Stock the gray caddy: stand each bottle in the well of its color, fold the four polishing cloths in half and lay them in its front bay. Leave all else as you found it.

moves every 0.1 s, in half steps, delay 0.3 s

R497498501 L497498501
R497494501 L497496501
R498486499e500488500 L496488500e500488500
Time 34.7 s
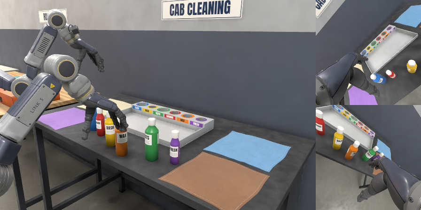C517 R458577431500600500576500565096t515488623i521606624m504606625r487607622l472604602e405580371 L427544520500600500424500435096t515512623i521394624m504394625r487393622l472396602e366558502

R498476499e497476501 L496474500e500476500
R496464500e497466501 L496464500e500464500
R496454500e502458501 L496456500e500458500
R497446501e507452499 L497448501e502450501
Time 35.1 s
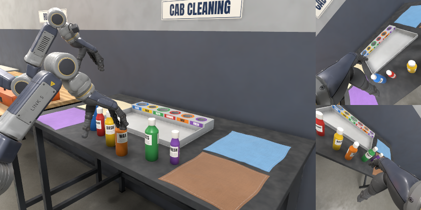C517 R459574431500600500576500565096t515488623i521606624m504606625r487607622l472604602e405577371 L428541520500600500424500435096t515512623i521394624m504394625r487393622l472396602e366555502

R497446501e510450498 L497446501e504448502
R497454501e504456500 L497452501e502454501
R496458500e500460500 L496458500e500460500
R496458500e500460500 L496460500e500460500
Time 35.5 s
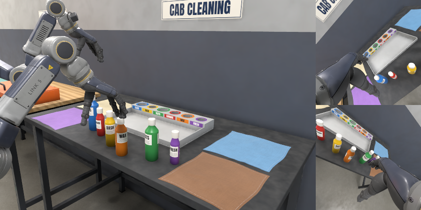C517 R458563431500600500576500565096t515488623i521606624m504606625r487607622l472604602e406566371 L427531521500600500424500435096t515512623i521394624m504394625r487393622l472396602e367545502

R497460501e499462502 L496462500e500462500
R497460501e499462502 L497460501e500460500
R497458501e500460500 L497458501e500460500
R496458498e500460500 L496458500e500460500
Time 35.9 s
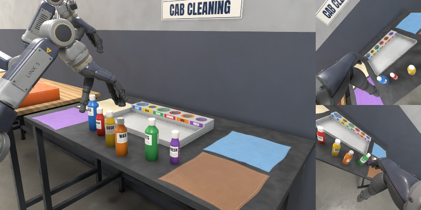C517 R458554431500600500576500565096t515488623i521606624m504606625r487607622l472604602e406557371 L427522520500600500424500435096t515512623i521394624m504394625r487393622l472396602e367536502

R496460498e500460500 L496460500e500460500
R497458501e500460500 L496460498e500460500
R497458501e500458500 L497458501e500460500
R497456501e502458501 L497456501e500458500
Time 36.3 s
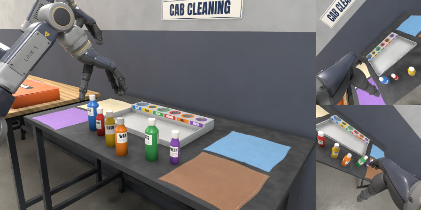C517 R458545431500600500576500565096t515488623i521606624m504606625r487607622l472604602e406548370 L427512521500600500424500435096t515512623i521394624m504394625r487393622l472396602e367527502

R496458500e499460502 L496458500e500460500
R496464500e496462503 L496464500e498464499
R496472500e492470503 L496472500e496472498
R497482501e495480502 L496482500e498482499
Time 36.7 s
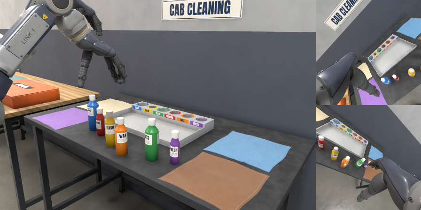C517 R458536431500600500576500565096t515488623i521606624m504606625r487607622l472604602e406539371 L428503520500600500424500435096t515512623i521394624m504394625r487393622l472396602e367517502

hold
hold
hold
hold
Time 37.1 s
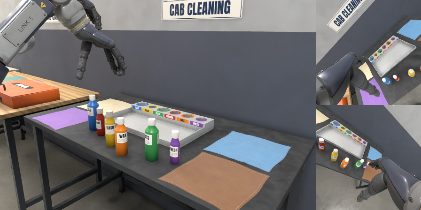C517 R458532431500600500576500565096t515488623i521606624m504606625r487607622l472604602e405535371 L427499520500600500424500435096t515512623i521394624m504394625r487393622l472396602e366513502

hold
L496498500 B501499501
B507496503
B517490506
B527484510
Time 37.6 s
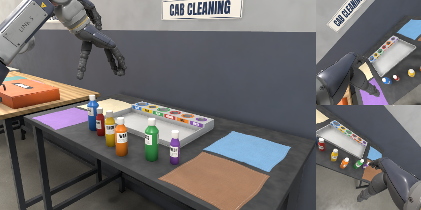C517 R459532431500600500576500565096t515488623i521606624m504606625r487607622l472604602e405535371 L427499520500600500424500435096t515512623i521394624m504394625r487393622l472396602e366513502

B535479513
B542475516
B547472518
B550470519
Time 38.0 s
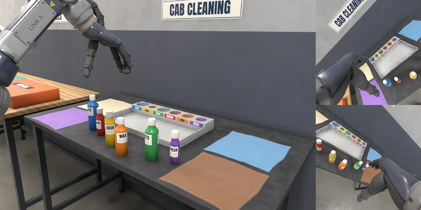C517 R467531436500600500574500567096t515488623i521606624m504606625r487607622l472604602e419535376 L434499524500600500426500433096t515512623i521394624m504394625r487393622l472396602e377513505

B551470520
B550470520
B548472519
B544474517
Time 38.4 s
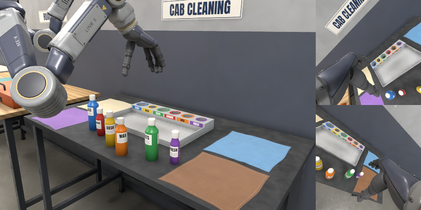C517 R493532449500600500570500571096t515488623i521606624m504606625r487607622l472604602e448535386 L455500536500600500429500429096t515512623i521394624m504394625r487393622l472396602e398513513

B538477514
B530482512
B522487509
B513492505
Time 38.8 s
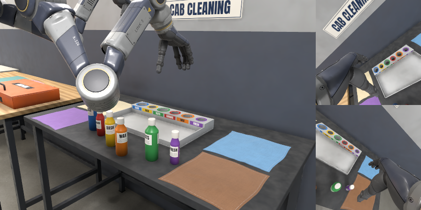C517 R516532464499600500566500575096t515488623i521606624m504606625r487607622l472604602e473535397 L473500548500600500434500425096t515512623i521394624m504394625r487393622l472396602e416513522

hold
hold
B500500500
hold
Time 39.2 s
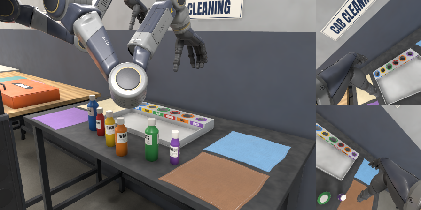C517 R525532470499600500565500576096t515488623i521606624m504606625r487607622l472604602e481535401 L480500553500600500435500424096t515512623i521394624m504394625r487393622l472396602e422513525

Li501500500r500516501l500505502
Li502500500m501500500r500544493l502529507
Li502500500m502500500r502562465l506558491
Lr503547448l507558463
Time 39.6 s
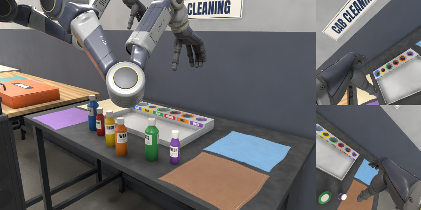C517 R524532469500600500565500576096t515488623i521606624m504606625r487607622l472604602e481535402 L479499553500600500435500424096t515512623i521394624m504394625r488394622l472396602e422513525

Lr502518458l505531455
Lr501503482l501507471
Ll500499488
Lt500498501i501504501m500502500r500500496l500499494
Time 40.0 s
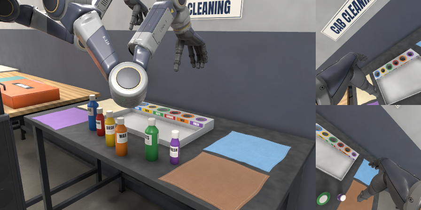C517 R525532470500600500565500576096t515488623i521606624m504606625r487607622l472604602e481535402 L480499553500600500435500424096t515512623i523394624m506394625r490460579l479461581e422513525

L495506493500502500500t500489501i501514501m500511500
L488514483t500489501i500514501m500512500
L483526471500504500500t500487500i500511500m500512500r500500499
L480534463500508500500t500488500i500511500m500512500
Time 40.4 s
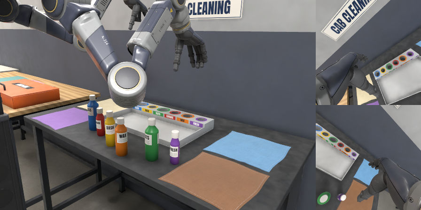C517 R525532470500600500565500576096t515488623i521606624m504606625r487607622l472604602e481535402 L480500553500600500435500424096t515511623i524398625m506395625r490460568l479461560e422514525

L476546454500510500500t500487500i500511500m500512500
L472554445500510500500t500493500i500504500m500511500
L472558441500512500500t500495500i500504500m500505500
L473560439500512500500i500502500m501500500
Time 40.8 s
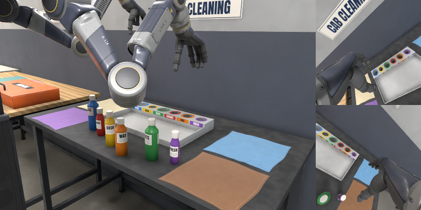C517 R525532470500600500565500576096t515488623i521606624m504606625r487607622l472604602e481535402 L477506546500600500432500427065t515494624i524415626m506412625r490460567l478461559e419523521

L470560440498512499500t500488499i499507499m500504499r500500498l501500499
L470560440498512499500t500499500i500501500m500501500r500500499l501500500
L472558441499510502500t500501500i500499500m500501500
L472558441499510502500r500500501
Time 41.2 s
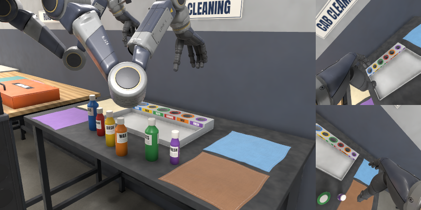C517 R525532470500600500565500576096t515488623i521606624m504606625r487607622l472604602e481535402 L471520533500600500426500433052t515487624i524421626m506419625r490460566l478461559e410536514

L472560441500512500500
L470560440500512500500
L470560440500512500500
L472560441500512500500
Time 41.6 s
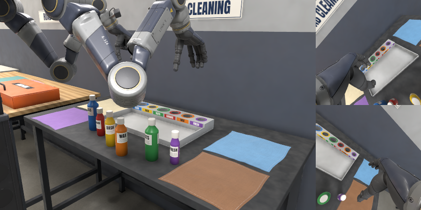C517 R525532470500600500565500576096t515488623i521606624m504606625r487607622l472604602e481535402 L466533519500600500420500440050t515486624i524421625m506421625r490460566l479461559e398546509

L472560441500510500500
L472560441500510500500
L473564446498512499500
L474568453498512499500
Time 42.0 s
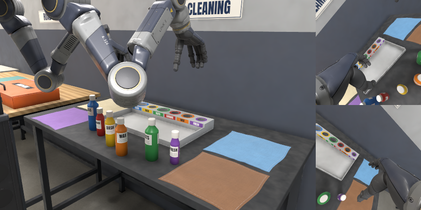C517 R525532470500600500565500576096t515488623i521606624m504606625r487607622l472604602e481535402 L460547506500600500415500447050t515486624i524421625m506421625r490460566l479461559e384554505

L477564466500508500500
L480558478500506500500
L485546486500506500500
L489532490500504500500
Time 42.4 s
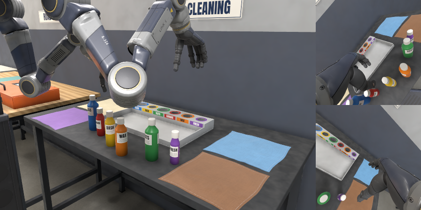C517 R525532470500600500565500576096t515488623i521606624m504606625r487607622l472604602e481535402 L455562495500600500411500455050t515486624i524421625m506421625r490460566l479461559e370557504

L494518495
hold
hold
hold
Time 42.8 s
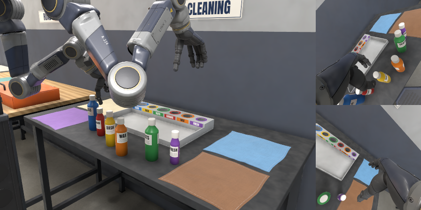C517 R525532470500600500565500576096t515488623i521606624m504606625r487607622l472604602e481535402 L452571492500600500409500458050t515486624i524421625m506421625r490460566l479461559e363558504

hold
hold
L496498500
hold
L496498500
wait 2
L497506501t500497500i500503500m500502500
L497514501t500495500i500502500r500500499
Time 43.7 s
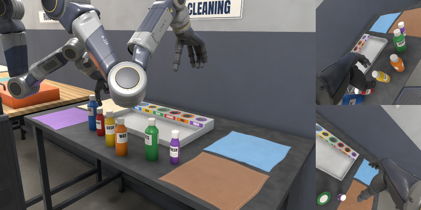C517 R525532470500600500565500576096t515488623i521606624m504606625r487607622l472604602e481535402 L452571492500600500409500458050t515486624i524421625m506421625r490460566l479461559e363558504

L497522501500502500500t501487498i500506499m500506499r500500497l500500499
L498528499t500496500i500502500m500502500r500500499l500501500
L496532498t499503500i500499500r500500501l500500501
L496530498t499506501i500498501l500500501
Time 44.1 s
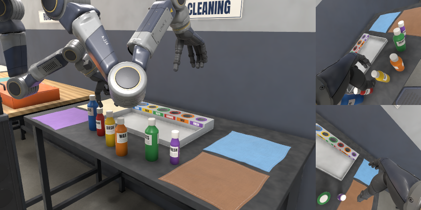C517 R525532470500600500565500576096t515488623i521606624m504606625r487607622l472604602e481535402 L452574492500600500409500458041t516480624i524424625m506423625r490460565l479461559e361558504

L498524499i500499500
L497516501
L497508501
hold
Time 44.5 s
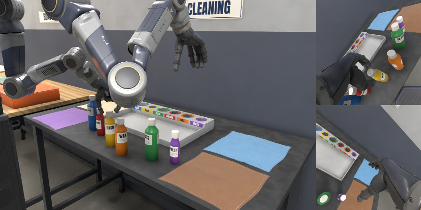C517 R525532470500600500565500576096t515488623i521606624m504606625r487607622l472604602e481535402 L452581492500600500409500459043t515482624i524423626m506424625r490460566l479461560e358559504

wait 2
Lt500495500i500505500m500505500
hold
Lt500495500i500505500m500505500
Lt500496500i500505500m500505500
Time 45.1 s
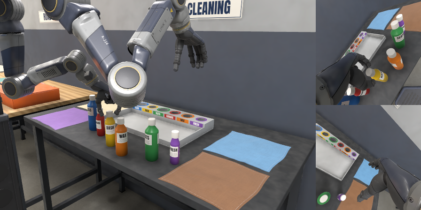C517 R525532470500600500565500576096t515488623i521606624m504606625r487607622l472604602e481535402 L452582492500600500409500458043t515482624i524424625m506424625r490460566l479461560e358559504

Lt500496500i500505500m500505500
Lt500496500i500505500m500505500
Lt500496500i500505500m500505500
Lt500496500i500505500m500505500
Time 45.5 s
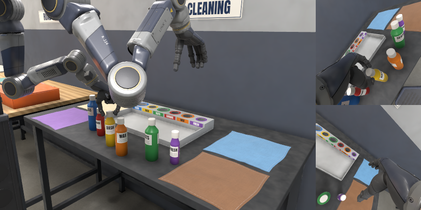C517 R525532470500600500565500576096t515488623i521606624m504606625r487607622l472604602e481535402 L452582492500600500409500458030t515476624i524431625m506431625r490460566l479461560e358559504

Lt500495500i500503500m500505500
Lt500499500i500501500m500501500
Lt501490497i499505498m500504498r500500499l500500499
Lt502480494i499510497m500508496r500500497l500500497
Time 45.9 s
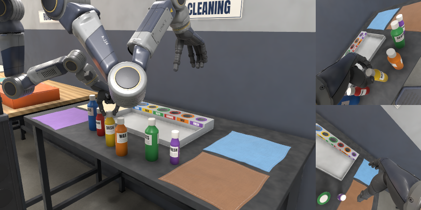C517 R525532470500600500565500576096t515488623i521606624m504606625r487607622l472604602e481535402 L452582492500600500409500458021t515473625i524436626m506437626r490460566l479461560e358559504

Lt503474491i498513496m499511495l501500497
Lt502475491i498513496m499511495r500500497
Lt502475491i498514495m499512495r500500497l501499498
Lr500500497l500500498
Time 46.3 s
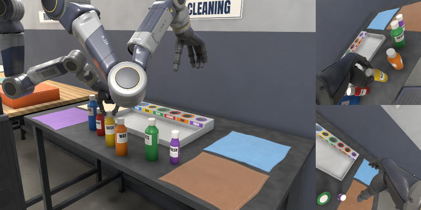C517 R525532470500600500565500576096t515488623i521606624m504606625r487607622l472604602e481535402 L452582492500600500409500458019t515471624i524436625m506438625r490460564l479461557e358559504

Lr500500497l500500498
Lr500500497l500500498
hold
Lt503475491r500499498l500499498
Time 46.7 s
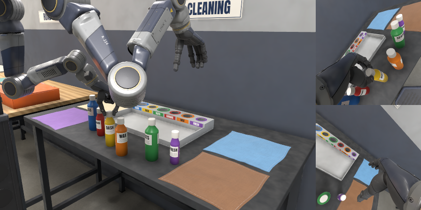C517 R525532470500600500565500576096t515488623i521606624m504606625r487607622l472604602e481535402 L452582492500600500409500458018t515471624i525437625m506439625r490460560l479460555e358559504

hold
L498492499
L498482499r499499499l500499499
L499468502
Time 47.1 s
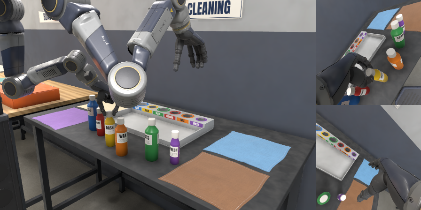C517 R525532470500600500565500576096t515488623i521606624m504606625r487607622l472604602e481535402 L452582492500600500409500458018t515470624i525437625m506439625r490459558l479460552e358559504

L501456507
L507454526498498499500r500499499
L518460549498496499500
L524468564500494500500
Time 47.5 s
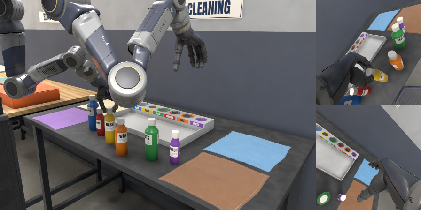C517 R525532470500600500565500576096t515488623i521606624m504606625r487607622l472604602e481535402 L452576492500600500409500458018t515470624i525437625m506439625r490459557l478459552e361559504

L528472568500494500500
L528476568500494500500
L528480568501494498500
L527484570501494498500
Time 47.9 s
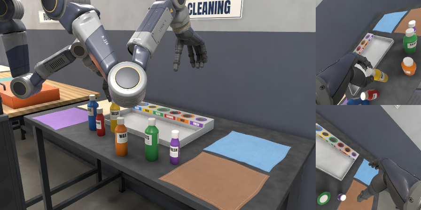C517 R525532470500600500565500576096t515488623i521606624m504606625r487607622l472604602e481535402 L458569505500600499411499455018t515470624i525437625m505439625r490458556l478459551e368558505

L527488570500494500500
L527492570500494500500t504475491i496515495r500499499e537490507
L527494570501494498500
L527494570501494498500
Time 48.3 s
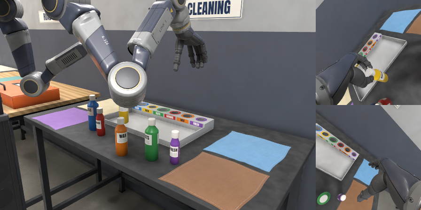C517 R525532470500600500565500576096t515488623i521606624m504606625r487607622l472604602e481535402 L465565521500600499413499451018t515470624i525437625m505439625r490458556l478459551e376556507

L528492573501492498500
L529494571501492498500
L527494570500494500500
L527494572500494500500
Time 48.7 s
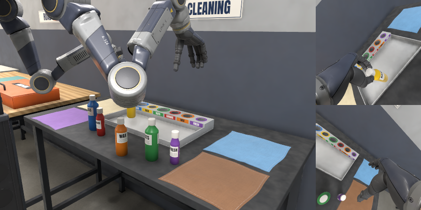C517 R525532470500600500565500576096t515488623i521606624m504606625r487607622l472604602e481535402 L472564537500600499415500447018t516471624i523436625m505439625r490457556l478459551e384553510

L527494570501494498500
L527494570501494498500
L527492572501494498500
L527492570503494499500
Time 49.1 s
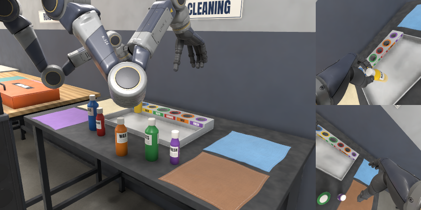C517 R525532470500600500565500576096t515488623i521606624m504606625r487607622l472604602e481535402 L479564553500600499418499443018t516471624i523436625m505439625r490457556l478459551e392549516

L527494570503494499500
L527496570501492498500t502475491
L527496570
L526502565500496500500
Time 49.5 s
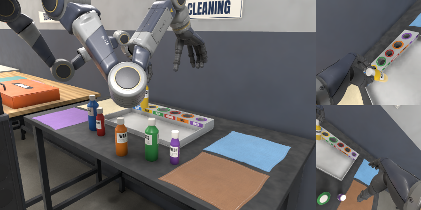C517 R525532470500600500565500576096t515488623i521606624m504606625r487607622l472604602e481535402 L485563569500600500421500439018t516471624i523436625m505439625r490457556l478459551e399542523

L520512553
L514516539501498498500
L507512526
L502506514
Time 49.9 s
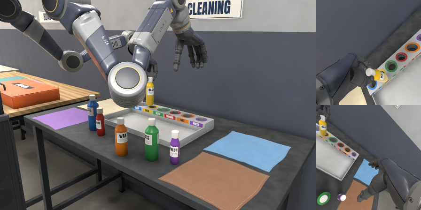C517 R525532470500600500565500576096t515488623i521606624m504606625r487607622l472604602e481535402 L492565583499600499423499436018t516471624i523436625m505439625r490457556l478459551e406534530

L500500504
Lt501475491m501510496
L496498498
hold
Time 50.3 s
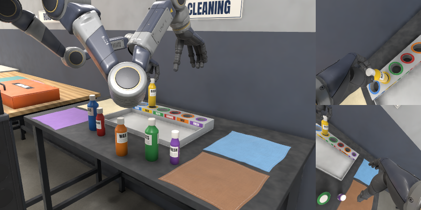C517 R525532470500600500565500576096t515488623i521606624m504606625r487607622l472604602e481535402 L493567587500600500423500436018t516471624i523436625m505439625r490457556l478459551e407532532

hold
hold
L497498501
L499500502503500499500
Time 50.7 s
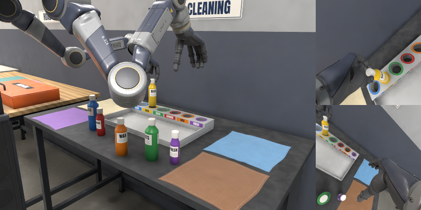C517 R525532470500600500565500576096t515488623i521606624m504606625r487607622l472604602e481535402 L493567587500600500423500436018t515471624i523437625m507438625r490457556l478459551e407532532

L499500502
L497502501502500501500
L497502501
L497504501
L496504500
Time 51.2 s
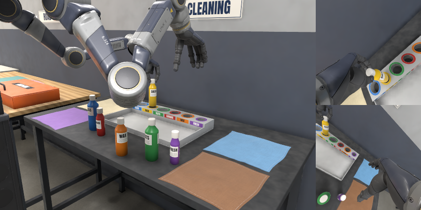C517 R525532470500600500565500576096t515488623i521606624m504606625r487607622l472604602e481535402 L494568588500600501423501436018t515471624i523437625m507438625r490457556l478459551e407532532

L496504500
L496504498
L496504498
L496504498
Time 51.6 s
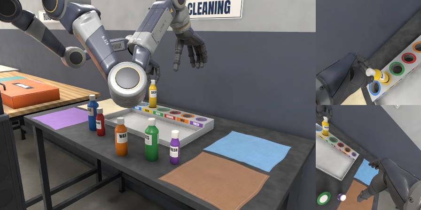C517 R525532470500600500565500576096t515488623i521606624m504606625r487607622l472604602e481535402 L494569588500600501423501436018t515471624i523437625m507438625r490457556l478459551e407532532

L496506500
L497508501
L497508501
L496506498
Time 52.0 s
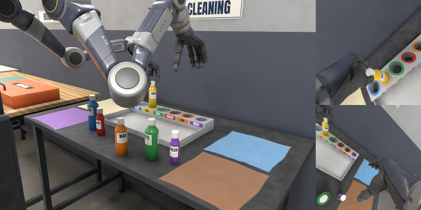C517 R525532470500600500565500576096t515488623i521606624m504606625r487607622l472604602e481535402 L494571588500600501423501436018t515471624i523437625m507438625r490457556l478459551e406532532

L496506498
L496508498
L496508500
L496508500
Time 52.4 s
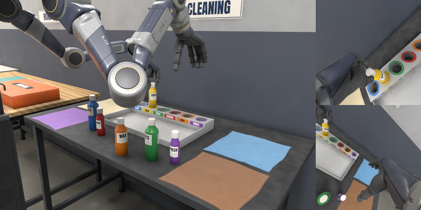C517 R525532470500600500565500576096t515488623i521606624m504606625r487607622l472604602e481535402 L494573588500600501423501436018t515471624i523437625m507438625r490457556l478459551e406533532

L497508501
L496508498
L496506498
L496508498
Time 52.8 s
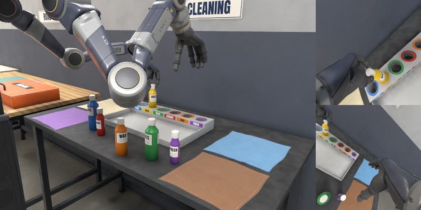C517 R525532470500600500565500576096t515488623i521606624m504606625r487607622l472604602e481535402 L494575588500600501423501436018t515471624i523437625m507438625r490457556l478459551e406533531

L496508500
L496508500
L497508501
L498506499i498515495m499511495
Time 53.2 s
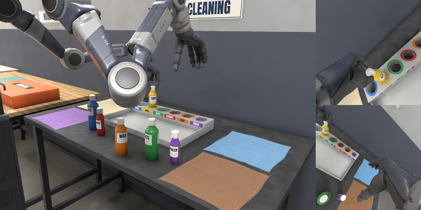C517 R525532470500600500565500576096t515488623i521606624m504606625r487607622l472604602e481535402 L494578588500600501423501436018t515471624i523437625m507438625r490457556l478459551e406533531

L498502499
L496502498
hold
L496500500
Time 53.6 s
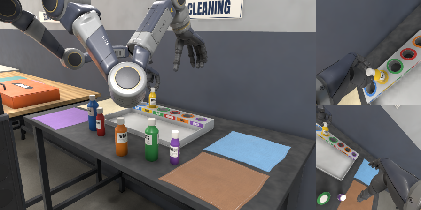C517 R525532470500600500565500576096t515488623i521606624m504606625r487607622l472604602e481535402 L494580588500600501423501436018t515471624i524437625m506439625r490457556l478459551e406533531

L496500500
L496500500
hold
hold
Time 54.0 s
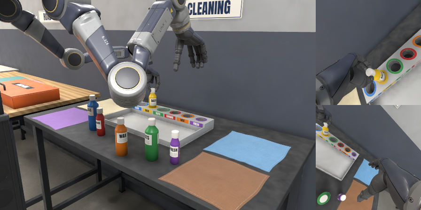C517 R525532470500600500565500576096t515488623i521606624m504606625r487607622l472604602e481535402 L494580588500600501423501436018t515471624i524437625m506439625r490457556l478459551e405533531

L498502499t501487497i499507498m500506498
Lt501500500i500501500m500501500
Lt500501500i500498500m500498500
Lt500502500i500497500m500497500
Lt500503500i500496500m500496500
Lt500507500i500493500m500491500r500501502l500501502
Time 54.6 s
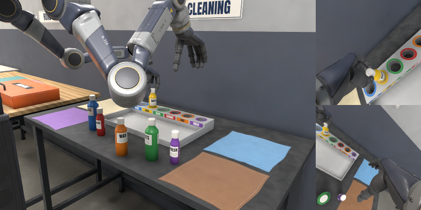C517 R525532470500600500565500576096t515488623i521606624m504606625r487607622l472604602e481535402 L494580588500600501423501436020t515472625i525436626m506438626r490457556l478459551e406533531

Lt500511500i499489500m500487500r500503503l500501504
Lt500508500r500502506l500501503
Lr500501504l501501505
hold
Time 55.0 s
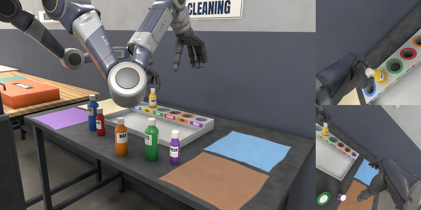C517 R525532470500600500565500576096t515488623i521606624m504606625r487607622l472604602e481535402 L494581588500600501423501436032t515477625i524430626m506431625r490458557l478459552e406533531

L496498500r500500502l501501504
Lr500500502l500500502
Lr500500502
Lr500500502l500500501
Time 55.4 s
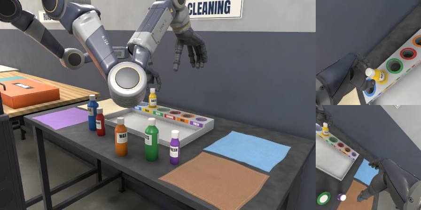C517 R525532470500600500565500576096t515488623i521606624m504606625r487607622l472604602e481535402 L494581588500600501423501436046t514484625i523423626m506422625r490460562l479461558e405533531

Lr500500502
Lr500500502
hold
L496494498
L496486498
L498476499
L497466501
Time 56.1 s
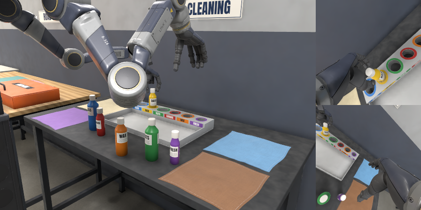C517 R525532470500600500565500576096t515488623i521606624m504606625r487607622l472604602e481535402 L494581588500600501423501436046t515484624i523423626m506422625r490460566l478461560e405533531

L496458500
L496450500
L492444494
L479444485
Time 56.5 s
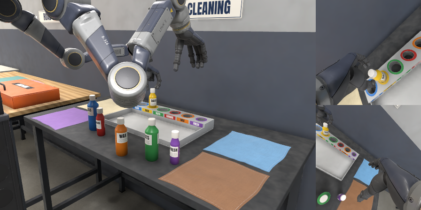C517 R525532470500600500565500576096t515488623i521606624m504606625r487607622l472604602e481535402 L494575588500600501423501436046t515484624i523423626m506422625r490460566l478461560e406533532

L462458474
L447480462
L439496456
L436500454
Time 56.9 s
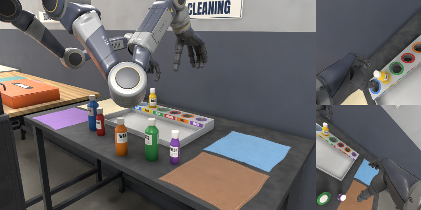C517 R525532470500600500565500576096t515488623i521606624m504606625r487607622l472604602e481535402 L491564586500600502423501436046t515484625i523423626m506422625r490460566l478461560e404535530

L438500455
L438500455
L438500455
L438500455
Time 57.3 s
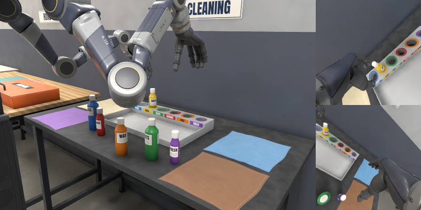C517 R525532470500600500565500576096t515488623i521606624m504606625r487607622l472604602e481535402 L478562576500600502423501436046t515484625i523423626m506422625r490460566l478461560e395545523

L438500455
L438502453
L438502453
L438500455497500501500
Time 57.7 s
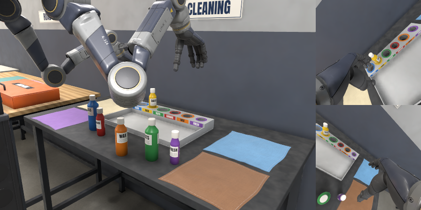C517 R525532470500600500565500576096t515488623i521606624m504606625r487607622l472604602e481535402 L465562566500600502423501436046t515484625i523423626m506422625r490460566l478461560e384552517

L439500456
L439500456
L438500455
L438500455
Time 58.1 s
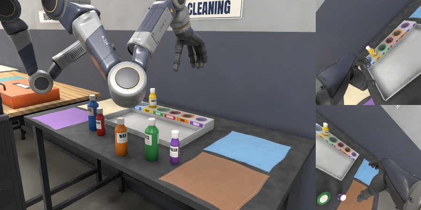C517 R525532470500600500565500576096t515488623i521606624m504606625r487607622l472604602e481535402 L451562556500600501423501436046t515484625i523423626m506422625r490460566l478461560e372557510

L437498457
L437500457
L439504456
L443512458
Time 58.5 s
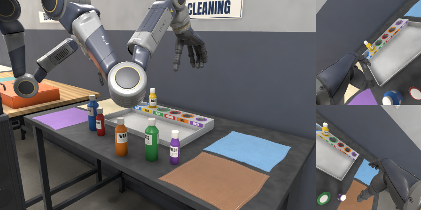C517 R525532470500600500565500576096t515488623i521606624m504606625r487607622l472604602e481535402 L438562546500600501423501436046t515484625i523423626m506422625r490460566l478461560e359559504

L457526469
L479544485
L493550496
L497544501
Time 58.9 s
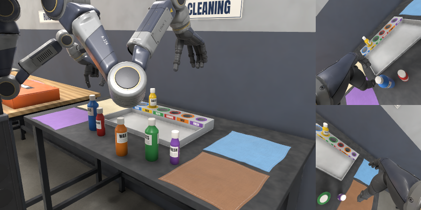C517 R525532470500600500565500576096t515488623i521606624m504606625r487607622l472604602e481535402 L426564536500600501423501436046t515484625i523423626m506422625r490460566l478461560e344557497

L497534501
L496524498
L496514498
hold
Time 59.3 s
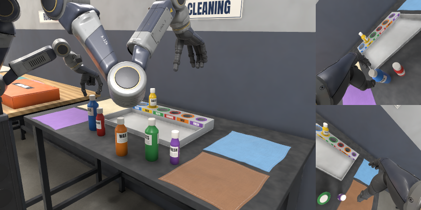C517 R525532470500600500565500576096t515488623i521606624m504606625r487607622l472604602e481535402 L424574535500600500423500436046t515484625i523423626m506422625r490460566l478461560e337555494

hold
L497500501
hold
Lt500495500i500506500m500505500
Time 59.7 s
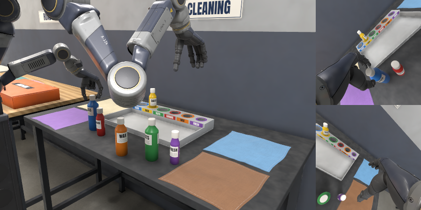C517 R525532470500600500565500576096t515488623i521606624m504606625r487607622l472604602e481535402 L424577535500600500423500436046t515484625i523423626m506422625r490460566l478461560e336555493

hold
Lt500495500i500506500m500505500
Lt500495500i500506500m500505500
Lt500496500i500506500m500505500
Lt500495500i500506500m500505500
Lt500495500i500506500m500505500
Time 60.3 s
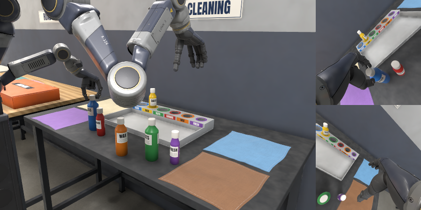C517 R525532470500600500565500576096t515488623i521606624m504606625r487607622l472604602e481535402 L424577535500600500423500436034t515478625i524430626m506429625r490460566l478461560e336555493

Lt500495500i500501500m500505500
Lt500495500m500505500
Lt500500499m500505500
Lt501495499i500506499m500503499
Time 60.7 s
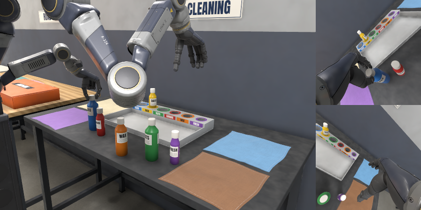C517 R525532470500600500565500576096t515488623i521606624m504606625r487607622l472604602e481535402 L424577535500600500423500436023t515473625i524435626m506435626r490460566l478461560e336555493

Lt502485495i499510497m500507496r500500498l501500498
Lt502479494i499511497m500507496r500500497l501500497
Lr500500497
Li498510497m499508497r500500497l501500497
Li498511497r500500497
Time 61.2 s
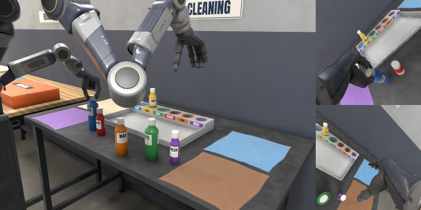C517 R525532470500600500565500576096t515488623i521606624m504606625r487607622l472604602e481535402 L424577535500600500423500436019t515472624i524437626m506438625r490460565l479461559e336555493

Lt502480494r500500497l500500498
Lr500500497l500500498
Lt502479493i498512496m500509496l500500498
Lr500499497l500499498
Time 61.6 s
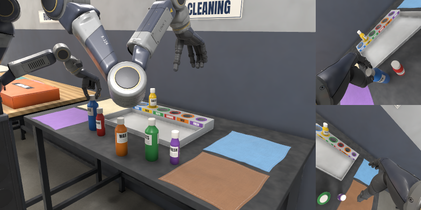C517 R525532470500600500565500576096t515488623i521606624m504606625r487607622l472604602e481535402 L424577535500600500423500436019t515471624i524436626m506438625r490460561l479461555e336555493

Lt503479493l500499498
L498494499t503478493i497513496
L498482499t503477492m500510496r499499499l500499499
L501468503t503476491i497514495l500499499
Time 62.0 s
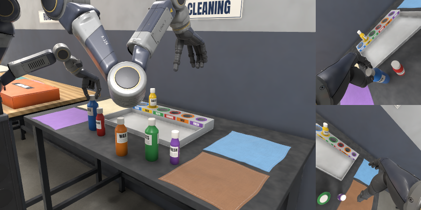C517 R525532470500600500565500576096t515488623i521606624m504606625r487607622l472604602e481535402 L424577535500600500423500436018t514470624i525437626m506438625r491460558l479460553e336555493

L504456506t503475491m500511495r499499499
L513452518i498515495r500498499l500499499
L530458538
L541468552
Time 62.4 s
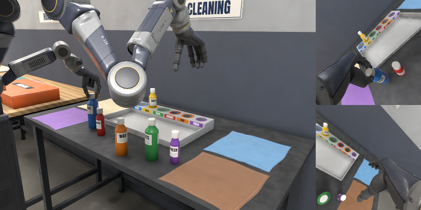C517 R525532470500600500565500576096t515488623i521606624m504606625r487607622l472604602e481535402 L425573536500600500423500436018t515470624i524436626m506438625r490459557l478459551e340556495

L544474556
L545476554
L544476556
L544480556
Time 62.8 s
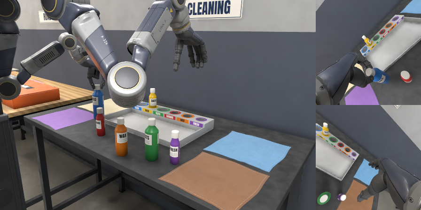C517 R525532470500600500565500576096t515488623i521606624m504606625r487607622l472604602e481535402 L432565545500600500423500436018t515470624i525437626m506438625r490457556l478458551e357559502

L545486557
L547490557e560484528
L547492557
L545492557
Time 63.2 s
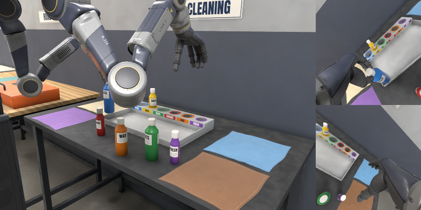C517 R525532470500600500565500576096t515488623i521606624m504606625r487607622l472604602e481535402 L443561557499600500423500436018t515470624i525437626m506438625r490457556l478458551e372557511

L544492558
L545492557
L545492557
L545490557
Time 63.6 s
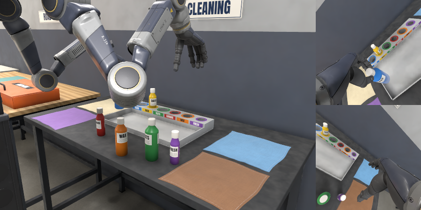C517 R525532470500600500565500576096t515488623i521606624m504606625r487607622l472604602e481535402 L454560570499600500423499436018t515470624i525437626m506438625r490457556l478458551e384552518

L545490557
L545494557501500498500
L545496557t504475491
L541502552
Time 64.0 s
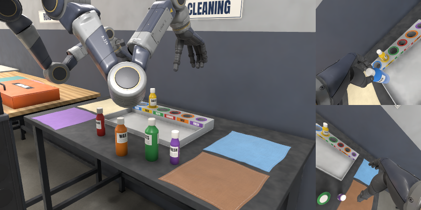C517 R525532470500600500565500576096t515488623i521606624m504606625r487607622l472604602e481535402 L465558583499600500423499436018t515470624i525437626m506438625r490457556l478458551e394545526

L533510541
L523514530
L516512522501500498500
L508506511
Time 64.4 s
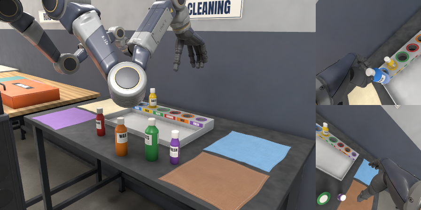C517 R525532470500600500565500576096t515488623i521606624m504606625r487607622l472604602e481535402 L475559596499600500423499436018t515470624i525437626m506438625r490457556l478458551e400536534

L501500503
hold
hold
hold
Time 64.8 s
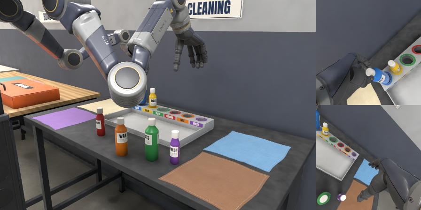C517 R525532470500600500565500576096t515488623i521606624m504606625r487607622l472604602e481535402 L479562600500600500423500436018t515470624i525437626m506438625r490457556l478458551e402534535

L496498500
L497500501
L497500501499500497500
L496500500
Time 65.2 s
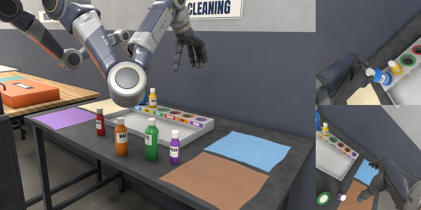C517 R525532470500600500565500576096t515488623i521606624m504606625r487607622l472604602e481535402 L479562600500600500423500436018t515470624i525437626m506438625r490457556l478458551e402534535

L496502500
L496502500t504475491i497516494m500510496
L496502500
L496504498
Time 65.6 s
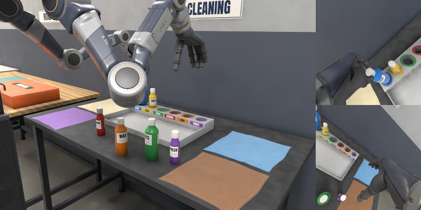C517 R525532470500600500565500576096t515488623i521606624m504606625r487607622l472604602e481535402 L479563600501600500423501436018t515470624i525437626m506438625r490457556l478458551e401535535

L496504498
L496504498
L496504498
L496506500
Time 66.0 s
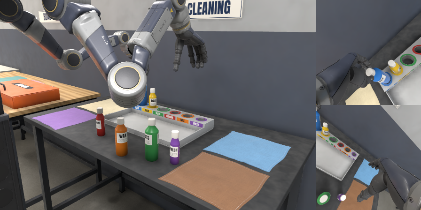C517 R525532470500600500565500576096t515488623i521606624m504606625r487607622l472604602e481535402 L478564600501600500423501436018t515470624i525437626m507438625r490457556l478458551e401535535

L497506501
L497506501
L498506499
L496506498
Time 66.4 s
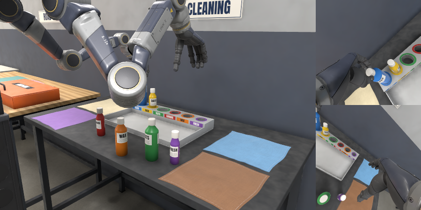C517 R525532470500600500565500576096t515488623i521606624m504606625r487607622l472604602e481535402 L478566600501600500423500436018t515470624i525437626m507438625r490457556l478458551e401535535

L496506498
L496508498
L496508498
L496506500
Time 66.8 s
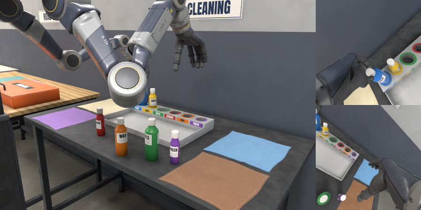C517 R525532470500600500565500576096t515488623i521606624m504606625r487607622l472604602e481535402 L479568600501600500423501436018t515470624i525437626m507438625r490457556l478458551e400536535

L497506501
L496508500
L496506498
L496506498
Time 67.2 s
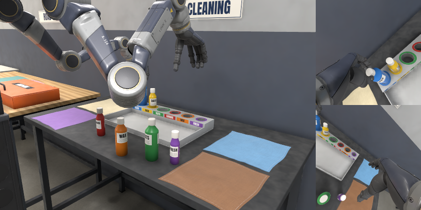C517 R525532470500600500565500576096t515488623i521606624m504606625r487607622l472604602e481535402 L479571600501600500423501436018t515470624i525437626m507438625r490457556l478458551e400536534

L498506499
L496508498
L496508500
L496504500
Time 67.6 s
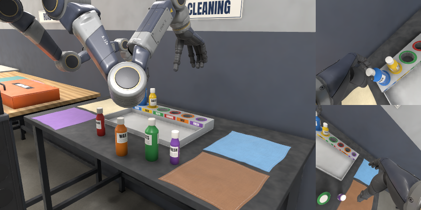C517 R525532470500600500565500576096t515488623i521606624m504606625r487607622l472604602e481535402 L479573600501600500423501436018t515470624i525437626m507438625r490457556l478458551e399537534

L497500501
L498500499
hold
L496500498
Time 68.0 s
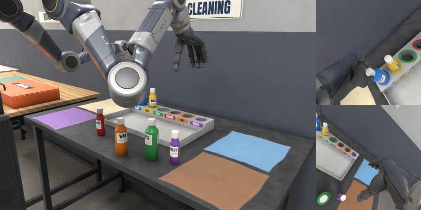C517 R525532470500600500565500576096t515488623i521606624m504606625r487607622l472604602e481535402 L478575600501600500423500436018t515470624i525437626m507438625r490457556l478458551e399537534

hold
hold
L496502500t502487496i498508497m500505498
Lt500499500i500500501m500501500
Lt500502500i500499500m500499500
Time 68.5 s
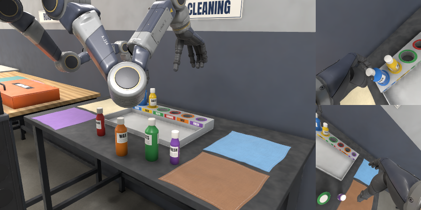C517 R525532470500600500565500576096t515488623i521606624m504606625r487607622l472604602e481535402 L479576600501600500423501436018t515470624i525437626m507438625r490457556l478458551e399537534

L496502498t500503500i500498500m500497500
Lt500503500i500497500m500496500
Lt500507500i500492500m500491500r500501502l500501501
Lt500510500i500486499m500488500r500503503l501503503
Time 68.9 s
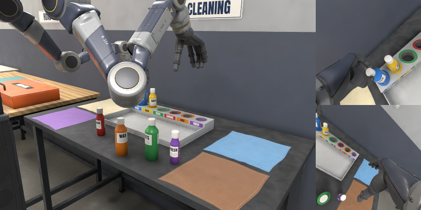C517 R525532470500600500565500576096t515488623i521606624m504606625r487607622l472604602e481535402 L479576600501600500423501436023t515473625i525435626m507436625r490457556l478458551e399537534

Li499489499r500501505l500501504
Li499495499r500501503l500501503
Li499501500r500499505l501501506
Lr500501505
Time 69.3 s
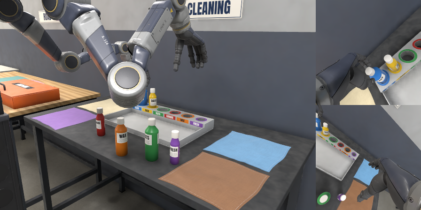C517 R525532470500600500565500576096t515488623i521606624m504606625r487607622l472604602e481535402 L478576600501600500423501436044t515482625i525422625m507424625r490459559l478460553e399537534

Lr500501505
Lr500500502
Lr500500501
hold
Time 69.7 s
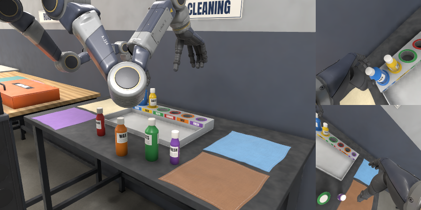C517 R525532470500600500565500576096t515488623i521606624m504606625r487607622l472604602e481535402 L479576600501600500423501436046t515484624i524423625m507423625r490460565l479461559e399537534

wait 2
Ri501500500r500492501l500499501
Ri502500500m501500500r500462496l502480507
Rm502500500r502437471l505448498
Ri502500500m502500500r502448450l507438471
Rr502475452l505460452
Rr501496474l502488464
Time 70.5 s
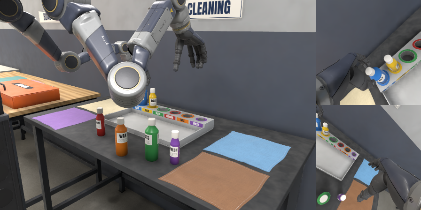C517 R525532470500600500565500576096t515488623i523605624m505606625r487579621l473591608e481535402 L479576600501600500423501436046t515484624i524423625m507423625r490460566l479461559e399537534

Rl500501483
hold
R496500500t500508501i500489501m500492500r500500499l500500497 L496494500
R492502498t500512501i500485501m500488500 L496486500
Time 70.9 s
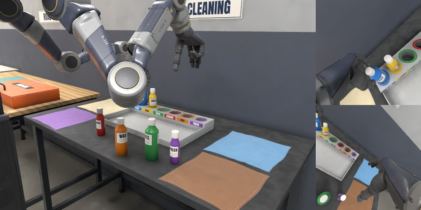C517 R525532470500600500565500576096t515488623i524605624m506606625r490540568l479538564e481535402 L479576600501600500423501436046t515484624i524423625m507423625r490460566l479461559e399537534

R487506498t500512501i500487500m500488500 L498476499
R484510496t500512500i500489500m500488500 L498466499
R481514497t500513500i500488500m500488500 L492458498
R478518495t500512500i500489500m500488500 L486452497
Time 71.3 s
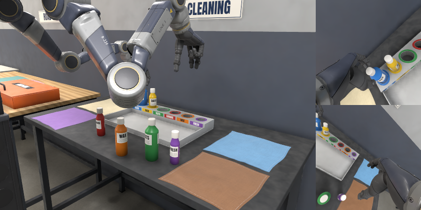C517 R524533470500600500565500576082t515497624i524592626m506597625r490540567l478539560e480536402 L478574600501600500423501436046t515484624i524423625m507423625r490460566l479461559e399537534

R474522494t500510500i500495500m500490500 L469456491500498500500
R470524494t500504500i500497500m500495500 L444472483500494500500
R468526493t500503500m500497500 L426486478500494500500
R468528493i500497500m500498500r500500499 L422490476500494500500
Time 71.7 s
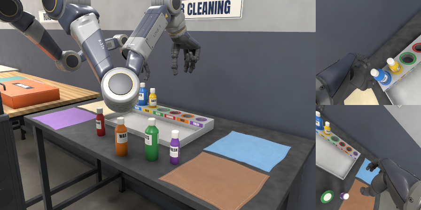C517 R520537469500600500565500576054t515512624i524579625m506582625r490540567l478539560e474540402 L477565600501600500423501436046t515484624i524423625m507423625r490460566l479461559e399537534

R470528494t500509499i499495499m500494499r500500497l501501498 L424492477497494501500
R470528494t500501500i500501500m500499500r500501500l501500500 L423494479497494501500
R470528494i500502500m500501500 L422494481499494502500
R470526494r500500501l500500501e444532536 L422494481499496502500
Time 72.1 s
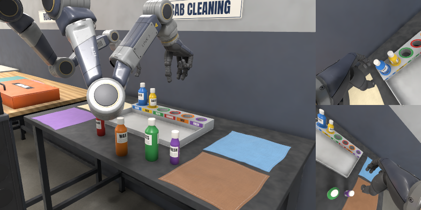C517 R514543467500600500565500576046t515516624i524576625m506577625r490540566l478539560e463547404 L462561595502600500426501432046t515484624i524423625m507423625r490460566l479461559e391546528

R468526493t500498500e438536556 L422498485499496502500
R468528493e431534570 L420502493
R470528494e427528582 L420504498500498500500
R470528494e425518595 L422506499500498500500
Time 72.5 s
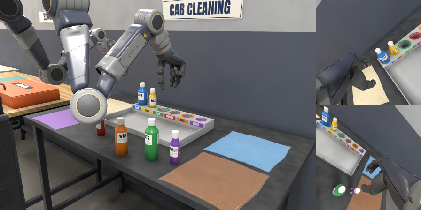C517 R508549466500600500565500576045t515517624i524577625m506577625r490540566l479539560e450554412 L445560590501600500429501430046t515484624i524423625m507423625r490460566l479461559e382551523

R470526494e426508602 L420506498499496502500
R470526494e430496599 L421504496
R471530495e434488586 L421506496500498500500
R474532494e439484568 L421506496500498500500
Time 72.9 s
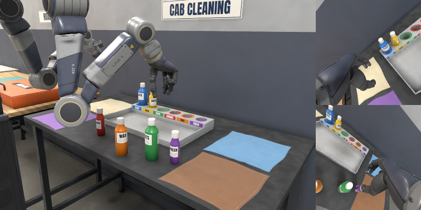C517 R501556464500600500565500576046t515516624i524577625m506577625r490540566l479539560e433558434 L428561590501600500431501428046t515484624i524423625m507423625r490460566l479461559e374555518

R481534493e448482545 L423504497500496500500
R487538495e457484528 L423504497
R493540496e464488513 L421506496499498502500
R496540498e470490505 L423506497499496502500
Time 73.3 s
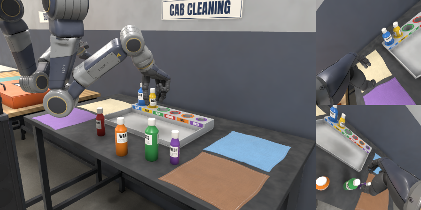C517 R496562463500600500565500576046t515516624i524577625m506577625r490540566l479539560e419555449 L410563589501600500432501426046t515484624i524423625m507423625r490460566l479461559e367557513

R498538499e476492503 L428504497
R501534498e481492506 L435504496500498500500
R501528498 L444502496500498500500
R498522499 L454502497
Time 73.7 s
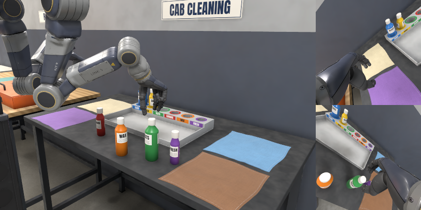C517 R494572463500600500565500576046t515516624i524577625m506577625r490540566l479539560e412552452 L393564589500600500434500425046t515484624i524423625m507423625r490460566l479461559e364558510

R498518499 L465502498
R501512498 L474502498500498500500
R499508497 L484500496
hold
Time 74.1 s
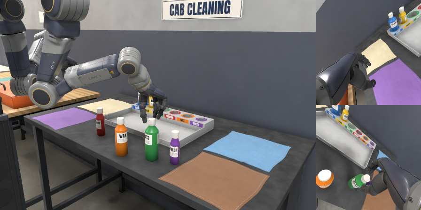C517 R494578463500600500565500576046t515516624i524577625m506577625r490540566l479539560e409551453 L382565588501600500435500424046t515484624i524423625m507423625r490460566l479461559e363558509

hold
hold
hold
hold
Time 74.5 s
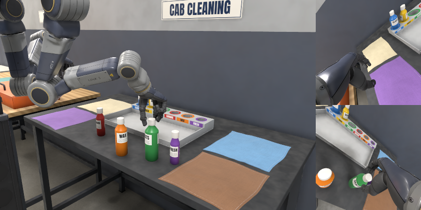C517 R495579463500600500565500576046t515516624i524577625m506577625r490540566l479539560e409550453 L379565588501600500436500424046t515484624i524423625m507423625r490460566l479461559e362558508

R499498497 L501500498
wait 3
Rt500505500i500495500m500495500
L499498497
Rt500505500i500495500m500495500
Rt500504500i500495500m500495500
Rt500504500i500495500m500495500
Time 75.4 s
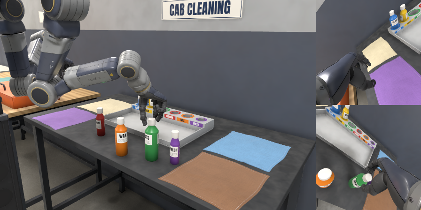C517 R494579463500600500565500576039t515520624i524573625m506573625r490540566l479539560e409550453 L379565588501600500436500424046t515484624i524423625m507423625r490460566l479461559e362558508

Rt500504500i500495500m500495500
Rt500504500i500495500m500495500
Rt500504500i500495500m500495500
Rt500504500i500495500m500498500
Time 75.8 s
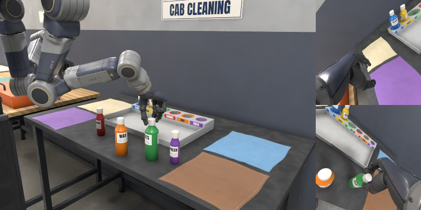C517 R495579463500600500565500576029t515524624i524567625m506568625r490540566l479539560e409550453 L379565588501600500436500424046t515484624i524423625m507423625r490460566l479461559e362558508

Rt500502500i500495500m500501500
Rt500499500i500495500
Rt500506499i500498499m500496499
Rt501516496i499495498m500492497r500500498l500500498
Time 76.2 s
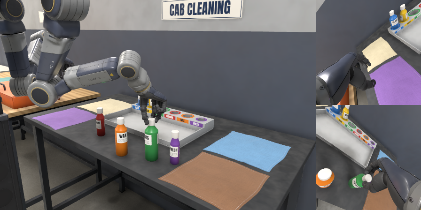C517 R495579463500600500565500576022t515527625i524562626m506565626r490540566l479539560e409550453 L379565588501600500436500424046t515484624i524423625m507423625r490460566l479461559e362558508

Rt501517496r500500497l501500497
Rt502517495i498493498m500491497r500500497
Rt501517494i498492497m500490496r500500497l501501497
Rt501518494r500500497
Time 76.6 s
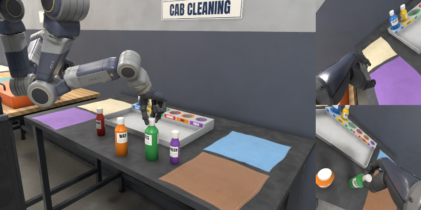C517 R495579463500600500565500576019t515529624i524561625m506565625r490540564l479539558e409550453 L379565588501600500436500424046t515484624i524423625m507423625r490460566l479461559e362558508

Ri499491497r500500497l500500498
Rr500500497l500500498
Rt502519494m499489496l500500498
Rr500501497l500501498
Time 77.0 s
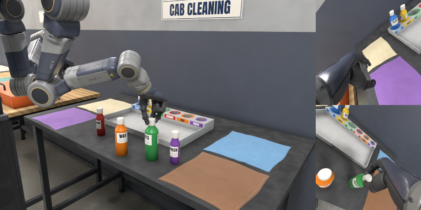C517 R495579463500600500565500576018t515530624i524561625m506565625r490540561l479540555e409550453 L379565588501600500436500424046t515484624i524423625m507423625r490460566l479461559e362558508

R501492498t502520494i498491497l500501498
R499482497t502521493
R499468502m500488495r499501499l500501499
R501456507t502522492i498490496
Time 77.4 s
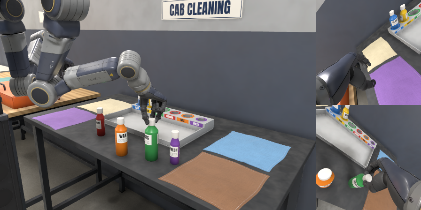C517 R495579463500600500565500576018t516530624i524560625m506564625r490541557l479541552e409551453 L379565588501600500436500424046t515484624i524423625m507423625r490460566l479461559e362558508

R503454524t502524491i498489496m500487494r500502499
R505460547500498500500
R508468564e537518463
R509472572500498500500
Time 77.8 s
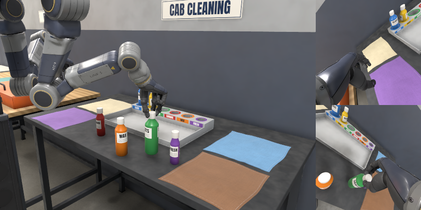C517 R495570466500600500565500576017t516530624i524560625m506565625r490542556l478542551e413553449 L379565588501600500436500424046t515484624i524423625m507423625r490460566l479461559e362558508

R510476572
R510478574503498499500
R508484573503498499500
R508490573
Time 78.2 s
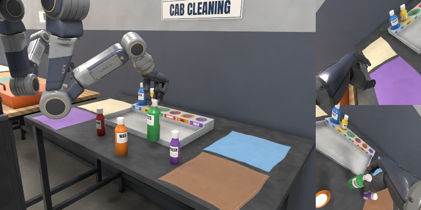C517 R497564482500600499563501577017t516530624i524560625m506564625r490543556l478542551e425558438 L379565588501600500436500424046t515484624i524423625m507423625r490460566l479461559e362558508

R508492573502498501500
R509492576
R509494576
R509494576503498499500
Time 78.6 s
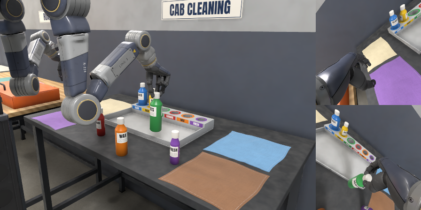C517 R499562498500600499562501579017t516530624i524560625m506564625r490543556l478542551e451557425 L379565588501600500436500424046t515484624i524423625m507423625r490460566l479461559e362558508

R509492576
R507492575e569468541
R507494575e562468547
R509494576503498499500e550468552
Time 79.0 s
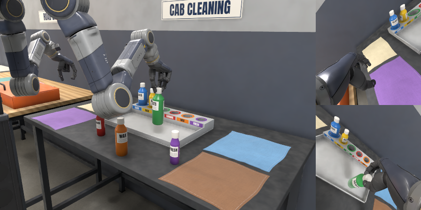C517 R501562516500600499561501579017t516530624i524560625m506564625r490543556l478542551e471550430 L379565588501600500436500424046t515484624i524423625m507423625r490460566l479461559e362558508

R509492576
R508492573501498498500
R508494573
R508494573500498500500
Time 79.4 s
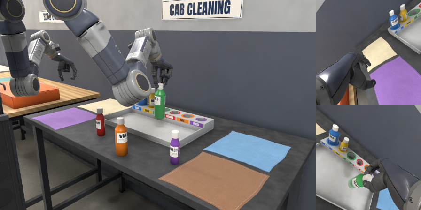C517 R503561533500600500560500580017t516530624i524560625m506564625r490543556l478542551e483543441 L379565588501600500436500424046t515484624i524423625m507423625r490460566l479461559e362558508

R508494573502498501500
R510494574503498499500
R510494574
R508496573501498498500e507456562
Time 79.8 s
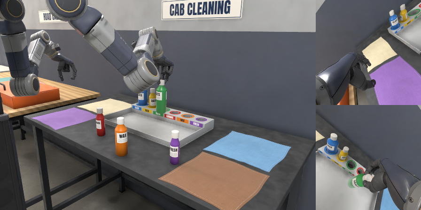C517 R505560551500600499559501581017t516530624i524560625m506564625r490543556l478542551e487535455 L379565588501600500436500424046t515484624i524423625m507423625r490460566l479461559e362558508

R507504566
R507512553
R505514538
R504512527
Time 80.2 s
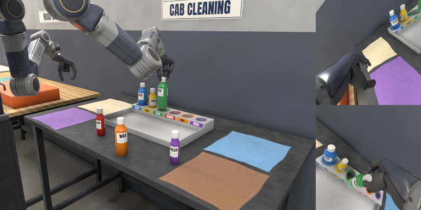C517 R507561567500600499558500582017t516530624i524560625m506564625r490543556l478542551e488527469 L379565588501600500436500424046t515484624i524423625m507423625r490460566l479461559e362558508

R502508514t501523492m499486494
hold
hold
hold
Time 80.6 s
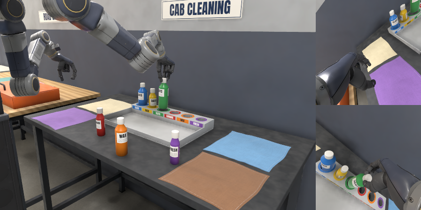C517 R508564575500600500558500582017t516530624i524560625m506564625r490543556l478542551e486524475 L379565588501600500436500424046t515484624i524423625m507423625r490460566l479461559e362558508

hold
hold
R498500499
R497500501
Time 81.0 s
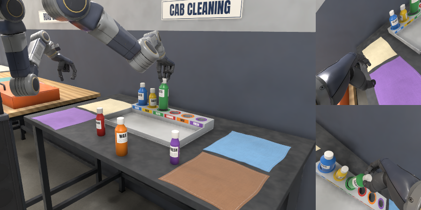C517 R508564575500600500558500582017t515530624i524560625m506564625r490543556l478542551e486524475 L379565588501600500436500424046t515484624i524423625m507423625r490460566l479461559e362558508

R497500501498500499500
R499500502
R498502499
R499504497
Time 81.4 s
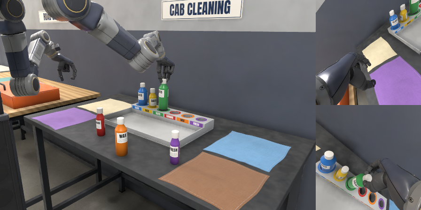C517 R508565575501600499558500582017t515530624i524560625m506564625r490543556l478542551e486524475 L379565588501600500436500424046t515484624i524423625m507423625r490460566l479461559e362558508

R499504497
R499504497
R497504496
R497504496
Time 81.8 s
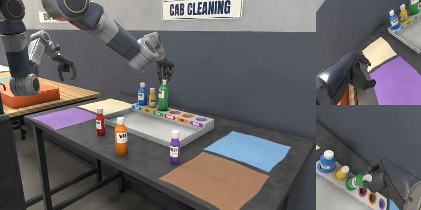C517 R508566576501600499558500582017t515530624i524560625m506564625r490543556l478542551e485524476 L379565588501600500436500424046t515484624i524423625m507423625r490460566l479461559e362558508

R499506497
R499508497
R499506497
R499506497
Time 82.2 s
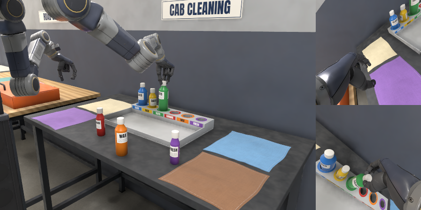C517 R508568575501600499558500582017t515530624i524560625m506564625r490543556l478542551e485524476 L379565588501600500436500424046t515484624i524423625m507423625r490460566l479461559e362558508

R499508497
R499508497
R499506497501500498500
R499506497
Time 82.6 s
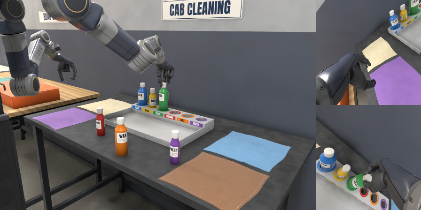C517 R508570575501600499558500582017t515530624i524560625m506564625r490543556l478542551e485525476 L379565588501600500436500424046t515484624i524423625m507423625r490460566l479461559e362558508

R499506497
R497508496
R497508496
R499506497
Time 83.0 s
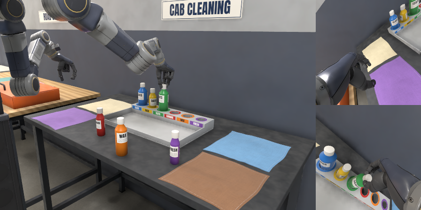C517 R508572576501600499558500582017t515530624i524560625m506564625r490543556l478542551e484526475 L379565588501600500436500424046t515484624i524423625m507423625r490460566l479461559e362558508

R499506497
R499508497
R499508497
R499506497
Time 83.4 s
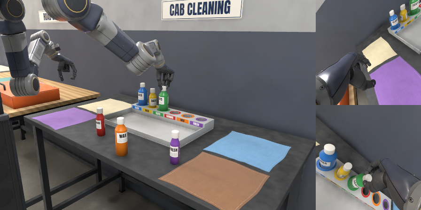C517 R508575576501600499558500582017t515530624i524560625m506564625r490543556l478542551e483527475 L379565588501600500436500424046t515484624i524423625m507423625r490460566l479461559e362558508

R499504497t500523492
R499502497
R499500497
R499500497
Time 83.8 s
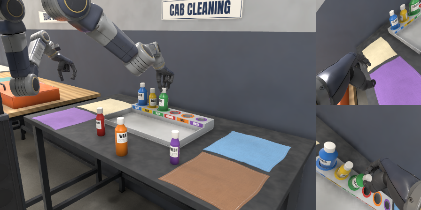C517 R508577575501600499558500582017t515530624i524560625m506564625r490543556l478542551e483527475 L379565588501600500436500424046t515484624i524423625m507423625r490460566l479461559e362558508

hold
R499500497
hold
hold
R500502496t501517494i499493497m500489495
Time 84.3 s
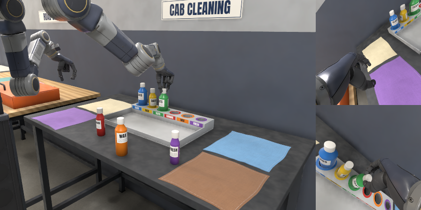C517 R508578576501600499558500582017t515530624i524560625m506564625r490543556l478542551e483527475 L379565588501600500436500424046t515484624i524423625m507423625r490460566l479461559e362558508

Rt500506498i500498499m500496498
Rt500499500i500501500m500501500
Rt500498500i500502500m500502500
Rt500497500i500503500m500503500
Rt500496500i500504500m500504500
Rt500489500i500515500m500511500r500500503l501498502
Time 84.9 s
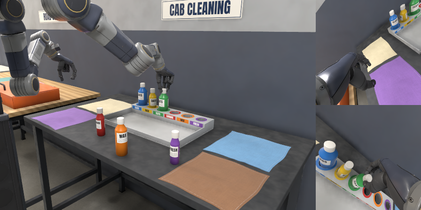C517 R508578576501600499558500582020t514528624i524561625m506566625r490543556l478542551e483527475 L379565588501600500436500424046t515484624i524423625m507423625r490460566l479461559e362558508

Ri500517500r500499504l501497503
Ri499511500m500506500r500498507l500498505
Ri500502500
Rt501499500r499500503l500500502
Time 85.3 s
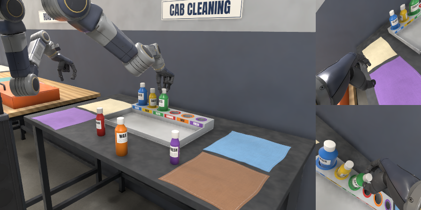C517 R508578575501600499558500582037t514521624i524572625m506574625r490542558l479540552e483527475 L379565588501600500436500424046t515484624i524423625m507423625r490460566l479461559e362558508

Rm501500500r500500502l501500502
Rr500500502
Rl500500502
Rr500499501l500500502
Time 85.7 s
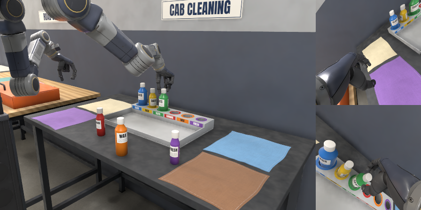C517 R508578575501600499558500582046t515516624i524577625m507577625r490541565l479539558e483527475 L379565588501600500436500424046t515484624i524423625m507423625r490460566l479461559e362558508

R499496497
R499490497r500500501
R499482497
R499472497
R499462497
R496454496e513484500
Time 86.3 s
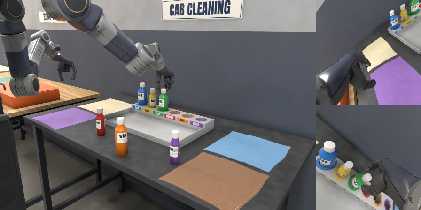C517 R508576575501600499558500582046t515516624i524577625m507577625r490540566l479539559e483527475 L379565588501600500436500424046t515484624i524423625m507423625r490460566l479461559e362558508

R489452490
R471464474500498500500
R451482460500496500500
R441494452499496502500
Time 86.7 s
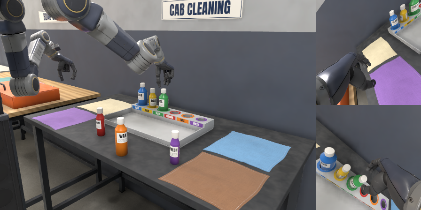C517 R507567575502600499558500582046t515516624i524577625m507577625r490540566l479539560e486525475 L379565588501600500436500424046t515484624i524423625m507423625r490460566l479461559e362558508

R442498451499496502500
R441500452500496500500
R441500452500494500500e492526467
R441500452e492524467
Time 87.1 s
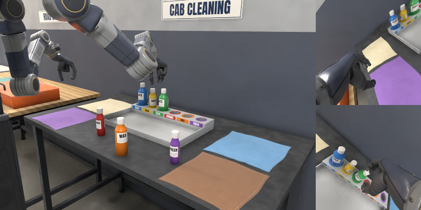C517 R495565565501600500555500583046t515516624i524577625m507577625r490540566l479539560e485532467 L379565588501600500436500424046t515484624i524423625m507423625r490460566l479461559e362558508

R441500452499496502500
R441500452499496502500
R441500452499496502500
R441500452499496502500
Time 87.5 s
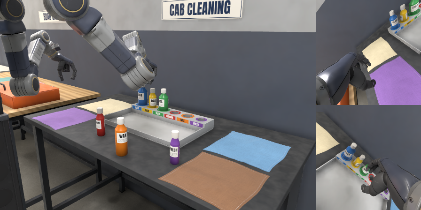C517 R482565555501600500553499585046t515516624i524577625m507577625r490540566l479539560e482539459 L379565588501600500436500424046t515484624i524423625m507423625r490460566l479461559e362558508

R441500452500496500500
R444498451500496500500e481520475
R444498451497494501500e483516476
R441500452e476518477
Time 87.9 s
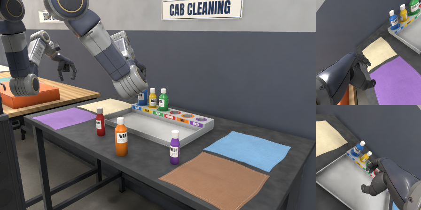C517 R469565545501600501550499587046t515516624i524577625m507577625r490540566l479539560e476545452 L379565588501600500436500424046t515484624i524423625m507423625r490460566l479461559e362558508

R441500452500496500500e471520477
R441500452500496500500
R441500452500496500500
R441500452500496500500
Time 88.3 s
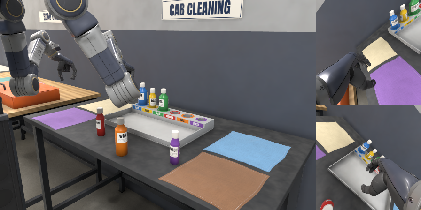C517 R456565534500600500547500588046t515516624i524577625m507577625r490540566l479539560e471550446 L379565588501600500436500424046t515484624i524423625m507423625r490460566l479461559e362558508

R443500453499496502500
R443506453499496502500e463514470
R448516456498496499500e467512463
R467538472500496500500e499500466
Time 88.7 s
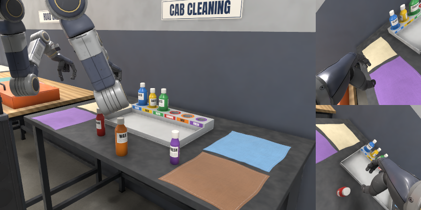C517 R443565524500600501544500590046t515516624i524577625m507577625r490540566l479539560e462554440 L379565588501600500436500424046t515484624i524423625m507423625r490460566l479461559e362558508

R486558488e537488472
R498566495e544484480
R500560496e534486486
R500548496e523488489
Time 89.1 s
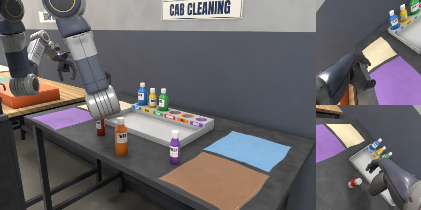C517 R436573518500600501542499591046t515516624i524577625m507577625r490540566l479539560e462555432 L379565588501600500436501424046t515484624i524423625m507423625r490460566l479461559e362558508

R499536497e516492495
R499528497e510494498
R499520497500500500500e505496498
R499510497e503498499
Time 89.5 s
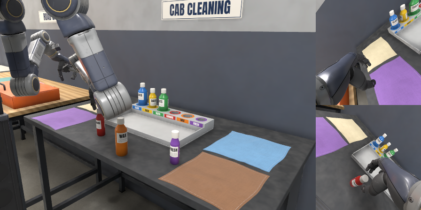C517 R436584518500600500542500591046t515516624i524577625m507577625r490540566l479539560e468552430 L379565588501600500436500424046t515484624i524423625m507423625r490460566l479461559e362558508

hold
hold
hold
R503498499t500505500i500496500m500495500
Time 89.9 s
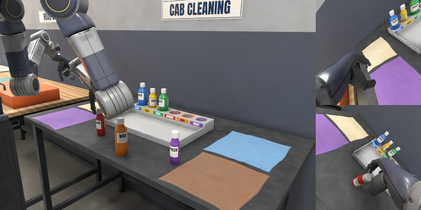C517 R436587518500600500542500591046t515516624i524577625m507577625r490540566l479539560e469552429 L379565588501600500436500424046t515484624i524423625m507423625r490460566l479461559e362558508

R504498500
R504500500i500496500m500495500
Rt500504500i500496500m500495500
Ri500496500m500495500
Rt500503500i500496500m500495500
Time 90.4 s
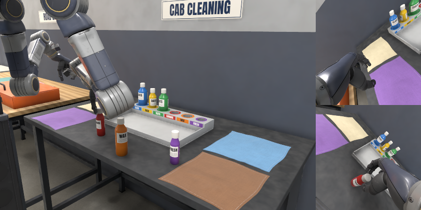C517 R437587518500600500542500591038t515520624i524573625m507573625r490540566l479539560e469551429 L379565588501600500436500424046t515484624i524423625m507423625r490460566l479461559e362558508

Rt500503500i500496500m500495500
Rt500503500i500496500m500495500
Rt500504500i500496500m500495500
Rt500504500i500496500m500495500
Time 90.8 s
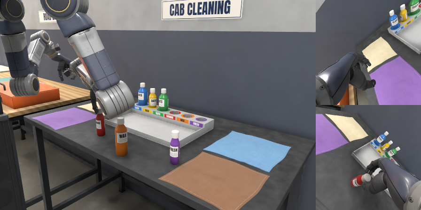C517 R437587518500600500542500591029t515524624i524568625m507566625r490540566l479539560e469551429 L379565588501600500436500424046t515484624i524423625m507423625r490460566l479461559e362558508

Rt500499500i500496500m500495500
Ri500496500m500500499
Ri499496500
Ri499496500
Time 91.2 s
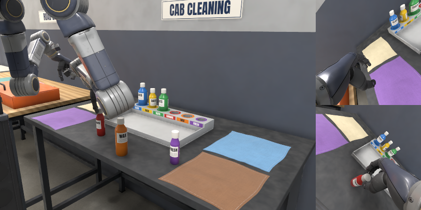C517 R437587518500600500542500591022t516525624i524563625m507562626r490540566l479539560e469551429 L379565588501600500436500424046t515484624i524423625m507423625r490460566l479461559e362558508

Rt500507499i499499499m499496499r500500499
Rt501516497i499496498m499492498r500500497l500500498
Rt501521495i499493497m499490497l501500497
Rt501518495m500492497r500500497
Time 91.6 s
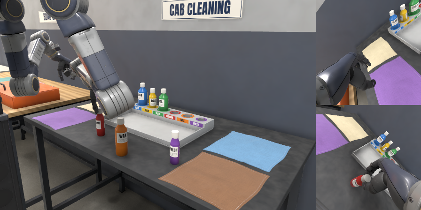C517 R437587518500600500542500591022t515524624i524561625m506561625r490540566l479539559e469551429 L379565588501600500436500424046t515484624i524423625m507423625r490460566l479461559e362558508

Rt501518495i499491497m500491496r500500497l501501497
Rr500500497
Rr500500497l500500498
Rr500500497l500500498
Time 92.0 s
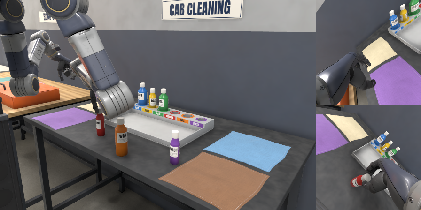C517 R437587518500600500542500591019t516527624i524562625m506560625r490540562l479539556e469551429 L379565588501600500436500424046t515484624i524423625m507423625r490460566l479461559e362558508

R499498497
R499488497r500501497l500501498
R501476498
R504464502
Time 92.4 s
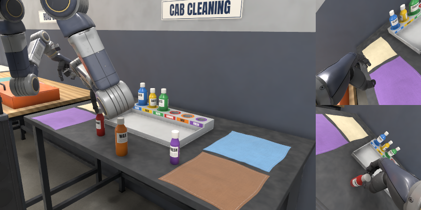C517 R437587518500600500542500591019t516527624i524561625m506560625r491540559l479540553e469551429 L379565588501600500436500424046t515484624i524423625m507423625r490460566l479461559e362558508

R509456505500502500500r499501499l500501499
R529458513t501520494i498490497m499489496
R549466523500504500500t501523493i498489497m499488495r499501499l500501499
R560472528500506500500t502525491i498488496m499487494r500502499
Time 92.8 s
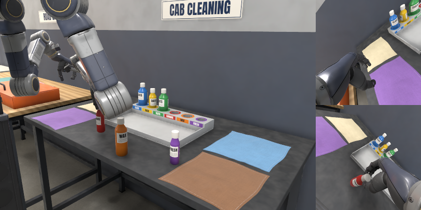C517 R438580519500600500543500590019t516527624i524561625m506560625r490541557l479541552e466553430 L379565588501600500436500424046t515484624i524423625m507423625r490460566l479461559e362558508

R562476529500506500500
R563478530501506498500
R562480532501506498500
R564484532503506499500e544478524
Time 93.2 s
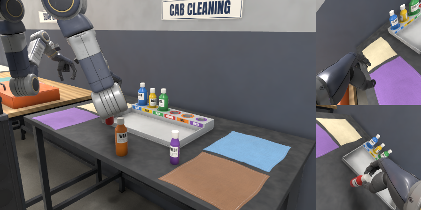C517 R450573525499600499546501589018t516527624i524561625m505560625r490543556l478542551e465553434 L379565588501600500436500424046t515484624i524423625m507423625r490460566l479461559e362558508

R565488531502506501500
R566492529500506500500
R563494530501506498500
R562494532501506498500
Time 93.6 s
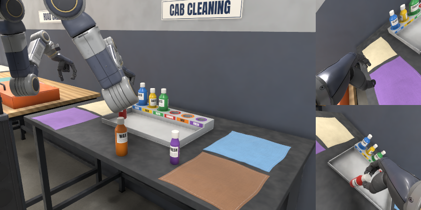C517 R465570532499600500550501587018t516527624i524561625m505560625r490543556l478542551e474549440 L379565588501600500436500424046t515484624i524423625m507423625r490460566l479461559e362558508

R563494530500506500500
R565494531502508501500t501524492e530474520
R565494531503508499500
R565494531501506498500
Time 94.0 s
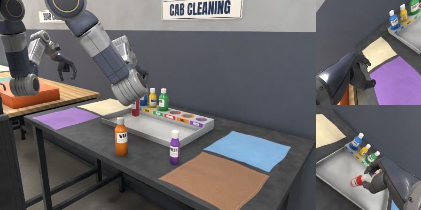C517 R479569540500600499554501584018t516527624i524561625m505560625r490543556l478542551e480545445 L379565588501600500436500424046t515484624i524423625m507423625r490460566l479461559e362558508

R563494530500506500500
R563494530500506500500
R562494532501506498500
R564494532501506498500e521470529
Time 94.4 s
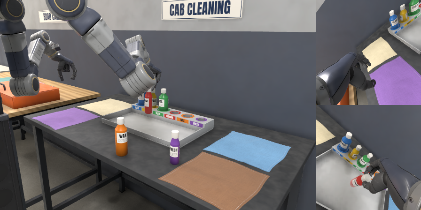C517 R494569547500600499558501581018t515527624i524561625m505560625r490543556l478542551e486539450 L379565588501600500436500424046t515484624i524423625m507423625r490460566l479461559e362558508

R563494530501506498500e521468529
R563496530502508501500e516468530
R562502529502506501500
R553508524501504498500
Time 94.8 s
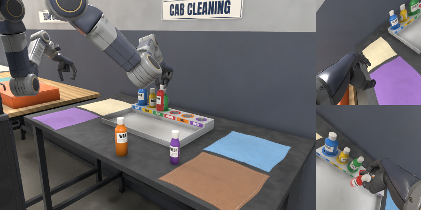C517 R508568555500600499562501579018t515527624i524561625m505560625r490543556l478542551e490532457 L379565588501600500436500424046t515484624i524423625m507423625r490460566l479461559e362558508

R540514518 L499500497
R529514513
R519510507
R510504503
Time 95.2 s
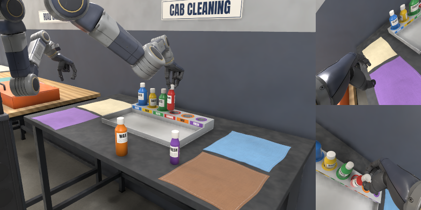C517 R520570561500600499565501576018t515527624i524561625m505560625r490543556l478542551e491527463 L379565588501600500436500424046t515484624i524423625m507423625r490460566l479461559e362558508

hold
hold
hold
hold
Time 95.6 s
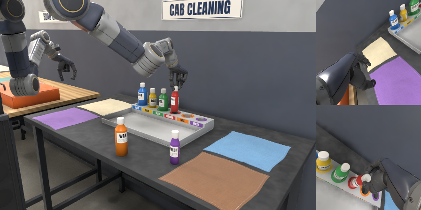C517 R523572562500600500565500576018t515527624i524561625m505560625r490543556l478542551e491526465 L379565588501600500436500424046t515484624i524423625m507423625r490460566l479461559e362558508

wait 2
R499500497501500498500
R498502499
R498502499504500497500
R499502497
R500502496
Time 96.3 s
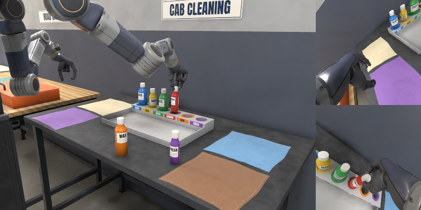C517 R523572562501600500565499576018t515527624i524561625m505560625r490543556l478542551e491527464 L379565588501600500436500424046t515484624i524423625m507423625r490460566l479461559e362558508

R499504497
R499506497
R498506499t500524492i497487495m500487493
R498504499
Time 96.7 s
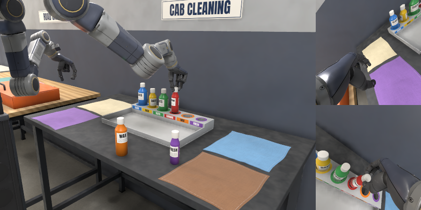C517 R524573562502600502565498576018t515527624i524561625m505560625r490543556l478542551e491528464 L379565588501600500436500424046t515484624i524423625m507423625r490460566l479461559e362558508

R499504497
R499506497
R499508497
R496508498
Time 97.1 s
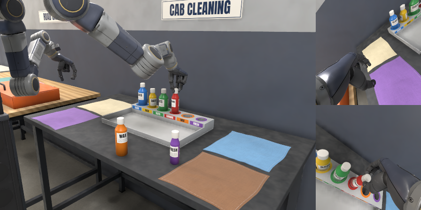C517 R524575563502600501565498576018t515527624i523561625m505559625r490543556l478542551e490528464 L379565588501600500436500424046t515484624i524423625m507423625r490460566l479461559e362558508

R496508498
R499508497
R499508497
R498508499
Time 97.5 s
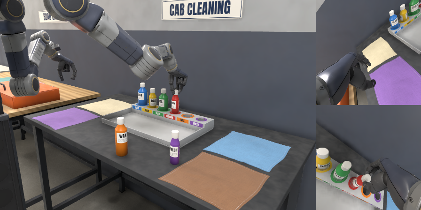C517 R523577563502600502565498576018t514527624i523561625m505559625r490543556l478542551e490529464 L379565588501600500436500424046t515484624i524423625m507423625r490460566l479461559e362558508

R498508499
R499506497
R499508497
R499508497
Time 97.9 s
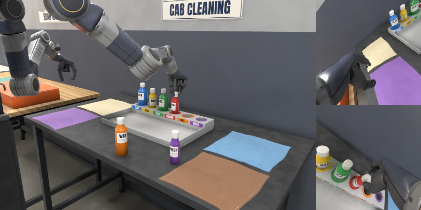C517 R523580563502600502565498576018t514527624i523561625m505559625r490543556l478542551e489529464 L379565588501600500436500424046t515484624i524423625m507423625r490460566l479461559e362558508

R499508497
R499508497
R499508497
R499508497
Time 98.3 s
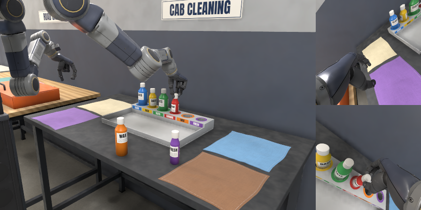C517 R524582563502600501565498576018t514527624i523561625m505559625r490543556l478542551e489530464 L379565588501600500436500424046t515484624i524423625m507423625r490460566l479461559e362558508

R499508497
R498506499
R498502499
R499500497
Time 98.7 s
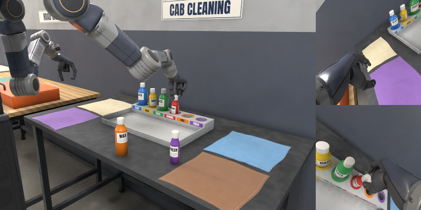C517 R524584562502600501565498576018t514527624i523561625m505559625r490543556l478542551e488530464 L379565588501600500436500424046t515484624i524423625m507423625r490460566l479461559e362558508

R499500497
R499500497
R497502496
hold
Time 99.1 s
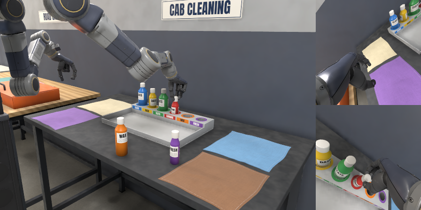C517 R524585563502600502565498576018t514527624i523561625m505559625r490543556l478542551e488530464 L379565588501600500436500424046t515484624i524423625m507423625r490460566l479461559e362558508

hold
hold
Rt500512497i499494498m500493497
Rt501500500i500500501m500499500
Rt500499500i500502500m500502500
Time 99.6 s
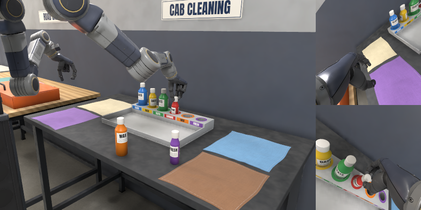C517 R524585563502600502565497576019t514527624i523561625m505560625r490543556l478542551e488531464 L379565588501600500436500424046t515484624i524423625m507423625r490460566l479461559e362558508

Rt500498500i500503500m500503500
Rt500497500i500504500m500504500
R498500499t500493500i500509500m500510500r500499502l500499501
Rt500491500i500513500m500514500r500496504l501497503
Rt500494500m501511500r500499505l500499504
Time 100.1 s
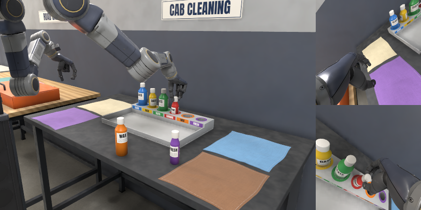C517 R524586562502600501565498576025t514524624i523564625m505563625r490543556l478542551e488531464 L379565588501600500436500424046t515484624i524423625m507423625r490460566l479461559e362558508

Rm501506500r500499503l500499503
Rr500501504l500501504
Rl501499504
Rr500501503l501499504
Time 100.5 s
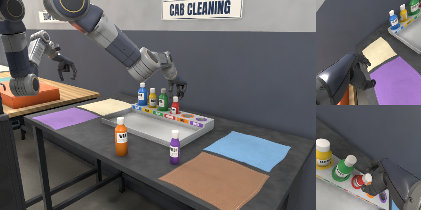C517 R523586563502600501565498576046t514516624i523577625m506576625r490541561l478540555e488531465 L379565588501600500436500424046t515484624i524423625m507423625r490460566l479461559e362558508

Rr500500502
hold
Rr500499501
Rr500499501
hold
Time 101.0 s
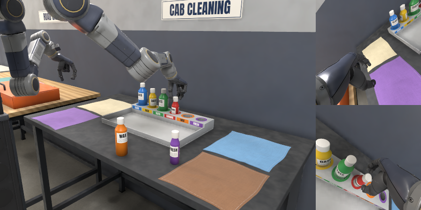C517 R523586563502600502565498576047t514516624i523577625m506577625r490541565l479539560e488531465 L379565588501600500436500424046t515484624i524423625m507423625r490460566l479461559e362558508

R499494497
R499486497
R499476497e511488501
R499468497
R499458497
R498450499
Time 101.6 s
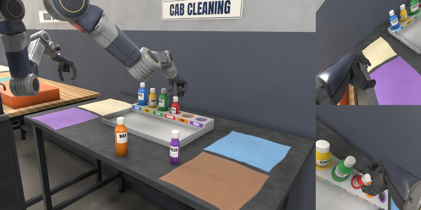C517 R523583563502600502565498576047t514516624i523577625m506577625r490540566l479539560e489530464 L379565588501600500436500424046t515484624i524423625m507423625r490460566l479461559e362558508

R491448487500498500500
R480456468498494499500
R469472451498492499500
R463488441500490500500
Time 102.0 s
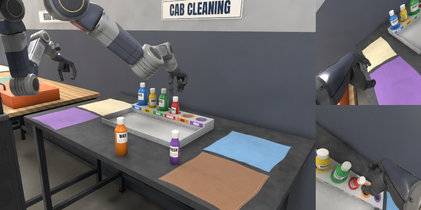C517 R523573562502600502564497577047t514516624i523577625m506577625r490540566l479539560e491528463 L379565588501600500436500424046t515484624i524423625m507423625r490460566l479461559e362558508

R458498436499490502500e494530441
R458500436499490502500
R458500436499490502500
R458500436499490502500
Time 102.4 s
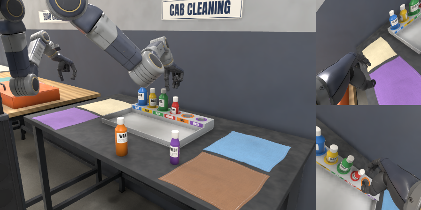C517 R515569550502600501559498581047t514516624i523577625m506577625r490540566l479539560e490534450 L379565588501600500436500424046t515484624i524423625m507423625r490460566l479461559e362558508

R458500436497488501500
R459500435497488501500e472526445
R459502435499490502500e467524445
R458502436500490500500
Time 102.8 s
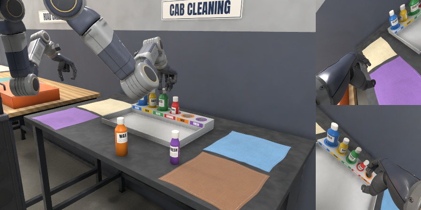C517 R506569536502600501552498585047t514516624i523577625m506577625r490540566l479539560e484542438 L379565588501600500436500424046t515484624i524423625m507423625r490460566l479461559e362558508

R458500436498490499500
R458500436497490501500
R458500436497488501500e441522457
R460500437499488502500e435520460
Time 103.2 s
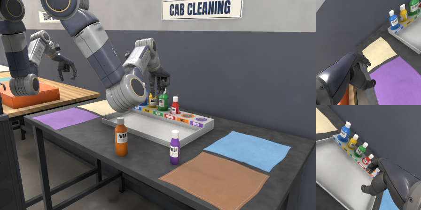C517 R497569521502600501545498589047t514516624i523577625m506577625r490540566l479539560e474548426 L379565588501600500436500424046t515484624i524423625m507423625r490460566l479461559e362558508

R461500435499490502500e429518462
R461498435497490501500e454500445
R458498436498490499500e497472418
R459502435497488501500e524448395
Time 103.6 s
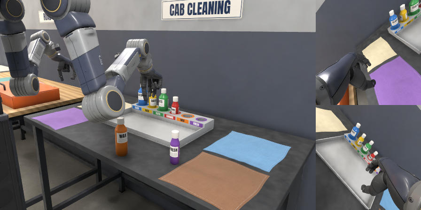C517 R489569508501600501538498593047t514516624i523577625m506577625r490540566l479539560e458553416 L379565588501600500436500424046t515484624i524423625m507423625r490460566l479461559e362558508

R458504432498488504500e531432395
R459502435499490502500e532418397
R459502435499490502500e546392400
R458500436499490502500e557368410
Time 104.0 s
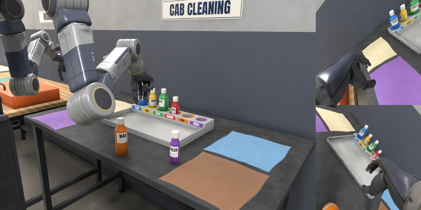C517 R480569494501600501529499596047t514516624i523577625m506577625r490540566l479539560e460543395 L379565588501600500436500424046t515484624i524423625m507423625r490460566l479461559e362558508

R458502436499490502500e552356428
R458504436500490500500e541354449
R465516449500492500500e528390471
R480534470499494502500e513452491
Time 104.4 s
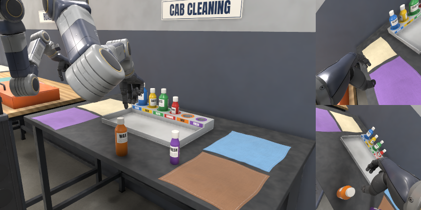C517 R471569480501600501522499598047t514516624i523577625m506577625r490540566l479539560e471516376 L379565588501600500436500424046t515484624i524423625m507423625r490460566l479461559e362558508

R491544487e511492501
R496542494e512506511
R499534497e507512508
R498524499e496518504
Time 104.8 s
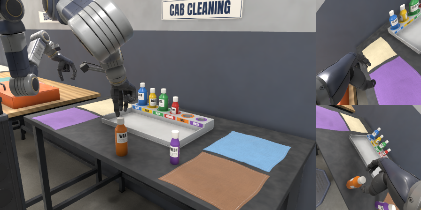C517 R466576472500600500518500598047t514516624i523577625m506577625r490540566l479539560e475502372 L379565588501600500436500424046t515484624i524423625m507423625r490460566l479461559e362558508

R497512501e491516500
R496504498
hold
hold
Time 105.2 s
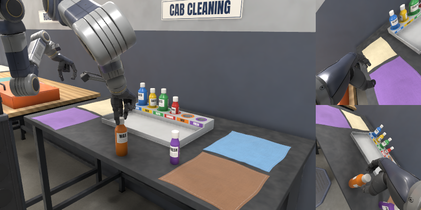C517 R466582472500600500518500598047t514516624i523577625m506577625r490540566l479539560e474505373 L379565588501600500436500424046t515484624i524423625m507423625r490460566l479461559e362558508

hold
R502500501t501505500i501495500m500496500
R504500500e514492507
R503500499t500505500i500495500m500496500e515490505
Rt500504500i500495500m500496500
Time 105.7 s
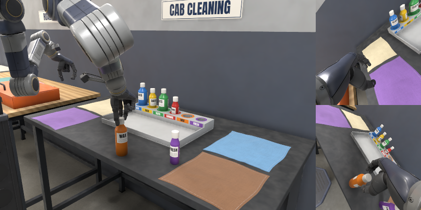C517 R466582472500600500518500598046t514516624i523577625m506577625r490540566l479539560e474505373 L379565588501600500436500424046t515484624i524423625m507423625r490460566l479461559e362558508

Rt500504500i500495500m500496500
Rt500504500i500495500m500496500
Rt500504500i500495500m500496500
Rt500504500i500495500m500496500
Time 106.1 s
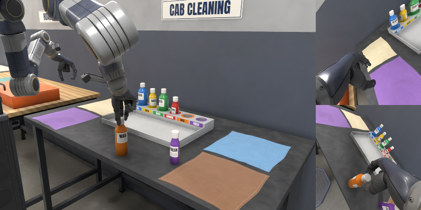C517 R467582472500600500518500598034t515522624i524570625m506571625r490540566l479539560e476504374 L379565588501600500436500424046t515484624i524423625m507423625r490460566l479461559e362558508

Rt500504500i500495500m500496500
Rt499500500i500494500m500496500
Ri500499500m500496501
Rm500496500
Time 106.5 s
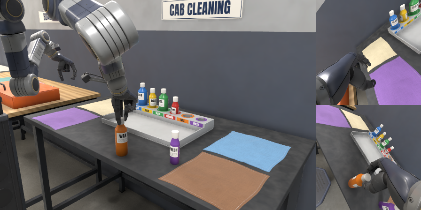C517 R467582472500600500518500598024t515526625i524564626m506566625r490540566l479539560e476504374 L379565588501600500436500424046t515484624i524423625m507423625r490460566l479461559e362558508

Rt501501500m500495500
Rm500497500
Rt501511497i499494498m500496498r500500499l500500499
Rt501520495i498490497m500493496r500500497l500500498
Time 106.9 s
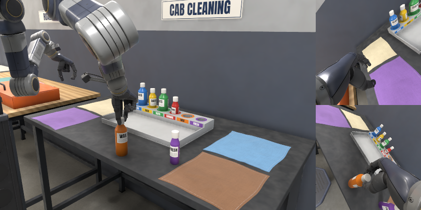C517 R467582472500600500518500598023t514525625i524563626m506562626r490540566l479539560e476504374 L379565588501600500436500424046t515484624i524423625m507423625r490460566l479461559e362558508

Rt502525492i498487496m499490495l501500497
Rt501519495i498490497m499492497r500500497
Rt501518495r500500497l501501497
hold
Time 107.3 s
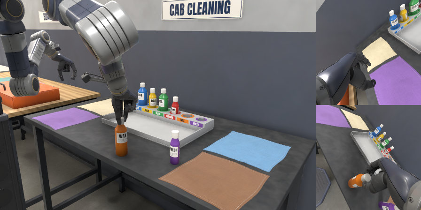C517 R467582472500600500518500598019t515527624i524562625m506560625r490541564l479539558e476504374 L379565588501600500436500424046t515484624i524423625m507423625r490460566l479461559e362558508

Rr500500497l500500498
Rl500500498
Rr500501497l500500498
hold
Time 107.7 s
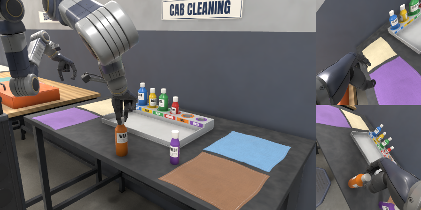C517 R467582472500600500518500598019t514527624i524562626m505560625r490540560l479539555e476504374 L379565588501600500436500424046t515484624i524423625m507423625r490460566l479461559e362558508

Rl500501498
Rr499501498
hold
hold
R496488500t501518495r500501499l500501500
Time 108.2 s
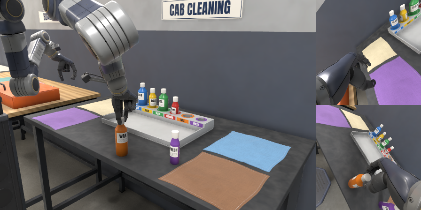C517 R467582472500600500518500598019t514527624i524562626m505560625r490542556l479540551e476504374 L379565588501600500436500424046t515484624i524423625m507423625r490460566l479461559e362558508

R497476501e514480503
R501464503e529464513
R507456508500502500500e533462514
R521456524500506500500t502520494i498488496m500491496e538478526
R536464540500508500500t502523493i498487496m500490495e546494537
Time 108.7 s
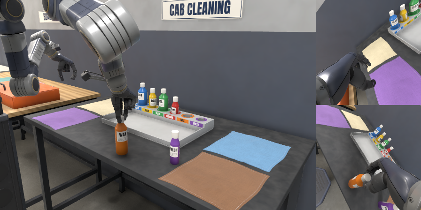C517 R467579472500600500518500598019t514527624i524562626m505560625r490543556l478541551e480500375 L379565588501600500436500424046t515484624i524423625m507423625r490460566l479461559e362558508

R545472549501510498500t502525491i498486495m500489494e550502548
R546476550501510498500e544506547
R546478550500510500500e536514545
R545478549500512500500m500489495e534514544
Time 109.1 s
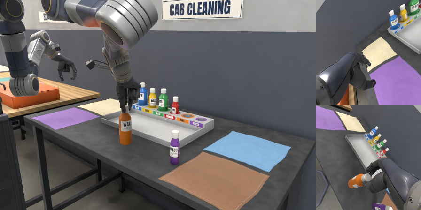C517 R473570479500600500522500597018t514528624i524562626m505560625r490543556l478541551e489497382 L379565588501600500436500424046t515484624i524423625m507423625r490460566l479461559e362558508

R545482552501512498500e535512547
R547488553501510498500e533510550
R548494551500510500500e530506551
R548494551500512500500e528506552
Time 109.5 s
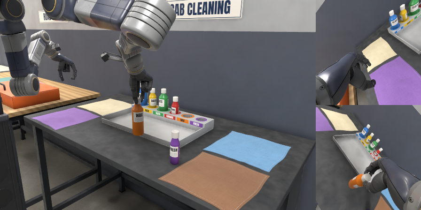C517 R484566491500600500531501595018t513528624i524562626m506560625r490543556l478541551e498499393 L379565588501600500436500424046t515484624i524423625m507423625r490460566l479461559e362558508

R547494553501512498500e526506551
R547494553501512498500e523506552
R548494551501512498500e520502553
R548494551501512498500e519500552
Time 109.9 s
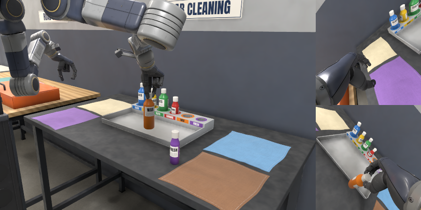C517 R495565503500600499539501592018t513528624i524562626m506560625r490543556l478541551e504500404 L379565588501600500436500424046t515484624i524423625m507423625r490460566l479461559e362558508

R547494553503512499500e516500553
R547494553503510499500e513502554
R548494551500510500500t504524492i497486495e512498556
R548494551500512500500e511496557
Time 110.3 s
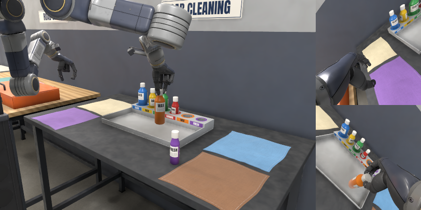C517 R506564515500600500547500588018t513528624i524562626m506560625r490543556l478541551e508501416 L379565588501600500436500424046t515484624i524423625m507423625r490460566l479461559e362558508

R548492551501512498500e509496558
R548492551501512498500e505498556
R548492551501512498500e502500562
R545496552501510498500e501498561
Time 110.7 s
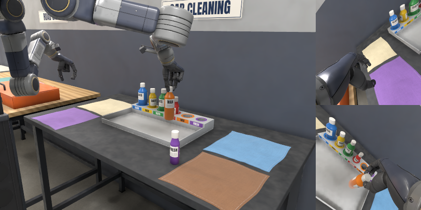C517 R517564527499600500554501584018t514528624i524562626m506560625r490543556l478541551e510500428 L379565588501600500436500424046t515484624i524423625m507423625r490460566l479461559e362558508

R548498551501510498500e498498562
R546500550501510498500e494500564
R539506542e492506556
R530514533500502500500e490508546
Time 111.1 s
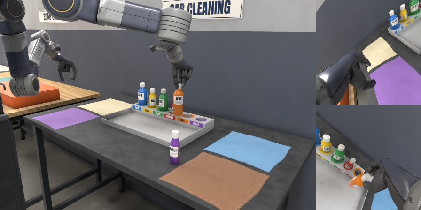C517 R528563539500600499561500579018t514528624i524562626m506560625r490543556l478541551e510499441 L379565588501600500436500424046t515484624i524423625m507423625r490460566l479461559e362558508

R520514522e491510536
R513510513e493506523
R506504505
hold
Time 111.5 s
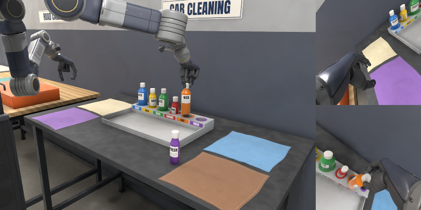C517 R537566548500600499564501577018t514528624i524562626m506560625r490543556l478541551e508501451 L379565588501600500436500424046t515484624i524423625m507423625r490460566l479461559e362558508

hold
R499498497501500498500
hold
R499498497503502499500
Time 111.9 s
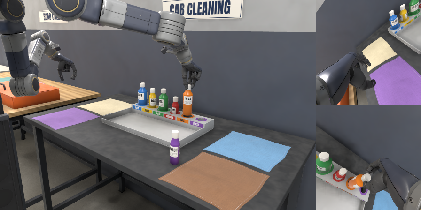C517 R538567550500600499564501577018t514528624i524562626m506560625r490543556l478541551e508501453 L379565588501600500436500424046t515484624i524423625m507423625r490460566l479461559e362558508

R499498497504502500500
R499500497504500500500
R499502497
R498502499503500499500
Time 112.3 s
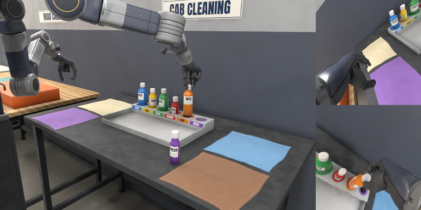C517 R538567550501600501565499576018t514528624i524562626m506560625r490543556l478541551e508502452 L379565588501600500436500424046t515484624i524423625m507423625r490460566l479461559e362558508

R498502499
R498504499
R498504499
R496502498
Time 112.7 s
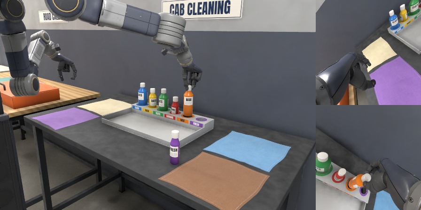C517 R539568550501600503565497576018t514528624i524562626m506560625r490543556l478541551e508503451 L379565588501600500436500424046t515484624i524423625m507423625r490460566l479461559e362558508

R496502498
R499504497
R498508499
R496508498
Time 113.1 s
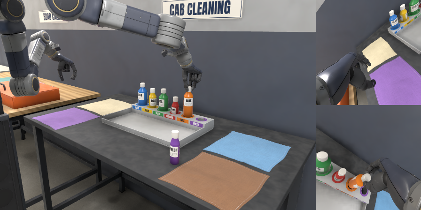C517 R539570550501600503565497576018t514528624i524562626m506560625r490543556l478541551e508503451 L379565588501600500436500424046t515484624i524423625m507423625r490460566l479461559e362558508

R496508498
R499508497
R499508497
R499506497
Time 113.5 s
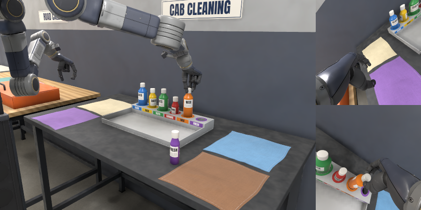C517 R539572550501600503565497576018t514528624i524562626m506560625r490543556l478541551e507505452 L379565588501600500436500424046t515484624i524423625m507423625r490460566l479461559e362558508

R498506499
R496508498
R496508498
R499508497
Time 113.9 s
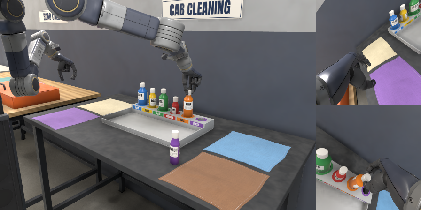C517 R539574550501600503565497576018t514528624i524562626m506560625r490543556l478541551e507506452 L379565588501600500436500424046t515484624i524423625m507423625r490460566l479461559e362558508

R498506499
R496506498
R496506498
R499508497i497485494
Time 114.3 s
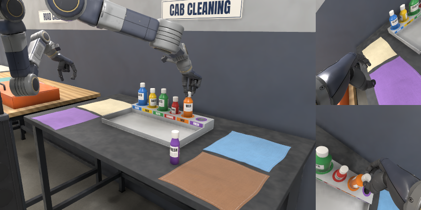C517 R539577550501600503565497576018t514528624i524562626m506560625r490543556l478541551e506507452 L379565588501600500436500424046t515484624i524423625m507423625r490460566l479461559e362558508

R498508499
R498506499
R496502498
R496502498
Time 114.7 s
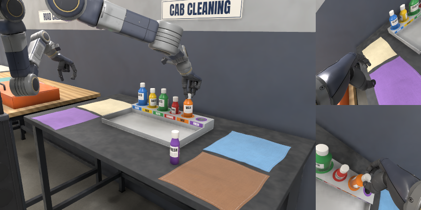C517 R539579550501600503565497576018t514528624i524562626m506560625r490543556l478541551e506509453 L379565588501600500436500424046t515484624i524423625m507423625r490460566l479461559e362558508

hold
R499500497
R499500497e500498504
Re500498504
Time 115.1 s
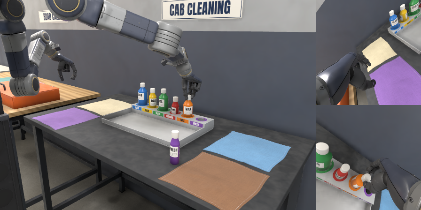C517 R539581550501600503565497576018t514528624i524562625m506560625r490543556l478541551e505509453 L379565588501600500436500424046t515484624i524423625m507423625r490460566l479461559e362558508

hold
hold
R498502499t502513497i499492498m500495498
Rt500499500i500499500m500499500
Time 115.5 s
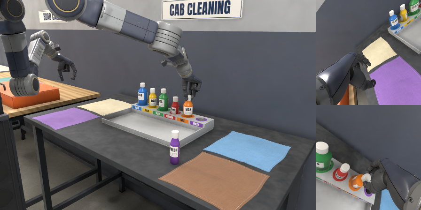C517 R539581550501600503565497576018t514528624i524562625m506560625r490543556l478541551e505509453 L379565588501600500436500424046t515484624i524423625m507423625r490460566l479461559e362558508

Rt500498500i500501500m500501500
Rt500498500i499503500m500503500
Rt500497500i500504500m500504500
Rt500493500i500509500m500511500r500499502l500499502
Rt501490500i500513500m500514500r500498506l501497503
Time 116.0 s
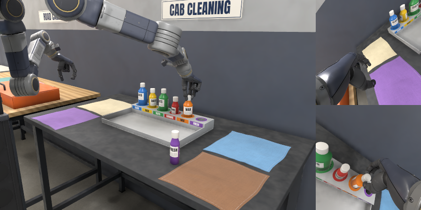C517 R539581550501600503565497576022t514525624i524563626m506561625r490543556l478541551e505509453 L379565588501600500436500424046t515484624i524423625m507423625r490460566l479461559e362558508

Rt501493500i500510500r500499504l501498505
Rt501497500
Rr500499505
Rr500499505l500500502
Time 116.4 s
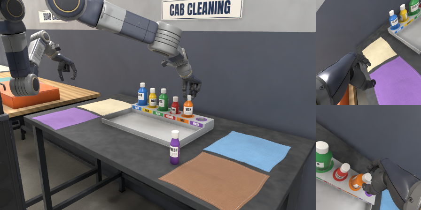C517 R539581550501600503565497576042t514518624i524575626m506574625r490541559l478539554e505509453 L379565588501600500436500424046t515484624i524423625m507423625r490460566l479461559e362558508

hold
Rr500500502l500500502
hold
Rl501500502
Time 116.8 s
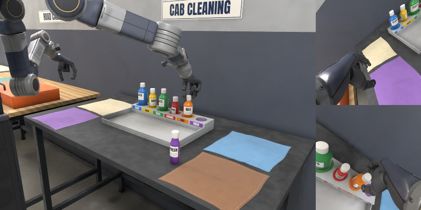C517 R539581550501600503565497576046t515516624i524578626m506577625r490540565l478539557e505509453 L379565588501600500436500424046t515484624i524423625m507423625r490460566l479461559e362558508

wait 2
R496490498
R496480498
R499470497
R497464496e508480497
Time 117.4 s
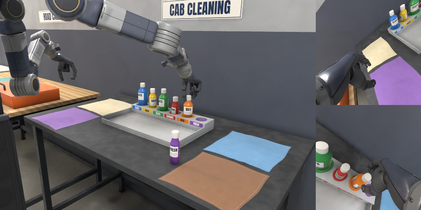C517 R539580550501600503565497576046t515516624i524578626m506577625r490540566l479539560e505509453 L379565588501600500436500424046t515484624i524423625m507423625r490460566l479461559e362558508

R495458488e511476488
R494458477e513478475
R489470456
R481488435
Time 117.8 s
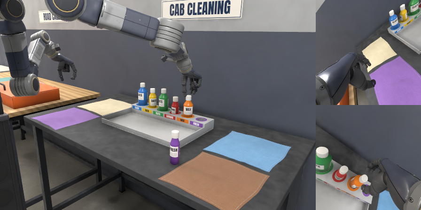C517 R538573549501600503565497576046t515516624i524578626m506577625r490540566l479539560e507505451 L379565588501600500436500424046t515484624i524423625m507423625r490460566l479461559e362558508

R480498425499500502500
R480500425e501500431
R481500427e498498432
R480500429e494500432
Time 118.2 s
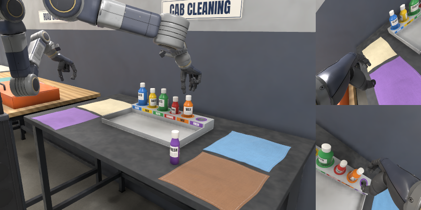C517 R535569536501600503565497576046t515516624i524578626m506577625r490540566l479539560e510504437 L379565588501600500436500424046t515484624i524423625m507423625r490460566l479461559e362558508

R478500428497498501500
R481498427
R481498427
R481500427e480496434
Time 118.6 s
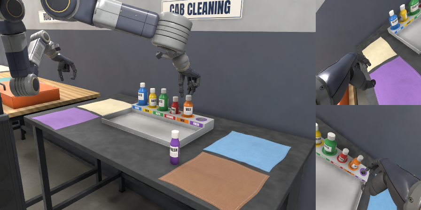C517 R531569520501600503564498577046t515516624i524578626m506577625r490540566l479539560e508504421 L379565588501600500436500424046t515484624i524423625m507423625r490460566l479461559e362558508

R481500427e477492435
R481498427e474488435
R479498427
R478498428497500501500
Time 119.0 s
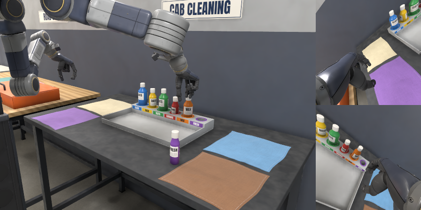C517 R528569504500600502564498577046t515516624i524578626m506577625r490540566l479539560e503504405 L379565588501600500436500424046t515484624i524423625m507423625r490460566l479461559e362558508

R480500429
R481500427
R481498427e457474443
R481498427e457466447
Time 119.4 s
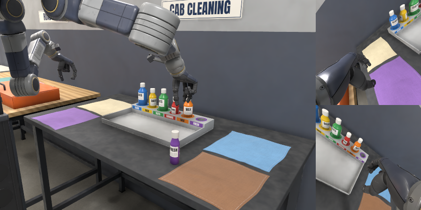C517 R523569488500600501564499577046t515516624i524578626m506577625r490540566l479539560e495501391 L379565588501600500436500424046t515484624i524423625m507423625r490460566l479461559e362558508

R481500427
R478500428
R480498429499500502500e455452460
R482502430497500501500e469434473
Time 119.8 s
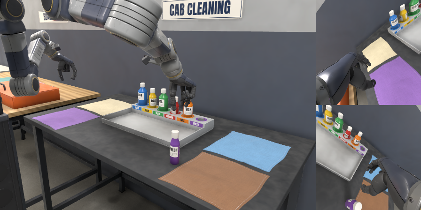C517 R520569472500600501564499577046t515516624i524578626m506577625r490540566l479539560e485496378 L379565588501600500436500424046t515484624i524423625m507423625r490460566l479461559e362558508

R485524445e474466480
R489544463e481506488
R494554481
R496554494
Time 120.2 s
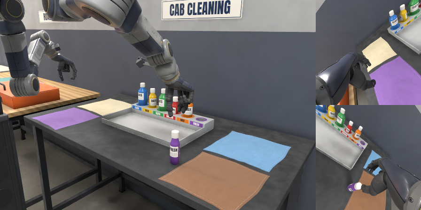C517 R516572457500600500564500577046t515516624i524578626m506577625r490540566l479539560e476486370 L379565588501600500436501423046t515484624i524423625m507423625r490460566l479461559e362558508

R498546499
R497536501
R496528500
R496518498
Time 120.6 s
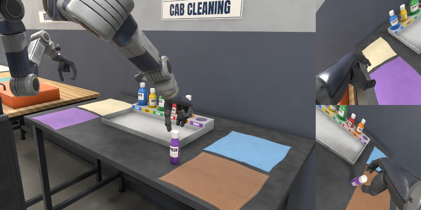C517 R516583455500600500564500577046t515516624i524578626m506577625r490540566l479539560e474495370 L379565588501600500436500424046t515484624i524423625m507423625r490460566l479461559e362558508

R498508499
hold
hold
hold
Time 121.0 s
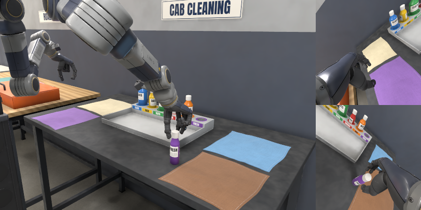C517 R515588455500600500564500577046t515516624i524578626m506577625r490540566l479539560e474499371 L379565588501600500436501424046t515484624i524423625m507423625r490460566l479461559e362558508

hold
R500500500t500504500i500494499m501496500
R503500499t500505500m501495500
Rt500505500i500494500m500495500
R500498500t500504500i500496500m500495500
Rt500504500i500496500m500495500
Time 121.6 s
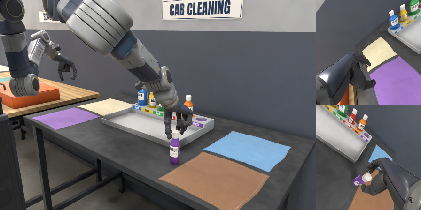C517 R516588455500600500564500577040t515519624i524573625m507574625r490540566l479539560e474499371 L379565588501600500436500424046t515484624i524423625m507423625r490460566l479461559e362558508

Rt500504500i500495500m500495500
Rt500504500i500495500m500495500
Rt500504500i500495500m500495500
Rt500504500i500495500m500495500
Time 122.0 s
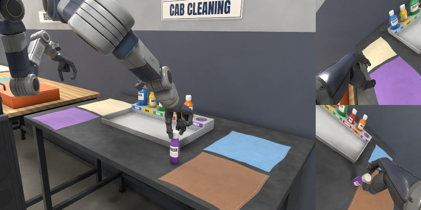C517 R516588455500600500564500577029t515524624i524568625m506568625r490540566l479539560e474499371 L379565588501600500436500424046t515484624i524423625m507423625r490460566l479461559e362558508

Rt500504500i500495500m500495500
Rt500501500i500499500m500499500
Rt501511497i499496498m500496498r500500499l500500499
Rt502521494i498492497m499492496r500500497l500500497
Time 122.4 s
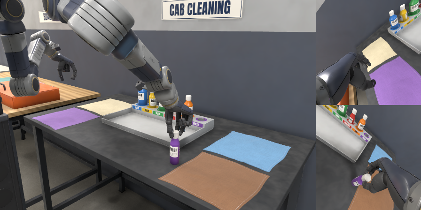C517 R516588455500600500564500577022t515526625i524563626m506563626r490540566l479539560e474499371 L379565588501600500436500424046t515484624i524423625m507423625r490460566l479461559e362558508

R498500499t502526491i498488496m499488495
Ri498488496m499489495r500500497l501500497
Rt502525491i498486495m500487494r500500497l501501497
Rr500500497
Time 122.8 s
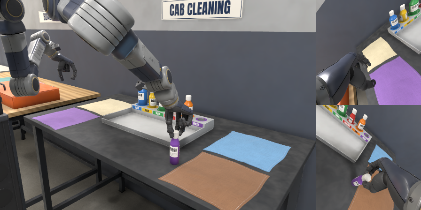C517 R516588455500600500564500577019t515529624i524563625m506562625r490540564l479539557e474499371 L379565588501600500436500424046t515484624i524423625m507423625r490460566l479461559e362558508

Rr500500497l500500498
Ri498487496r500500497l500500498
hold
hold
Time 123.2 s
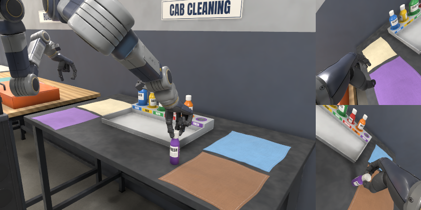C517 R516588455500600500564500577018t515529624i524562625m507562625r490540560l479540554e474499371 L379565588501600500436500424046t515484624i524423625m507423625r490460566l479461559e362558508

R498488499r500501498l500501499
R497476501
R500464504e510466498
R503454513r499501499l500501499
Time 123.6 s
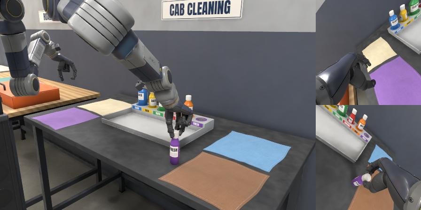C517 R516587455500600500564500577018t515529624i524562625m507562625r491540558l479540552e474498371 L379565588501600500436500424046t515484624i524423625m507423625r490460566l479461559e362558508

R512458533
R521466551
R526472560r500502499
R528476564
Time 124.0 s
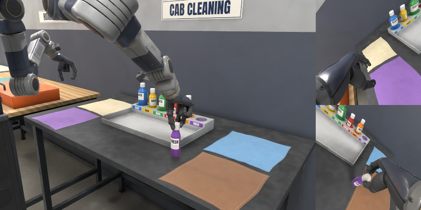C517 R518579459500600500564500577018t515529624i524562625m507562625r490541556l478541551e478492372 L379565588501600500436501424046t515484624i524423625m507423625r490460566l479461559e362558508

R527476565e553504547
R527478563e552502553
R526482565e547506553
R527488565e544510556
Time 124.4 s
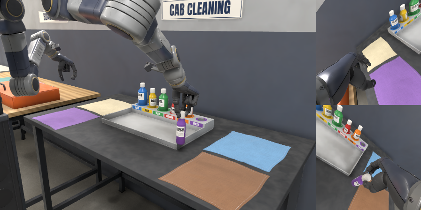C517 R524574473499600500564500577018t515529624i524562625m507562625r490543556l478542551e490494382 L379565588501600500436500424046t515484624i524423625m507423625r490460566l479461559e362558508

R527492565e542508559
R529494566e540504563
R529494566
R527492565
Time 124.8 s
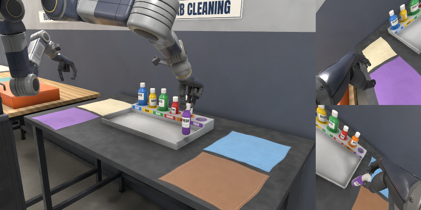C517 R531571488499600500564501577018t515529624i524562625m507562625r490543556l478542551e500495394 L379565588501600500436501424046t515484624i524423625m507423625r490460566l479461559e362558508

R527492565
R527494565e526502569
R527494567e522502572
R528492568e518504572
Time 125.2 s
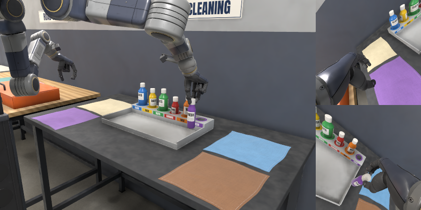C517 R538570503499600500564501577018t515529624i524562625m507562625r490543556l478542551e507496408 L379565588501600500436500424046t515484624i524423625m507423625r490460566l479461559e362558508

R527494565e514502570
R528494564e510504570
R528494564e506504572
R527500563e501506572
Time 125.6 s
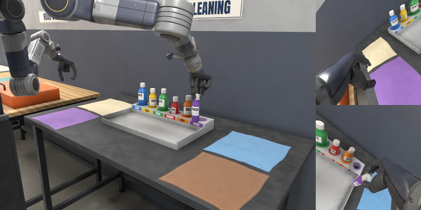C517 R544570518499600500564501577018t515529624i524562625m507562625r490543556l478542551e511496424 L379565588501600500436500424046t515484624i524423625m507423625r490460566l479461559e362558508

R522508554
R517514542
R512514530
R508510520
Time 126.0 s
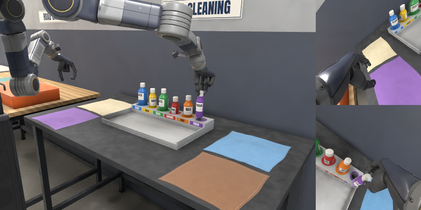C517 R551570532499600500564501577018t515529624i524562625m507562625r490543556l478542551e511498439 L379565588501600500436500424046t515484624i524423625m507423625r490460566l479461559e362558508

R503504508
hold
R499498497501502498500
hold
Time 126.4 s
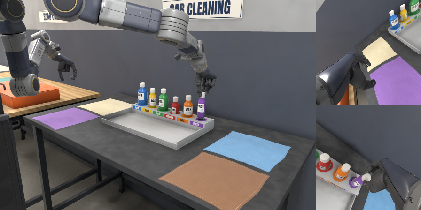C517 R553573537499600500564500577018t515529624i524562625m507562625r490543556l478542551e510500446 L379565588501600500436500424046t515484624i524423625m507423625r490460566l479461559e362558508

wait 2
Rt503525491i497486495m499488495
R498496499
R498494499
hold
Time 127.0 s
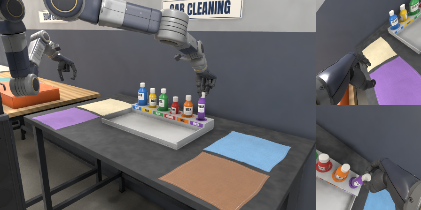C517 R553573537500600500565500576018t515529624i524562625m507562625r490543556l478542551e510500445 L379565588501600500436500424046t515484624i524423625m507423625r490460566l479461559e362558508

hold
hold
hold
R498500499502500501500
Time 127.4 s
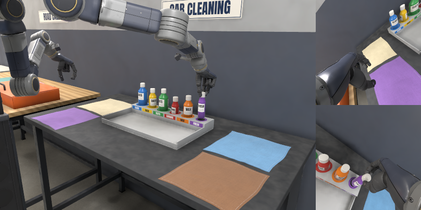C517 R553573537500600500565500576018t515529624i523562625m507562625r490543556l478542551e510500446 L379565588501600500436500424046t515484624i524423625m507423625r490460566l479461559e362558508

R498502499
R499504497
R497504496
R496506498
R496506498
R496506498
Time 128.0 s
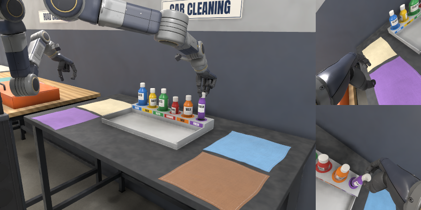C517 R553574537500600501565500576018t515529624i523562625m507562625r490543556l478542551e509501445 L379565588501600500436500424046t515484624i524423625m507423625r490460566l479461559e362558508

R498504499
R498504499
R498504499
R496506498
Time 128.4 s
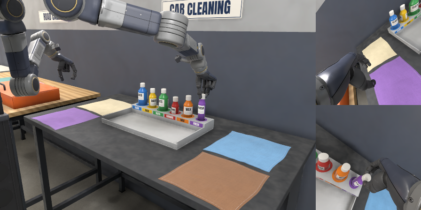C517 R553576537500600501565500576018t515529624i523562625m507562625r490543556l478542551e509502446 L379565588501600500436500424046t515484624i524423625m507423625r490460566l479461559e362558508

R496508498
R498508499
R498508499
R496508498
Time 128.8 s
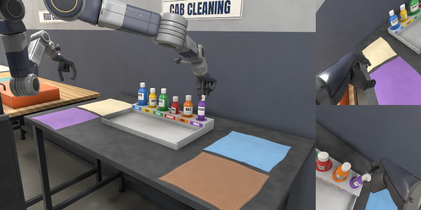C517 R553577537500600501565500576018t515529624i523562625m507562625r490543556l478542551e509503446 L379565588501600500436500424046t515484624i524423625m507423625r490460566l479461559e362558508

R496508498
R498508499
R498508499
R496508498e498504508
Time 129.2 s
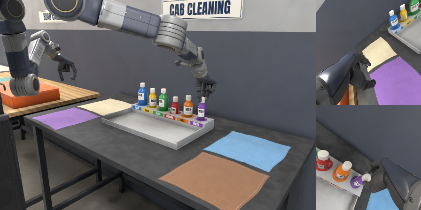C517 R553580537499600501565500576018t515529624i523562625m507562625r490543556l478542551e508505447 L379565588501600500436500424046t515484624i524423625m507423625r490460566l479461559e362558508

R496508498e498504508
R498508499e496504504
R498508499e496504504
R497508496e497506505
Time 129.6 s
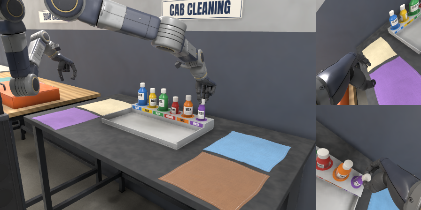C517 R553582537500600501565500576018t515529624i523562625m507562625r490543556l478542551e508506448 L379565588501600500436500424046t515484624i524423625m507423625r490460566l479461559e362558508

R496508498e496508504
R498508499e496504507
R498506499
R498502499
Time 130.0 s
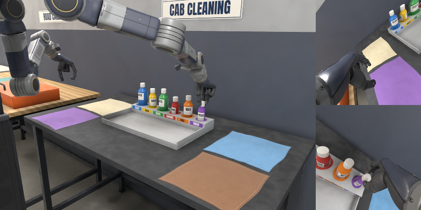C517 R553585537500600501565500576018t515529624i523562625m507562625r490543556l478542551e507507448 L379565588501600500436500424046t515484624i524423625m507423625r490460566l479461559e362558508

R496502498
hold
R498500499
R498502499
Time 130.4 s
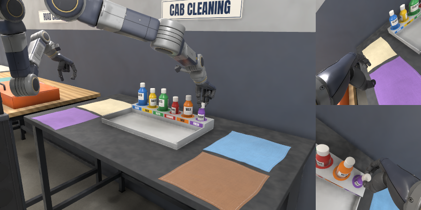C517 R553586537500600501565500576018t515529624i523562625m507562625r490543556l478542551e507507449 L379565588501600500436500424046t515484624i524423625m507423625r490460566l479461559e362558508

hold
hold
Rt501513497i499493498m499494498
Rt499500500i500499500m500499500
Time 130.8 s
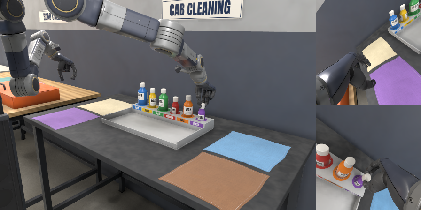C517 R553587537500600501565499576018t515529624i523562625m507562625r490543556l478542551e507508449 L379565588501600500436501424046t515484624i524423625m507423625r490460566l479461559e362558508

Rt500499500i500502500m500501500
Rt500498500i500503500m501503500
Rt500497500i500504500m500504500
Rt500493500i500508500m500509500r500499502l500499501
Rt500489500i500512500m500513500r500497503l501497503
Rt500492500m500510500r500498506l501498505
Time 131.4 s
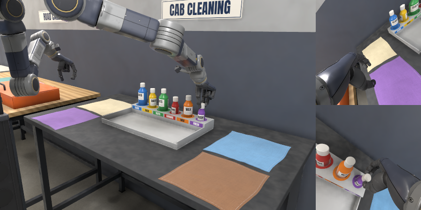C517 R553587537500600501565500576024t515526624i523565626m507564625r490543556l478542551e507508449 L379565588501600500436500424046t515484624i524423625m507423625r490460566l479461559e362558508

Rt500496500r500499504
Rl500500502
Rr500500502l500500502
hold
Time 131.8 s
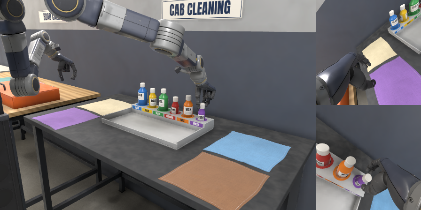C517 R553587537500600501565500576046t515516625i523577626m507577626r490540560l479539555e507508449 L379565588501600500436500424046t515484624i524423625m507423625r490460566l479461559e362558508

Rr500500502
Rr500500502l500500502
Rr500500502
Rr500500502
hold
R496494498r500500501
R496486498
R497472496
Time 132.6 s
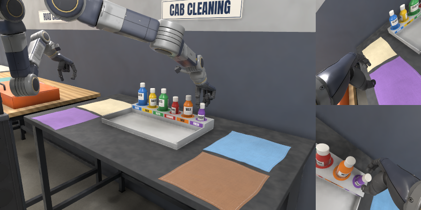C517 R553587537500600501565500576047t515516625i523578626m507577626r490540565l478539559e507508449 L379565588501600500436500424046t515484624i524423625m507423625r490460566l479461559e362558508

R499460497
R494452495
R484448487500498500500
R468454475e511470456
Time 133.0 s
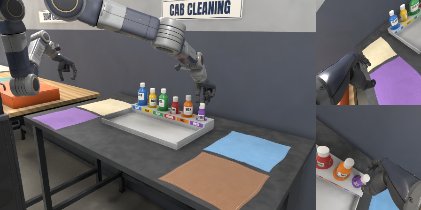C517 R553582537500600501565499576047t515516625i523578626m507577626r490540566l478539559e508505447 L379565588501600500436500424046t515484624i524423625m507423625r490460566l479461559e362558508

R447472458500498500500e510472440
R436488445500496500500e506480431
R432492443500494500500
R430494444
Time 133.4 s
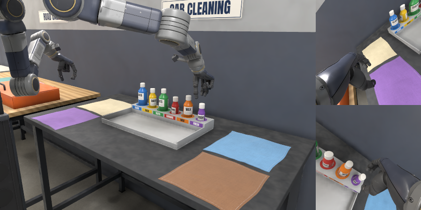C517 R546573532500600501564499577047t515516625i523578626m507578626r490540566l478539559e511499437 L379565588501600500436500424046t515484624i524423625m507423625r490460566l479461559e362558508

R428496448499496502500
R424496459499494502500e492500458
R419498479497494501500e495504479
R413500499498496499500e496514498
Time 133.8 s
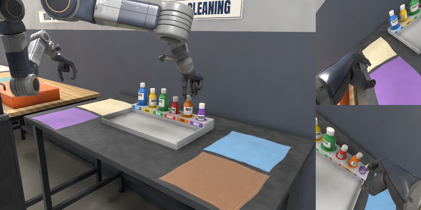C517 R532571519500600501561499579047t515516625i523578626m507578626r490540566l478539559e510498422 L379565588501600500436500424046t515484624i524423625m507423625r490460566l479461559e362558508

R412500509500496500500e498520513
R414500515500494500500e499522520
R413502517499494502500e500522527
R413500517499494502500e499522533
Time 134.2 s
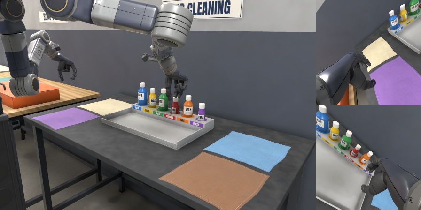C517 R513571518501600501558499581047t515516625i523578626m507578626r490540566l478539559e509501419 L379565588501600500436500424046t515484624i524423625m507423625r490460566l479461559e362558508

R412500514e497526537
R414500515500496500500e496528538
R414500515500494500500e494526546
R413500517500494500500e494526553
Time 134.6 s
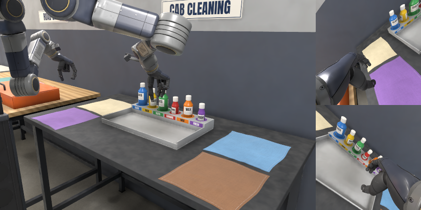C517 R494572521500600501555500583047t515516625i523578626m507578626r490540566l478539559e508506426 L379565588501600500436500424046t515484624i524423625m507423625r490460566l479461559e362558508

R414502515500496500500e490528555
R414502515500496500500e485528560
R412500514500494500500e482526563
R419500513500494500500e480524562
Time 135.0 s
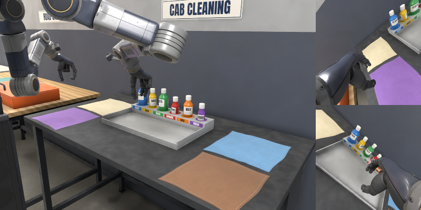C517 R475572525500600501552499585047t515516625i523578626m507578626r490540566l478539559e507513437 L379565588501600500436500424046t515484624i524423625m507423625r490460566l479461559e362558508

R428500513500496500500e480520557
R439500510500496500500
R449500508
R460500504500498500500
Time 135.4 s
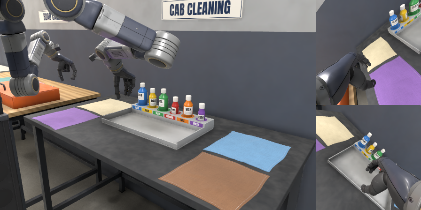C517 R457572528500600501549499587047t515516625i523578626m507578626r490540566l478539559e502518450 L379565588501600500436500424046t515484624i524423625m507423625r490460566l479461559e362558508

R471500503
R483500503
hold
R499498497
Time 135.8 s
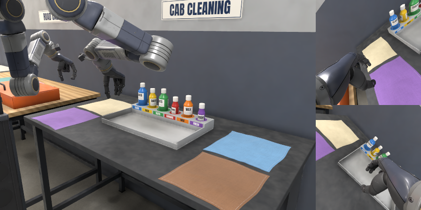C517 R448572530501600500547499588047t515516625i523578626m507578626r490540566l478539559e498521457 L379565588501600500436500424046t515484624i524423625m507423625r490460566l479461559e362558508

hold
hold
R499500497
hold
R499502497
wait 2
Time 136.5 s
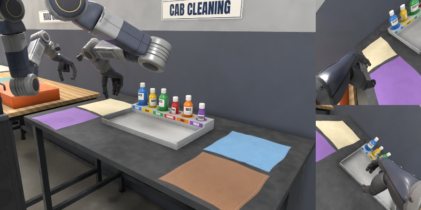C517 R448572530500600500547499588047t515516625i523578626m507578626r490540566l478539559e498521458 L379565588501600500436500424046t515484624i524423625m507423625r490460566l479461559e362558508

hold
B500503500
B501512500
B502526500
B503538501
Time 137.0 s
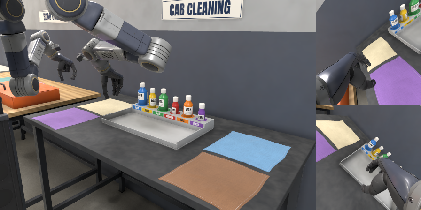C517 R448573530500600500547499588047t515516625i523578626m507578626r490540566l478539559e497522458 L379565588501600500436500424046t515484624i524423625m507423625r490460566l479461559e362558508

L488504510498500499500 B503547501
L490504506 B504553501
B504555501
B504552501
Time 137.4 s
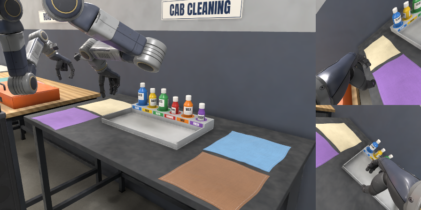C517 R439573538500600501547499588047t515516625i523578626m507578626r490540566l478539559e486522470 L370565596500600500436500423046t515484624i524423625m507423625r490460566l479461559e351558519

B503546501
B503538501
B502526500
B501513500
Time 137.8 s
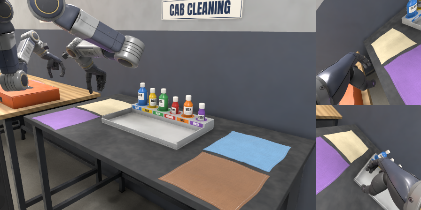C517 R420573556501600500547500588047t515516625i523578626m507578626r490540566l478539559e470522486 L352566614501600499436500423046t515484624i524423625m507423625r490460566l479461559e334558535

hold
hold
hold
hold
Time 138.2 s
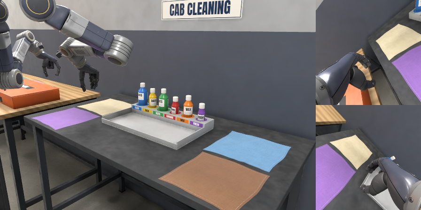C517 R413573563501600500547500588047t515516625i523578626m507578626r490540566l478539559e465521490 L344566621501600499436500423046t515484624i524423625m507423625r490460566l479461559e329558540

hold
hold
hold
hold
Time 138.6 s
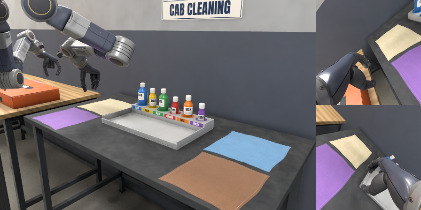C517 R415573562500600501547499588047t515516625i523578626m507578626r490540566l478539559e465522491 L346565620500600500436500423046t515484624i524423625m507423625r490460566l479461559e329558540

hold
hold
R498504499 L499504497
R498518499e500518500 L498518499e500518500
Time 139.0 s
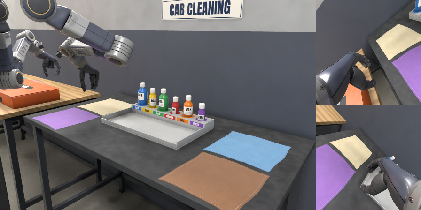C517 R414573563500600500547499588047t515516625i523578626m507578626r490540566l478539559e465522491 L345565620501600500436500423046t515484624i524423625m507423625r490460566l479461559e329558540

R499534497e500536500 L498534499e501536503
R499546497e501544498 L498546499e500544500
R501550498e499544497 L501548498e498542495
R501544498e498542499 L501544498e499540497
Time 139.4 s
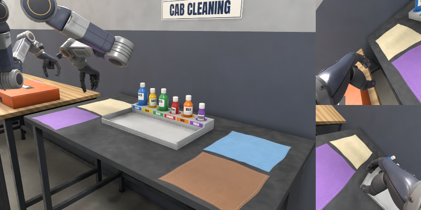C517 R414576562500600500547499588047t515516625i523578626m507578626r490540566l478539559e464526491 L345568620500600500436500423046t515484624i524423625m507423625r490460566l479461559e329562540

R499536497e500540500 L499536497e501540503
R496526498e503536504 L499526497e504540509
R498512499e503520504 L499512497e506524510
Le504506506
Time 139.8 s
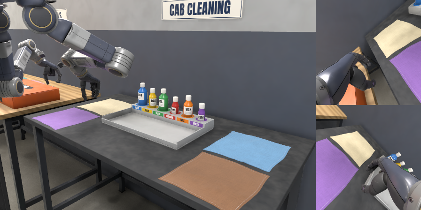C517 R414586562500600500547499588047t515516625i523578626m507578626r490540566l478539559e464535490 L345579620500600500436500423046t515484624i524423625m507423625r490460566l479461559e328571539

hold
hold
hold
hold
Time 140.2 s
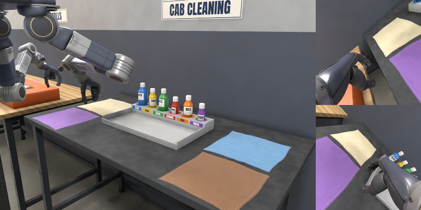C517 R414589563500600501547499588047t515516625i523578626m507578626r490540566l478539559e465538491 L345581620500600500436500423046t515484624i524423625m507423625r490460566l479461559e329574540

Lt500503500i500496501m499498500r500500501
Lt499511501i499487502m499491501r500502512l500501504
Lt500521500i498478500m498481501r498492537l500499526
Lt500524498i498479498m498476500r496455553l497476546
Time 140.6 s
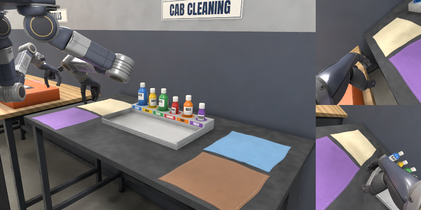C517 R414589563500600500547499588047t515516625i523578626m507578626r490540566l478539559e465538491 L345581620500600500436500423047t515484624i524422626m507422625r490460566l479461559e329574540

Li498486497m498481499r497439541l492441539
Lt500509498i499493498r498450516l491438515
Lr501474500l496461495
Lr501487498
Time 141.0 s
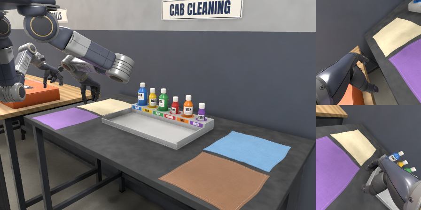C517 R414589563500600500547499588047t515516625i523578626m507578626r490540566l478539559e465538491 L345581620500600500436500423096t515509624i521397625m504398626r486422622l476436608e329574540

Lr501493499l501495497
Ri500501500
Rt500494501i500507501m500504500r500499504l501500501
Rt500485501i499516501m499513501r499499521l502497512
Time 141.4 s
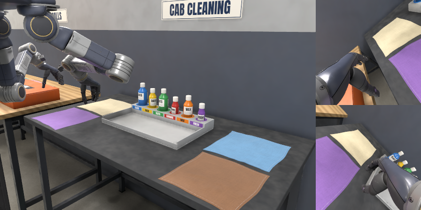C517 R414589563500600500547499588047t515516625i523578626m507578626r490540566l478539559e465538491 L345581620500600500436500423096t515513623i521394624m504394625r487394622l472397603e329574540

Rt500477499i498523499m498522500r497522548l500507536
Rt500478497i498517498m498523499r497553551l495539547
Ri498511498m498516499r498564530l491565528
Ri499505499r500540507l493550508
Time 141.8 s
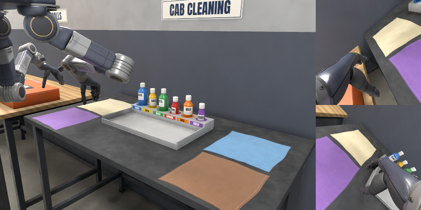C517 R414589563500600500547499588076t515502625i523594627m506591627r489541592l480536576e465538491 L345581620500600500436500423096t515512623i521394624m504394625r488394622l472396602e329574540

Rt500498500r501518498l498527494
Rr500508498l500510496
hold
R497500496t500512502i500494501m500493500r500494500l500495503 L500500496t500488502i500507502m500506500r500506500l500504503
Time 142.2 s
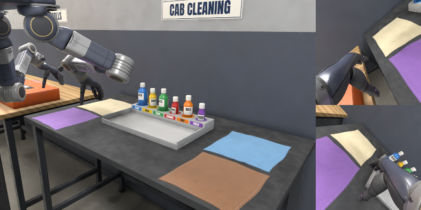C517 R414589563500600500547499588096t515487623i521606624m504606626r488601623l471598605e465538491 L345581620500600500436500423096t515512623i521394624m504394625r488394622l472396602e329574540

R493502496i500488501m500488500r500487500 L502504492500502500500t500483502i500512502m500512500r500512500l501508505
R488506496t500514501i500486501m500489500r500488500l501492504 L505508485500504500500t500484501i500513501m500512500
R484510496t500510500i500489500m500489500r500489500l501491503 L506514479500504500500t500489500i500510500m500512500r500511500l501509504
R478514495t500509500i500489500m500488500r500488500l501490503 L508518471500506500500t500489500i500509499m500512500r500511500l500506503
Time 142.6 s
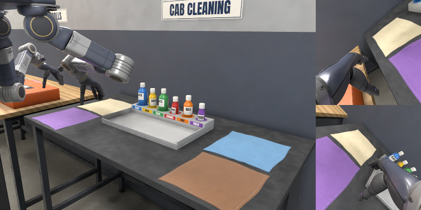C517 R413589562500600501547499588088t515497625i521598626m504600626r488598622l472598606e464538491 L345582619500600500435500424087t515502625i521401626m504400625r488400622l472400605e329575539

R472516493t500510500i500490500m500488500r500488500l500491501 L512522463500508500500t500494500i500509500m500512500r500511500l500511502
R470518494t500501500i500501500m500500499r500496500l500497500 L515526461500508500500t500495500i500509500m500505500r500509500l500508501
R469520495t501509499i500497499m500499499r500497500l500497500 L515528461501510498500i500505500m500504500r500505500l500506500
R470520494t500502500i500497500m500495500l500497500 L514528460503510499500t500501500i500500499m500501500r500503500l500503500
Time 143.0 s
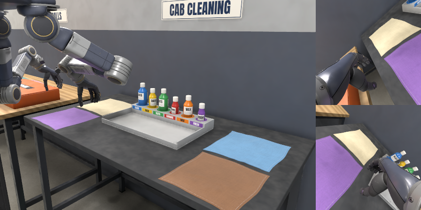C517 R409592562500600500547499588060t515509625i521583626m504585626r488583622l473586609e462541493 L348586614500600499432500427058t515488625i521415626m504416626r488414622l473411609e325575532

R470520494t500503500m500495501 L514528460502508501500t500493499i500503499m500504499
R470520494i500499500m500499500e482510518 L514528460500508500500t500500499i500501500m500501500
R471522495t500511499i500495500m500500499 L514528460500510500500t500491499i500506500m500503500
R475524496t500501500i500499500m500498500 L514530462500510500500t500502500i500500501m500500501
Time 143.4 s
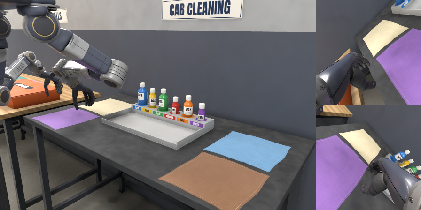C517 R402597561500600500547499588052t515513625i521580626m504581625r488580622l473582609e457545496 L351593605500600500427500432052t515486625i521419625m504420625r488420622l473418609e318573521

R479528496 L514532464500508500500i500499500
R485532495499502502500 L512536468500506500500m500499500
R493534496 L507542477500504500500
R496534498500500500500 L502544487
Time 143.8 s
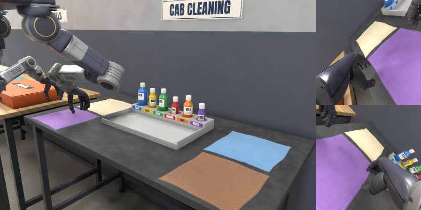C517 R397603560500600500547500588047t515517625i521578626m504580625r488580622l473582609e453548498 L354600597500600500423500437047t515484624i521422626m504421626r488420622l473418609e312570512

R498528499 L501538494500502500500
R498522499e497500501 L499532497
R499516497 L498524499
R501510498 L499514497
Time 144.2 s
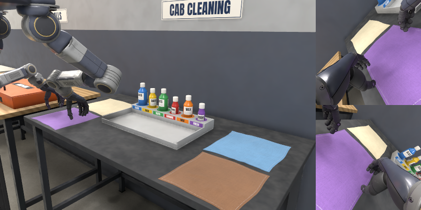C517 R396610560500600500547500588049t515515625i521579626m504579625r488580622l473582609e451550497 L355609594500600500421500439050t515485624i521421625m504421626r488420622l473418609e308568508

L501506498
R499500497
hold
hold
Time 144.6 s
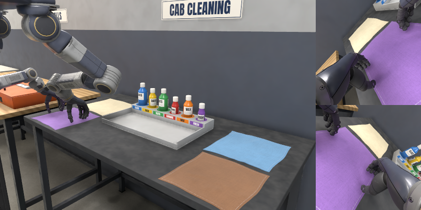C517 R395613560500600500547500588049t515515625i521579626m504579625r488580622l473582609e451550498 L355613594500600500421500439050t515485624i521421625m504421626r488420622l473418609e308568508

R500500500 L498500499501500498500
R500504500501500498500 L498506499
R498508499 L499510497501500498500
R498508499503500499500 L499510497
R500506500 L499510497503500499500
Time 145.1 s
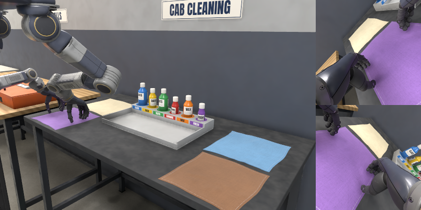C517 R396613560500600500547500588049t515515625i521579626m504579625r488580622l473582609e451550498 L355613594500600500421501439050t515485624i521421625m504421626r488420622l473418609e308568508

hold
R501504498 L497506496
Lt500500501
hold
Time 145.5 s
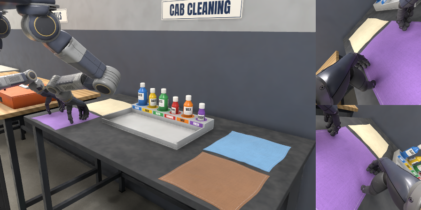C517 R395614560501600501547498588049t515515625i521579626m504579625r488580622l473582609e450551497 L356614594501600502421502439050t515486624i521421625m504421625r488420622l473418609e307567507

R499504497501500498500
L498506499
R499506497
hold
Rt500499500
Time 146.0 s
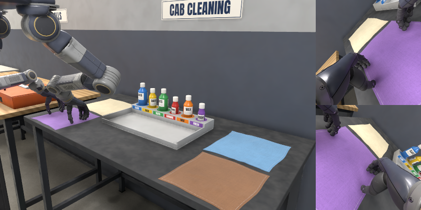C517 R395614560501600501547498588050t515514625i521579626m504579625r488580622l473582609e450551497 L356614594501600502421502439050t515485624i521421625m504421625r488420622l473418609e308568507

L496504498
R501504498
Lt500501500
R499504497
hold
Rt500505500i500495500m500495500r500495500l500495500 Lt500495500i500505500m500505500r500505500l500505500
L499506497
R499506497i500495500m500495500r500495500l500495500 Li500505500m500505500r500506500l500505500
Rt500505500i500494500m500495500r500495500l500495500 Lt500495500i500505500m500505500r500506500l500505500
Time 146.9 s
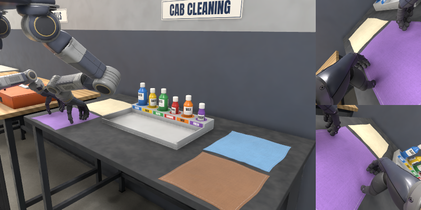C517 R395614560501600501547499588050t515514624i521579626m504579625r488580622l473581609e450551497 L356614594501600501421502439050t515485624i521421625m504421625r488420622l473418609e308568507

Ri500494500m500495500r500495500l500495500 Lt500495500i500505500m500505500r500506500l500505500
Rt500505500i500494500m500495500r500495500l500495500 Lt500495500i500505500m500505500r500506500l500505500
Rt500506500i500494500m500495500r500495500l500495500 Lt500494500i500505500m500505500r500506500l500505500
Ri500494500m500495500r500495500l500495500 Lt500493500i500505500m500505500r500506500l500505500
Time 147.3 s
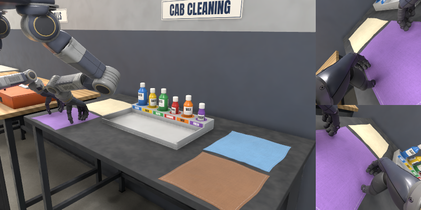C517 R395614560501600501547499588041t515516624i521571626m504572625r488573622l473574609e450551497 L355614594501600501421502439041t515484625i521428625m504428626r488428622l473425609e308568507

Rt501507500i500494500m500495500r500495500l500495500 Lt501498500i500505500m500506500r500506500l500505500
Rt501502500i500494500m500495500r500495500l500495500 Li500505500m500506500r500506500l500505500
Ri500494500m500495500r500495500l500495500 L499504502i500505500m500506500r500506499l500505500
Ri500494500m500494500r500495500l500495500 L500506500i500505500m500506499r500506499l500505500
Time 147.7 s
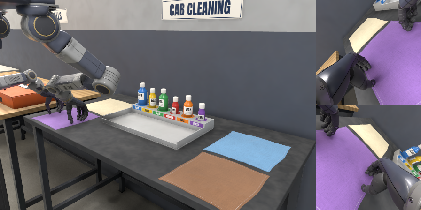C517 R395614560500600501547499588033t514517625i521564626m504565626r488567622l472568609e450551497 L355614594501600501421501439034t514483625i521434625m504434626r488436622l472432609e308568507

R502504501i500493500m500494500r500495500l500495500 Li500505500m500506499r500506500l500505500
Ri500493500m500494500r500495500l500495500 Li500505500m500505500l500505500
R501506498i500493499m500494500r500495500l500495500 Li500505500m500504500r500505500l500505500
Ri500493498m500494499r500495500l500495500 Li500505500m500505500r500506500l500505500
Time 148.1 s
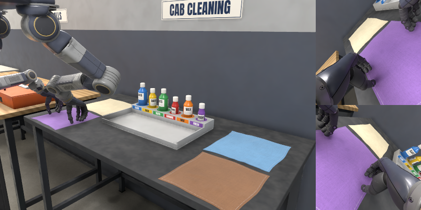C517 R395614560500600501547499588027t515516625i521556626m504559626r488560622l472561609e450551497 L356614594501600501421502439028t515484625i521440625m504441625r488443621l472438609e308568507

Rm500494500r500495500l500495500 Li500506500m500505500l500505500
Rm500494499r500495500l501495500 Li500506499m500505500r500504500l501505500
Rt501517498i500496499m500498499r500494500l501495500 Li500506499m500505500l501505500
Rt502531493i499490496m501495497 Lt501481498i500506498m500503499l500504500
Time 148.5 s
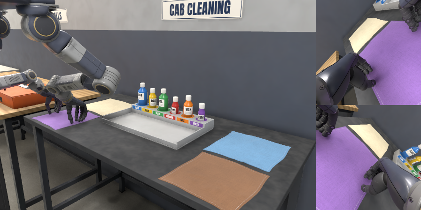C517 R395614560501600501547499588018t515516625i521548625m504551625r488554622l472555609e450551497 L355614594501600501421502439022t515484625i521446626m504447625r488450622l472445609e308568507

R502506501t504543485i498483491m501492495 Lt502467492i499512495m501505496
Rt504536486m501491496l500499500 Lt504454484i498517491m501509494
R500498500500500500500t501500503i500505502m499502503 L500500500500500500500t504463485i498513493m501509496
Rt501500503 Lt504472488
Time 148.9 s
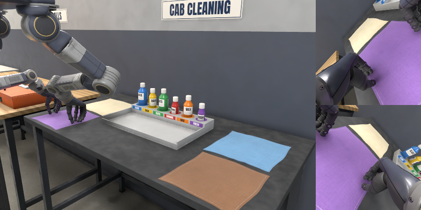C517 R395615560501600501547499588000t515533623i521541622m505546623r488548622l473550609e450551497 L355614594501600501421501439013t515482625i521455624m504452625r488453622l472450609e307568507

Rt501503502 Li498515492
Rt501506500 Lt505474488
Rt501506500i500499500m500501500 Lt505474488
Rt501507500 L500498500t505474488i498516491
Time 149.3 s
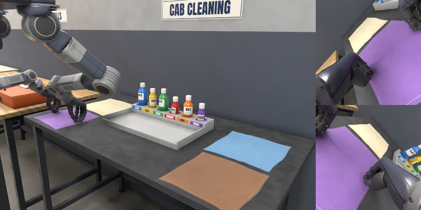C517 R396614560501600501547499588000t514536624i521547625m504545625r488547622l472549609e450551497 L355614594500600501421501439000t514461621i521455624m503457623r488453622l472451609e307567507

R501498498t501508499 L502492501
R501492498t501509499 L502486501t505474487
R499492497500500500500t502513495i499494498m501497498 Lt505476489i498512494m501501498r500496500l501496500
Rt503525489i498487494m501493496 L499496497t503485493i499507496m501499499
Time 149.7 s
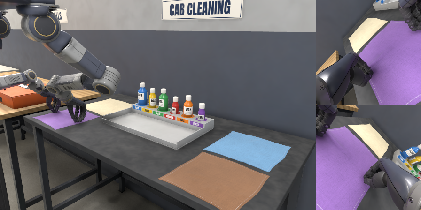C517 R395614560501600501547499588000t514539626i521549625m504547626r488547622l472549609e450551497 L355614594501600501421501439000t513460622i521455624m503457623r488453622l472451609e308568507

Rt505535480i497480490m501489494 Lt502494497i500502498m501497500l500497500
Rt506535481i499479490 Lt501503500i500499500m500497501r500499500
Rt502505498i501496498m500501498r500503500l500504500 Lt500506501i500498501m500497501
Rt501505498m498501498 Li500498501
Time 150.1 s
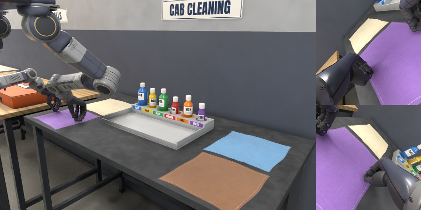C517 R396613560501600501547499588000t514543624i519551626m504548626r488547622l472549609e450551497 L356612594501600501421501439000t514459621i522453624m504454623r488449622l473448609e308568507

Rt500505498m498501499r500503500 Lt501497499i499502499m500501500
Ri500497499m499501500r500504500l499503501 Lt500506502i500483502m500486501r500489500l500489500
Rt500487502i501513503m499515503r499515503l496514503 Lt500515502i501475502m500480501r500479500l500481500
Rt500463502i502533503m498535503r499534502l497531501 Lt500523502i500472501m500472501r500476500l500474500
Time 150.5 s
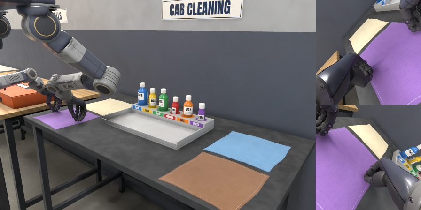C517 R395613560501600501547499588000t515544624i521552626m504550625r488550622l472552609e450551497 L356612594501600501421501439000t514465622i522451625m504450624r488449622l472447609e308568507

Rt500455501i501538501m500542500r500537500l501536497 Lt501526501i499476499m500474500r500477500l498475500
Rt500465498i499526498l503527495 Lt501526501i499475499m500474500r500476500l499478498
Ri498516496m501515497r501513498l503514495 Lt501518500m500480499r500482500l502486497
Rm501505499r500508498l501507497 Lr500487499l502492497
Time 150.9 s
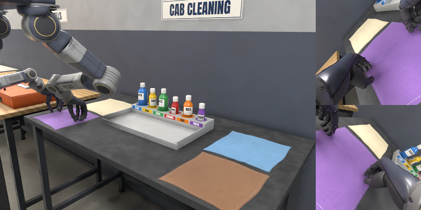C517 R395613560501600501547499588038t514522627i523575629m502575628r487575625l468575612e450551497 L356612594501600501421501439041t514481624i522425627m504426626r487426622l472424610e308568507

Rt501498500r500505499 Lm500496499l501495498
Rt501500500i500501500 Lm500500501
Rl500502499 Lm500501501r500499500
hold
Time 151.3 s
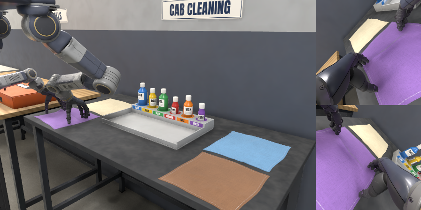C517 R395613560501600501547499588086t514496624i521597625m504597626r487596622l472595607e450551497 L356612594501600501421501439084t515503625i521404626m504403625r487404622l472405607e308568507

hold
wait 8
L498494499497500501500
L500488500
R500500500499500502500 L504484502
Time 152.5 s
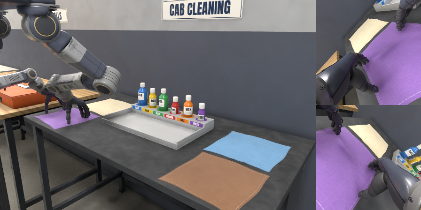C517 R395613560501600501547499588086t515497624i521597626m504597626r487597622l472596607e450551497 L356612594501600501421501439085t515503624i521404626m504403626r487402621l472402606e308568507

L504486504
L509492509
L513498513
L510502512
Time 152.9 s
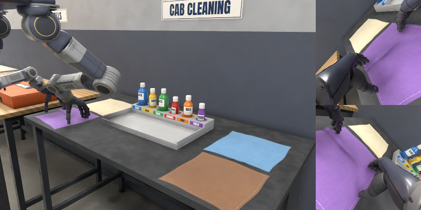C517 R395613560500600500547500588086t515497624i521597626m504597626r487597622l472596607e450551497 L356610595500600500421500439085t515503624i521403626m504403626r487402621l472402606e309569509

R500500500 L506506505
L502510501
L498514499
L499514497
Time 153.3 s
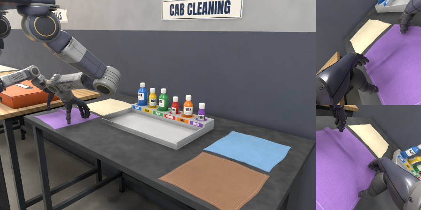C517 R396613560500600500547500588086t515497624i521597626m504597626r487597622l472596607e450551497 L358610597500600500421500439085t515503624i521403626m504403626r487402621l472402606e310570512

L499510497
R500500500497500501500
hold
L500500500
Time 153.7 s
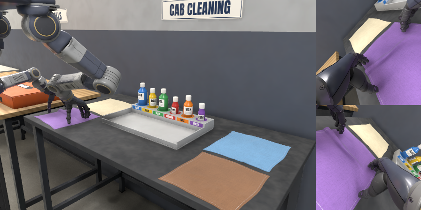C517 R396613560500600500547500588086t515497624i521597626m504597626r487597622l472596607e450551497 L358613597500600500421500439085t515503624i521403626m504403626r487402621l472402606e310570512

hold
L499500497
R499502497 L499502497
R499506497 L499506497
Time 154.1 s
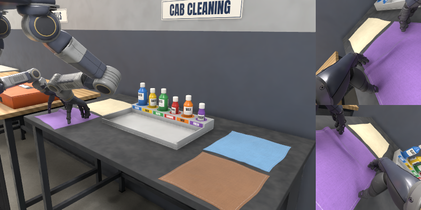C517 R396613560500600499547501588086t515497624i521597626m504597626r487597622l472596607e450551497 L358614598500600500421500439085t515503624i521403626m504403626r487402621l472402606e310570512

R499510497 L499508497
R501510498 L499510497
R499510497500500500500 L499512497
R499510497 Lm501499500
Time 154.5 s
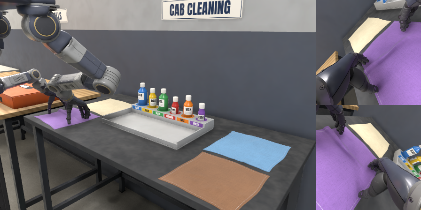C517 R396614560500600499547501588085t515497624i521597626m504597626r487597622l472596607e450551497 L358614598500600500421500439085t515503624i521403626m504404625r487402621l472402606e310570512

hold
Lt500499500
hold
L499510497m500498500
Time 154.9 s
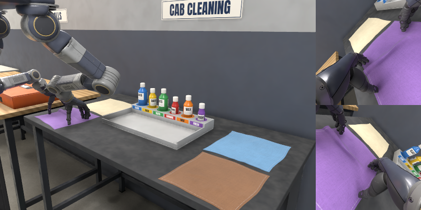C517 R396615560500600501547499588086t515496624i521597626m504597625r487597622l472596607e450551497 L358614598500600501421501439085t515504624i521403626m504404625r487402621l472402606e310570512

Rt500501501 L499508497
hold
Lm501498501
L499510497
Rt500502500i500499500m500499500r500494500l500497501
Rt500507501i500497501m500497501 L499508497t499498501
R499508497t500511501i500495501m500496500r500496500
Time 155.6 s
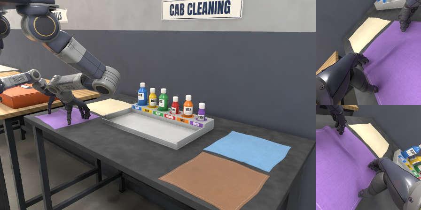C517 R396615560500600500547500588085t515497625i521597626m504596625r487597622l472596607e450551497 L358615598501600501421501438085t515504624i521403626m504404625r487402621l472402606e310570512

L499510497m500497501
Rt500509501
R501510498l499503499
Rt500506501i500498500r500499500
Rt500505501m500497501 Lt500497500i500501500m501500500r500506500l500504502
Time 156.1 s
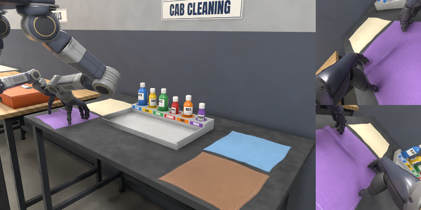C517 R395615560500600500547500588081t515499625i521594626m504596625r487592622l473590609e450551497 L358614598500600501421501438085t515503625i521403626m504404626r487402621l472402606e310570512

Rt500504501i500499500 Lt500493501i500503501m500502500
Rt500503500 Lt500489501i500505501m500503500
Rt500507500i500498500 Lt500487501i500505500m500504500r500502500l500502501
Rt501519501i499492501m500494501 L499508497t501475501i499511501m500508500
R499508497t501533499i499484501m500489500l500501500 Lt502462498i499517500m500512500
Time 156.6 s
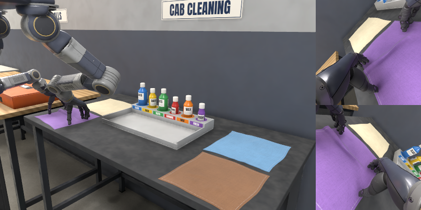C517 R396615560500600500547500588081t515499625i521594626m504596625r487591622l473591609e450551497 L358614598500600501421501438084t515503625i521405626m504404625r487408621l472406607e310570512

Rt502537497i499483500m500488499r500499500 Lt502464497i500516500m500512500r500502500l501502501
Rt502533496i500485499m500489499r500498500l500499500 Lt502468494i500515498m500509499r500504500l501504501
Rt503529493i500485497m500491499r500494500l500495501 L501510503t503469490i500520496m501516498r500510500l500510501
R504508502t502524492i500479496m500484499r500486500l500487501 L500508500t501486494i500520496m501517498r500517500l500516500
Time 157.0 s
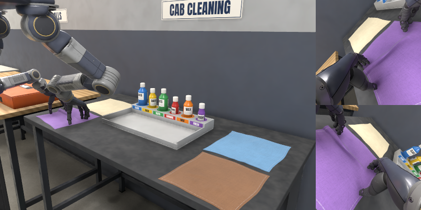C517 R395614560500600500547500588064t514509626i520587627m504589625r487591622l473592608e450551497 L358614597500600500421500439058t515487626i520416627m504413625r487409621l472407608e310570512

Rt500507497i500484497m500485499r500481500l500482500 Lt500502501i500513498m500511500r500518500l500517500
Rt499495502i500489499m500490500r500483500l500484500 L494506495t499510504m500506500r500516500l500514500
R496506489t499490504m500495501r500488500l500489500 L492506494t499511504i500502500m500503501r500510500l500509500
Rt499490503i499496500r500493500l500493500 Lt499508503i500500501r500506500l500506500
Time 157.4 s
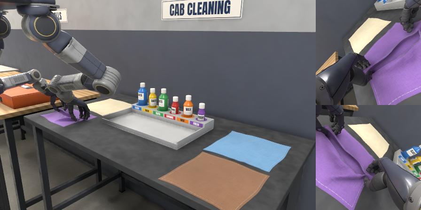C517 R396615561500600500547500588015t517543619i521572625m504573624r487580622l473581610e450551497 L359615598501600500421501439008t517454617i521433624m505431623r487423622l472422609e310570512

Rt499493502i499496500r500495500 Lt499507502m500503501
Rt499495502l500497500 Li500499501r500502500
Rt500496501i500496500 Lr500502500l500501500
Rr500499500l500498500 Lt500503501l500501500
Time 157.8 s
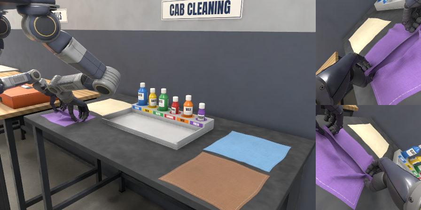C517 R396615561500600501547499588020t516533622i521570625m504566625r487565622l472566609e450551497 L359615598501600501421501439019t516467623i521435624m504431625r487436622l472435609e310570512

Rt500505499i499492499m500497500r500499500 Lt500495499i500503499m500505499
R496508494t501517495i499486497m500494499 Lt502483494i500509497m500508498
Rt503528488i499479494m500491497r500499500 Lt503472488i499515495m500512497l500501500
Rt503524489i499478493m501491497r500498500l500498500 Lt503476490i499513496m500512497r500501500
R497508492t502515493r500497500l500497500 L494508495i500511496m500509497r500502500l500502500
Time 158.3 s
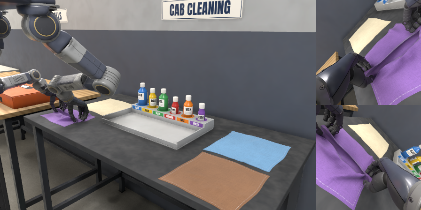C517 R396614561500600501547499588019t516533623i521570626m504564625r487562622l472563609e450551497 L359614598501600501421501439018t515467623i521436624m505432625r487438621l472436609e310570512

Ri499484495m500493498r500497500l500497500 Li500513496m500506499r500503500l500503500
Ri499483494m500492497r500497500l500497500 Lt502485493i500514496m500506499r500503500l500503500
Rt502515493i499481494m500491497r500497500l500497500 Lt502484492i499515495r500503500l500503500
R496510494m501490497 L497510496t502483492i499516495m500506498r500503500l500503500
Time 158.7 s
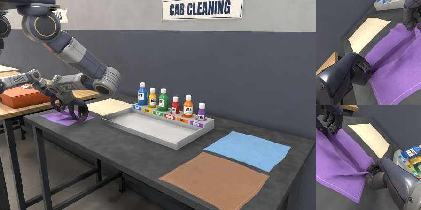C517 R396615561500600501547499588000t517548618i521563624m505560624r487559622l472561609e450551497 L359615598501600501421501439000t517453618i521440623m504442623r487440622l472438609e310570511

Rr500498500 Lt502482491i499517494m500506498r500503500
Rt502517491i498480493m500490496r500498500l501498500 Lm500506498l501502500
R495510493 Lt501481490i498517493m500507497r500502500l501502500
Rm500489496r500498499 Li498518493r500502500l500502500
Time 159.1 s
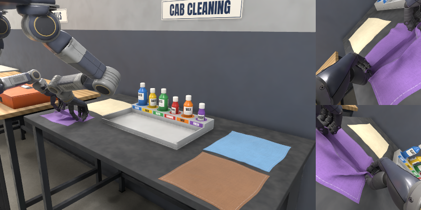C517 R396615561500600501547499588000t517547619i522562625m504560625r487556622l472558609e450551497 L359615598501600501421501439000t518453619i522441624m504444623r487444622l472442609e310570512

Rt502518491l500499500
Ri498479492r500498500 Lt502480490
Rt502519490l500499500 Lm501506498
R497510492m501489495r500498500
R500506491i500478492 L496506496l500501500
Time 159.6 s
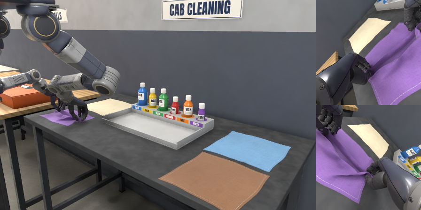C517 R396614561500600501547499588000t517547619i521562626m503559625r487554622l473556609e450551497 L359615598501600501421501439000t517453620i521441624m503445623r487447622l472444609e310570512

R502500492 L496500496i498519493m501507497r500501500
R501490494 L497490496t502480489
R498478495t503520490l500499500 L496480498t502479489l500501500
R499466497 L496468498i500521492m500507497r500501500
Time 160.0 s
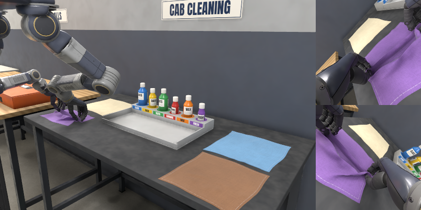C517 R396614561500600501547500588000t516547619i519562626m503558625r487553622l473555609e450551497 L359614598501600500421501439000t518453620i521440625m504445624r487447622l472445609e310570512

R501462498m501489495 L498462499i501521492
R504462500i501478491r500499500e510486507 L500460500m500508497r500501500l501501500
R505462503e511484510 L500460500t502479488i501522491r500501500
R506460505t503521489 L500462500499500502500t501479488m501507497r500501500l500501500
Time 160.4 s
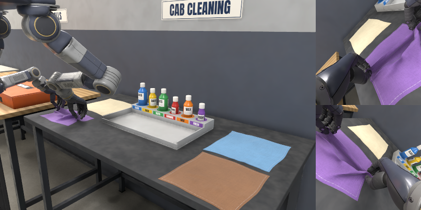C517 R396609560500600500547500588000t516547620i519562626m503558625r487553622l473554609e451550497 L358609597500600500421500439000t517452620i518440626m504446624r487448622l472446609e311570512

R508460506m501488495r500498499l500499500 L498462499t500478488r500501500l500501500
R505462507i498478491 L500460500l500501500
R507464508498500499500 L500460500r500501500
R508462506e510482512 L502462501
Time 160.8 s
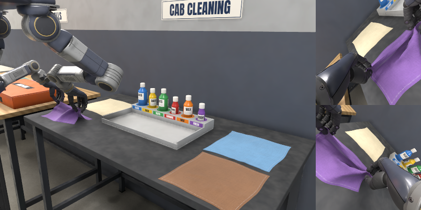C517 R397600561500600499547501588000t517547620i522561626m504558626r487553622l473554609e453547499 L358601598499600500421499439000t520452620i525440626m504449624r487449622l472447609e312571515

R508462506i498477491m501488494 L503462504499500502500
R507462508 L505462507
R510462507 L505462507
R510464507 L508462506
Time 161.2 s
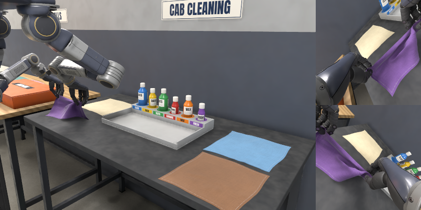C517 R399592563500600499547501588000t517547620i522561626m504558626r487552622l472553609e455544501 L359592598499600500421499439000t520451620i525440626m504449624r487450622l472448609e316573519

R510464507t502522488 L507464508
R506466505e509482509 L505468507
R504472504 L504472504
R504480504500500500500 L503480504
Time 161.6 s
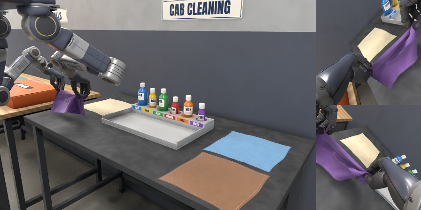C517 R401584566500600499547501588000t517546620i522561626m504558626r487552622l472553609e456541503 L360584600499600499421499439000t520451620i525440626m504449624r487450622l472448609e320574527

R504486502 L503486504
Rm501487494 L502492501
hold
hold
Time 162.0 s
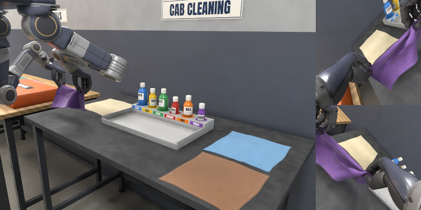C517 R402578567500600498547502588000t517546620i522561626m504558626r487552622l472553609e457539504 L361578602499600499421499439000t520451620i525440626m504449624r487450622l472448609e324575532

Rl500499500
hold
hold
hold
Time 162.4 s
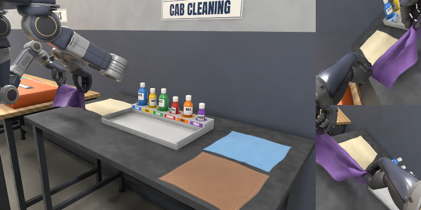C517 R402578567500600499547501588000t517546620i522561626m504558626r487552622l472553609e457539504 L362578602499600499421499439000t520451620i525440626m504449624r487450622l472448609e324575532

hold
hold
hold
hold
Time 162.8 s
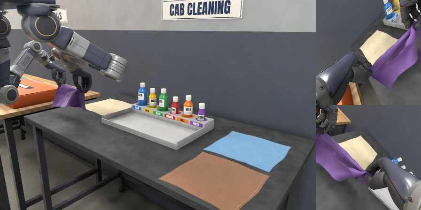C517 R402578567500600498547501588000t517546620i522561626m504558626r487552622l472552609e457539504 L362578602499600499421499439000t520451620i525440626m504449624r487450622l472448609e324575532

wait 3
R507496495 L504496496
R513492491 L511492492
R522488488 L520488488501500498500i494522491
R528486485502500501500 L528486485
R537486480e527490464 L534484481
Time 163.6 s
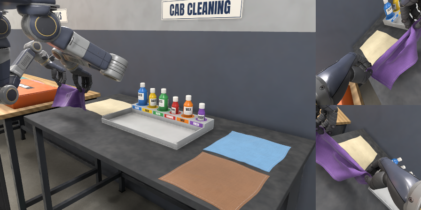C517 R403577567500600499547501588000t518546620i522561626m504558626r487552622l472552609e458539503 L362577602499600499421499439000t520451620i525440626m504449624r487450622l472448609e324575532

R544486475e531488457 L541484476i502524491m501506497l500501500
R553488471501500498500e532490445 L552486472501498498500
R559492467e532490431 L558490469
R560494465e530490423 L560494465r500501500
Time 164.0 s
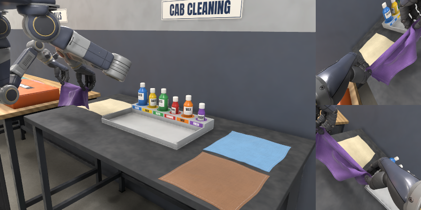C517 R410574564499600499547501588000t518546620i522561626m504558626r487552622l472552609e463537495 L369575598499600499421499439000t518450620i517439626m504449624r487450622l472448609e324575534

R560496465e524490420 L558498464i488520492
R558500464e521488419 L558500464t498480489
R558500464e516486419 L560498465i492522490m500505497
R561498464e510484418 L557498466i499526489
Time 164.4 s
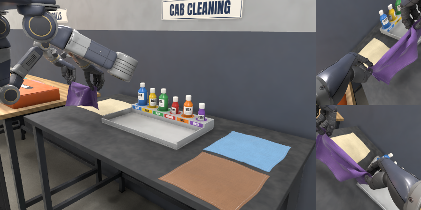C517 R423573557500600500547500588000t518546620i522561626m504558626r487552622l472552609e470535479 L383573591500600500421500438000t521450620i531442626m505451623r487451622l472449609e325575535

R563498464e506482418 L557500466
R561500464e502480420 L557500466
R560500465e498480425 L557498466
R560498465e492480427 L557500466
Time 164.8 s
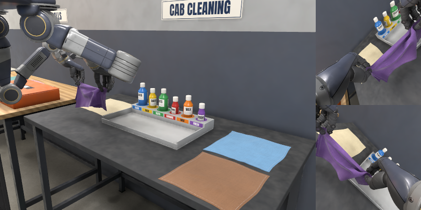C517 R437573549500600500547500588000t518546620i522561626m504558626r487552622l472552609e472531461 L396573584500600500421500438000t520448619i522438627m504451623r487451622l472449609e329574538

R560498465e490476432 L557500466
R560498465e488476436 L557500466
R560498465e485476441 L556500468
R560500465e484476447 L556500468
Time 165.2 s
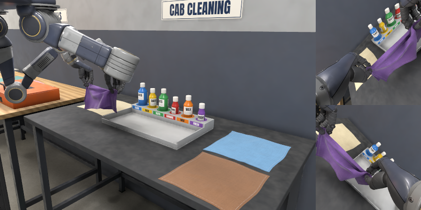C517 R451573542500600500547500588000t518546620i522561626m504558626r487552622l472552609e471527445 L410573576500600500421500438000t521448619i523438627m504451623r487451622l472449609e336573542

R557500466e484476452 L556498468
R557498466e484476456 L556500468
R560500465e484478461 L558502469
R559504467e487478469 L558504469
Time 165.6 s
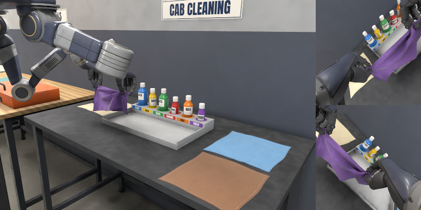C517 R465573534500600500547500588000t518546620i522561626m504558626r487552622l472552609e467521432 L424573569500600500421500438000t521448619i523438627m504451623r487451622l472449609e345571544

R558508469 L555508472
R552512472 L550514476
R545514478 L544516480
R536514482 L532516485
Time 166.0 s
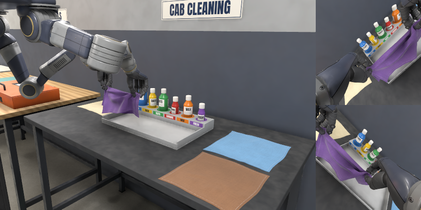C517 R478574527500600500547500588000t518546620i522561626m504558626r487552622l472552609e464517425 L437574561500600500421500438000t521448619i523438627m504451623r487451622l472449609e354568544

R527514487 L526514488
R521510490 L519510494
R513506491 L511508496
R506508496 L504510500
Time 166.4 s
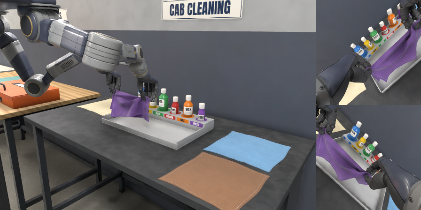C517 R488577523500600500547500588000t518546620i522561626m504558626r487552622l472552609e462517423 L447577557500600500421500438000t521448619i523438627m504451623r487451622l472449609e359565544

R502512501 L501514503
R500520504 L499522506
R501526507e504510509 L498528508
R504528506 L500528509
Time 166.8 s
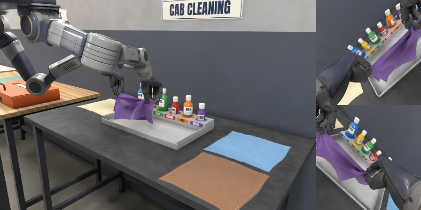C517 R491580521500600500547500588000t518546620i522561626m504558626r487552622l472552609e462518423 L450579556500600500421500438000t521448619i523438627m504451623r487451622l472449609e359565544

R504526506 L502528510
R506524510 L504526513
R509522513 L508524515
R511520514503500499500 L509520518501500498500
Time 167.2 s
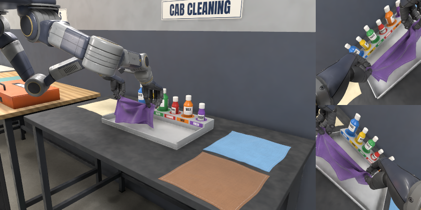C517 R492586523500600500547500588000t518546620i522561626m504558626r487552622l472552609e462521425 L451585557500600500421500438000t521448619i523438627m504451623r487451622l472449609e358566544

R513516518 L512516522
R513512518501500498500 L512516522503500499500
R513512518502502496500 L513514522
R515514519 L512514522501500498500
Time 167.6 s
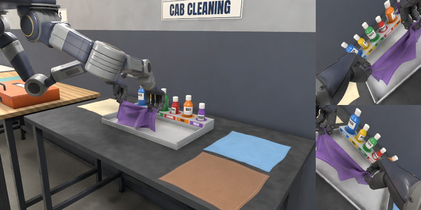C517 R495591526500600501547499588000t518546620i522561626m504558626r487552622l472552609e464524429 L454591560501600500421501438000t521448619i523438627m504451623r487451622l472449609e358566544

R515514519502500496500 L512516522502500496500
R513514518 L512516522504500497500
R512516517504500497500e508506520 L512516522
R514516516 L512516520502498496500
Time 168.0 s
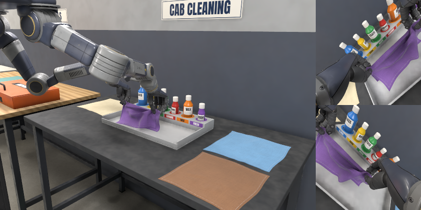C517 R498594531501600502547498588000t518546620i522561626m504558626r487552622l472552609e465527433 L457594565501600501421502439000t521448619i523438627m504451623r487451622l472449609e359565546

R514518516504500497500 L512518520502498496500
R512518517 L510520521504500497500
R510518516502500496500 L509520518
R511518514502500496500 L509520518501500498500
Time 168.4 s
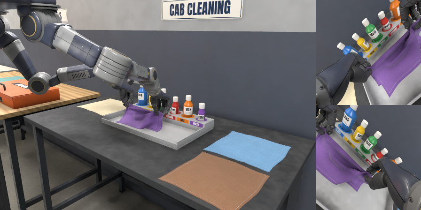C517 R502598535503600504547496588000t518546620i522561626m504558626r487552622l472552609e467528437 L461598569503600503421505438000t521448619i523438627m504451623r487451622l472449609e361564547

R510522512 L509520518504500497500
R510524512503500499500 L508524515
R508522511504500497500 L506526514
R506524510 L504524513
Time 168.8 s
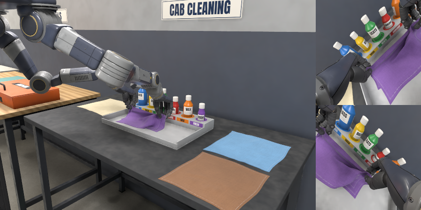C517 R505603538504600505547493588000t518546620i522561626m504558626r487552622l472552609e467531442 L464603573505600505421507439000t521448619i523438627m504451623r487451622l472449609e362563547

R504524509 L504524511501500498500
R504518506 L502522510
R501514503 L499516506
R499506502
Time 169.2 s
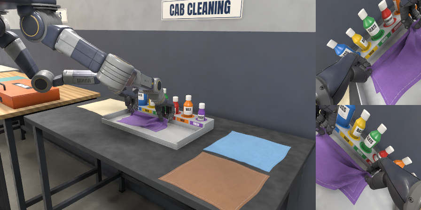C517 R507609541505600507547492588000t518546620i522561626m504558626r487552622l472552609e467534445 L466609575505600506421508439000t521448619i523438627m504451623r487451622l472449609e364562548

hold
R498498499 L495500502
hold
R496496498 L495498502
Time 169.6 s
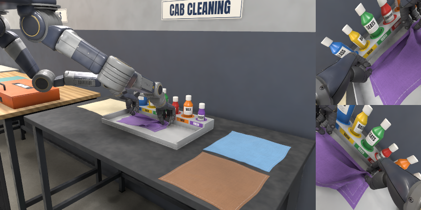C517 R508612542505600507547492588000t518546620i522561626m504558626r487552622l472552609e467535447 L467612576506600507421509439000t520448619i523438627m504451623r487451622l472449609e364561548

R494486495 L492490498
R491476491497500501500e505484489 L488478494497498501500
R485462486e506476483 L484464487496498503500
R480452481496502503500 L479454483496500503500
R479452476496502503500 L475452478496500503500
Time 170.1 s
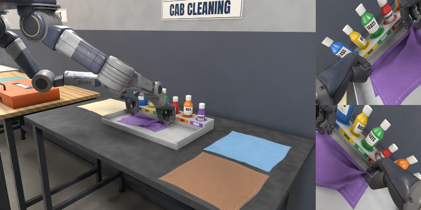C517 R507610541505600507547492588000t518546620i522561626m504558626r487552622l472552609e467534445 L466610576506600506421508439000t521448619i523438627m504451623r487451622l472449609e363562548

R476454472496500503500 L473456478496500504500
R473456469494500504500 L473458473496500504500
R473458469 L472460470496500504500
R472460468496500503500 L471462469
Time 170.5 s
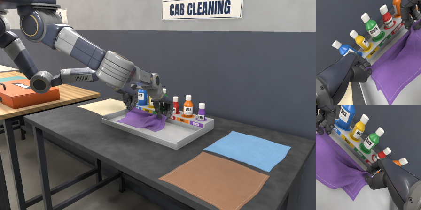C517 R503601537504600504547495588000t518546620i522561626m504558626r487552622l472552609e467529439 L462601571504600504421505438000t521448619i523438627m504451623r487451622l472449609e361563547

R469464464496500503500e494472468 L469464469498500504500
R467466463496500503500 L465468467
R468470461 L466470465499500502500
R466472461 L464474464
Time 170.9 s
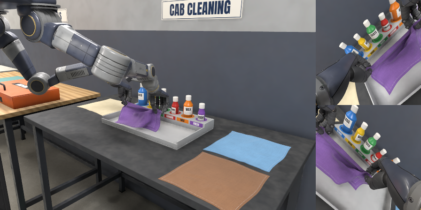C517 R498592530501600501547498588000t518546620i522561626m504558626r487552622l472552609e465524431 L457592565501600501421501438000t521448619i523438627m504451623r487451622l472449609e359565545

R466474461 L464476464
R472480468 L471480469
R480488477 L480488478
R490498488 L488500492
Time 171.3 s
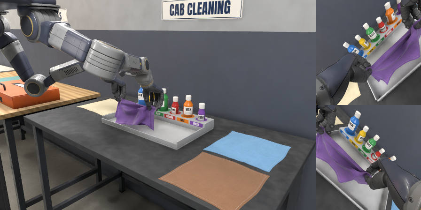C517 R491586522501600500547499588000t518546620i522561626m504558626r487552622l472552609e460521422 L450586557500600500421500438000t521448619i523438627m504451623r487451622l472449609e356567543

R497508496 L496510500
R502518501 L502520505
R504524504 L503524508
R505526507 L504524511
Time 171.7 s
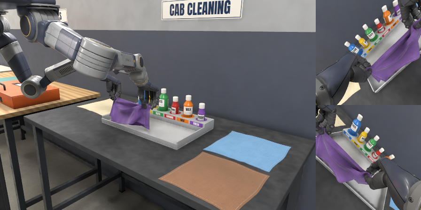C517 R487584518500600500547499588000t518546620i522561626m504558626r487552622l472552609e458521419 L446585553500600500421500438000t521448619i523438627m504451623r487451622l472449609e354568542

R509524509e510508516 L507524513
R512520513 L510522516
R512518515 L511518519
R513516518 L512518520
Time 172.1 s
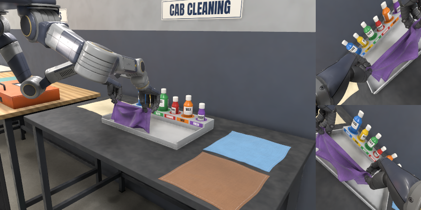C517 R489590520500600500547500588000t518546620i522561626m504558626r487552622l472552609e459524422 L448590554500600500421500438000t521448619i523438627m504451623r487451622l472449609e354568542

R514516516 L512516520
R514516516 L512516520
R514516516 L512516520
R514514516 L512516520
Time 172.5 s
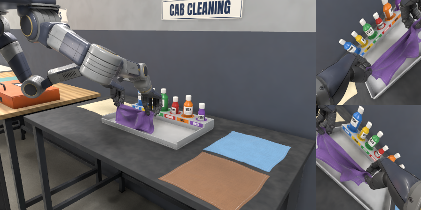C517 R492594523500600500547500588000t518546620i522561626m504558626r487552622l472552609e461526426 L451594558500600500421500438000t521448619i523438627m504451623r487451622l472449609e355567543

R514514516 L512516520
R513516518 L512516520
R513516518 L512518520
R514516516 L512518520
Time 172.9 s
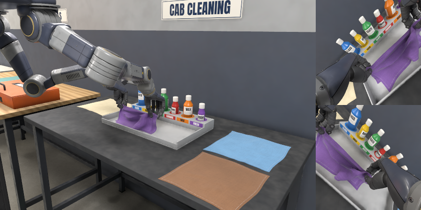C517 R495598527500600500547500588000t518546620i522561626m504558626r487552622l472552609e464528431 L454598562500600500421500438000t521448619i523438627m504451623r487451622l472449609e357566544

R512518515 L511518519
R512518513 L510520516
R512520513e511502523 L510520516
R511520514 L510520516
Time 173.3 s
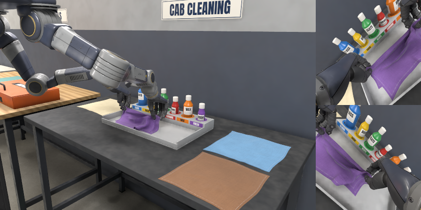C517 R498602531500600500547500588000t518546620i522561626m504558626r487552622l472552609e465530436 L457602566500600500421500438000t521448619i523438627m504451623r487451622l472449609e359565546

R510522512 L510522516
R508524511 L506524514
R507522508 L505524512
R504518504 L503520508
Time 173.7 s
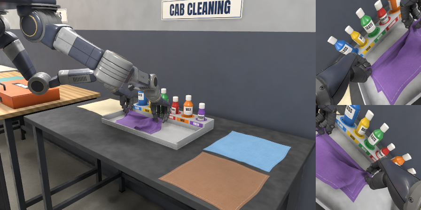C517 R501607534500600500547500588000t518546620i522561626m504558626r487552622l472552609e467531440 L460607569500600500421500438000t521448619i523438627m504451623r487451622l472449609e361564547

R503514504 L501514507
L498508504
hold
R498500499
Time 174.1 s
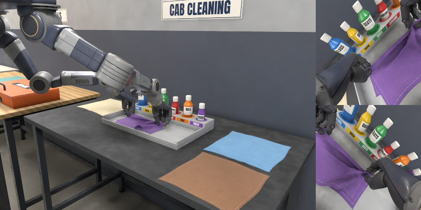C517 R503612536500600500547500588000t518546620i522561626m504558626r487552622l472552609e467533443 L462612571500600500421500438000t521448619i523438627m504451623r487451622l472449609e362563547

hold
L497498501500500500500
hold
hold
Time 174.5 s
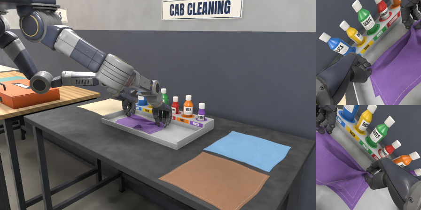C517 R503612536500600500547500588000t518546620i522561626m504558626r487552622l472552609e467534444 L462612571500600500421500438000t520448619i523438627m504451623r487451622l472449609e362563547

hold
L498498499
hold
hold
hold
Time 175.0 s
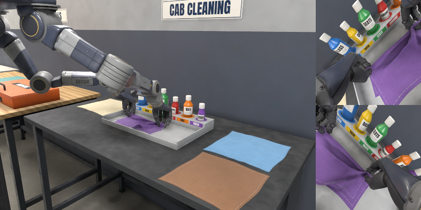C517 R503612536500600500547500588000t518546620i522561626m504558626r487552622l472552609e467534444 L462611571500600500421500438000t520448619i523438627m504451623r487451622l472449609e362563547

R498498499
Rt501518491i498481492m500490495r500501500l500502500 Lt498486493i497523491m500502499r500498500l500498500
Rt499502499i499492496m500500497r500509501l500507500 Lt496503500i497510495m500492501r500491500l499494500
Rt498484504i500504499m500509499r501510500l499512500 Lt495522505i498497498m500486502r500482500l500486500
Rt498478504i500508499m500511499r501514500l500513500 Lt495528505i498494498m500481502r500485500l500484500
Rt498477503i500510500m500510500r500511500 Lt496529505i499492499m500483502r500490500
Rt499489501i500506500m500505500l501508500 Lt498513501i500495500m500491501r500494500l501492500
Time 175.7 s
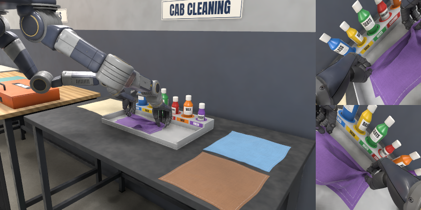C517 R503612536500600500547500588000t517546620i521561626m504560626r487557622l472557609e467534444 L462611571500600500421500438000t519449619i522437627m504448623r487446621l472445609e362563547

Rt500497500i500501500m500501500r500503500 Lt500503500m500498500
Lt500498500l500498500
R497498501 L497500501
R499498502t500501500 L498504504
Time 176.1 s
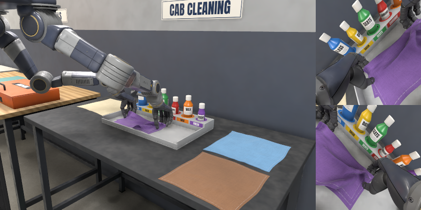C517 R503612536500600500547500588032t515523624i521570625m504570625r487569622l473570609e467534444 L462612571500600500421500438033t515478624i521430625m504429625r487431622l473429609e362563547

R500498504 L499504506
R501496507 L501500507
R504496506 L502498505
R504496506 L504496506
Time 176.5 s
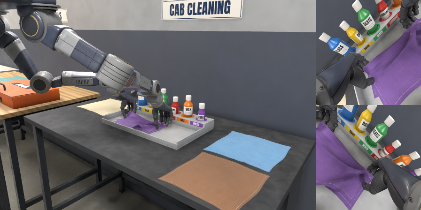C517 R503612536500600500547500588030t515524624i521569625m504570625r488570622l473571609e467534444 L462612571500600500421500438031t515476625i521430625m504430625r487430622l472429609e362563547

R504494506 L504494506
R504494506 L504496506
R503494508 L503496508
R504494509 L504494509
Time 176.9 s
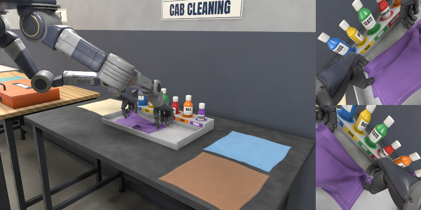C517 R504612538500600500547500588030t515524624i521569625m504570625r488570622l473571609e468533446 L463612573500600500421500438031t515476625i521430625m504430625r487430622l472428609e364562548

R505494507 L504492509
R504492506 L504492509
R503490508 L503492508
R504490509 L504490506
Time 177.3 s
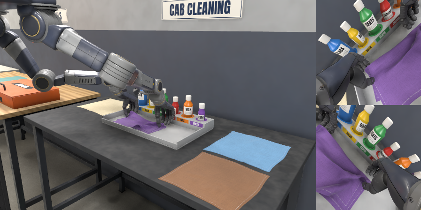C517 R506611540500600500547500588030t515524624i521569625m504570625r488570622l473571609e469533448 L465611575500600500421500438031t515476625i521430625m504430625r487430622l472428609e365560549

R504488509 L505488507
R504486506 L505486507
R502482505 L502482505
R499478502 L498480504
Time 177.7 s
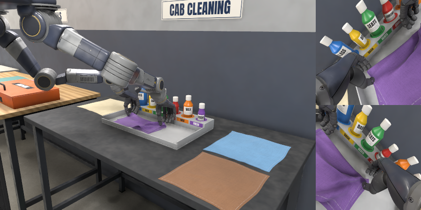C517 R508609542500600500547500588030t515524624i521569625m504570625r488570622l473571609e470532449 L466610577500600500421500438031t515476625i521430625m504430625r487430622l472428609e367559550

R496474498 L496474498
R494468495e506480492 L494468495
R493474496 L492474494
R495488497 L495488497
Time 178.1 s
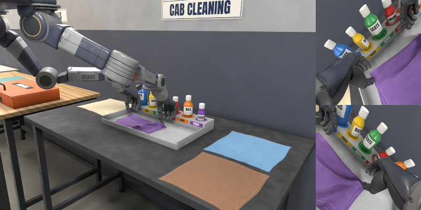C517 R509605543500600500547500588030t515524624i521569625m504570625r488570622l473571609e470530449 L467606578500600500421500438031t515476625i521430625m504430625r487430622l472428609e368558550

hold
hold
R497498501
hold
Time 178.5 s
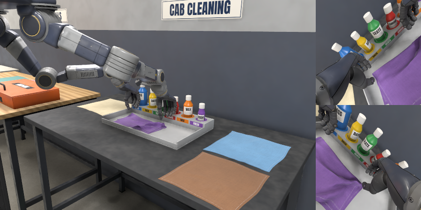C517 R508602542500600500547500588030t515524624i521569625m504570625r488570622l473571609e471528448 L467602577500600500421500438031t515476625i521431625m504430625r487430622l472428609e368559550

R496496500
R495494502 L494496499
hold
hold
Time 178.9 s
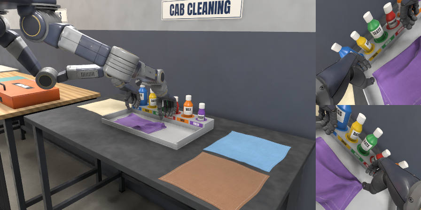C517 R508601542500600500547500588030t515524624i521569625m504570625r488570622l473571609e471528448 L467602577500600500421500438031t515476625i521431625m504430625r487430622l472428609e368558550

hold
L494502495
L488504487
L483506480
L480506477
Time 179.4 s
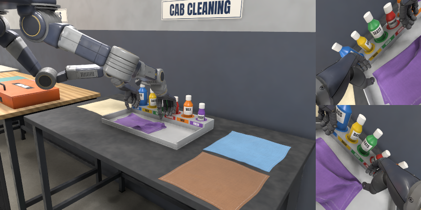C517 R508601542500600500547500588030t515524624i521569625m504570625r488570622l473571609e471527448 L466602577500600500421500438031t515476625i521431625m504430625r487430622l472428609e367559550

L480510474
L481510475
L480514477
L483518480497500501500
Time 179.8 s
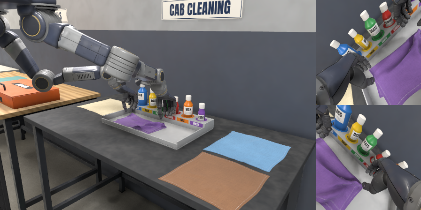C517 R508601542500600500547500588030t515524624i521569625m504570625r488570622l473571609e471527448 L463604572500600500421500438031t515476625i521431625m504430625r487430622l472428609e363562548

L486524484
L489526490500500500500
L492524494
L495516497
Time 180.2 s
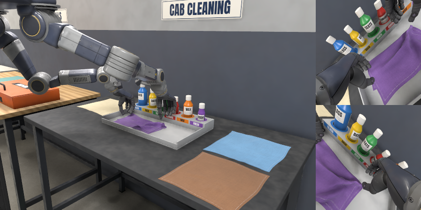C517 R508601542500600500547500588030t515524624i521569625m504570625r488570622l473571609e471527448 L460608567500600499421499438031t515476625i521431625m504430625r487430622l472428609e360564546

L496508500
hold
hold
hold
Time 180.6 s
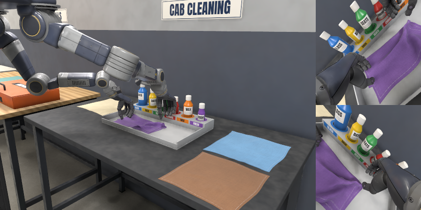C517 R508601542500600500547500588030t515524624i521569625m504570625r488570622l473571609e471527448 L459612566500600500421500438031t515476625i521431625m504430625r487430622l472428609e359565545

L498500499
L498502499
L498504499
L497504501
L496506500
hold
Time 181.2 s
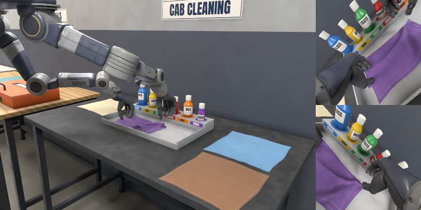C517 R508601542500600500547500588030t515524624i521569625m504570625r488570622l473571609e471527448 L459613566500600500421500438030t515476625i521431625m504430625r487430622l472428609e359565545

Lt501499500
Lm499500501
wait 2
L497506501
L500506504m500499501
L501504507
L501504507
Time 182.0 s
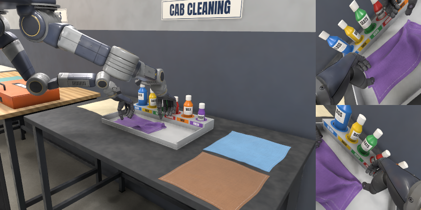C517 R508601542500600500547500588030t515524624i521569625m504570625r488570622l473571609e471528448 L459613566500600500421500439030t515476624i521431625m503432625r487430622l472428609e359565545

L503504508t501498499m501498501
L503504508m501497501
L501504507t501499500
L501504507
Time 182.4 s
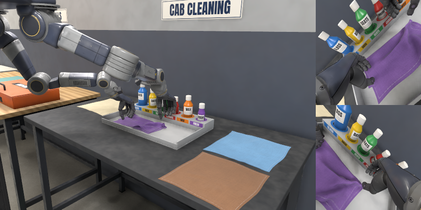C517 R508601542500600500547500588030t515524624i521569625m504570625r488570622l473571609e471528448 L460613568500600500421500438029t515476624i521431625m504432625r487430622l472428609e360564546

L502504510m500496501
L502504510
L503504508t499500500m499496501
L501504507
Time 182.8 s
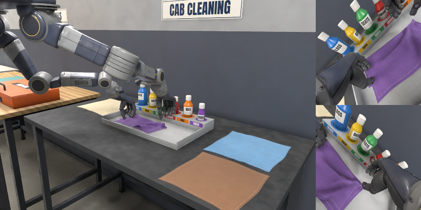C517 R508601542500600500547500588030t515524624i521569625m504570625r488570622l473571609e471527448 L462613569500600500421500438029t516475624i521431625m505432625r487430622l472428609e362563547

L499504506
hold
hold
hold
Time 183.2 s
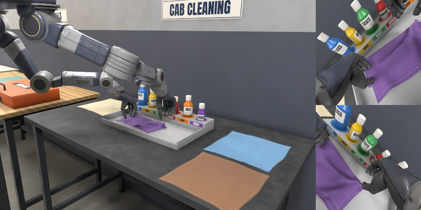C517 R508601542500600500547500588030t515524624i521569625m504570625r488570622l473571609e471527448 L463613571500600500421500438030t515475624i521431625m504430625r487430622l472428609e363562547

L495504497m500498501
L492504494t500501500
L488504492
L488504489
L488504489m500500501
L488504489
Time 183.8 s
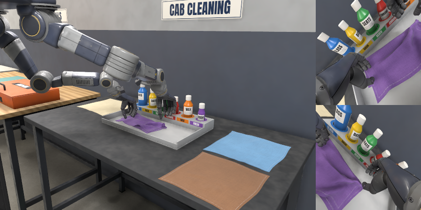C517 R508601542500600500547500588030t515524624i521569625m504570625r488570622l473571609e471527448 L462613570500600500421500438030t515475624i521431625m504429625r487430622l472428609e362563547

L488504489
L489504490m500501500
L488504492
L487506491
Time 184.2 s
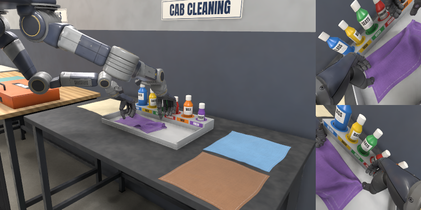C517 R508601542500600500547500588030t515524624i521569625m504570625r488570622l473571609e471527448 L461612568500600500421500438031t515476624i521431625m504429626r487430622l472428609e360564546

L488504492
Lm500501500
hold
hold
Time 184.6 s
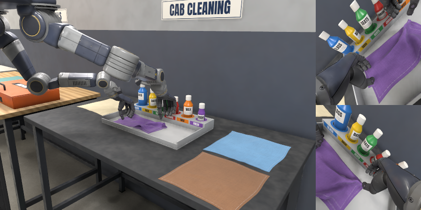C517 R508601542500600500547500588030t515524624i521569625m504570625r488570622l473571609e471527448 L459613567500600500421500438030t515476624i521431625m504430625r487430622l472428609e359565545

L495496497
L493486496500500500500
L492480494504500496500
L487480491508500493500
L482488487511500492500
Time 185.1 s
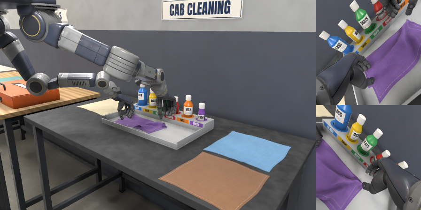C517 R508601542500600500547500588030t515524624i521569625m504570625r488570622l473571609e471528448 L459612566500600500421500438030t515476624i521431625m504431625r487430622l472428609e358565545

L483494485512500490500
L483496485512500490500
L482496487512500490500
L484498487512500490500
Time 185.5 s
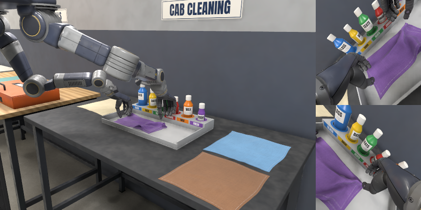C517 R508601542500600500547500588030t515524624i521569625m504570625r488570622l473571609e471527448 L456609564505600506421508439030t515476624i521431625m504431625r487430622l472428609e353568543

L483498485512500490500
L483496485512500490500
L484496487510500489500
L486498488508500493500
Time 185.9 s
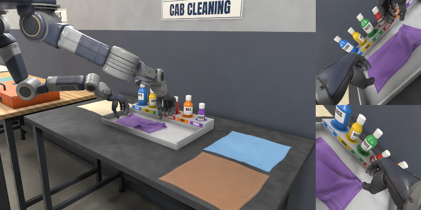C517 R508601542500600500547500588030t515524624i521569625m504570625r488570622l473571609e471527448 L453608562513598515422519440030t515476624i521431625m504431625r487430622l472428609e346571541

L488498492506502496500
L495498497504502497500
L496500500501500498500
hold
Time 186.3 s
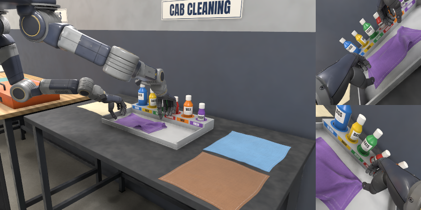C517 R508601542500600500547500588030t515524624i521569625m504570625r488570622l473571609e471527448 L451608559519596522424528442030t515476624i521431625m504431625r487430622l472428609e342572540

hold
L498500499
L498506499
L497514496
L496516496
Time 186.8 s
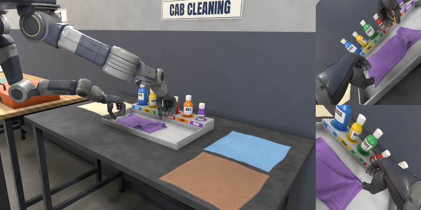C517 R508601542500600500547500588030t515524624i521569625m504570625r488570622l473571609e471527448 L451608559520595523424530442030t515476624i521431625m504431625r487430622l472428609e341572540

L497512496
L499510497
L498508499
hold
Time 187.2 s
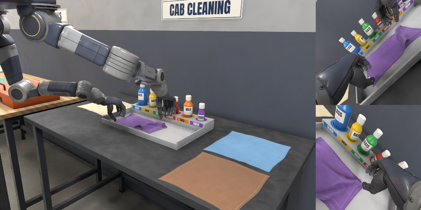C517 R508601542500600500547500588030t515524624i521569625m504570625r488570622l473571609e471527448 L450611558520595523424530442030t515476624i521431625m504431625r487430622l472428609e341572540

L496506500
hold
L496504500t501502501
hold
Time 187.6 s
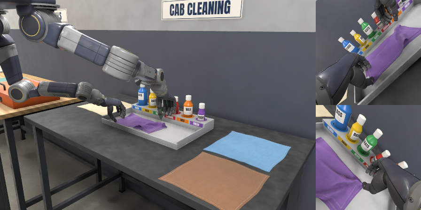C517 R508601542500600500547500588030t515524624i521569625m504570625r488570622l473571609e471527448 L451611558520595523424530442028t514474624i521431625m504431625r487430622l472428609e341572540

Lt501503501
hold
Lt502504501
L497504501
L498504504t502505501
L501504507
L501504507
L501504507
L502502510
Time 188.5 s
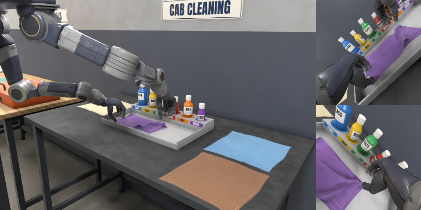C517 R508601542500600500547500588030t515524624i521569625m504570625r488570622l473571609e471528448 L451611558520595523424530442030t515475624i521431625m504431625r487430622l472428609e342572540

L502502510
L502502510
L500502509t500501500
L500502509t499501500
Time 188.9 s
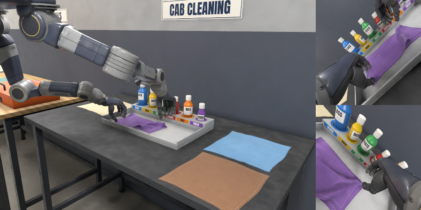C517 R508601542500600500547500588030t515524624i521569625m504570625r488570622l473571609e471528448 L452611560520595523424530442031t516477625i521431625m504431625r487430622l472428609e343572540

L502502510t499500500
L503502508
L503502508t499500500
L503500508t499500500
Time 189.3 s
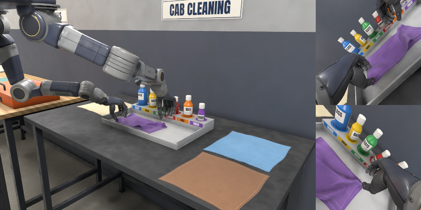C517 R508601542500600500547500588030t515524624i521569625m504570625r488570622l473571609e471528448 L453611561520595523424530442031t516477625i521431625m504431625r487430622l472428609e343572541

L501500507
L501500507
L503500508t500499500
hold
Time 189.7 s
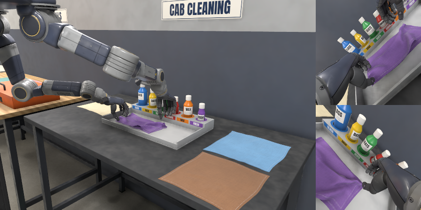C517 R508601542500600500547500588030t515524624i521569625m504570625r488570622l473571609e471527448 L454611563520595523424530442031t515477625i521431625m504431625r487430622l472428609e344571541

hold
hold
R495496497t500491500i500509500m500509500r500509500l500510500 L497492501t500509500i500492500m500491500r500492500l500491500
R491492495t500489500i500511500m500511500r500511500 L497482501t500514500i500489500m500489500r500489500l501490500
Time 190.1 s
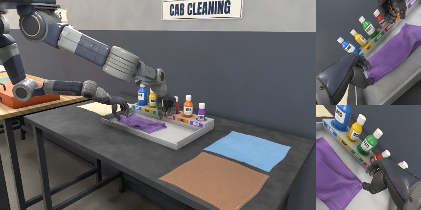C517 R508601542500600500547500588030t515524624i521569625m504570625r488570622l473571609e471527448 L455611564519595523424529442030t515476624i521431625m504431625r487430622l472428609e345571541

R490486493l500509500 L498470504499498502500t500511500l500491500
R487482491500502500500 L497462505496498503500t500504500
R480482495500504500500 L497460514493496505500
R477482497500506500500 L498462526488494510500
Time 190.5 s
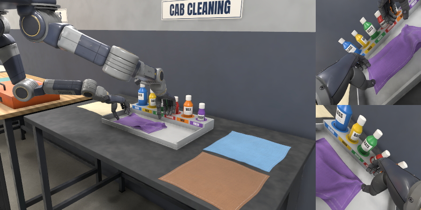C517 R507600541500600500547500588050t515515624i521579625m504579625r488580622l473581610e471527446 L455608565519596523424529442051t515487625i521421625m504421625r487420622l473419610e346571541

R473482500500506500500 L500462531483494512500
R471482503500508500500 L500464536479492514500
R469482504500508500500 L497466541481490515500
R464482509500508500500 L490468542481492515500
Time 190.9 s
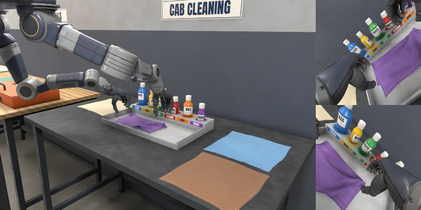C517 R502596541500600500551500586052t515514624i521580625m504580625r488580622l473583610e470527444 L455599569512598515425519437052t515487625i521420625m504420625r487419622l472417610e351569543

R452488525e504506518 L471478548486496511500
R441492542499502502500e508510533 L453488553493498505500
R439496550e507516544 L443494554
R441498551e505518547 L442496553
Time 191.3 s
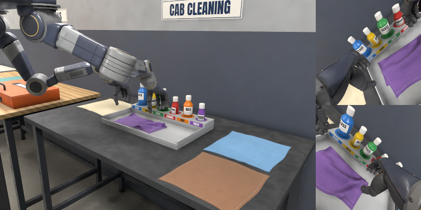C517 R494593544500600500556500583052t515514624i521580625m504580625r488580622l473583610e470528444 L452593578501600501427502431052t515487625i521420625m504420625r487419622l472417610e357565548

R441498551e504516549 L441500551
R441498551e502516553 L441500551
R441500551e501516556 L443498552500498500500
R441500551e500514558 L443498552
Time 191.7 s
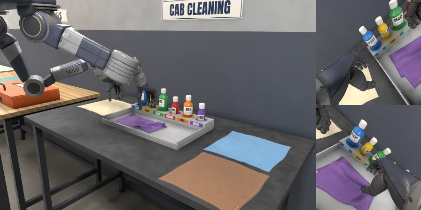C517 R481592555499600500556500583052t515514624i521580625m504580625r488580622l473583610e471532454 L439593590500600500428500431052t515487625i521420625m504420625r487419622l472417610e350569549

R441498551e496512561 L441500551
R441498551e493512562 L441500551
R441500551e493510563 L441500551
R441498551e490508564 L441498551
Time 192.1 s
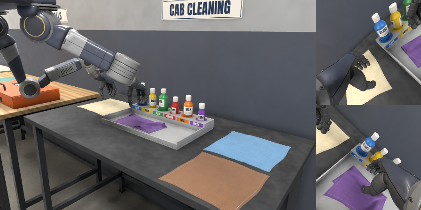C517 R469592566499600500556501583052t515514624i521580625m504580625r488580622l473583610e471535467 L427592602500600500428500430052t515487625i521420625m504420625r487419622l472417610e344571549

R443498550e487504565 L441498551
R443498550e484502568 L443500552
R441498551e480502566 L443500550
R443500552e476502566 L443500550
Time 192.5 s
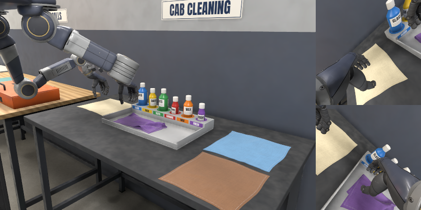C517 R456592578499600500556501583052t515514624i521580625m504580625r488580622l473583610e468536481 L414592613500600500428500430052t515487625i521420625m504420625r487419622l472417610e340572549

R450504555e473500567 L451504553
R460510558e468498567 L461510559
R476520562e467498562 L480520562
R490530564e465496561 L497530563
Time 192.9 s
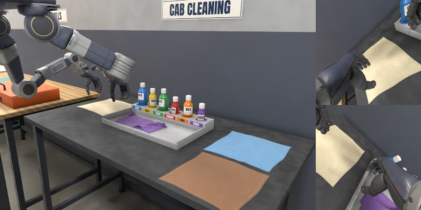C517 R444593590499600500556501583052t515514624i521580625m504580625r488580622l473583610e463537496 L402593625500600500428500430052t515487625i521420625m504420625r487419622l472417610e338571551

R496534565 L506534564
R500534563 L508534560
R500538549 L505536547
R499540533 L503540533
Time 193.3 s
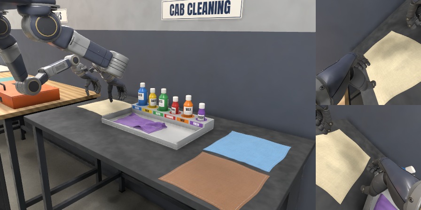C517 R440599604499600499556501583052t515514624i521580625m504580625r488580622l473583610e455536509 L400600640500600500428500430052t515487625i521420625m504420625r487419622l472417610e342568559

R501540516 L503540517
R500536504 L502534505
R501528498 L501526498
R502520496 L499518497
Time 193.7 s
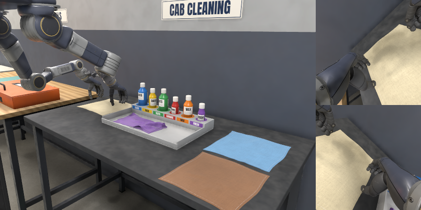C517 R440608613499600499556501583052t515514624i521580625m504580625r488580622l473583610e447537517 L401609648500600500428500430052t515487625i521420625m504420625r487419622l472417610e344566564

R499510497 L499510497
hold
hold
hold
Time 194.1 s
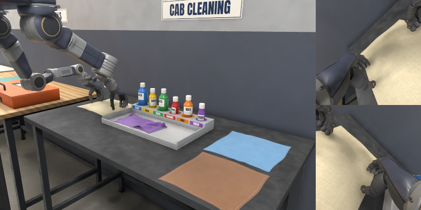C517 R440613613499600500556501583052t515514624i521580625m504580625r488580622l473583610e444539517 L401613648500600500428500430052t515487625i521420625m504420625r487419622l472417610e343566564

hold
hold
R503498495 L502498496
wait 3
R499490497t500506500i500495500m500495500r500495500l500495500
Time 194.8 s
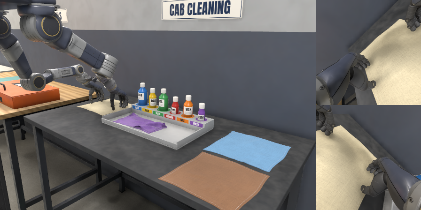C517 R441613613499600500556500583052t515514624i521580625m504580625r488580622l473583610e445539517 L401613648500600500428500430052t515487625i521420625m504420625r487419622l472417610e343566564

R500480496l500491500
R500468496t500506500i500495500m500495500r500495500l500497500e513484500
R498460490t500504500i500495500m500495500r500496500l500497499
R495458475500502500500t500503500i500498500m500499500
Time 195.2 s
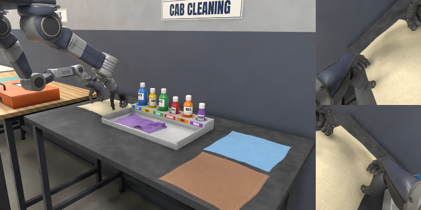C517 R441611613500600500556500583044t515518624i521576625m504577625r488577622l473578610e446538516 L401613648500600500428500430052t515487625i521420625m504420625r487419622l472417610e343566564

R491460460501504498500t501514497i500493499m500497499l500498500
R489466450501506498500t500503500i500499500m500499500
R489472443t500510498i500494499m500496499
R490476441500504500500t499493502i500502501m500500501e527502464
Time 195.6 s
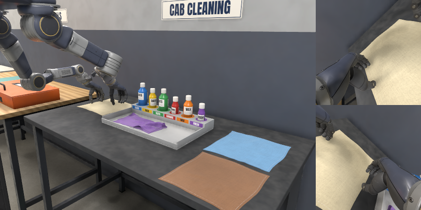C517 R440603608500600500557499582033t516524624i521572625m504573625r488573622l472575609e451537512 L401614648500600500428500430052t515487625i521420625m504420625r487419622l472417610e343566564

R494480441498504499500t499494501
R503486441
R513494439500502500500t500497500
R519498440
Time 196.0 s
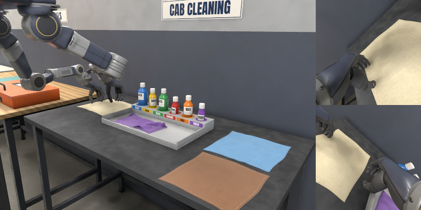C517 R438597596501600501560499580032t515525624i521570625m504572625r488573622l472575609e458538503 L401613648500600500428500430052t515487625i521420625m504420625r487419622l472417610e343566564

R521500441e521506446
R523502442e521502446
R523502442e518504442
R521502441e515504440
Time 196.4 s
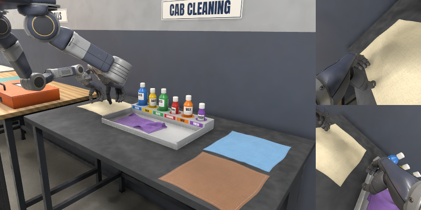C517 R442597583501600501561499579035t515522624i521571626m504572625r488573622l472575609e463540491 L402613648500600500428500430052t515487625i521420625m504420625r487419622l472417610e343566564

R521502441500500500500e511502438
R523506442e507502438
R521514446501500498500e504502444
R514532460
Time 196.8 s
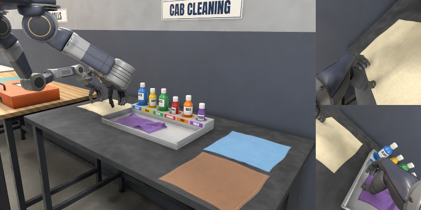C517 R447597570501600501561498579035t515522624i521571626m504572626r488573622l472575609e466541477 L402613648500600500428500430052t515487625i521420625m504420625r487419622l472417610e343566564

R508546475
R505548487
R502542492
R500532496
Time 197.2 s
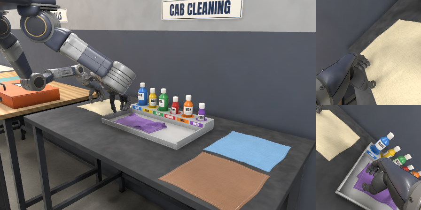C517 R451604561502600502561497579035t515522624i521571626m504572626r488573622l472575609e465544467 L402613648500600500428500430052t515487625i521420625m504420625r487419622l472417610e343566564

R500520496
R499510497
hold
hold
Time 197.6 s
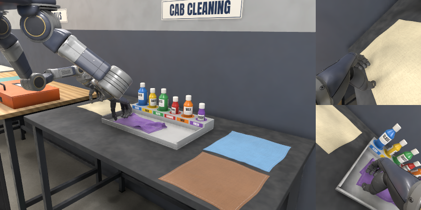C517 R451611560502600502561498579035t515522624i521571626m504572626r488573622l472575609e463546465 L402613648500600500428500430052t515487625i521420625m504420625r487419622l472417610e344566564

hold
hold
hold
R498500499
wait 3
R498500499
R498502499
R498504499
R499504497
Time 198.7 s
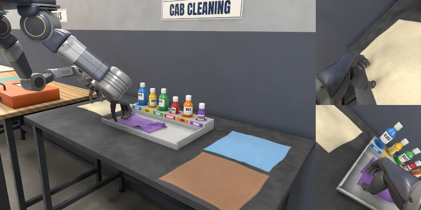C517 R451612560502600502561498579035t515522624i521571626m504572626r488573622l472575609e463547465 L402613648500600500428500430052t515487625i521420625m504420625r487419622l472417610e343566564

R499504497
R498506499
hold
R499506497
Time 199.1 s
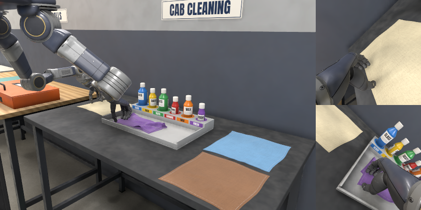C517 R451613560502600502561497579035t515522624i521571626m504572625r488573622l472575609e462547465 L402613648500600500428500430052t515487625i521420625m504420625r487419622l472417610e343566564

hold
Ri500501500
hold
Rt501500501
hold
hold
Ri500501499
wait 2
Ri500500501
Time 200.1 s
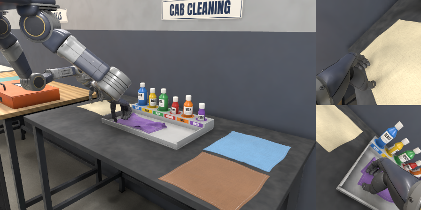C517 R451613560501600502561498579035t515522625i521572625m504572626r488573622l472575609e463547465 L402613648500600500428500430052t515487625i521420625m504420625r487419622l472417610e344566564

Ri500499501
R499506497500500500500
R501508498497500501500t501499500
R500506500497500501500
R499506497
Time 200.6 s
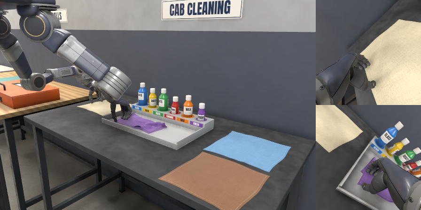C517 R451613560501600501561498579035t515522625i521572626m504572626r488573622l472575609e463547465 L402613648500600500428500430052t515487625i521420625m504420625r487419622l472417610e344566564

hold
Rt501500499
hold
hold
Rt501501500i500501500
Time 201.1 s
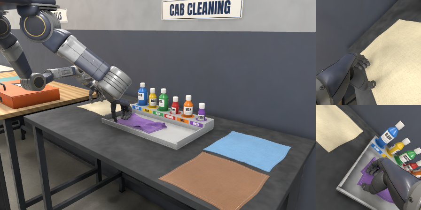C517 R451613560501600501561499580035t516521624i521571625m504571625r488573622l472575609e463547466 L402613648500600500428500430052t515487625i521420625m504420625r487419622l472417610e344566564

R497506496t500503500i500495500m500495500r500494500l500496500
hold
R497508496t499503501m500495500r500494500l500496500
Rt499503501i500495500m500495500r500494500l500495500
Rt499503500i500495500m500495500r500494500l500495500
Rt500505500i500495500m500495500r500494500l500495500
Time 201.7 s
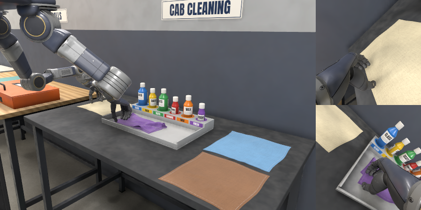C517 R451613561501600501561498580029t516524624i521568625m504567625r488567622l472571609e463547466 L402613648500600500428500430052t515487625i521420625m504420625r487419622l472417610e344566564

Rt500505500i500495500m500495500r500494500l500494500
Rt500505500i500495500m500495500r500494500l500494500
Rt500505500i500495500m500495500r500494500l500494500
Rt500505500i500495500m500495500r500494499l500494500
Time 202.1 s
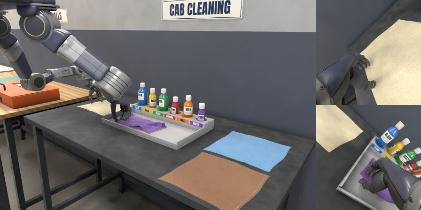C517 R451613560501600501561499580019t515528625i521562625m504561625r488559622l472564610e463547466 L401613648500600500428500430052t515487625i521420625m504420625r487419622l472417610e344566564

Rt500506500i500495500m500495500r500494499l500494500
Rt500506500i500495500m500495500r500494500l501494500
Rt500506500i500495500m500495500l501494500
Rt500507500i500495500m500495500r500497500l500494499
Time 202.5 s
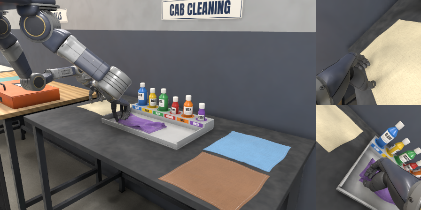C517 R451613560501600501561499580007t515533625i521555625m504555625r488552621l472556610e463547466 L401613648500600500428500430052t515487625i521420625m504420625r487419622l472417610e344566564

Rt500503499i500494498m500494499
Rt501511497i500494498m500497499
R499508497t503525490i499489495m500493496
Rt504538483i498484493m501490495
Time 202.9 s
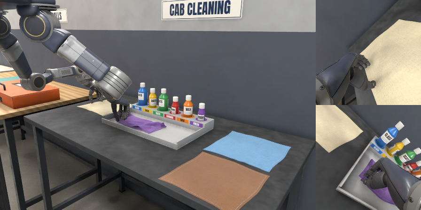C517 R451613560501600501561499580000t515535626i521550625m504551626r487547622l472549609e463547466 L401613648500600500428500430052t515487625i521420625m504420625r487419622l472417610e344566564

Rt505540480i498482491m501489494
R500508496
hold
hold
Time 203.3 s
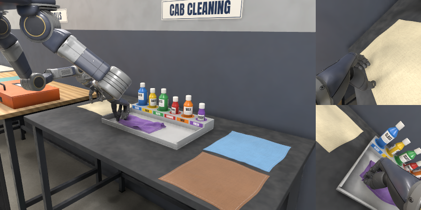C517 R451613561501600500561499580000t513539625i521547625m503550625r487547622l472549609e463547466 L402613648500600500428500430052t515487625i521420625m504420625r487419622l472417610e344566564

hold
hold
hold
hold
hold
hold
R500510496
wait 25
R498508495
R496506494
R494506490
R491506487
R489506486
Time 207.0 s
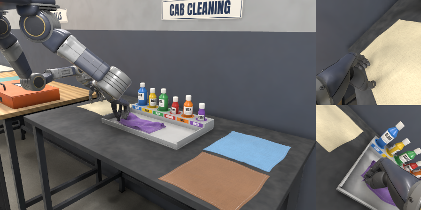C517 R451613560501600501560499580000t512540624i520548625m501550625r487547622l472549609e463547466 L401613648500600500428500430052t515487625i521420625m504420625r487419622l472417610e344566564

R490506488
R490506488
R490504488
R491506491
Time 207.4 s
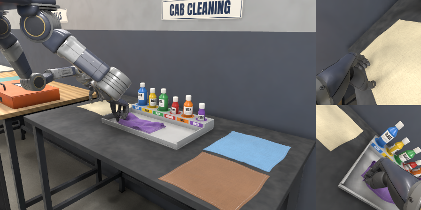C517 R450613558501600500561499580000t512540624i520548625m501550625r487547622l472549609e462547464 L402613648500600500428500430052t515487625i521420625m504420625r487419622l472417610e344566564

R495506493
hold
hold
hold
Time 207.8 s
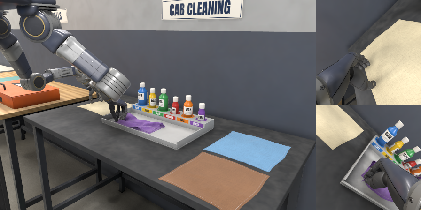C517 R449613557501600501561499580000t512540624i520548625m501551625r487547622l472549609e462548463 L402613648500600500428500430052t515487625i521420625m504420625r487419622l472417610e344566564

R498496499502500501500
R498486499503500499500
R501474503506500496500
R505464507507500495500
R508462511507500495500
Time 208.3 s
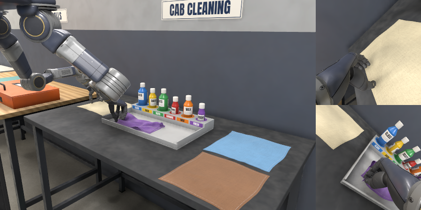C517 R448612557501600501560498580000t512541624i520548625m501551626r487547622l472549609e462548463 L402613648500600500428500430052t515487625i521420625m504420625r487419622l472417610e344566564

R509466513507500495500e508490506
R512468515508500493500e508490506
R516468517509500491500e506492505
R518472518510500494500e504494506
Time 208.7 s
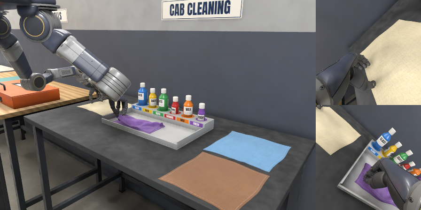C517 R450605559505600506560492579000t512541624i521548625m501551626r487547622l472549609e463546462 L402613648500600500428500430052t515487625i521420625m504420625r487419622l472417610e344566564

R519476521510500494500e504496506
R520478522509500491500e504496511
R521482524508500493500
R523484525508500493500
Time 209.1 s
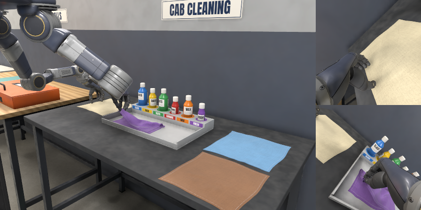C517 R454598564510599513560484578000t512541624i521548625m501551626r487547622l472549609e464545463 L402613648500600500428500430052t515487625i521420625m504420625r487419622l472417610e343566564

R523486525508500493500t508535482
R523490525508500493500
R523496525508500493500
R522502527507500495500
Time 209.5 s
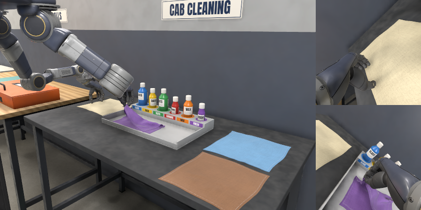C517 R460594570516597519559476577000t512541624i520548625m501551626r487547622l472549609e464544466 L402613648500600500428500430052t515487625i521420625m504420625r487419622l472417610e343566564

R525506526506500496500e502498519
R519506521504500496500
R513504513
R504502506503500499500
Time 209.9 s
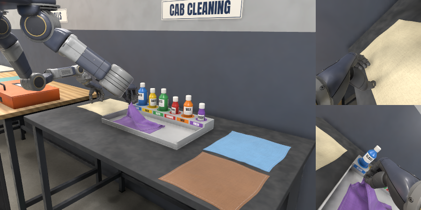C517 R465594576520595524557469576000t512541624i521548625m501551626r487547622l472549609e464545469 L402613648500600500428500430052t515487625i521420625m504420625r487419622l472417610e343566564

hold
R499498497
hold
hold
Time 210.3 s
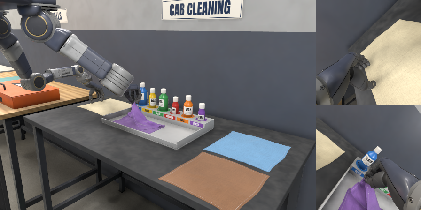C517 R468595579521594526557467575000t512541624i521548625m501551626r487547622l472549609e464545470 L402613648500600500428500430052t515487625i521420625m504420625r487419622l472417610e343566564

hold
hold
R499506497
R500512496
R496514489
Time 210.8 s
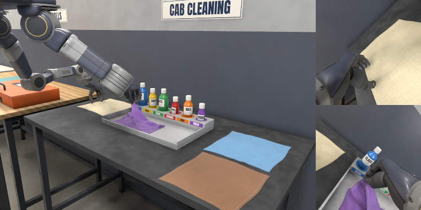C517 R468595579521594526557467575000t512541624i521548625m501551626r487547622l472549609e464545470 L402613648500600500428500430052t515487625i521420625m504420625r487419622l472417610e343566564

R491512482498500499500
R487508478497500501500
R485506477496500503500
R483506476494500504500e504494493
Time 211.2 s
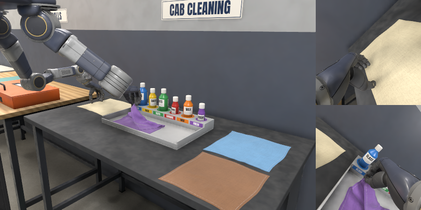C517 R467598577521594525557467575000t512541624i521548625m501551626r487547622l472549609e463547468 L402613648500600500428500430052t515487625i521420625m504420625r487419622l472417610e343566564

R485508477493500505500e506492496
R484508478492500507500e504494496
R484510478492500507500e502498496
R483512480493500505500e502498496
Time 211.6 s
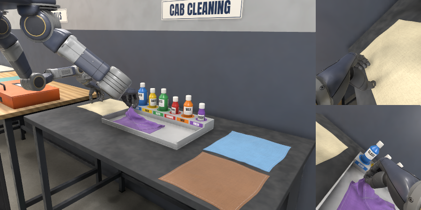C517 R464600572518596522558472577000t512541624i521548625m501551626r487547622l472549609e463546465 L402613648500600500428500430052t515487625i521420625m504420625r487419622l472417610e343566564

R483514480493500505500m504488494
R486514484492500507500
R485516486492500507500t507535482
R485516486492500507500
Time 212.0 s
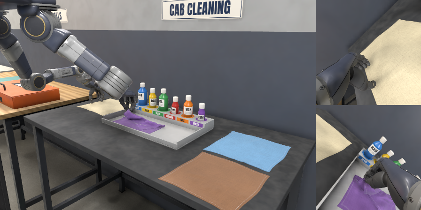C517 R461603567514598516559479578000t512541624i521548625m503551626r487547622l472549609e463546464 L402613648500600500428500430052t515487625i521420625m504420625r487419622l472417610e343566564

R487516487493500505500
R490512488494500504500
R491508491496500504500
R494504495
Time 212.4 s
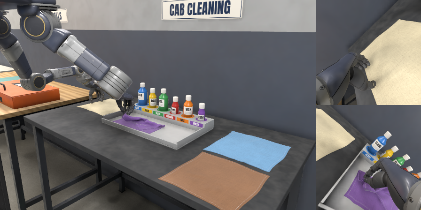C517 R458607564509599510560487579000t513541624i521548625m508552627r487547622l472549609e463546464 L402613648500600500428500430052t515487625i521420625m504420625r487419622l472417610e343566564

hold
hold
hold
hold
R505494507
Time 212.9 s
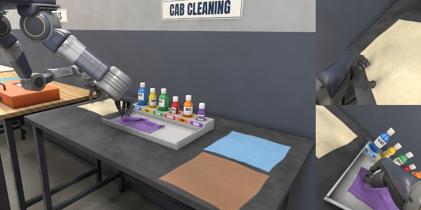C517 R456608563507599508560490579000t514541624i521548625m509553627r487547622l472549609e463546464 L402613648500600500428500430052t515487625i521420625m504420625r487419622l472417610e343566564

R510490516
R517488524e512486526
R522486531501500498500e512484530
R525492535504500497500e507488530
R523498534504500497500
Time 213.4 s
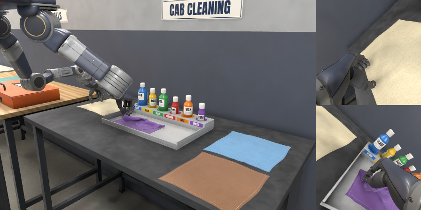C517 R459606567507599508560490579000t514541624i521548625m509553627r487547622l472549609e464545467 L402613648500600500428500430052t515487625i521420625m504420625r487419622l472417610e344566564

R520500528504500497500
R512500520
R506500510
hold
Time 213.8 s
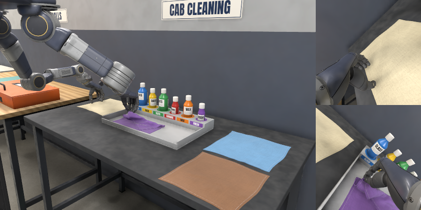C517 R464606574509599510560487579000t514541624i521548625m509553627r487547622l472549609e465543473 L402613648500600500428500430052t515487625i521420625m504420625r487419622l472417610e343566564

R499500497
hold
hold
hold
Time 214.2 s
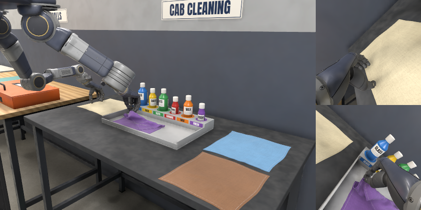C517 R465606576509599510560487579000t514541624i521548625m509553627r487547622l472549609e465543474 L402613648500600500428500430052t515487625i521420625m504420625r487419622l472417610e343566564

Rt505530485i498485493m496488494r500502500l500502501
Rt503511495i500502500m496499497r499511501l499511502
Rt502488500i501517501m497514498r499521501l499518501
Rt503480500i500522500m500518498r499524501l500519500
Rt503477501i499521499m500517499r501514499l501511499
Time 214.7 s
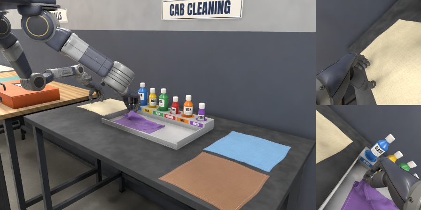C517 R465606576509599510560487579000t512541624i522549625m504553627r487550622l471552610e465543474 L402613648500600500428500430052t515487625i521420625m504420625r487419622l472417610e343566564

Rt500488500i499511499m500508500r501506499l501508499
Rt500497500i499503500l501505499
hold
hold
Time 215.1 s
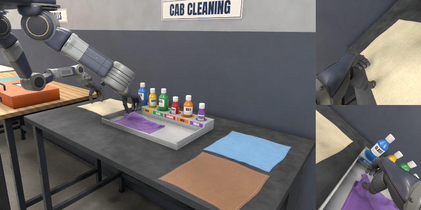C517 R465606576509599510560487579036t515521624i521572625m504572625r487572622l472570610e465543474 L402613648500600500428500430052t515487625i521420625m504420625r487419622l472417610e343566564

hold
R499490497 L499490497t500494500i500505500m500505500r500505500l500504500
R499482497 L499482497
R499474497 L500474496t500494500i500505500m500505500r500505500
R500470496 L502468492t500495500i500505500m500504500r500505500l500503500
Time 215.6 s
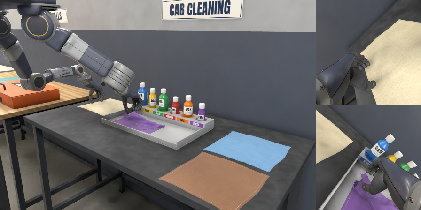C517 R465606576509599510560487579036t515522624i521572625m504572625r487573622l472574609e465543474 L402613648500600500428500430052t515487625i521420625m504420625r487419622l472418610e343566564

R506472488497498501500 L504466479t501492499l500504500
R510476480496498503500 L506468465t500498500m500502500l500502500
R514484471496498504500e517476479 L509470451t501492498i500504499m500503499l500502500
R518490464493496505500 L512474441t500502500i499500500m500501500
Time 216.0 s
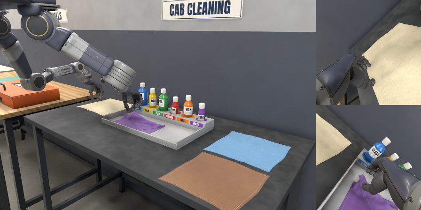C517 R466600575509599510560487579036t515522624i521572625m504572625r487573622l472574609e467540473 L402607647500600500428501430037t515479625i521427625m504427625r487426622l472423610e343566563

R519492463492496507500 L514476437i500499500
R519492463494496508500 L514476437497502501500
R519494463493496505500 L516478437
R518496464494498504500 L518480437
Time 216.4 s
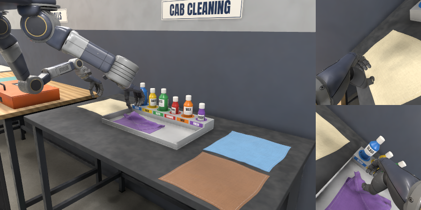C517 R469597568505600506558493581036t515522624i521572625m504572625r487573622l472574609e470535467 L405601636500600501428501430031t515475624i521429625m504429625r487428622l472425610e341570556

R517496466496498503500e506480474 L524486440500500500500
R516498468e505482473 L530494441
R518500469499500502500 L533498443
R516502468 L537500445
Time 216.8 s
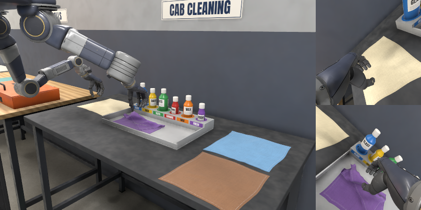C517 R474596560501600501557499582036t515522624i521572625m504572625r487573622l472574609e472531460 L409597622500600500428500431034t515478624i521428625m504429625r487428622l472425610e340571551

R515502470 L537500445
R515500470 L538500443
R515500470 L538500443
R516500468 L535500444
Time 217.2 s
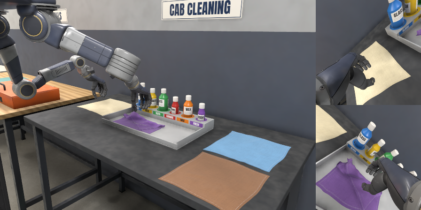C517 R478597553500600501556500583036t515522624i521572625m504572625r487573622l472574609e472530453 L417596609500600500428500431034t515478624i521428625m504429625r487428622l472425610e339572547

R517500471 L535500444
R517502471e499486479 L537500445
R515502470e499484479 L537500445
R515500470 L534500446
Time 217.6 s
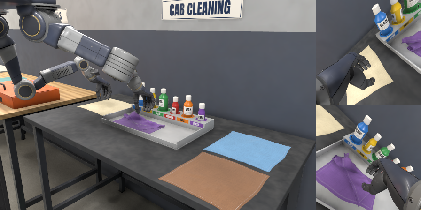C517 R482597547500600501556500583036t515522624i521572625m504572625r487573622l472574609e470528446 L426597597500600500428500431034t515478624i521428625m504429625r487428622l472425610e341572546

R515500470 L535500444
R514500469 L537500445
R515500470 L537500445
R515500470 L535500444
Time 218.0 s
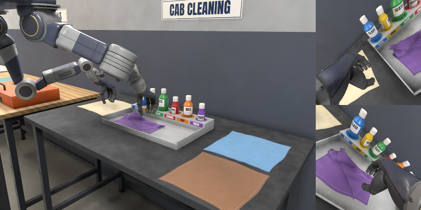C517 R486598540500600501556500583036t515522624i521572625m504572625r487573622l472574609e470525441 L435597585500600500428500431034t515478624i521428625m504428625r487428622l472425610e345571545

R515502470 L535500444
R514504471 L534502446
R514512473e497490487 L530512450
R510524476e497498492 L525526454
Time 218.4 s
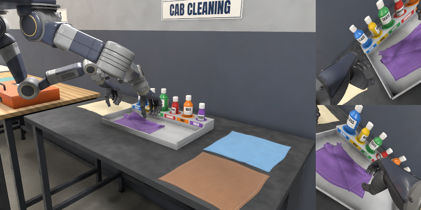C517 R490598533500600501556500583036t515522624i521572625m504572625r487573622l472574609e468523435 L443597572500600500428500431034t515478624i521428625m504429625r487428622l472425610e350569544

R504534484 L515538470
R499540493 L505542485
R496538498 L497540492
R494530499 L496534494
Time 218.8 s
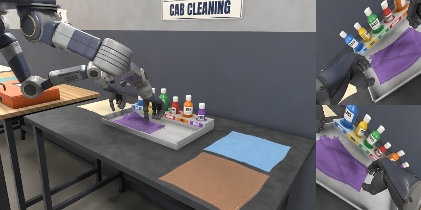C517 R493603528500600501556500583036t515522624i521572625m504572625r487573622l472574609e467523433 L450602561500600500428500431034t515478624i521428625m504428625r487428622l472425610e354568543

R495522497 L497526496
R497514496 L497518496
R498506499
hold
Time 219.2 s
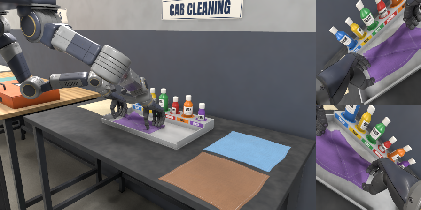C517 R493610527500600501556500583036t515522624i521572625m504572625r487573622l472574609e465528434 L451610560500600500428500431034t515478624i521428625m504428625r487428622l472425610e353569542

L497500501
hold
hold
hold
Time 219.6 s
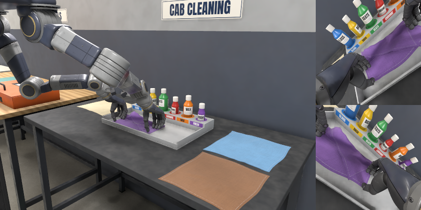C517 R493612527500600501556500583036t515522624i521572625m504572625r487573622l472574609e465529434 L451612559500600500428500431034t515478624i521428625m504428625r487428622l472425610e352569542

L496498500
R496498500 L495498502
hold
hold
hold
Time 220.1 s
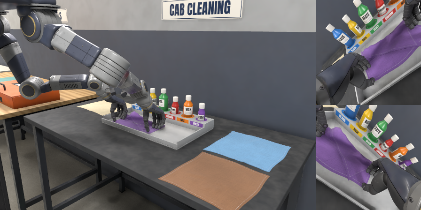C517 R493612527500600501556500583036t515522624i521572625m504572625r487573622l472574609e465529434 L450612560500600500428500431034t515478624i521428625m504428625r487428622l472425610e352569542

R499500497 L498500499
R503504495 L500504500
R504506496 L499508502
R501506498 L497508501
R498506499 L496510500m500499500
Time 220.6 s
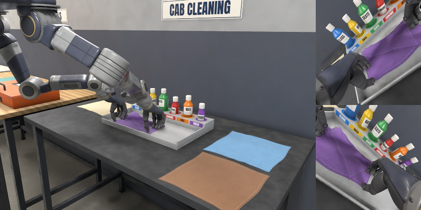C517 R494613526500600501556500583036t515522624i521572625m504572625r487573622l472574609e465529434 L451613560500600500428500431034t515478624i521428625m504429625r487428622l472425610e352569542

L496512500m500498500
R498508499 Lm500498501
Li500500501
L496512500
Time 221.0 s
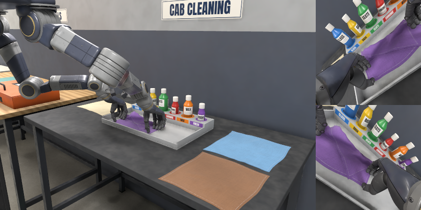C517 R494613526500600501556499583035t515522624i521572625m504572625r487573622l472574609e465529434 L451613560501600500428500431034t515478624i521428625m504429625r487428622l472425610e352569542

hold
Rt499500501i501500500
Lm500498501
Rm500499501 L496512500t500500501i499498500
R498506499
L496510500m501497501
Rm500501500 Li500499500
hold
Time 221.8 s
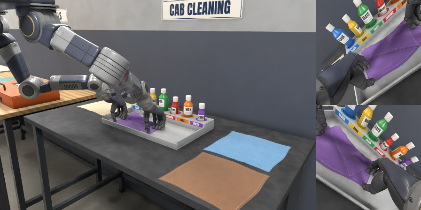C517 R494613526500600500556500583035t515522625i521572625m504572626r487573622l472574609e465529435 L451613560501600500428501431035t515478625i520428626m504429625r487428622l472425610e353569542

hold
R499508497t500506500i500496500m500495500r500495500l500494500 Lt500493499i501505500m499505500r500505500l501504500
hold
Rt500507499i500496500m500495500r500495500l500495500 Li500506500m500505500r500505500l500504500
R498506499t500507499i500496500m500494500r500495500l500495500 L494512499t501496500i500506500m500505500r500505500l500505500
Ri500496500r500495500l500495500 Lt500497500i500506500m500505500r500505500
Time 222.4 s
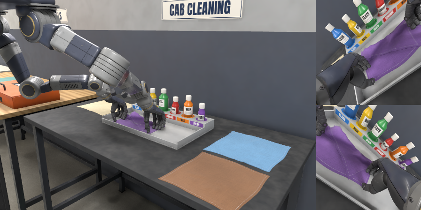C517 R494613526500600501556500583032t515523625i521570625m504569626r487570622l472571609e465528435 L451613560500600500428500431031t514476625i521430626m504430625r487430622l472427610e353569542

R498506499t500504500i500495500m500495500r500495500l500495500 Lt500497500i500506500m500505500r500505500l500505500
Rt500504500i500495500m500495500r500495500l501495500 Lt500496500i500506500m500505500r500505500l500506500
Ri500495500m500495500r500495500l501495500 Li500506500m500504500r500505500l500506500
R498508499t500504500i500495500m500495500r500494500l500495500 Lt500496500i500506500m500504500r500505500l500506500
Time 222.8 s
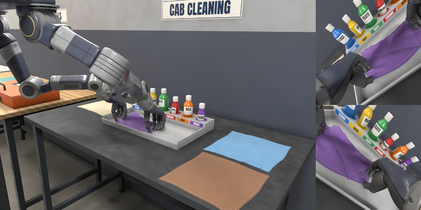C517 R494613526500600500556500583020t515529624i521565625m504563625r487564622l472564609e465529434 L451613560501600500428501431019t515471624i521436626m504437625r487437622l473433610e352569542

Rt500505500i500495500m500495500r500494500l500496500 Lt500496500i500506500m500504500r500505500l500506500
Ri500495500m500495500r500494500l500495500 Lt500496500i500506500m500504500r500505500l500506500
Rt500505500i500495500m500495500r500494500l500495500 Lt500495500i500506499m500505500r500505500l500506499
R498506499t500505500i500495500m500495500r500494500l500495500 Lt500495500i500507499m500505500r500505500l500506499
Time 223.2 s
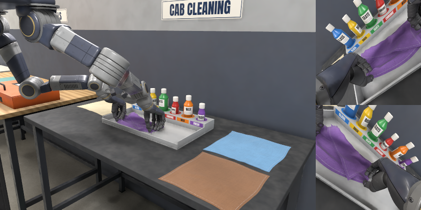C517 R494613526500600501556500583011t515532624i521558625m504557625r487557622l472558609e465529434 L451613560501600500428501431009t515467624i521444626m504442625r487443622l472440610e352569542

Rt500506500i500495500m500495500r500495500l500495500 Lt500494500m500505500r500506500l500506500
R498508499t500501500i500494499m500495500 L494512499t500499500m500505500
Rt500504499i499497499m500498499 Lt500499499i499502499m500506499l501502500
Rt501518494i499491496m500495497 Lt501489497i499505498m500502499
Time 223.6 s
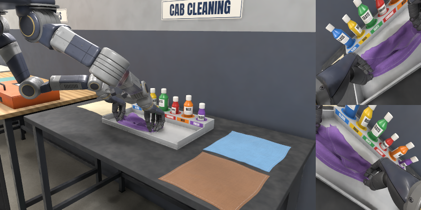C517 R494613526500600501556500583001t515536625i522553626m504551626r487549622l472552609e465529434 L451613560501600500428501431001t515464625i521448626m504447626r487449622l472448609e353569542

R496508498t503531487i498486493m501492495 L492512498t502476491i499512495m501504497
Rt505539481i498482491m501490495 Lt504464484i498518492m501507495
R498506499 Lt504462481i497520490m501509495
Rm502490495 Lt504463481
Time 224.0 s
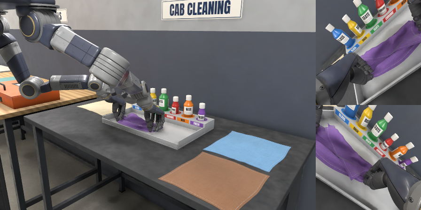C517 R494613526500600501556500583000t515536625i521548625m504548625r487547622l472549609e465529434 L451613560501600500428501431000t515463625i521449626m504449625r487453622l473451609e353569542

hold
R498508499i498480490
hold
Rt505536481m503490495 Li496522490m500508496
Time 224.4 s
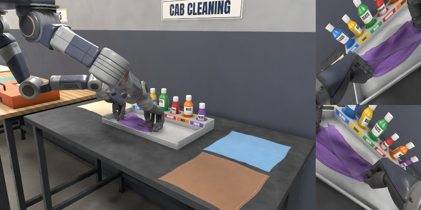C517 R494613526500600501556499583000t514539624i521550625m502547625r487547622l472549609e465529434 L451613560501600500428500431000t516460624i522448626m505451624r487453622l473451609e353569542

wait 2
Lt505464481m501508496
R498508499498500499500
Li496522489
hold
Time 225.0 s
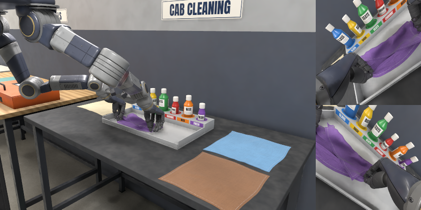C517 R494613526500600501556499583000t515539625i521550625m502547625r487547622l472549609e465529434 L451613560501600500428500431000t515460624i522449626m503452624r487453622l473451609e353569542

R498504499 L495508502
R498496499 L495500502t505464481
R498484499 L496488504
R496470498 L497476505
R496458496i497479490 L498460504
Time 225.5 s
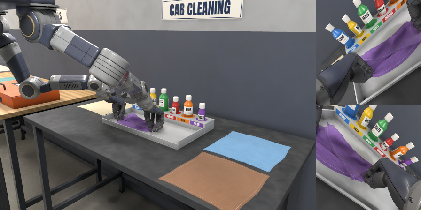C517 R494613526500600500556500583000t515540624i521550626m502547625r487547622l472549609e465529434 L451613560500600500428500431000t515459624i522448626m503452624r487453622l473451609e353569542

R496450496 L499450502
R498444499 L500446504502500501500
R499444502t505536481e513458497 L502446505
R500446504501500498500e510464498 L504446506503500499500
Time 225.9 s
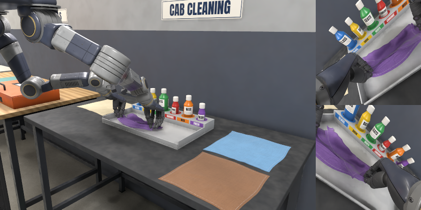C517 R494606526500600500556500583000t515540624i522550626m502547625r487547622l472549609e466524432 L451606561500600500428500431000t514458624i522448626m503452624r487453622l473451609e354568543

R504446506504500497500e506468496 L503446508
R504446506 L503448508502500496500
R504446506504500497500 L504446506504500497500
R502446505504500497500 L503446508504498497500
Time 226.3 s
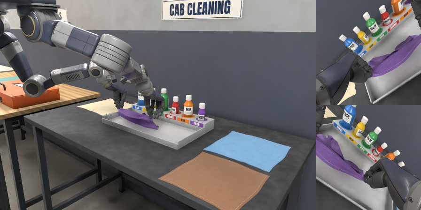C517 R494594527501600501556499583000t515540624i522550626m502547625r487547622l472549609e467516430 L452594562500600501428501431000t514458624i522448626m503452624r487453622l473451609e358566544

R504446506504500497500 L504446506504500497500
R502446505504500497500 L502446505504500497500
R499446502504500497500e501466494 L498446504504500497500
R496446498504500496500e498464490 L496446498504500496500
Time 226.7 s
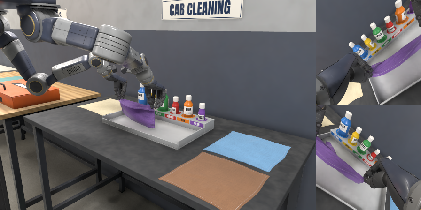C517 R496582528503600504556496583000t515540624i522550626m502547625r487547622l472549609e468510429 L454582563502600503428504431000t514458624i522448626m503452624r487453622l473451609e361564545

R494446495504500496500 L492446494504500496500
R491446491504500496500 L489446490504500496500
R488446489504500496500 L488446489504500496500
R488446489504500496500 L488448489506500496500
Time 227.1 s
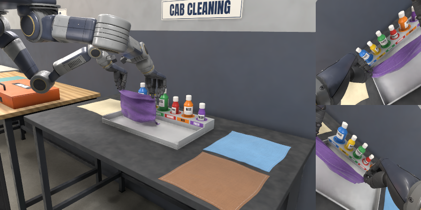C517 R496570529505600507556491582000t515540624i522550625m502547625r487547622l472549609e467503427 L454571564505600506428508431000t514458624i522448626m503452624r487453622l473451609e365562545

R488448489504500496500 L488448489506500496500
R489452490504500496500e487472487 L489452490504500497500
R491458491504500497500 L490458493504500497500
R492466494 L491466495504500497500
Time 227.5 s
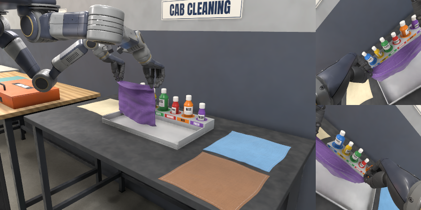C517 R494558526509599510556487582000t515540624i522550625m502547625r487547622l472549609e464498422 L452559562508599511428513431000t514458624i522448626m503452624r487453622l473451609e368560545

R493476496503500499500 L493476496
R496484496 L495486497501500498500
hold
L496498498
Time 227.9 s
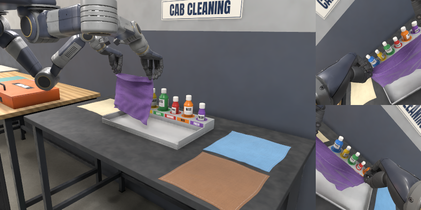C517 R493550525510599512556484582000t515540624i522550625m502547625r487547622l472549609e462493419 L451550560510599513429516432000t514458624i522448626m503452624r487453622l473451609e371558545

hold
hold
hold
hold
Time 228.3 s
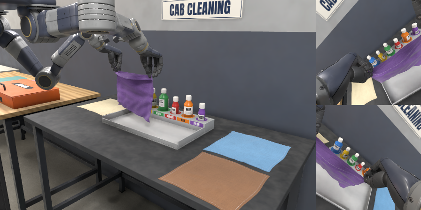C517 R493549524511599513556483581000t515540624i522550625m502547625r487547622l472549609e461493419 L451549560511599513429517432000t514458624i522448626m503452624r487453622l473451609e371558545

hold
hold
hold
hold
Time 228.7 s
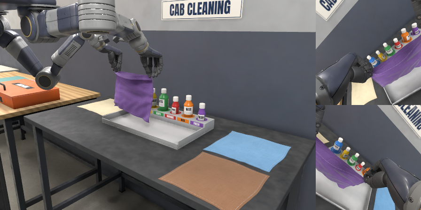C517 R493549524511599513556483581000t515540624i522550625m502547625r487547622l472549609e461493419 L451549560511599513429517432000t514458624i522448626m503452624r487453622l473451609e371558545

hold
hold
hold
hold
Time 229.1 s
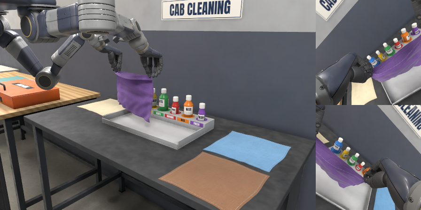C517 R493549524511599513556483581000t515540624i522550625m502547625r487547622l472549609e461493419 L451549560511599513429517432000t514458624i522448626m503452624r487453622l473451609e371558545

hold
hold
hold
hold
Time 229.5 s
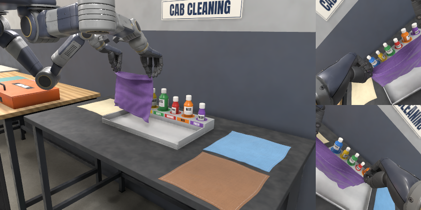C517 R493549524511599513556483581000t515540624i522550625m502547625r487547622l472549609e461493419 L451549560511599513429517432000t514458624i522448626m503452624r487453622l473451609e371558545

hold
hold
hold
hold
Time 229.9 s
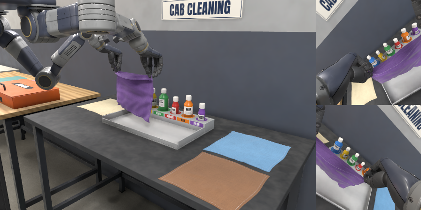C517 R493549524511599513556483581000t515540624i522550625m502547625r487547622l472549609e461493419 L451549560511599513429517432000t514458624i522448626m503452624r487453622l473451609e371558545

hold
hold
hold
hold
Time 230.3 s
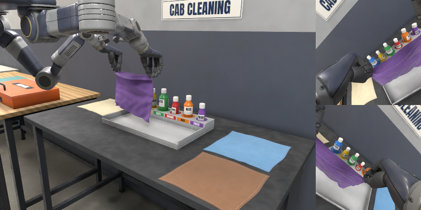C517 R493549524511599513556483581000t515540624i522550625m502547625r487547622l472549609e461493419 L451549560511599513429517432000t514458624i522448626m503452624r487453622l473451609e371558545

hold
hold
hold
hold
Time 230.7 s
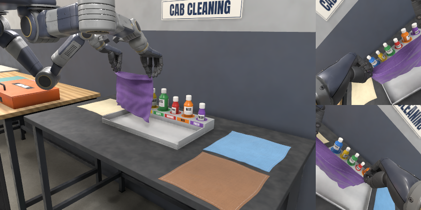C517 R493549524511599513556483581000t515540624i522550625m502547625r487547622l472549609e461493419 L451549560511599513429517432000t514458624i522448626m503452624r487453622l473451609e371558545

hold
hold
hold
hold
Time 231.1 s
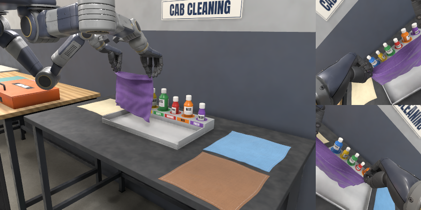C517 R493549524511599513556483581000t515540624i522550625m502547625r487547622l472549609e461493419 L451549560511599513429517432000t514458624i522448626m503452624r487453622l473451609e371558545

hold
hold
hold
hold
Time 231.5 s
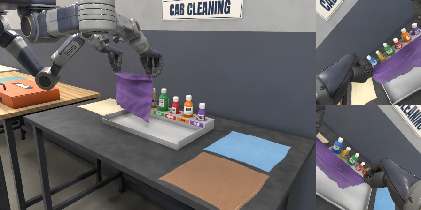C517 R493549524511599513556483581000t515540624i522550625m502547625r487547622l472549609e461493419 L451549560511599513429517432000t514458624i522448626m503452624r487453622l473451609e371558545

hold
R488496505 L488494505
R478492513501500498500 L478490512
R467488521 L470488520
R460486527t505536481 L460486527
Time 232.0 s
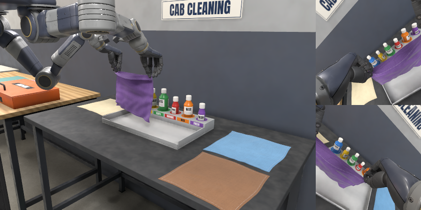C517 R493549525511599513556483581000t515540624i522550625m502547625r487547622l472549609e461493419 L451549560511599513429517432000t514458624i522448626m503452624r487453622l473451609e371558545

R449488535e524494532 L449486535
R441490542e530494542 L443488541
R439494545 L440494544
R438498547 L439498545
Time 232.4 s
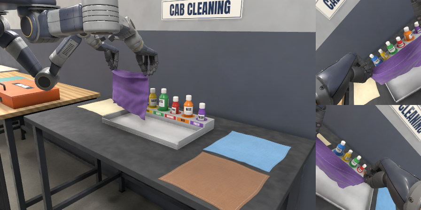C517 R485546530511598514556483581000t515540624i522550625m502547625r487547622l472549609e465493424 L444547565511599513429517432000t514458624i522448626m503452624r487453622l473451609e367559547

R438498547 L440498548
R441498546e533500573 L440498548
R439498545 L439498545
R439498545 L439500545
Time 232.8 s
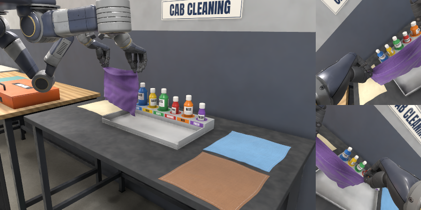C517 R472546540511598514556482581000t515540624i522550626m502547625r487547622l472549609e473494437 L431545575511599513429517432000t514458624i522448626m503452624r487453622l473451609e361563550

R438500547 L438500547
R440500548e514500597 L440498548
R441498546e507492593 L441498546
R441498546 L441500546e478510512
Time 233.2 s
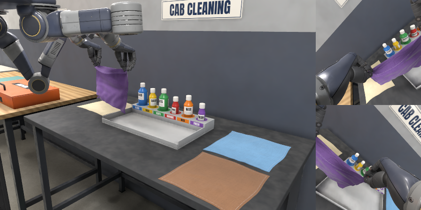C517 R459545550511598513556483581000t515540624i522550626m502547625r487547622l472549609e478495455 L418546585511599513429517432000t514458624i522448626m503452624r487453622l473451609e354566552

R438498547 L441500546e477504511
R439498545 L439496545e478502509
R439500545 L439500545e483504512
R441498546 L439498545e487502513
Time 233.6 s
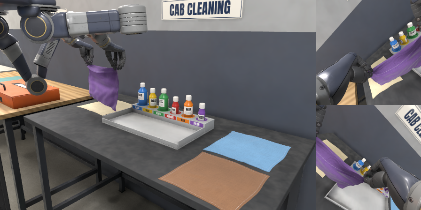C517 R446545561511598513556483581000t515540624i522550626m502547625r487547622l472549609e479493477 L405545596511599513429517432000t514458624i522448626m503452624r487453622l473451609e349567554

R441500546500498500500 L441500546
R442502544 L441502546
R443510543 L443510543
R447522538 L447522538
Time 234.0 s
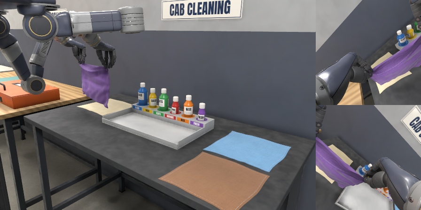C517 R433546571511598513555483581000t515540624i522550626m502547625r487547622l472549609e473494496 L392545606511599513429517432000t514458624i522448626m503452624r487453622l473451609e346568557

R459530528e468516551 L458530530
R470532520e475514537 L470534520
R480528512e483514525 L480528512
R487522504 L486522506
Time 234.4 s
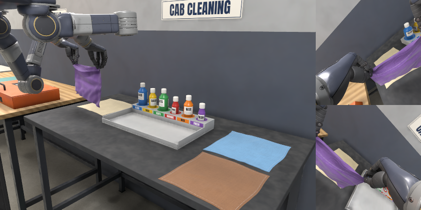C517 R421549581511598513555483582000t515540624i522550626m502547625r487547622l472549609e466498510 L380549616511599513429517432000t514458624i522448626m503452624r487453622l473451609e341569557

R491518500 L491518500
R494520495 L494520495
R494530490 L494528490
R491536487 L491536487
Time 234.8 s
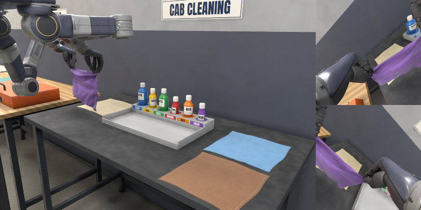C517 R417555584511598513555483582000t515540624i522550626m502547625r487547622l472549609e463501514 L375555619511599513429517432000t514458624i522448626m503452624r487453622l473451609e337571553

R485534481e492516507 L487534482
R480532477 L480530477
R480528474 L478528473
R479526471497500501500 L479526471497500501500
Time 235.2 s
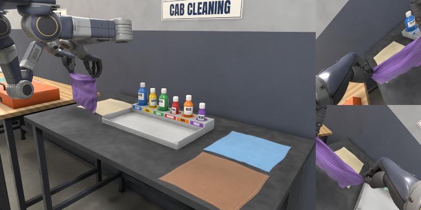C517 R415562582511598513555483582000t515540624i522550626m502547625r487547622l472549609e462505515 L374562617511599513429517432000t514458624i522448626m503452624r487453622l473451609e332574545

R479526471 L478528473
R478528473e488514510 L478528473
R478528473499500502500 L478526473
R476526472 L478526473499500502500
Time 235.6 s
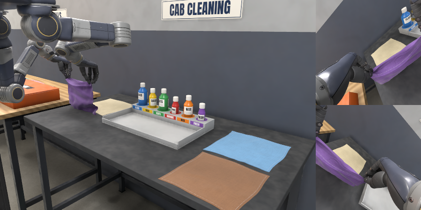C517 R411569576511599512555484582000t515540624i522550626m502547625r487547622l472549609e461509516 L369569611510599512429516432000t514458624i522448626m503452624r487453622l473451609e325575535

R477526470 L476526472
R478526473497502501500 L478526473
R478526473 L479526471497500501500
R478528473499500502500e487518507 L478528473
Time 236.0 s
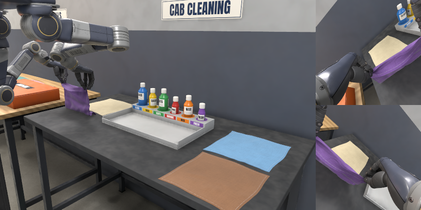C517 R406575571510599512555485582000t515540624i522550626m502547625r487547622l472549609e458513518 L364575606509599511429515432000t514458624i522448626m503452624r487453622l473451609e319574524

R478528473e487516507 L478528473499500502500
R478526473497500501500e490518506 L478526473498500504500
R479526471496500503500e487520504 L479526471
R478528473496500503500 L478528473497500501500
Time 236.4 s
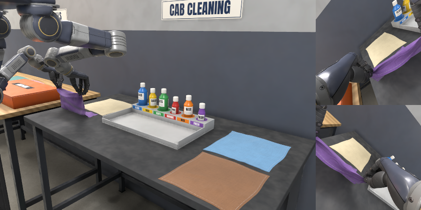C517 R401581565509599511555486582000t515540624i522550626m502547625r487547622l472549609e455518520 L359581600509599510429513431000t514458624i522448626m503452624r487453622l473451609e313571513

R478528473496500503500 L478528473496500503500
R478526473 L478528473496500503500
R478526473497500501500 L478526473
R480528474496500503500 L478526473496500503500
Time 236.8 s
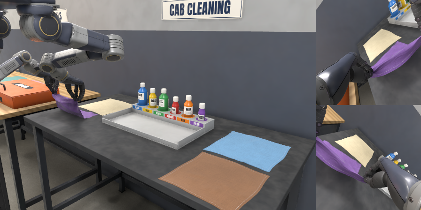C517 R396588559508599508556489582000t515540624i522550626m502547625r487547622l472549609e452523521 L355588594507599508428511431000t514458624i522448626m503452624r487453622l473451609e308566504

R480528472e487518503 L478528473
R479526471498500504500e485518504 L478528473498500504500
R478524473496500503500e484522501 L479526471496500503500
R476524472496500504500e485522499 L479524471496500504500
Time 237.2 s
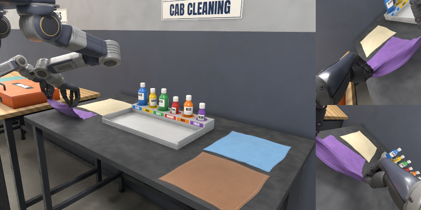C517 R391594553506600506556492583000t515541624i522550626m502547625r487547622l472549609e448528521 L350594588505600506428508431000t514458624i522448626m503452624r487453622l473451609e305561496

R476524472496500504500 L476524472496500504500
R478526473496500504500 L476524472496500504500
R481530475496500504500 L480528477496500503500
R485532481496500503500 L485534481496500503500
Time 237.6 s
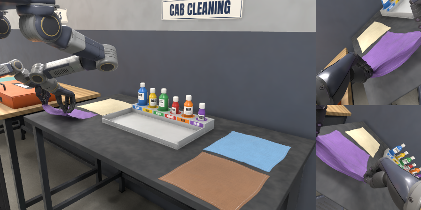C517 R386600547503600503556496583000t515541624i522550626m502547625r487547622l472549609e445533521 L345600582502600503428504431000t514458624i522448626m503452624r487453622l473451609e302556490

R495536493e492512498 L495538493
R504538502e496506498 L504538502
R506532505e502504496 L506530505
R506522505 L506520505
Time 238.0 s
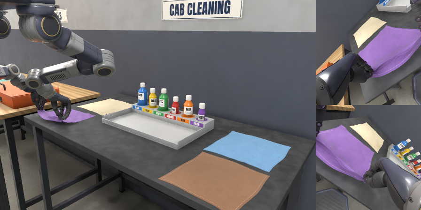C517 R382607543501600500556499583000t515541624i522550626m502547626r487547622l472549609e442538520 L341607578500600500428500431000t514458624i522448626m503452624r487453622l473451609e301553488

R504510502 L504510502
hold
hold
hold
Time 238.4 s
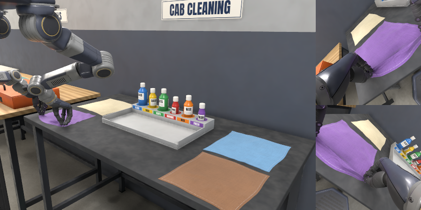C517 R384613544501600500556499583000t515541624i522550626m502547625r487547622l472549609e442538519 L342613579500600500428500431000t514458624i522448626m503452624r487453622l473451609e301555489

R498502499 L498502499
R499504497 L498506499
R499504497 L500508500
R499504497 L499508497
Lm502508496
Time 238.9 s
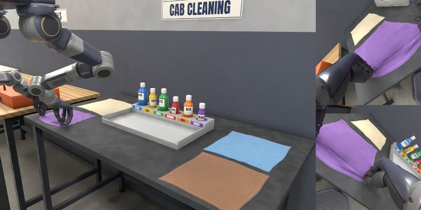C517 R384613545501600500556499583000t515541624i522550626m502547625r487547622l472549609e442538519 L342614579500600500428500431000t514458624i522448626m503452624r487453622l473451609e301555490

L498506499
hold
L499504497
hold
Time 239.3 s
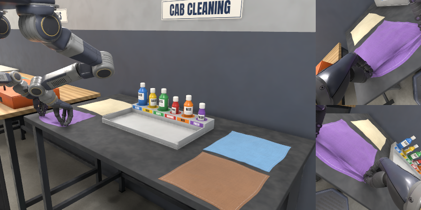C517 R384613544501600500556499583000t515541624i522550626m502547625r487547622l472549609e442538519 L342614579500600500428500431000t514458624i522448626m504452624r487453622l473451609e301555490

hold
R497502496t504530485i497483492m502494496r500503500l499502501 Lt504471485i497519491m500505497r500497501l499497501
R496502494t502508496i499505501m501508500r499512501l497512502 L497504496t502494496i499499499m499489501r499489501l497487503
R495502493t500481501i500522501m501527501r499529502l498524502 L496504496t500523501i499477500m500475502r499470502l498473502
Rt500470501i500526500m501530501r500528500l500525500 L496504496t500533501i499471500m500471502r500471500l500472500
R497500496t500469500i499522498m502523499l502517499 L496502496t501535501i499474499m501476500l502479498
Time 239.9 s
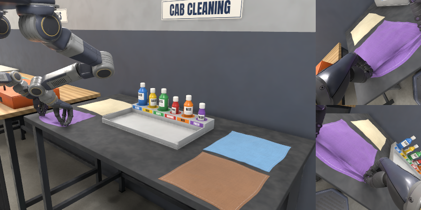C517 R384613544501600500556499583000t515542624i522552626m502549625r487551622l471553610e442539519 L342614579500600500428500431000t514457624i522447626m504450624r487449623l471447611e301555489

R497498496t500485499i499513498r501509498l502508499 L498502495t500517499i499475497m500476499r501491498l502489498
R497498496i499505499l502507498 Lt500504500i499481497m500481499r501494499l502494498
R497500496m500501500l501505499 L499502497t500499500i499487498m500486499l501497499
R498500495 L497502496i500502501
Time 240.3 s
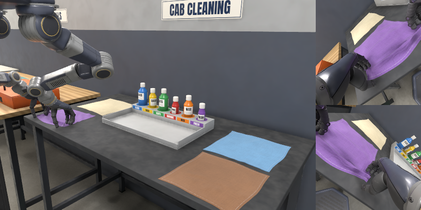C517 R383614544501600500556499583051t515513624i521579625m504579625r487579622l471578610e441539519 L341614578500600500428500431057t515491624i521419625m504420624r487420622l472417610e300554489

R496500494 L498500495i501508502m500496500
L498500495i501509502m500499501
R497502496 L497504496i501506501m500501501
R497504496 L496506496i500504501m500503502
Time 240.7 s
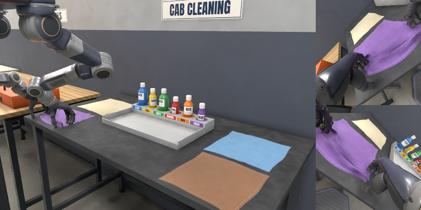C517 R382614543501600500556500583053t515513624i521581625m504580625r487581622l472583609e441540519 L341614578500600500428500431065t515490624i520411624m504408623r488416622l473414609e300554488

R497504496 L495508493i500504501m500504502
R497504496 Li500505501m500506502
R496504496 L493508492i500505500m500507501
L494508490m500508501
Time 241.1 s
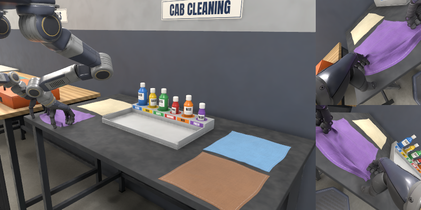C517 R382614542501600500556500583053t515513624i521581625m504580625r487581622l472583609e440540519 L341614578501600501428501431063t515490624i521415626m504409625r488416622l473414609e300553488

R496502494i500499500 L494508490m499508500
R495502493t500501501 L493506492m499508500
R495504493 L493506492i500499500m500509500
R495504493m500497500 L491506491i500498500m500510500
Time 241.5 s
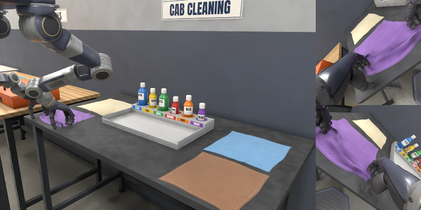C517 R382615542501600501556499583054t515513624i521581625m504582625r487581622l472583609e440541519 L341614577501600501428502431060t515490624i521419626m504412626r488416622l473414609e300552487

R495504493t500499500m500497501 Lm500510499
L493506492i500498500
Lm500508499
Rt500498500m500497500
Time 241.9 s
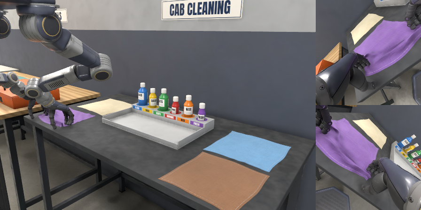C517 R381614541501600500556499583051t515515625i521580625m504582625r487581622l472583609e440541519 L340614577501600501428502431059t515490624i521418626m504415626r488416622l473414609e299552487

Rm500496500
R496504494t501498500 Lm501503500
R496500494 L496500496
R496490494 L496492494m501502500
R498480499500500500500t499500500m500496499 L501480498500500500500
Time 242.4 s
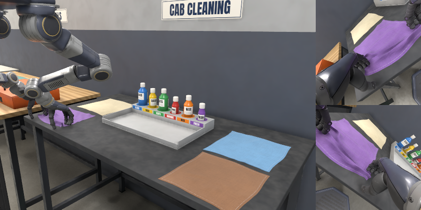C517 R381614541501600501556499583052t515514624i521580625m504582626r487581622l472583609e439541519 L340614576501600501428501431056t515489624i521416626m504419625r488416622l473414609e299551486

R502472505504500497500t500501500m500500499 L506470505504500497500m500497500
R506476510507500495500m500502500 L511474510507500495500m500496500
R506486514511500492500m500503500 L513486513509500491500
R507492517512500490500 L515492514512500490500m499498500
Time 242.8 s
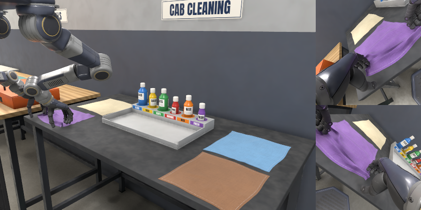C517 R381611542502600501556498583051t515513624i521580625m504577625r487581622l472583609e440540519 L340611577501600501428502431056t515490624i521416626m505421625r488416622l473414609e299551486

R506496519512500490500e487494513 L514494516512500490500
R507500517512500490500e487494513 L515500514512500490500m500499500
R506508514511500492500 L513508513512500490500
R504514511507500495500 L509514509508500493500
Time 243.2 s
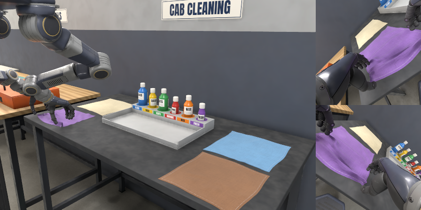C517 R383608546508599510555487582052t515513624i521580625m504580625r487581622l472583609e438539522 L343608580508599509428512431058t515490624i521416626m504417625r488416622l473414609e298551486

R503520504 L503518504
R501516498 L501514498
R499508497 L501506498
hold
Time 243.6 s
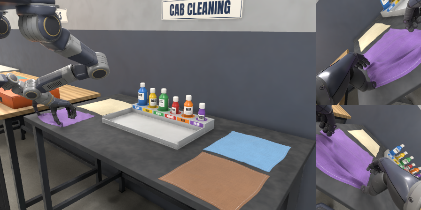C517 R384611549513598515555481581052t515513624i521580625m504580625r487581622l472583609e435540522 L346611583513598515429519432058t515490624i521416626m504417625r488416622l473414609e297552488

hold
L499500497
hold
hold
R502500496 L502500496
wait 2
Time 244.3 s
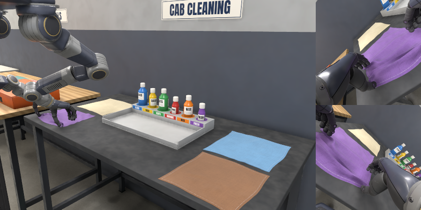C517 R384612549513598515555481581052t515513624i521580625m504580625r487581622l472583609e435541522 L346612583513598515429519432058t515490624i521416626m504417625r488416622l473414609e297552488

hold
L499500497
R500502500 L499502497
R500504500 L501506498
R501504498 L501506498
R501506498 L501508498
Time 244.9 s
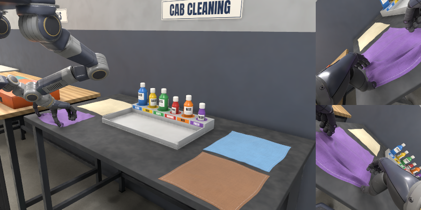C517 R384613549513598515555481581052t515513624i521580625m504580625r487581622l472583609e435541522 L346612583513598515429519432058t515490624i521416626m504417625r488416622l473414609e297552488

L500506500
Rt500499500
hold
hold
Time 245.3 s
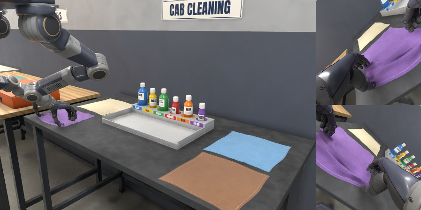C517 R384613549512598515555481581051t515514624i521580625m504580625r487581622l472583609e436541522 L346613583512598515429519432058t514490624i521416626m504417625r488416622l473414609e297552488

hold
R499504497 L499504497
R496504494 L495504493t501501501
R494504490t500498501 L494504490
R492504489 L492504489
R491504487t500495501 L491506487t502505500
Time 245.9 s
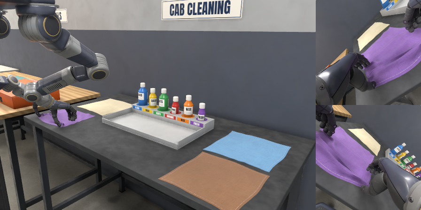C517 R384613548512598514555481581050t515515624i521580625m504580625r487581622l472583609e435541522 L346613583512598515429519432056t515488624i521416626m504417625r488416622l473414609e297551487

R489506486t500493500 L489506486t502507500
R488506485t500490500 L489508486t502509500
R488506485t500488500 L489506486t502511500
R489506486t500487501 L488508485t502513500
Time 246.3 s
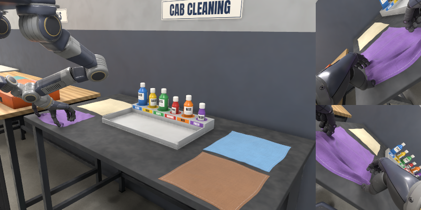C517 R383613547512598515555481581045t515520624i521580625m504580625r487581622l472583609e434543521 L344613581513598515429520432052t515483624i521416626m504417625r488416622l473414609e295549486

R489506486t500487501 L488508485t502514500
R488506483t500486501 L488508485t501515500
R488508483t501485501 L488508485t501517500
R488508485t501484500 L488510485t501518500
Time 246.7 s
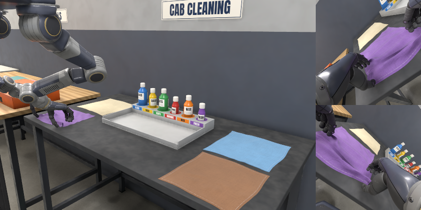C517 R381613545512598515555481581047t515519624i521580625m504580625r487581622l472583609e433544521 L343613579513598515429520432051t515483624i521416626m504417625r488416622l473414609e293547485

R487508482t501483500 L486510484t502519499
R487508482t501482500 L486510484t502520499
R487508482t501482500 L487510482t502520499
R489508486t501482500 L488510485t501520499
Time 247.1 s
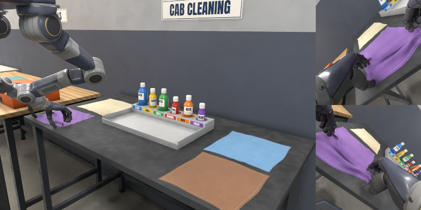C517 R379613543512598515555480581048t515517624i521580625m504580625r487581622l472583609e431545521 L341613577513598515429520432053t515484624i521416626m504417625r488416622l473414609e292544484

R492508489t501481500 L492510489t501520499
Lt501520499
hold
Lt501517499
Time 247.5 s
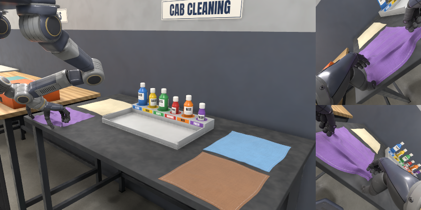C517 R378613542512598515555481581051t515514624i521580625m504580625r487581622l472583609e430546520 L340613576513598515429520432057t515488624i521416626m504417625r488416622l473414609e291543483

R495506493 L493506492t500502500i500504499m500505500r500505500l500505500
R496498494 L493498492t500495501i500504500
R496488496t502489499 L497484496i500505500m500505500r500505500l500504500
R496474503t500508500 L504470504500500500500t500499500m500501500r500506500l500505500
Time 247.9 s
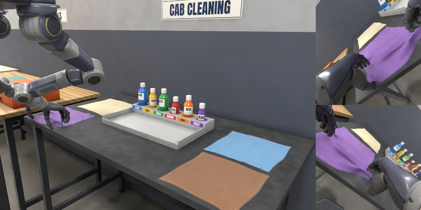C517 R378613541512598514555481581056t514509625i521580625m504580625r487581622l472583609e430546520 L340613575512598515429519432056t515489624i521417625m504418625r488417622l473416609e291543483

R497476510t499513500 L512472515496500503500t501488498i500509499m500505499r500507500l500506500
R494488517503500499500t499512500 L520484526493500505500t500499500i500501500m500501500r500502500l500502500
R491496522t499507500 L525494535491500509500t501488498i500506499m500504499r500504500l500504500
R490498524t500503500e489492512 L524498537489500508500t499504501i500497501m500499501r500496500l500497500
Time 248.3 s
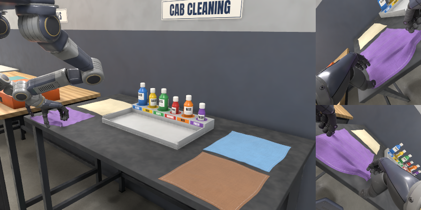C517 R377609542513598515555481581059t516506624i521580625m504580625r487581622l472583609e430545521 L340608576512598513429518432045t515483624i521424625m504423625r488425622l472423609e293544482

R491498527 L523496534489500508500i500498500
R490498524501500498500 L523496534491500509500
R491502522 L524500532492500507500
R493510519 L521504529492500507500
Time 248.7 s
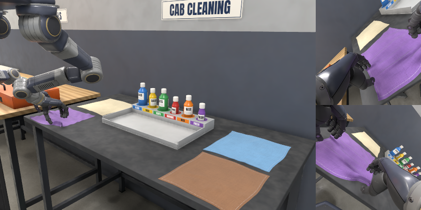C517 R375608548513598515555480581053t515513624i521580625m504580625r487581622l472583609e428544523 L346607584505600505428508431042t515481624i521424625m504424625r488424622l472422609e300557492

R495516513 L514508521495500506500
R496520503 L507510508
R496514498 L503508499
R499506497
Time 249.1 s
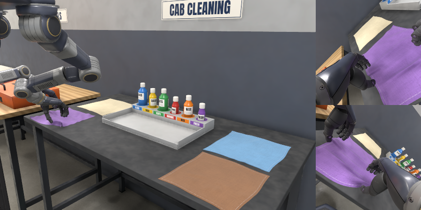C517 R374610552514598516555479581052t515513624i521580625m504580625r487581622l472583609e426544524 L350608591500600499428500431045t515483625i521424625m504424626r488422622l472421609e305565502

hold
hold
hold
hold
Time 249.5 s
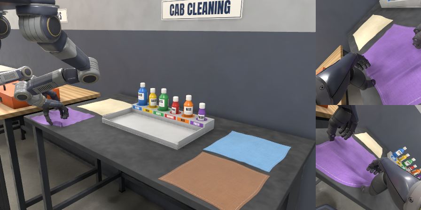C517 R373612552514598516555479581052t515513624i521580625m504580625r487581622l472583609e425545523 L350609591500600500428500431045t515483625i521424625m504424626r488422622l472421609e305565503

R501500498
R501502498
hold
R499502497
R499504497
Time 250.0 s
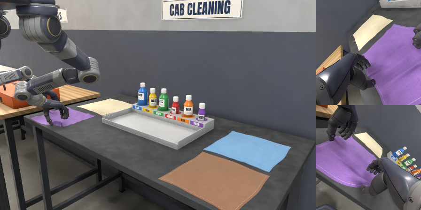C517 R373612553514598516555479581052t515513624i521580625m504580625r487581622l472583609e426545523 L350609591500600500428500431045t515483625i521424625m504424626r488422622l472421609e305565503

hold
L499500497
hold
hold
hold
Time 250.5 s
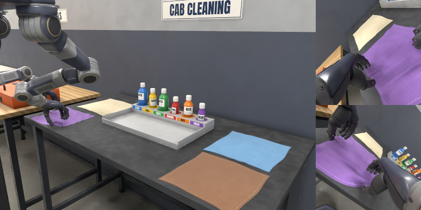C517 R373613552513598516555480581052t515514624i521580625m504580625r487581622l472583609e425545523 L350610591500600500428500431045t515483625i521424625m504424626r488422622l472421609e305565503

R496502494
R494502490
R494502490
R494502490t501497501
R493504487t501496501
R493504487t501495501
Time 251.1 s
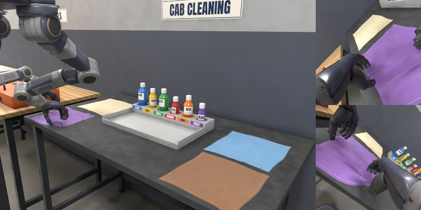C517 R372613552514598516555479581050t515516624i521580625m504580625r487581622l472583609e425546523 L350610591500600500428500431045t515483625i521424625m504424626r488422622l472421609e305565502

R492504489t501492500
R492504489t500491500
R493504487t501489500
R491504487
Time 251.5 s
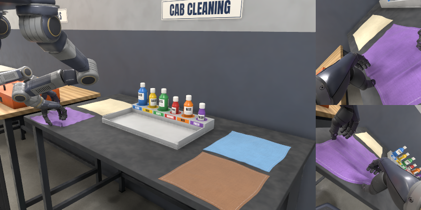C517 R371613550514598516555479581047t515519624i521580625m504580625r487581622l472583609e424547523 L350610591500600500428500431045t515483625i521424625m504424626r488422622l472421609e305565502

R491504487t500489500
R494504490t500489500
Rt500488501
hold
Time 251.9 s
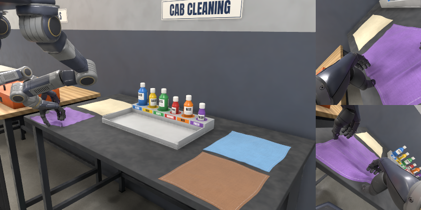C517 R370613549514598516555479581049t515517624i521580625m504580625r487581622l472583609e422548522 L350610591500600500428500431045t515483625i521424625m504424626r488422622l472421609e305565502

Rt500489501
Rt500488500
R497500492
R497492492
R503482499
R509472509t500503500
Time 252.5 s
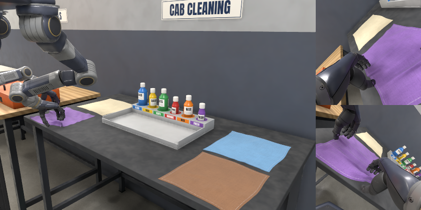C517 R370613548513598516555479581051t515514625i521580625m504580625r487581622l472583609e422548522 L350610591500600500428500431045t515483625i521424625m504424626r488422622l472421609e305565502

R518474518t500508500
R523484525t500508500e522478509
R523498525t500505500
R518512522t500503500
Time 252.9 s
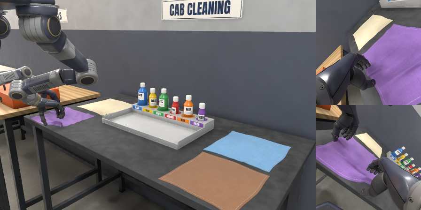C517 R371608549514598516555479581059t515506625i521580625m504580625r487581622l472583609e425546523 L350609591500600500428500431045t515483625i521424625m504424626r488422622l472421609e305565502

R512522513
R505522503
R501516498
hold
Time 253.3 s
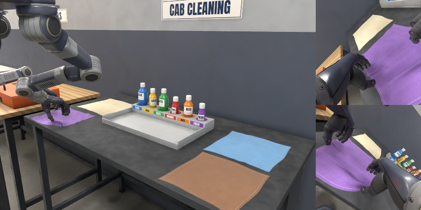C517 R375609555514598516555479581053t515513625i521580625m504580625r487581622l472583609e428544523 L350610591500600500428500431045t515483625i521424625m504424626r488422622l472421609e305565502

hold
hold
R499500497
hold
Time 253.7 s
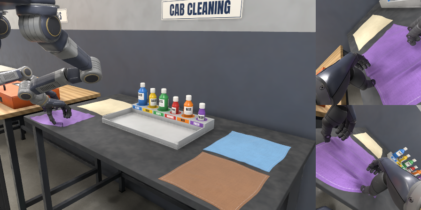C517 R376612555514598516555479581052t515513625i521580625m504580625r487581622l472583609e428545523 L350610591500600500428500431045t515483625i521424625m504424626r488422622l472421609e305565502

R501502498
hold
R500502500
hold
R501502498
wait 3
R498500495
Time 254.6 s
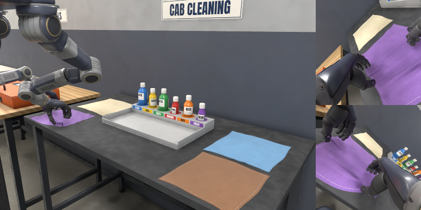C517 R376613555513598516555480581053t515513624i521580625m504580625r487581622l472583609e428545523 L350610591500600500428500431045t515483625i521424625m504424626r488422622l472421609e305565502

R496500491
R494502490
R492502489
R490502488
R491502487t500496500
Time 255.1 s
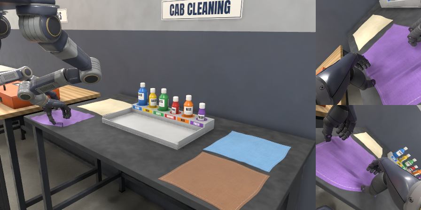C517 R375613555514598516555479581050t515516624i521580625m504580625r487581622l472583609e427545522 L350610591500600500428500431045t515483625i521424625m504424626r488422622l472421609e305565502

R491502487t500495500
R490504488t500494500
R492504489t500493500
R491504487t501491500
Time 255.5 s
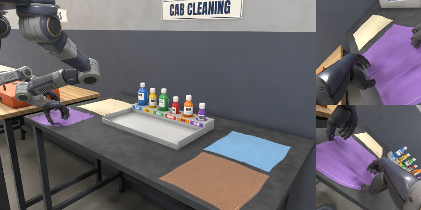C517 R373613553514598516555479581048t515517624i521580625m504580625r487581622l472583609e426547522 L350610591500600500428500431045t515483625i521424625m504424626r488422622l472421609e305565502

R489504486t501490501
R491504487t501489501
R491504487t501488501
R490504484
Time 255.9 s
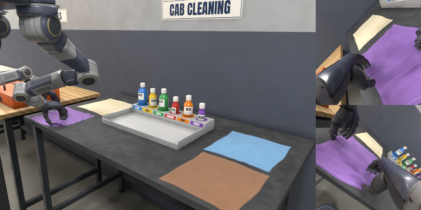C517 R372613551514598516555479581047t514518623i521580625m504580625r487581622l472583609e424548522 L350610591500600500428500431045t515483625i521424625m504424626r488422622l472421609e305565502

R491506487t502487501
R494506490t502486500
hold
Rt502484500
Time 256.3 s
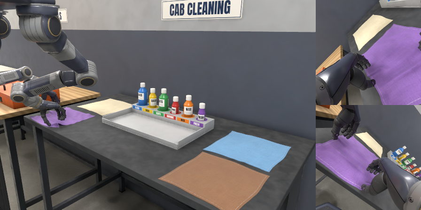C517 R370613549514598516555479581048t515518624i521580625m504580625r487581622l472583609e423548521 L350610591500600500428500431045t515483625i521424625m504424626r488422622l472421609e305565502

hold
R496504494t501493501i500497500m500497500r500497500l500497500
R496496494t501502500i500496500m500498500r500494500l500494500 L501498498
R498484495t500499500i500498500m500498500r500498500l500499500
R513474502499500502500t500508500i500496500m500498500r500495500l500495500 L503500499
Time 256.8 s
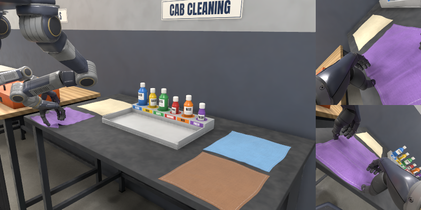C517 R370613549514598516555479581049t515516624i521579625m504580625r487581622l472582609e423549521 L350610591500600500428500431045t515483625i521424625m504424626r488422622l472421609e305565502

R524472510496500503500t501520497i500490499m500494499r500495500 L505500498
R537482516493500505500t500503500i500498500m500499500r500497500e547474501 L505500498
R544492520491500509500t500494500i500503500r500503500l501503500e556472495 L503500499
R546498519491500509500t499489502e558476487 L501502498
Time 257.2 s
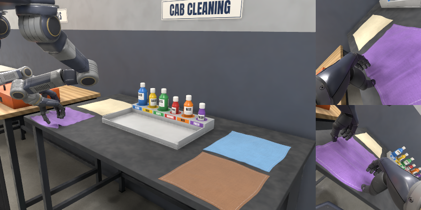C517 R372608550512598514555481582036t515524624i521573625m504576625r487574622l472576609e427547522 L351610591500600500428500431045t515483625i521424625m504424626r488422622l472421609e305565503

R547500517491500509500e556478483
R546500519492500507500e554476482 L499500497
R546500519490500506500e549476482 L501500498
R542510519492500507500 L501506498
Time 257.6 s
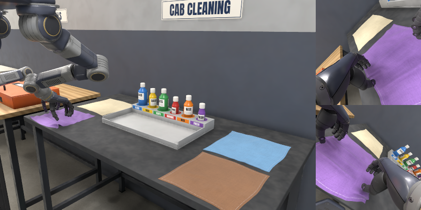C517 R382608554506600507556491583043t515518625i521576625m504577625r487577622l473579610e439541519 L351610591500600500428499431045t515483625i521424625m504424626r488422622l472421609e305565503

R535520515495500506500 L501510498
R521524508496500503500 L501512498
R505522503 L499510497
R500514500500500500500 L499506497
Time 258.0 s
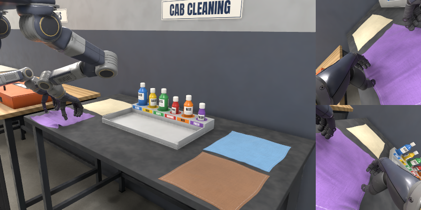C517 R391610558500600501556499583044t515517625i521576625m504577625r487577622l473579610e448537515 L351611591500600500428500431045t515483625i521424625m504424626r488422622l472421609e305565503

hold
hold
hold
hold
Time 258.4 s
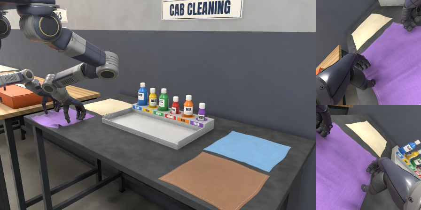C517 R392613559500600500556500583044t515517625i521576625m504577625r487577622l473579610e448538514 L351613591500600500428500431045t515483625i521424625m504424626r488422622l472421609e305565503

hold
hold
R499500497 L500498500
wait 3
R500500500 L499502497
R502504501 L499506497
R502508501 L499508497501500498500
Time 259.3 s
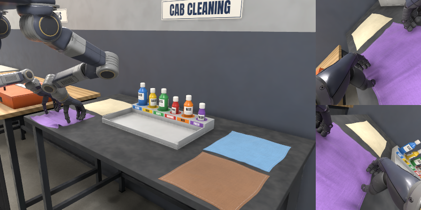C517 R392614559500600500556500583044t515517625i521576625m504577625r487577622l473579610e448538514 L351613591500600500428500431045t515483625i521424625m504424626r488422622l472421609e305565503

R502508501500502500500 L499510497
R500508500 L499510497
Rt501501499
Lt501500500
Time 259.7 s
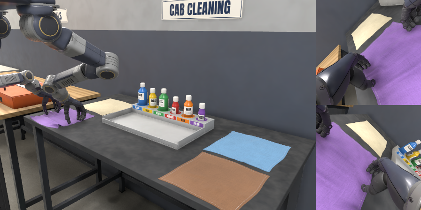C517 R392614560500600500556500583045t514517625i521576625m504576625r487577622l473579610e448539514 L352614591501600500428501431045t515483625i521424625m504424626r488422622l472421609e305565503

Rm500500501 Lm500499500
R501506498 L497508496500500500500
L497506496
Rt502503500m500501501 Lt501500500
Ri500502501
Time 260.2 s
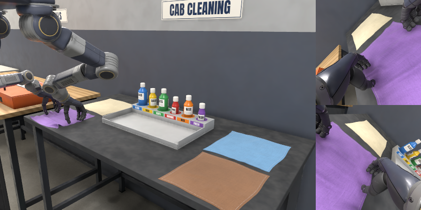C517 R392615560500600500556500583045t514516624i521575625m504576625r487577622l473579610e448539514 L351614591500600500428500431045t514483624i521424625m504423625r488422622l472421609e305565503

Lm499499500
Rt502503501 L498508499t502501500
Rm500502501
Rt501503500
Rt501502500i500502500m500502501
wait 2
Rt500506500i500495500m500495500r500495500l500497500 Lt501496500i500504500m500504500r500505500l500504500
hold
Ri500494500r500495500l500497500 Li500504500m500505500r500506500l500504500
Rt500501500i500494500m500499500r500495500l500496500 Lt500495500i500504500m500505500r500506500l500505500
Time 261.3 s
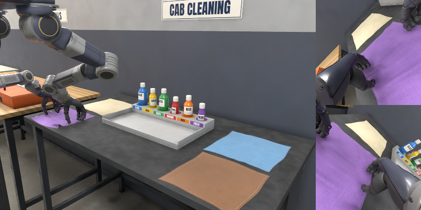C517 R392614559500600500556500583044t515517625i521576626m504576625r487577622l473579610e448539514 L351614591500600500428501431045t515483624i521424625m504423625r488422622l472421609e305565503

R501506498i500494500r500495500 Li500504500m500505500r500506500
Ri500494500r500495500l500496500 Lt500499500i500504500m500505500r500506500l500505500
Ri500493500r500495500l500496500 Li500504500m500505500r500506500l500505500
R499508497i500493499r500495500l500496500 Li500504500m500501500r500506500l500505500
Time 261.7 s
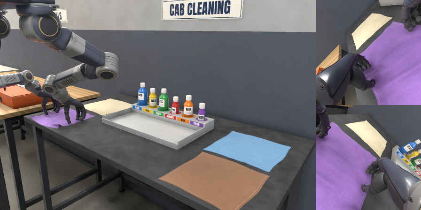C517 R392614560500600500556500583040t515517625i521569626m504575625r487570622l473574610e448539514 L351614591500600500428501431041t515483624i521429625m504426625r488430622l472427609e305565503

Rt500504499i500496499r500497500l500494500 L497506496i500504500r500506500l500506500
Rt501517497i500491497m500496499l500495500 L497508496i500504500r500506500l500506500
Rt502530493i499484495m500493498 L497508496i500504500r500506500l500506500
Rt503537488i499479492m500490497r500499500 Li500504500r500506499l500506500
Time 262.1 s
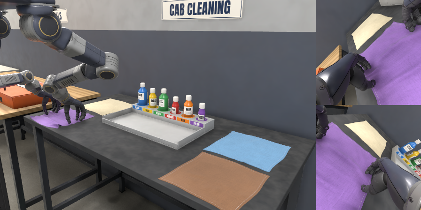C517 R393614560500600501556499583039t515515625i521565626m504574625r487564622l473569610e448539514 L352614592501600501428501431038t515484624i521434625m503427626r488438622l472434609e305565503

Rt503528489i499484494m500490498r500497500l500497500 Li500505500r500506499l501506500
Rt502517493i499488496m500491499r500496500l500495500 Li500505500r500505500l501506500
R497504496t502517493i499486495m500494499r500496500 L496510496r500504500l500506500
R497506496t503518492i500484494m500495499r500495500l500495500 Lt501484498i500507498m501504499r500491500l500493500
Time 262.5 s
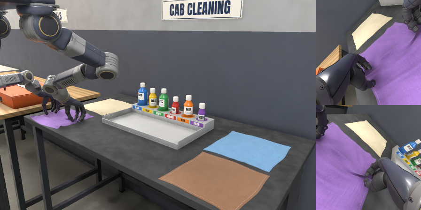C517 R393615560500600500556500583005t516541620i521554623m504567623r487563622l473565610e448539514 L352614592501600501428501431037t515484624i521437626m504428625r488446622l472441609e305565503

Rt503520491i500482494m500495500r500495500l500495500 Lt502471494i499514495m501508498r500491500l500492500
R497508496m500496500r500496500 Lt504462487i499521491m501511496r500493500
Rt502522489i496482493m500496499r500496500l500496500 Lt503472489i499520492m500510497r500501500l500501500
Rt502524489i496482493m500496499r500496500l500496500 Li499515494m500508498r500503500l500504500
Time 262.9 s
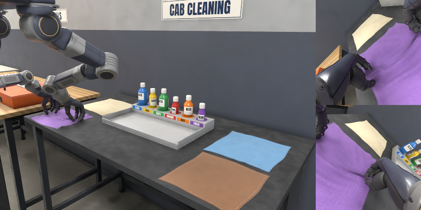C517 R393615560501600500557499582000t517541620i523553624m504559622r487557622l472559610e448539514 L352614592501600501428502430027t515476624i521439626m504430625r488445621l472442610e305565503

R493508496i496481492m500496499 L497508496i499517494m500505500r500504500l500504500
Rt504525488i498480491m500496499r500497500l500497500 Lt503482492i499518493m500504500r500504500l500504500
R497508496t504526487i498479490m501495499r500497500l500497500 L498510495t503481492i497519493m500505500r500504500l500504500
Ri497479490 Lt503480491m500505499r500504500l500504500
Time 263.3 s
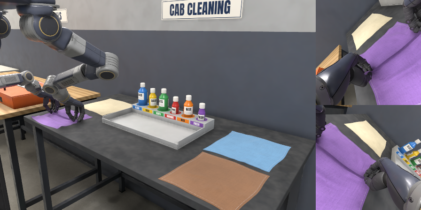C517 R393615560500600501557499582000t515541621i521551625m504555622r487552622l472553610e448539514 L352615591501600501428501431000t515458620i521446624m504441622r488443622l472442610e305565503

Ri498478490 L493512501t506479491i498520492m500506499r500504500l501504499
Rt505527487m500495498r500498500l501499499 Lt506477490i498521491m500506498r500504500
Lt506476489m500506498l500503500
Rt505528486i497478489m500495498l500499500 Lt506474488i497521490m500507497r500503500l500503500
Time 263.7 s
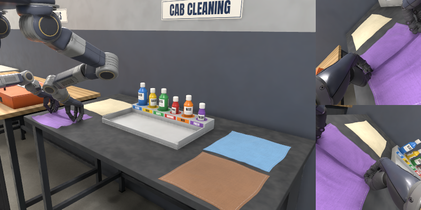C517 R393614560500600501557499582000t515541622i521551626m505554623r487549622l472550610e448539514 L352614591501600501428501431000t513458620i521449625m504444623r488448622l472446610e304565502

Rt505528486i497477489m500494498
Li497522489m501507497
Lt506473487m501507497
Rt505529485m501494497
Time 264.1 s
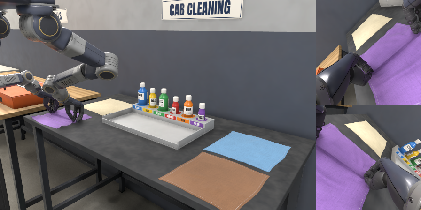C517 R393614560500600501557499582000t515541622i522551626m504553623r487547622l472549609e448539514 L352614591501600501428502431000t513459621i522450626m504446624r488452622l472450609e305565502

Li497522489m500507497
R497504496 L496508500
R497498496 L496502500
R498488499 L496492500
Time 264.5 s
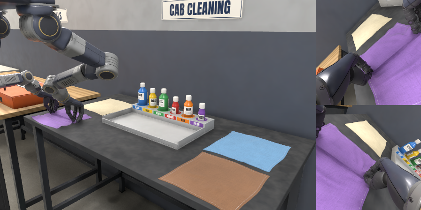C517 R393615560500600501557499582000t515541622i522550626m505553624r487547622l472549609e448539514 L352614591501600501428501431000t513459622i521450626m504446624r488453622l473451609e304565502

R499478497 L496482500
R500468496 L498470499
R499462497 L499462497
R502462501e508480506 L500460500
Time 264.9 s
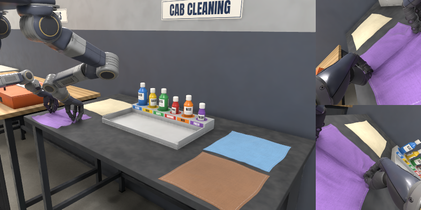C517 R392612560500600500556500583000t515542622i522550626m505553624r487547622l472549609e449539514 L351613591501600500428500431000t513458622i522449626m504446624r488453622l473451609e305565502

R502462501e510478507 L503460504
R504462502e511482505 L504462506499500502500
R505462503e510484503 L505462507
R505462503e510482503 L506462505
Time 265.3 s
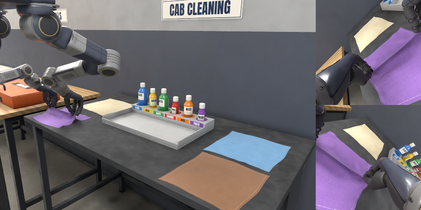C517 R393604560500600500556500583000t515542622i522550626m505553624r487547622l472549609e450535515 L352604592501600500428501431000t513458622i522449626m504446624r488453622l473451609e306565504

R504462504 L506462505
R504464504 L507462508
R506464505497500501500 L507462508499500502500
R506462505 L507464508
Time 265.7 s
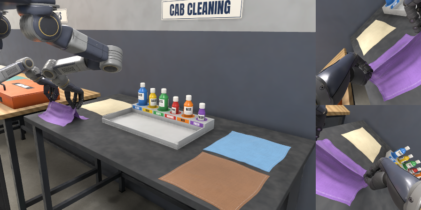C517 R394595561500600500556500583000t515542622i522550626m505553624r487547622l472549609e452531516 L353596593500600500428500431000t513458622i522449626m504446624r488453622l473451609e308568508

R507462504500500500500 L507464508
R506464505e509478505 L508462506
R504464504e508476506 L506462505
R504462504 L505462507
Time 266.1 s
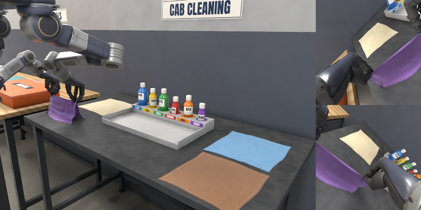C517 R395587563500600499556501583000t515542622i522550626m505553624r487547622l472549609e454528516 L355588596499600499428499431000t513458622i522449626m504446624r488453622l473451609e313571515

R506462505 L507464508
R505468503 L508468506
R504474502 L506472505
R504478502 L503478504
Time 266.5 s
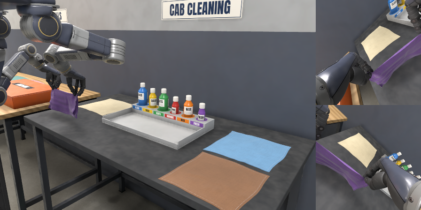C517 R396579565500600499556501583000t515542622i522550626m505553624r487547622l472549609e455524517 L357579598499600499428499431000t513458622i522449626m504446624r488453622l473451609e318574523

R502484501 L502484501
R501492498 L500492500
hold
hold
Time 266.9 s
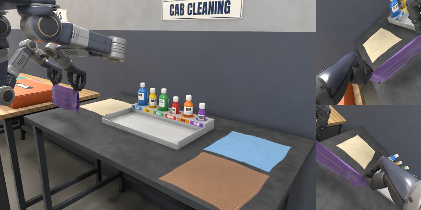C517 R397574566500600499556501583000t515542622i522550626m505553624r487547622l472549609e456522517 L358575599499600499428499431000t513458622i522449626m504446624r488453622l473451609e322575529

L499498497
hold
hold
hold
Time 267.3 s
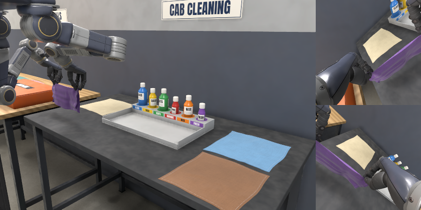C517 R397574565500600499556501583000t515542622i522550626m505553624r487547622l472549609e456522517 L358574599499600499428499431000t513458622i522449626m504446624r488453622l473451609e322575530

R506496496 L506498496
R514494494 L514494494
R523492489e521488481 L523490489
R530492486e525484477 L530488486
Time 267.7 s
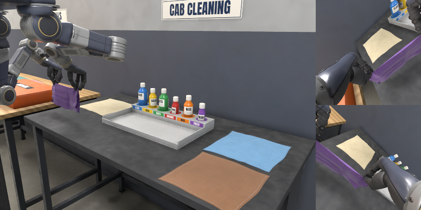C517 R398573565500600499556501583000t515542622i522550626m505553624r487547622l472549609e456522517 L358574599499600499428499431000t513458622i522449626m504446624r488453622l473451609e322575530

R538490483 L539488481501500498500
R544490480503498499500 L545488478
R554492473 L554490473
R561494468500500500500e543484432 L561492468
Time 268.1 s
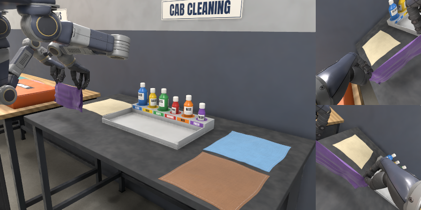C517 R404572563500600499556501583000t515542622i522550626m505553624r487547622l472549609e462519511 L365572596499600499428499431000t513458622i522449626m504446624r488453622l473451609e323575531

R565496465e543482423 L563496464
R563498464e535484421 L561498464
R561498464e531484417 L561498464
R561498464e526484412 L560500465
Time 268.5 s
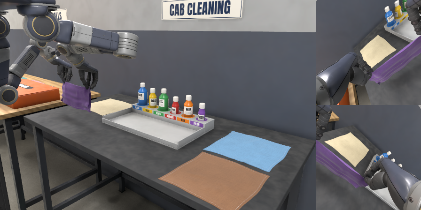C517 R418571557500600500556500583000t515542622i522550626m505553624r487547622l472549609e471516496 L378570590499600500428499431000t513458622i522449626m504446624r488453622l473451609e324575534

R561500464e520482412 L560500465
R560500465e513482412 L560500465
R560498465e507480411 L560498465
R561498464e502472411 L560498465
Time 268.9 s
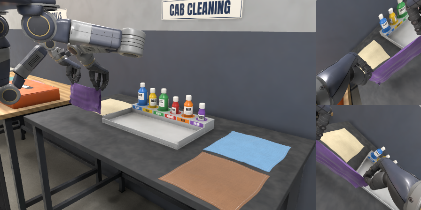C517 R432571549500600500556500583000t515542622i522550626m505553624r487547622l472549609e478513477 L392571582499600500428499431000t513458622i522449626m504446624r488453622l473451609e328575537

R561500464 L560500465
R560500465 L560498465
R560498465 L560498465
R560498465e482470428 L558500464
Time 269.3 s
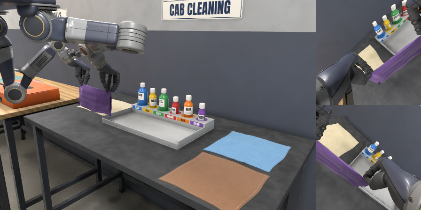C517 R446571542500600500556500583000t515542622i522550626m505553624r487547622l472549609e478507457 L406571575499600500428499431000t513458622i522449626m504446624r488453622l473451609e335574541

R560498465e481464436 L558500464
R560498465e479470440 L560498465
R560500465e477470448 L559498467501500498500
R560500465t505529485 L559500467
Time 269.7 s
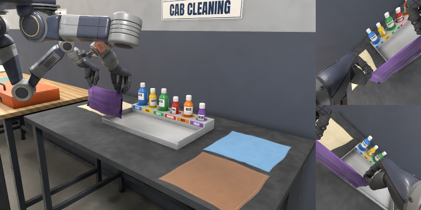C517 R460571534500600500556500583000t515542622i522550626m505553624r487547622l472549609e474501441 L421571567499600500428499431000t513458622i522449626m504446624r488453622l473451609e344571543

R559504467 L557506466
R556510465 L555512467
R548518468m500493497 L547518470
R538522474e491496487 L538522474
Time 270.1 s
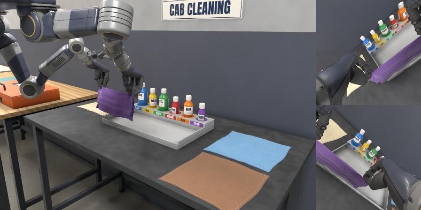C517 R474571527500600500556500583000t515542622i522550626m505553624r487547622l472549609e469495430 L435571560499600500428500431000t513458622i522449626m504446624r488453622l473451609e354568544

R529522479e495500493 L529524479
R522520484e497504496 L522520484
R515516488e499500497 L515514488
R511512492 L508512493m501508497
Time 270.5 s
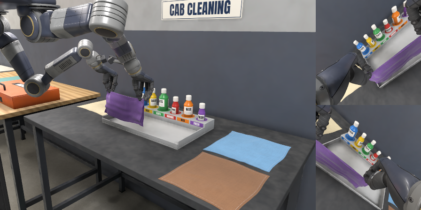C517 R483576521500600500556500583000t515542622i522550626m505553624r487547622l472549609e467494426 L444576554499600500428500431000t513458622i522449626m504446624r488453622l473451609e358566543

R504510496 L502512496
R500514500 L498516499t506473486m501508496
R501522503 L501520503
R502526505 L502526505
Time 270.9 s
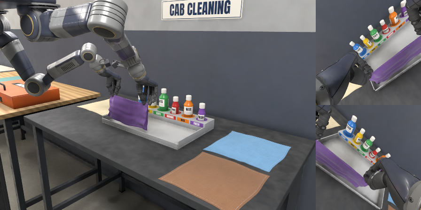C517 R486579519500600500556500583000t515542622i522550626m505553624r487547622l472549609e467495426 L447579552500600500428500431000t513458622i522449626m504446625r488453622l473451609e359565542

R504526509 L504528511
R509524513 L508524515
R512520517 L512520517
R513516518 L512516520
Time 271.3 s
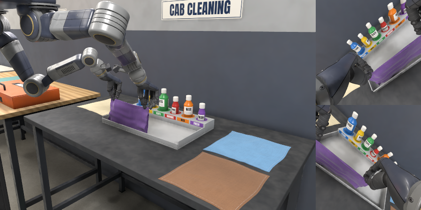C517 R488585520500600500556500583000t515542622i522550626m505553624r487547622l472549609e468500427 L448585553500600500428500431000t513458622i522449626m505447624r488453622l473451609e357566542

R514514521 L514514521
R514512521 L516514522
R514514521 L514514521
R514516521 L512516520
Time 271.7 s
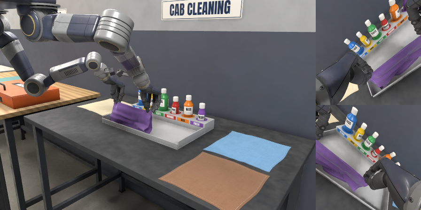C517 R491590524500600500556500583000t515542622i522550626m505553624r487547622l472549609e470504432 L452589557500600500428500431000t513458622i522449626m505447624r488453622l473451609e359565543

R515516519e512510526 L514516521
R513516518e512506526 L515516519
R513516518 L513518518
R513518518 L512518517
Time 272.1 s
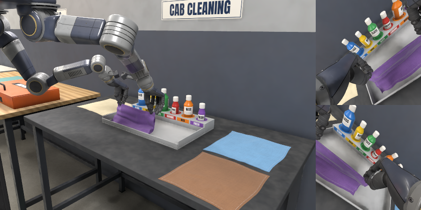C517 R495593529500600500556500583000t515542622i522550626m505553624r487547622l472549609e473506437 L456593562500600500428500431000t513458622i522449626m505447624r488453622l473451609e361564544

R513518518 L511518519
R513518518 L511520519
R512520517 L512520517
R512522515 L512520517
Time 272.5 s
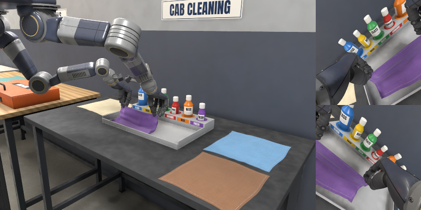C517 R499598533500600500556500583000t515542622i522550626m505553624r487547622l472549609e475509442 L459598566500600500428500431000t513458622i522449626m505447624r488453622l473451609e363563546

R512522515 L512522517
R510522516 L511522514
R509522513 L509522513
R507524513 L509524513
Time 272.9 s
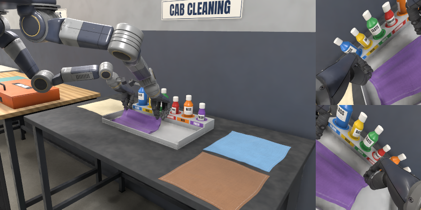C517 R502603537500600500556500583000t515542622i522550626m505553624r487547622l472549609e476512448 L463603570500600500428500431000t513458622i522449626m505447624r488453622l473451609e365561547

R508524511e503514526 L507526513
R506524510e503512526 L505526512
R504520506e503510521 L503520508
R502514505 L500514504
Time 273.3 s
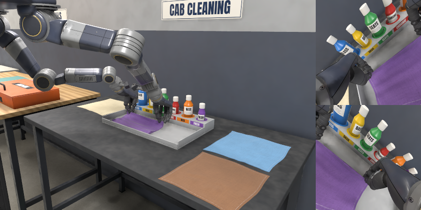C517 R504609540500600500556500583000t515542622i522550626m505553624r487547622l472549609e476516453 L465609573499600500428500431000t513458622i522449626m505447624r488453622l473451609e367560548

L499506502
R497500501
hold
hold
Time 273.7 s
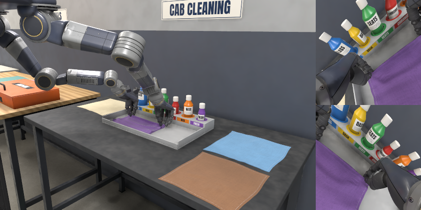C517 R505612541500600500556500583000t515542622i522550626m505553624r487547622l472549609e476517455 L466612574500600500428500431000t513458622i522449626m505447624r488453622l473451609e368559548

hold
hold
R496498500 L495500502
hold
R496498500
L496498500
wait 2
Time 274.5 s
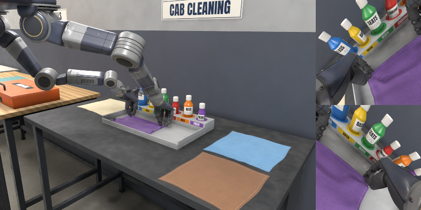C517 R505612541500600500556500583000t515542622i522550626m505553624r487547622l472549609e476518455 L466612574500600500428500431000t513458622i522449626m505447624r488453622l473451609e368559548

Rt503519491i497487494m499498498r500505500l499505500 Lt505482492i498514494m500502498r499495500l499495501
Rt501500499i499505500m499508500r500510500l499512501 Lt503500500i499497499m499493500r500490500l499489501
Rt501486502i500514500m499513501r499518500l500518500 Lt502514503i499485500m499488501r499478502l499483501
Rt503482503i502516500m500512501r500513500 Lt502517503i499483501m500488501r500484500l500488500
Rt502484502i501513499r501509500l501506499 Lt501516502i499486499r500492499l501494499
Rt500494501i500505500r501505500l501504500 Lt500506500i499495499m500497500r501498499l501495499
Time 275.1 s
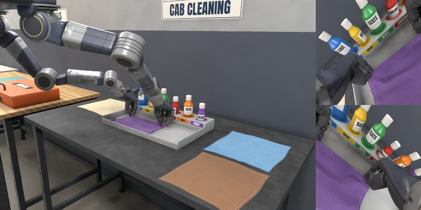C517 R505612541500600500556500583003t514540622i520556626m504560624r487557622l471560610e476518455 L466612574500600500428500431003t515460622i522445625m504440625r487442622l471440610e367559548

Rt500499500
Ri500499500l500503500 Lm500501500
R497498501 L499498502t500499500
R498498504 L501498503
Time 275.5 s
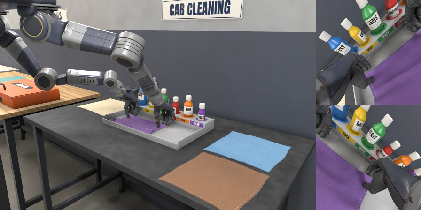C517 R505612541500600500556500583028t515525624i521568626m504568625r488567622l473569610e476518455 L466612574500600500428500431027t515474624i521432625m504432625r488433622l472431609e367559548

R500498504 L501498503
R502498505 L500498504
R503496504 L502496505
R503496504 L502496505
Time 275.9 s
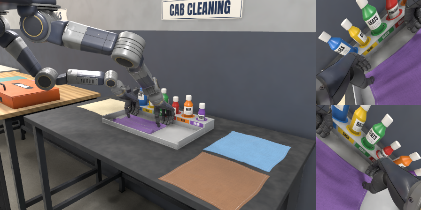C517 R506612542500600500556500583027t515526624i521567625m504568625r488568622l472570609e476518456 L466612575500600500428500431026t515474624i521432625m504433625r488432622l472431609e368559548

R500496504 L502496505
R500496504 L502496505
R502494505 L503494504
R502492505 L503494504
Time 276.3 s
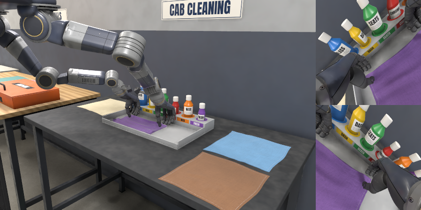C517 R507612543500600500556500583027t515526624i521567625m504568625r488568622l472570609e477517458 L467612576500600500428500431026t515474624i521432625m504433625r488432622l472431609e369558549

R500490504 L500490504
R500486504 L500486504
R498480504 L499480502
R496476500 L498476499
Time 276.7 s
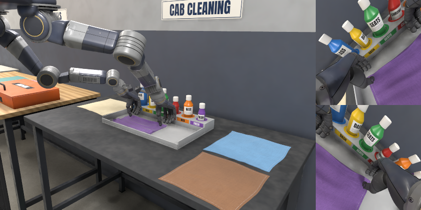C517 R508611544500600500556500583027t515526624i521567625m504568625r488568622l472570609e477516459 L468611577500600500428500431026t515474624i521432625m504433625r488432622l472431609e370557549

R494470495 L493470496
R491466491 L492466494
R492478494e502484496 L494478495
Re502492505
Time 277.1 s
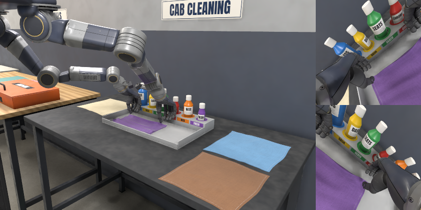C517 R508606544500600500556500583027t515526624i521567625m504568625r488568622l472570609e477513457 L468606577500600500428500431026t515474624i521432625m504433625r488432622l472431609e370557549

hold
hold
hold
hold
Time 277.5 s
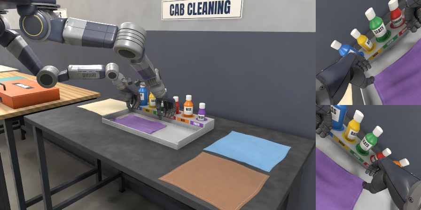C517 R507603544500600500556500583027t515526624i521567625m504568625r488568622l472570609e478511456 L468603577500600500428500431026t515474624i521432625m504433625r488432622l472431609e370557549

R492492498t500492500i500509500m500508500r500509500l500509500 L489492499t500509501i500491501m500491500r500490500l500490500
R485486499t500491500i500510500m500510500r500510500l500510500 L481486502t500510501m500490500
R480480499t500492500m500508500 L473482504t500508500i500493500
R474474498 L469476504
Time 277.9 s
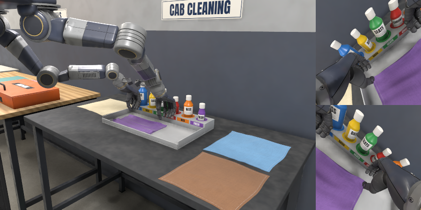C517 R507603544500600500556500583030t515524624i521569625m504570625r488570622l472572609e478511456 L467603577500600500428500431030t515475624i521430625m504431626r488430622l472428609e369557549

R469468500 L461470507
R462466503501502498500 L453466512t500501500
R450472515e501498503 L445472524500502500500
R443482529 L437482536
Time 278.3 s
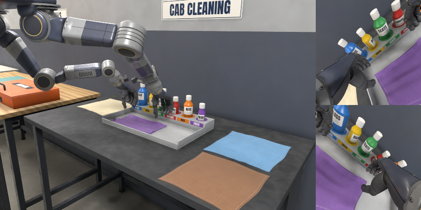C517 R502598543500600500556500583046t515517624i521577625m504578625r488578622l472580609e477509453 L461598578500600500428500431045t515483624i521423625m504423626r488423622l472421609e364561549

R438490543 L437490544
R437496549 L439496550
R439498550e503520547 L439500550
R439500550 L440500548
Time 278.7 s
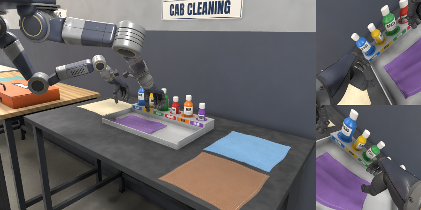C517 R490593549501600501556499583046t515517624i521577625m504578625r488578622l472580609e477511455 L448593585500600500427500431046t515484625i521423625m504423626r488423622l472421609e355566550

R439498550 L440498548
R437498549e497518559 L439498550
R437498549 L439500550
R439498550 L439500550
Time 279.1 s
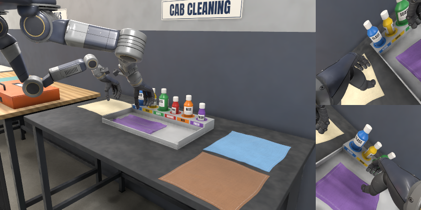C517 R477593561500600500557499582046t515517624i521577625m504578625r488578622l472580609e477516465 L435593596500600500427500431046t515484625i521423625m504423626r488423622l472421609e347569550

R439500550 L439498550
R439500550e487510565 L439498550
R440498548 L440500548
R439498550 L440500548
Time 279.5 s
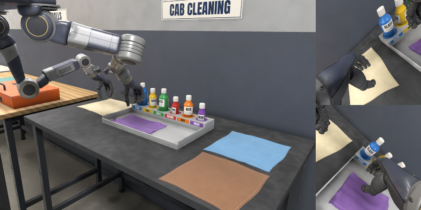C517 R464593572500600500556500583046t515517624i521577625m504578625r488578622l472580609e476520478 L422593607500600500427500431046t515484625i521423625m504423626r488423622l472421609e342571550

R439500550e476510566 L439498550
R442500549e473504567 L441500551
R446500553e469506565 L447504552
R451508556e463510564 L456508556
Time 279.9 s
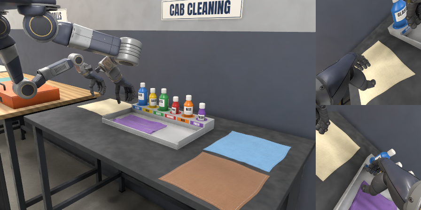C517 R450594583500600500556500583046t515517624i521577625m504578625r488578622l472580609e471522493 L409593618500600500427500431046t515484625i521423625m504423626r488423622l472421609e338572550

R469516561e460510561 L476516562
R487526565 L493524566
R497530568 L505530565
R501532565 L507532562
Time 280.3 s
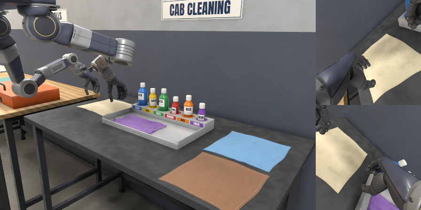C517 R441596596501600500556500583046t515517624i521577625m504578625r488578622l472580609e463524507 L399596631500600500427500431046t515484625i521423625m504423626r488423622l472421609e338571555

R501536552 L506536550
R498540535 L504538536
R500538518 L503538517
R502536505e476512512 L500534504
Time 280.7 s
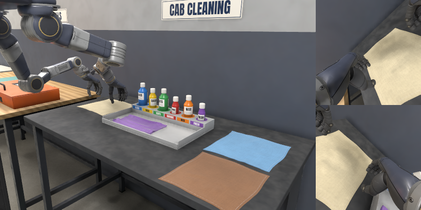C517 R440604610500600500556500583046t515517624i521577625m504578625r488578622l472580609e453527518 L401604645500600500427499431046t515484625i521423625m504423626r488423622l472421609e342567563

R500528500 L500528500
R499518497 L501520498
R499510497
L499500497
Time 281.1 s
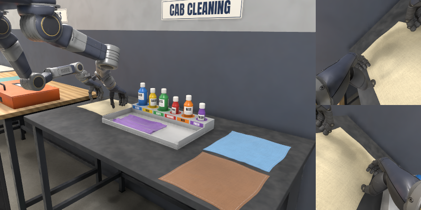C517 R440612613501600500556500583046t515517624i521577625m504578625r488578622l472580609e447530521 L401612648500600500427500431046t515484625i521423625m504423626r488423622l472421609e343566564

L499498497
hold
hold
hold
R500498496 L502498496
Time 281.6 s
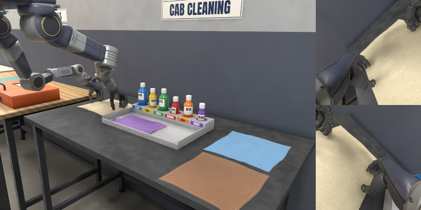C517 R440613613501600500556499583046t515517624i521577625m504578625r488578622l472580609e446531521 L401613648500600500427500431046t515484625i521423625m504423626r488423622l472421609e342566564

R503498495 L503496495
hold
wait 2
L499500497
R499504497 L499506497
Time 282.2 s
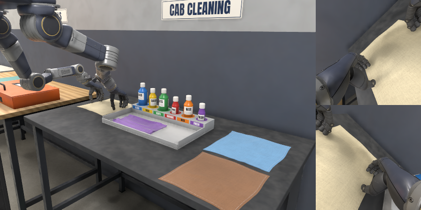C517 R441613613501600500556499583046t515517624i521577625m504578625r488578622l472580609e447531520 L401613648500600500427500431046t515484625i521423625m504423626r488423622l472421609e343566564

R499508497499500502500 L501510498498498499500
R498510499 L500510500
R498510499 L500510500
R497512496 L499512497
Ri500501500 Li500499500m500498501
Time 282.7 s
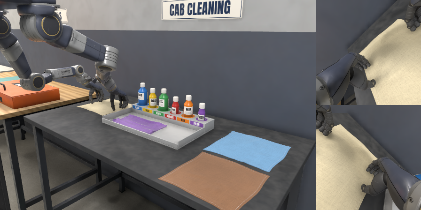C517 R441614613500600500556500583046t515516624i521577625m504577625r488578622l472580609e446532521 L402614648500600499428500431045t515484625i521423625m504424625r488423622l472421609e343566564

R499512497 Lt500499500
Lm500497501
Rm501500501
Lm499497501
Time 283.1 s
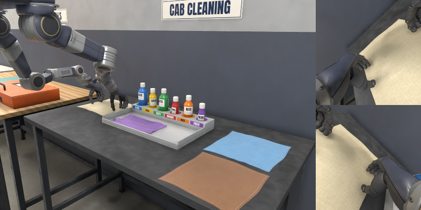C517 R441614613500600500556500583046t515516624i521577625m504577625r488578622l472580609e445532521 L402614648501600500428500430046t515484624i521423625m504424625r488423622l472421609e343565565

R499510497 Lt500498500i501499500m499496501
hold
Li501498500
hold
Ri500501501m500501501 Lm500495501
Rt500501501 Lt501497500
Li499499501
R497510496t500502500i500502500 L498512499
Lm500495502
Rt500505499i500494499m500496500r500495500l500496500 Lt501494500i500504500m500501501r500505500l500504500
Rm500495500 Li500506500m500504501l500505500
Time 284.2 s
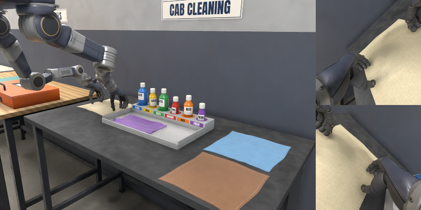C517 R441614613500600500556500583046t515516625i521577626m504577626r488578622l472580609e445532521 L402614648501600500428500431047t515484624i521423626m504422625r488423622l472421609e343565565

Rr500494500l500495500 Lt500498500i500507500m500505500r500506500l500505500
R497512496t500505500i500496500m500499500r500494500l500495500 Lt500499500i499507500m500505500r500506500l500505500
Rt500501500i500496500r500494500l500495500 L496512496i500508500m500506500r500506500l500505500
Rt500501500i500496500r500494500l500495500 Li500509499r500506500l500505500
Ri500496500r500494500l500495500 Li500504499m500506500r500506500l500505500
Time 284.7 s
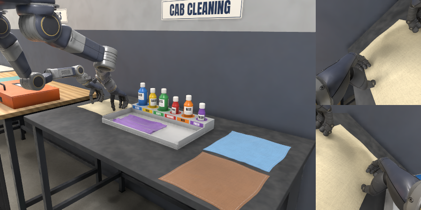C517 R441614613500600500556500583042t515517624i521572625m504576625r488572622l472575609e445532521 L402614648501600500428501431044t515485625i521426626m504425626r488429622l472426609e343565565

R497510496i500496500r500494500l500495500 Lm500506500r500506500l500505500
Ri500495500r500494500l501494500 L494514495m500503499r500506500l501505500
Ri500495500m500501500r500494500l501494500 Lt501484497i499509498m500505498r500500499l501502500
R496510494t500503500i500499500m501500500r500497500l500497500 Lt502471493i499516496m500508497
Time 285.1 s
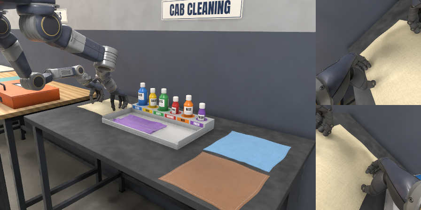C517 R441614613500600500556500583041t515516624i521568625m504576625r488564622l472568609e445532521 L402614648501600500428501430041t515486625i521430626m504429626r488436622l472433609e343566565

Rt501516498i500492498m500496500r500506500l500504500 Lt503461488i499519494m500511497r500498500
Rt502529493i500485495m500492498l500504500 Lt503468489i500514495m500511497r500501500l500502500
R496512494t504538487i499479492m500489497r500505500 L496510496t502484494i500510497m500511498r500504500l500505500
Rt503528489i499481493m500489497r500499500l500498500 L495510493t502486495i499513496m500510499r500506500l500506500
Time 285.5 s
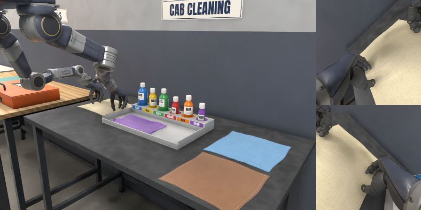C517 R441614613500600501557499582040t515517625i521568626m504576625r488558622l472563609e445532521 L402615648501600500428501431015t516468621i520443623m504433624r488438621l473436609e343566565

R495510493t502515494i500489497r500496500l500496500 Lt502486494i499514495m500509498r500506500l500505500
Rm500493499r500496500l500496500 L495512493t503484493i499516494m501510498r500505500l500505500
Rt502515493i499486496m500495500r500495500l500495500 Lt503483493i499517494m501509498r500504500l500504500
R494512495t502517492i499484495m500495500r500495500l500495500 Lt503483492i499518493m501509497r500503500l500504500
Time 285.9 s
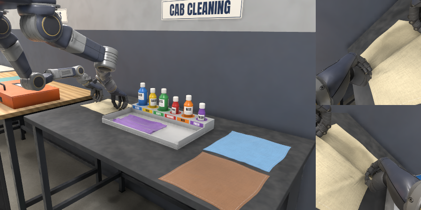C517 R441615614500600501556499583002t516544619i520556622m504565622r488563622l472565609e445532521 L402615649501600500428501431000t516456619i520444624m504440624r488443621l473441609e343566564

Rt502518491i499484494l500496500 Lt504482492i500519493m500510497r500504500l500504500
Rt502520491i499483494m500496500r500496499l500496500 L494516495t504481491
Rt501522490i497483494m500496500r500496499l500496500 Li501520492m501510496r500503500l500503500
Rt501522489i497483493 L492516494t505480491i502521492m501511496r500503500l500503500
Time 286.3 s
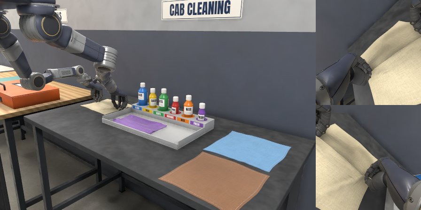C517 R442615613500600501557499582000t517542620i522553624m504558622r488557622l472559609e445532521 L402615648501600500428501431000t514456619i519445625m504443624r488448621l472446609e343565565

R488512496t502523489i494483493m500496499r500496500l500496500 Li501521491
Ri495483492m501495498 Lt504480490m501512495r500502500
Ri499480491 Lt504481490i498521491m502512495
Rt506522489i499479491m501493498r500498500l501498500
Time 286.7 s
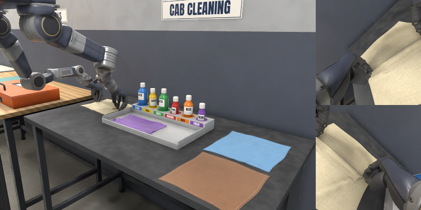C517 R441615614500600501556499583000t514546620i521552625m504556623r488553621l472555609e445532521 L403614649502600501428502430000t515453619i520448625m503445625r488452622l472450609e343565565

Lt504481490i497521490
Rt505523488r500498500 Lt504480490i496521490m500509496
Ri498480490m500493497r500498500l500498500
Ri498479490
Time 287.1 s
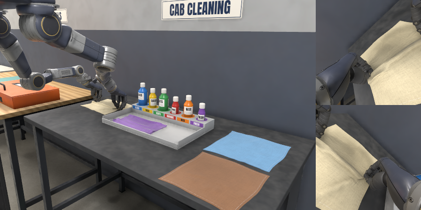C517 R441615614500600501556499583000t513546620i521550625m505556624r488550622l472551610e445532521 L402614649502600501428502430000t515452619i523449626m505450624r488453622l472451609e343565565

Lt504479489
Rt506523488m501492497 Li496521490
Lm500510495
R497510492r500499500 L496514491t505478488i496522489
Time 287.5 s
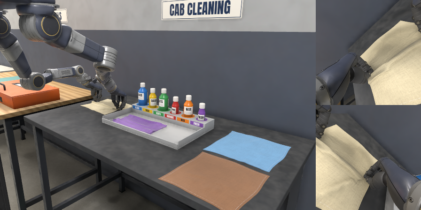C517 R441615614500600501556499583000t513546620i522548625m504556624r488548622l472549610e445532521 L402614649502600501428502430000t514452620i522450626m505450625r488453622l472451609e343565565

R499508493 L496510491
R499502493t506524487 L496504491
R499496493 L496498491
R499490493m500491496 L497490492
R501482494i497482491m500490496 L500482496
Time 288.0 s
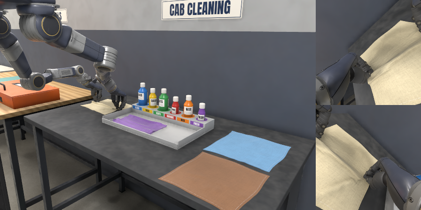C517 R441614614500600500556500583000t513547621i522548625m504556624r487547622l472549610e446532521 L402614649501600500428501430000t514452620i522450626m506450625r488453622l472451609e343566565

R500478496m500489495 L499478497
R499478497 L499478497
R499484497 L498484499
hold
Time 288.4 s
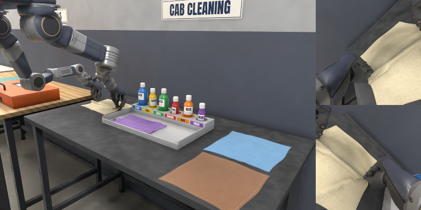C517 R441611613500600500556500583000t511550620i521545624m504556625r488547622l472549610e448531520 L401611648500600499428500431000t514452620i522450626m506450625r488453622l472451609e343566564

hold
R499498497 L499498497i497516492m499509495r500496500l500497500
L499496497t504483491i498513493m499506496r500493500l499495500
L497496496502500501500t501503499i500496500m499490501r499487501l499488501
L496496494t500525503i499479502m499482501r500479501l499481501
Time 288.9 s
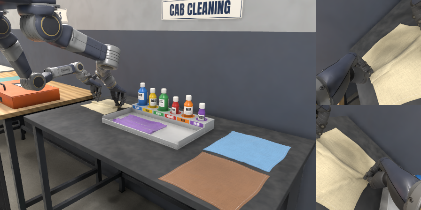C517 R441609613500600500556500583000t511550619i521544623m503556625r488547622l472549610e448530520 L401610648500600499428500431000t514452620i522450626m506450625r488453622l472451609e343566564

L495496493t499532504i499473503m499481501r500484500l501480500
L495498493i500482501m500485500l501487499
L495500493t500511501i498491499m501491500r500493499l501492499
L496500491
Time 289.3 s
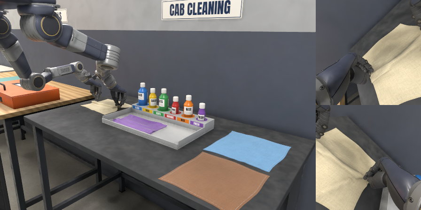C517 R440609613500600500556500583000t511550619i521544623m503556625r488547622l472549610e448530520 L401609647500600500428500431010t515464622i524439626m503438626r487435622l471434610e342566564

L495500493
L496502494t501500501i499500499
L496504494
L498504495
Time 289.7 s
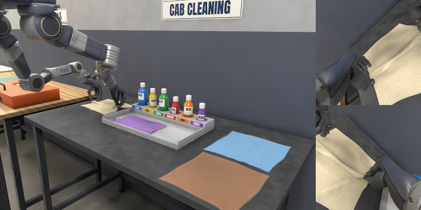C517 R440609613500600500556500583000t511550619i521544623m503556625r488547622l472549610e448530520 L400609646500600500428500431041t514481623i522425626m504426626r487426621l472423609e342567562

L497506496
L497510496
L499510497
L501508498
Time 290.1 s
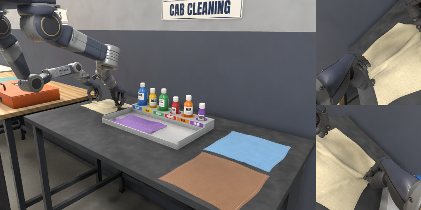C517 R440609613500600500556500583000t511550619i521544623m503556625r488547622l472549610e448530520 L399610646500600500428500431041t515481624i521426625m504426626r487425621l472423609e341567562

L499506497
L499504497
hold
hold
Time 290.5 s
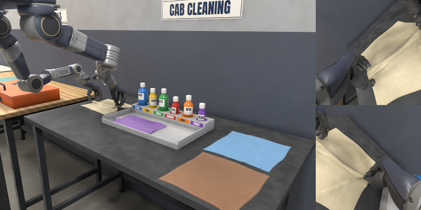C517 R440609613500600500556500583000t511550619i521544623m503556625r488547622l472549610e448530520 L399612646500600500428500431041t515481624i521426625m504426626r487425621l472423609e341567562

hold
L501500498
L501504498
L499508497
L499508497
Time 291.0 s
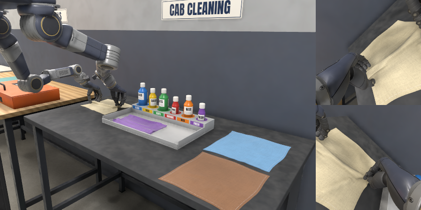C517 R440609613500600500556500583000t511550619i521544623m503556625r488547622l472549610e448530520 L399613646500600500428500431041t515481624i521426625m504426626r487425621l472423609e341567562

L499508497
L499510497t500499500
Lm500499500
L497508496
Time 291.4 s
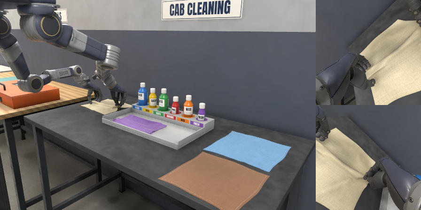C517 R440609613500600500556500583000t511550619i521544623m503556625r488547622l472549610e448530520 L399614646500600500428500431041t515482624i521426625m504426625r487425621l472423609e341567562

Lt500498500
hold
hold
Lt500498500
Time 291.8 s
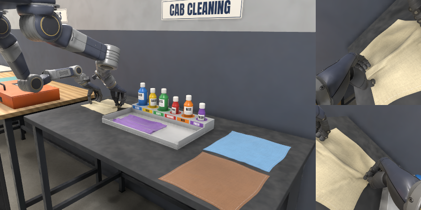C517 R440609613500600500556500583000t511550619i521544623m503556625r488547622l472549610e448530520 L399614646500600500428500431041t515481624i521425625m504425625r487425621l472423609e341567562

hold
Lt500497500m500498500
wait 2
Lt500507500i500490500m499489500r500491500l500491500
Lt500518500i500479500m499478500r500484500l500483498
Lt501530499i500472499m500469499r500478500l500480495
L496508494t501532497i500474496m500472497r500484500
Lt501527495i500491499m500481497r500491500
Lt501517495i500503501m500491498
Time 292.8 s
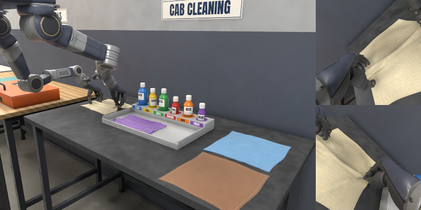C517 R441609613500600500556500583000t511550619i521544623m503556625r488547622l472549610e448530520 L400614646500600500428500430072t515492626i521405626m503405625r487409622l472407607e341567562

Lt500496501i500509502m500502501r500503500l500503502
L499504497t499481505i500511503m500509503r500504500
L497506496t500471506i500514503m500513503
L496508494t500494502i500502501m500509502r500497500l500498499
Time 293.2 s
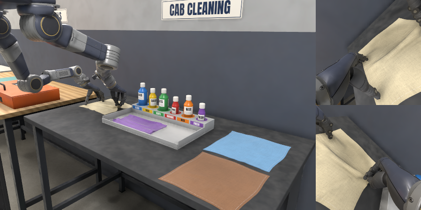C517 R440609613500600500556500583000t511550619i521544623m503556625r488547622l472549610e448530520 L399615645500600500428501431096t516517621i521397624m504390623r487401622l472401605e341568561

L495512493t500497501i500501500m500503501r500499500l500499500
L496512494t501485502i499506501m501505501
Lt501473502i499513501m501508501r500502500
L495510493
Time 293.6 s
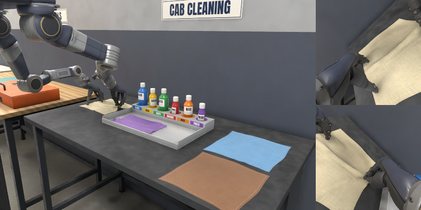C517 R440609613500600500556500583000t511550619i521544623m503556625r488547622l472549610e448530520 L399615645501600501428501430089t515504625i521403626m504396625r487402622l472403606e341568561

Lt501478501
Lt501485500i500504500m500504500r500502500l500502501
L497510496t501492500i500501500m500502500
Lt501497500i500498500m500501500r500502500
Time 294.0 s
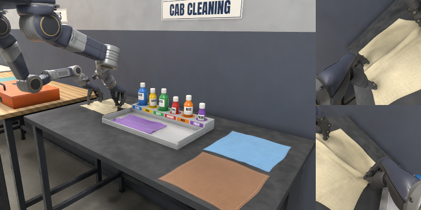C517 R440609613500600500556500583000t511550619i521544623m503556625r488547622l472549610e448530520 L398614645500600500428500430072t514494627i520412627m504402626r487404622l472403606e340568561

Lt501501499i500497499r500502500l500501501
L498508495t501503499i500496499m500499500
Lt501504499r500502500l500501500
Lm499500500r500502500l500502501
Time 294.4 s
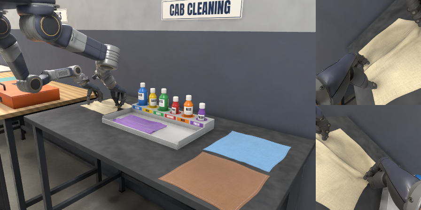C517 R440609613500600500556500583000t511550619i521544623m503556625r488547622l472549610e448530520 L398614645500600500428500431072t514494626i520412627m504403626r487406622l472405607e340568561

Lt501504499r500502500
Lr500502500
Lt501504499
Lm500501500r500502500l501501501
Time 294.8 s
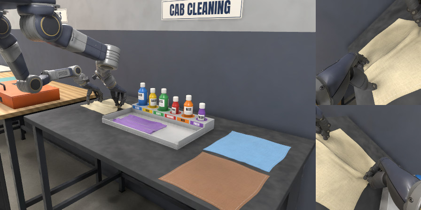C517 R440609613500600500556500583000t511550619i521544623m503556625r488547622l472549610e448530520 L399614645500600500428500431075t514496625i520408626m504403625r487408622l472407608e340568561

hold
L497502496t501494501i500505500m500503500l500501500
L496494496t502481500i500511500m500507500r500501500
L497486496497502501500t503467497i500518499m500511500
L501478498t502467494i500518498m500512500r500503500l500503501
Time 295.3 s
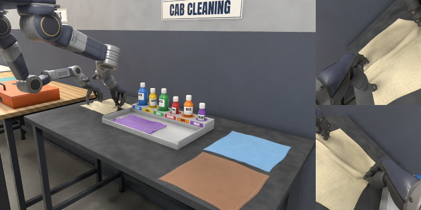C517 R441609613500600500556500583000t511550619i521544623m503556625r488547622l472549610e448530520 L399614645500600501428501431076t514497625i520408626m504403625r488411622l473409608e340568560

L503478499t502471490i500521496m501518498r500511500l500511501
L506484501t501481492i500518496m501518498r500518500l500518501
L507490504t498522505i501493502m500507501r500510500l500509500
hold
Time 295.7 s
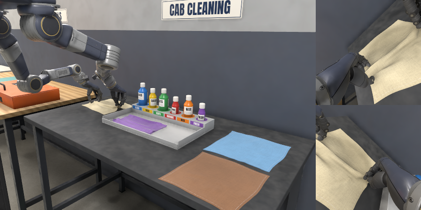C517 R440609613500600500556500583000t511550619i521544623m503556625r488547622l472549610e448530520 L398611644500600499427499431026t517463621i520429625m504416625r488413622l472411609e340568561

L501498498t498524506
L499498497i500496500
L501500498
L505506503
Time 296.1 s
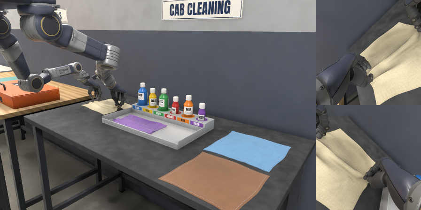C517 R440609613500600500556500583000t511550619i521544623m503556625r488547622l472549610e448530520 L399610645500600499427499431034t515476624i521427626m504427626r488426622l472423609e341567562

L511510505
L512512506503498499500
L509510505
L503510499
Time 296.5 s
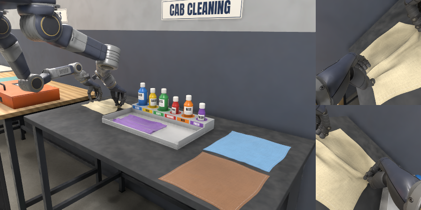C517 R440609613500600500556500583000t511550619i521544623m503556625r488547622l472549610e448530520 L400611646500600499427499431039t515480624i521426625m504426626r487425622l472423609e342566563

L499508497
L499508497
L499506497
L499510497
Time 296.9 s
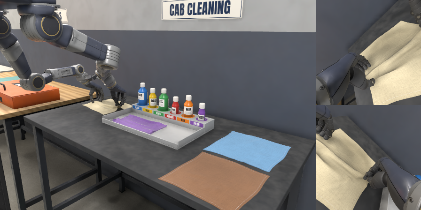C517 R440609613500600500556500583000t511550619i521544623m503556625r488547622l472549610e448530520 L402614647500600500428500431039t515480624i521426625m504426626r487425622l472423609e342566563

hold
Lm500499500
Lt501500500
L497510496
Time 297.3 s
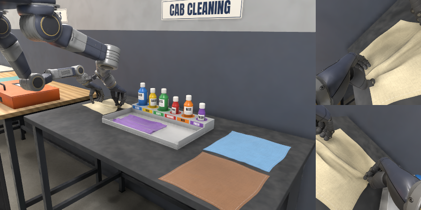C517 R440609613500600500556500583000t511550619i521544623m503556625r488547622l472549610e448530520 L402614647500600500428501431040t515481624i521426625m504426626r487425622l472423609e343566564

Lm500498500
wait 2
L498504495t501502501i500497500m500495500r500497500l500497500
L496496494t501503501
L498488495
L497480496t501504500m500501500
L499478497t500501500
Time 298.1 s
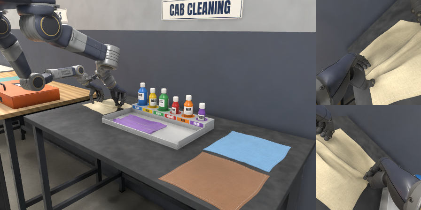C517 R440609613500600500556500583000t511550619i521544623m503556625r488547622l472549610e448530520 L402614647500600500428500431042t515481624i521424625m504423625r487424622l472421609e343566563

L500482500500500500500
hold
L501496498
hold
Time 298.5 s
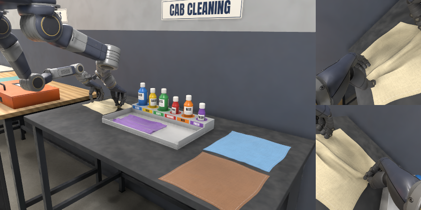C517 R440609613500600500556500583000t511550619i521544623m503556625r488547622l472549610e448530520 L402611647500600500428500431047t515485625i521423625m504422625r487422622l472420609e343566564

hold
L499490497t500495499i500504500m500504500r500504500l500503500
L498484499t500487499i500512500m500512500r500512500l500511500
Lt500494500i500506500m500506500r500506500l500506500
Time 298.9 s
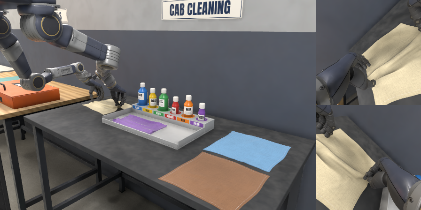C517 R440609613500600500556500583000t511550619i521544623m503556625r488547622l472549610e448530520 L402610647500600500428500431047t515484625i521423625m504423625r487422622l472420609e343566564

Lt500491498i500504499m500502499r500505500l501506500
Lt499499500i500504500m500503500r500504500l501503500
L498500499t499497500m500505500l500504500
L498502499
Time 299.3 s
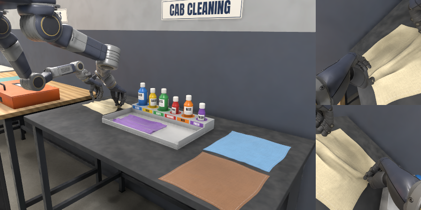C517 R440609613500600500556500583000t511550619i521544623m503556625r488547622l472549610e448530520 L402608647500600500428500431029t516475624i521431625m504430625r487431622l472428610e343566564

Lt501495499i500503499m500501499
L501504498t502483495i499510497m500504498
L501506498t500497499i500502499m500501500
L499508497t500494498i500503499m500502500
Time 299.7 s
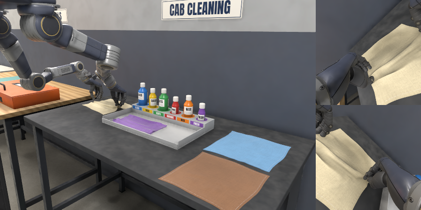C517 R440609613500600500556500583000t511550619i521544623m503556625r488547622l472549610e448530520 L402609647500600500428500431021t515471624i521435625m504435625r487435622l472432610e343566564

L499508497t499509503i500494502m500498501
L499506497
L499504497i500496501
L499502497
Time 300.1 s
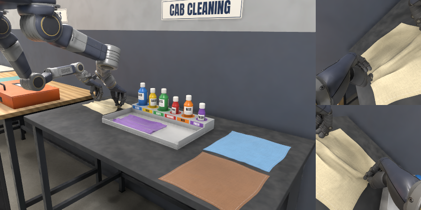C517 R440609613500600500556500583000t511550619i521544623m503556625r488547622l472549610e448530520 L402611647500600500428500431011t515464622i521439624m504437624r487435622l472432610e343566564

hold
hold
L499502497
L499506497
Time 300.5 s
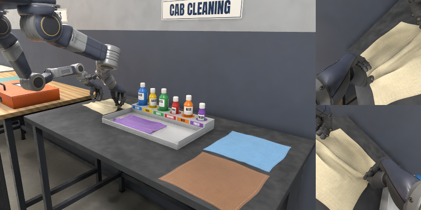C517 R440609613500600500556500583000t511550619i521544623m503556625r488547622l472549610e448530520 L402612647500600500428500431021t515471624i521435625m504435625r487435622l472432610e343566564

L501510498
L501510498
L500508496
L499506497
L499506497
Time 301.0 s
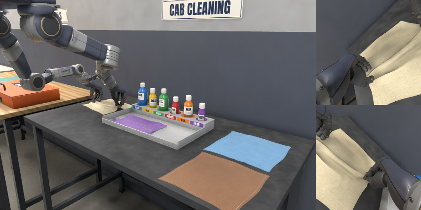C517 R440609613500600500556500583000t511550619i521544623m503556625r488547622l472549610e448530520 L402614647500600500428500431021t515471624i521435625m504435625r487435622l472432610e343566564

L499508497
Lm500500501
hold
Lm500499501
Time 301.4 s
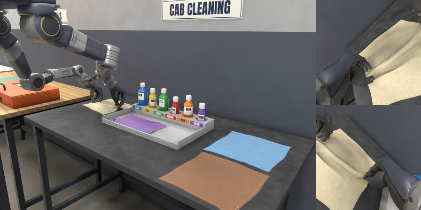C517 R440609613500600500556500583000t511550619i521544623m503556625r488547622l472549610e448530520 L402614647500600500428500431021t515471624i521436625m504435625r487435622l472432610e343566564

hold
L497506496i501499501
Lm500498501
hold
Lm500498501
Lt500499500i500498500
hold
Lm500497501
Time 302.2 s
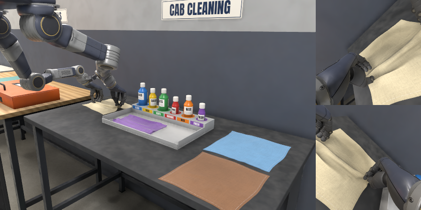C517 R440609613500600500556500583000t511550619i521544623m503556625r488547622l472549610e448530520 L402614648500600500428501431021t515472624i521436625m504436625r487435622l472432610e343566564

Lt500495500i500504500m500504500r500506500l500506500
Lm500505500
Lt500494500i500505500r500506500l501506500
Lt500498499i500505500m500506500r500506500l501506500
Lt500498499i500505500m500506500r500506500l500506500
Li500506500m500506500r500506500l500506500
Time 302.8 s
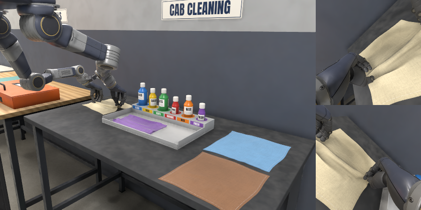C517 R440609613500600500556500583000t511550619i521544623m503556625r488547622l472549610e448530520 L402614647500600500428500431017t515471625i521439625m504439626r487441622l472438610e343566564

L498508495i500506500m500501500r500506500l500506500
Li500506500r500506500l500506500
Li500507499r500505499l500505499
L495510493t500493499i499506498m500503499r500502499l500502499
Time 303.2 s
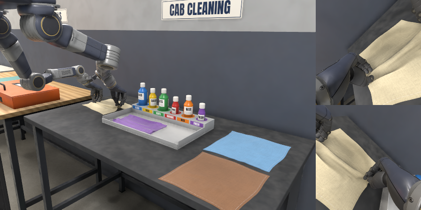C517 R441609613500600500556500583000t511550619i521544623m503556625r488547622l472549610e448530520 L403614648500600501428501431010t515469624i521445626m504444626r487448622l472446610e343566564

L496510494t502479493i498513494m500507497l500501500
L496510494t504468487i498516492m500511496
Lt505465484i499516492m501510496r500501500l500501500
Li499518491
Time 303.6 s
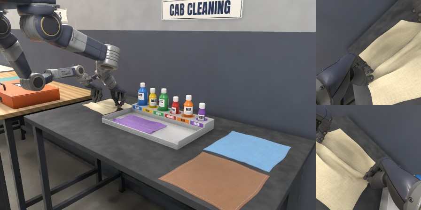C517 R440609613500600500556500583000t511550619i521544623m503556625r488547622l472549610e448530520 L402614648500600501428501431003t515467624i520452625m504446625r487452621l472450609e343566564

Lt504467484m500506498
L499510497i498520490
Lt505467484i498521490
Lt504466484i498521490m501506497
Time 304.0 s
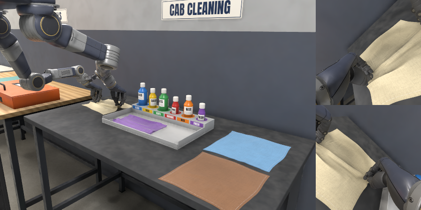C517 R440609613500600500556500583000t511550619i521544623m503556625r488547622l472549610e448530520 L402614647500600500428501431000t515464624i520450625m505451623r487453621l472451609e343566564

hold
Lt504465483i497521489m501506497
hold
hold
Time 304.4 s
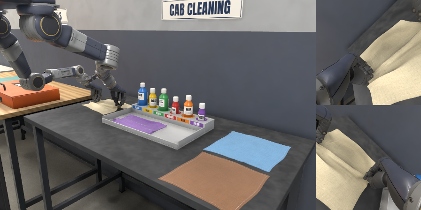C517 R440609613500600500556500583000t511550619i521544623m503556625r488547622l472549610e448530520 L402614648500600500428501431000t516463624i522450626m504452623r487453621l472451609e343566564

L499506497i497522489
L499502497
L500498496
L498492495
L497486496
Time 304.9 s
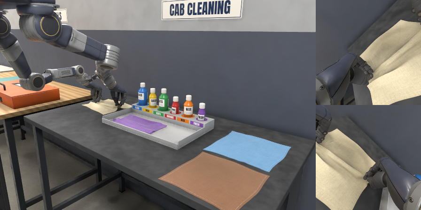C517 R440609613500600500556500583000t511550619i521544623m503556625r488547622l472549610e448530520 L402614648500600500428500431000t516463624i522449626m504452624r487453621l472451609e343566564

L499482497
L499482497
L499482497
L501484498
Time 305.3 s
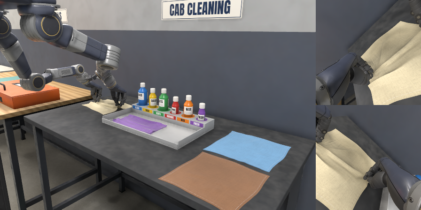C517 R441609613500600500556500583000t511550619i521544623m503556625r488547622l472549610e448530520 L402612647500600500428500431000t515462624i522449626m504452624r487453621l472451609e343566564

L501486498
hold
hold
hold
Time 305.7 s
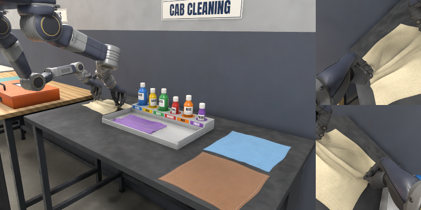C517 R441609613500600500556500583000t511550619i521544623m503556625r488547622l472549610e448530520 L402609647500600500428500431000t515462624i522449626m504452624r487453621l472451609e343566564

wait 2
R499492497 L499494497
R499486497 L497488496
R499480497 L497480496
R499476497 L496476494
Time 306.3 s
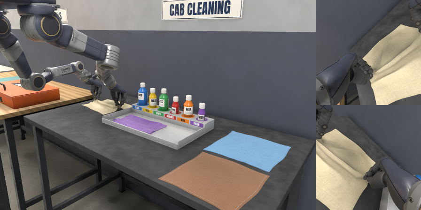C517 R440609613500600500556500583000t511550619i521544623m503556625r488547622l472549610e448530520 L402608647500600500428500431000t515462624i522449626m504452624r487453621l472451609e343566564

R499468497 L496470494
R498464495 L495466493
R496462494 L495462493
R495462493 L494462490
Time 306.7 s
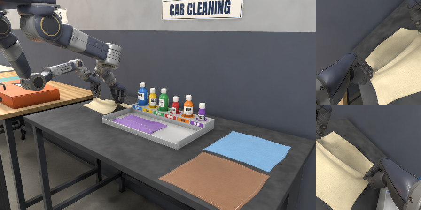C517 R440604613500600500556500583000t511550619i521544623m503556625r488547622l472549610e450528519 L401603647500600500428500431000t515462624i522449626m504452624r487453621l472451609e343566564

R494464490e513480497 L494464490
R494464490 L492464489500502500500
R492464489 L492464489
R490464488 L493464487
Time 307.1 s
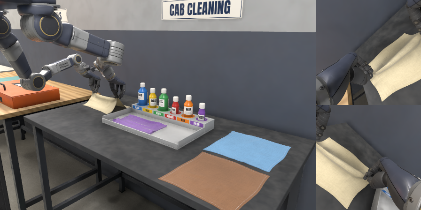C517 R439596612500600500556500583000t511550619i521544623m503556625r488547622l472549610e454525518 L400596645500600500428500431000t515462624i522449626m504452624r487453621l472451609e343566564

R491464487 L491464487
R491464487 L491464487
R489466486 L488466487
R488466485e510480498 L487466487
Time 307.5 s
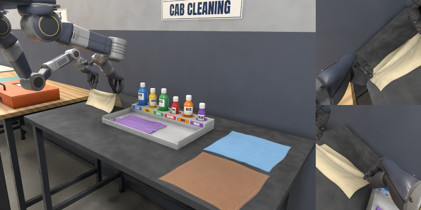C517 R438588610500600500556500583000t511550619i521544623m503556625r488547622l472549610e456521517 L398588643500600500427500431000t515462624i522449626m504452624r487453621l472451609e343566564

R488468485 L488466485
R488468483 L488466483
R487468482 L487468482
R487468482 L487470482
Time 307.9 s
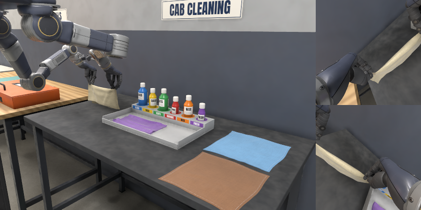C517 R435580607500600500556500583000t511550619i521544623m503556625r488547622l472549610e459518516 L396580640500600500427500431000t515462624i522449626m504452624r487453621l472451609e343566564

R488472485 L488472485
R490476488 L490476488
R494482490 L493482492
R495488493 L495488493
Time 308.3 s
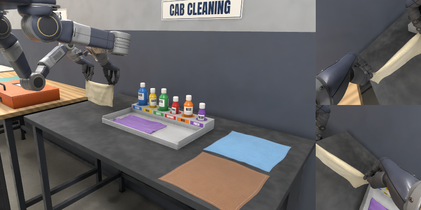C517 R433574604500600500556500583000t511550619i521544623m503556625r488547622l472549610e460515515 L393574637500600500427500431000t515462624i522449626m504452624r487453621l472451609e342566565

hold
L499496497
R499498497 L499498497
hold
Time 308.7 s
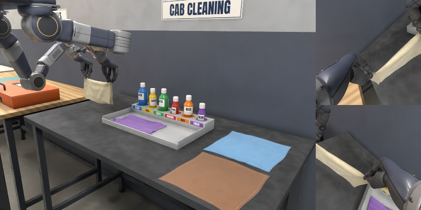C517 R431571602500600500556500583000t511550619i521544623m503556625r488547622l472549610e461514514 L392571636500600500427500431000t515462624i522449626m504452624r487453621l472451609e343566565

hold
hold
hold
hold
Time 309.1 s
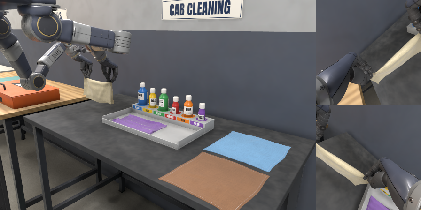C517 R431571602500600500556500583000t511550619i521544623m503556625r488547622l472549610e461514514 L392571636500600500427500431000t515462624i522449626m504452624r487453621l472451609e343566565

hold
hold
hold
hold
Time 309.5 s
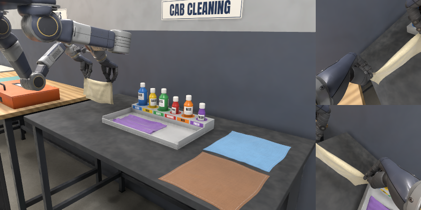C517 R431571602500600500556500583000t511550619i521544623m503556625r488547622l472549610e461514514 L392571636500600500427500431000t515462624i522449626m504452624r487453621l472451609e343566565

hold
hold
hold
R505498491 L503498490
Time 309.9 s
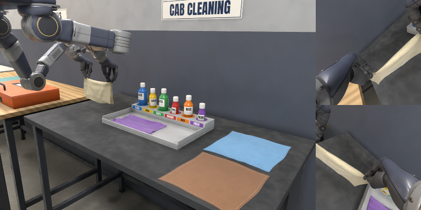C517 R431571602500600500556500583000t511550619i521544623m503556625r488547622l472549610e461514514 L392571636500600500427500431000t515462624i522449626m504452624r487453621l472451609e343566565

R508496484e511494488 L506496483
R511496474e517492479 L511494474
R514494469 L516494468
R520494461 L520494461
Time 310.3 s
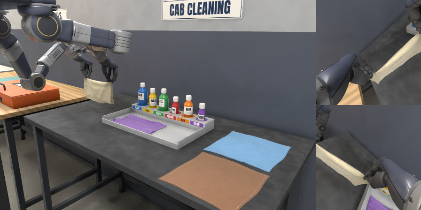C517 R432571601500600500556500583000t511550619i521544623m503556625r488547622l472549610e462514513 L393571634500600500428500431000t515462624i522449626m504452624r487453621l472451609e342566564

R523492454 L523492454
R525492446 L528490445500498500500
R531492439e532496442 L529492438
R532492436e532492438 L532492438
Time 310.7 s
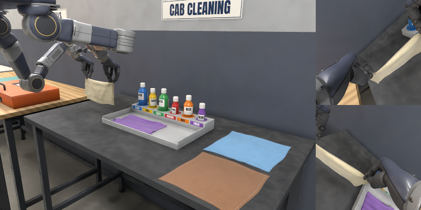C517 R437570593500600500556500583000t511550619i521544623m503556625r488547622l472549610e467514506 L397570626500600500427500431000t515462624i522449626m504452624r487453621l472451609e343567561

R532492438e528494436 L533492438
R532496440e524496436 L533494438
R536496442e519500431 L534496441
R537498440e516500428 L536498442
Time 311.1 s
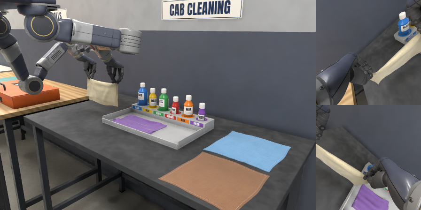C517 R444568580500600500556500583000t511550619i521544623m503556625r488547622l472549610e474513492 L405568613500600500428500430000t515462624i522449626m504452624r487453621l472451609e343569556

R535500439e514492429 L537498440
R536500442 L537500440
R536498442 L536500442
R536498442 L536500442
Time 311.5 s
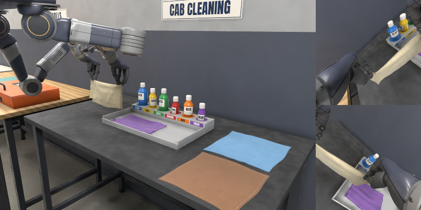C517 R452568566500600500556500583000t511550619i521544623m503556625r488547622l472549610e478512476 L413568600500600500428500430000t515462624i522449626m504452624r487453621l472451609e345569553

R536498442e498490425 L536498442
R536498442e494488423 L536498442
R536498442e490488423 L536498442
R536500442e485486427 L533500443
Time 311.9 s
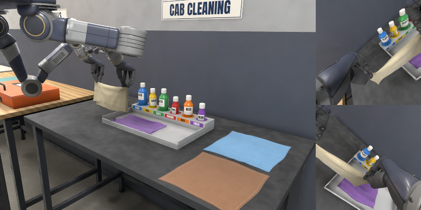C517 R461568554500600500556500583000t511550619i521544623m503556625r488547622l472549610e478511459 L422568587500600500428500430000t515462624i522449626m504452624r487453621l472451609e348569551

R536500442e481488427 L534500441
R536500442e477486430 L536500442
R536502442e474484435 L536500442
R535504444e472488436 L537504445
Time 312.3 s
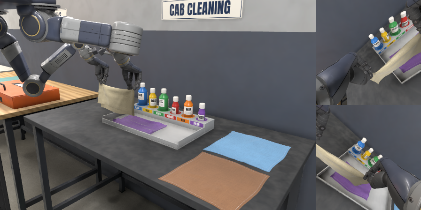C517 R470568541500600500556500583000t511550619i521544623m503556625r488547622l472549610e474508442 L430568574500600500428500430000t515462624i522449626m504452624r487453621l472451609e352567549

R536506446501500498500e471488447 L536508446
R533510452 L532510451
R528512458 L528512458
R521516468 L521516468
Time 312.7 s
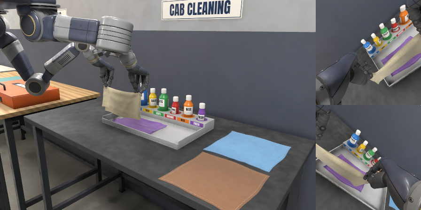C517 R479569528500600500556500583000t511550619i521544623m503556625r488547622l472549610e468505428 L439569561500600500428500430000t515462624i522449626m504452624r487453621l472451609e358565547

R514518476 L514518478
R508514484 L508516484
R505512489 L505514489
R503514495 L501512494
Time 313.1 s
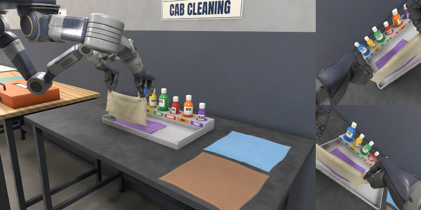C517 R484573521500600501556499583000t511550619i521544623m503556625r488547622l472549610e464505422 L445573554500600500428500431000t515462624i522449626m504452624r487453621l472451609e360564545

R498516499 L498516499
R498520504 L500522504
R502526505 L501528507
R506528510 L506528510
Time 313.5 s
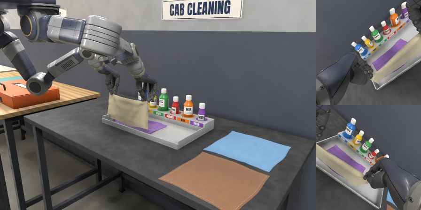C517 R486576519500600501556499583000t511550619i521544623m503556625r488547622l472549610e463507421 L446576552500600500428500431000t515462624i522449626m504452624r487453621l472451609e360565544

R510524516 L511524514
R513518518e515508523 L512518520
R514516521 L515516523
R516514522 L516514522
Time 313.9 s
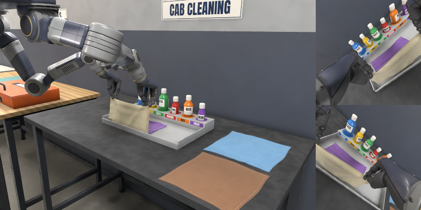C517 R487583522500600500556500583000t511550619i521544623m503556625r488547622l472549610e464512424 L448583554500600500428500431000t515462624i522449626m504452624r487453621l472451609e358565545

R516514522 L514514521
R516516522 L514516521
R514516521 L514516521
R514516521 L514518521
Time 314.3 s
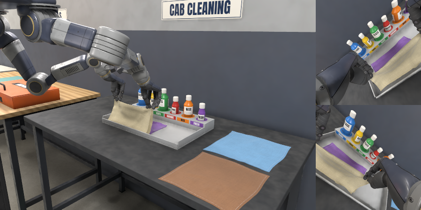C517 R492586526500600500556500583000t511550619i521544623m503556625r488547622l472549610e467514429 L452586559500600500428500431000t515462624i522449626m504452624r487453621l472451609e360564546

R514518521 L514518521
R515518519 L515518519
R515518519 L515518519
R513518518e511506528 L513520518
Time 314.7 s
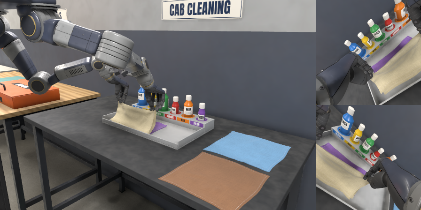C517 R495591531500600500556500583000t511550619i521544623m503556625r488547622l472549610e469517434 L456591564500600500428500431000t515462624i522449626m504452624r487453621l472451609e361563547

R512520517 L512520520
R512522517 L512520520
R512522517 L512522517
R512522517 L510524516
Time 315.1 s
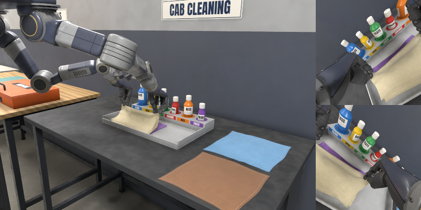C517 R499595535500600500556500583000t511550619i521544623m503556625r488547622l472549610e471519440 L460595568500600500428500431000t515462624i522449626m504452624r487453621l472451609e363562548

R512522517 L512524517
R511524514 L511524514
R509524513 L509524513
R507526513 L507526513
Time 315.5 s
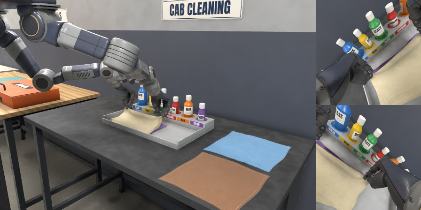C517 R502601539500600500556500583000t511550619i521544623m503556625r488547622l472549610e472522445 L463601572500600500428500431000t515462624i522449626m504452624r487453621l472451609e365560549

R506526510 L506526510
R505522507 L504522506
R502516505 L503514504
L499506502
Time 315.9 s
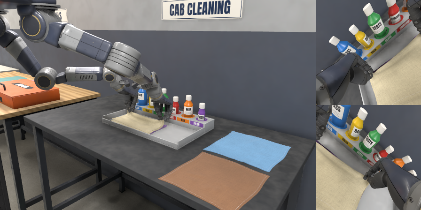C517 R505607542500600500556500583000t511550619i521544623m503556625r488547622l472549610e472526449 L465607575500600500428500430000t515462624i522449626m504452624r487453621l472451609e367559550

hold
hold
hold
hold
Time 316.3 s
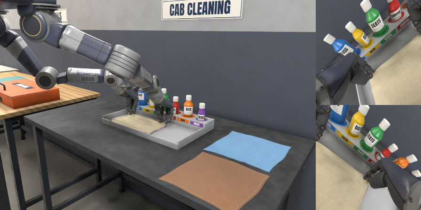C517 R505609543500600500556499583000t511550619i521544623m503556625r488547622l472549610e472527451 L466609576500600500428500431000t515462624i522449626m504452624r487453621l472451609e367558550

hold
R495498502e505492507 L496500500
Re504494509 L495500502
R496498503
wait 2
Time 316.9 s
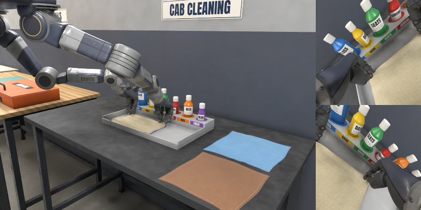C517 R505609543500600500556500583000t511550619i521544623m503556625r488547622l472549610e473526451 L466609576500600500428500431000t515462624i522449626m504452624r487453621l472451609e367558550

hold
Rt507517491i498488494m501491496r500502500l500501500 Lt504471486i497519491m501505497r500498501l500498500
Rt505502499i500504501m501499498r500508501l498508501 Lt502486494i498505497m500495500r500491501l499492501
Rt504483504i501517502m501508499r499520502l498519501 Lt500505500i499488501m500487501r500484501l499486501
Rt504476505i501521502m501511500r500515500l500518500 Lt500512501i500484500m500486501r500483500l500485500
Rt504477505 Lt500516502i500483500m500485501
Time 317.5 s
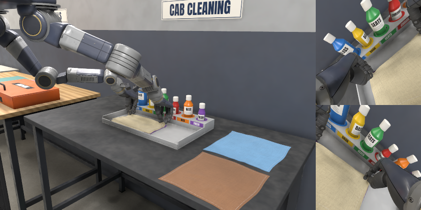C517 R505610543500600500556499583000t511550619i521546624m503557625r487549622l472551610e472526452 L466610576500600500428500431000t515461623i521448626m504450624r487450622l472448609e367558550

Ri499510500r501505499l502505499 Lt500510501i500492499m500492501r500493499l501493499
Rt500496500 Lt500503500i500499499l501495500
Rr500503500
Li500501500
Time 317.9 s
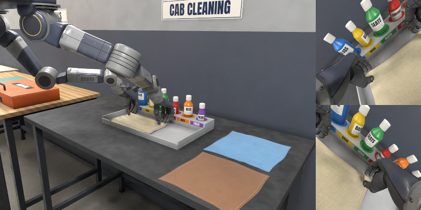C517 R505610543500600500556499583025t515527624i522566626m504567625r488565622l472569610e472526452 L466610576500600500428500431027t515474624i521431626m504433625r487434622l472433609e367558550

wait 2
R497498501 L499498502
R499498502 L501498503
R500498504 L500498504
R502496505 L500498504
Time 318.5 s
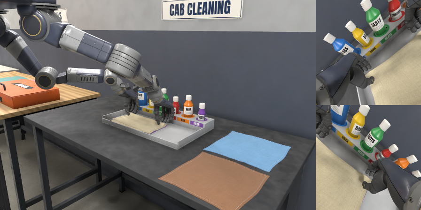C517 R505610543500600500556499583026t515526624i521567625m504567625r488568622l473570610e473526452 L466610576500600500428500431026t515474624i521433625m504432625r487432621l472430609e367558550

R500496504 L502496505
R501496503
R501496503 L501496503
R500496504 L501496503
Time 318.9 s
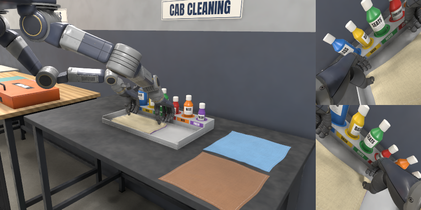C517 R506609544500600500556499583026t515526624i521567625m504567625r488568622l473570610e473526453 L467609577500600500428500431026t515474624i521433625m504432625r487432621l472430609e368558551

R500494504 L500494504
R501492503 L500492504
R501490503 L500490504
R498484504 L501484503
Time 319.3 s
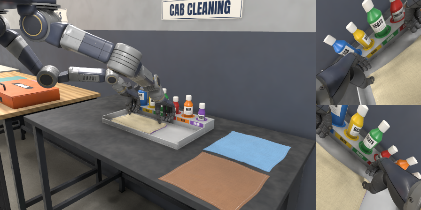C517 R507609545500600500556499583026t515526624i521567625m504567625r488568622l473570610e473526454 L467609578500600500428500431026t515474624i521433625m504432625r487432621l472430609e369557551

R497478501 L499478502
R496472498 L496470498
R494466495 L492466494
R491470495 L492472494
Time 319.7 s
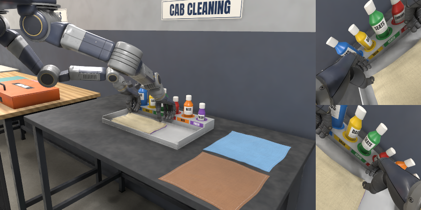C517 R507606546500600500556499583026t515526624i521567625m504567625r488568622l473570610e474524454 L468606579500600500428500431026t515474624i521433625m504432625r487432621l472430609e370556552

L495486497
R498496499
hold
hold
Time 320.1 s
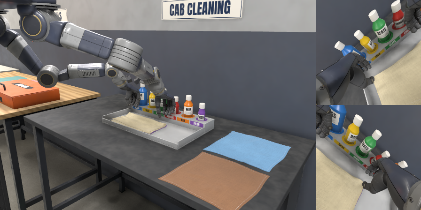C517 R506601545500600501556499583026t515526624i521567625m504567625r488568622l473570610e474522451 L467601578500600500428500431026t515474624i521433625m504432625r487432621l472430609e369557551

R490492493t500493500i500508500m500507500r500507500l500507500 L490492493t500507500i500493500m500493500r500493500l500493500
R483484485e501486485 L482484487
R474476476i500506500m500506500 L472478479t500506500i500494500
R467472468 L465474471
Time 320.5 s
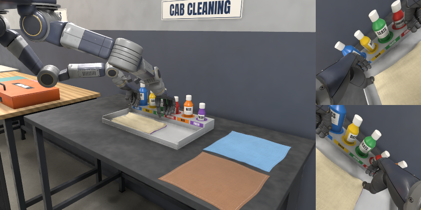C517 R506600545500600500556500583029t515525624i521569625m504569625r488570622l473572610e474521451 L467600578500600500428500430029t515475624i521431625m504431626r487430621l472428610e369557551

R455474460499498502500 L455476461
R446478452 L445478454
R440486450e476498445 L439484451
R438492451e472502448 L438492451
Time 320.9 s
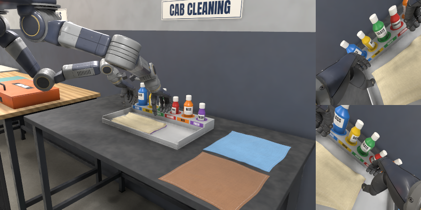C517 R499595538500600500556500583041t515519624i521575625m504575625r488575622l473577610e472519442 L460595571500600500428500431040t515481624i521425625m504425626r487425621l472423609e363562549

R438496451e468506448 L438496451
R438498451e465508449 L439498451
R438502451e461508449 L439502451
R438504451e457510452 L438506451
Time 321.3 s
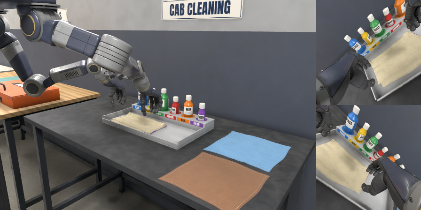C517 R487593526500600500556500583041t515519624i521575625m504575625r488575622l473577610e465519429 L446593560500600500428500430041t515481624i521425625m504425626r487425621l472423609e352568545

R438508451e452512453 L438508451
R439510451e449510454 L439510451
R447508458e454506463 L447510458
R456508467e460504469 L456508467
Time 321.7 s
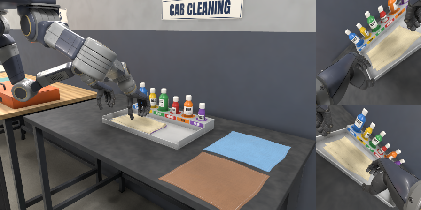C517 R473594515500600500556500583041t515519624i521575625m504575625r488575622l473577610e455522417 L433594549500600500428500431041t515481624i521425625m504425626r487425621l472423609e341572541

R467506477e476496481 L468506475
R477504484e488490487 L478504482
R487502491e496492494 L487502491
Re501496498
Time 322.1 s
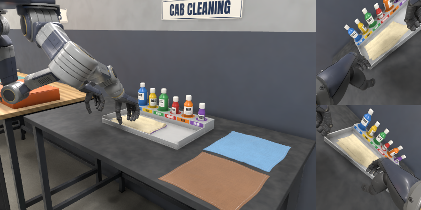C517 R464596507500600501556500583041t515519624i521575625m504575625r488575622l473577610e446523410 L424596541500600500428500430041t515481624i521425625m504425626r487425621l472423609e332574538

R498498499
hold
hold
B500497500
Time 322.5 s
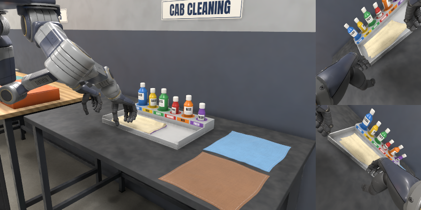C517 R462596506499600500556500583041t515519624i521575625m504575625r488575622l473577610e445522409 L422596540500600500428500431041t515481624i521425625m504425626r487425621l472423609e331574538

B500491500
B500484500
B500478500
B500473499
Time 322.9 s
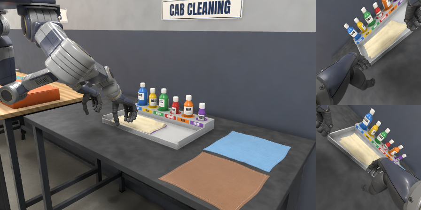C517 R463596506500600500556500583041t515519624i521575625m504575625r488575622l473577610e447522408 L423596539500600500428500431041t515481624i521425625m504425626r487425621l472423609e333574537

B500467499
B500462500
B499457500
B499453499
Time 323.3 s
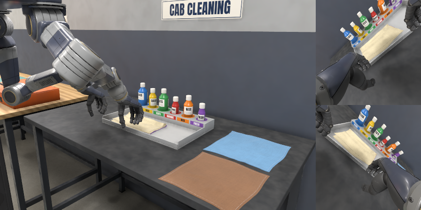C517 R473596497500600500556500583041t515519624i521575625m504575625r488575622l473577610e456522400 L433596531500600500428500431041t515481624i521425625m504425626r487425621l472423609e342574530

B500449499
B500446500
B500443500
B500440499
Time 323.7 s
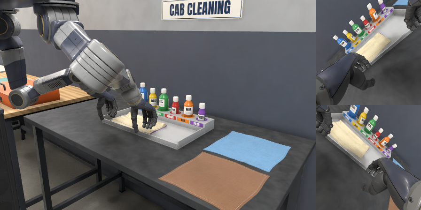C517 R488596484500600500556500583041t515519624i521575625m504575625r488575622l473577610e471522386 L448596518500600500428500431041t515481624i521425625m504425626r487425621l472423609e358574516

B500438499
B499438499
B499437499
B500437499
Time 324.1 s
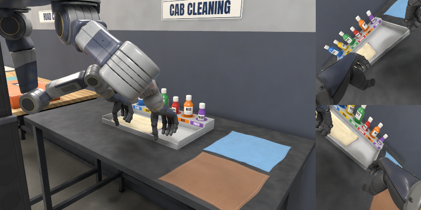C517 R509596466499600500556500583041t515519624i521575625m504575625r488575622l473577610e492522369 L469596501500600500428500431041t515481624i521425625m504425626r487425621l472423609e378574499

B500438499
B499440499
B499442500
B500444500
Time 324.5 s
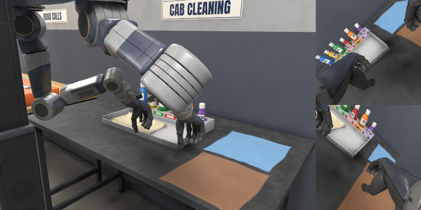C517 R530596447499600500556500583041t515519624i521575625m504575625r488575622l473577610e513522350 L490596482500600500427500431041t515481624i521425625m504425626r487425621l472423609e399574481

B500447499
B500451499
B500456500
B500460500
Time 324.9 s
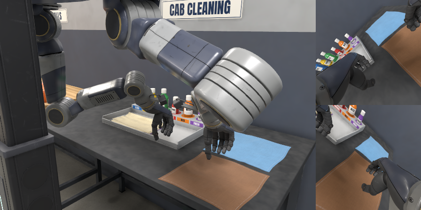C517 R549596431499600500556500583041t515519624i521575625m504575625r488575622l473577610e531522334 L509596465500600500427500431041t515481624i521425625m504425626r487425621l472423609e418574464

B500465499
B500471499
B499477500
B499482500
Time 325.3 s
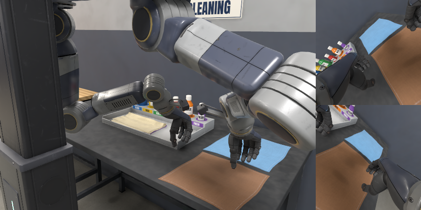C517 R563596419499600500557500582041t515519624i521575625m504575625r488575622l473577610e545522322 L524596453500600500427500431041t515481624i521425625m504425626r487425621l472423609e432574452

B500488500
B501494500
hold
hold
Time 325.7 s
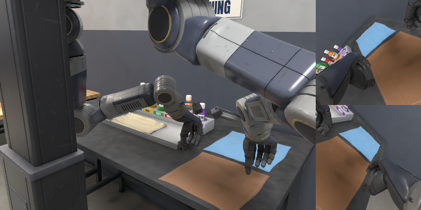C517 R569596413499600500557500582041t515519624i521575625m504575625r488575622l473577610e551522316 L530596447500600500427500431041t515481624i521425625m504425626r487425621l472423609e438574447

hold
hold
hold
hold
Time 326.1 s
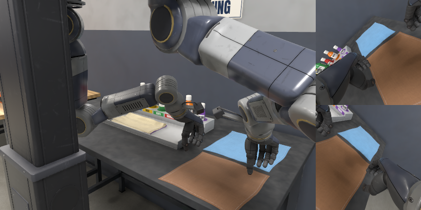C517 R570596414499600500557500583041t515519624i521575625m504575625r488575622l473577610e552522316 L530596448500600500427500431041t515481624i521425625m504425626r487425621l472423609e439574447

hold
hold
R496506500 L495508502
R493516501e504504504 L495516502
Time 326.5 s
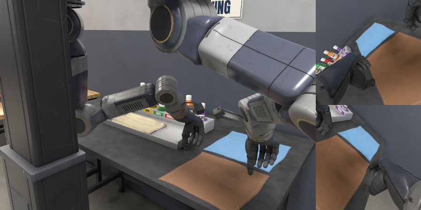C517 R570596413499600500557500582041t515519624i521575625m504575625r488575622l473577610e552522316 L530596447500600500427500431041t515481624i521425625m504425626r487425621l472423609e439574447

R489526499e509504509 L494526504
R489534499e509506509 L493534505
R488536501e508512511 L493536505500498500500
R488536501e500520509 L492536503
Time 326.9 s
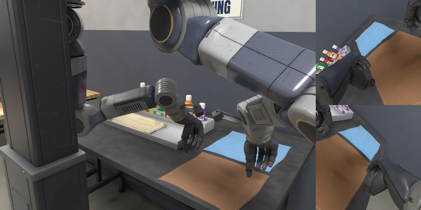C517 R569600413499600500557500582041t515519624i521575625m504575625r488575622l473577610e552523317 L529600448500600500427500431041t515481624i521425625m504425626r487425621l472423609e437574446

R491536500 L495536502
R496536498 L496536503
R496530498e495518506 L496530500
R497520501e504508506 L496520498
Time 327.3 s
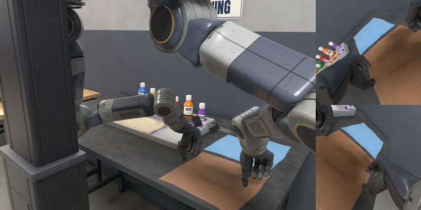C517 R567608413499600500557500582041t515519624i521575625m504575625r488575622l473577610e552527318 L529608449500600500428500431041t515481624i521425625m504425626r487425621l472423609e434575446

Re504502504 L498510499
hold
hold
hold
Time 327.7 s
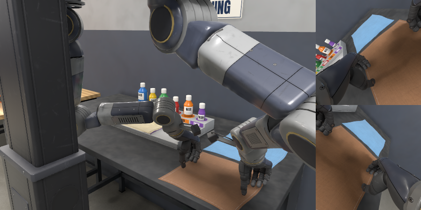C517 R567613413499600500556500583041t515519624i521575625m504575625r488575622l473577610e552529320 L528613449500600500428500431041t515481624i521425625m504425626r487425621l472423609e432575445

R498502499 L497502501
R498506499499498497500 L497506501
R498508499 L498510499
R498508499 L498510499499500497500
R498508499 L496512498
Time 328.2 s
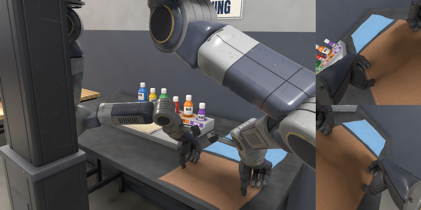C517 R567614413500600500556500583041t515519624i521575625m504575625r488575622l473577610e552530320 L528614449500600500428500431041t515481624i521425625m504425626r487425621l472423609e432575445

L496512498
R498506499
Rt500499501
Ri501500500 L498510499
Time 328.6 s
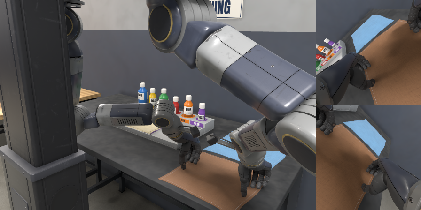C517 R567614413501600500556499583041t515519624i521575625m504575625r488575622l473577610e551531320 L529614449501600500428501431041t514481624i521426625m504426625r487425621l472423609e432574445

Lt501500501m501498501
L496508498
hold
Rt501499500 Lm500498501
R498506499
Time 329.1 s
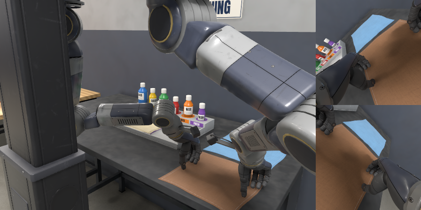C517 R567614413501600500556500583041t515519624i521575625m504575625r488575622l473577610e552530320 L529614449501600500428501431040t515481625i521425625m504426625r487425621l472423609e432575445

Rt501498500 Lt502500500
Ri499500501
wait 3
Rt501508500i500493499m500492500r500494500l500493500 Lt501495500i500508500m500508500r500508500l500507500
Rt500510500m500489500l500490500 L498510499i500510500m500510500r500510500l500510500
Rm500495500r500494500 Lt501494500i500505500m500502500r500505500l500504500
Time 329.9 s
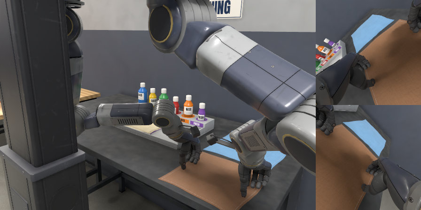C517 R567614413501600500556499583041t515519624i521574626m504575625r488575622l473577610e551531320 L529614449501600500428501431040t514481625i521425625m504426625r487425621l472423609e432575445

Rt501500499i500495500r500494500 Lt500494500i500504500m500499500r500504500l500504500
Rt501499499m500500499 Lt500493499
Rt502515497i500496499m500494499r500495500l500497500
Rt503529493i500490497m500491498 Lt501496500m501501500r500502500l500502500
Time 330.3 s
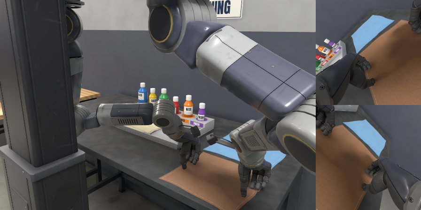C517 R567614413501600500556500583033t514521625i521568625m504569626r488568622l473568610e552530320 L529614449501600500428501431034t515479625i521433625m504427626r487433621l472430610e432574445

Rt504538487i500485495m500489497 Lt502484496i500507498m501505499
R498508499t503527489i500487496m500489497r500498500l500498500 L496510500t503471491i499513496m501508498
Rt501510496r500496500l500496500 L496508500t504462486i499517494m500511497
R497504496t498479508i500508503m500504502r500503500l500503500 Lt503476489m500511497r500502500l500502500
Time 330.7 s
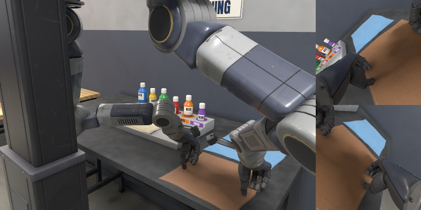C517 R567615413501600500556499583008t516540620i521559623m504565624r488563622l472565610e551531320 L529614449501600500428501431032t514478625i521436625m504426625r487436621l472434610e432575445

R497506496t499479508i499510503 L495506497t502488495m500508499r500503500l500503500
R498498499500500500500i499512503 L498498499500500500500t499519507i501491503m500500503r500498500l500499500
Rt500490503i500512504m500505503 Lt500510505i501498501m500496502r500503500l500503500
R499502502t500492502i500509503m500504502 Lt501496500i500505499m500500501r500504500l500504500
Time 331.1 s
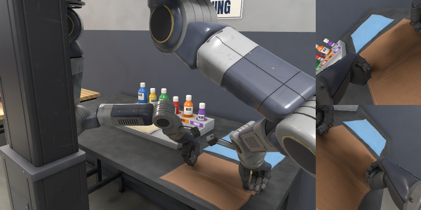C517 R567615413501600500556499583002t515541621i521557623m504559623r488562622l472564610e551531320 L529615449501600500428501431000t516452617i520444623m504437622r487437621l472435610e432575445

Rt500493502m500501501 Lt503477491i499513496m500504499
Ri500508501m500502500 Lt502479491i499512496
R497500501t500494501i501508501 Lt499516504i500491502m500498502r500494500l501494500
Rm500501500 Li501490501
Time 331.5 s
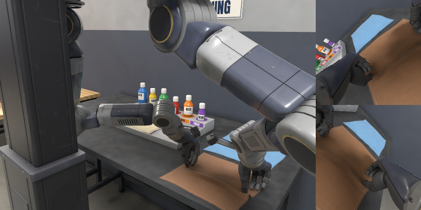C517 R567614413501600501556499583018t515531624i520563626m504564625r488565622l472567610e551531320 L529615449501600500428501431001t516457621i521445623m504437624r487441621l472439610e432575445

Rm500499500 Li501488502m500496502
Ri501501500 Li501491501m500496501
R497498501t499497500 Lt500506501i500494501m500496501
Ri500499500 Lm500496501
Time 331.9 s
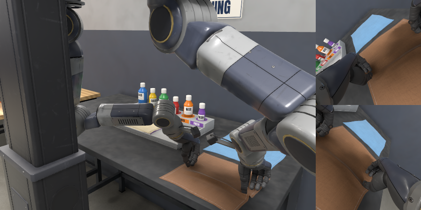C517 R567614413501600500556499583024t515528625i521569626m504565625r488565622l472567610e551531320 L529614449501600500428501431012t515465624i521438625m504439625r487436621l473434610e432575445

Rt499498500i500497500 Lt500506501
Rt500502500i499496499 Li500498501m500497501
Rt500501500i500499499m500502500r500502500l500502500 Lt500507501i500497501m500495501r500498500l500498500
R498502499t500493499i500508499m500511500r500511500l500511500 L496502500t500516500i500488500m499485501r500489500l500490500
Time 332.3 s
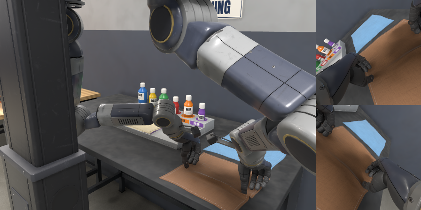C517 R567614413500600500556500583026t515526625i522569626m504564625r488565622l472567610e551530320 L529614449501600500428501431020t515469624i521433625m504436625r487435621l473434610e432575445

R498506499t500489500i500511500m500513500l500512500 L497498501t500520499i500483499m499481500r500488500l500488500
R498506499t500489500i500509500r500509500 L497496501t500518498i500484498m500483499r500490500l500490499
Rt500489500i500505500m500506500 L497496501t500506500i500497500m500489499
Rt501488500i500505500m500504500 L497496501t500497501i500504501m500502500l500498500
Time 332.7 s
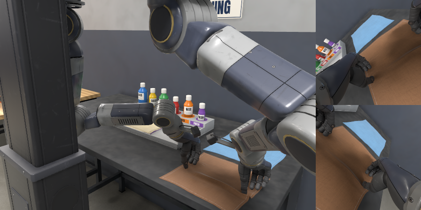C517 R567614414500600500556499583030t515525624i521571625m504570625r488572622l472574610e551531320 L529614449501600500428501431037t515479625i521426626m504428626r487429622l473427610e432575445

Rt501487501m500504501 L498496499t500493501i500506501m500507501
Rt501487501i500506501 Li500504500m500507500
Rt500487501i500506501 L498498499m500504500
Rt500487501
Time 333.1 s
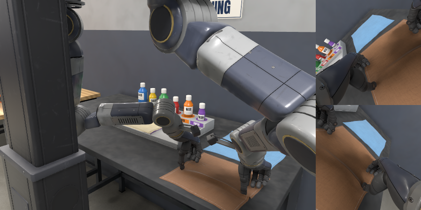C517 R567615414501600501556499583039t515522623i521574625m504576625r488577622l472579610e551531320 L529614449501600500428500431055t515488624i521420626m504417625r487422621l473420609e432575445

Rt500487501
Rt500487501
Rt500487501
Rt500487501i500501500
hold
Rt501487501i500499500
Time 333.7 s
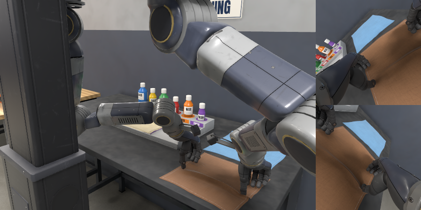C517 R567614414501600501556499583046t515518624i521579626m504578625r488577622l472579610e551531320 L529613449501600500428501431047t515484624i521423626m504422625r487422621l473420609e432575445

Rt501489500l500501500
Rt500501500i500498500m500499500r500496500l500496500
R497506496t500508499i500496499m500497499
R500504500t501509499
R503504504t501507499r500498500l500498500
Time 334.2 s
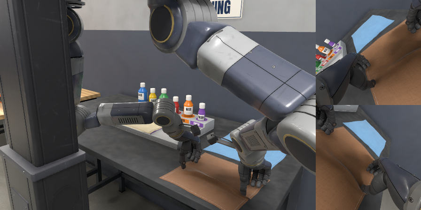C517 R567614414500600500556499583047t515516625i521578626m504579625r488577622l472579610e552531320 L529613449501600500428501431047t515484624i521423626m504422625r487422621l473420609e432575445

R507504508t500505499m500498500r500498500l500498500
R508504511t500504500
R510502512t500503500i500501501
R510502512r500499500
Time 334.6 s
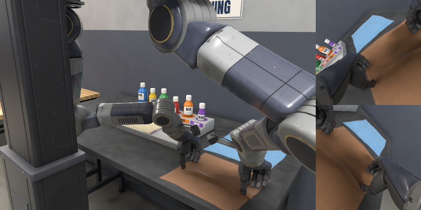C517 R568614414500600500556500583043t515518624i521575625m504575625r488573622l472574610e553531321 L529613449501600500428501431047t515484624i521423626m504422625r487422621l473420609e432575445

R510502512t500504500
R508504511l500499500
R507502508
R507502508
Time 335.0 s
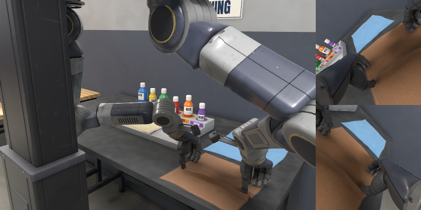C517 R570614417500600500556500583045t515515625i521574625m504575625r488571622l472574610e555531323 L529613449501600500428501431047t515484624i521423626m504422625r487422621l473420609e432575445

hold
R503504504
hold
hold
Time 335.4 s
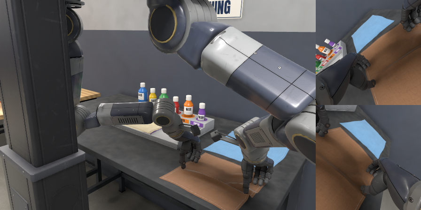C517 R571614418500600500556500583046t515514625i521574625m504575625r488571622l472573610e557531324 L529613449501600500428501431047t515484624i521423626m504422625r487422621l473420609e432575445

R504494502i500502500
R504486502t500504500i500503500m500501501r500501500l500502500
R499480502501502498500t500497500i500505500m500505501r500507500l500507500
R494474499502502496500t500493500i500507500m500507500r500511500l501511500
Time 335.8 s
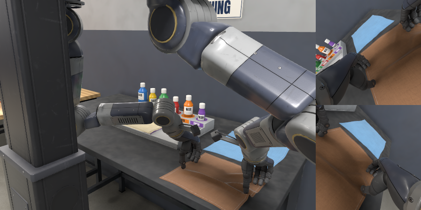C517 R571614418500600500556500583043t515517625i521575626m504575625r488571622l472573610e557531324 L529613449501600500428501431047t515484624i521423626m504422625r487422621l473420609e432575445

R490476493t500493500m500507500r500511500l501508500
R488484487501500498500l500506499
R486492484503500499500
R482496482503500499500
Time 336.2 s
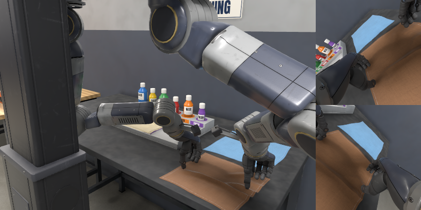C517 R571609418502600501557498582055t515512625i521582626m504582625r488581622l473583610e556529323 L529613449501600500428501431047t515484624i521423626m504422625r487422621l473420609e432575445

R480500481501500498500e479496483
R481502484501498498500e487492487
R488504487e495492493
R493504492e501494498
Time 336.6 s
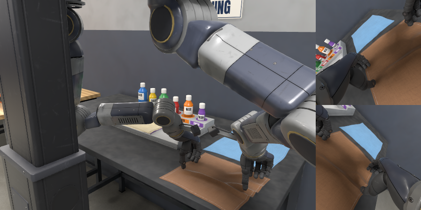C517 R568608414503600502556497582058t515510625i521583626m504583626r488584622l472586609e551528318 L529613449501600500428501431047t515484624i521423626m504422625r487422621l473420609e432575445

R495502497e503496499
Re502498501
hold
hold
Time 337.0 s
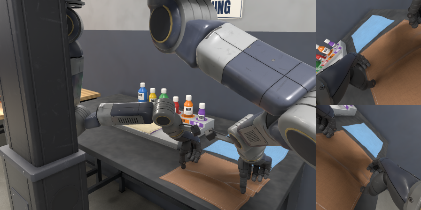C517 R566609412503600503556496583058t515510625i521583626m504583626r488584622l472586609e550527317 L529613449501600500428501431047t515484624i521423626m504422625r487422621l473420609e432575445

R495500497t500503500i500497500m500497500r500496500l500496500e503496499 L498498499501500498500t500502500i500498500m500498500r500498500l500498500
R493500496t500508499m500498499e507492499 L498498499504500497500
R493502496503502499500t500503500m500497500e504494500 L498498499
R494504495t500508499i500496500m500497500 L498498499504500497500
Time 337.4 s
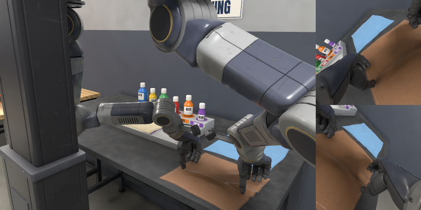C517 R566609412503600502556496583057t515511625i521582626m504583626r488583622l472585609e550527317 L529613449501600500428501431047t515484624i521422626m504422625r487422621l473419609e432574445

R494506495t500498500i500499500m500499500 L498496499
R495508497e507498504 L498496499503500499500
R496508498e514494507 L498498499
R498508499i500501500e511496505
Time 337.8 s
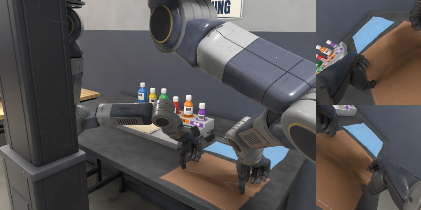C517 R565611411503600504557495582046t515518624i521578626m504579625r488580622l472582609e550526317 L529613449503600503428504431050t515486624i521421625m504421625r487420621l473418609e431575445

R497506501e504502504
R497504501e499504502 L497502501
hold
hold
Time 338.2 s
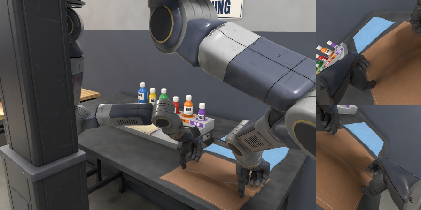C517 R565613411503600504557495582051t515514624i521579626m504580625r488580622l472582609e552526318 L529613449503600503428505431050t515486624i521421625m504421625r487420621l473418609e432575445

hold
R498502499 L498502499
R498510499500498500500 L498508499
R497514501 L498512499
R497512501 L497514501
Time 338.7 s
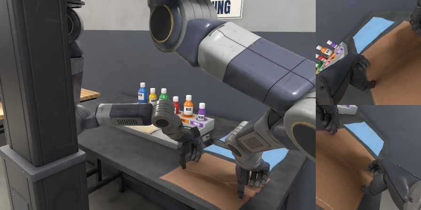C517 R565613411503600504557495582051t515514624i521580626m504580625r488580622l472582609e552526318 L529613449503600503428504431050t515486624i521421625m504421625r487420621l473418609e432574445

R498514499 L497516501
hold
R501510498t503499501 L497514501
L496512503
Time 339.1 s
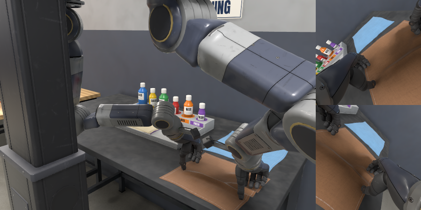C517 R564614411503600504556496583051t513514624i521580626m504580625r488580622l472582609e553527319 L530614449503600503428505431050t514486624i521421625m504421625r487420621l473418609e432574445

hold
Rt504499501 L496510500t502501501
R500508500
Rt504498501
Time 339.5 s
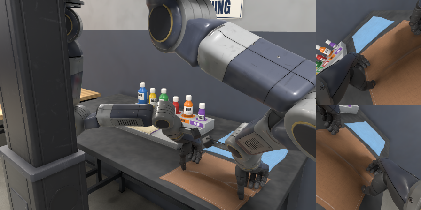C517 R564614411502600503556496583050t514515624i521580626m504580625r488580622l472582609e553526319 L530614449503600503428504431050t514486624i521421625m504421625r487420621l473418609e432574445

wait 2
Rt504498500 Lt502502500
hold
Rt505498500 Lt503502500
hold
R498508499t505499501
Lt503502501
R498508499500500500500 L497512501500500500500
R498510499499500502500 L497512501499500502500
R497510501499502502500 L497512501499500502500
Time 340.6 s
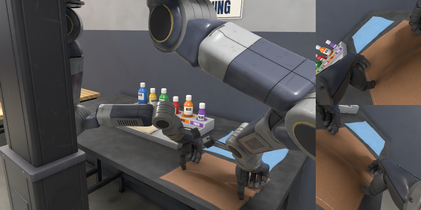C517 R565614411503600503556496583051t515514624i521580626m504580625r488580622l472582609e553526319 L530614449503600503428504431050t515486624i521421625m504421625r487420621l473418609e432574445

R497508501499502502500 L496512500499500502500
L496510500
Rt504498500 L496510500
R496508498
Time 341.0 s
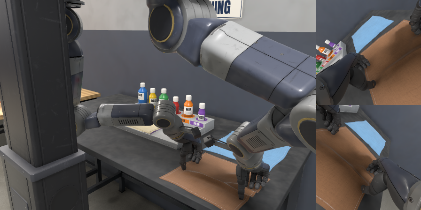C517 R565614411501600501556499583050t515514625i521580626m504580625r488580622l472582609e556525320 L530614449501600501428502431050t515486624i521421625m504421625r487420621l473418609e433574446

Lt503502500
R497508501
Rt504497501 Lm501499500
hold
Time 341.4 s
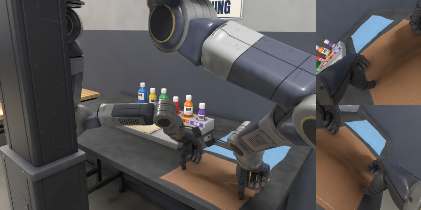C517 R565614411501600501556499583050t515514624i521580626m504580625r488580622l472582609e556525320 L530614449501600501428501431050t515486625i521421625m504421625r487420621l473418609e433574446

hold
R496510498
hold
L496510498500500500500
R496508498500500500500 Lt503502501m499499500
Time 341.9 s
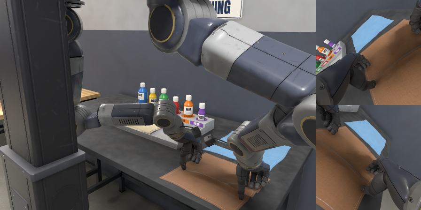C517 R565614411501600501556499583051t515514625i521580626m504580625r488580622l472582609e556525321 L530614449501600501428501431051t515486624i521421625m505420625r487420621l473418609e433574446

hold
R497510501
L496512500
hold
Lm500500501
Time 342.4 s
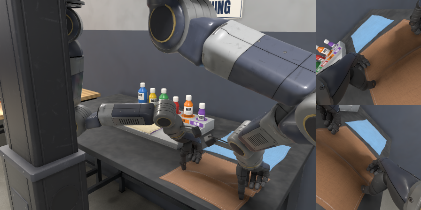C517 R565614411500600500555500583051t515514625i521579625m504580625r488580622l472582609e557525321 L530614449501600501428501431051t515486625i521421625m504420625r487420621l473418609e433574446

Lt503502500
hold
Rt501504500i500495500m500496501r500495500l500494500 Lt501496500i500505500m500505500r500505500l500504500
R496508498t500504500 L495510497t500495500m500505500
R496508498503502499500t500505500i500495500m500495500r500494500l500494500 Li500505500r500505500l500504500
Ri500494500m500499500r500494500l500494500 Lt500495500i500505500m500501500r500505500l500504500
R498510499i500495500r500494500l500494500 L496512500i500506500r500505500l500504500
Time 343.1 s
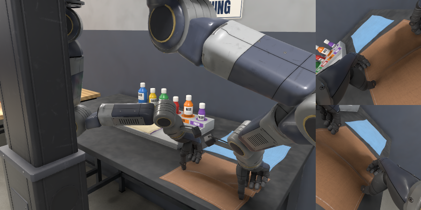C517 R565614411501600500555500583049t515514625i521576626m504579626r488577622l472577609e557525321 L530614449501600501428501431049t515486625i521424626m504421626r487424622l473421609e433574446

Rt501500500i500494500r500494500l500494500 Lt501495500i500506500r500505500l500504500
Ri500494500r500494500l501495500 Lt501494500i500506500r500505500l500504500
Ri500494500r500494500l501495500 L497510501i500506500r500505500l500504500
R498510499501500498500i500493500r500494499l500495500 Li500506500r500505500l500504500
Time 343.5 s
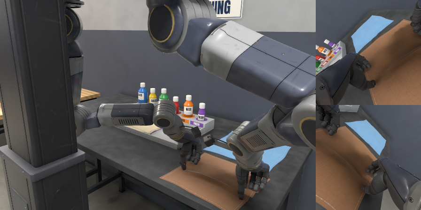C517 R565614411501600501556499583044t514515625i521571626m504578626r488569622l472570609e556525321 L529614449501600501428501431044t514485625i521431626m504421626r487430621l472426609e433574446

Rt501503500i500497499m500499500r500501499l500502500 Lt501499500i500506500r500505500l500505500
Rt502517498i500490497m500495499l500503500 Li500506500r500505500l500505500
Rt503531493i500483495m501491498r500503500 L497508501i500507500r500505500l500506500
Rt505539488i499481493m501490497 Li500508500r500505500l500506500
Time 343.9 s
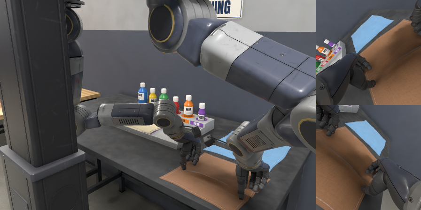C517 R565614412501600501556498583045t514514624i521569626m504578626r488563621l472565609e555526320 L529614449501600501428501431040t514485625i521438626m504421626r487436622l472431610e433574446

R504508502t505537488i499487495m500491498r500498500l500498500 L496510500t501490499i500507498m500503499r500499500l500501500
Rt503519493i500491497m500492499r500494500l500494500 L496512500t502476495i499513494m500507498r500498500l501500500
R498504499t502512496i500490497m500493500l500494500 Lt503464489i499519491m501511497r500499500
R497506496t502513495i500487496m500493499r500494500l500494500 Lt504463488i499517492m501510498l500501500
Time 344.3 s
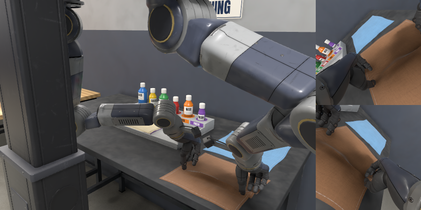C517 R565615411501600501556498583002t516544618i520552621m504568623r488566621l473568609e555526320 L530614449502600501428502431036t515483625i521442627m504422625r487441622l472438610e433574446

R497508496t503514494i499486495m500492499r500495500l500495500 Li499511496m500508499r500503500l500503500
Rt503515493i498485495m500493499r500495500l500495500 Lt503477490i497513495m500506499r500504500l500504500
R495510497t503516493i498485495r500496500l500496500 L496508500t503477490i496515494m500506499r500505500l500506500
Rt504517492i499483494m500496500r500496500l500496500 L496510500t504476490i496516494m500505500r500505500l500505500
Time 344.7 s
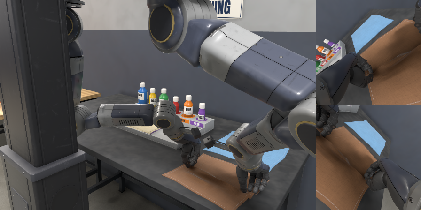C517 R565615412502600502556497583000t515546619i522552623m504560622r488558621l472560609e554527320 L530615449501600501428501431005t516463621i523452623m504433623r487440622l473438610e432574446

Rt505518492i500482493m500497500r500496500l500497500 Lt504475489i497518492m500504500r500504500l500505500
R492512498499500502500t504515493m500495499r500496500l500496500 Lt505473488i497519491m500504500r500504500l500504500
Rt505514493i496485493m500494498r500496500l500496500 Lt506472487m500504499r500504500l500504500
R500498500500500500500t503490507i500505502m500499502r500495500l501495500 L497500501500500500500t506471487m500504500r500504500l500504500
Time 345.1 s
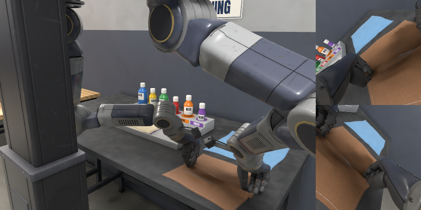C517 R565615412502600502556497583000t513551617i523547623m504556623r487553621l472555609e554527320 L530615449502600501428502431001t513463622i521454624m504440622r487446622l472444610e432574445

Rt503491507 Lm500504500r500504500
Rt503493505m500498501 L498500499t507472487l500503499
Rt504497504m500496501 Lt507472487m500503499
Rt504498502m500495500 Lm500504499
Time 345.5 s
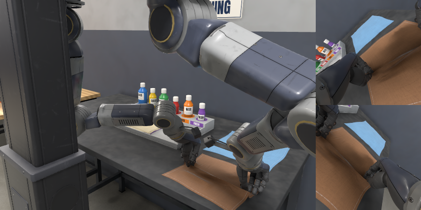C517 R565615412501600503555497583000t511548621i521549625m504556625r487547622l473549609e554526320 L530615449502600501428502431000t512460622i522453624m504444622r487451622l472449610e432574446

Rt503498502m501494500
Rt503498501m501493499
Rm501492498 Lt507473486
Rt504505498i499492498m501493497
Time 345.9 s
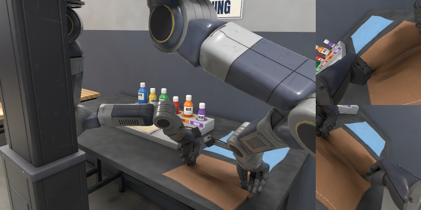C517 R565614412502600503555496583000t512549623i521553626m503554627r487547621l473549609e554526320 L530615449502600501428502431000t511458622i522453625m504445623r487453622l472451609e432574446

Rt505520492i499484494m501489495
Rt507531484i498478490m501486493
Rt507531483
Rt506529484m503485493
Ri497482491
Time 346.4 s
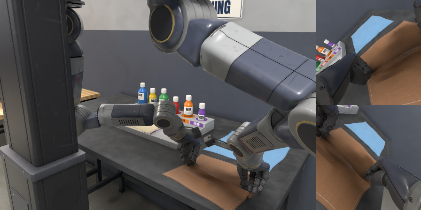C517 R565614413502600503555496583000t513553622i524547625m503553627r487547621l473549609e554526320 L530615449502600501428502431000t511458622i522453625m504445623r487453622l472451609e432574446

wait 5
Rt507527484
hold
hold
hold
Rt507526485
hold
hold
hold
hold
R498508495
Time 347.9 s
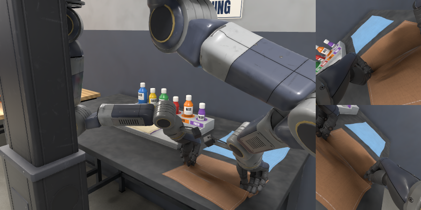C517 R565614413502600504555496583000t512556621i522548625m501550626r487547621l473549609e554526320 L530615449502600501428502431000t511458622i522453625m504445623r487453622l472451609e432574446

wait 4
R499510493
R498510495
R500508496
R503508499
R505508503
R507508504
R506508505m503491495
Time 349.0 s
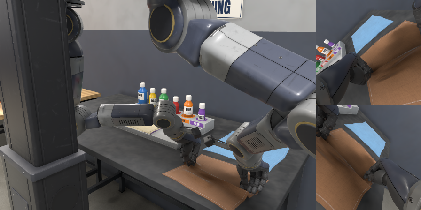C517 R566614413502600503555496583000t512556621i522548625m502549625r487547621l473549609e555527321 L530615449502600501428502431000t511458622i522453625m504445623r487453622l472451609e432574446

R508506506
R511506510m502491496
R510506512m501491495
R510506512
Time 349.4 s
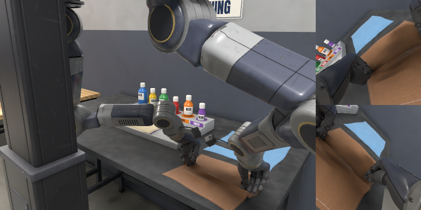C517 R567615414501600503556497583000t514555622i522548625m504547624r487547621l473549609e557527322 L530615449502600501428502431000t511457622i522453625m504445623r487453622l472451609e432574446

R512506513
R511506510m502492496
R511506510
R511506510
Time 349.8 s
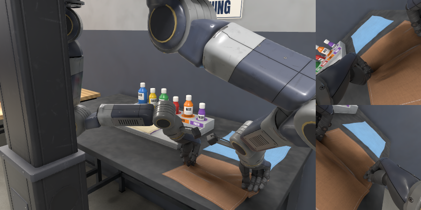C517 R568615416501600503555497583000t513556621i522547624m503546624r487547621l473549609e559527324 L530615449502600501428502431000t511457622i522453625m504445623r487453622l472451609e432574445

R510506512
R511506510m500498501
R511506510
R509506509
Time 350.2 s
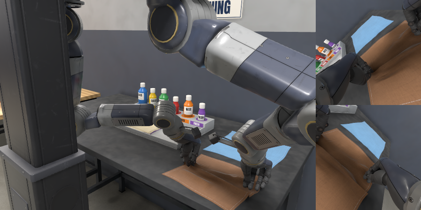C517 R570615418501600503555497583000t514554622i522546624m505540620r487547621l473549609e561527326 L530615449502600501428502431000t511457622i522453625m504445623r487453622l472451609e432574446

R508506506m500499500
R508506506
hold
hold
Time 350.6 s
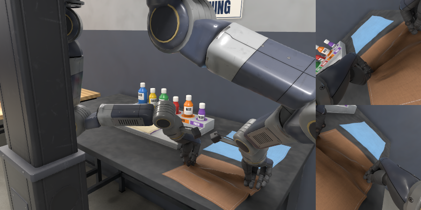C517 R571615420501600503555497583000t514554622i522545624m505539620r487547621l473549609e562527327 L530615449502600501428502431000t511457622i522453625m504445623r487453622l472451609e432574446

hold
R505498503t504523487i497487493m500501501r500502500l499502500
R505490503t502505496i498498498m500508503r500507501l499505500
R502482501t501485502i500509501m500515505r500513501l499511500
R496476498t502482503i500512502m500516505r500510500l500511500
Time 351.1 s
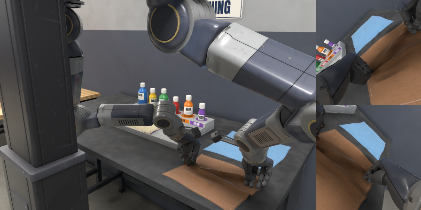C517 R572615420501600503555497583000t514554622i522547624m505540620r487547621l473549609e563527328 L530615449502600501428502431000t511457622i522453625m504445623r487453622l472451609e432574446

R496482498t502478504i501513502r500507499l501507500
Rm499515507l501504500 Lt508474487
R497498501r500502500l500502500
hold
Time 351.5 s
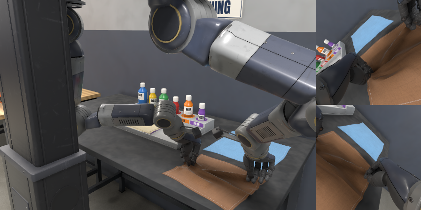C517 R572611420501600503556497583000t514555618i521548622m505542617r487559622l472561609e563524327 L530615449502600501428502431000t511457621i522453625m504445623r487453622l472451609e432574446

Rm499515508
R495494497498500499500t501476507i500517504m499523509r500504500l500504500
R489486495496500500500t501467507i500524504m499527509r500510500l500511500
R487482491t502466507m499532509r500511500l500512500
R486488488t501465508r500510500l500510500
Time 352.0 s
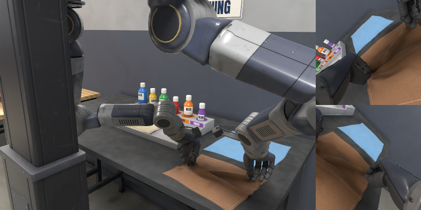C517 R572611420501600503556497583000t514554618i521547621m505541616r487561622l472563609e564524327 L530615449502600501428502431000t511457622i522453625m504444623r487453622l472451609e432574446

R485496486500502500500t501464509i500524506m499529510
R487498487i500523506m499529512
R488500489t500463508i501524506m498529512
R489502490i502524507
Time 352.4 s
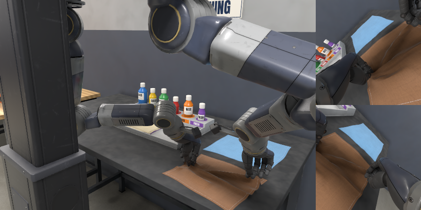C517 R570608418501600501556499583000t514555615i521550620m505545614r487573622l472576609e562522325 L530615449502600501428502431000t511457622i522453625m504444623r487453622l472451609e432574445

R490504493i502525507
R494506495t499463508m497530513
R496508498i500510501
R498510499t500495500i499503500m500503501
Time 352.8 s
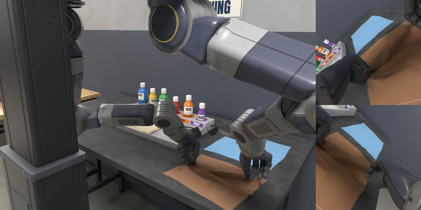C517 R568609415501600501556499583000t515550616i522557623m504549615r487575622l472577609e560523323 L530615449502600501428502431000t511457622i522453625m504444623r487453622l472451609e432574446

R497510501i499501500
R497510501t501500501m501500500
R498510499t501501501
R498508499i499499499
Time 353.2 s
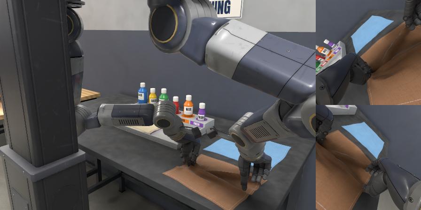C517 R567611415501600501556499583043t513518623i523576627m502575626r487575622l472577609e559524323 L530615449502600501428502431000t511457622i522453625m504444623r487453622l472451609e432574446

R498506499t501501501m501499499
Ri499499499
hold
hold
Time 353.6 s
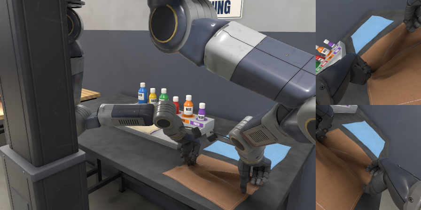C517 R567613415501600501556499583042t514519624i522575626m503575626r487575622l472577609e558526323 L530615449502600501428502431000t511457622i522453625m504444623r487453622l472451609e432574446

R497500501
R497506501
R497510501
R498510499499500502500
R498510499
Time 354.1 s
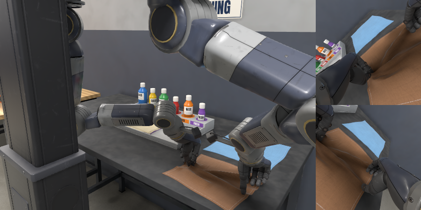C517 R567614415501600501556499583040t515519625i521574625m504574625r487575622l472577609e558527323 L530615449502600501428502431000t511457622i522453625m504444623r487453622l472451609e432574446

R498510499
hold
R498508499t502501500
R498506499
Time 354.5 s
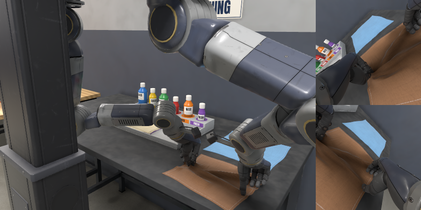C517 R567614415500600500556500583040t514519624i521574625m504574625r487575622l472577609e559526324 L530615449502600501428502431000t511457622i522453625m504444623r487453622l472451609e432574446

hold
hold
Rt502501500
R498508499
hold
Rt503501500
hold
Rm500500501
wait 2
R496506498t501505500i500495500m500495500r500495500l500495500
R496508496501500498500
R494508495i500495500r500495500l500495500
R493508492t501500500i500495500m500500499r500495500l500495500
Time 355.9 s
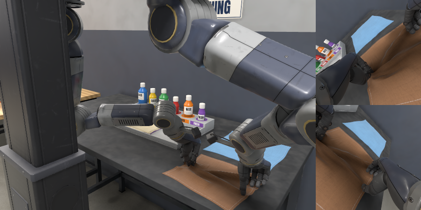C517 R567614415500600501556499583040t514519624i521574625m504574625r487575622l472577609e559526324 L530615449502600501428502431000t511457622i522453625m504444623r487453622l472451609e432574446

R494506495i500495500r500495500l500495500
R494506495i500495500m500501500r500495500l500495500
R492508494i500494500r500495500l501495500
R491508491t501502500i500496499r500499500l501499500
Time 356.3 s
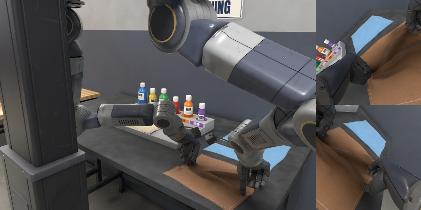C517 R566614414501600501556499583033t514523624i521568625m504573625r487568622l472570609e557527322 L530615449502600501428502431000t511457622i522453625m504444623r487453622l472451609e432574446

R491508491500500500500t502516497i500489497m500495499
R491508491t503528492i499480494m500491498l500501500
R490508493t504532488i499479493m500490497r500499500l500499500
R494508495t503524490i499486495m500491498r500496500l500497500
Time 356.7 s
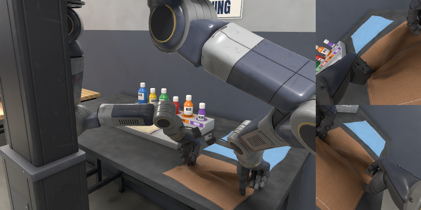C517 R566614414502600502556498583032t515524623i521569626m504573625r487564622l473565609e555527321 L530615449502600501428502431000t511457622i522453625m504444623r487453622l472451609e432574446

R494504495i500488496m501493499r500495500l500496500
R493506492t503518492i500486495m500495499r500495500l500496500
Rt503518492i499484495m500496500r500495500l500496500
R491510495t502518492i499483494m500496500r500496500l500496500
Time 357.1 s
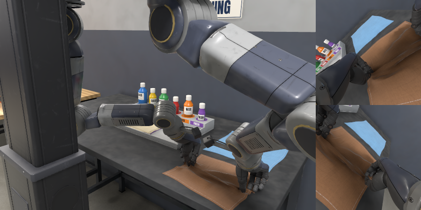C517 R565615412502600502556498583002t516542619i520556623m504562623r487562622l473564609e554528320 L530615449502600501428502431000t511457622i522453625m504444623r487453622l472451609e432574446

R493510496t503519491i499481493m500496499r500496500l500496500
R494510495t503520490i499480493m500496499r500497500l500496500
Rt502521490m500496499r500497500l500497500
Ri497480492m500496499l500497500
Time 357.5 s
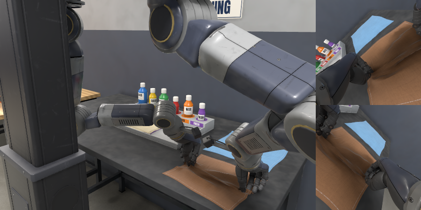C517 R565615412502600502556497583000t516544620i522557624m504557623r487556622l473559609e553528319 L530615449502600501428502431000t511457622i522453625m504444623r487453622l472451609e432574446

Rt503523489i498479492m500495499r500497500
Rt504523488i499478491l500498500
Rt504524488i499477491r500498500l500498500
Rt504525487i499476490m501495498r500498500l500498500
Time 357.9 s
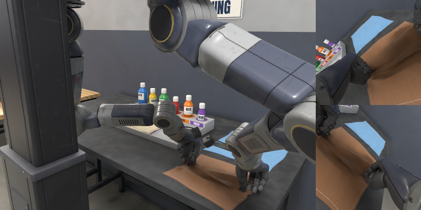C517 R565614412502600503556497583000t515544621i520556626m504556623r487553622l472555609e553528319 L530615449502600501428502431000t511457622i522453625m504444623r487453622l472451609e432574446

R496508494l500498500 L497496501
R496502496t504526487i498476490m501494498r500498500 L497490501
R495494497l500499500 L497482501
R495484497497500501500t504526486l500499500 L498476499
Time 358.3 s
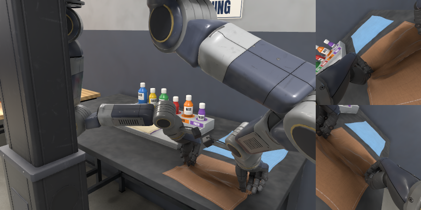C517 R565614412502600502556497583000t516544622i521555626m504555623r487550622l472552609e553527319 L530615449502600501428502431000t511457622i522453625m504444623r487453622l472451609e432574446

R499472497497500501500t504527486i497475489m500493497r500498500l500498500 L498470499
R502464501497500501500 L496464500501500503500
R503460504 L496462500
R503460504t504528485m500493497 L496462500
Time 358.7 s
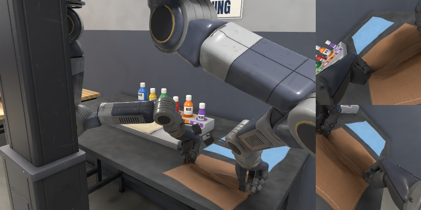C517 R564612412501600501556499583000t515544622i522555627m505554624r487549622l472551609e555524319 L530610449502600501428502431000t511456621i522453625m504444623r487453622l472451609e433574446

R504462504 L496462500
R504464504497500501500 L494462499
R504462506 L494462499
R505462507 L494462499499500502500
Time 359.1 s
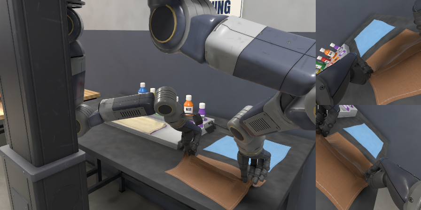C517 R565603412500600500556500583000t515544622i522555627m504553624r487547622l472549609e559517320 L530602449501600501428501431000t511456621i522453625m504444623r487453622l472451609e436574446

R505462507 L496462500
R504462506 L496464500
R504462506e516458508 L496464503
R502462505 L497462505
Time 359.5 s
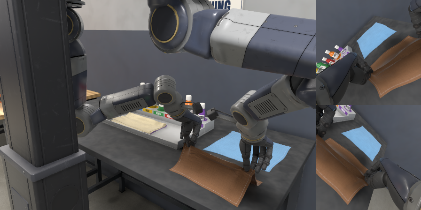C517 R566595414500600499556501583000t515544622i522555627m504553624r487547622l472549609e564509322 L529594448500600501428501431000t511456621i522453625m504444623r487453622l472451609e440574447

R504462506 L498462508
R501462507 L498462508
R501462507i497474489 L498462508
R501462507 L497462510
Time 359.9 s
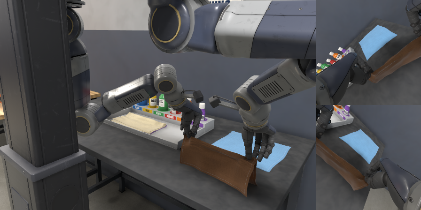C517 R567587416500600499556501583000t515544622i522554627m504553624r487547622l472549609e566501324 L529585449500600501428500431000t511456621i522452625m504444623r487453622l472451609e444573448

R502462505 L497462510
R502462505m501493497 L498462508
R502466505 L500466509
R502472505e503462513 L498472508
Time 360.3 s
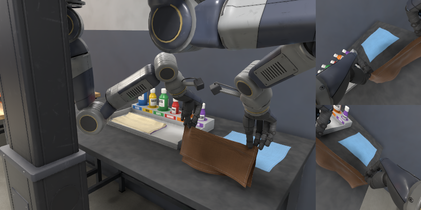C517 R568579417500600499556501583000t515544622i522553626m504553624r487547622l472549609e568492326 L529577451500600501428500431000t511456621i522452625m504444623r487453622l472451609e449572449

R503478504 L496480507
R501484503 L497484505
Rm500493496 L496490503
hold
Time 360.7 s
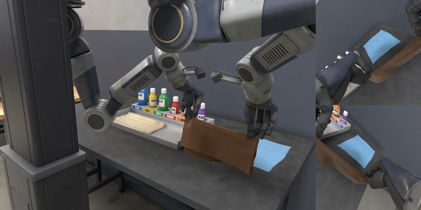C517 R568572419500600499556501583000t515544622i522552626m505553624r487547622l472549609e568484328 L530570452500600501428500431000t511456621i522452625m504444623r487453622l472451609e454571449

hold
hold
hold
hold
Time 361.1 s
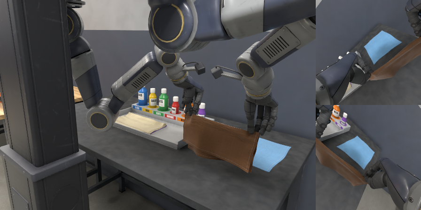C517 R568570419499600499556501583000t515544622i522552626m504553624r487547622l472549609e568483329 L530569452500600501428500431000t511456621i522452625m504444623r487453622l472451609e455570450

hold
hold
hold
hold
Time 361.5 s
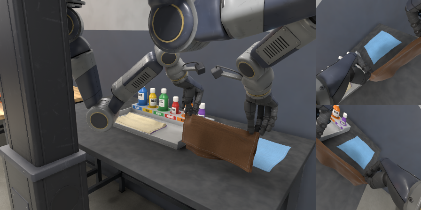C517 R568570419499600499556501583000t515544622i522552626m504553624r487547622l472549609e568483329 L530569452500600501428500431000t511456621i522452625m504444623r487453622l472451609e455570450

R496498503 L494500508
R493498510 L488500514
R487498521 L485498521
R484498528 L481498529
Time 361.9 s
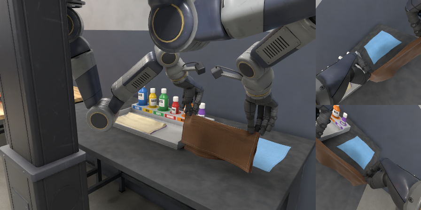C517 R568570419500600499556501583000t515544622i522552626m504553624r487547622l472549609e568484329 L530569453500600501428500431000t511456621i522452625m504444623r487453622l472451609e455570450

R478498534 L475498537498500499500
R473496540 L472498542
R469496547501502498500e539530565 L467498548
R466496554t505529485e542528577 L463496555
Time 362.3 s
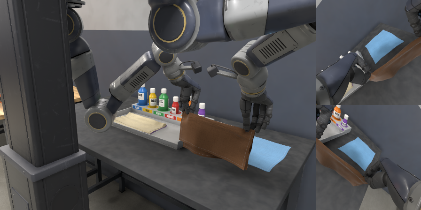C517 R565570424500600499556501583000t515544622i522552626m504553624r487547622l472549609e574488335 L527568458500600500428500431000t511456621i522452625m504444623r487453622l472451609e451571450

R464496558 L462496557
R464496558 L462496557
R463496555 L460498556500498500500
R461498554t505528484e518524590 L459496555
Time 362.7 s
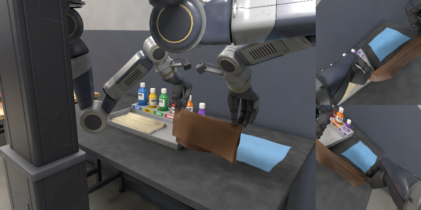C517 R558569435500600500556500583000t515544623i522552626m504553624r487547622l472549609e582495351 L520568468500600499428500431000t511456621i522452625m504444623r487453622l472451609e446573450

R459498555e511522593 L460498553
R459500555e505520592 L459498555
R459500555e500514589 L457500554
R460500553 L457500554
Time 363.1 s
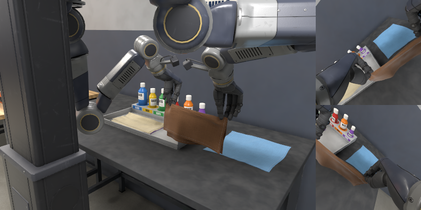C517 R550569448500600499556500583000t515545623i522552626m504553624r487547622l472549609e586500371 L512567480500600499428500430000t511456621i522452625m504444623r487453622l472451609e442573450

R460500553 L459498555
R460500553 L460498553
R460500553e480510575 L460498553
R460500553e477506571 L459498555
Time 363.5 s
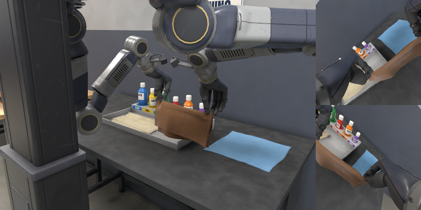C517 R542569460500600499556500583000t515545623i522552626m504553624r487547622l472549609e585504390 L503567493500600499428500430000t511456621i522452625m504444623r487453622l472451609e440574450

R460500553e472510569 L459500555
R460500553e469510565 L458500553
R459502551e466506563 L458500553
R457504550e467508557 L457502550
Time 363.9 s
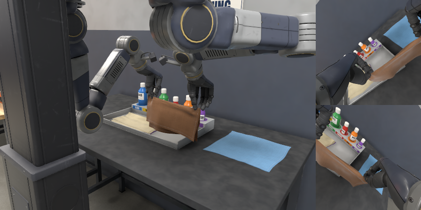C517 R533569472500600499556500583000t515545623i522552626m504553624r487547622l472549609e579506406 L494567505500600499428500430000t511456621i522452625m504444623r487453622l472451609e440574452

R457504550e463508555 L455504549
R458506548e460506553 L456504547
R459508542 L459504542
R464508536 L464504536
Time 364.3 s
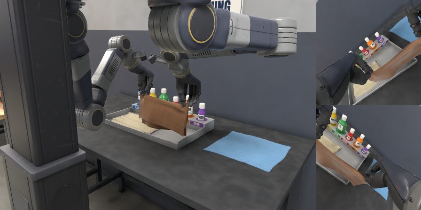C517 R523569484500600499556501583000t515545623i522552626m504553624r487547622l472549609e571507419 L485568517500600499428500430000t511456621i522452625m504444623r487453622l472451609e441573455

R472506529 L469504529
R478504522 L475502523
R483502516 L481502515
R488502510 L488502510
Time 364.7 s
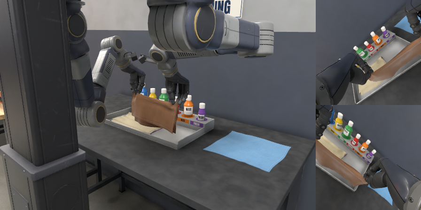C517 R515570494500600499556501583000t515545623i522552626m504553624r487547622l472549609e563509428 L476569526500600499428500430000t511456621i522452625m504444623r487453622l472451609e442572459

L493500505
R501502498
hold
hold
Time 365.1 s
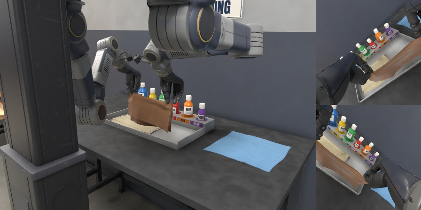C517 R511571497500600499556500583000t515545623i522552626m504553624r487547622l472549609e560510431 L473570530500600499428500430000t511456621i522452625m504444623r487453622l472451609e442572460

hold
hold
hold
hold
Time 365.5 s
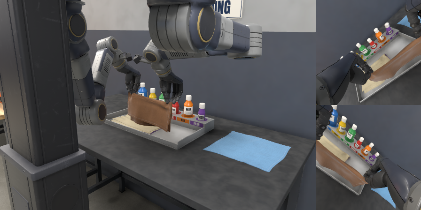C517 R511571497500600499556500583000t515545623i522552626m504553624r487547622l472549609e560510431 L473570530500600499428500430000t511456621i522452625m504444623r487453622l472451609e442572460

R504508497e500498500 L502504496
R503516499 L502510496
R503524499 L504518497
R503530499502500501500 L504526497
R503534499 L504528497502502501500
R504534500 L504528497
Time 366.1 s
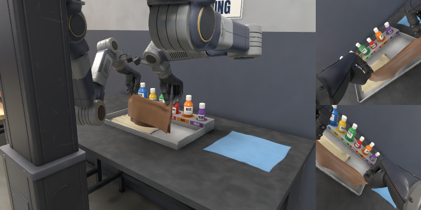C517 R511574498500600499557500583000t515545623i522552626m504553624r487547622l472549609e560511431 L473572530500600499428500430000t511456621i522452625m504444623r487453622l472451609e441572458

R504532502e498512499 L505528498
R504530502e498510499 L506528501
R506528505e496512500 L508526506
R511526510 L511524510
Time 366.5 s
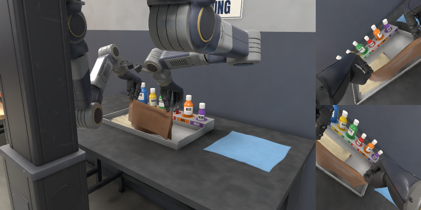C517 R512582498500600500556500583000t514545622i522551626m504553624r487547622l472549609e559514431 L474579530500600500428500431000t511456621i522453625m504444623r487453622l472451609e439573454

R515520514 L513520513
R518516518 L518516518
R520514519 L519514521
R520512519 L519512521
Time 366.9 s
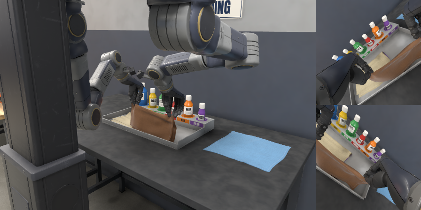C517 R514587501500600500556500583000t514545622i522551626m504553624r487547622l472549609e559517430 L476585533500600500428500431000t511456621i522453625m504444623r487453622l472451609e438573454

R520514519 L518512518
R518516518e496502504 L518514518
R518516518 L518516518
R518514518 L516516517
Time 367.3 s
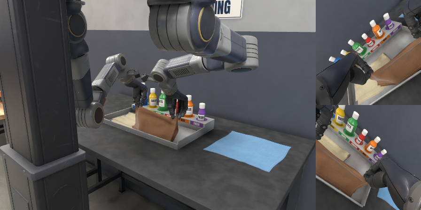C517 R518591506500600500556500583000t514545622i522551626m504553624r487547622l472549609e558519430 L481588538500600500428500431000t511456621i522453625m504444623r487453622l472451609e440572457

R518516518 L517516520
R518518518 L518516518
R516518517 L516518517
R516518517 L516518517
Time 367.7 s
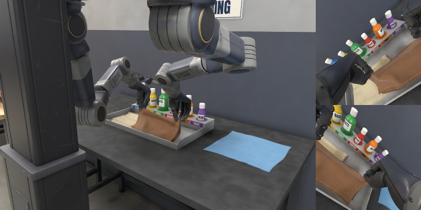C517 R522595511500600500556500583000t514545622i522551626m504553624r487547622l472549609e557520431 L485592542500600500428500431000t511456621i522453625m504444623r487453622l472451609e442572460

R517520515 L514520516
R515522514 L515520514
R515520514e487506507 L515520514
R515520514e487502507 L515520514
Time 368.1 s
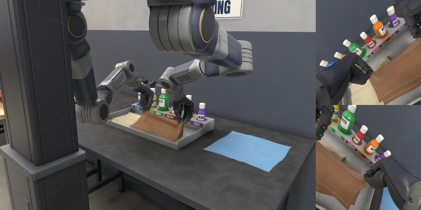C517 R526600515500600500556500583000t514545622i522551626m504553624r487547622l472549609e555522432 L488597547500600500428500431000t511456621i522453625m504444623r487453622l472451609e444571462

R513522513 L513522513
R512526511 L512522513
R512526511 L510522512
R511524510 L509522509
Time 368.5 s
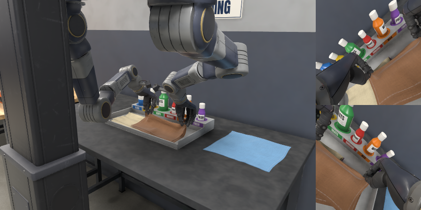C517 R529605519500600500556500583000t514545622i522551626m504553624r487547622l472549609e552524433 L492602551500600500428500431000t511456621i522453625m504444623r487453622l472451609e445570464

R506520505 L508518506
R505514503 L505512503
R503506499 L502504501
hold
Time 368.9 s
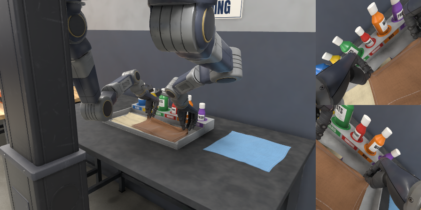C517 R531610522500600500556500583000t514545622i522551626m504553624r487547622l472549609e548527434 L494607553500600500428500431000t511456621i522453625m504444623r487453622l472451609e446570466

R502500496
hold
hold
hold
L502498496
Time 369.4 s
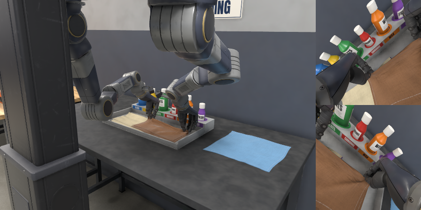C517 R532612522500600500556500583000t514545622i522551626m504553624r487547622l472549609e548528434 L494608554500600500428500431000t511456621i522453625m504444623r487453622l472451609e446569466

hold
L502498496
hold
hold
hold
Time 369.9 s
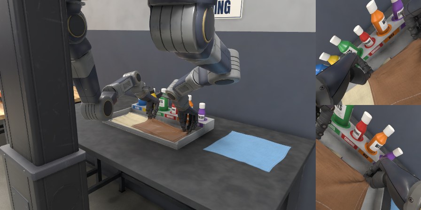C517 R532612522500600500556500583000t514545622i522551626m504553624r487547622l472549609e548528434 L494608553500600500428500431000t511456621i522453625m504444623r487453622l472451609e446569466

Rt505524487i497481491m500495497r500502500l500501500 Lt507478489i497516492m500503498r500499500l500498501
Rt503508496i499494497m500502500r500508500l499507501 Lt506493497i498502498m500498500r500492500l499492501
Rt501489501i499510499m500511501r499518500l499517501 Lt504511502i500487501m500491501r500484500l499482501
Rt501481502i499515499m500513501r500515500l500519500 Lt505518503i500482501m500490502r500483500l500483500
R499498497t502478503i498515499m500511501r501509499l501513499 Lt506521504i500480501m500492502r501489500l501490499
Rt500488501i499509500m500505500r501506500 Lt502511502i500489500m500496501r501494500l501495499
Rt500497500i500502500 Lt500503500i500497499r500497500l501497500
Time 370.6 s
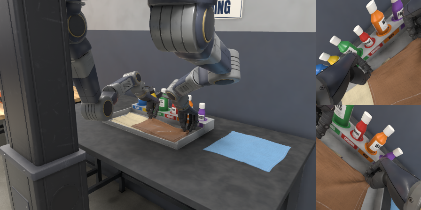C517 R532612522500600500556500583002t514541622i522556625m504560625r487559622l471561610e548528434 L494608553500600500428500431003t512460622i521446625m504438624r487441622l471439610e446569466

hold
Li500501500
R501498498 L501498498
R503498499 L502498501
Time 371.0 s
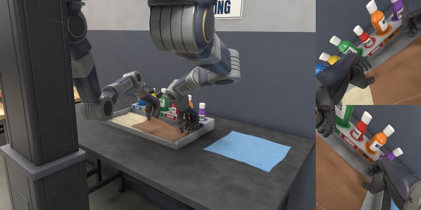C517 R532612522500600500556500583027t515526624i521568625m504568625r488568622l472570609e548528434 L494608553500600500428500431027t515474624i521432625m504432626r487432622l472430609e446569466

R502498501 L502498501
R502498501 L502498501
R502496501 L503498499
R503496499 L504496500
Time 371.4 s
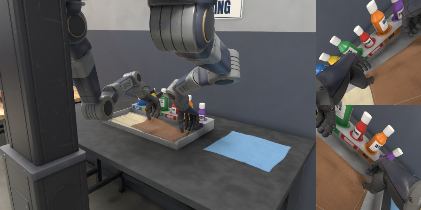C517 R532612523500600500556500583026t515526624i521567625m504568625r488568622l472570609e548528434 L495608554500600500428500431027t515474624i521432625m504432626r487432622l473430609e447569466

R503496499 L504496502
R504496500 L502494501
R504494502 L502494501
R504492502 L504492502
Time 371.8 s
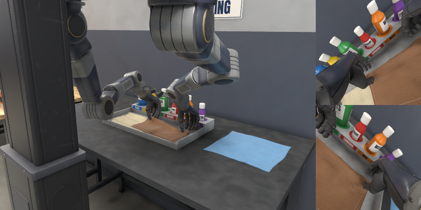C517 R533611523500600500556500583026t515526624i521567625m504568625r488568622l472570609e547528434 L495608555500600500428500431027t515474624i521432625m504432626r487432622l473430609e447569467

R504490502 L504490502
R504484500 L503484499
R503478499 L501478498
R500472496 L500472496
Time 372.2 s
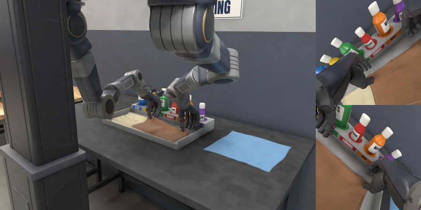C517 R533610524500600500556500583026t515526624i521567625m504567625r488568622l472570609e547527435 L496607555500600500428500431027t515474624i521432625m504432626r487432622l473430609e448568468

R495466493e512482499 L496466494
R495472493e509484500 L495470493
R498486495e504490502
L499496497
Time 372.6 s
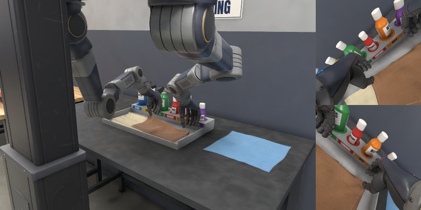C517 R533604524500600500556500583026t515526624i521567625m504568625r488568622l472570609e550524434 L496601555500600500428500431027t515474624i521432625m504432626r487432622l473430609e448568469

hold
hold
hold
R500498496
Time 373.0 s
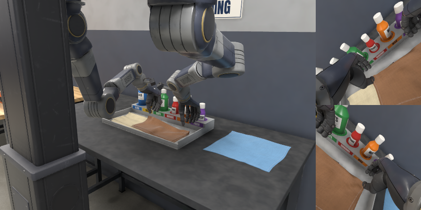C517 R533603524500600500556500583026t515526624i521567625m504568625r488568622l472570609e551523434 L496599555500600500428500431027t515474624i521432625m504432626r487432622l473430609e448568469

R501498494
R503498495
hold
hold
hold
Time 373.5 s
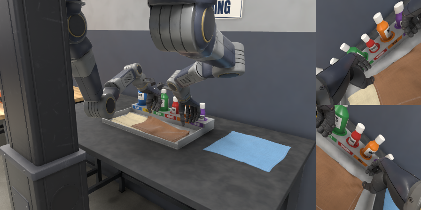C517 R533603523500600500556500583026t515526624i521567625m504568625r488568622l472570609e551523434 L496599555500600500428500431027t515474624i521432625m504432626r487432622l473430609e448568469

R500494491t500491500i500509500m500509500r500509500l501509500 L500496491t500509501i500491500m500491500r500491500l500491500
R500488482t500490500i500510500m500510500r500510500l501510500 L500492487t500510501r500490500l500490500
R504480475501500498500 L499488479501500498500t500508500
R505476469l500503500 L498484472i500497500m500497500
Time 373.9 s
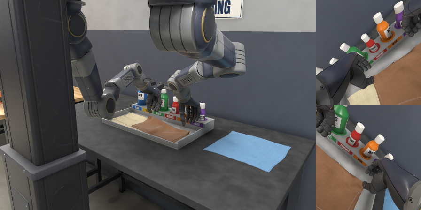C517 R533602523500600500556500583030t515524624i521569625m504570625r488570622l472572609e552523434 L496599554500600500428500431031t515476624i521430625m504430626r487430622l472428610e448568469

R508472462 L501482467
R515472454 L508482462503500499500
R531478448e548484459 L528486454
R545486447e548486453 L544492448500500500500
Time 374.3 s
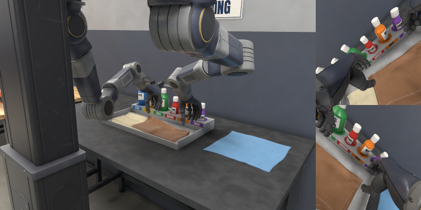C517 R534597516501600501556499583046t515516624i521577625m504577625r488578622l473580609e558521430 L496596549501600501428501431046t515483624i521423625m504423626r487422622l472420609e447570465

R554494447500500500500e547492447 L553494448
R557496448e543492446 L555496449
R557498448e540492444 L557496448
R557496450e536492442 L557496450
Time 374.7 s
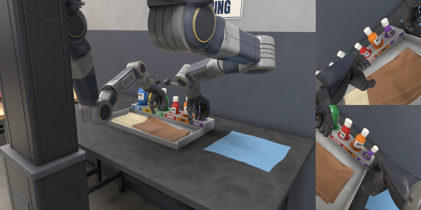C517 R543594505501600501556499583046t515516624i521577625m504577625r488578622l473580609e569518419 L504594539501600501428502431046t515484624i521423625m504423626r487422622l472420609e446571460

R555498449e532488445 L555496449
R555498449 L555496449
R557498450 L557496450
R557496450e523488442 L557498450
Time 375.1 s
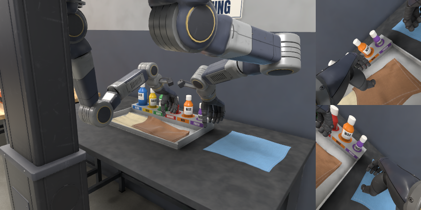C517 R557594494501600501556499583046t515516624i521577625m504577625r488578622l473580609e577516406 L517594528501600501428502431046t515484624i521423625m504423626r487422622l472420609e447571458

R557496450e520484443 L557498450
R555496449e516482446 L554498451
R556498452e513484448 L556498452
R558500456e510486449 L558498456
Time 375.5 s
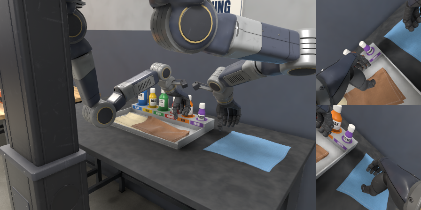C517 R570593483501600501556499583046t515516624i521577625m504577625r488578622l473580609e583513393 L530593517501600501428502431046t515484624i521423625m504423626r487422622l472420609e451571457

R560504461e506490456 L561502459
R565506465e505486464 L565506465
R567508469e504482475 L565508470
R565508473e503484481 L565510473
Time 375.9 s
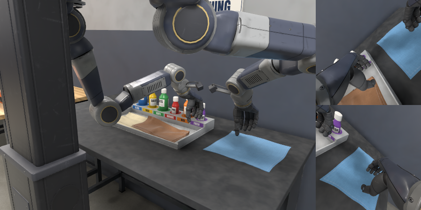C517 R583594474501600501556499583046t515516624i521577625m504577625r488578622l473580609e585510381 L544594507501600501428501431046t515484624i521423625m504423626r487422622l472420609e457569458

R564512476e501490485 L567512478
R565516481e500494496 L566516484
R562526493e499502515 L563524496
R555532503e498510526 L560534506
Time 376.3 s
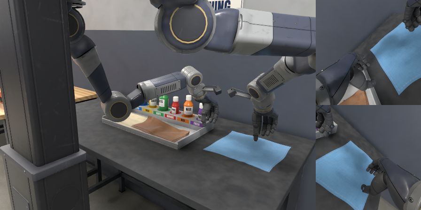C517 R598596468501600501556499583046t515516624i521577625m504577625r488578622l473580609e586507376 L559596501500600501428501431046t515484624i521423625m504423626r487422622l472420609e467564459

R542538506e496518530 L548538511
R529540505501500498500e495524529 L531540509
R513538502 L513538505
R503534499e493536510 L502536501
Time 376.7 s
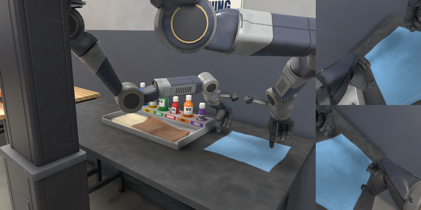C517 R611604467500600501556499583046t515516624i521577625m504577625r488578622l473580609e586509380 L573604502500600501428501431046t515484624i521423625m504423626r487422622l472420609e477556461

R496528498e493538501 L498528499
R496520498e494530504 L497518501
R498508499e496516500 L497508501
hold
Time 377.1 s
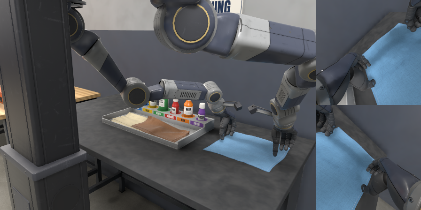C517 R613612468501600501556499583046t515516624i521577625m504577625r488578622l473580609e584516382 L575612502501600501428501431046t515484624i521423625m504423626r487422622l472420609e480554462

hold
hold
hold
hold
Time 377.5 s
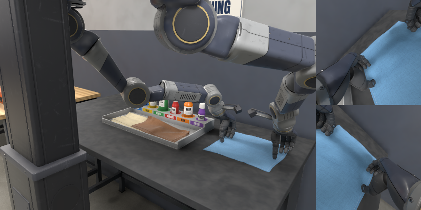C517 R614613468501600501556498583046t515516624i521577625m504577625r488578622l473580609e584518382 L575613503501600501428502431046t515484624i521423625m504423626r487422622l472420609e480554462

R495498502 L496498500
R493498501 L495498502
hold
R496498500
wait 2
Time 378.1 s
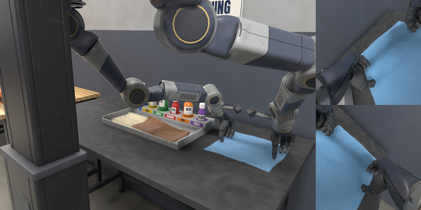C517 R613613468501600501556498583046t515516624i521577625m504577625r488578622l473580609e584518382 L575613503501600501428502431046t515484624i521423625m504423626r487422622l472420609e479554462

R496502500 L496502498
R496508500 L496508498
R496510500 L496512498
R498510499 L496512500
R498512499 L496516500
L496516500
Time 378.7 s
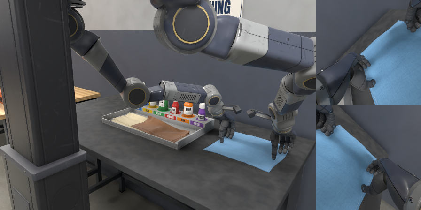C517 R613614468501600501556498583046t515516624i521577625m504577625r488578622l473580609e583519383 L575614503501600501428502431046t515484624i521423625m504423625r487422622l472420609e480554462

Rt500500501 L496516500499500502500
Lm501500500
Lt501499501
hold
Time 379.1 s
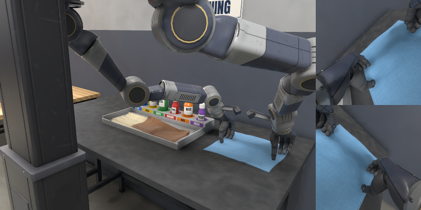C517 R613615468501600501556498583046t515516624i521577625m504578625r488578622l473580609e583519383 L575614503501600501428502431046t514484624i521423625m504423625r487422622l472420609e481553462

R499510497500500500500
hold
Lt502498500
hold
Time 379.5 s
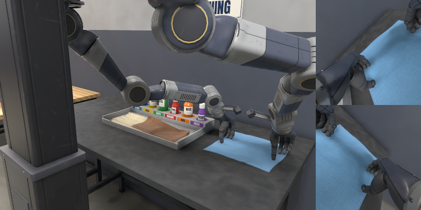C517 R613614468501600501556499583046t514516624i521577625m504577625r488578622l473580609e583519384 L575614503501600501428501431047t514485625i521423625m504423625r487422622l472420609e481553463

L492514498
Rt502500500
L494514499t502498500
Rt502500501m501500501 Lm499500500
Lt503498500
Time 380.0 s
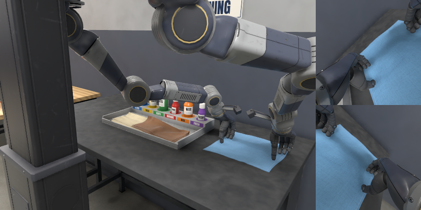C517 R613614468500600501556499583046t514516624i521577625m504578625r488578622l473580609e583519384 L575614503501600501428501431047t514484624i521423625m505422625r487422622l472420609e481553462

R497510496t501505500i500496500m500495500r500495500l500496500 Lt501494500i500505500m500505500r500505500l500504500
R496510496t500505500m500494500 L492514498t501495500
R496510496t500506499i500496500r500495500l500496500 L491516495i500505500m500505500r500505500l500504500
R496510496t500505500i500496501m500494500r500495500l500496500 L491516495t501500500i500505500m500505500r500506500l500504500
R496510496t500505500i500496501m500494500r500495500l500496500 L491516495i500505500m500505500r500506500l500504500
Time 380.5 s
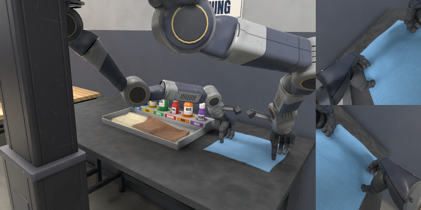C517 R613614468501600501556499583041t515518625i521574625m504574626r488574622l473577609e583519383 L575614503501600501428501431043t514483624i521426625m504424625r487426622l472423609e480553462

R494510495i500495500m500499499r500495500l500496500 L489516495i500505500m500501500r500506500l500504500
R493512492t500506499i500493499m500500499r500495500l500496500 L488516494i500505500r500506500l500505500
Rt501506500i500493500r500495500l500495500 L486516493i500505500r500506500l500505500
R495510493t501505500r500495500l500495500 L488516492i500506500r500506500l500505500
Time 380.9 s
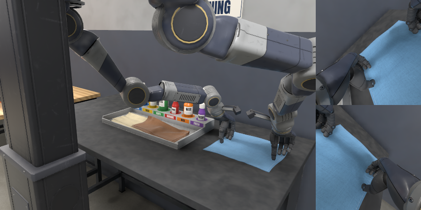C517 R612614467501600501556499583036t514520625i521569626m504572626r488568622l472572609e583519382 L575614502502600501428502431039t514483624i521432625m504425626r487433622l472428609e479554462

Ri500494500r500495500l500495500 L488516492i500506500m500502500r500506500l500506500
R494510495t501506500i500497499r500495500l500494500 L487518491i500506500m500501500r500506500l500506500
R493512492t501503500i500495499r500500499l500497500 L487518491t501500500i500503499m500502499r500501500l500501500
R491512491t502516496i499488496m500496499r500501500 L487518491t502486498i499511497m500505499r500495500
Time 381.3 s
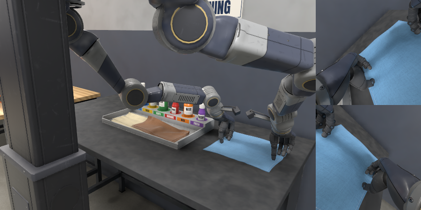C517 R612614467501600501556498583031t514523625i521566627m504572625r488562622l472566610e583519381 L574614502502600502428503431035t514480624i521437626m504423626r487440622l472435610e478555461

R492510494t503527491i499483494m500492498r500501500 L487518491498500504500t503472493i499518493m500508498
R494510495t504534486i499480492m500490497l500499500 L487518491t504466488i499525490m500510497r500497500
R496508496i500486495r500499500 L487518491t502475490i499523492m500509498r500502500l500503500
Rt503520491m500494499r500498500l500498500 Lt501486494m500509499r500504500l500504500
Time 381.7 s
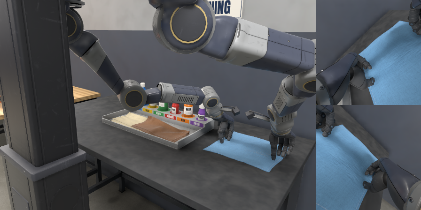C517 R611615465501600501556499583012t515535622i520555623m504568624r488561622l472563610e583520380 L574614501503600502428503431019t516467622i521439626m504428625r487439622l472436610e477556461

R490508493i499485495m500496500r500497500l500497500 L487514491t499512506i500494502m500495502r500506500l500506500
Rt503517492i497484494m500496500r500496500l500496500 L487516491t499511506i500493501r500506500l501506500
R498500499500500500500t503516492i497482493m500496499r500496500l500496500 L498500499500500500500t499508505i500494501r500506500l501506500
R500500500t504517491i498481492m500495499r500496500l500496500 Lt500501502r500506499l500506500
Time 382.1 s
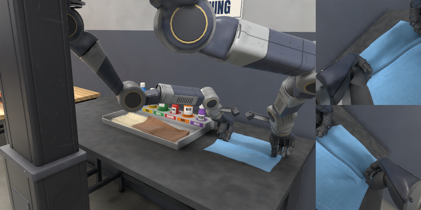C517 R611615465501600502556498583000t516547619i523555624m504561622r488559622l472561610e583520378 L573615500503600502428503431000t516456619i521447624m504435623r487442622l472440610e476557460

Rt504518491i498480492r500497500 Lt500500502i500497501r500506499l500506500
Rt504518491m500495499r500497500l501498500 Lt500497500r500505500l500505499
Rt506519491i500480492l501498500 Lt500495500
Rt506520490i498480491m501494498r500498500l500498500 Lt500495500
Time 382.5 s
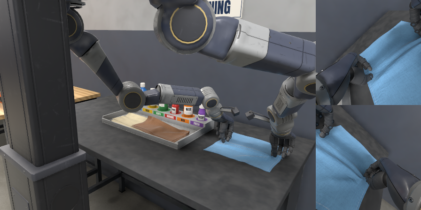C517 R611614465501600502556498583000t512548619i519554625m504559623r488554622l472556610e583520378 L573614500503600502428503431014t515463624i521441625m504427625r487450621l472448610e476557460

Rt506521489i498479491r500498500l500497500 L496504503t500495500
Rm500494498r500498500 L496502503t501505500i500495500m500508500r500486500l499492501
L496496503499500502500t501523498i500486500m500499500r499474500l500475501
Rt505522488i497479490m500493497r500498500l500499500 L496488503t501533496i500482500m500492500r500475500l499473501
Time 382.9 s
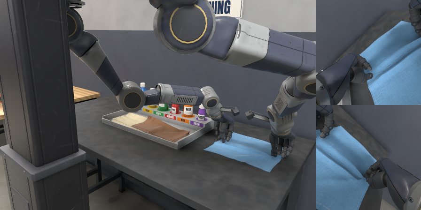C517 R611614465501600502556498583000t514548620i522552626m505558624r488552622l472553610e583520378 L573614500503600502428503431013t514461625i521440625m504427625r487453622l472451609e476557460

L497482501499500502500t500527497m500490500r501486500
L498482499t499508500r501490500l501489499
Rl500499500 L496486498t499497502
Rm501492497
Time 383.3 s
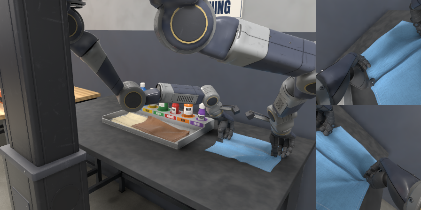C517 R611614465501600502556498583000t512549620i521550625m504558624r488549622l472552610e583520378 L573612500501600501428501431052t516489623i521423625m504422625r487426622l471424610e477557461

hold
L496498498
L496500498
L495502497
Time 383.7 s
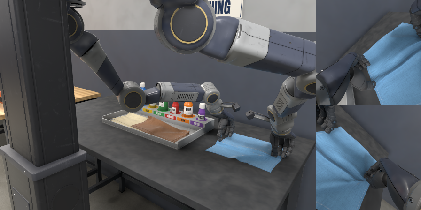C517 R611614465501600502556498583000t512549620i521549625m504558624r488549622l472551610e583520378 L573611500501600501428501431051t515487625i521421625m504421625r487420622l472419609e477557461

L496504498
L498504499
L498506499
L496508500
L497508501
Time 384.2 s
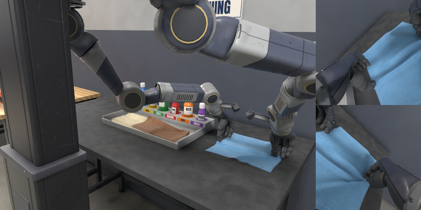C517 R611614465501600502556498583000t512549620i521549625m504558624r488549622l472551610e583520378 L573611500501600501428501431051t515486625i521421625m504421625r487420622l472419609e476557460

L496508500
L498502499
hold
hold
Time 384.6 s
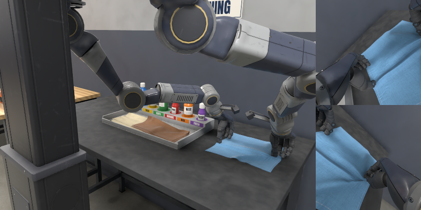C517 R611614465501600502556498583000t512549620i521549625m504558624r488549622l472551610e583520378 L572613500501600501428501431050t515486625i521421625m504421625r487420622l472419609e476557460

hold
L498502499
L498506499503500499500
L498510499
L496512498
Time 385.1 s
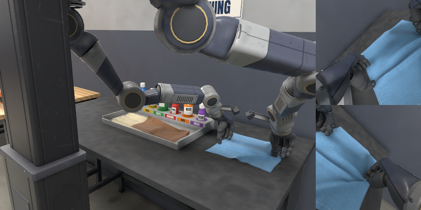C517 R611614465501600502556498583000t512549620i521549625m504558624r488549622l472551610e583520378 L572614500501600501428501431050t515486625i521421625m504421625r487420622l472419609e476557460

L496514498t501499500
Lt502498500
hold
hold
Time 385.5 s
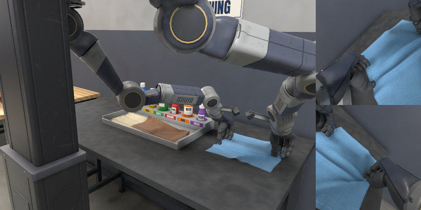C517 R611614465501600502556498583000t512549620i521549625m504558624r488549622l472551610e583520378 L573614500502600502428502431051t514487624i521421625m504421625r487420622l472419609e477557460

L494512499t503497500
hold
Lt504497500
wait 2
L496514500t504496500
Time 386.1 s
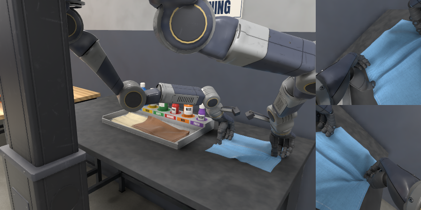C517 R611614465501600502556498583000t512549620i521549625m504558624r488549622l472551610e583520378 L573614500501600502428502431051t514487624i521421625m504421625r487420622l472419609e477556460

hold
Lt505495500
hold
Lt505495501
Lt505496501i500501500m500501500r500501500
Lt502499500i500505500m500505500r500505500l500504500
Lt501499500
L495512497i500505500m500505500r500506499l500504500
Li500505500m500505500r500506499l500504500
L494512499t502499500i500505500m500505500r500505500l500505500
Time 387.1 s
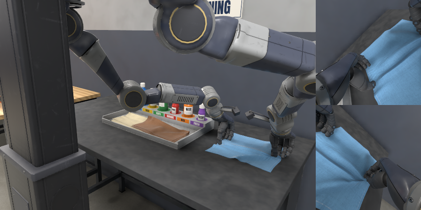C517 R611614465501600502556498583000t512549620i521549625m504558624r488549622l472551610e583520378 L573614500501600501428502431048t514488624i521425625m504424625r487424622l472422609e477556461

Li500505500m500505500r500504500l500505500
L494514499i500505500m500505500r500505500l500505500
Li500505500m500505500r500505500l500505500
Li500505500m500505500r500505500l500505500
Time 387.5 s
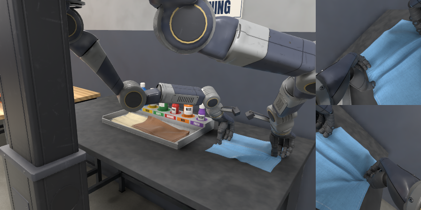C517 R611614465501600502556498583000t512549620i521549625m504558624r488549622l472551610e583520378 L573614500501600502428502431042t513487624i521431625m504430625r487430622l472427609e477556460

Li500506500m500505500r500505500l501505500
Li500506500m500505500r500505500l501506500
Li500507500m500505500r500505500l500506500
Li500503499m500505500r500505500l500505500
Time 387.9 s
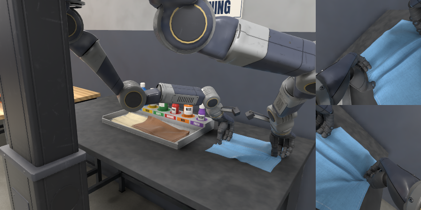C517 R611614465501600502556498583000t512549620i521549625m504558624r488549622l472551610e583520378 L573614500501600502428502431038t513488624i521434626m504436625r487437621l472433609e477556460

Lm500505500r500505500l500506500
L493516496m500506500r500505500l500506500
L492516498m500506500r500505500l500506500
Lt502488500i499504499m500503499r500502500l500501500
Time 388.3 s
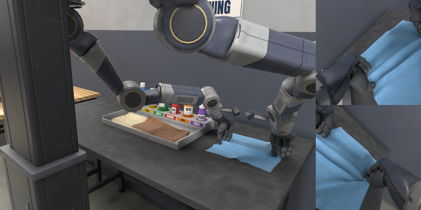C517 R611614465501600502556498583000t512549620i521549625m504558624r488549622l472551610e583520378 L573614500502600502428503431034t513488624i521437626m504442626r487443622l472441609e477557460

Lt503473497i499511497m501506497l501500500
Lt504460491i499517494m501509495
Lt505458488i499517494m501510496r500502500l500502500
L498514504t505465487i499512495m500508497r500504500l500504500
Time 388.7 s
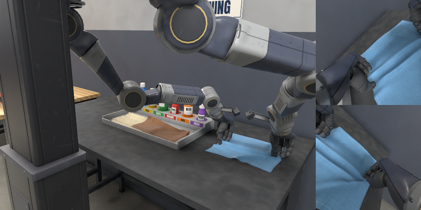C517 R611614465501600502556498583000t512549620i521549625m504558624r488549622l472551610e583520378 L573614499502600502428502431027t513486624i521443624m504445625r487447622l472445610e477557460

Lt503477490i500510496m500508498r500506500l500506500
Lt504476490i500512496m500508498
L496508500t504475490i500513496m501508498
L494510499t504473489i497513496m501508498
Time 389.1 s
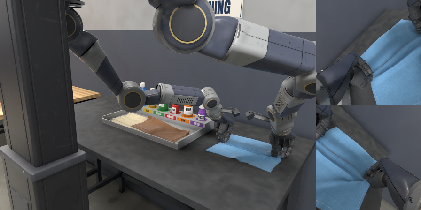C517 R611614465501600502556498583000t512549620i521549625m504558624r488549622l472551610e583520378 L573615499501600502428502431000t515465621i520453621m504453622r487451622l472448610e477557460

L493512496t504471488i497514494m500508497
L491514495t505470487i499515493
L489516495t505468486
L489516495
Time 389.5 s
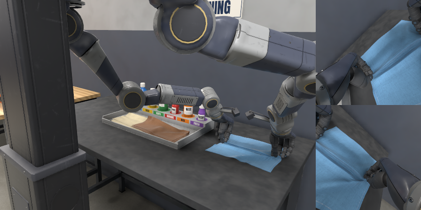C517 R611614465501600502556498583000t512549620i521548625m504558624r488549622l472551610e583520378 L573615499502600502428503431000t513467623i520456623m505456624r487453622l473451610e477557460

L489516495t506468486i498514493
L488516492i498515492
Lt506467485
L488518492499500502500m500508495
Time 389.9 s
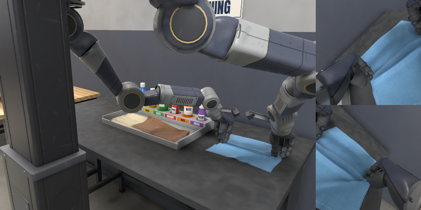C517 R611614465501600502556498583000t512549620i521548625m504558624r488549622l472551610e583520378 L573614499502600503428503431000t513466623i521457623m505456624r487453622l473451610e476558460

L488518492
L488518492i498515492
L487518491
L488516489
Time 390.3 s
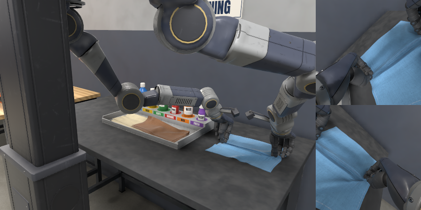C517 R611614465501600502556498583000t512549620i521548625m504558624r488549622l472551610e583520378 L573614498503600503428504431000t512465623i520456623m505454625r487453622l473451610e475558459

hold
hold
hold
hold
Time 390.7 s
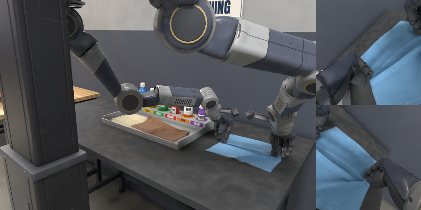C517 R611614465501600502556498583000t512549620i521548625m504558624r488549622l472551610e583520378 L572614498503600503428504431000t512461622i521457623m505452626r487453622l473451610e475559459

L490516493
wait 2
R497500496 L492512494
R499496497 L492506494
R499492497 L492500494
R496486498 L491494495
R496482498 L493488496
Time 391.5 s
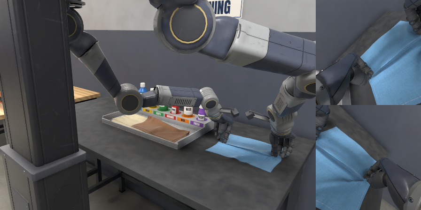C517 R611614465501600502556498583000t512549620i521548625m504558624r488549622l472551610e583520378 L572614497502600503428504431000t512460622i521456623m505451626r487453622l473451610e475559459

R498480499 L496482500
R498482499 L497480501
R496484498 L497480501
R498486499 L497482501
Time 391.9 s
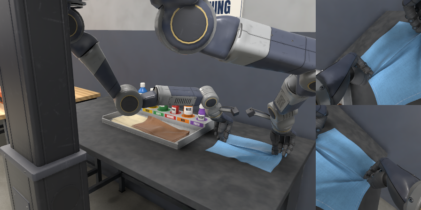C517 R611611465501600502556498582000t512549620i521547624m504558625r488549622l472551610e584518377 L571612497502600502428503431000t512460622i521456623m505451626r487453622l473451610e474560459

R498488499 L497486501
R496492500 Lt507475487
Lt507477488
hold
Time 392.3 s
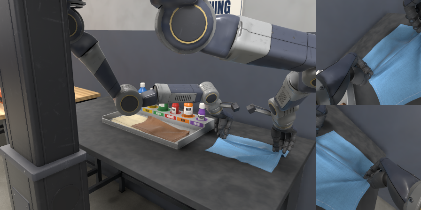C517 R612608465501600502557498582000t512549620i521546624m504558625r488549622l472551610e584516376 L571609497501600502428503431000t512457621i521457623m505450627r487453622l473451610e474559459

R496498500
hold
R496494500 L496494498
R495488497 L496488498
R495484497 L498482499
R495480497e504480502 L498476499
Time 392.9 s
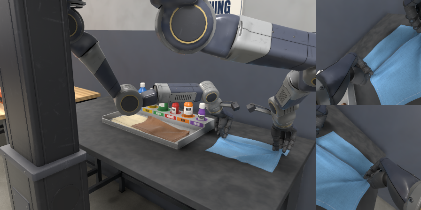C517 R611607465501600502556498583000t512549620i521546624m504558625r488549622l472551610e584516376 L571608497502600502428503431000t512457621i521457623m505450627r487453622l473451610e474559459

R493472496e504476500 L496470498
R491468495497500501500 L495466497497500501500
R490462493 L495462497
R490456493 L493456496
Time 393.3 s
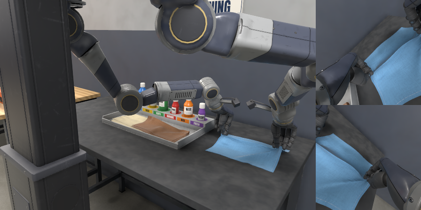C517 R611603464501600502556498583000t512549620i521546624m504558625r488549622l472551610e585512375 L571603497502600502428503431000t512457621i521457623m505450627r487453622l473451610e474559459

R489452490 L490450493499500502500
R486448488 L488446489
R483446489e502458487 L486444488
R481448488499498502500 L483446489
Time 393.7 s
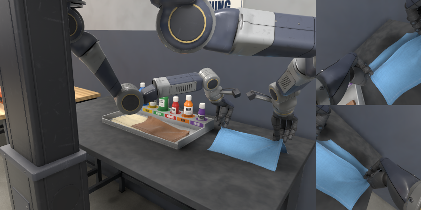C517 R609594463501600501557499582000t512549620i521546624m504558625r488549622l472551610e586506371 L570594496501600501428501431000t512457621i521457623m505450627r487453622l473451610e475558459

R478450491 L479448489
R473450491 L474450489
R470452489 L470452489
R467454490 L467454490
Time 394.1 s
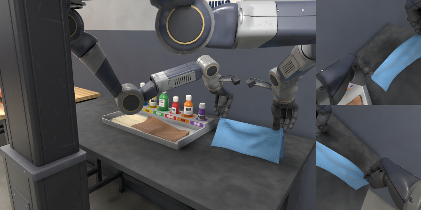C517 R606582460500600500556500583000t512549620i521546624m504558625r488549622l472551610e586497367 L567582493501600501428501431000t512457621i521457623m505450627r487453622l473451610e475559459

R461460494e496472494 L461458494
R454466497e496472503 L455464500
R451474504 L450474506
R445484511 L445484511
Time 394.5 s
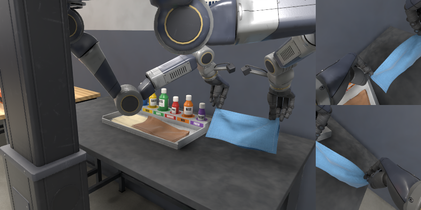C517 R599573458500600500556500583000t512549620i521546624m504558625r488549622l472551610e585491363 L560572491501600501428501431000t512457621i521458623m505450627r487453622l473451610e474560458

R444492514 L444490514
R443494516 L444494514
R443494516 L445494515
R444496514e503502535 L444494517
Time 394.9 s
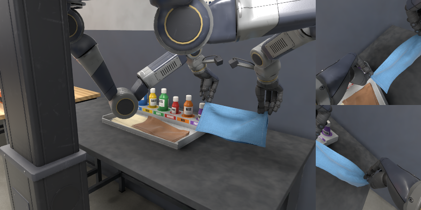C517 R588569460500600500556500583000t512549620i521546624m504558625r488549622l472551610e585489365 L549568493501600501428501431000t512457621i521458623m505450627r487453622l473451610e468563458

R444496514 L443496516
R443496516 L443496516
R443496516 L445496515
R444494517e500504540 L445494515
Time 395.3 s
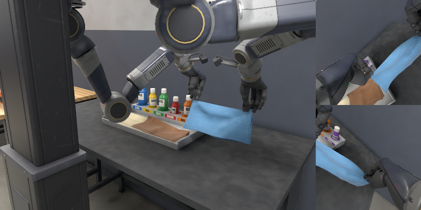C517 R575568463500600500556500583000t512549620i521546624m504558625r488549622l472551610e586490371 L537567496501600501428501431000t512457621i521458623m505450627r487453622l473451610e462566458

R444496517e498502548 L444496517
R445496519e497506550 L445496519
R446498522e494508553 L446496522
R446500522 L445500524e484510501
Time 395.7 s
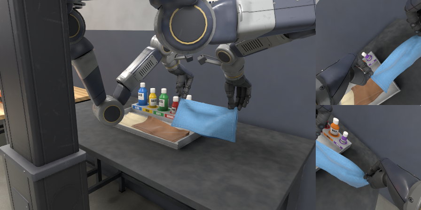C517 R563567467500600500556500583000t512549620i521546624m504558625r488549622l472551610e586491379 L525566500500600501428501431000t512457621i521458623m505450627r487453622l473451610e456569457

R447498525 L449498526
R448498528 L449498526
R448500528 L449500526499500502500
R451500527 L449500526
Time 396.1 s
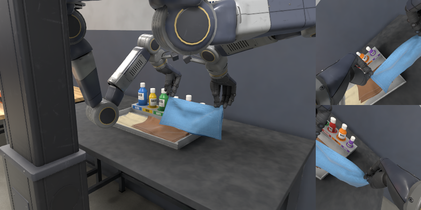C517 R552567472500600500556500583000t512549620i521546624m504558625r488549622l472551610e584493391 L513565505501600501428501431000t512457621i521458623m505450627r487453622l473451610e451571457

R451500527e481504555 L450500528
R449500526 L450500528
R449500526 L451500527
R449500526 L449500526
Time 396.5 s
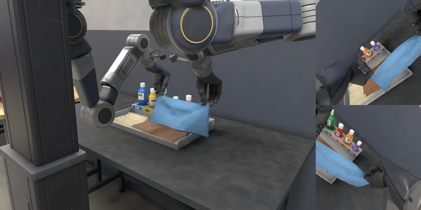C517 R541567479500600500556500583000t512549620i521546624m504558625r488549622l472551610e581495403 L502566512500600500428500431000t512457621i521458623m505450627r487453622l473451610e448571457

R451498527e468506554 L451500527
R452500528e468504551 L451500527
R452502529e467510548 L452502528
R454502528e466510545 L453502530
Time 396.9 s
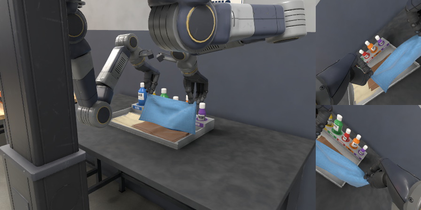C517 R530567485500600500556500583000t512549620i521546624m504558625r488549622l472551610e575497415 L491566518500600500428500431000t512457621i521458623m505450627r487453622l473451610e445572457

R459502528e466508541 L459502528
R462504526e471508535 L463504524
R467504521e471508530 L467504521
R473502518 L472502520
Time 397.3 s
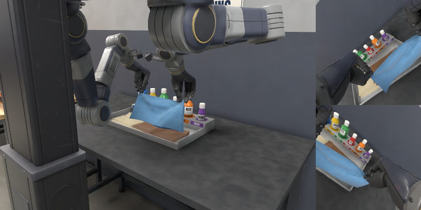C517 R520568492500600500556500583000t512549620i521546624m504558625r488549622l472551610e567498425 L481567525500600500428500431000t512457621i521458623m505450627r487453622l473451610e445572459

R478502513 L477502515
R483502512 L483502512
R487502509 L487500507
R491500504 L491500504
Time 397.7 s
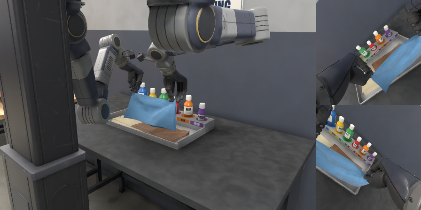C517 R514569497500600500556500583000t512549620i521546624m504558625r488549622l472551610e562500430 L475568529500600500428500431000t512457621i521458623m505450627r487453622l473451610e444571461

R495498502
L498498499
hold
R500500496
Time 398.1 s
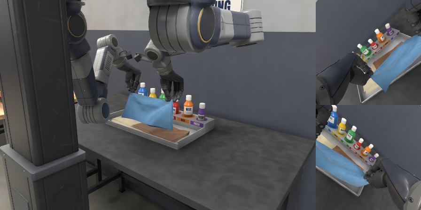C517 R511569499500600500556500583000t512549620i521546624m504558625r488549622l472551610e560501432 L473568531500600500428500431000t512457621i521458623m505450627r487453622l473451610e444571462

hold
hold
R502498496 L500498496
R504500496 L503498495
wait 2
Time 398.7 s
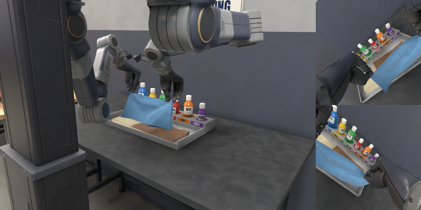C517 R511569498500600500556500583000t512549620i521546624m504558625r488549622l472551610e560501432 L473568531500600500428500431000t512457621i521458623m505450627r487453622l473451610e444571462

hold
hold
hold
R499504497 L501506498
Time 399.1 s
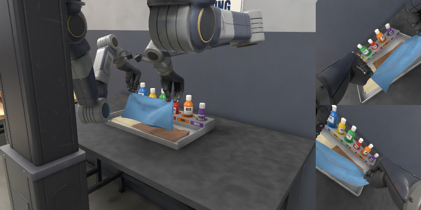C517 R512570498500600500556500583000t512549620i521546624m504558625r488549622l472551610e560501432 L473568531500600500428500431000t512457621i521458623m505450627r487453622l473451610e444571462

R502514496 L501512498
R502522496500502500500 L501520498
R503528499e496510503 L503526499
R502530501 L503528499499500497500
R503530499 L503528499
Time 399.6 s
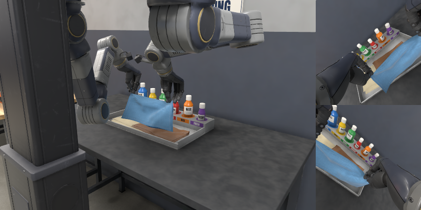C517 R512572498500600500556500583000t512549620i521546624m504558625r488549622l472551610e560503432 L473570531500600500428500431000t512457621i521458623m505450627r487453622l473451610e443572460

R503530499 L502528501
R505530503 L505528503
R510526507 L510526507
R512522511 L512522511
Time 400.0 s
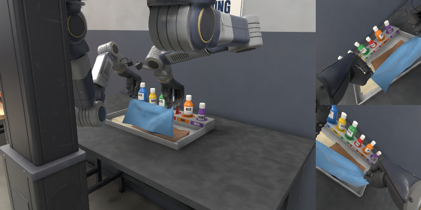C517 R512579499500600500556500583000t512549620i521546624m504558625r488549622l472551610e559506432 L474577532501600500428500431000t512457621i521458623m505450627r487453622l473451610e441573456

R515518514 L515518514
R518516518e496502503 L518514518
R518514518 L517514520
R517514520 L517514520
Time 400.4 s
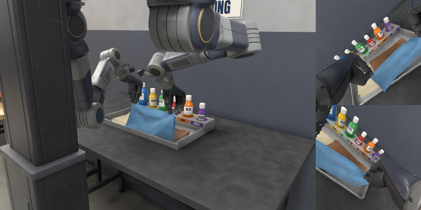C517 R515585501500600500556500583000t512549620i521546624m504558625r488549622l472551610e559510432 L476582534501600500428500431000t512457621i521458623m505450627r487453622l473451610e441573456

R515516519 L518514518
R518514518 L516514517
R518514518 L516516517
R516516517 L517516515
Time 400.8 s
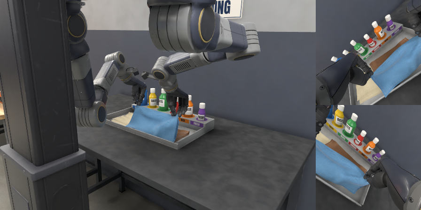C517 R519589506500600500557500582000t512549620i521546624m504558625r488549622l472551610e558511433 L480586539501600500428500431000t512457621i521458623m505450627r487453622l473451610e443572458

R516518517 L519516516
R517518515 L516516517
R517518515e490508506 L514518516
R515518514e490506506 L516518517
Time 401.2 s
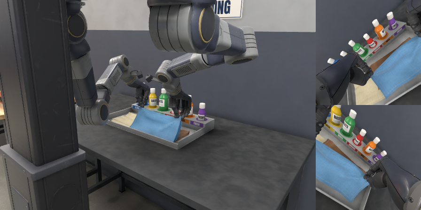C517 R522592510500600500556500583000t512549620i521546624m504558625r488549622l472551610e557514433 L484590543501600500428500431000t512457621i521458623m505450627r487453622l473451610e444571461

R515520514 L515520514
R513522513 L513522513
R513520513 L515520514
R513522513 L515520514
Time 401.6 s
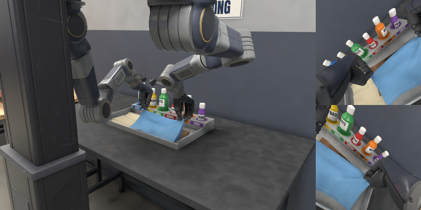C517 R526597515500600500556500583000t512549620i521546624m504558625r488549622l472551610e555516434 L487595548501600500428500431000t512457621i521458623m505450627r487453622l473451610e446570463

R513522513 L512522513
R512522511 L510522512
R511524510 L511522510
R509526509 L512522508
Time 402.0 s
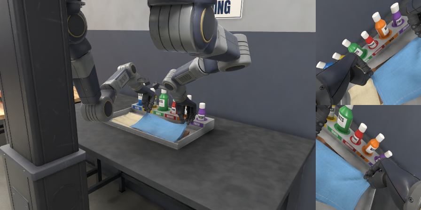C517 R529602518500600500556500583000t512549620i521546624m504558625r488549622l472551610e552519435 L491600551501600500428500431000t512457621i521458623m505450627r487453622l473451610e447570465

R506522505 L508518506
R505514503 L505512503
L503506499
R501500498
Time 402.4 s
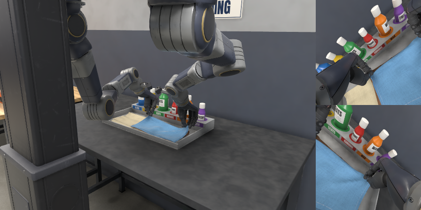C517 R531608521500600500556500583000t512549620i521546624m504558625r488549622l472551610e549523435 L493605554501600500428500431000t512457621i521458623m505450627r487453622l473451610e448569466

L499498497
hold
hold
hold
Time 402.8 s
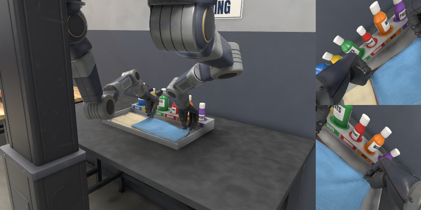C517 R532609522500600500556500583000t512549620i521546624m504558625r488549622l472551610e549524435 L493607555501600500428500431000t512457621i521458623m505450627r487453622l473451610e448569466

Rt507518491i498488494m500493497r500501500l500501500 Lt506480490i498510494m500511493r500498500l499498500
Rt505502499i500501500m500500499r499508501l500506500 Lt505494498i500497500m499499497r500492500l498492501
Rt503484504i500515502m500506500r500513500l499516501 Lt503511503i501482503m499487499r499480502l498485501
Rt503476505i500519501m500509500r500516500l500515500 Lt503518504i501480503m499484499r500485500l500485500
Rt503477505i500515501m500508501l501509499 Lt504519504i501484502m500486499r501492499l501490499
Rt501489502i499510500r500507500l501506499 Lt501510501i499490500m500493499r501495499l501494499
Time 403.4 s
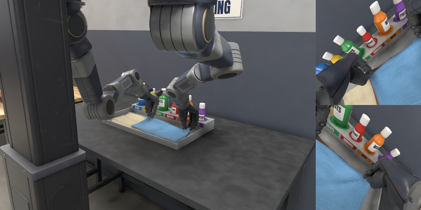C517 R532610522500600500556500583000t512548620i522550625m504560624r487556622l472558610e549524435 L493607555501600500428500431000t512457621i521452624m504445626r487444622l471443610e448569466

Ri499504500 Lt500503501m500498500r500496500l501495499
Lt499500500l501497500
Lt500499500
hold
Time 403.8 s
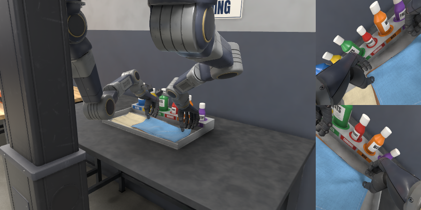C517 R532609522500600500556500583026t515526625i521567625m504568625r487568622l473569609e549524435 L493607555501600500428500431026t515474624i521434625m504432625r488433622l472432609e448569466

hold
R501498498 L501498498
L502498501
R502498501 L502498501
L502498501
R503498499e495496506 L502496501
R503496499 L503496499
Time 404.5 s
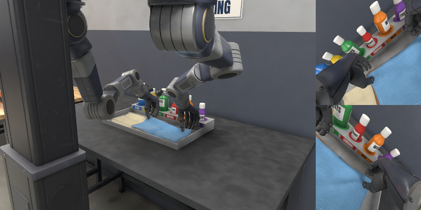C517 R532609522500600500556500583026t515526625i521567625m504568625r487568622l472570609e549524435 L494607555501600500428500431026t515474624i521433625m504432625r487432622l473430609e448569467

R502494501 L503496499
R502496501 L504496500
R503494499 L504494502
R504492500 L502492501
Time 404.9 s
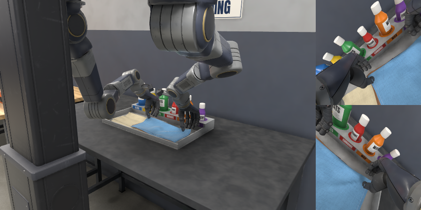C517 R533609523500600500556500583026t515526625i521567625m504568625r487568622l472570609e548523436 L494606556501600500428500431026t515474624i521433625m504432625r487432622l473430609e449568467

R504490500 L503488499
R503484499 L503484499
R501478498 L501478498
R497472496 L499470497
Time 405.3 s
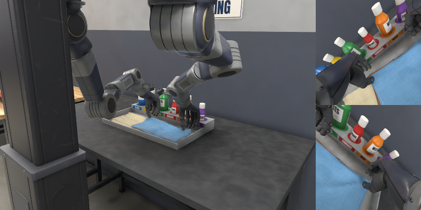C517 R534608523500600500556500583026t515526625i521567625m504568625r487568622l472570609e549522436 L495605556501600500428500431026t515474624i521433625m504432625r487432622l473430609e449568468

R496466494 L496466494
R497472492 L496472494
R500486496 L498486495
R499496497
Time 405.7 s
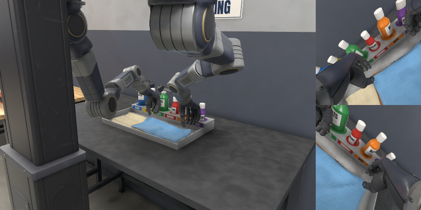C517 R533603523500600500556500583026t515526625i521567625m504568625r487568622l472570609e551519436 L495600556501600500428501431026t515474624i521433625m504432625r487432622l473430609e450567469

hold
hold
hold
R497492492t500497500i500503500m500503500r500503500l500503500 L496492494t500504500i500496500m500496500r500496500l500496500
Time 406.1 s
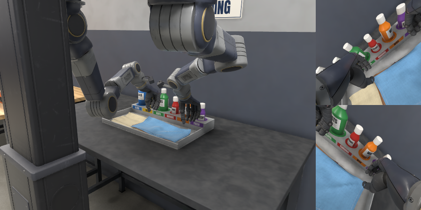C517 R533600523500600500556500583026t515526625i521567625m504568625r487568622l472570609e552519435 L494598556501600500428500431026t515474624i521433625m504432625r487432622l473430609e450567469

R496486487t500488500i500512500m500511500r500511500l500511500 L495484488t500512500i500487500m500488500r500488500l500488500
R492478480t500480500i500520500m500517500r500516500l500519500e513482497 L491478482501500503500t500520500i500480500m500480500r500480500l500480499
R490472475t500477500i500523500m500523500r500522500l500519498 L487472478t500523500i500478500m500478500r500482501l500480497
R489466468l501511498 L485468472r500485500
R491462460l500506498 L484466465r500492499
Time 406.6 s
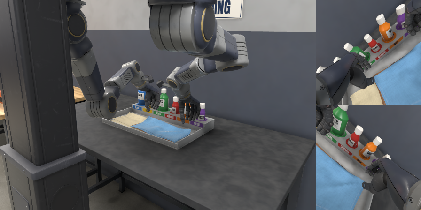C517 R532599521500600500556500583041t515519625i521575626m504575625r487575622l472578610e554516435 L493596555501600500428500431042t515481625i521424625m504424626r487424622l472422610e449568468

R496464446r500503499 L484464456l500498499
R501466436e540476469 L482466451
R504470430e539474466 L484470447l500499500
R505472428e539474463 L485474445
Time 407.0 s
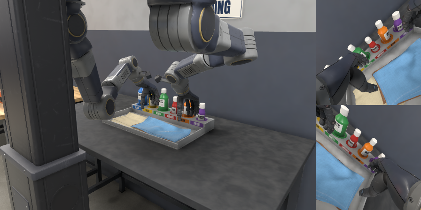C517 R530591514500600500556500583079t515500625i521594626m504594625r487594622l473593608e560512430 L490589548500600500428500431080t515501625i521406625m504406626r487406622l472405607e447570464

R507474428 L487476446
R507474428 L486476448
R507472429 L486474448
R507472429e531474457 L485476445
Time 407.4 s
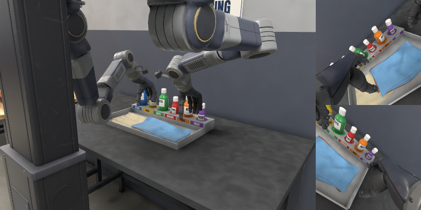C517 R531585499500600501556499583080t515499625i521594626m504595625r487595621l472595607e570506422 L487583537500600500428500431080t515501625i521406625m504406626r487405621l472404607e444572458

R507476429 L485478445
R507480429 L488480444
R507484428 L489484443
R508488426e523482449 L488490440
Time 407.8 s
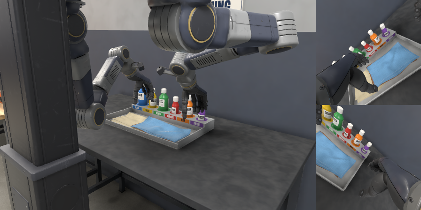C517 R533579483500600501556499583080t515500625i521594626m504595625r487595621l472595607e577501412 L484577525500600500428500431080t515501625i521406625m504406626r487405621l472404607e440574452

R511490425 L489492438
R511492425 L489494438
R510494427 L490496439
R510494427e515482440 L490496439
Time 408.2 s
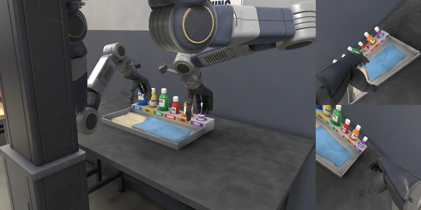C517 R535575467500600501556500583080t515500625i521594626m504595625r487595621l472595607e582498400 L481574512500600500428500431080t515501625i521406625m504406626r487405621l472404607e434575444

R510494427 L489496438
R508494426 L488496440
R509494433 L489496445
R506496443 L492496453
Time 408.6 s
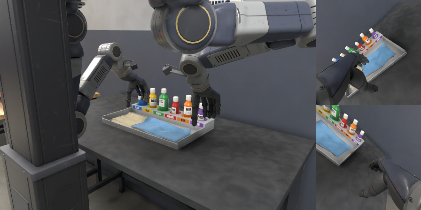C517 R538574451500600501556500583080t515500625i521594626m504595625r487595621l472595607e585495386 L479573499500600500428500431080t515501625i521406625m504406626r487405621l472404607e425573435

R506496454e499478453 L493498461
R504496462 L494498468
R503498472498500499500 L494498477
R501498480 L495500484
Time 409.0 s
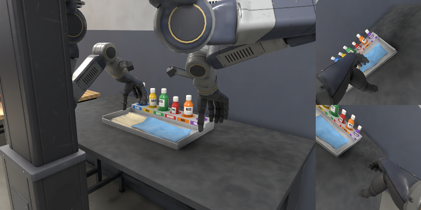C517 R540573437500600500556500583080t515500625i521594626m504595625r487595621l472595607e586492372 L478572487500600500428500431080t515501625i521406625m504406626r487405621l472404607e416571428

R499498488 L498500490
hold
hold
hold
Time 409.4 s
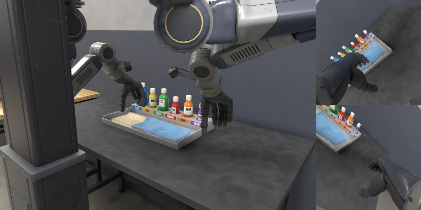C517 R541572431500600500556500583080t515500625i521594626m504595625r487595621l472595607e585490367 L477572483500600500428500431080t515501625i521406625m504406626r487405621l472404607e412570426

hold
hold
R497498501 L495500502
hold
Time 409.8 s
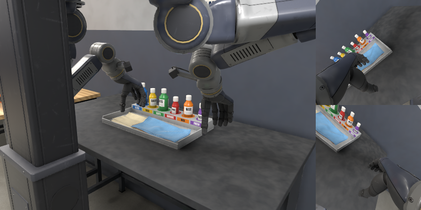C517 R541572431500600500556500583080t515500625i521594626m504595625r487595621l472595607e585491367 L477572482500600500428500431080t515501625i521406625m504406626r487405621l472404607e412570426

R497500501
hold
hold
hold
hold
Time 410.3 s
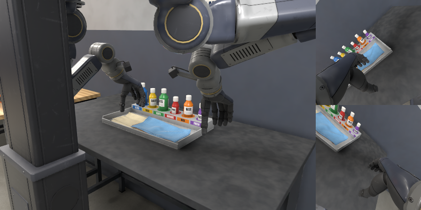C517 R541572431500600500556500583080t515500625i521594626m504595625r487595621l472595607e585491368 L477572483500600500428500431080t515501625i521406625m504406626r487405621l472404607e412570426

hold
hold
hold
hold
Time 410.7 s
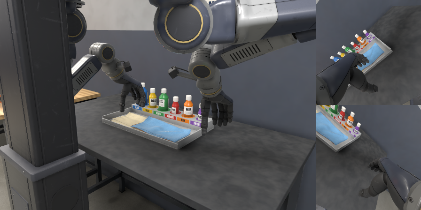C517 R541572431500600500556500583080t515500625i521594626m504595625r487595621l472595607e585491368 L477572483500600500428500431080t515501625i521406625m504406626r487405621l472404607e412570426

hold
hold
hold
hold
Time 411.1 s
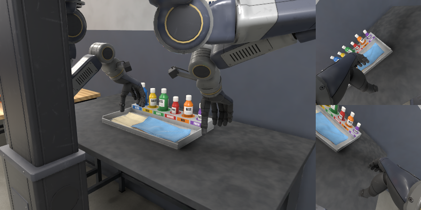C517 R541572431500600500556500583080t515500625i521594626m504595625r487595621l472595607e585491368 L477572483500600500428500431080t515501625i521406625m504406626r487405621l472404607e412570426

done
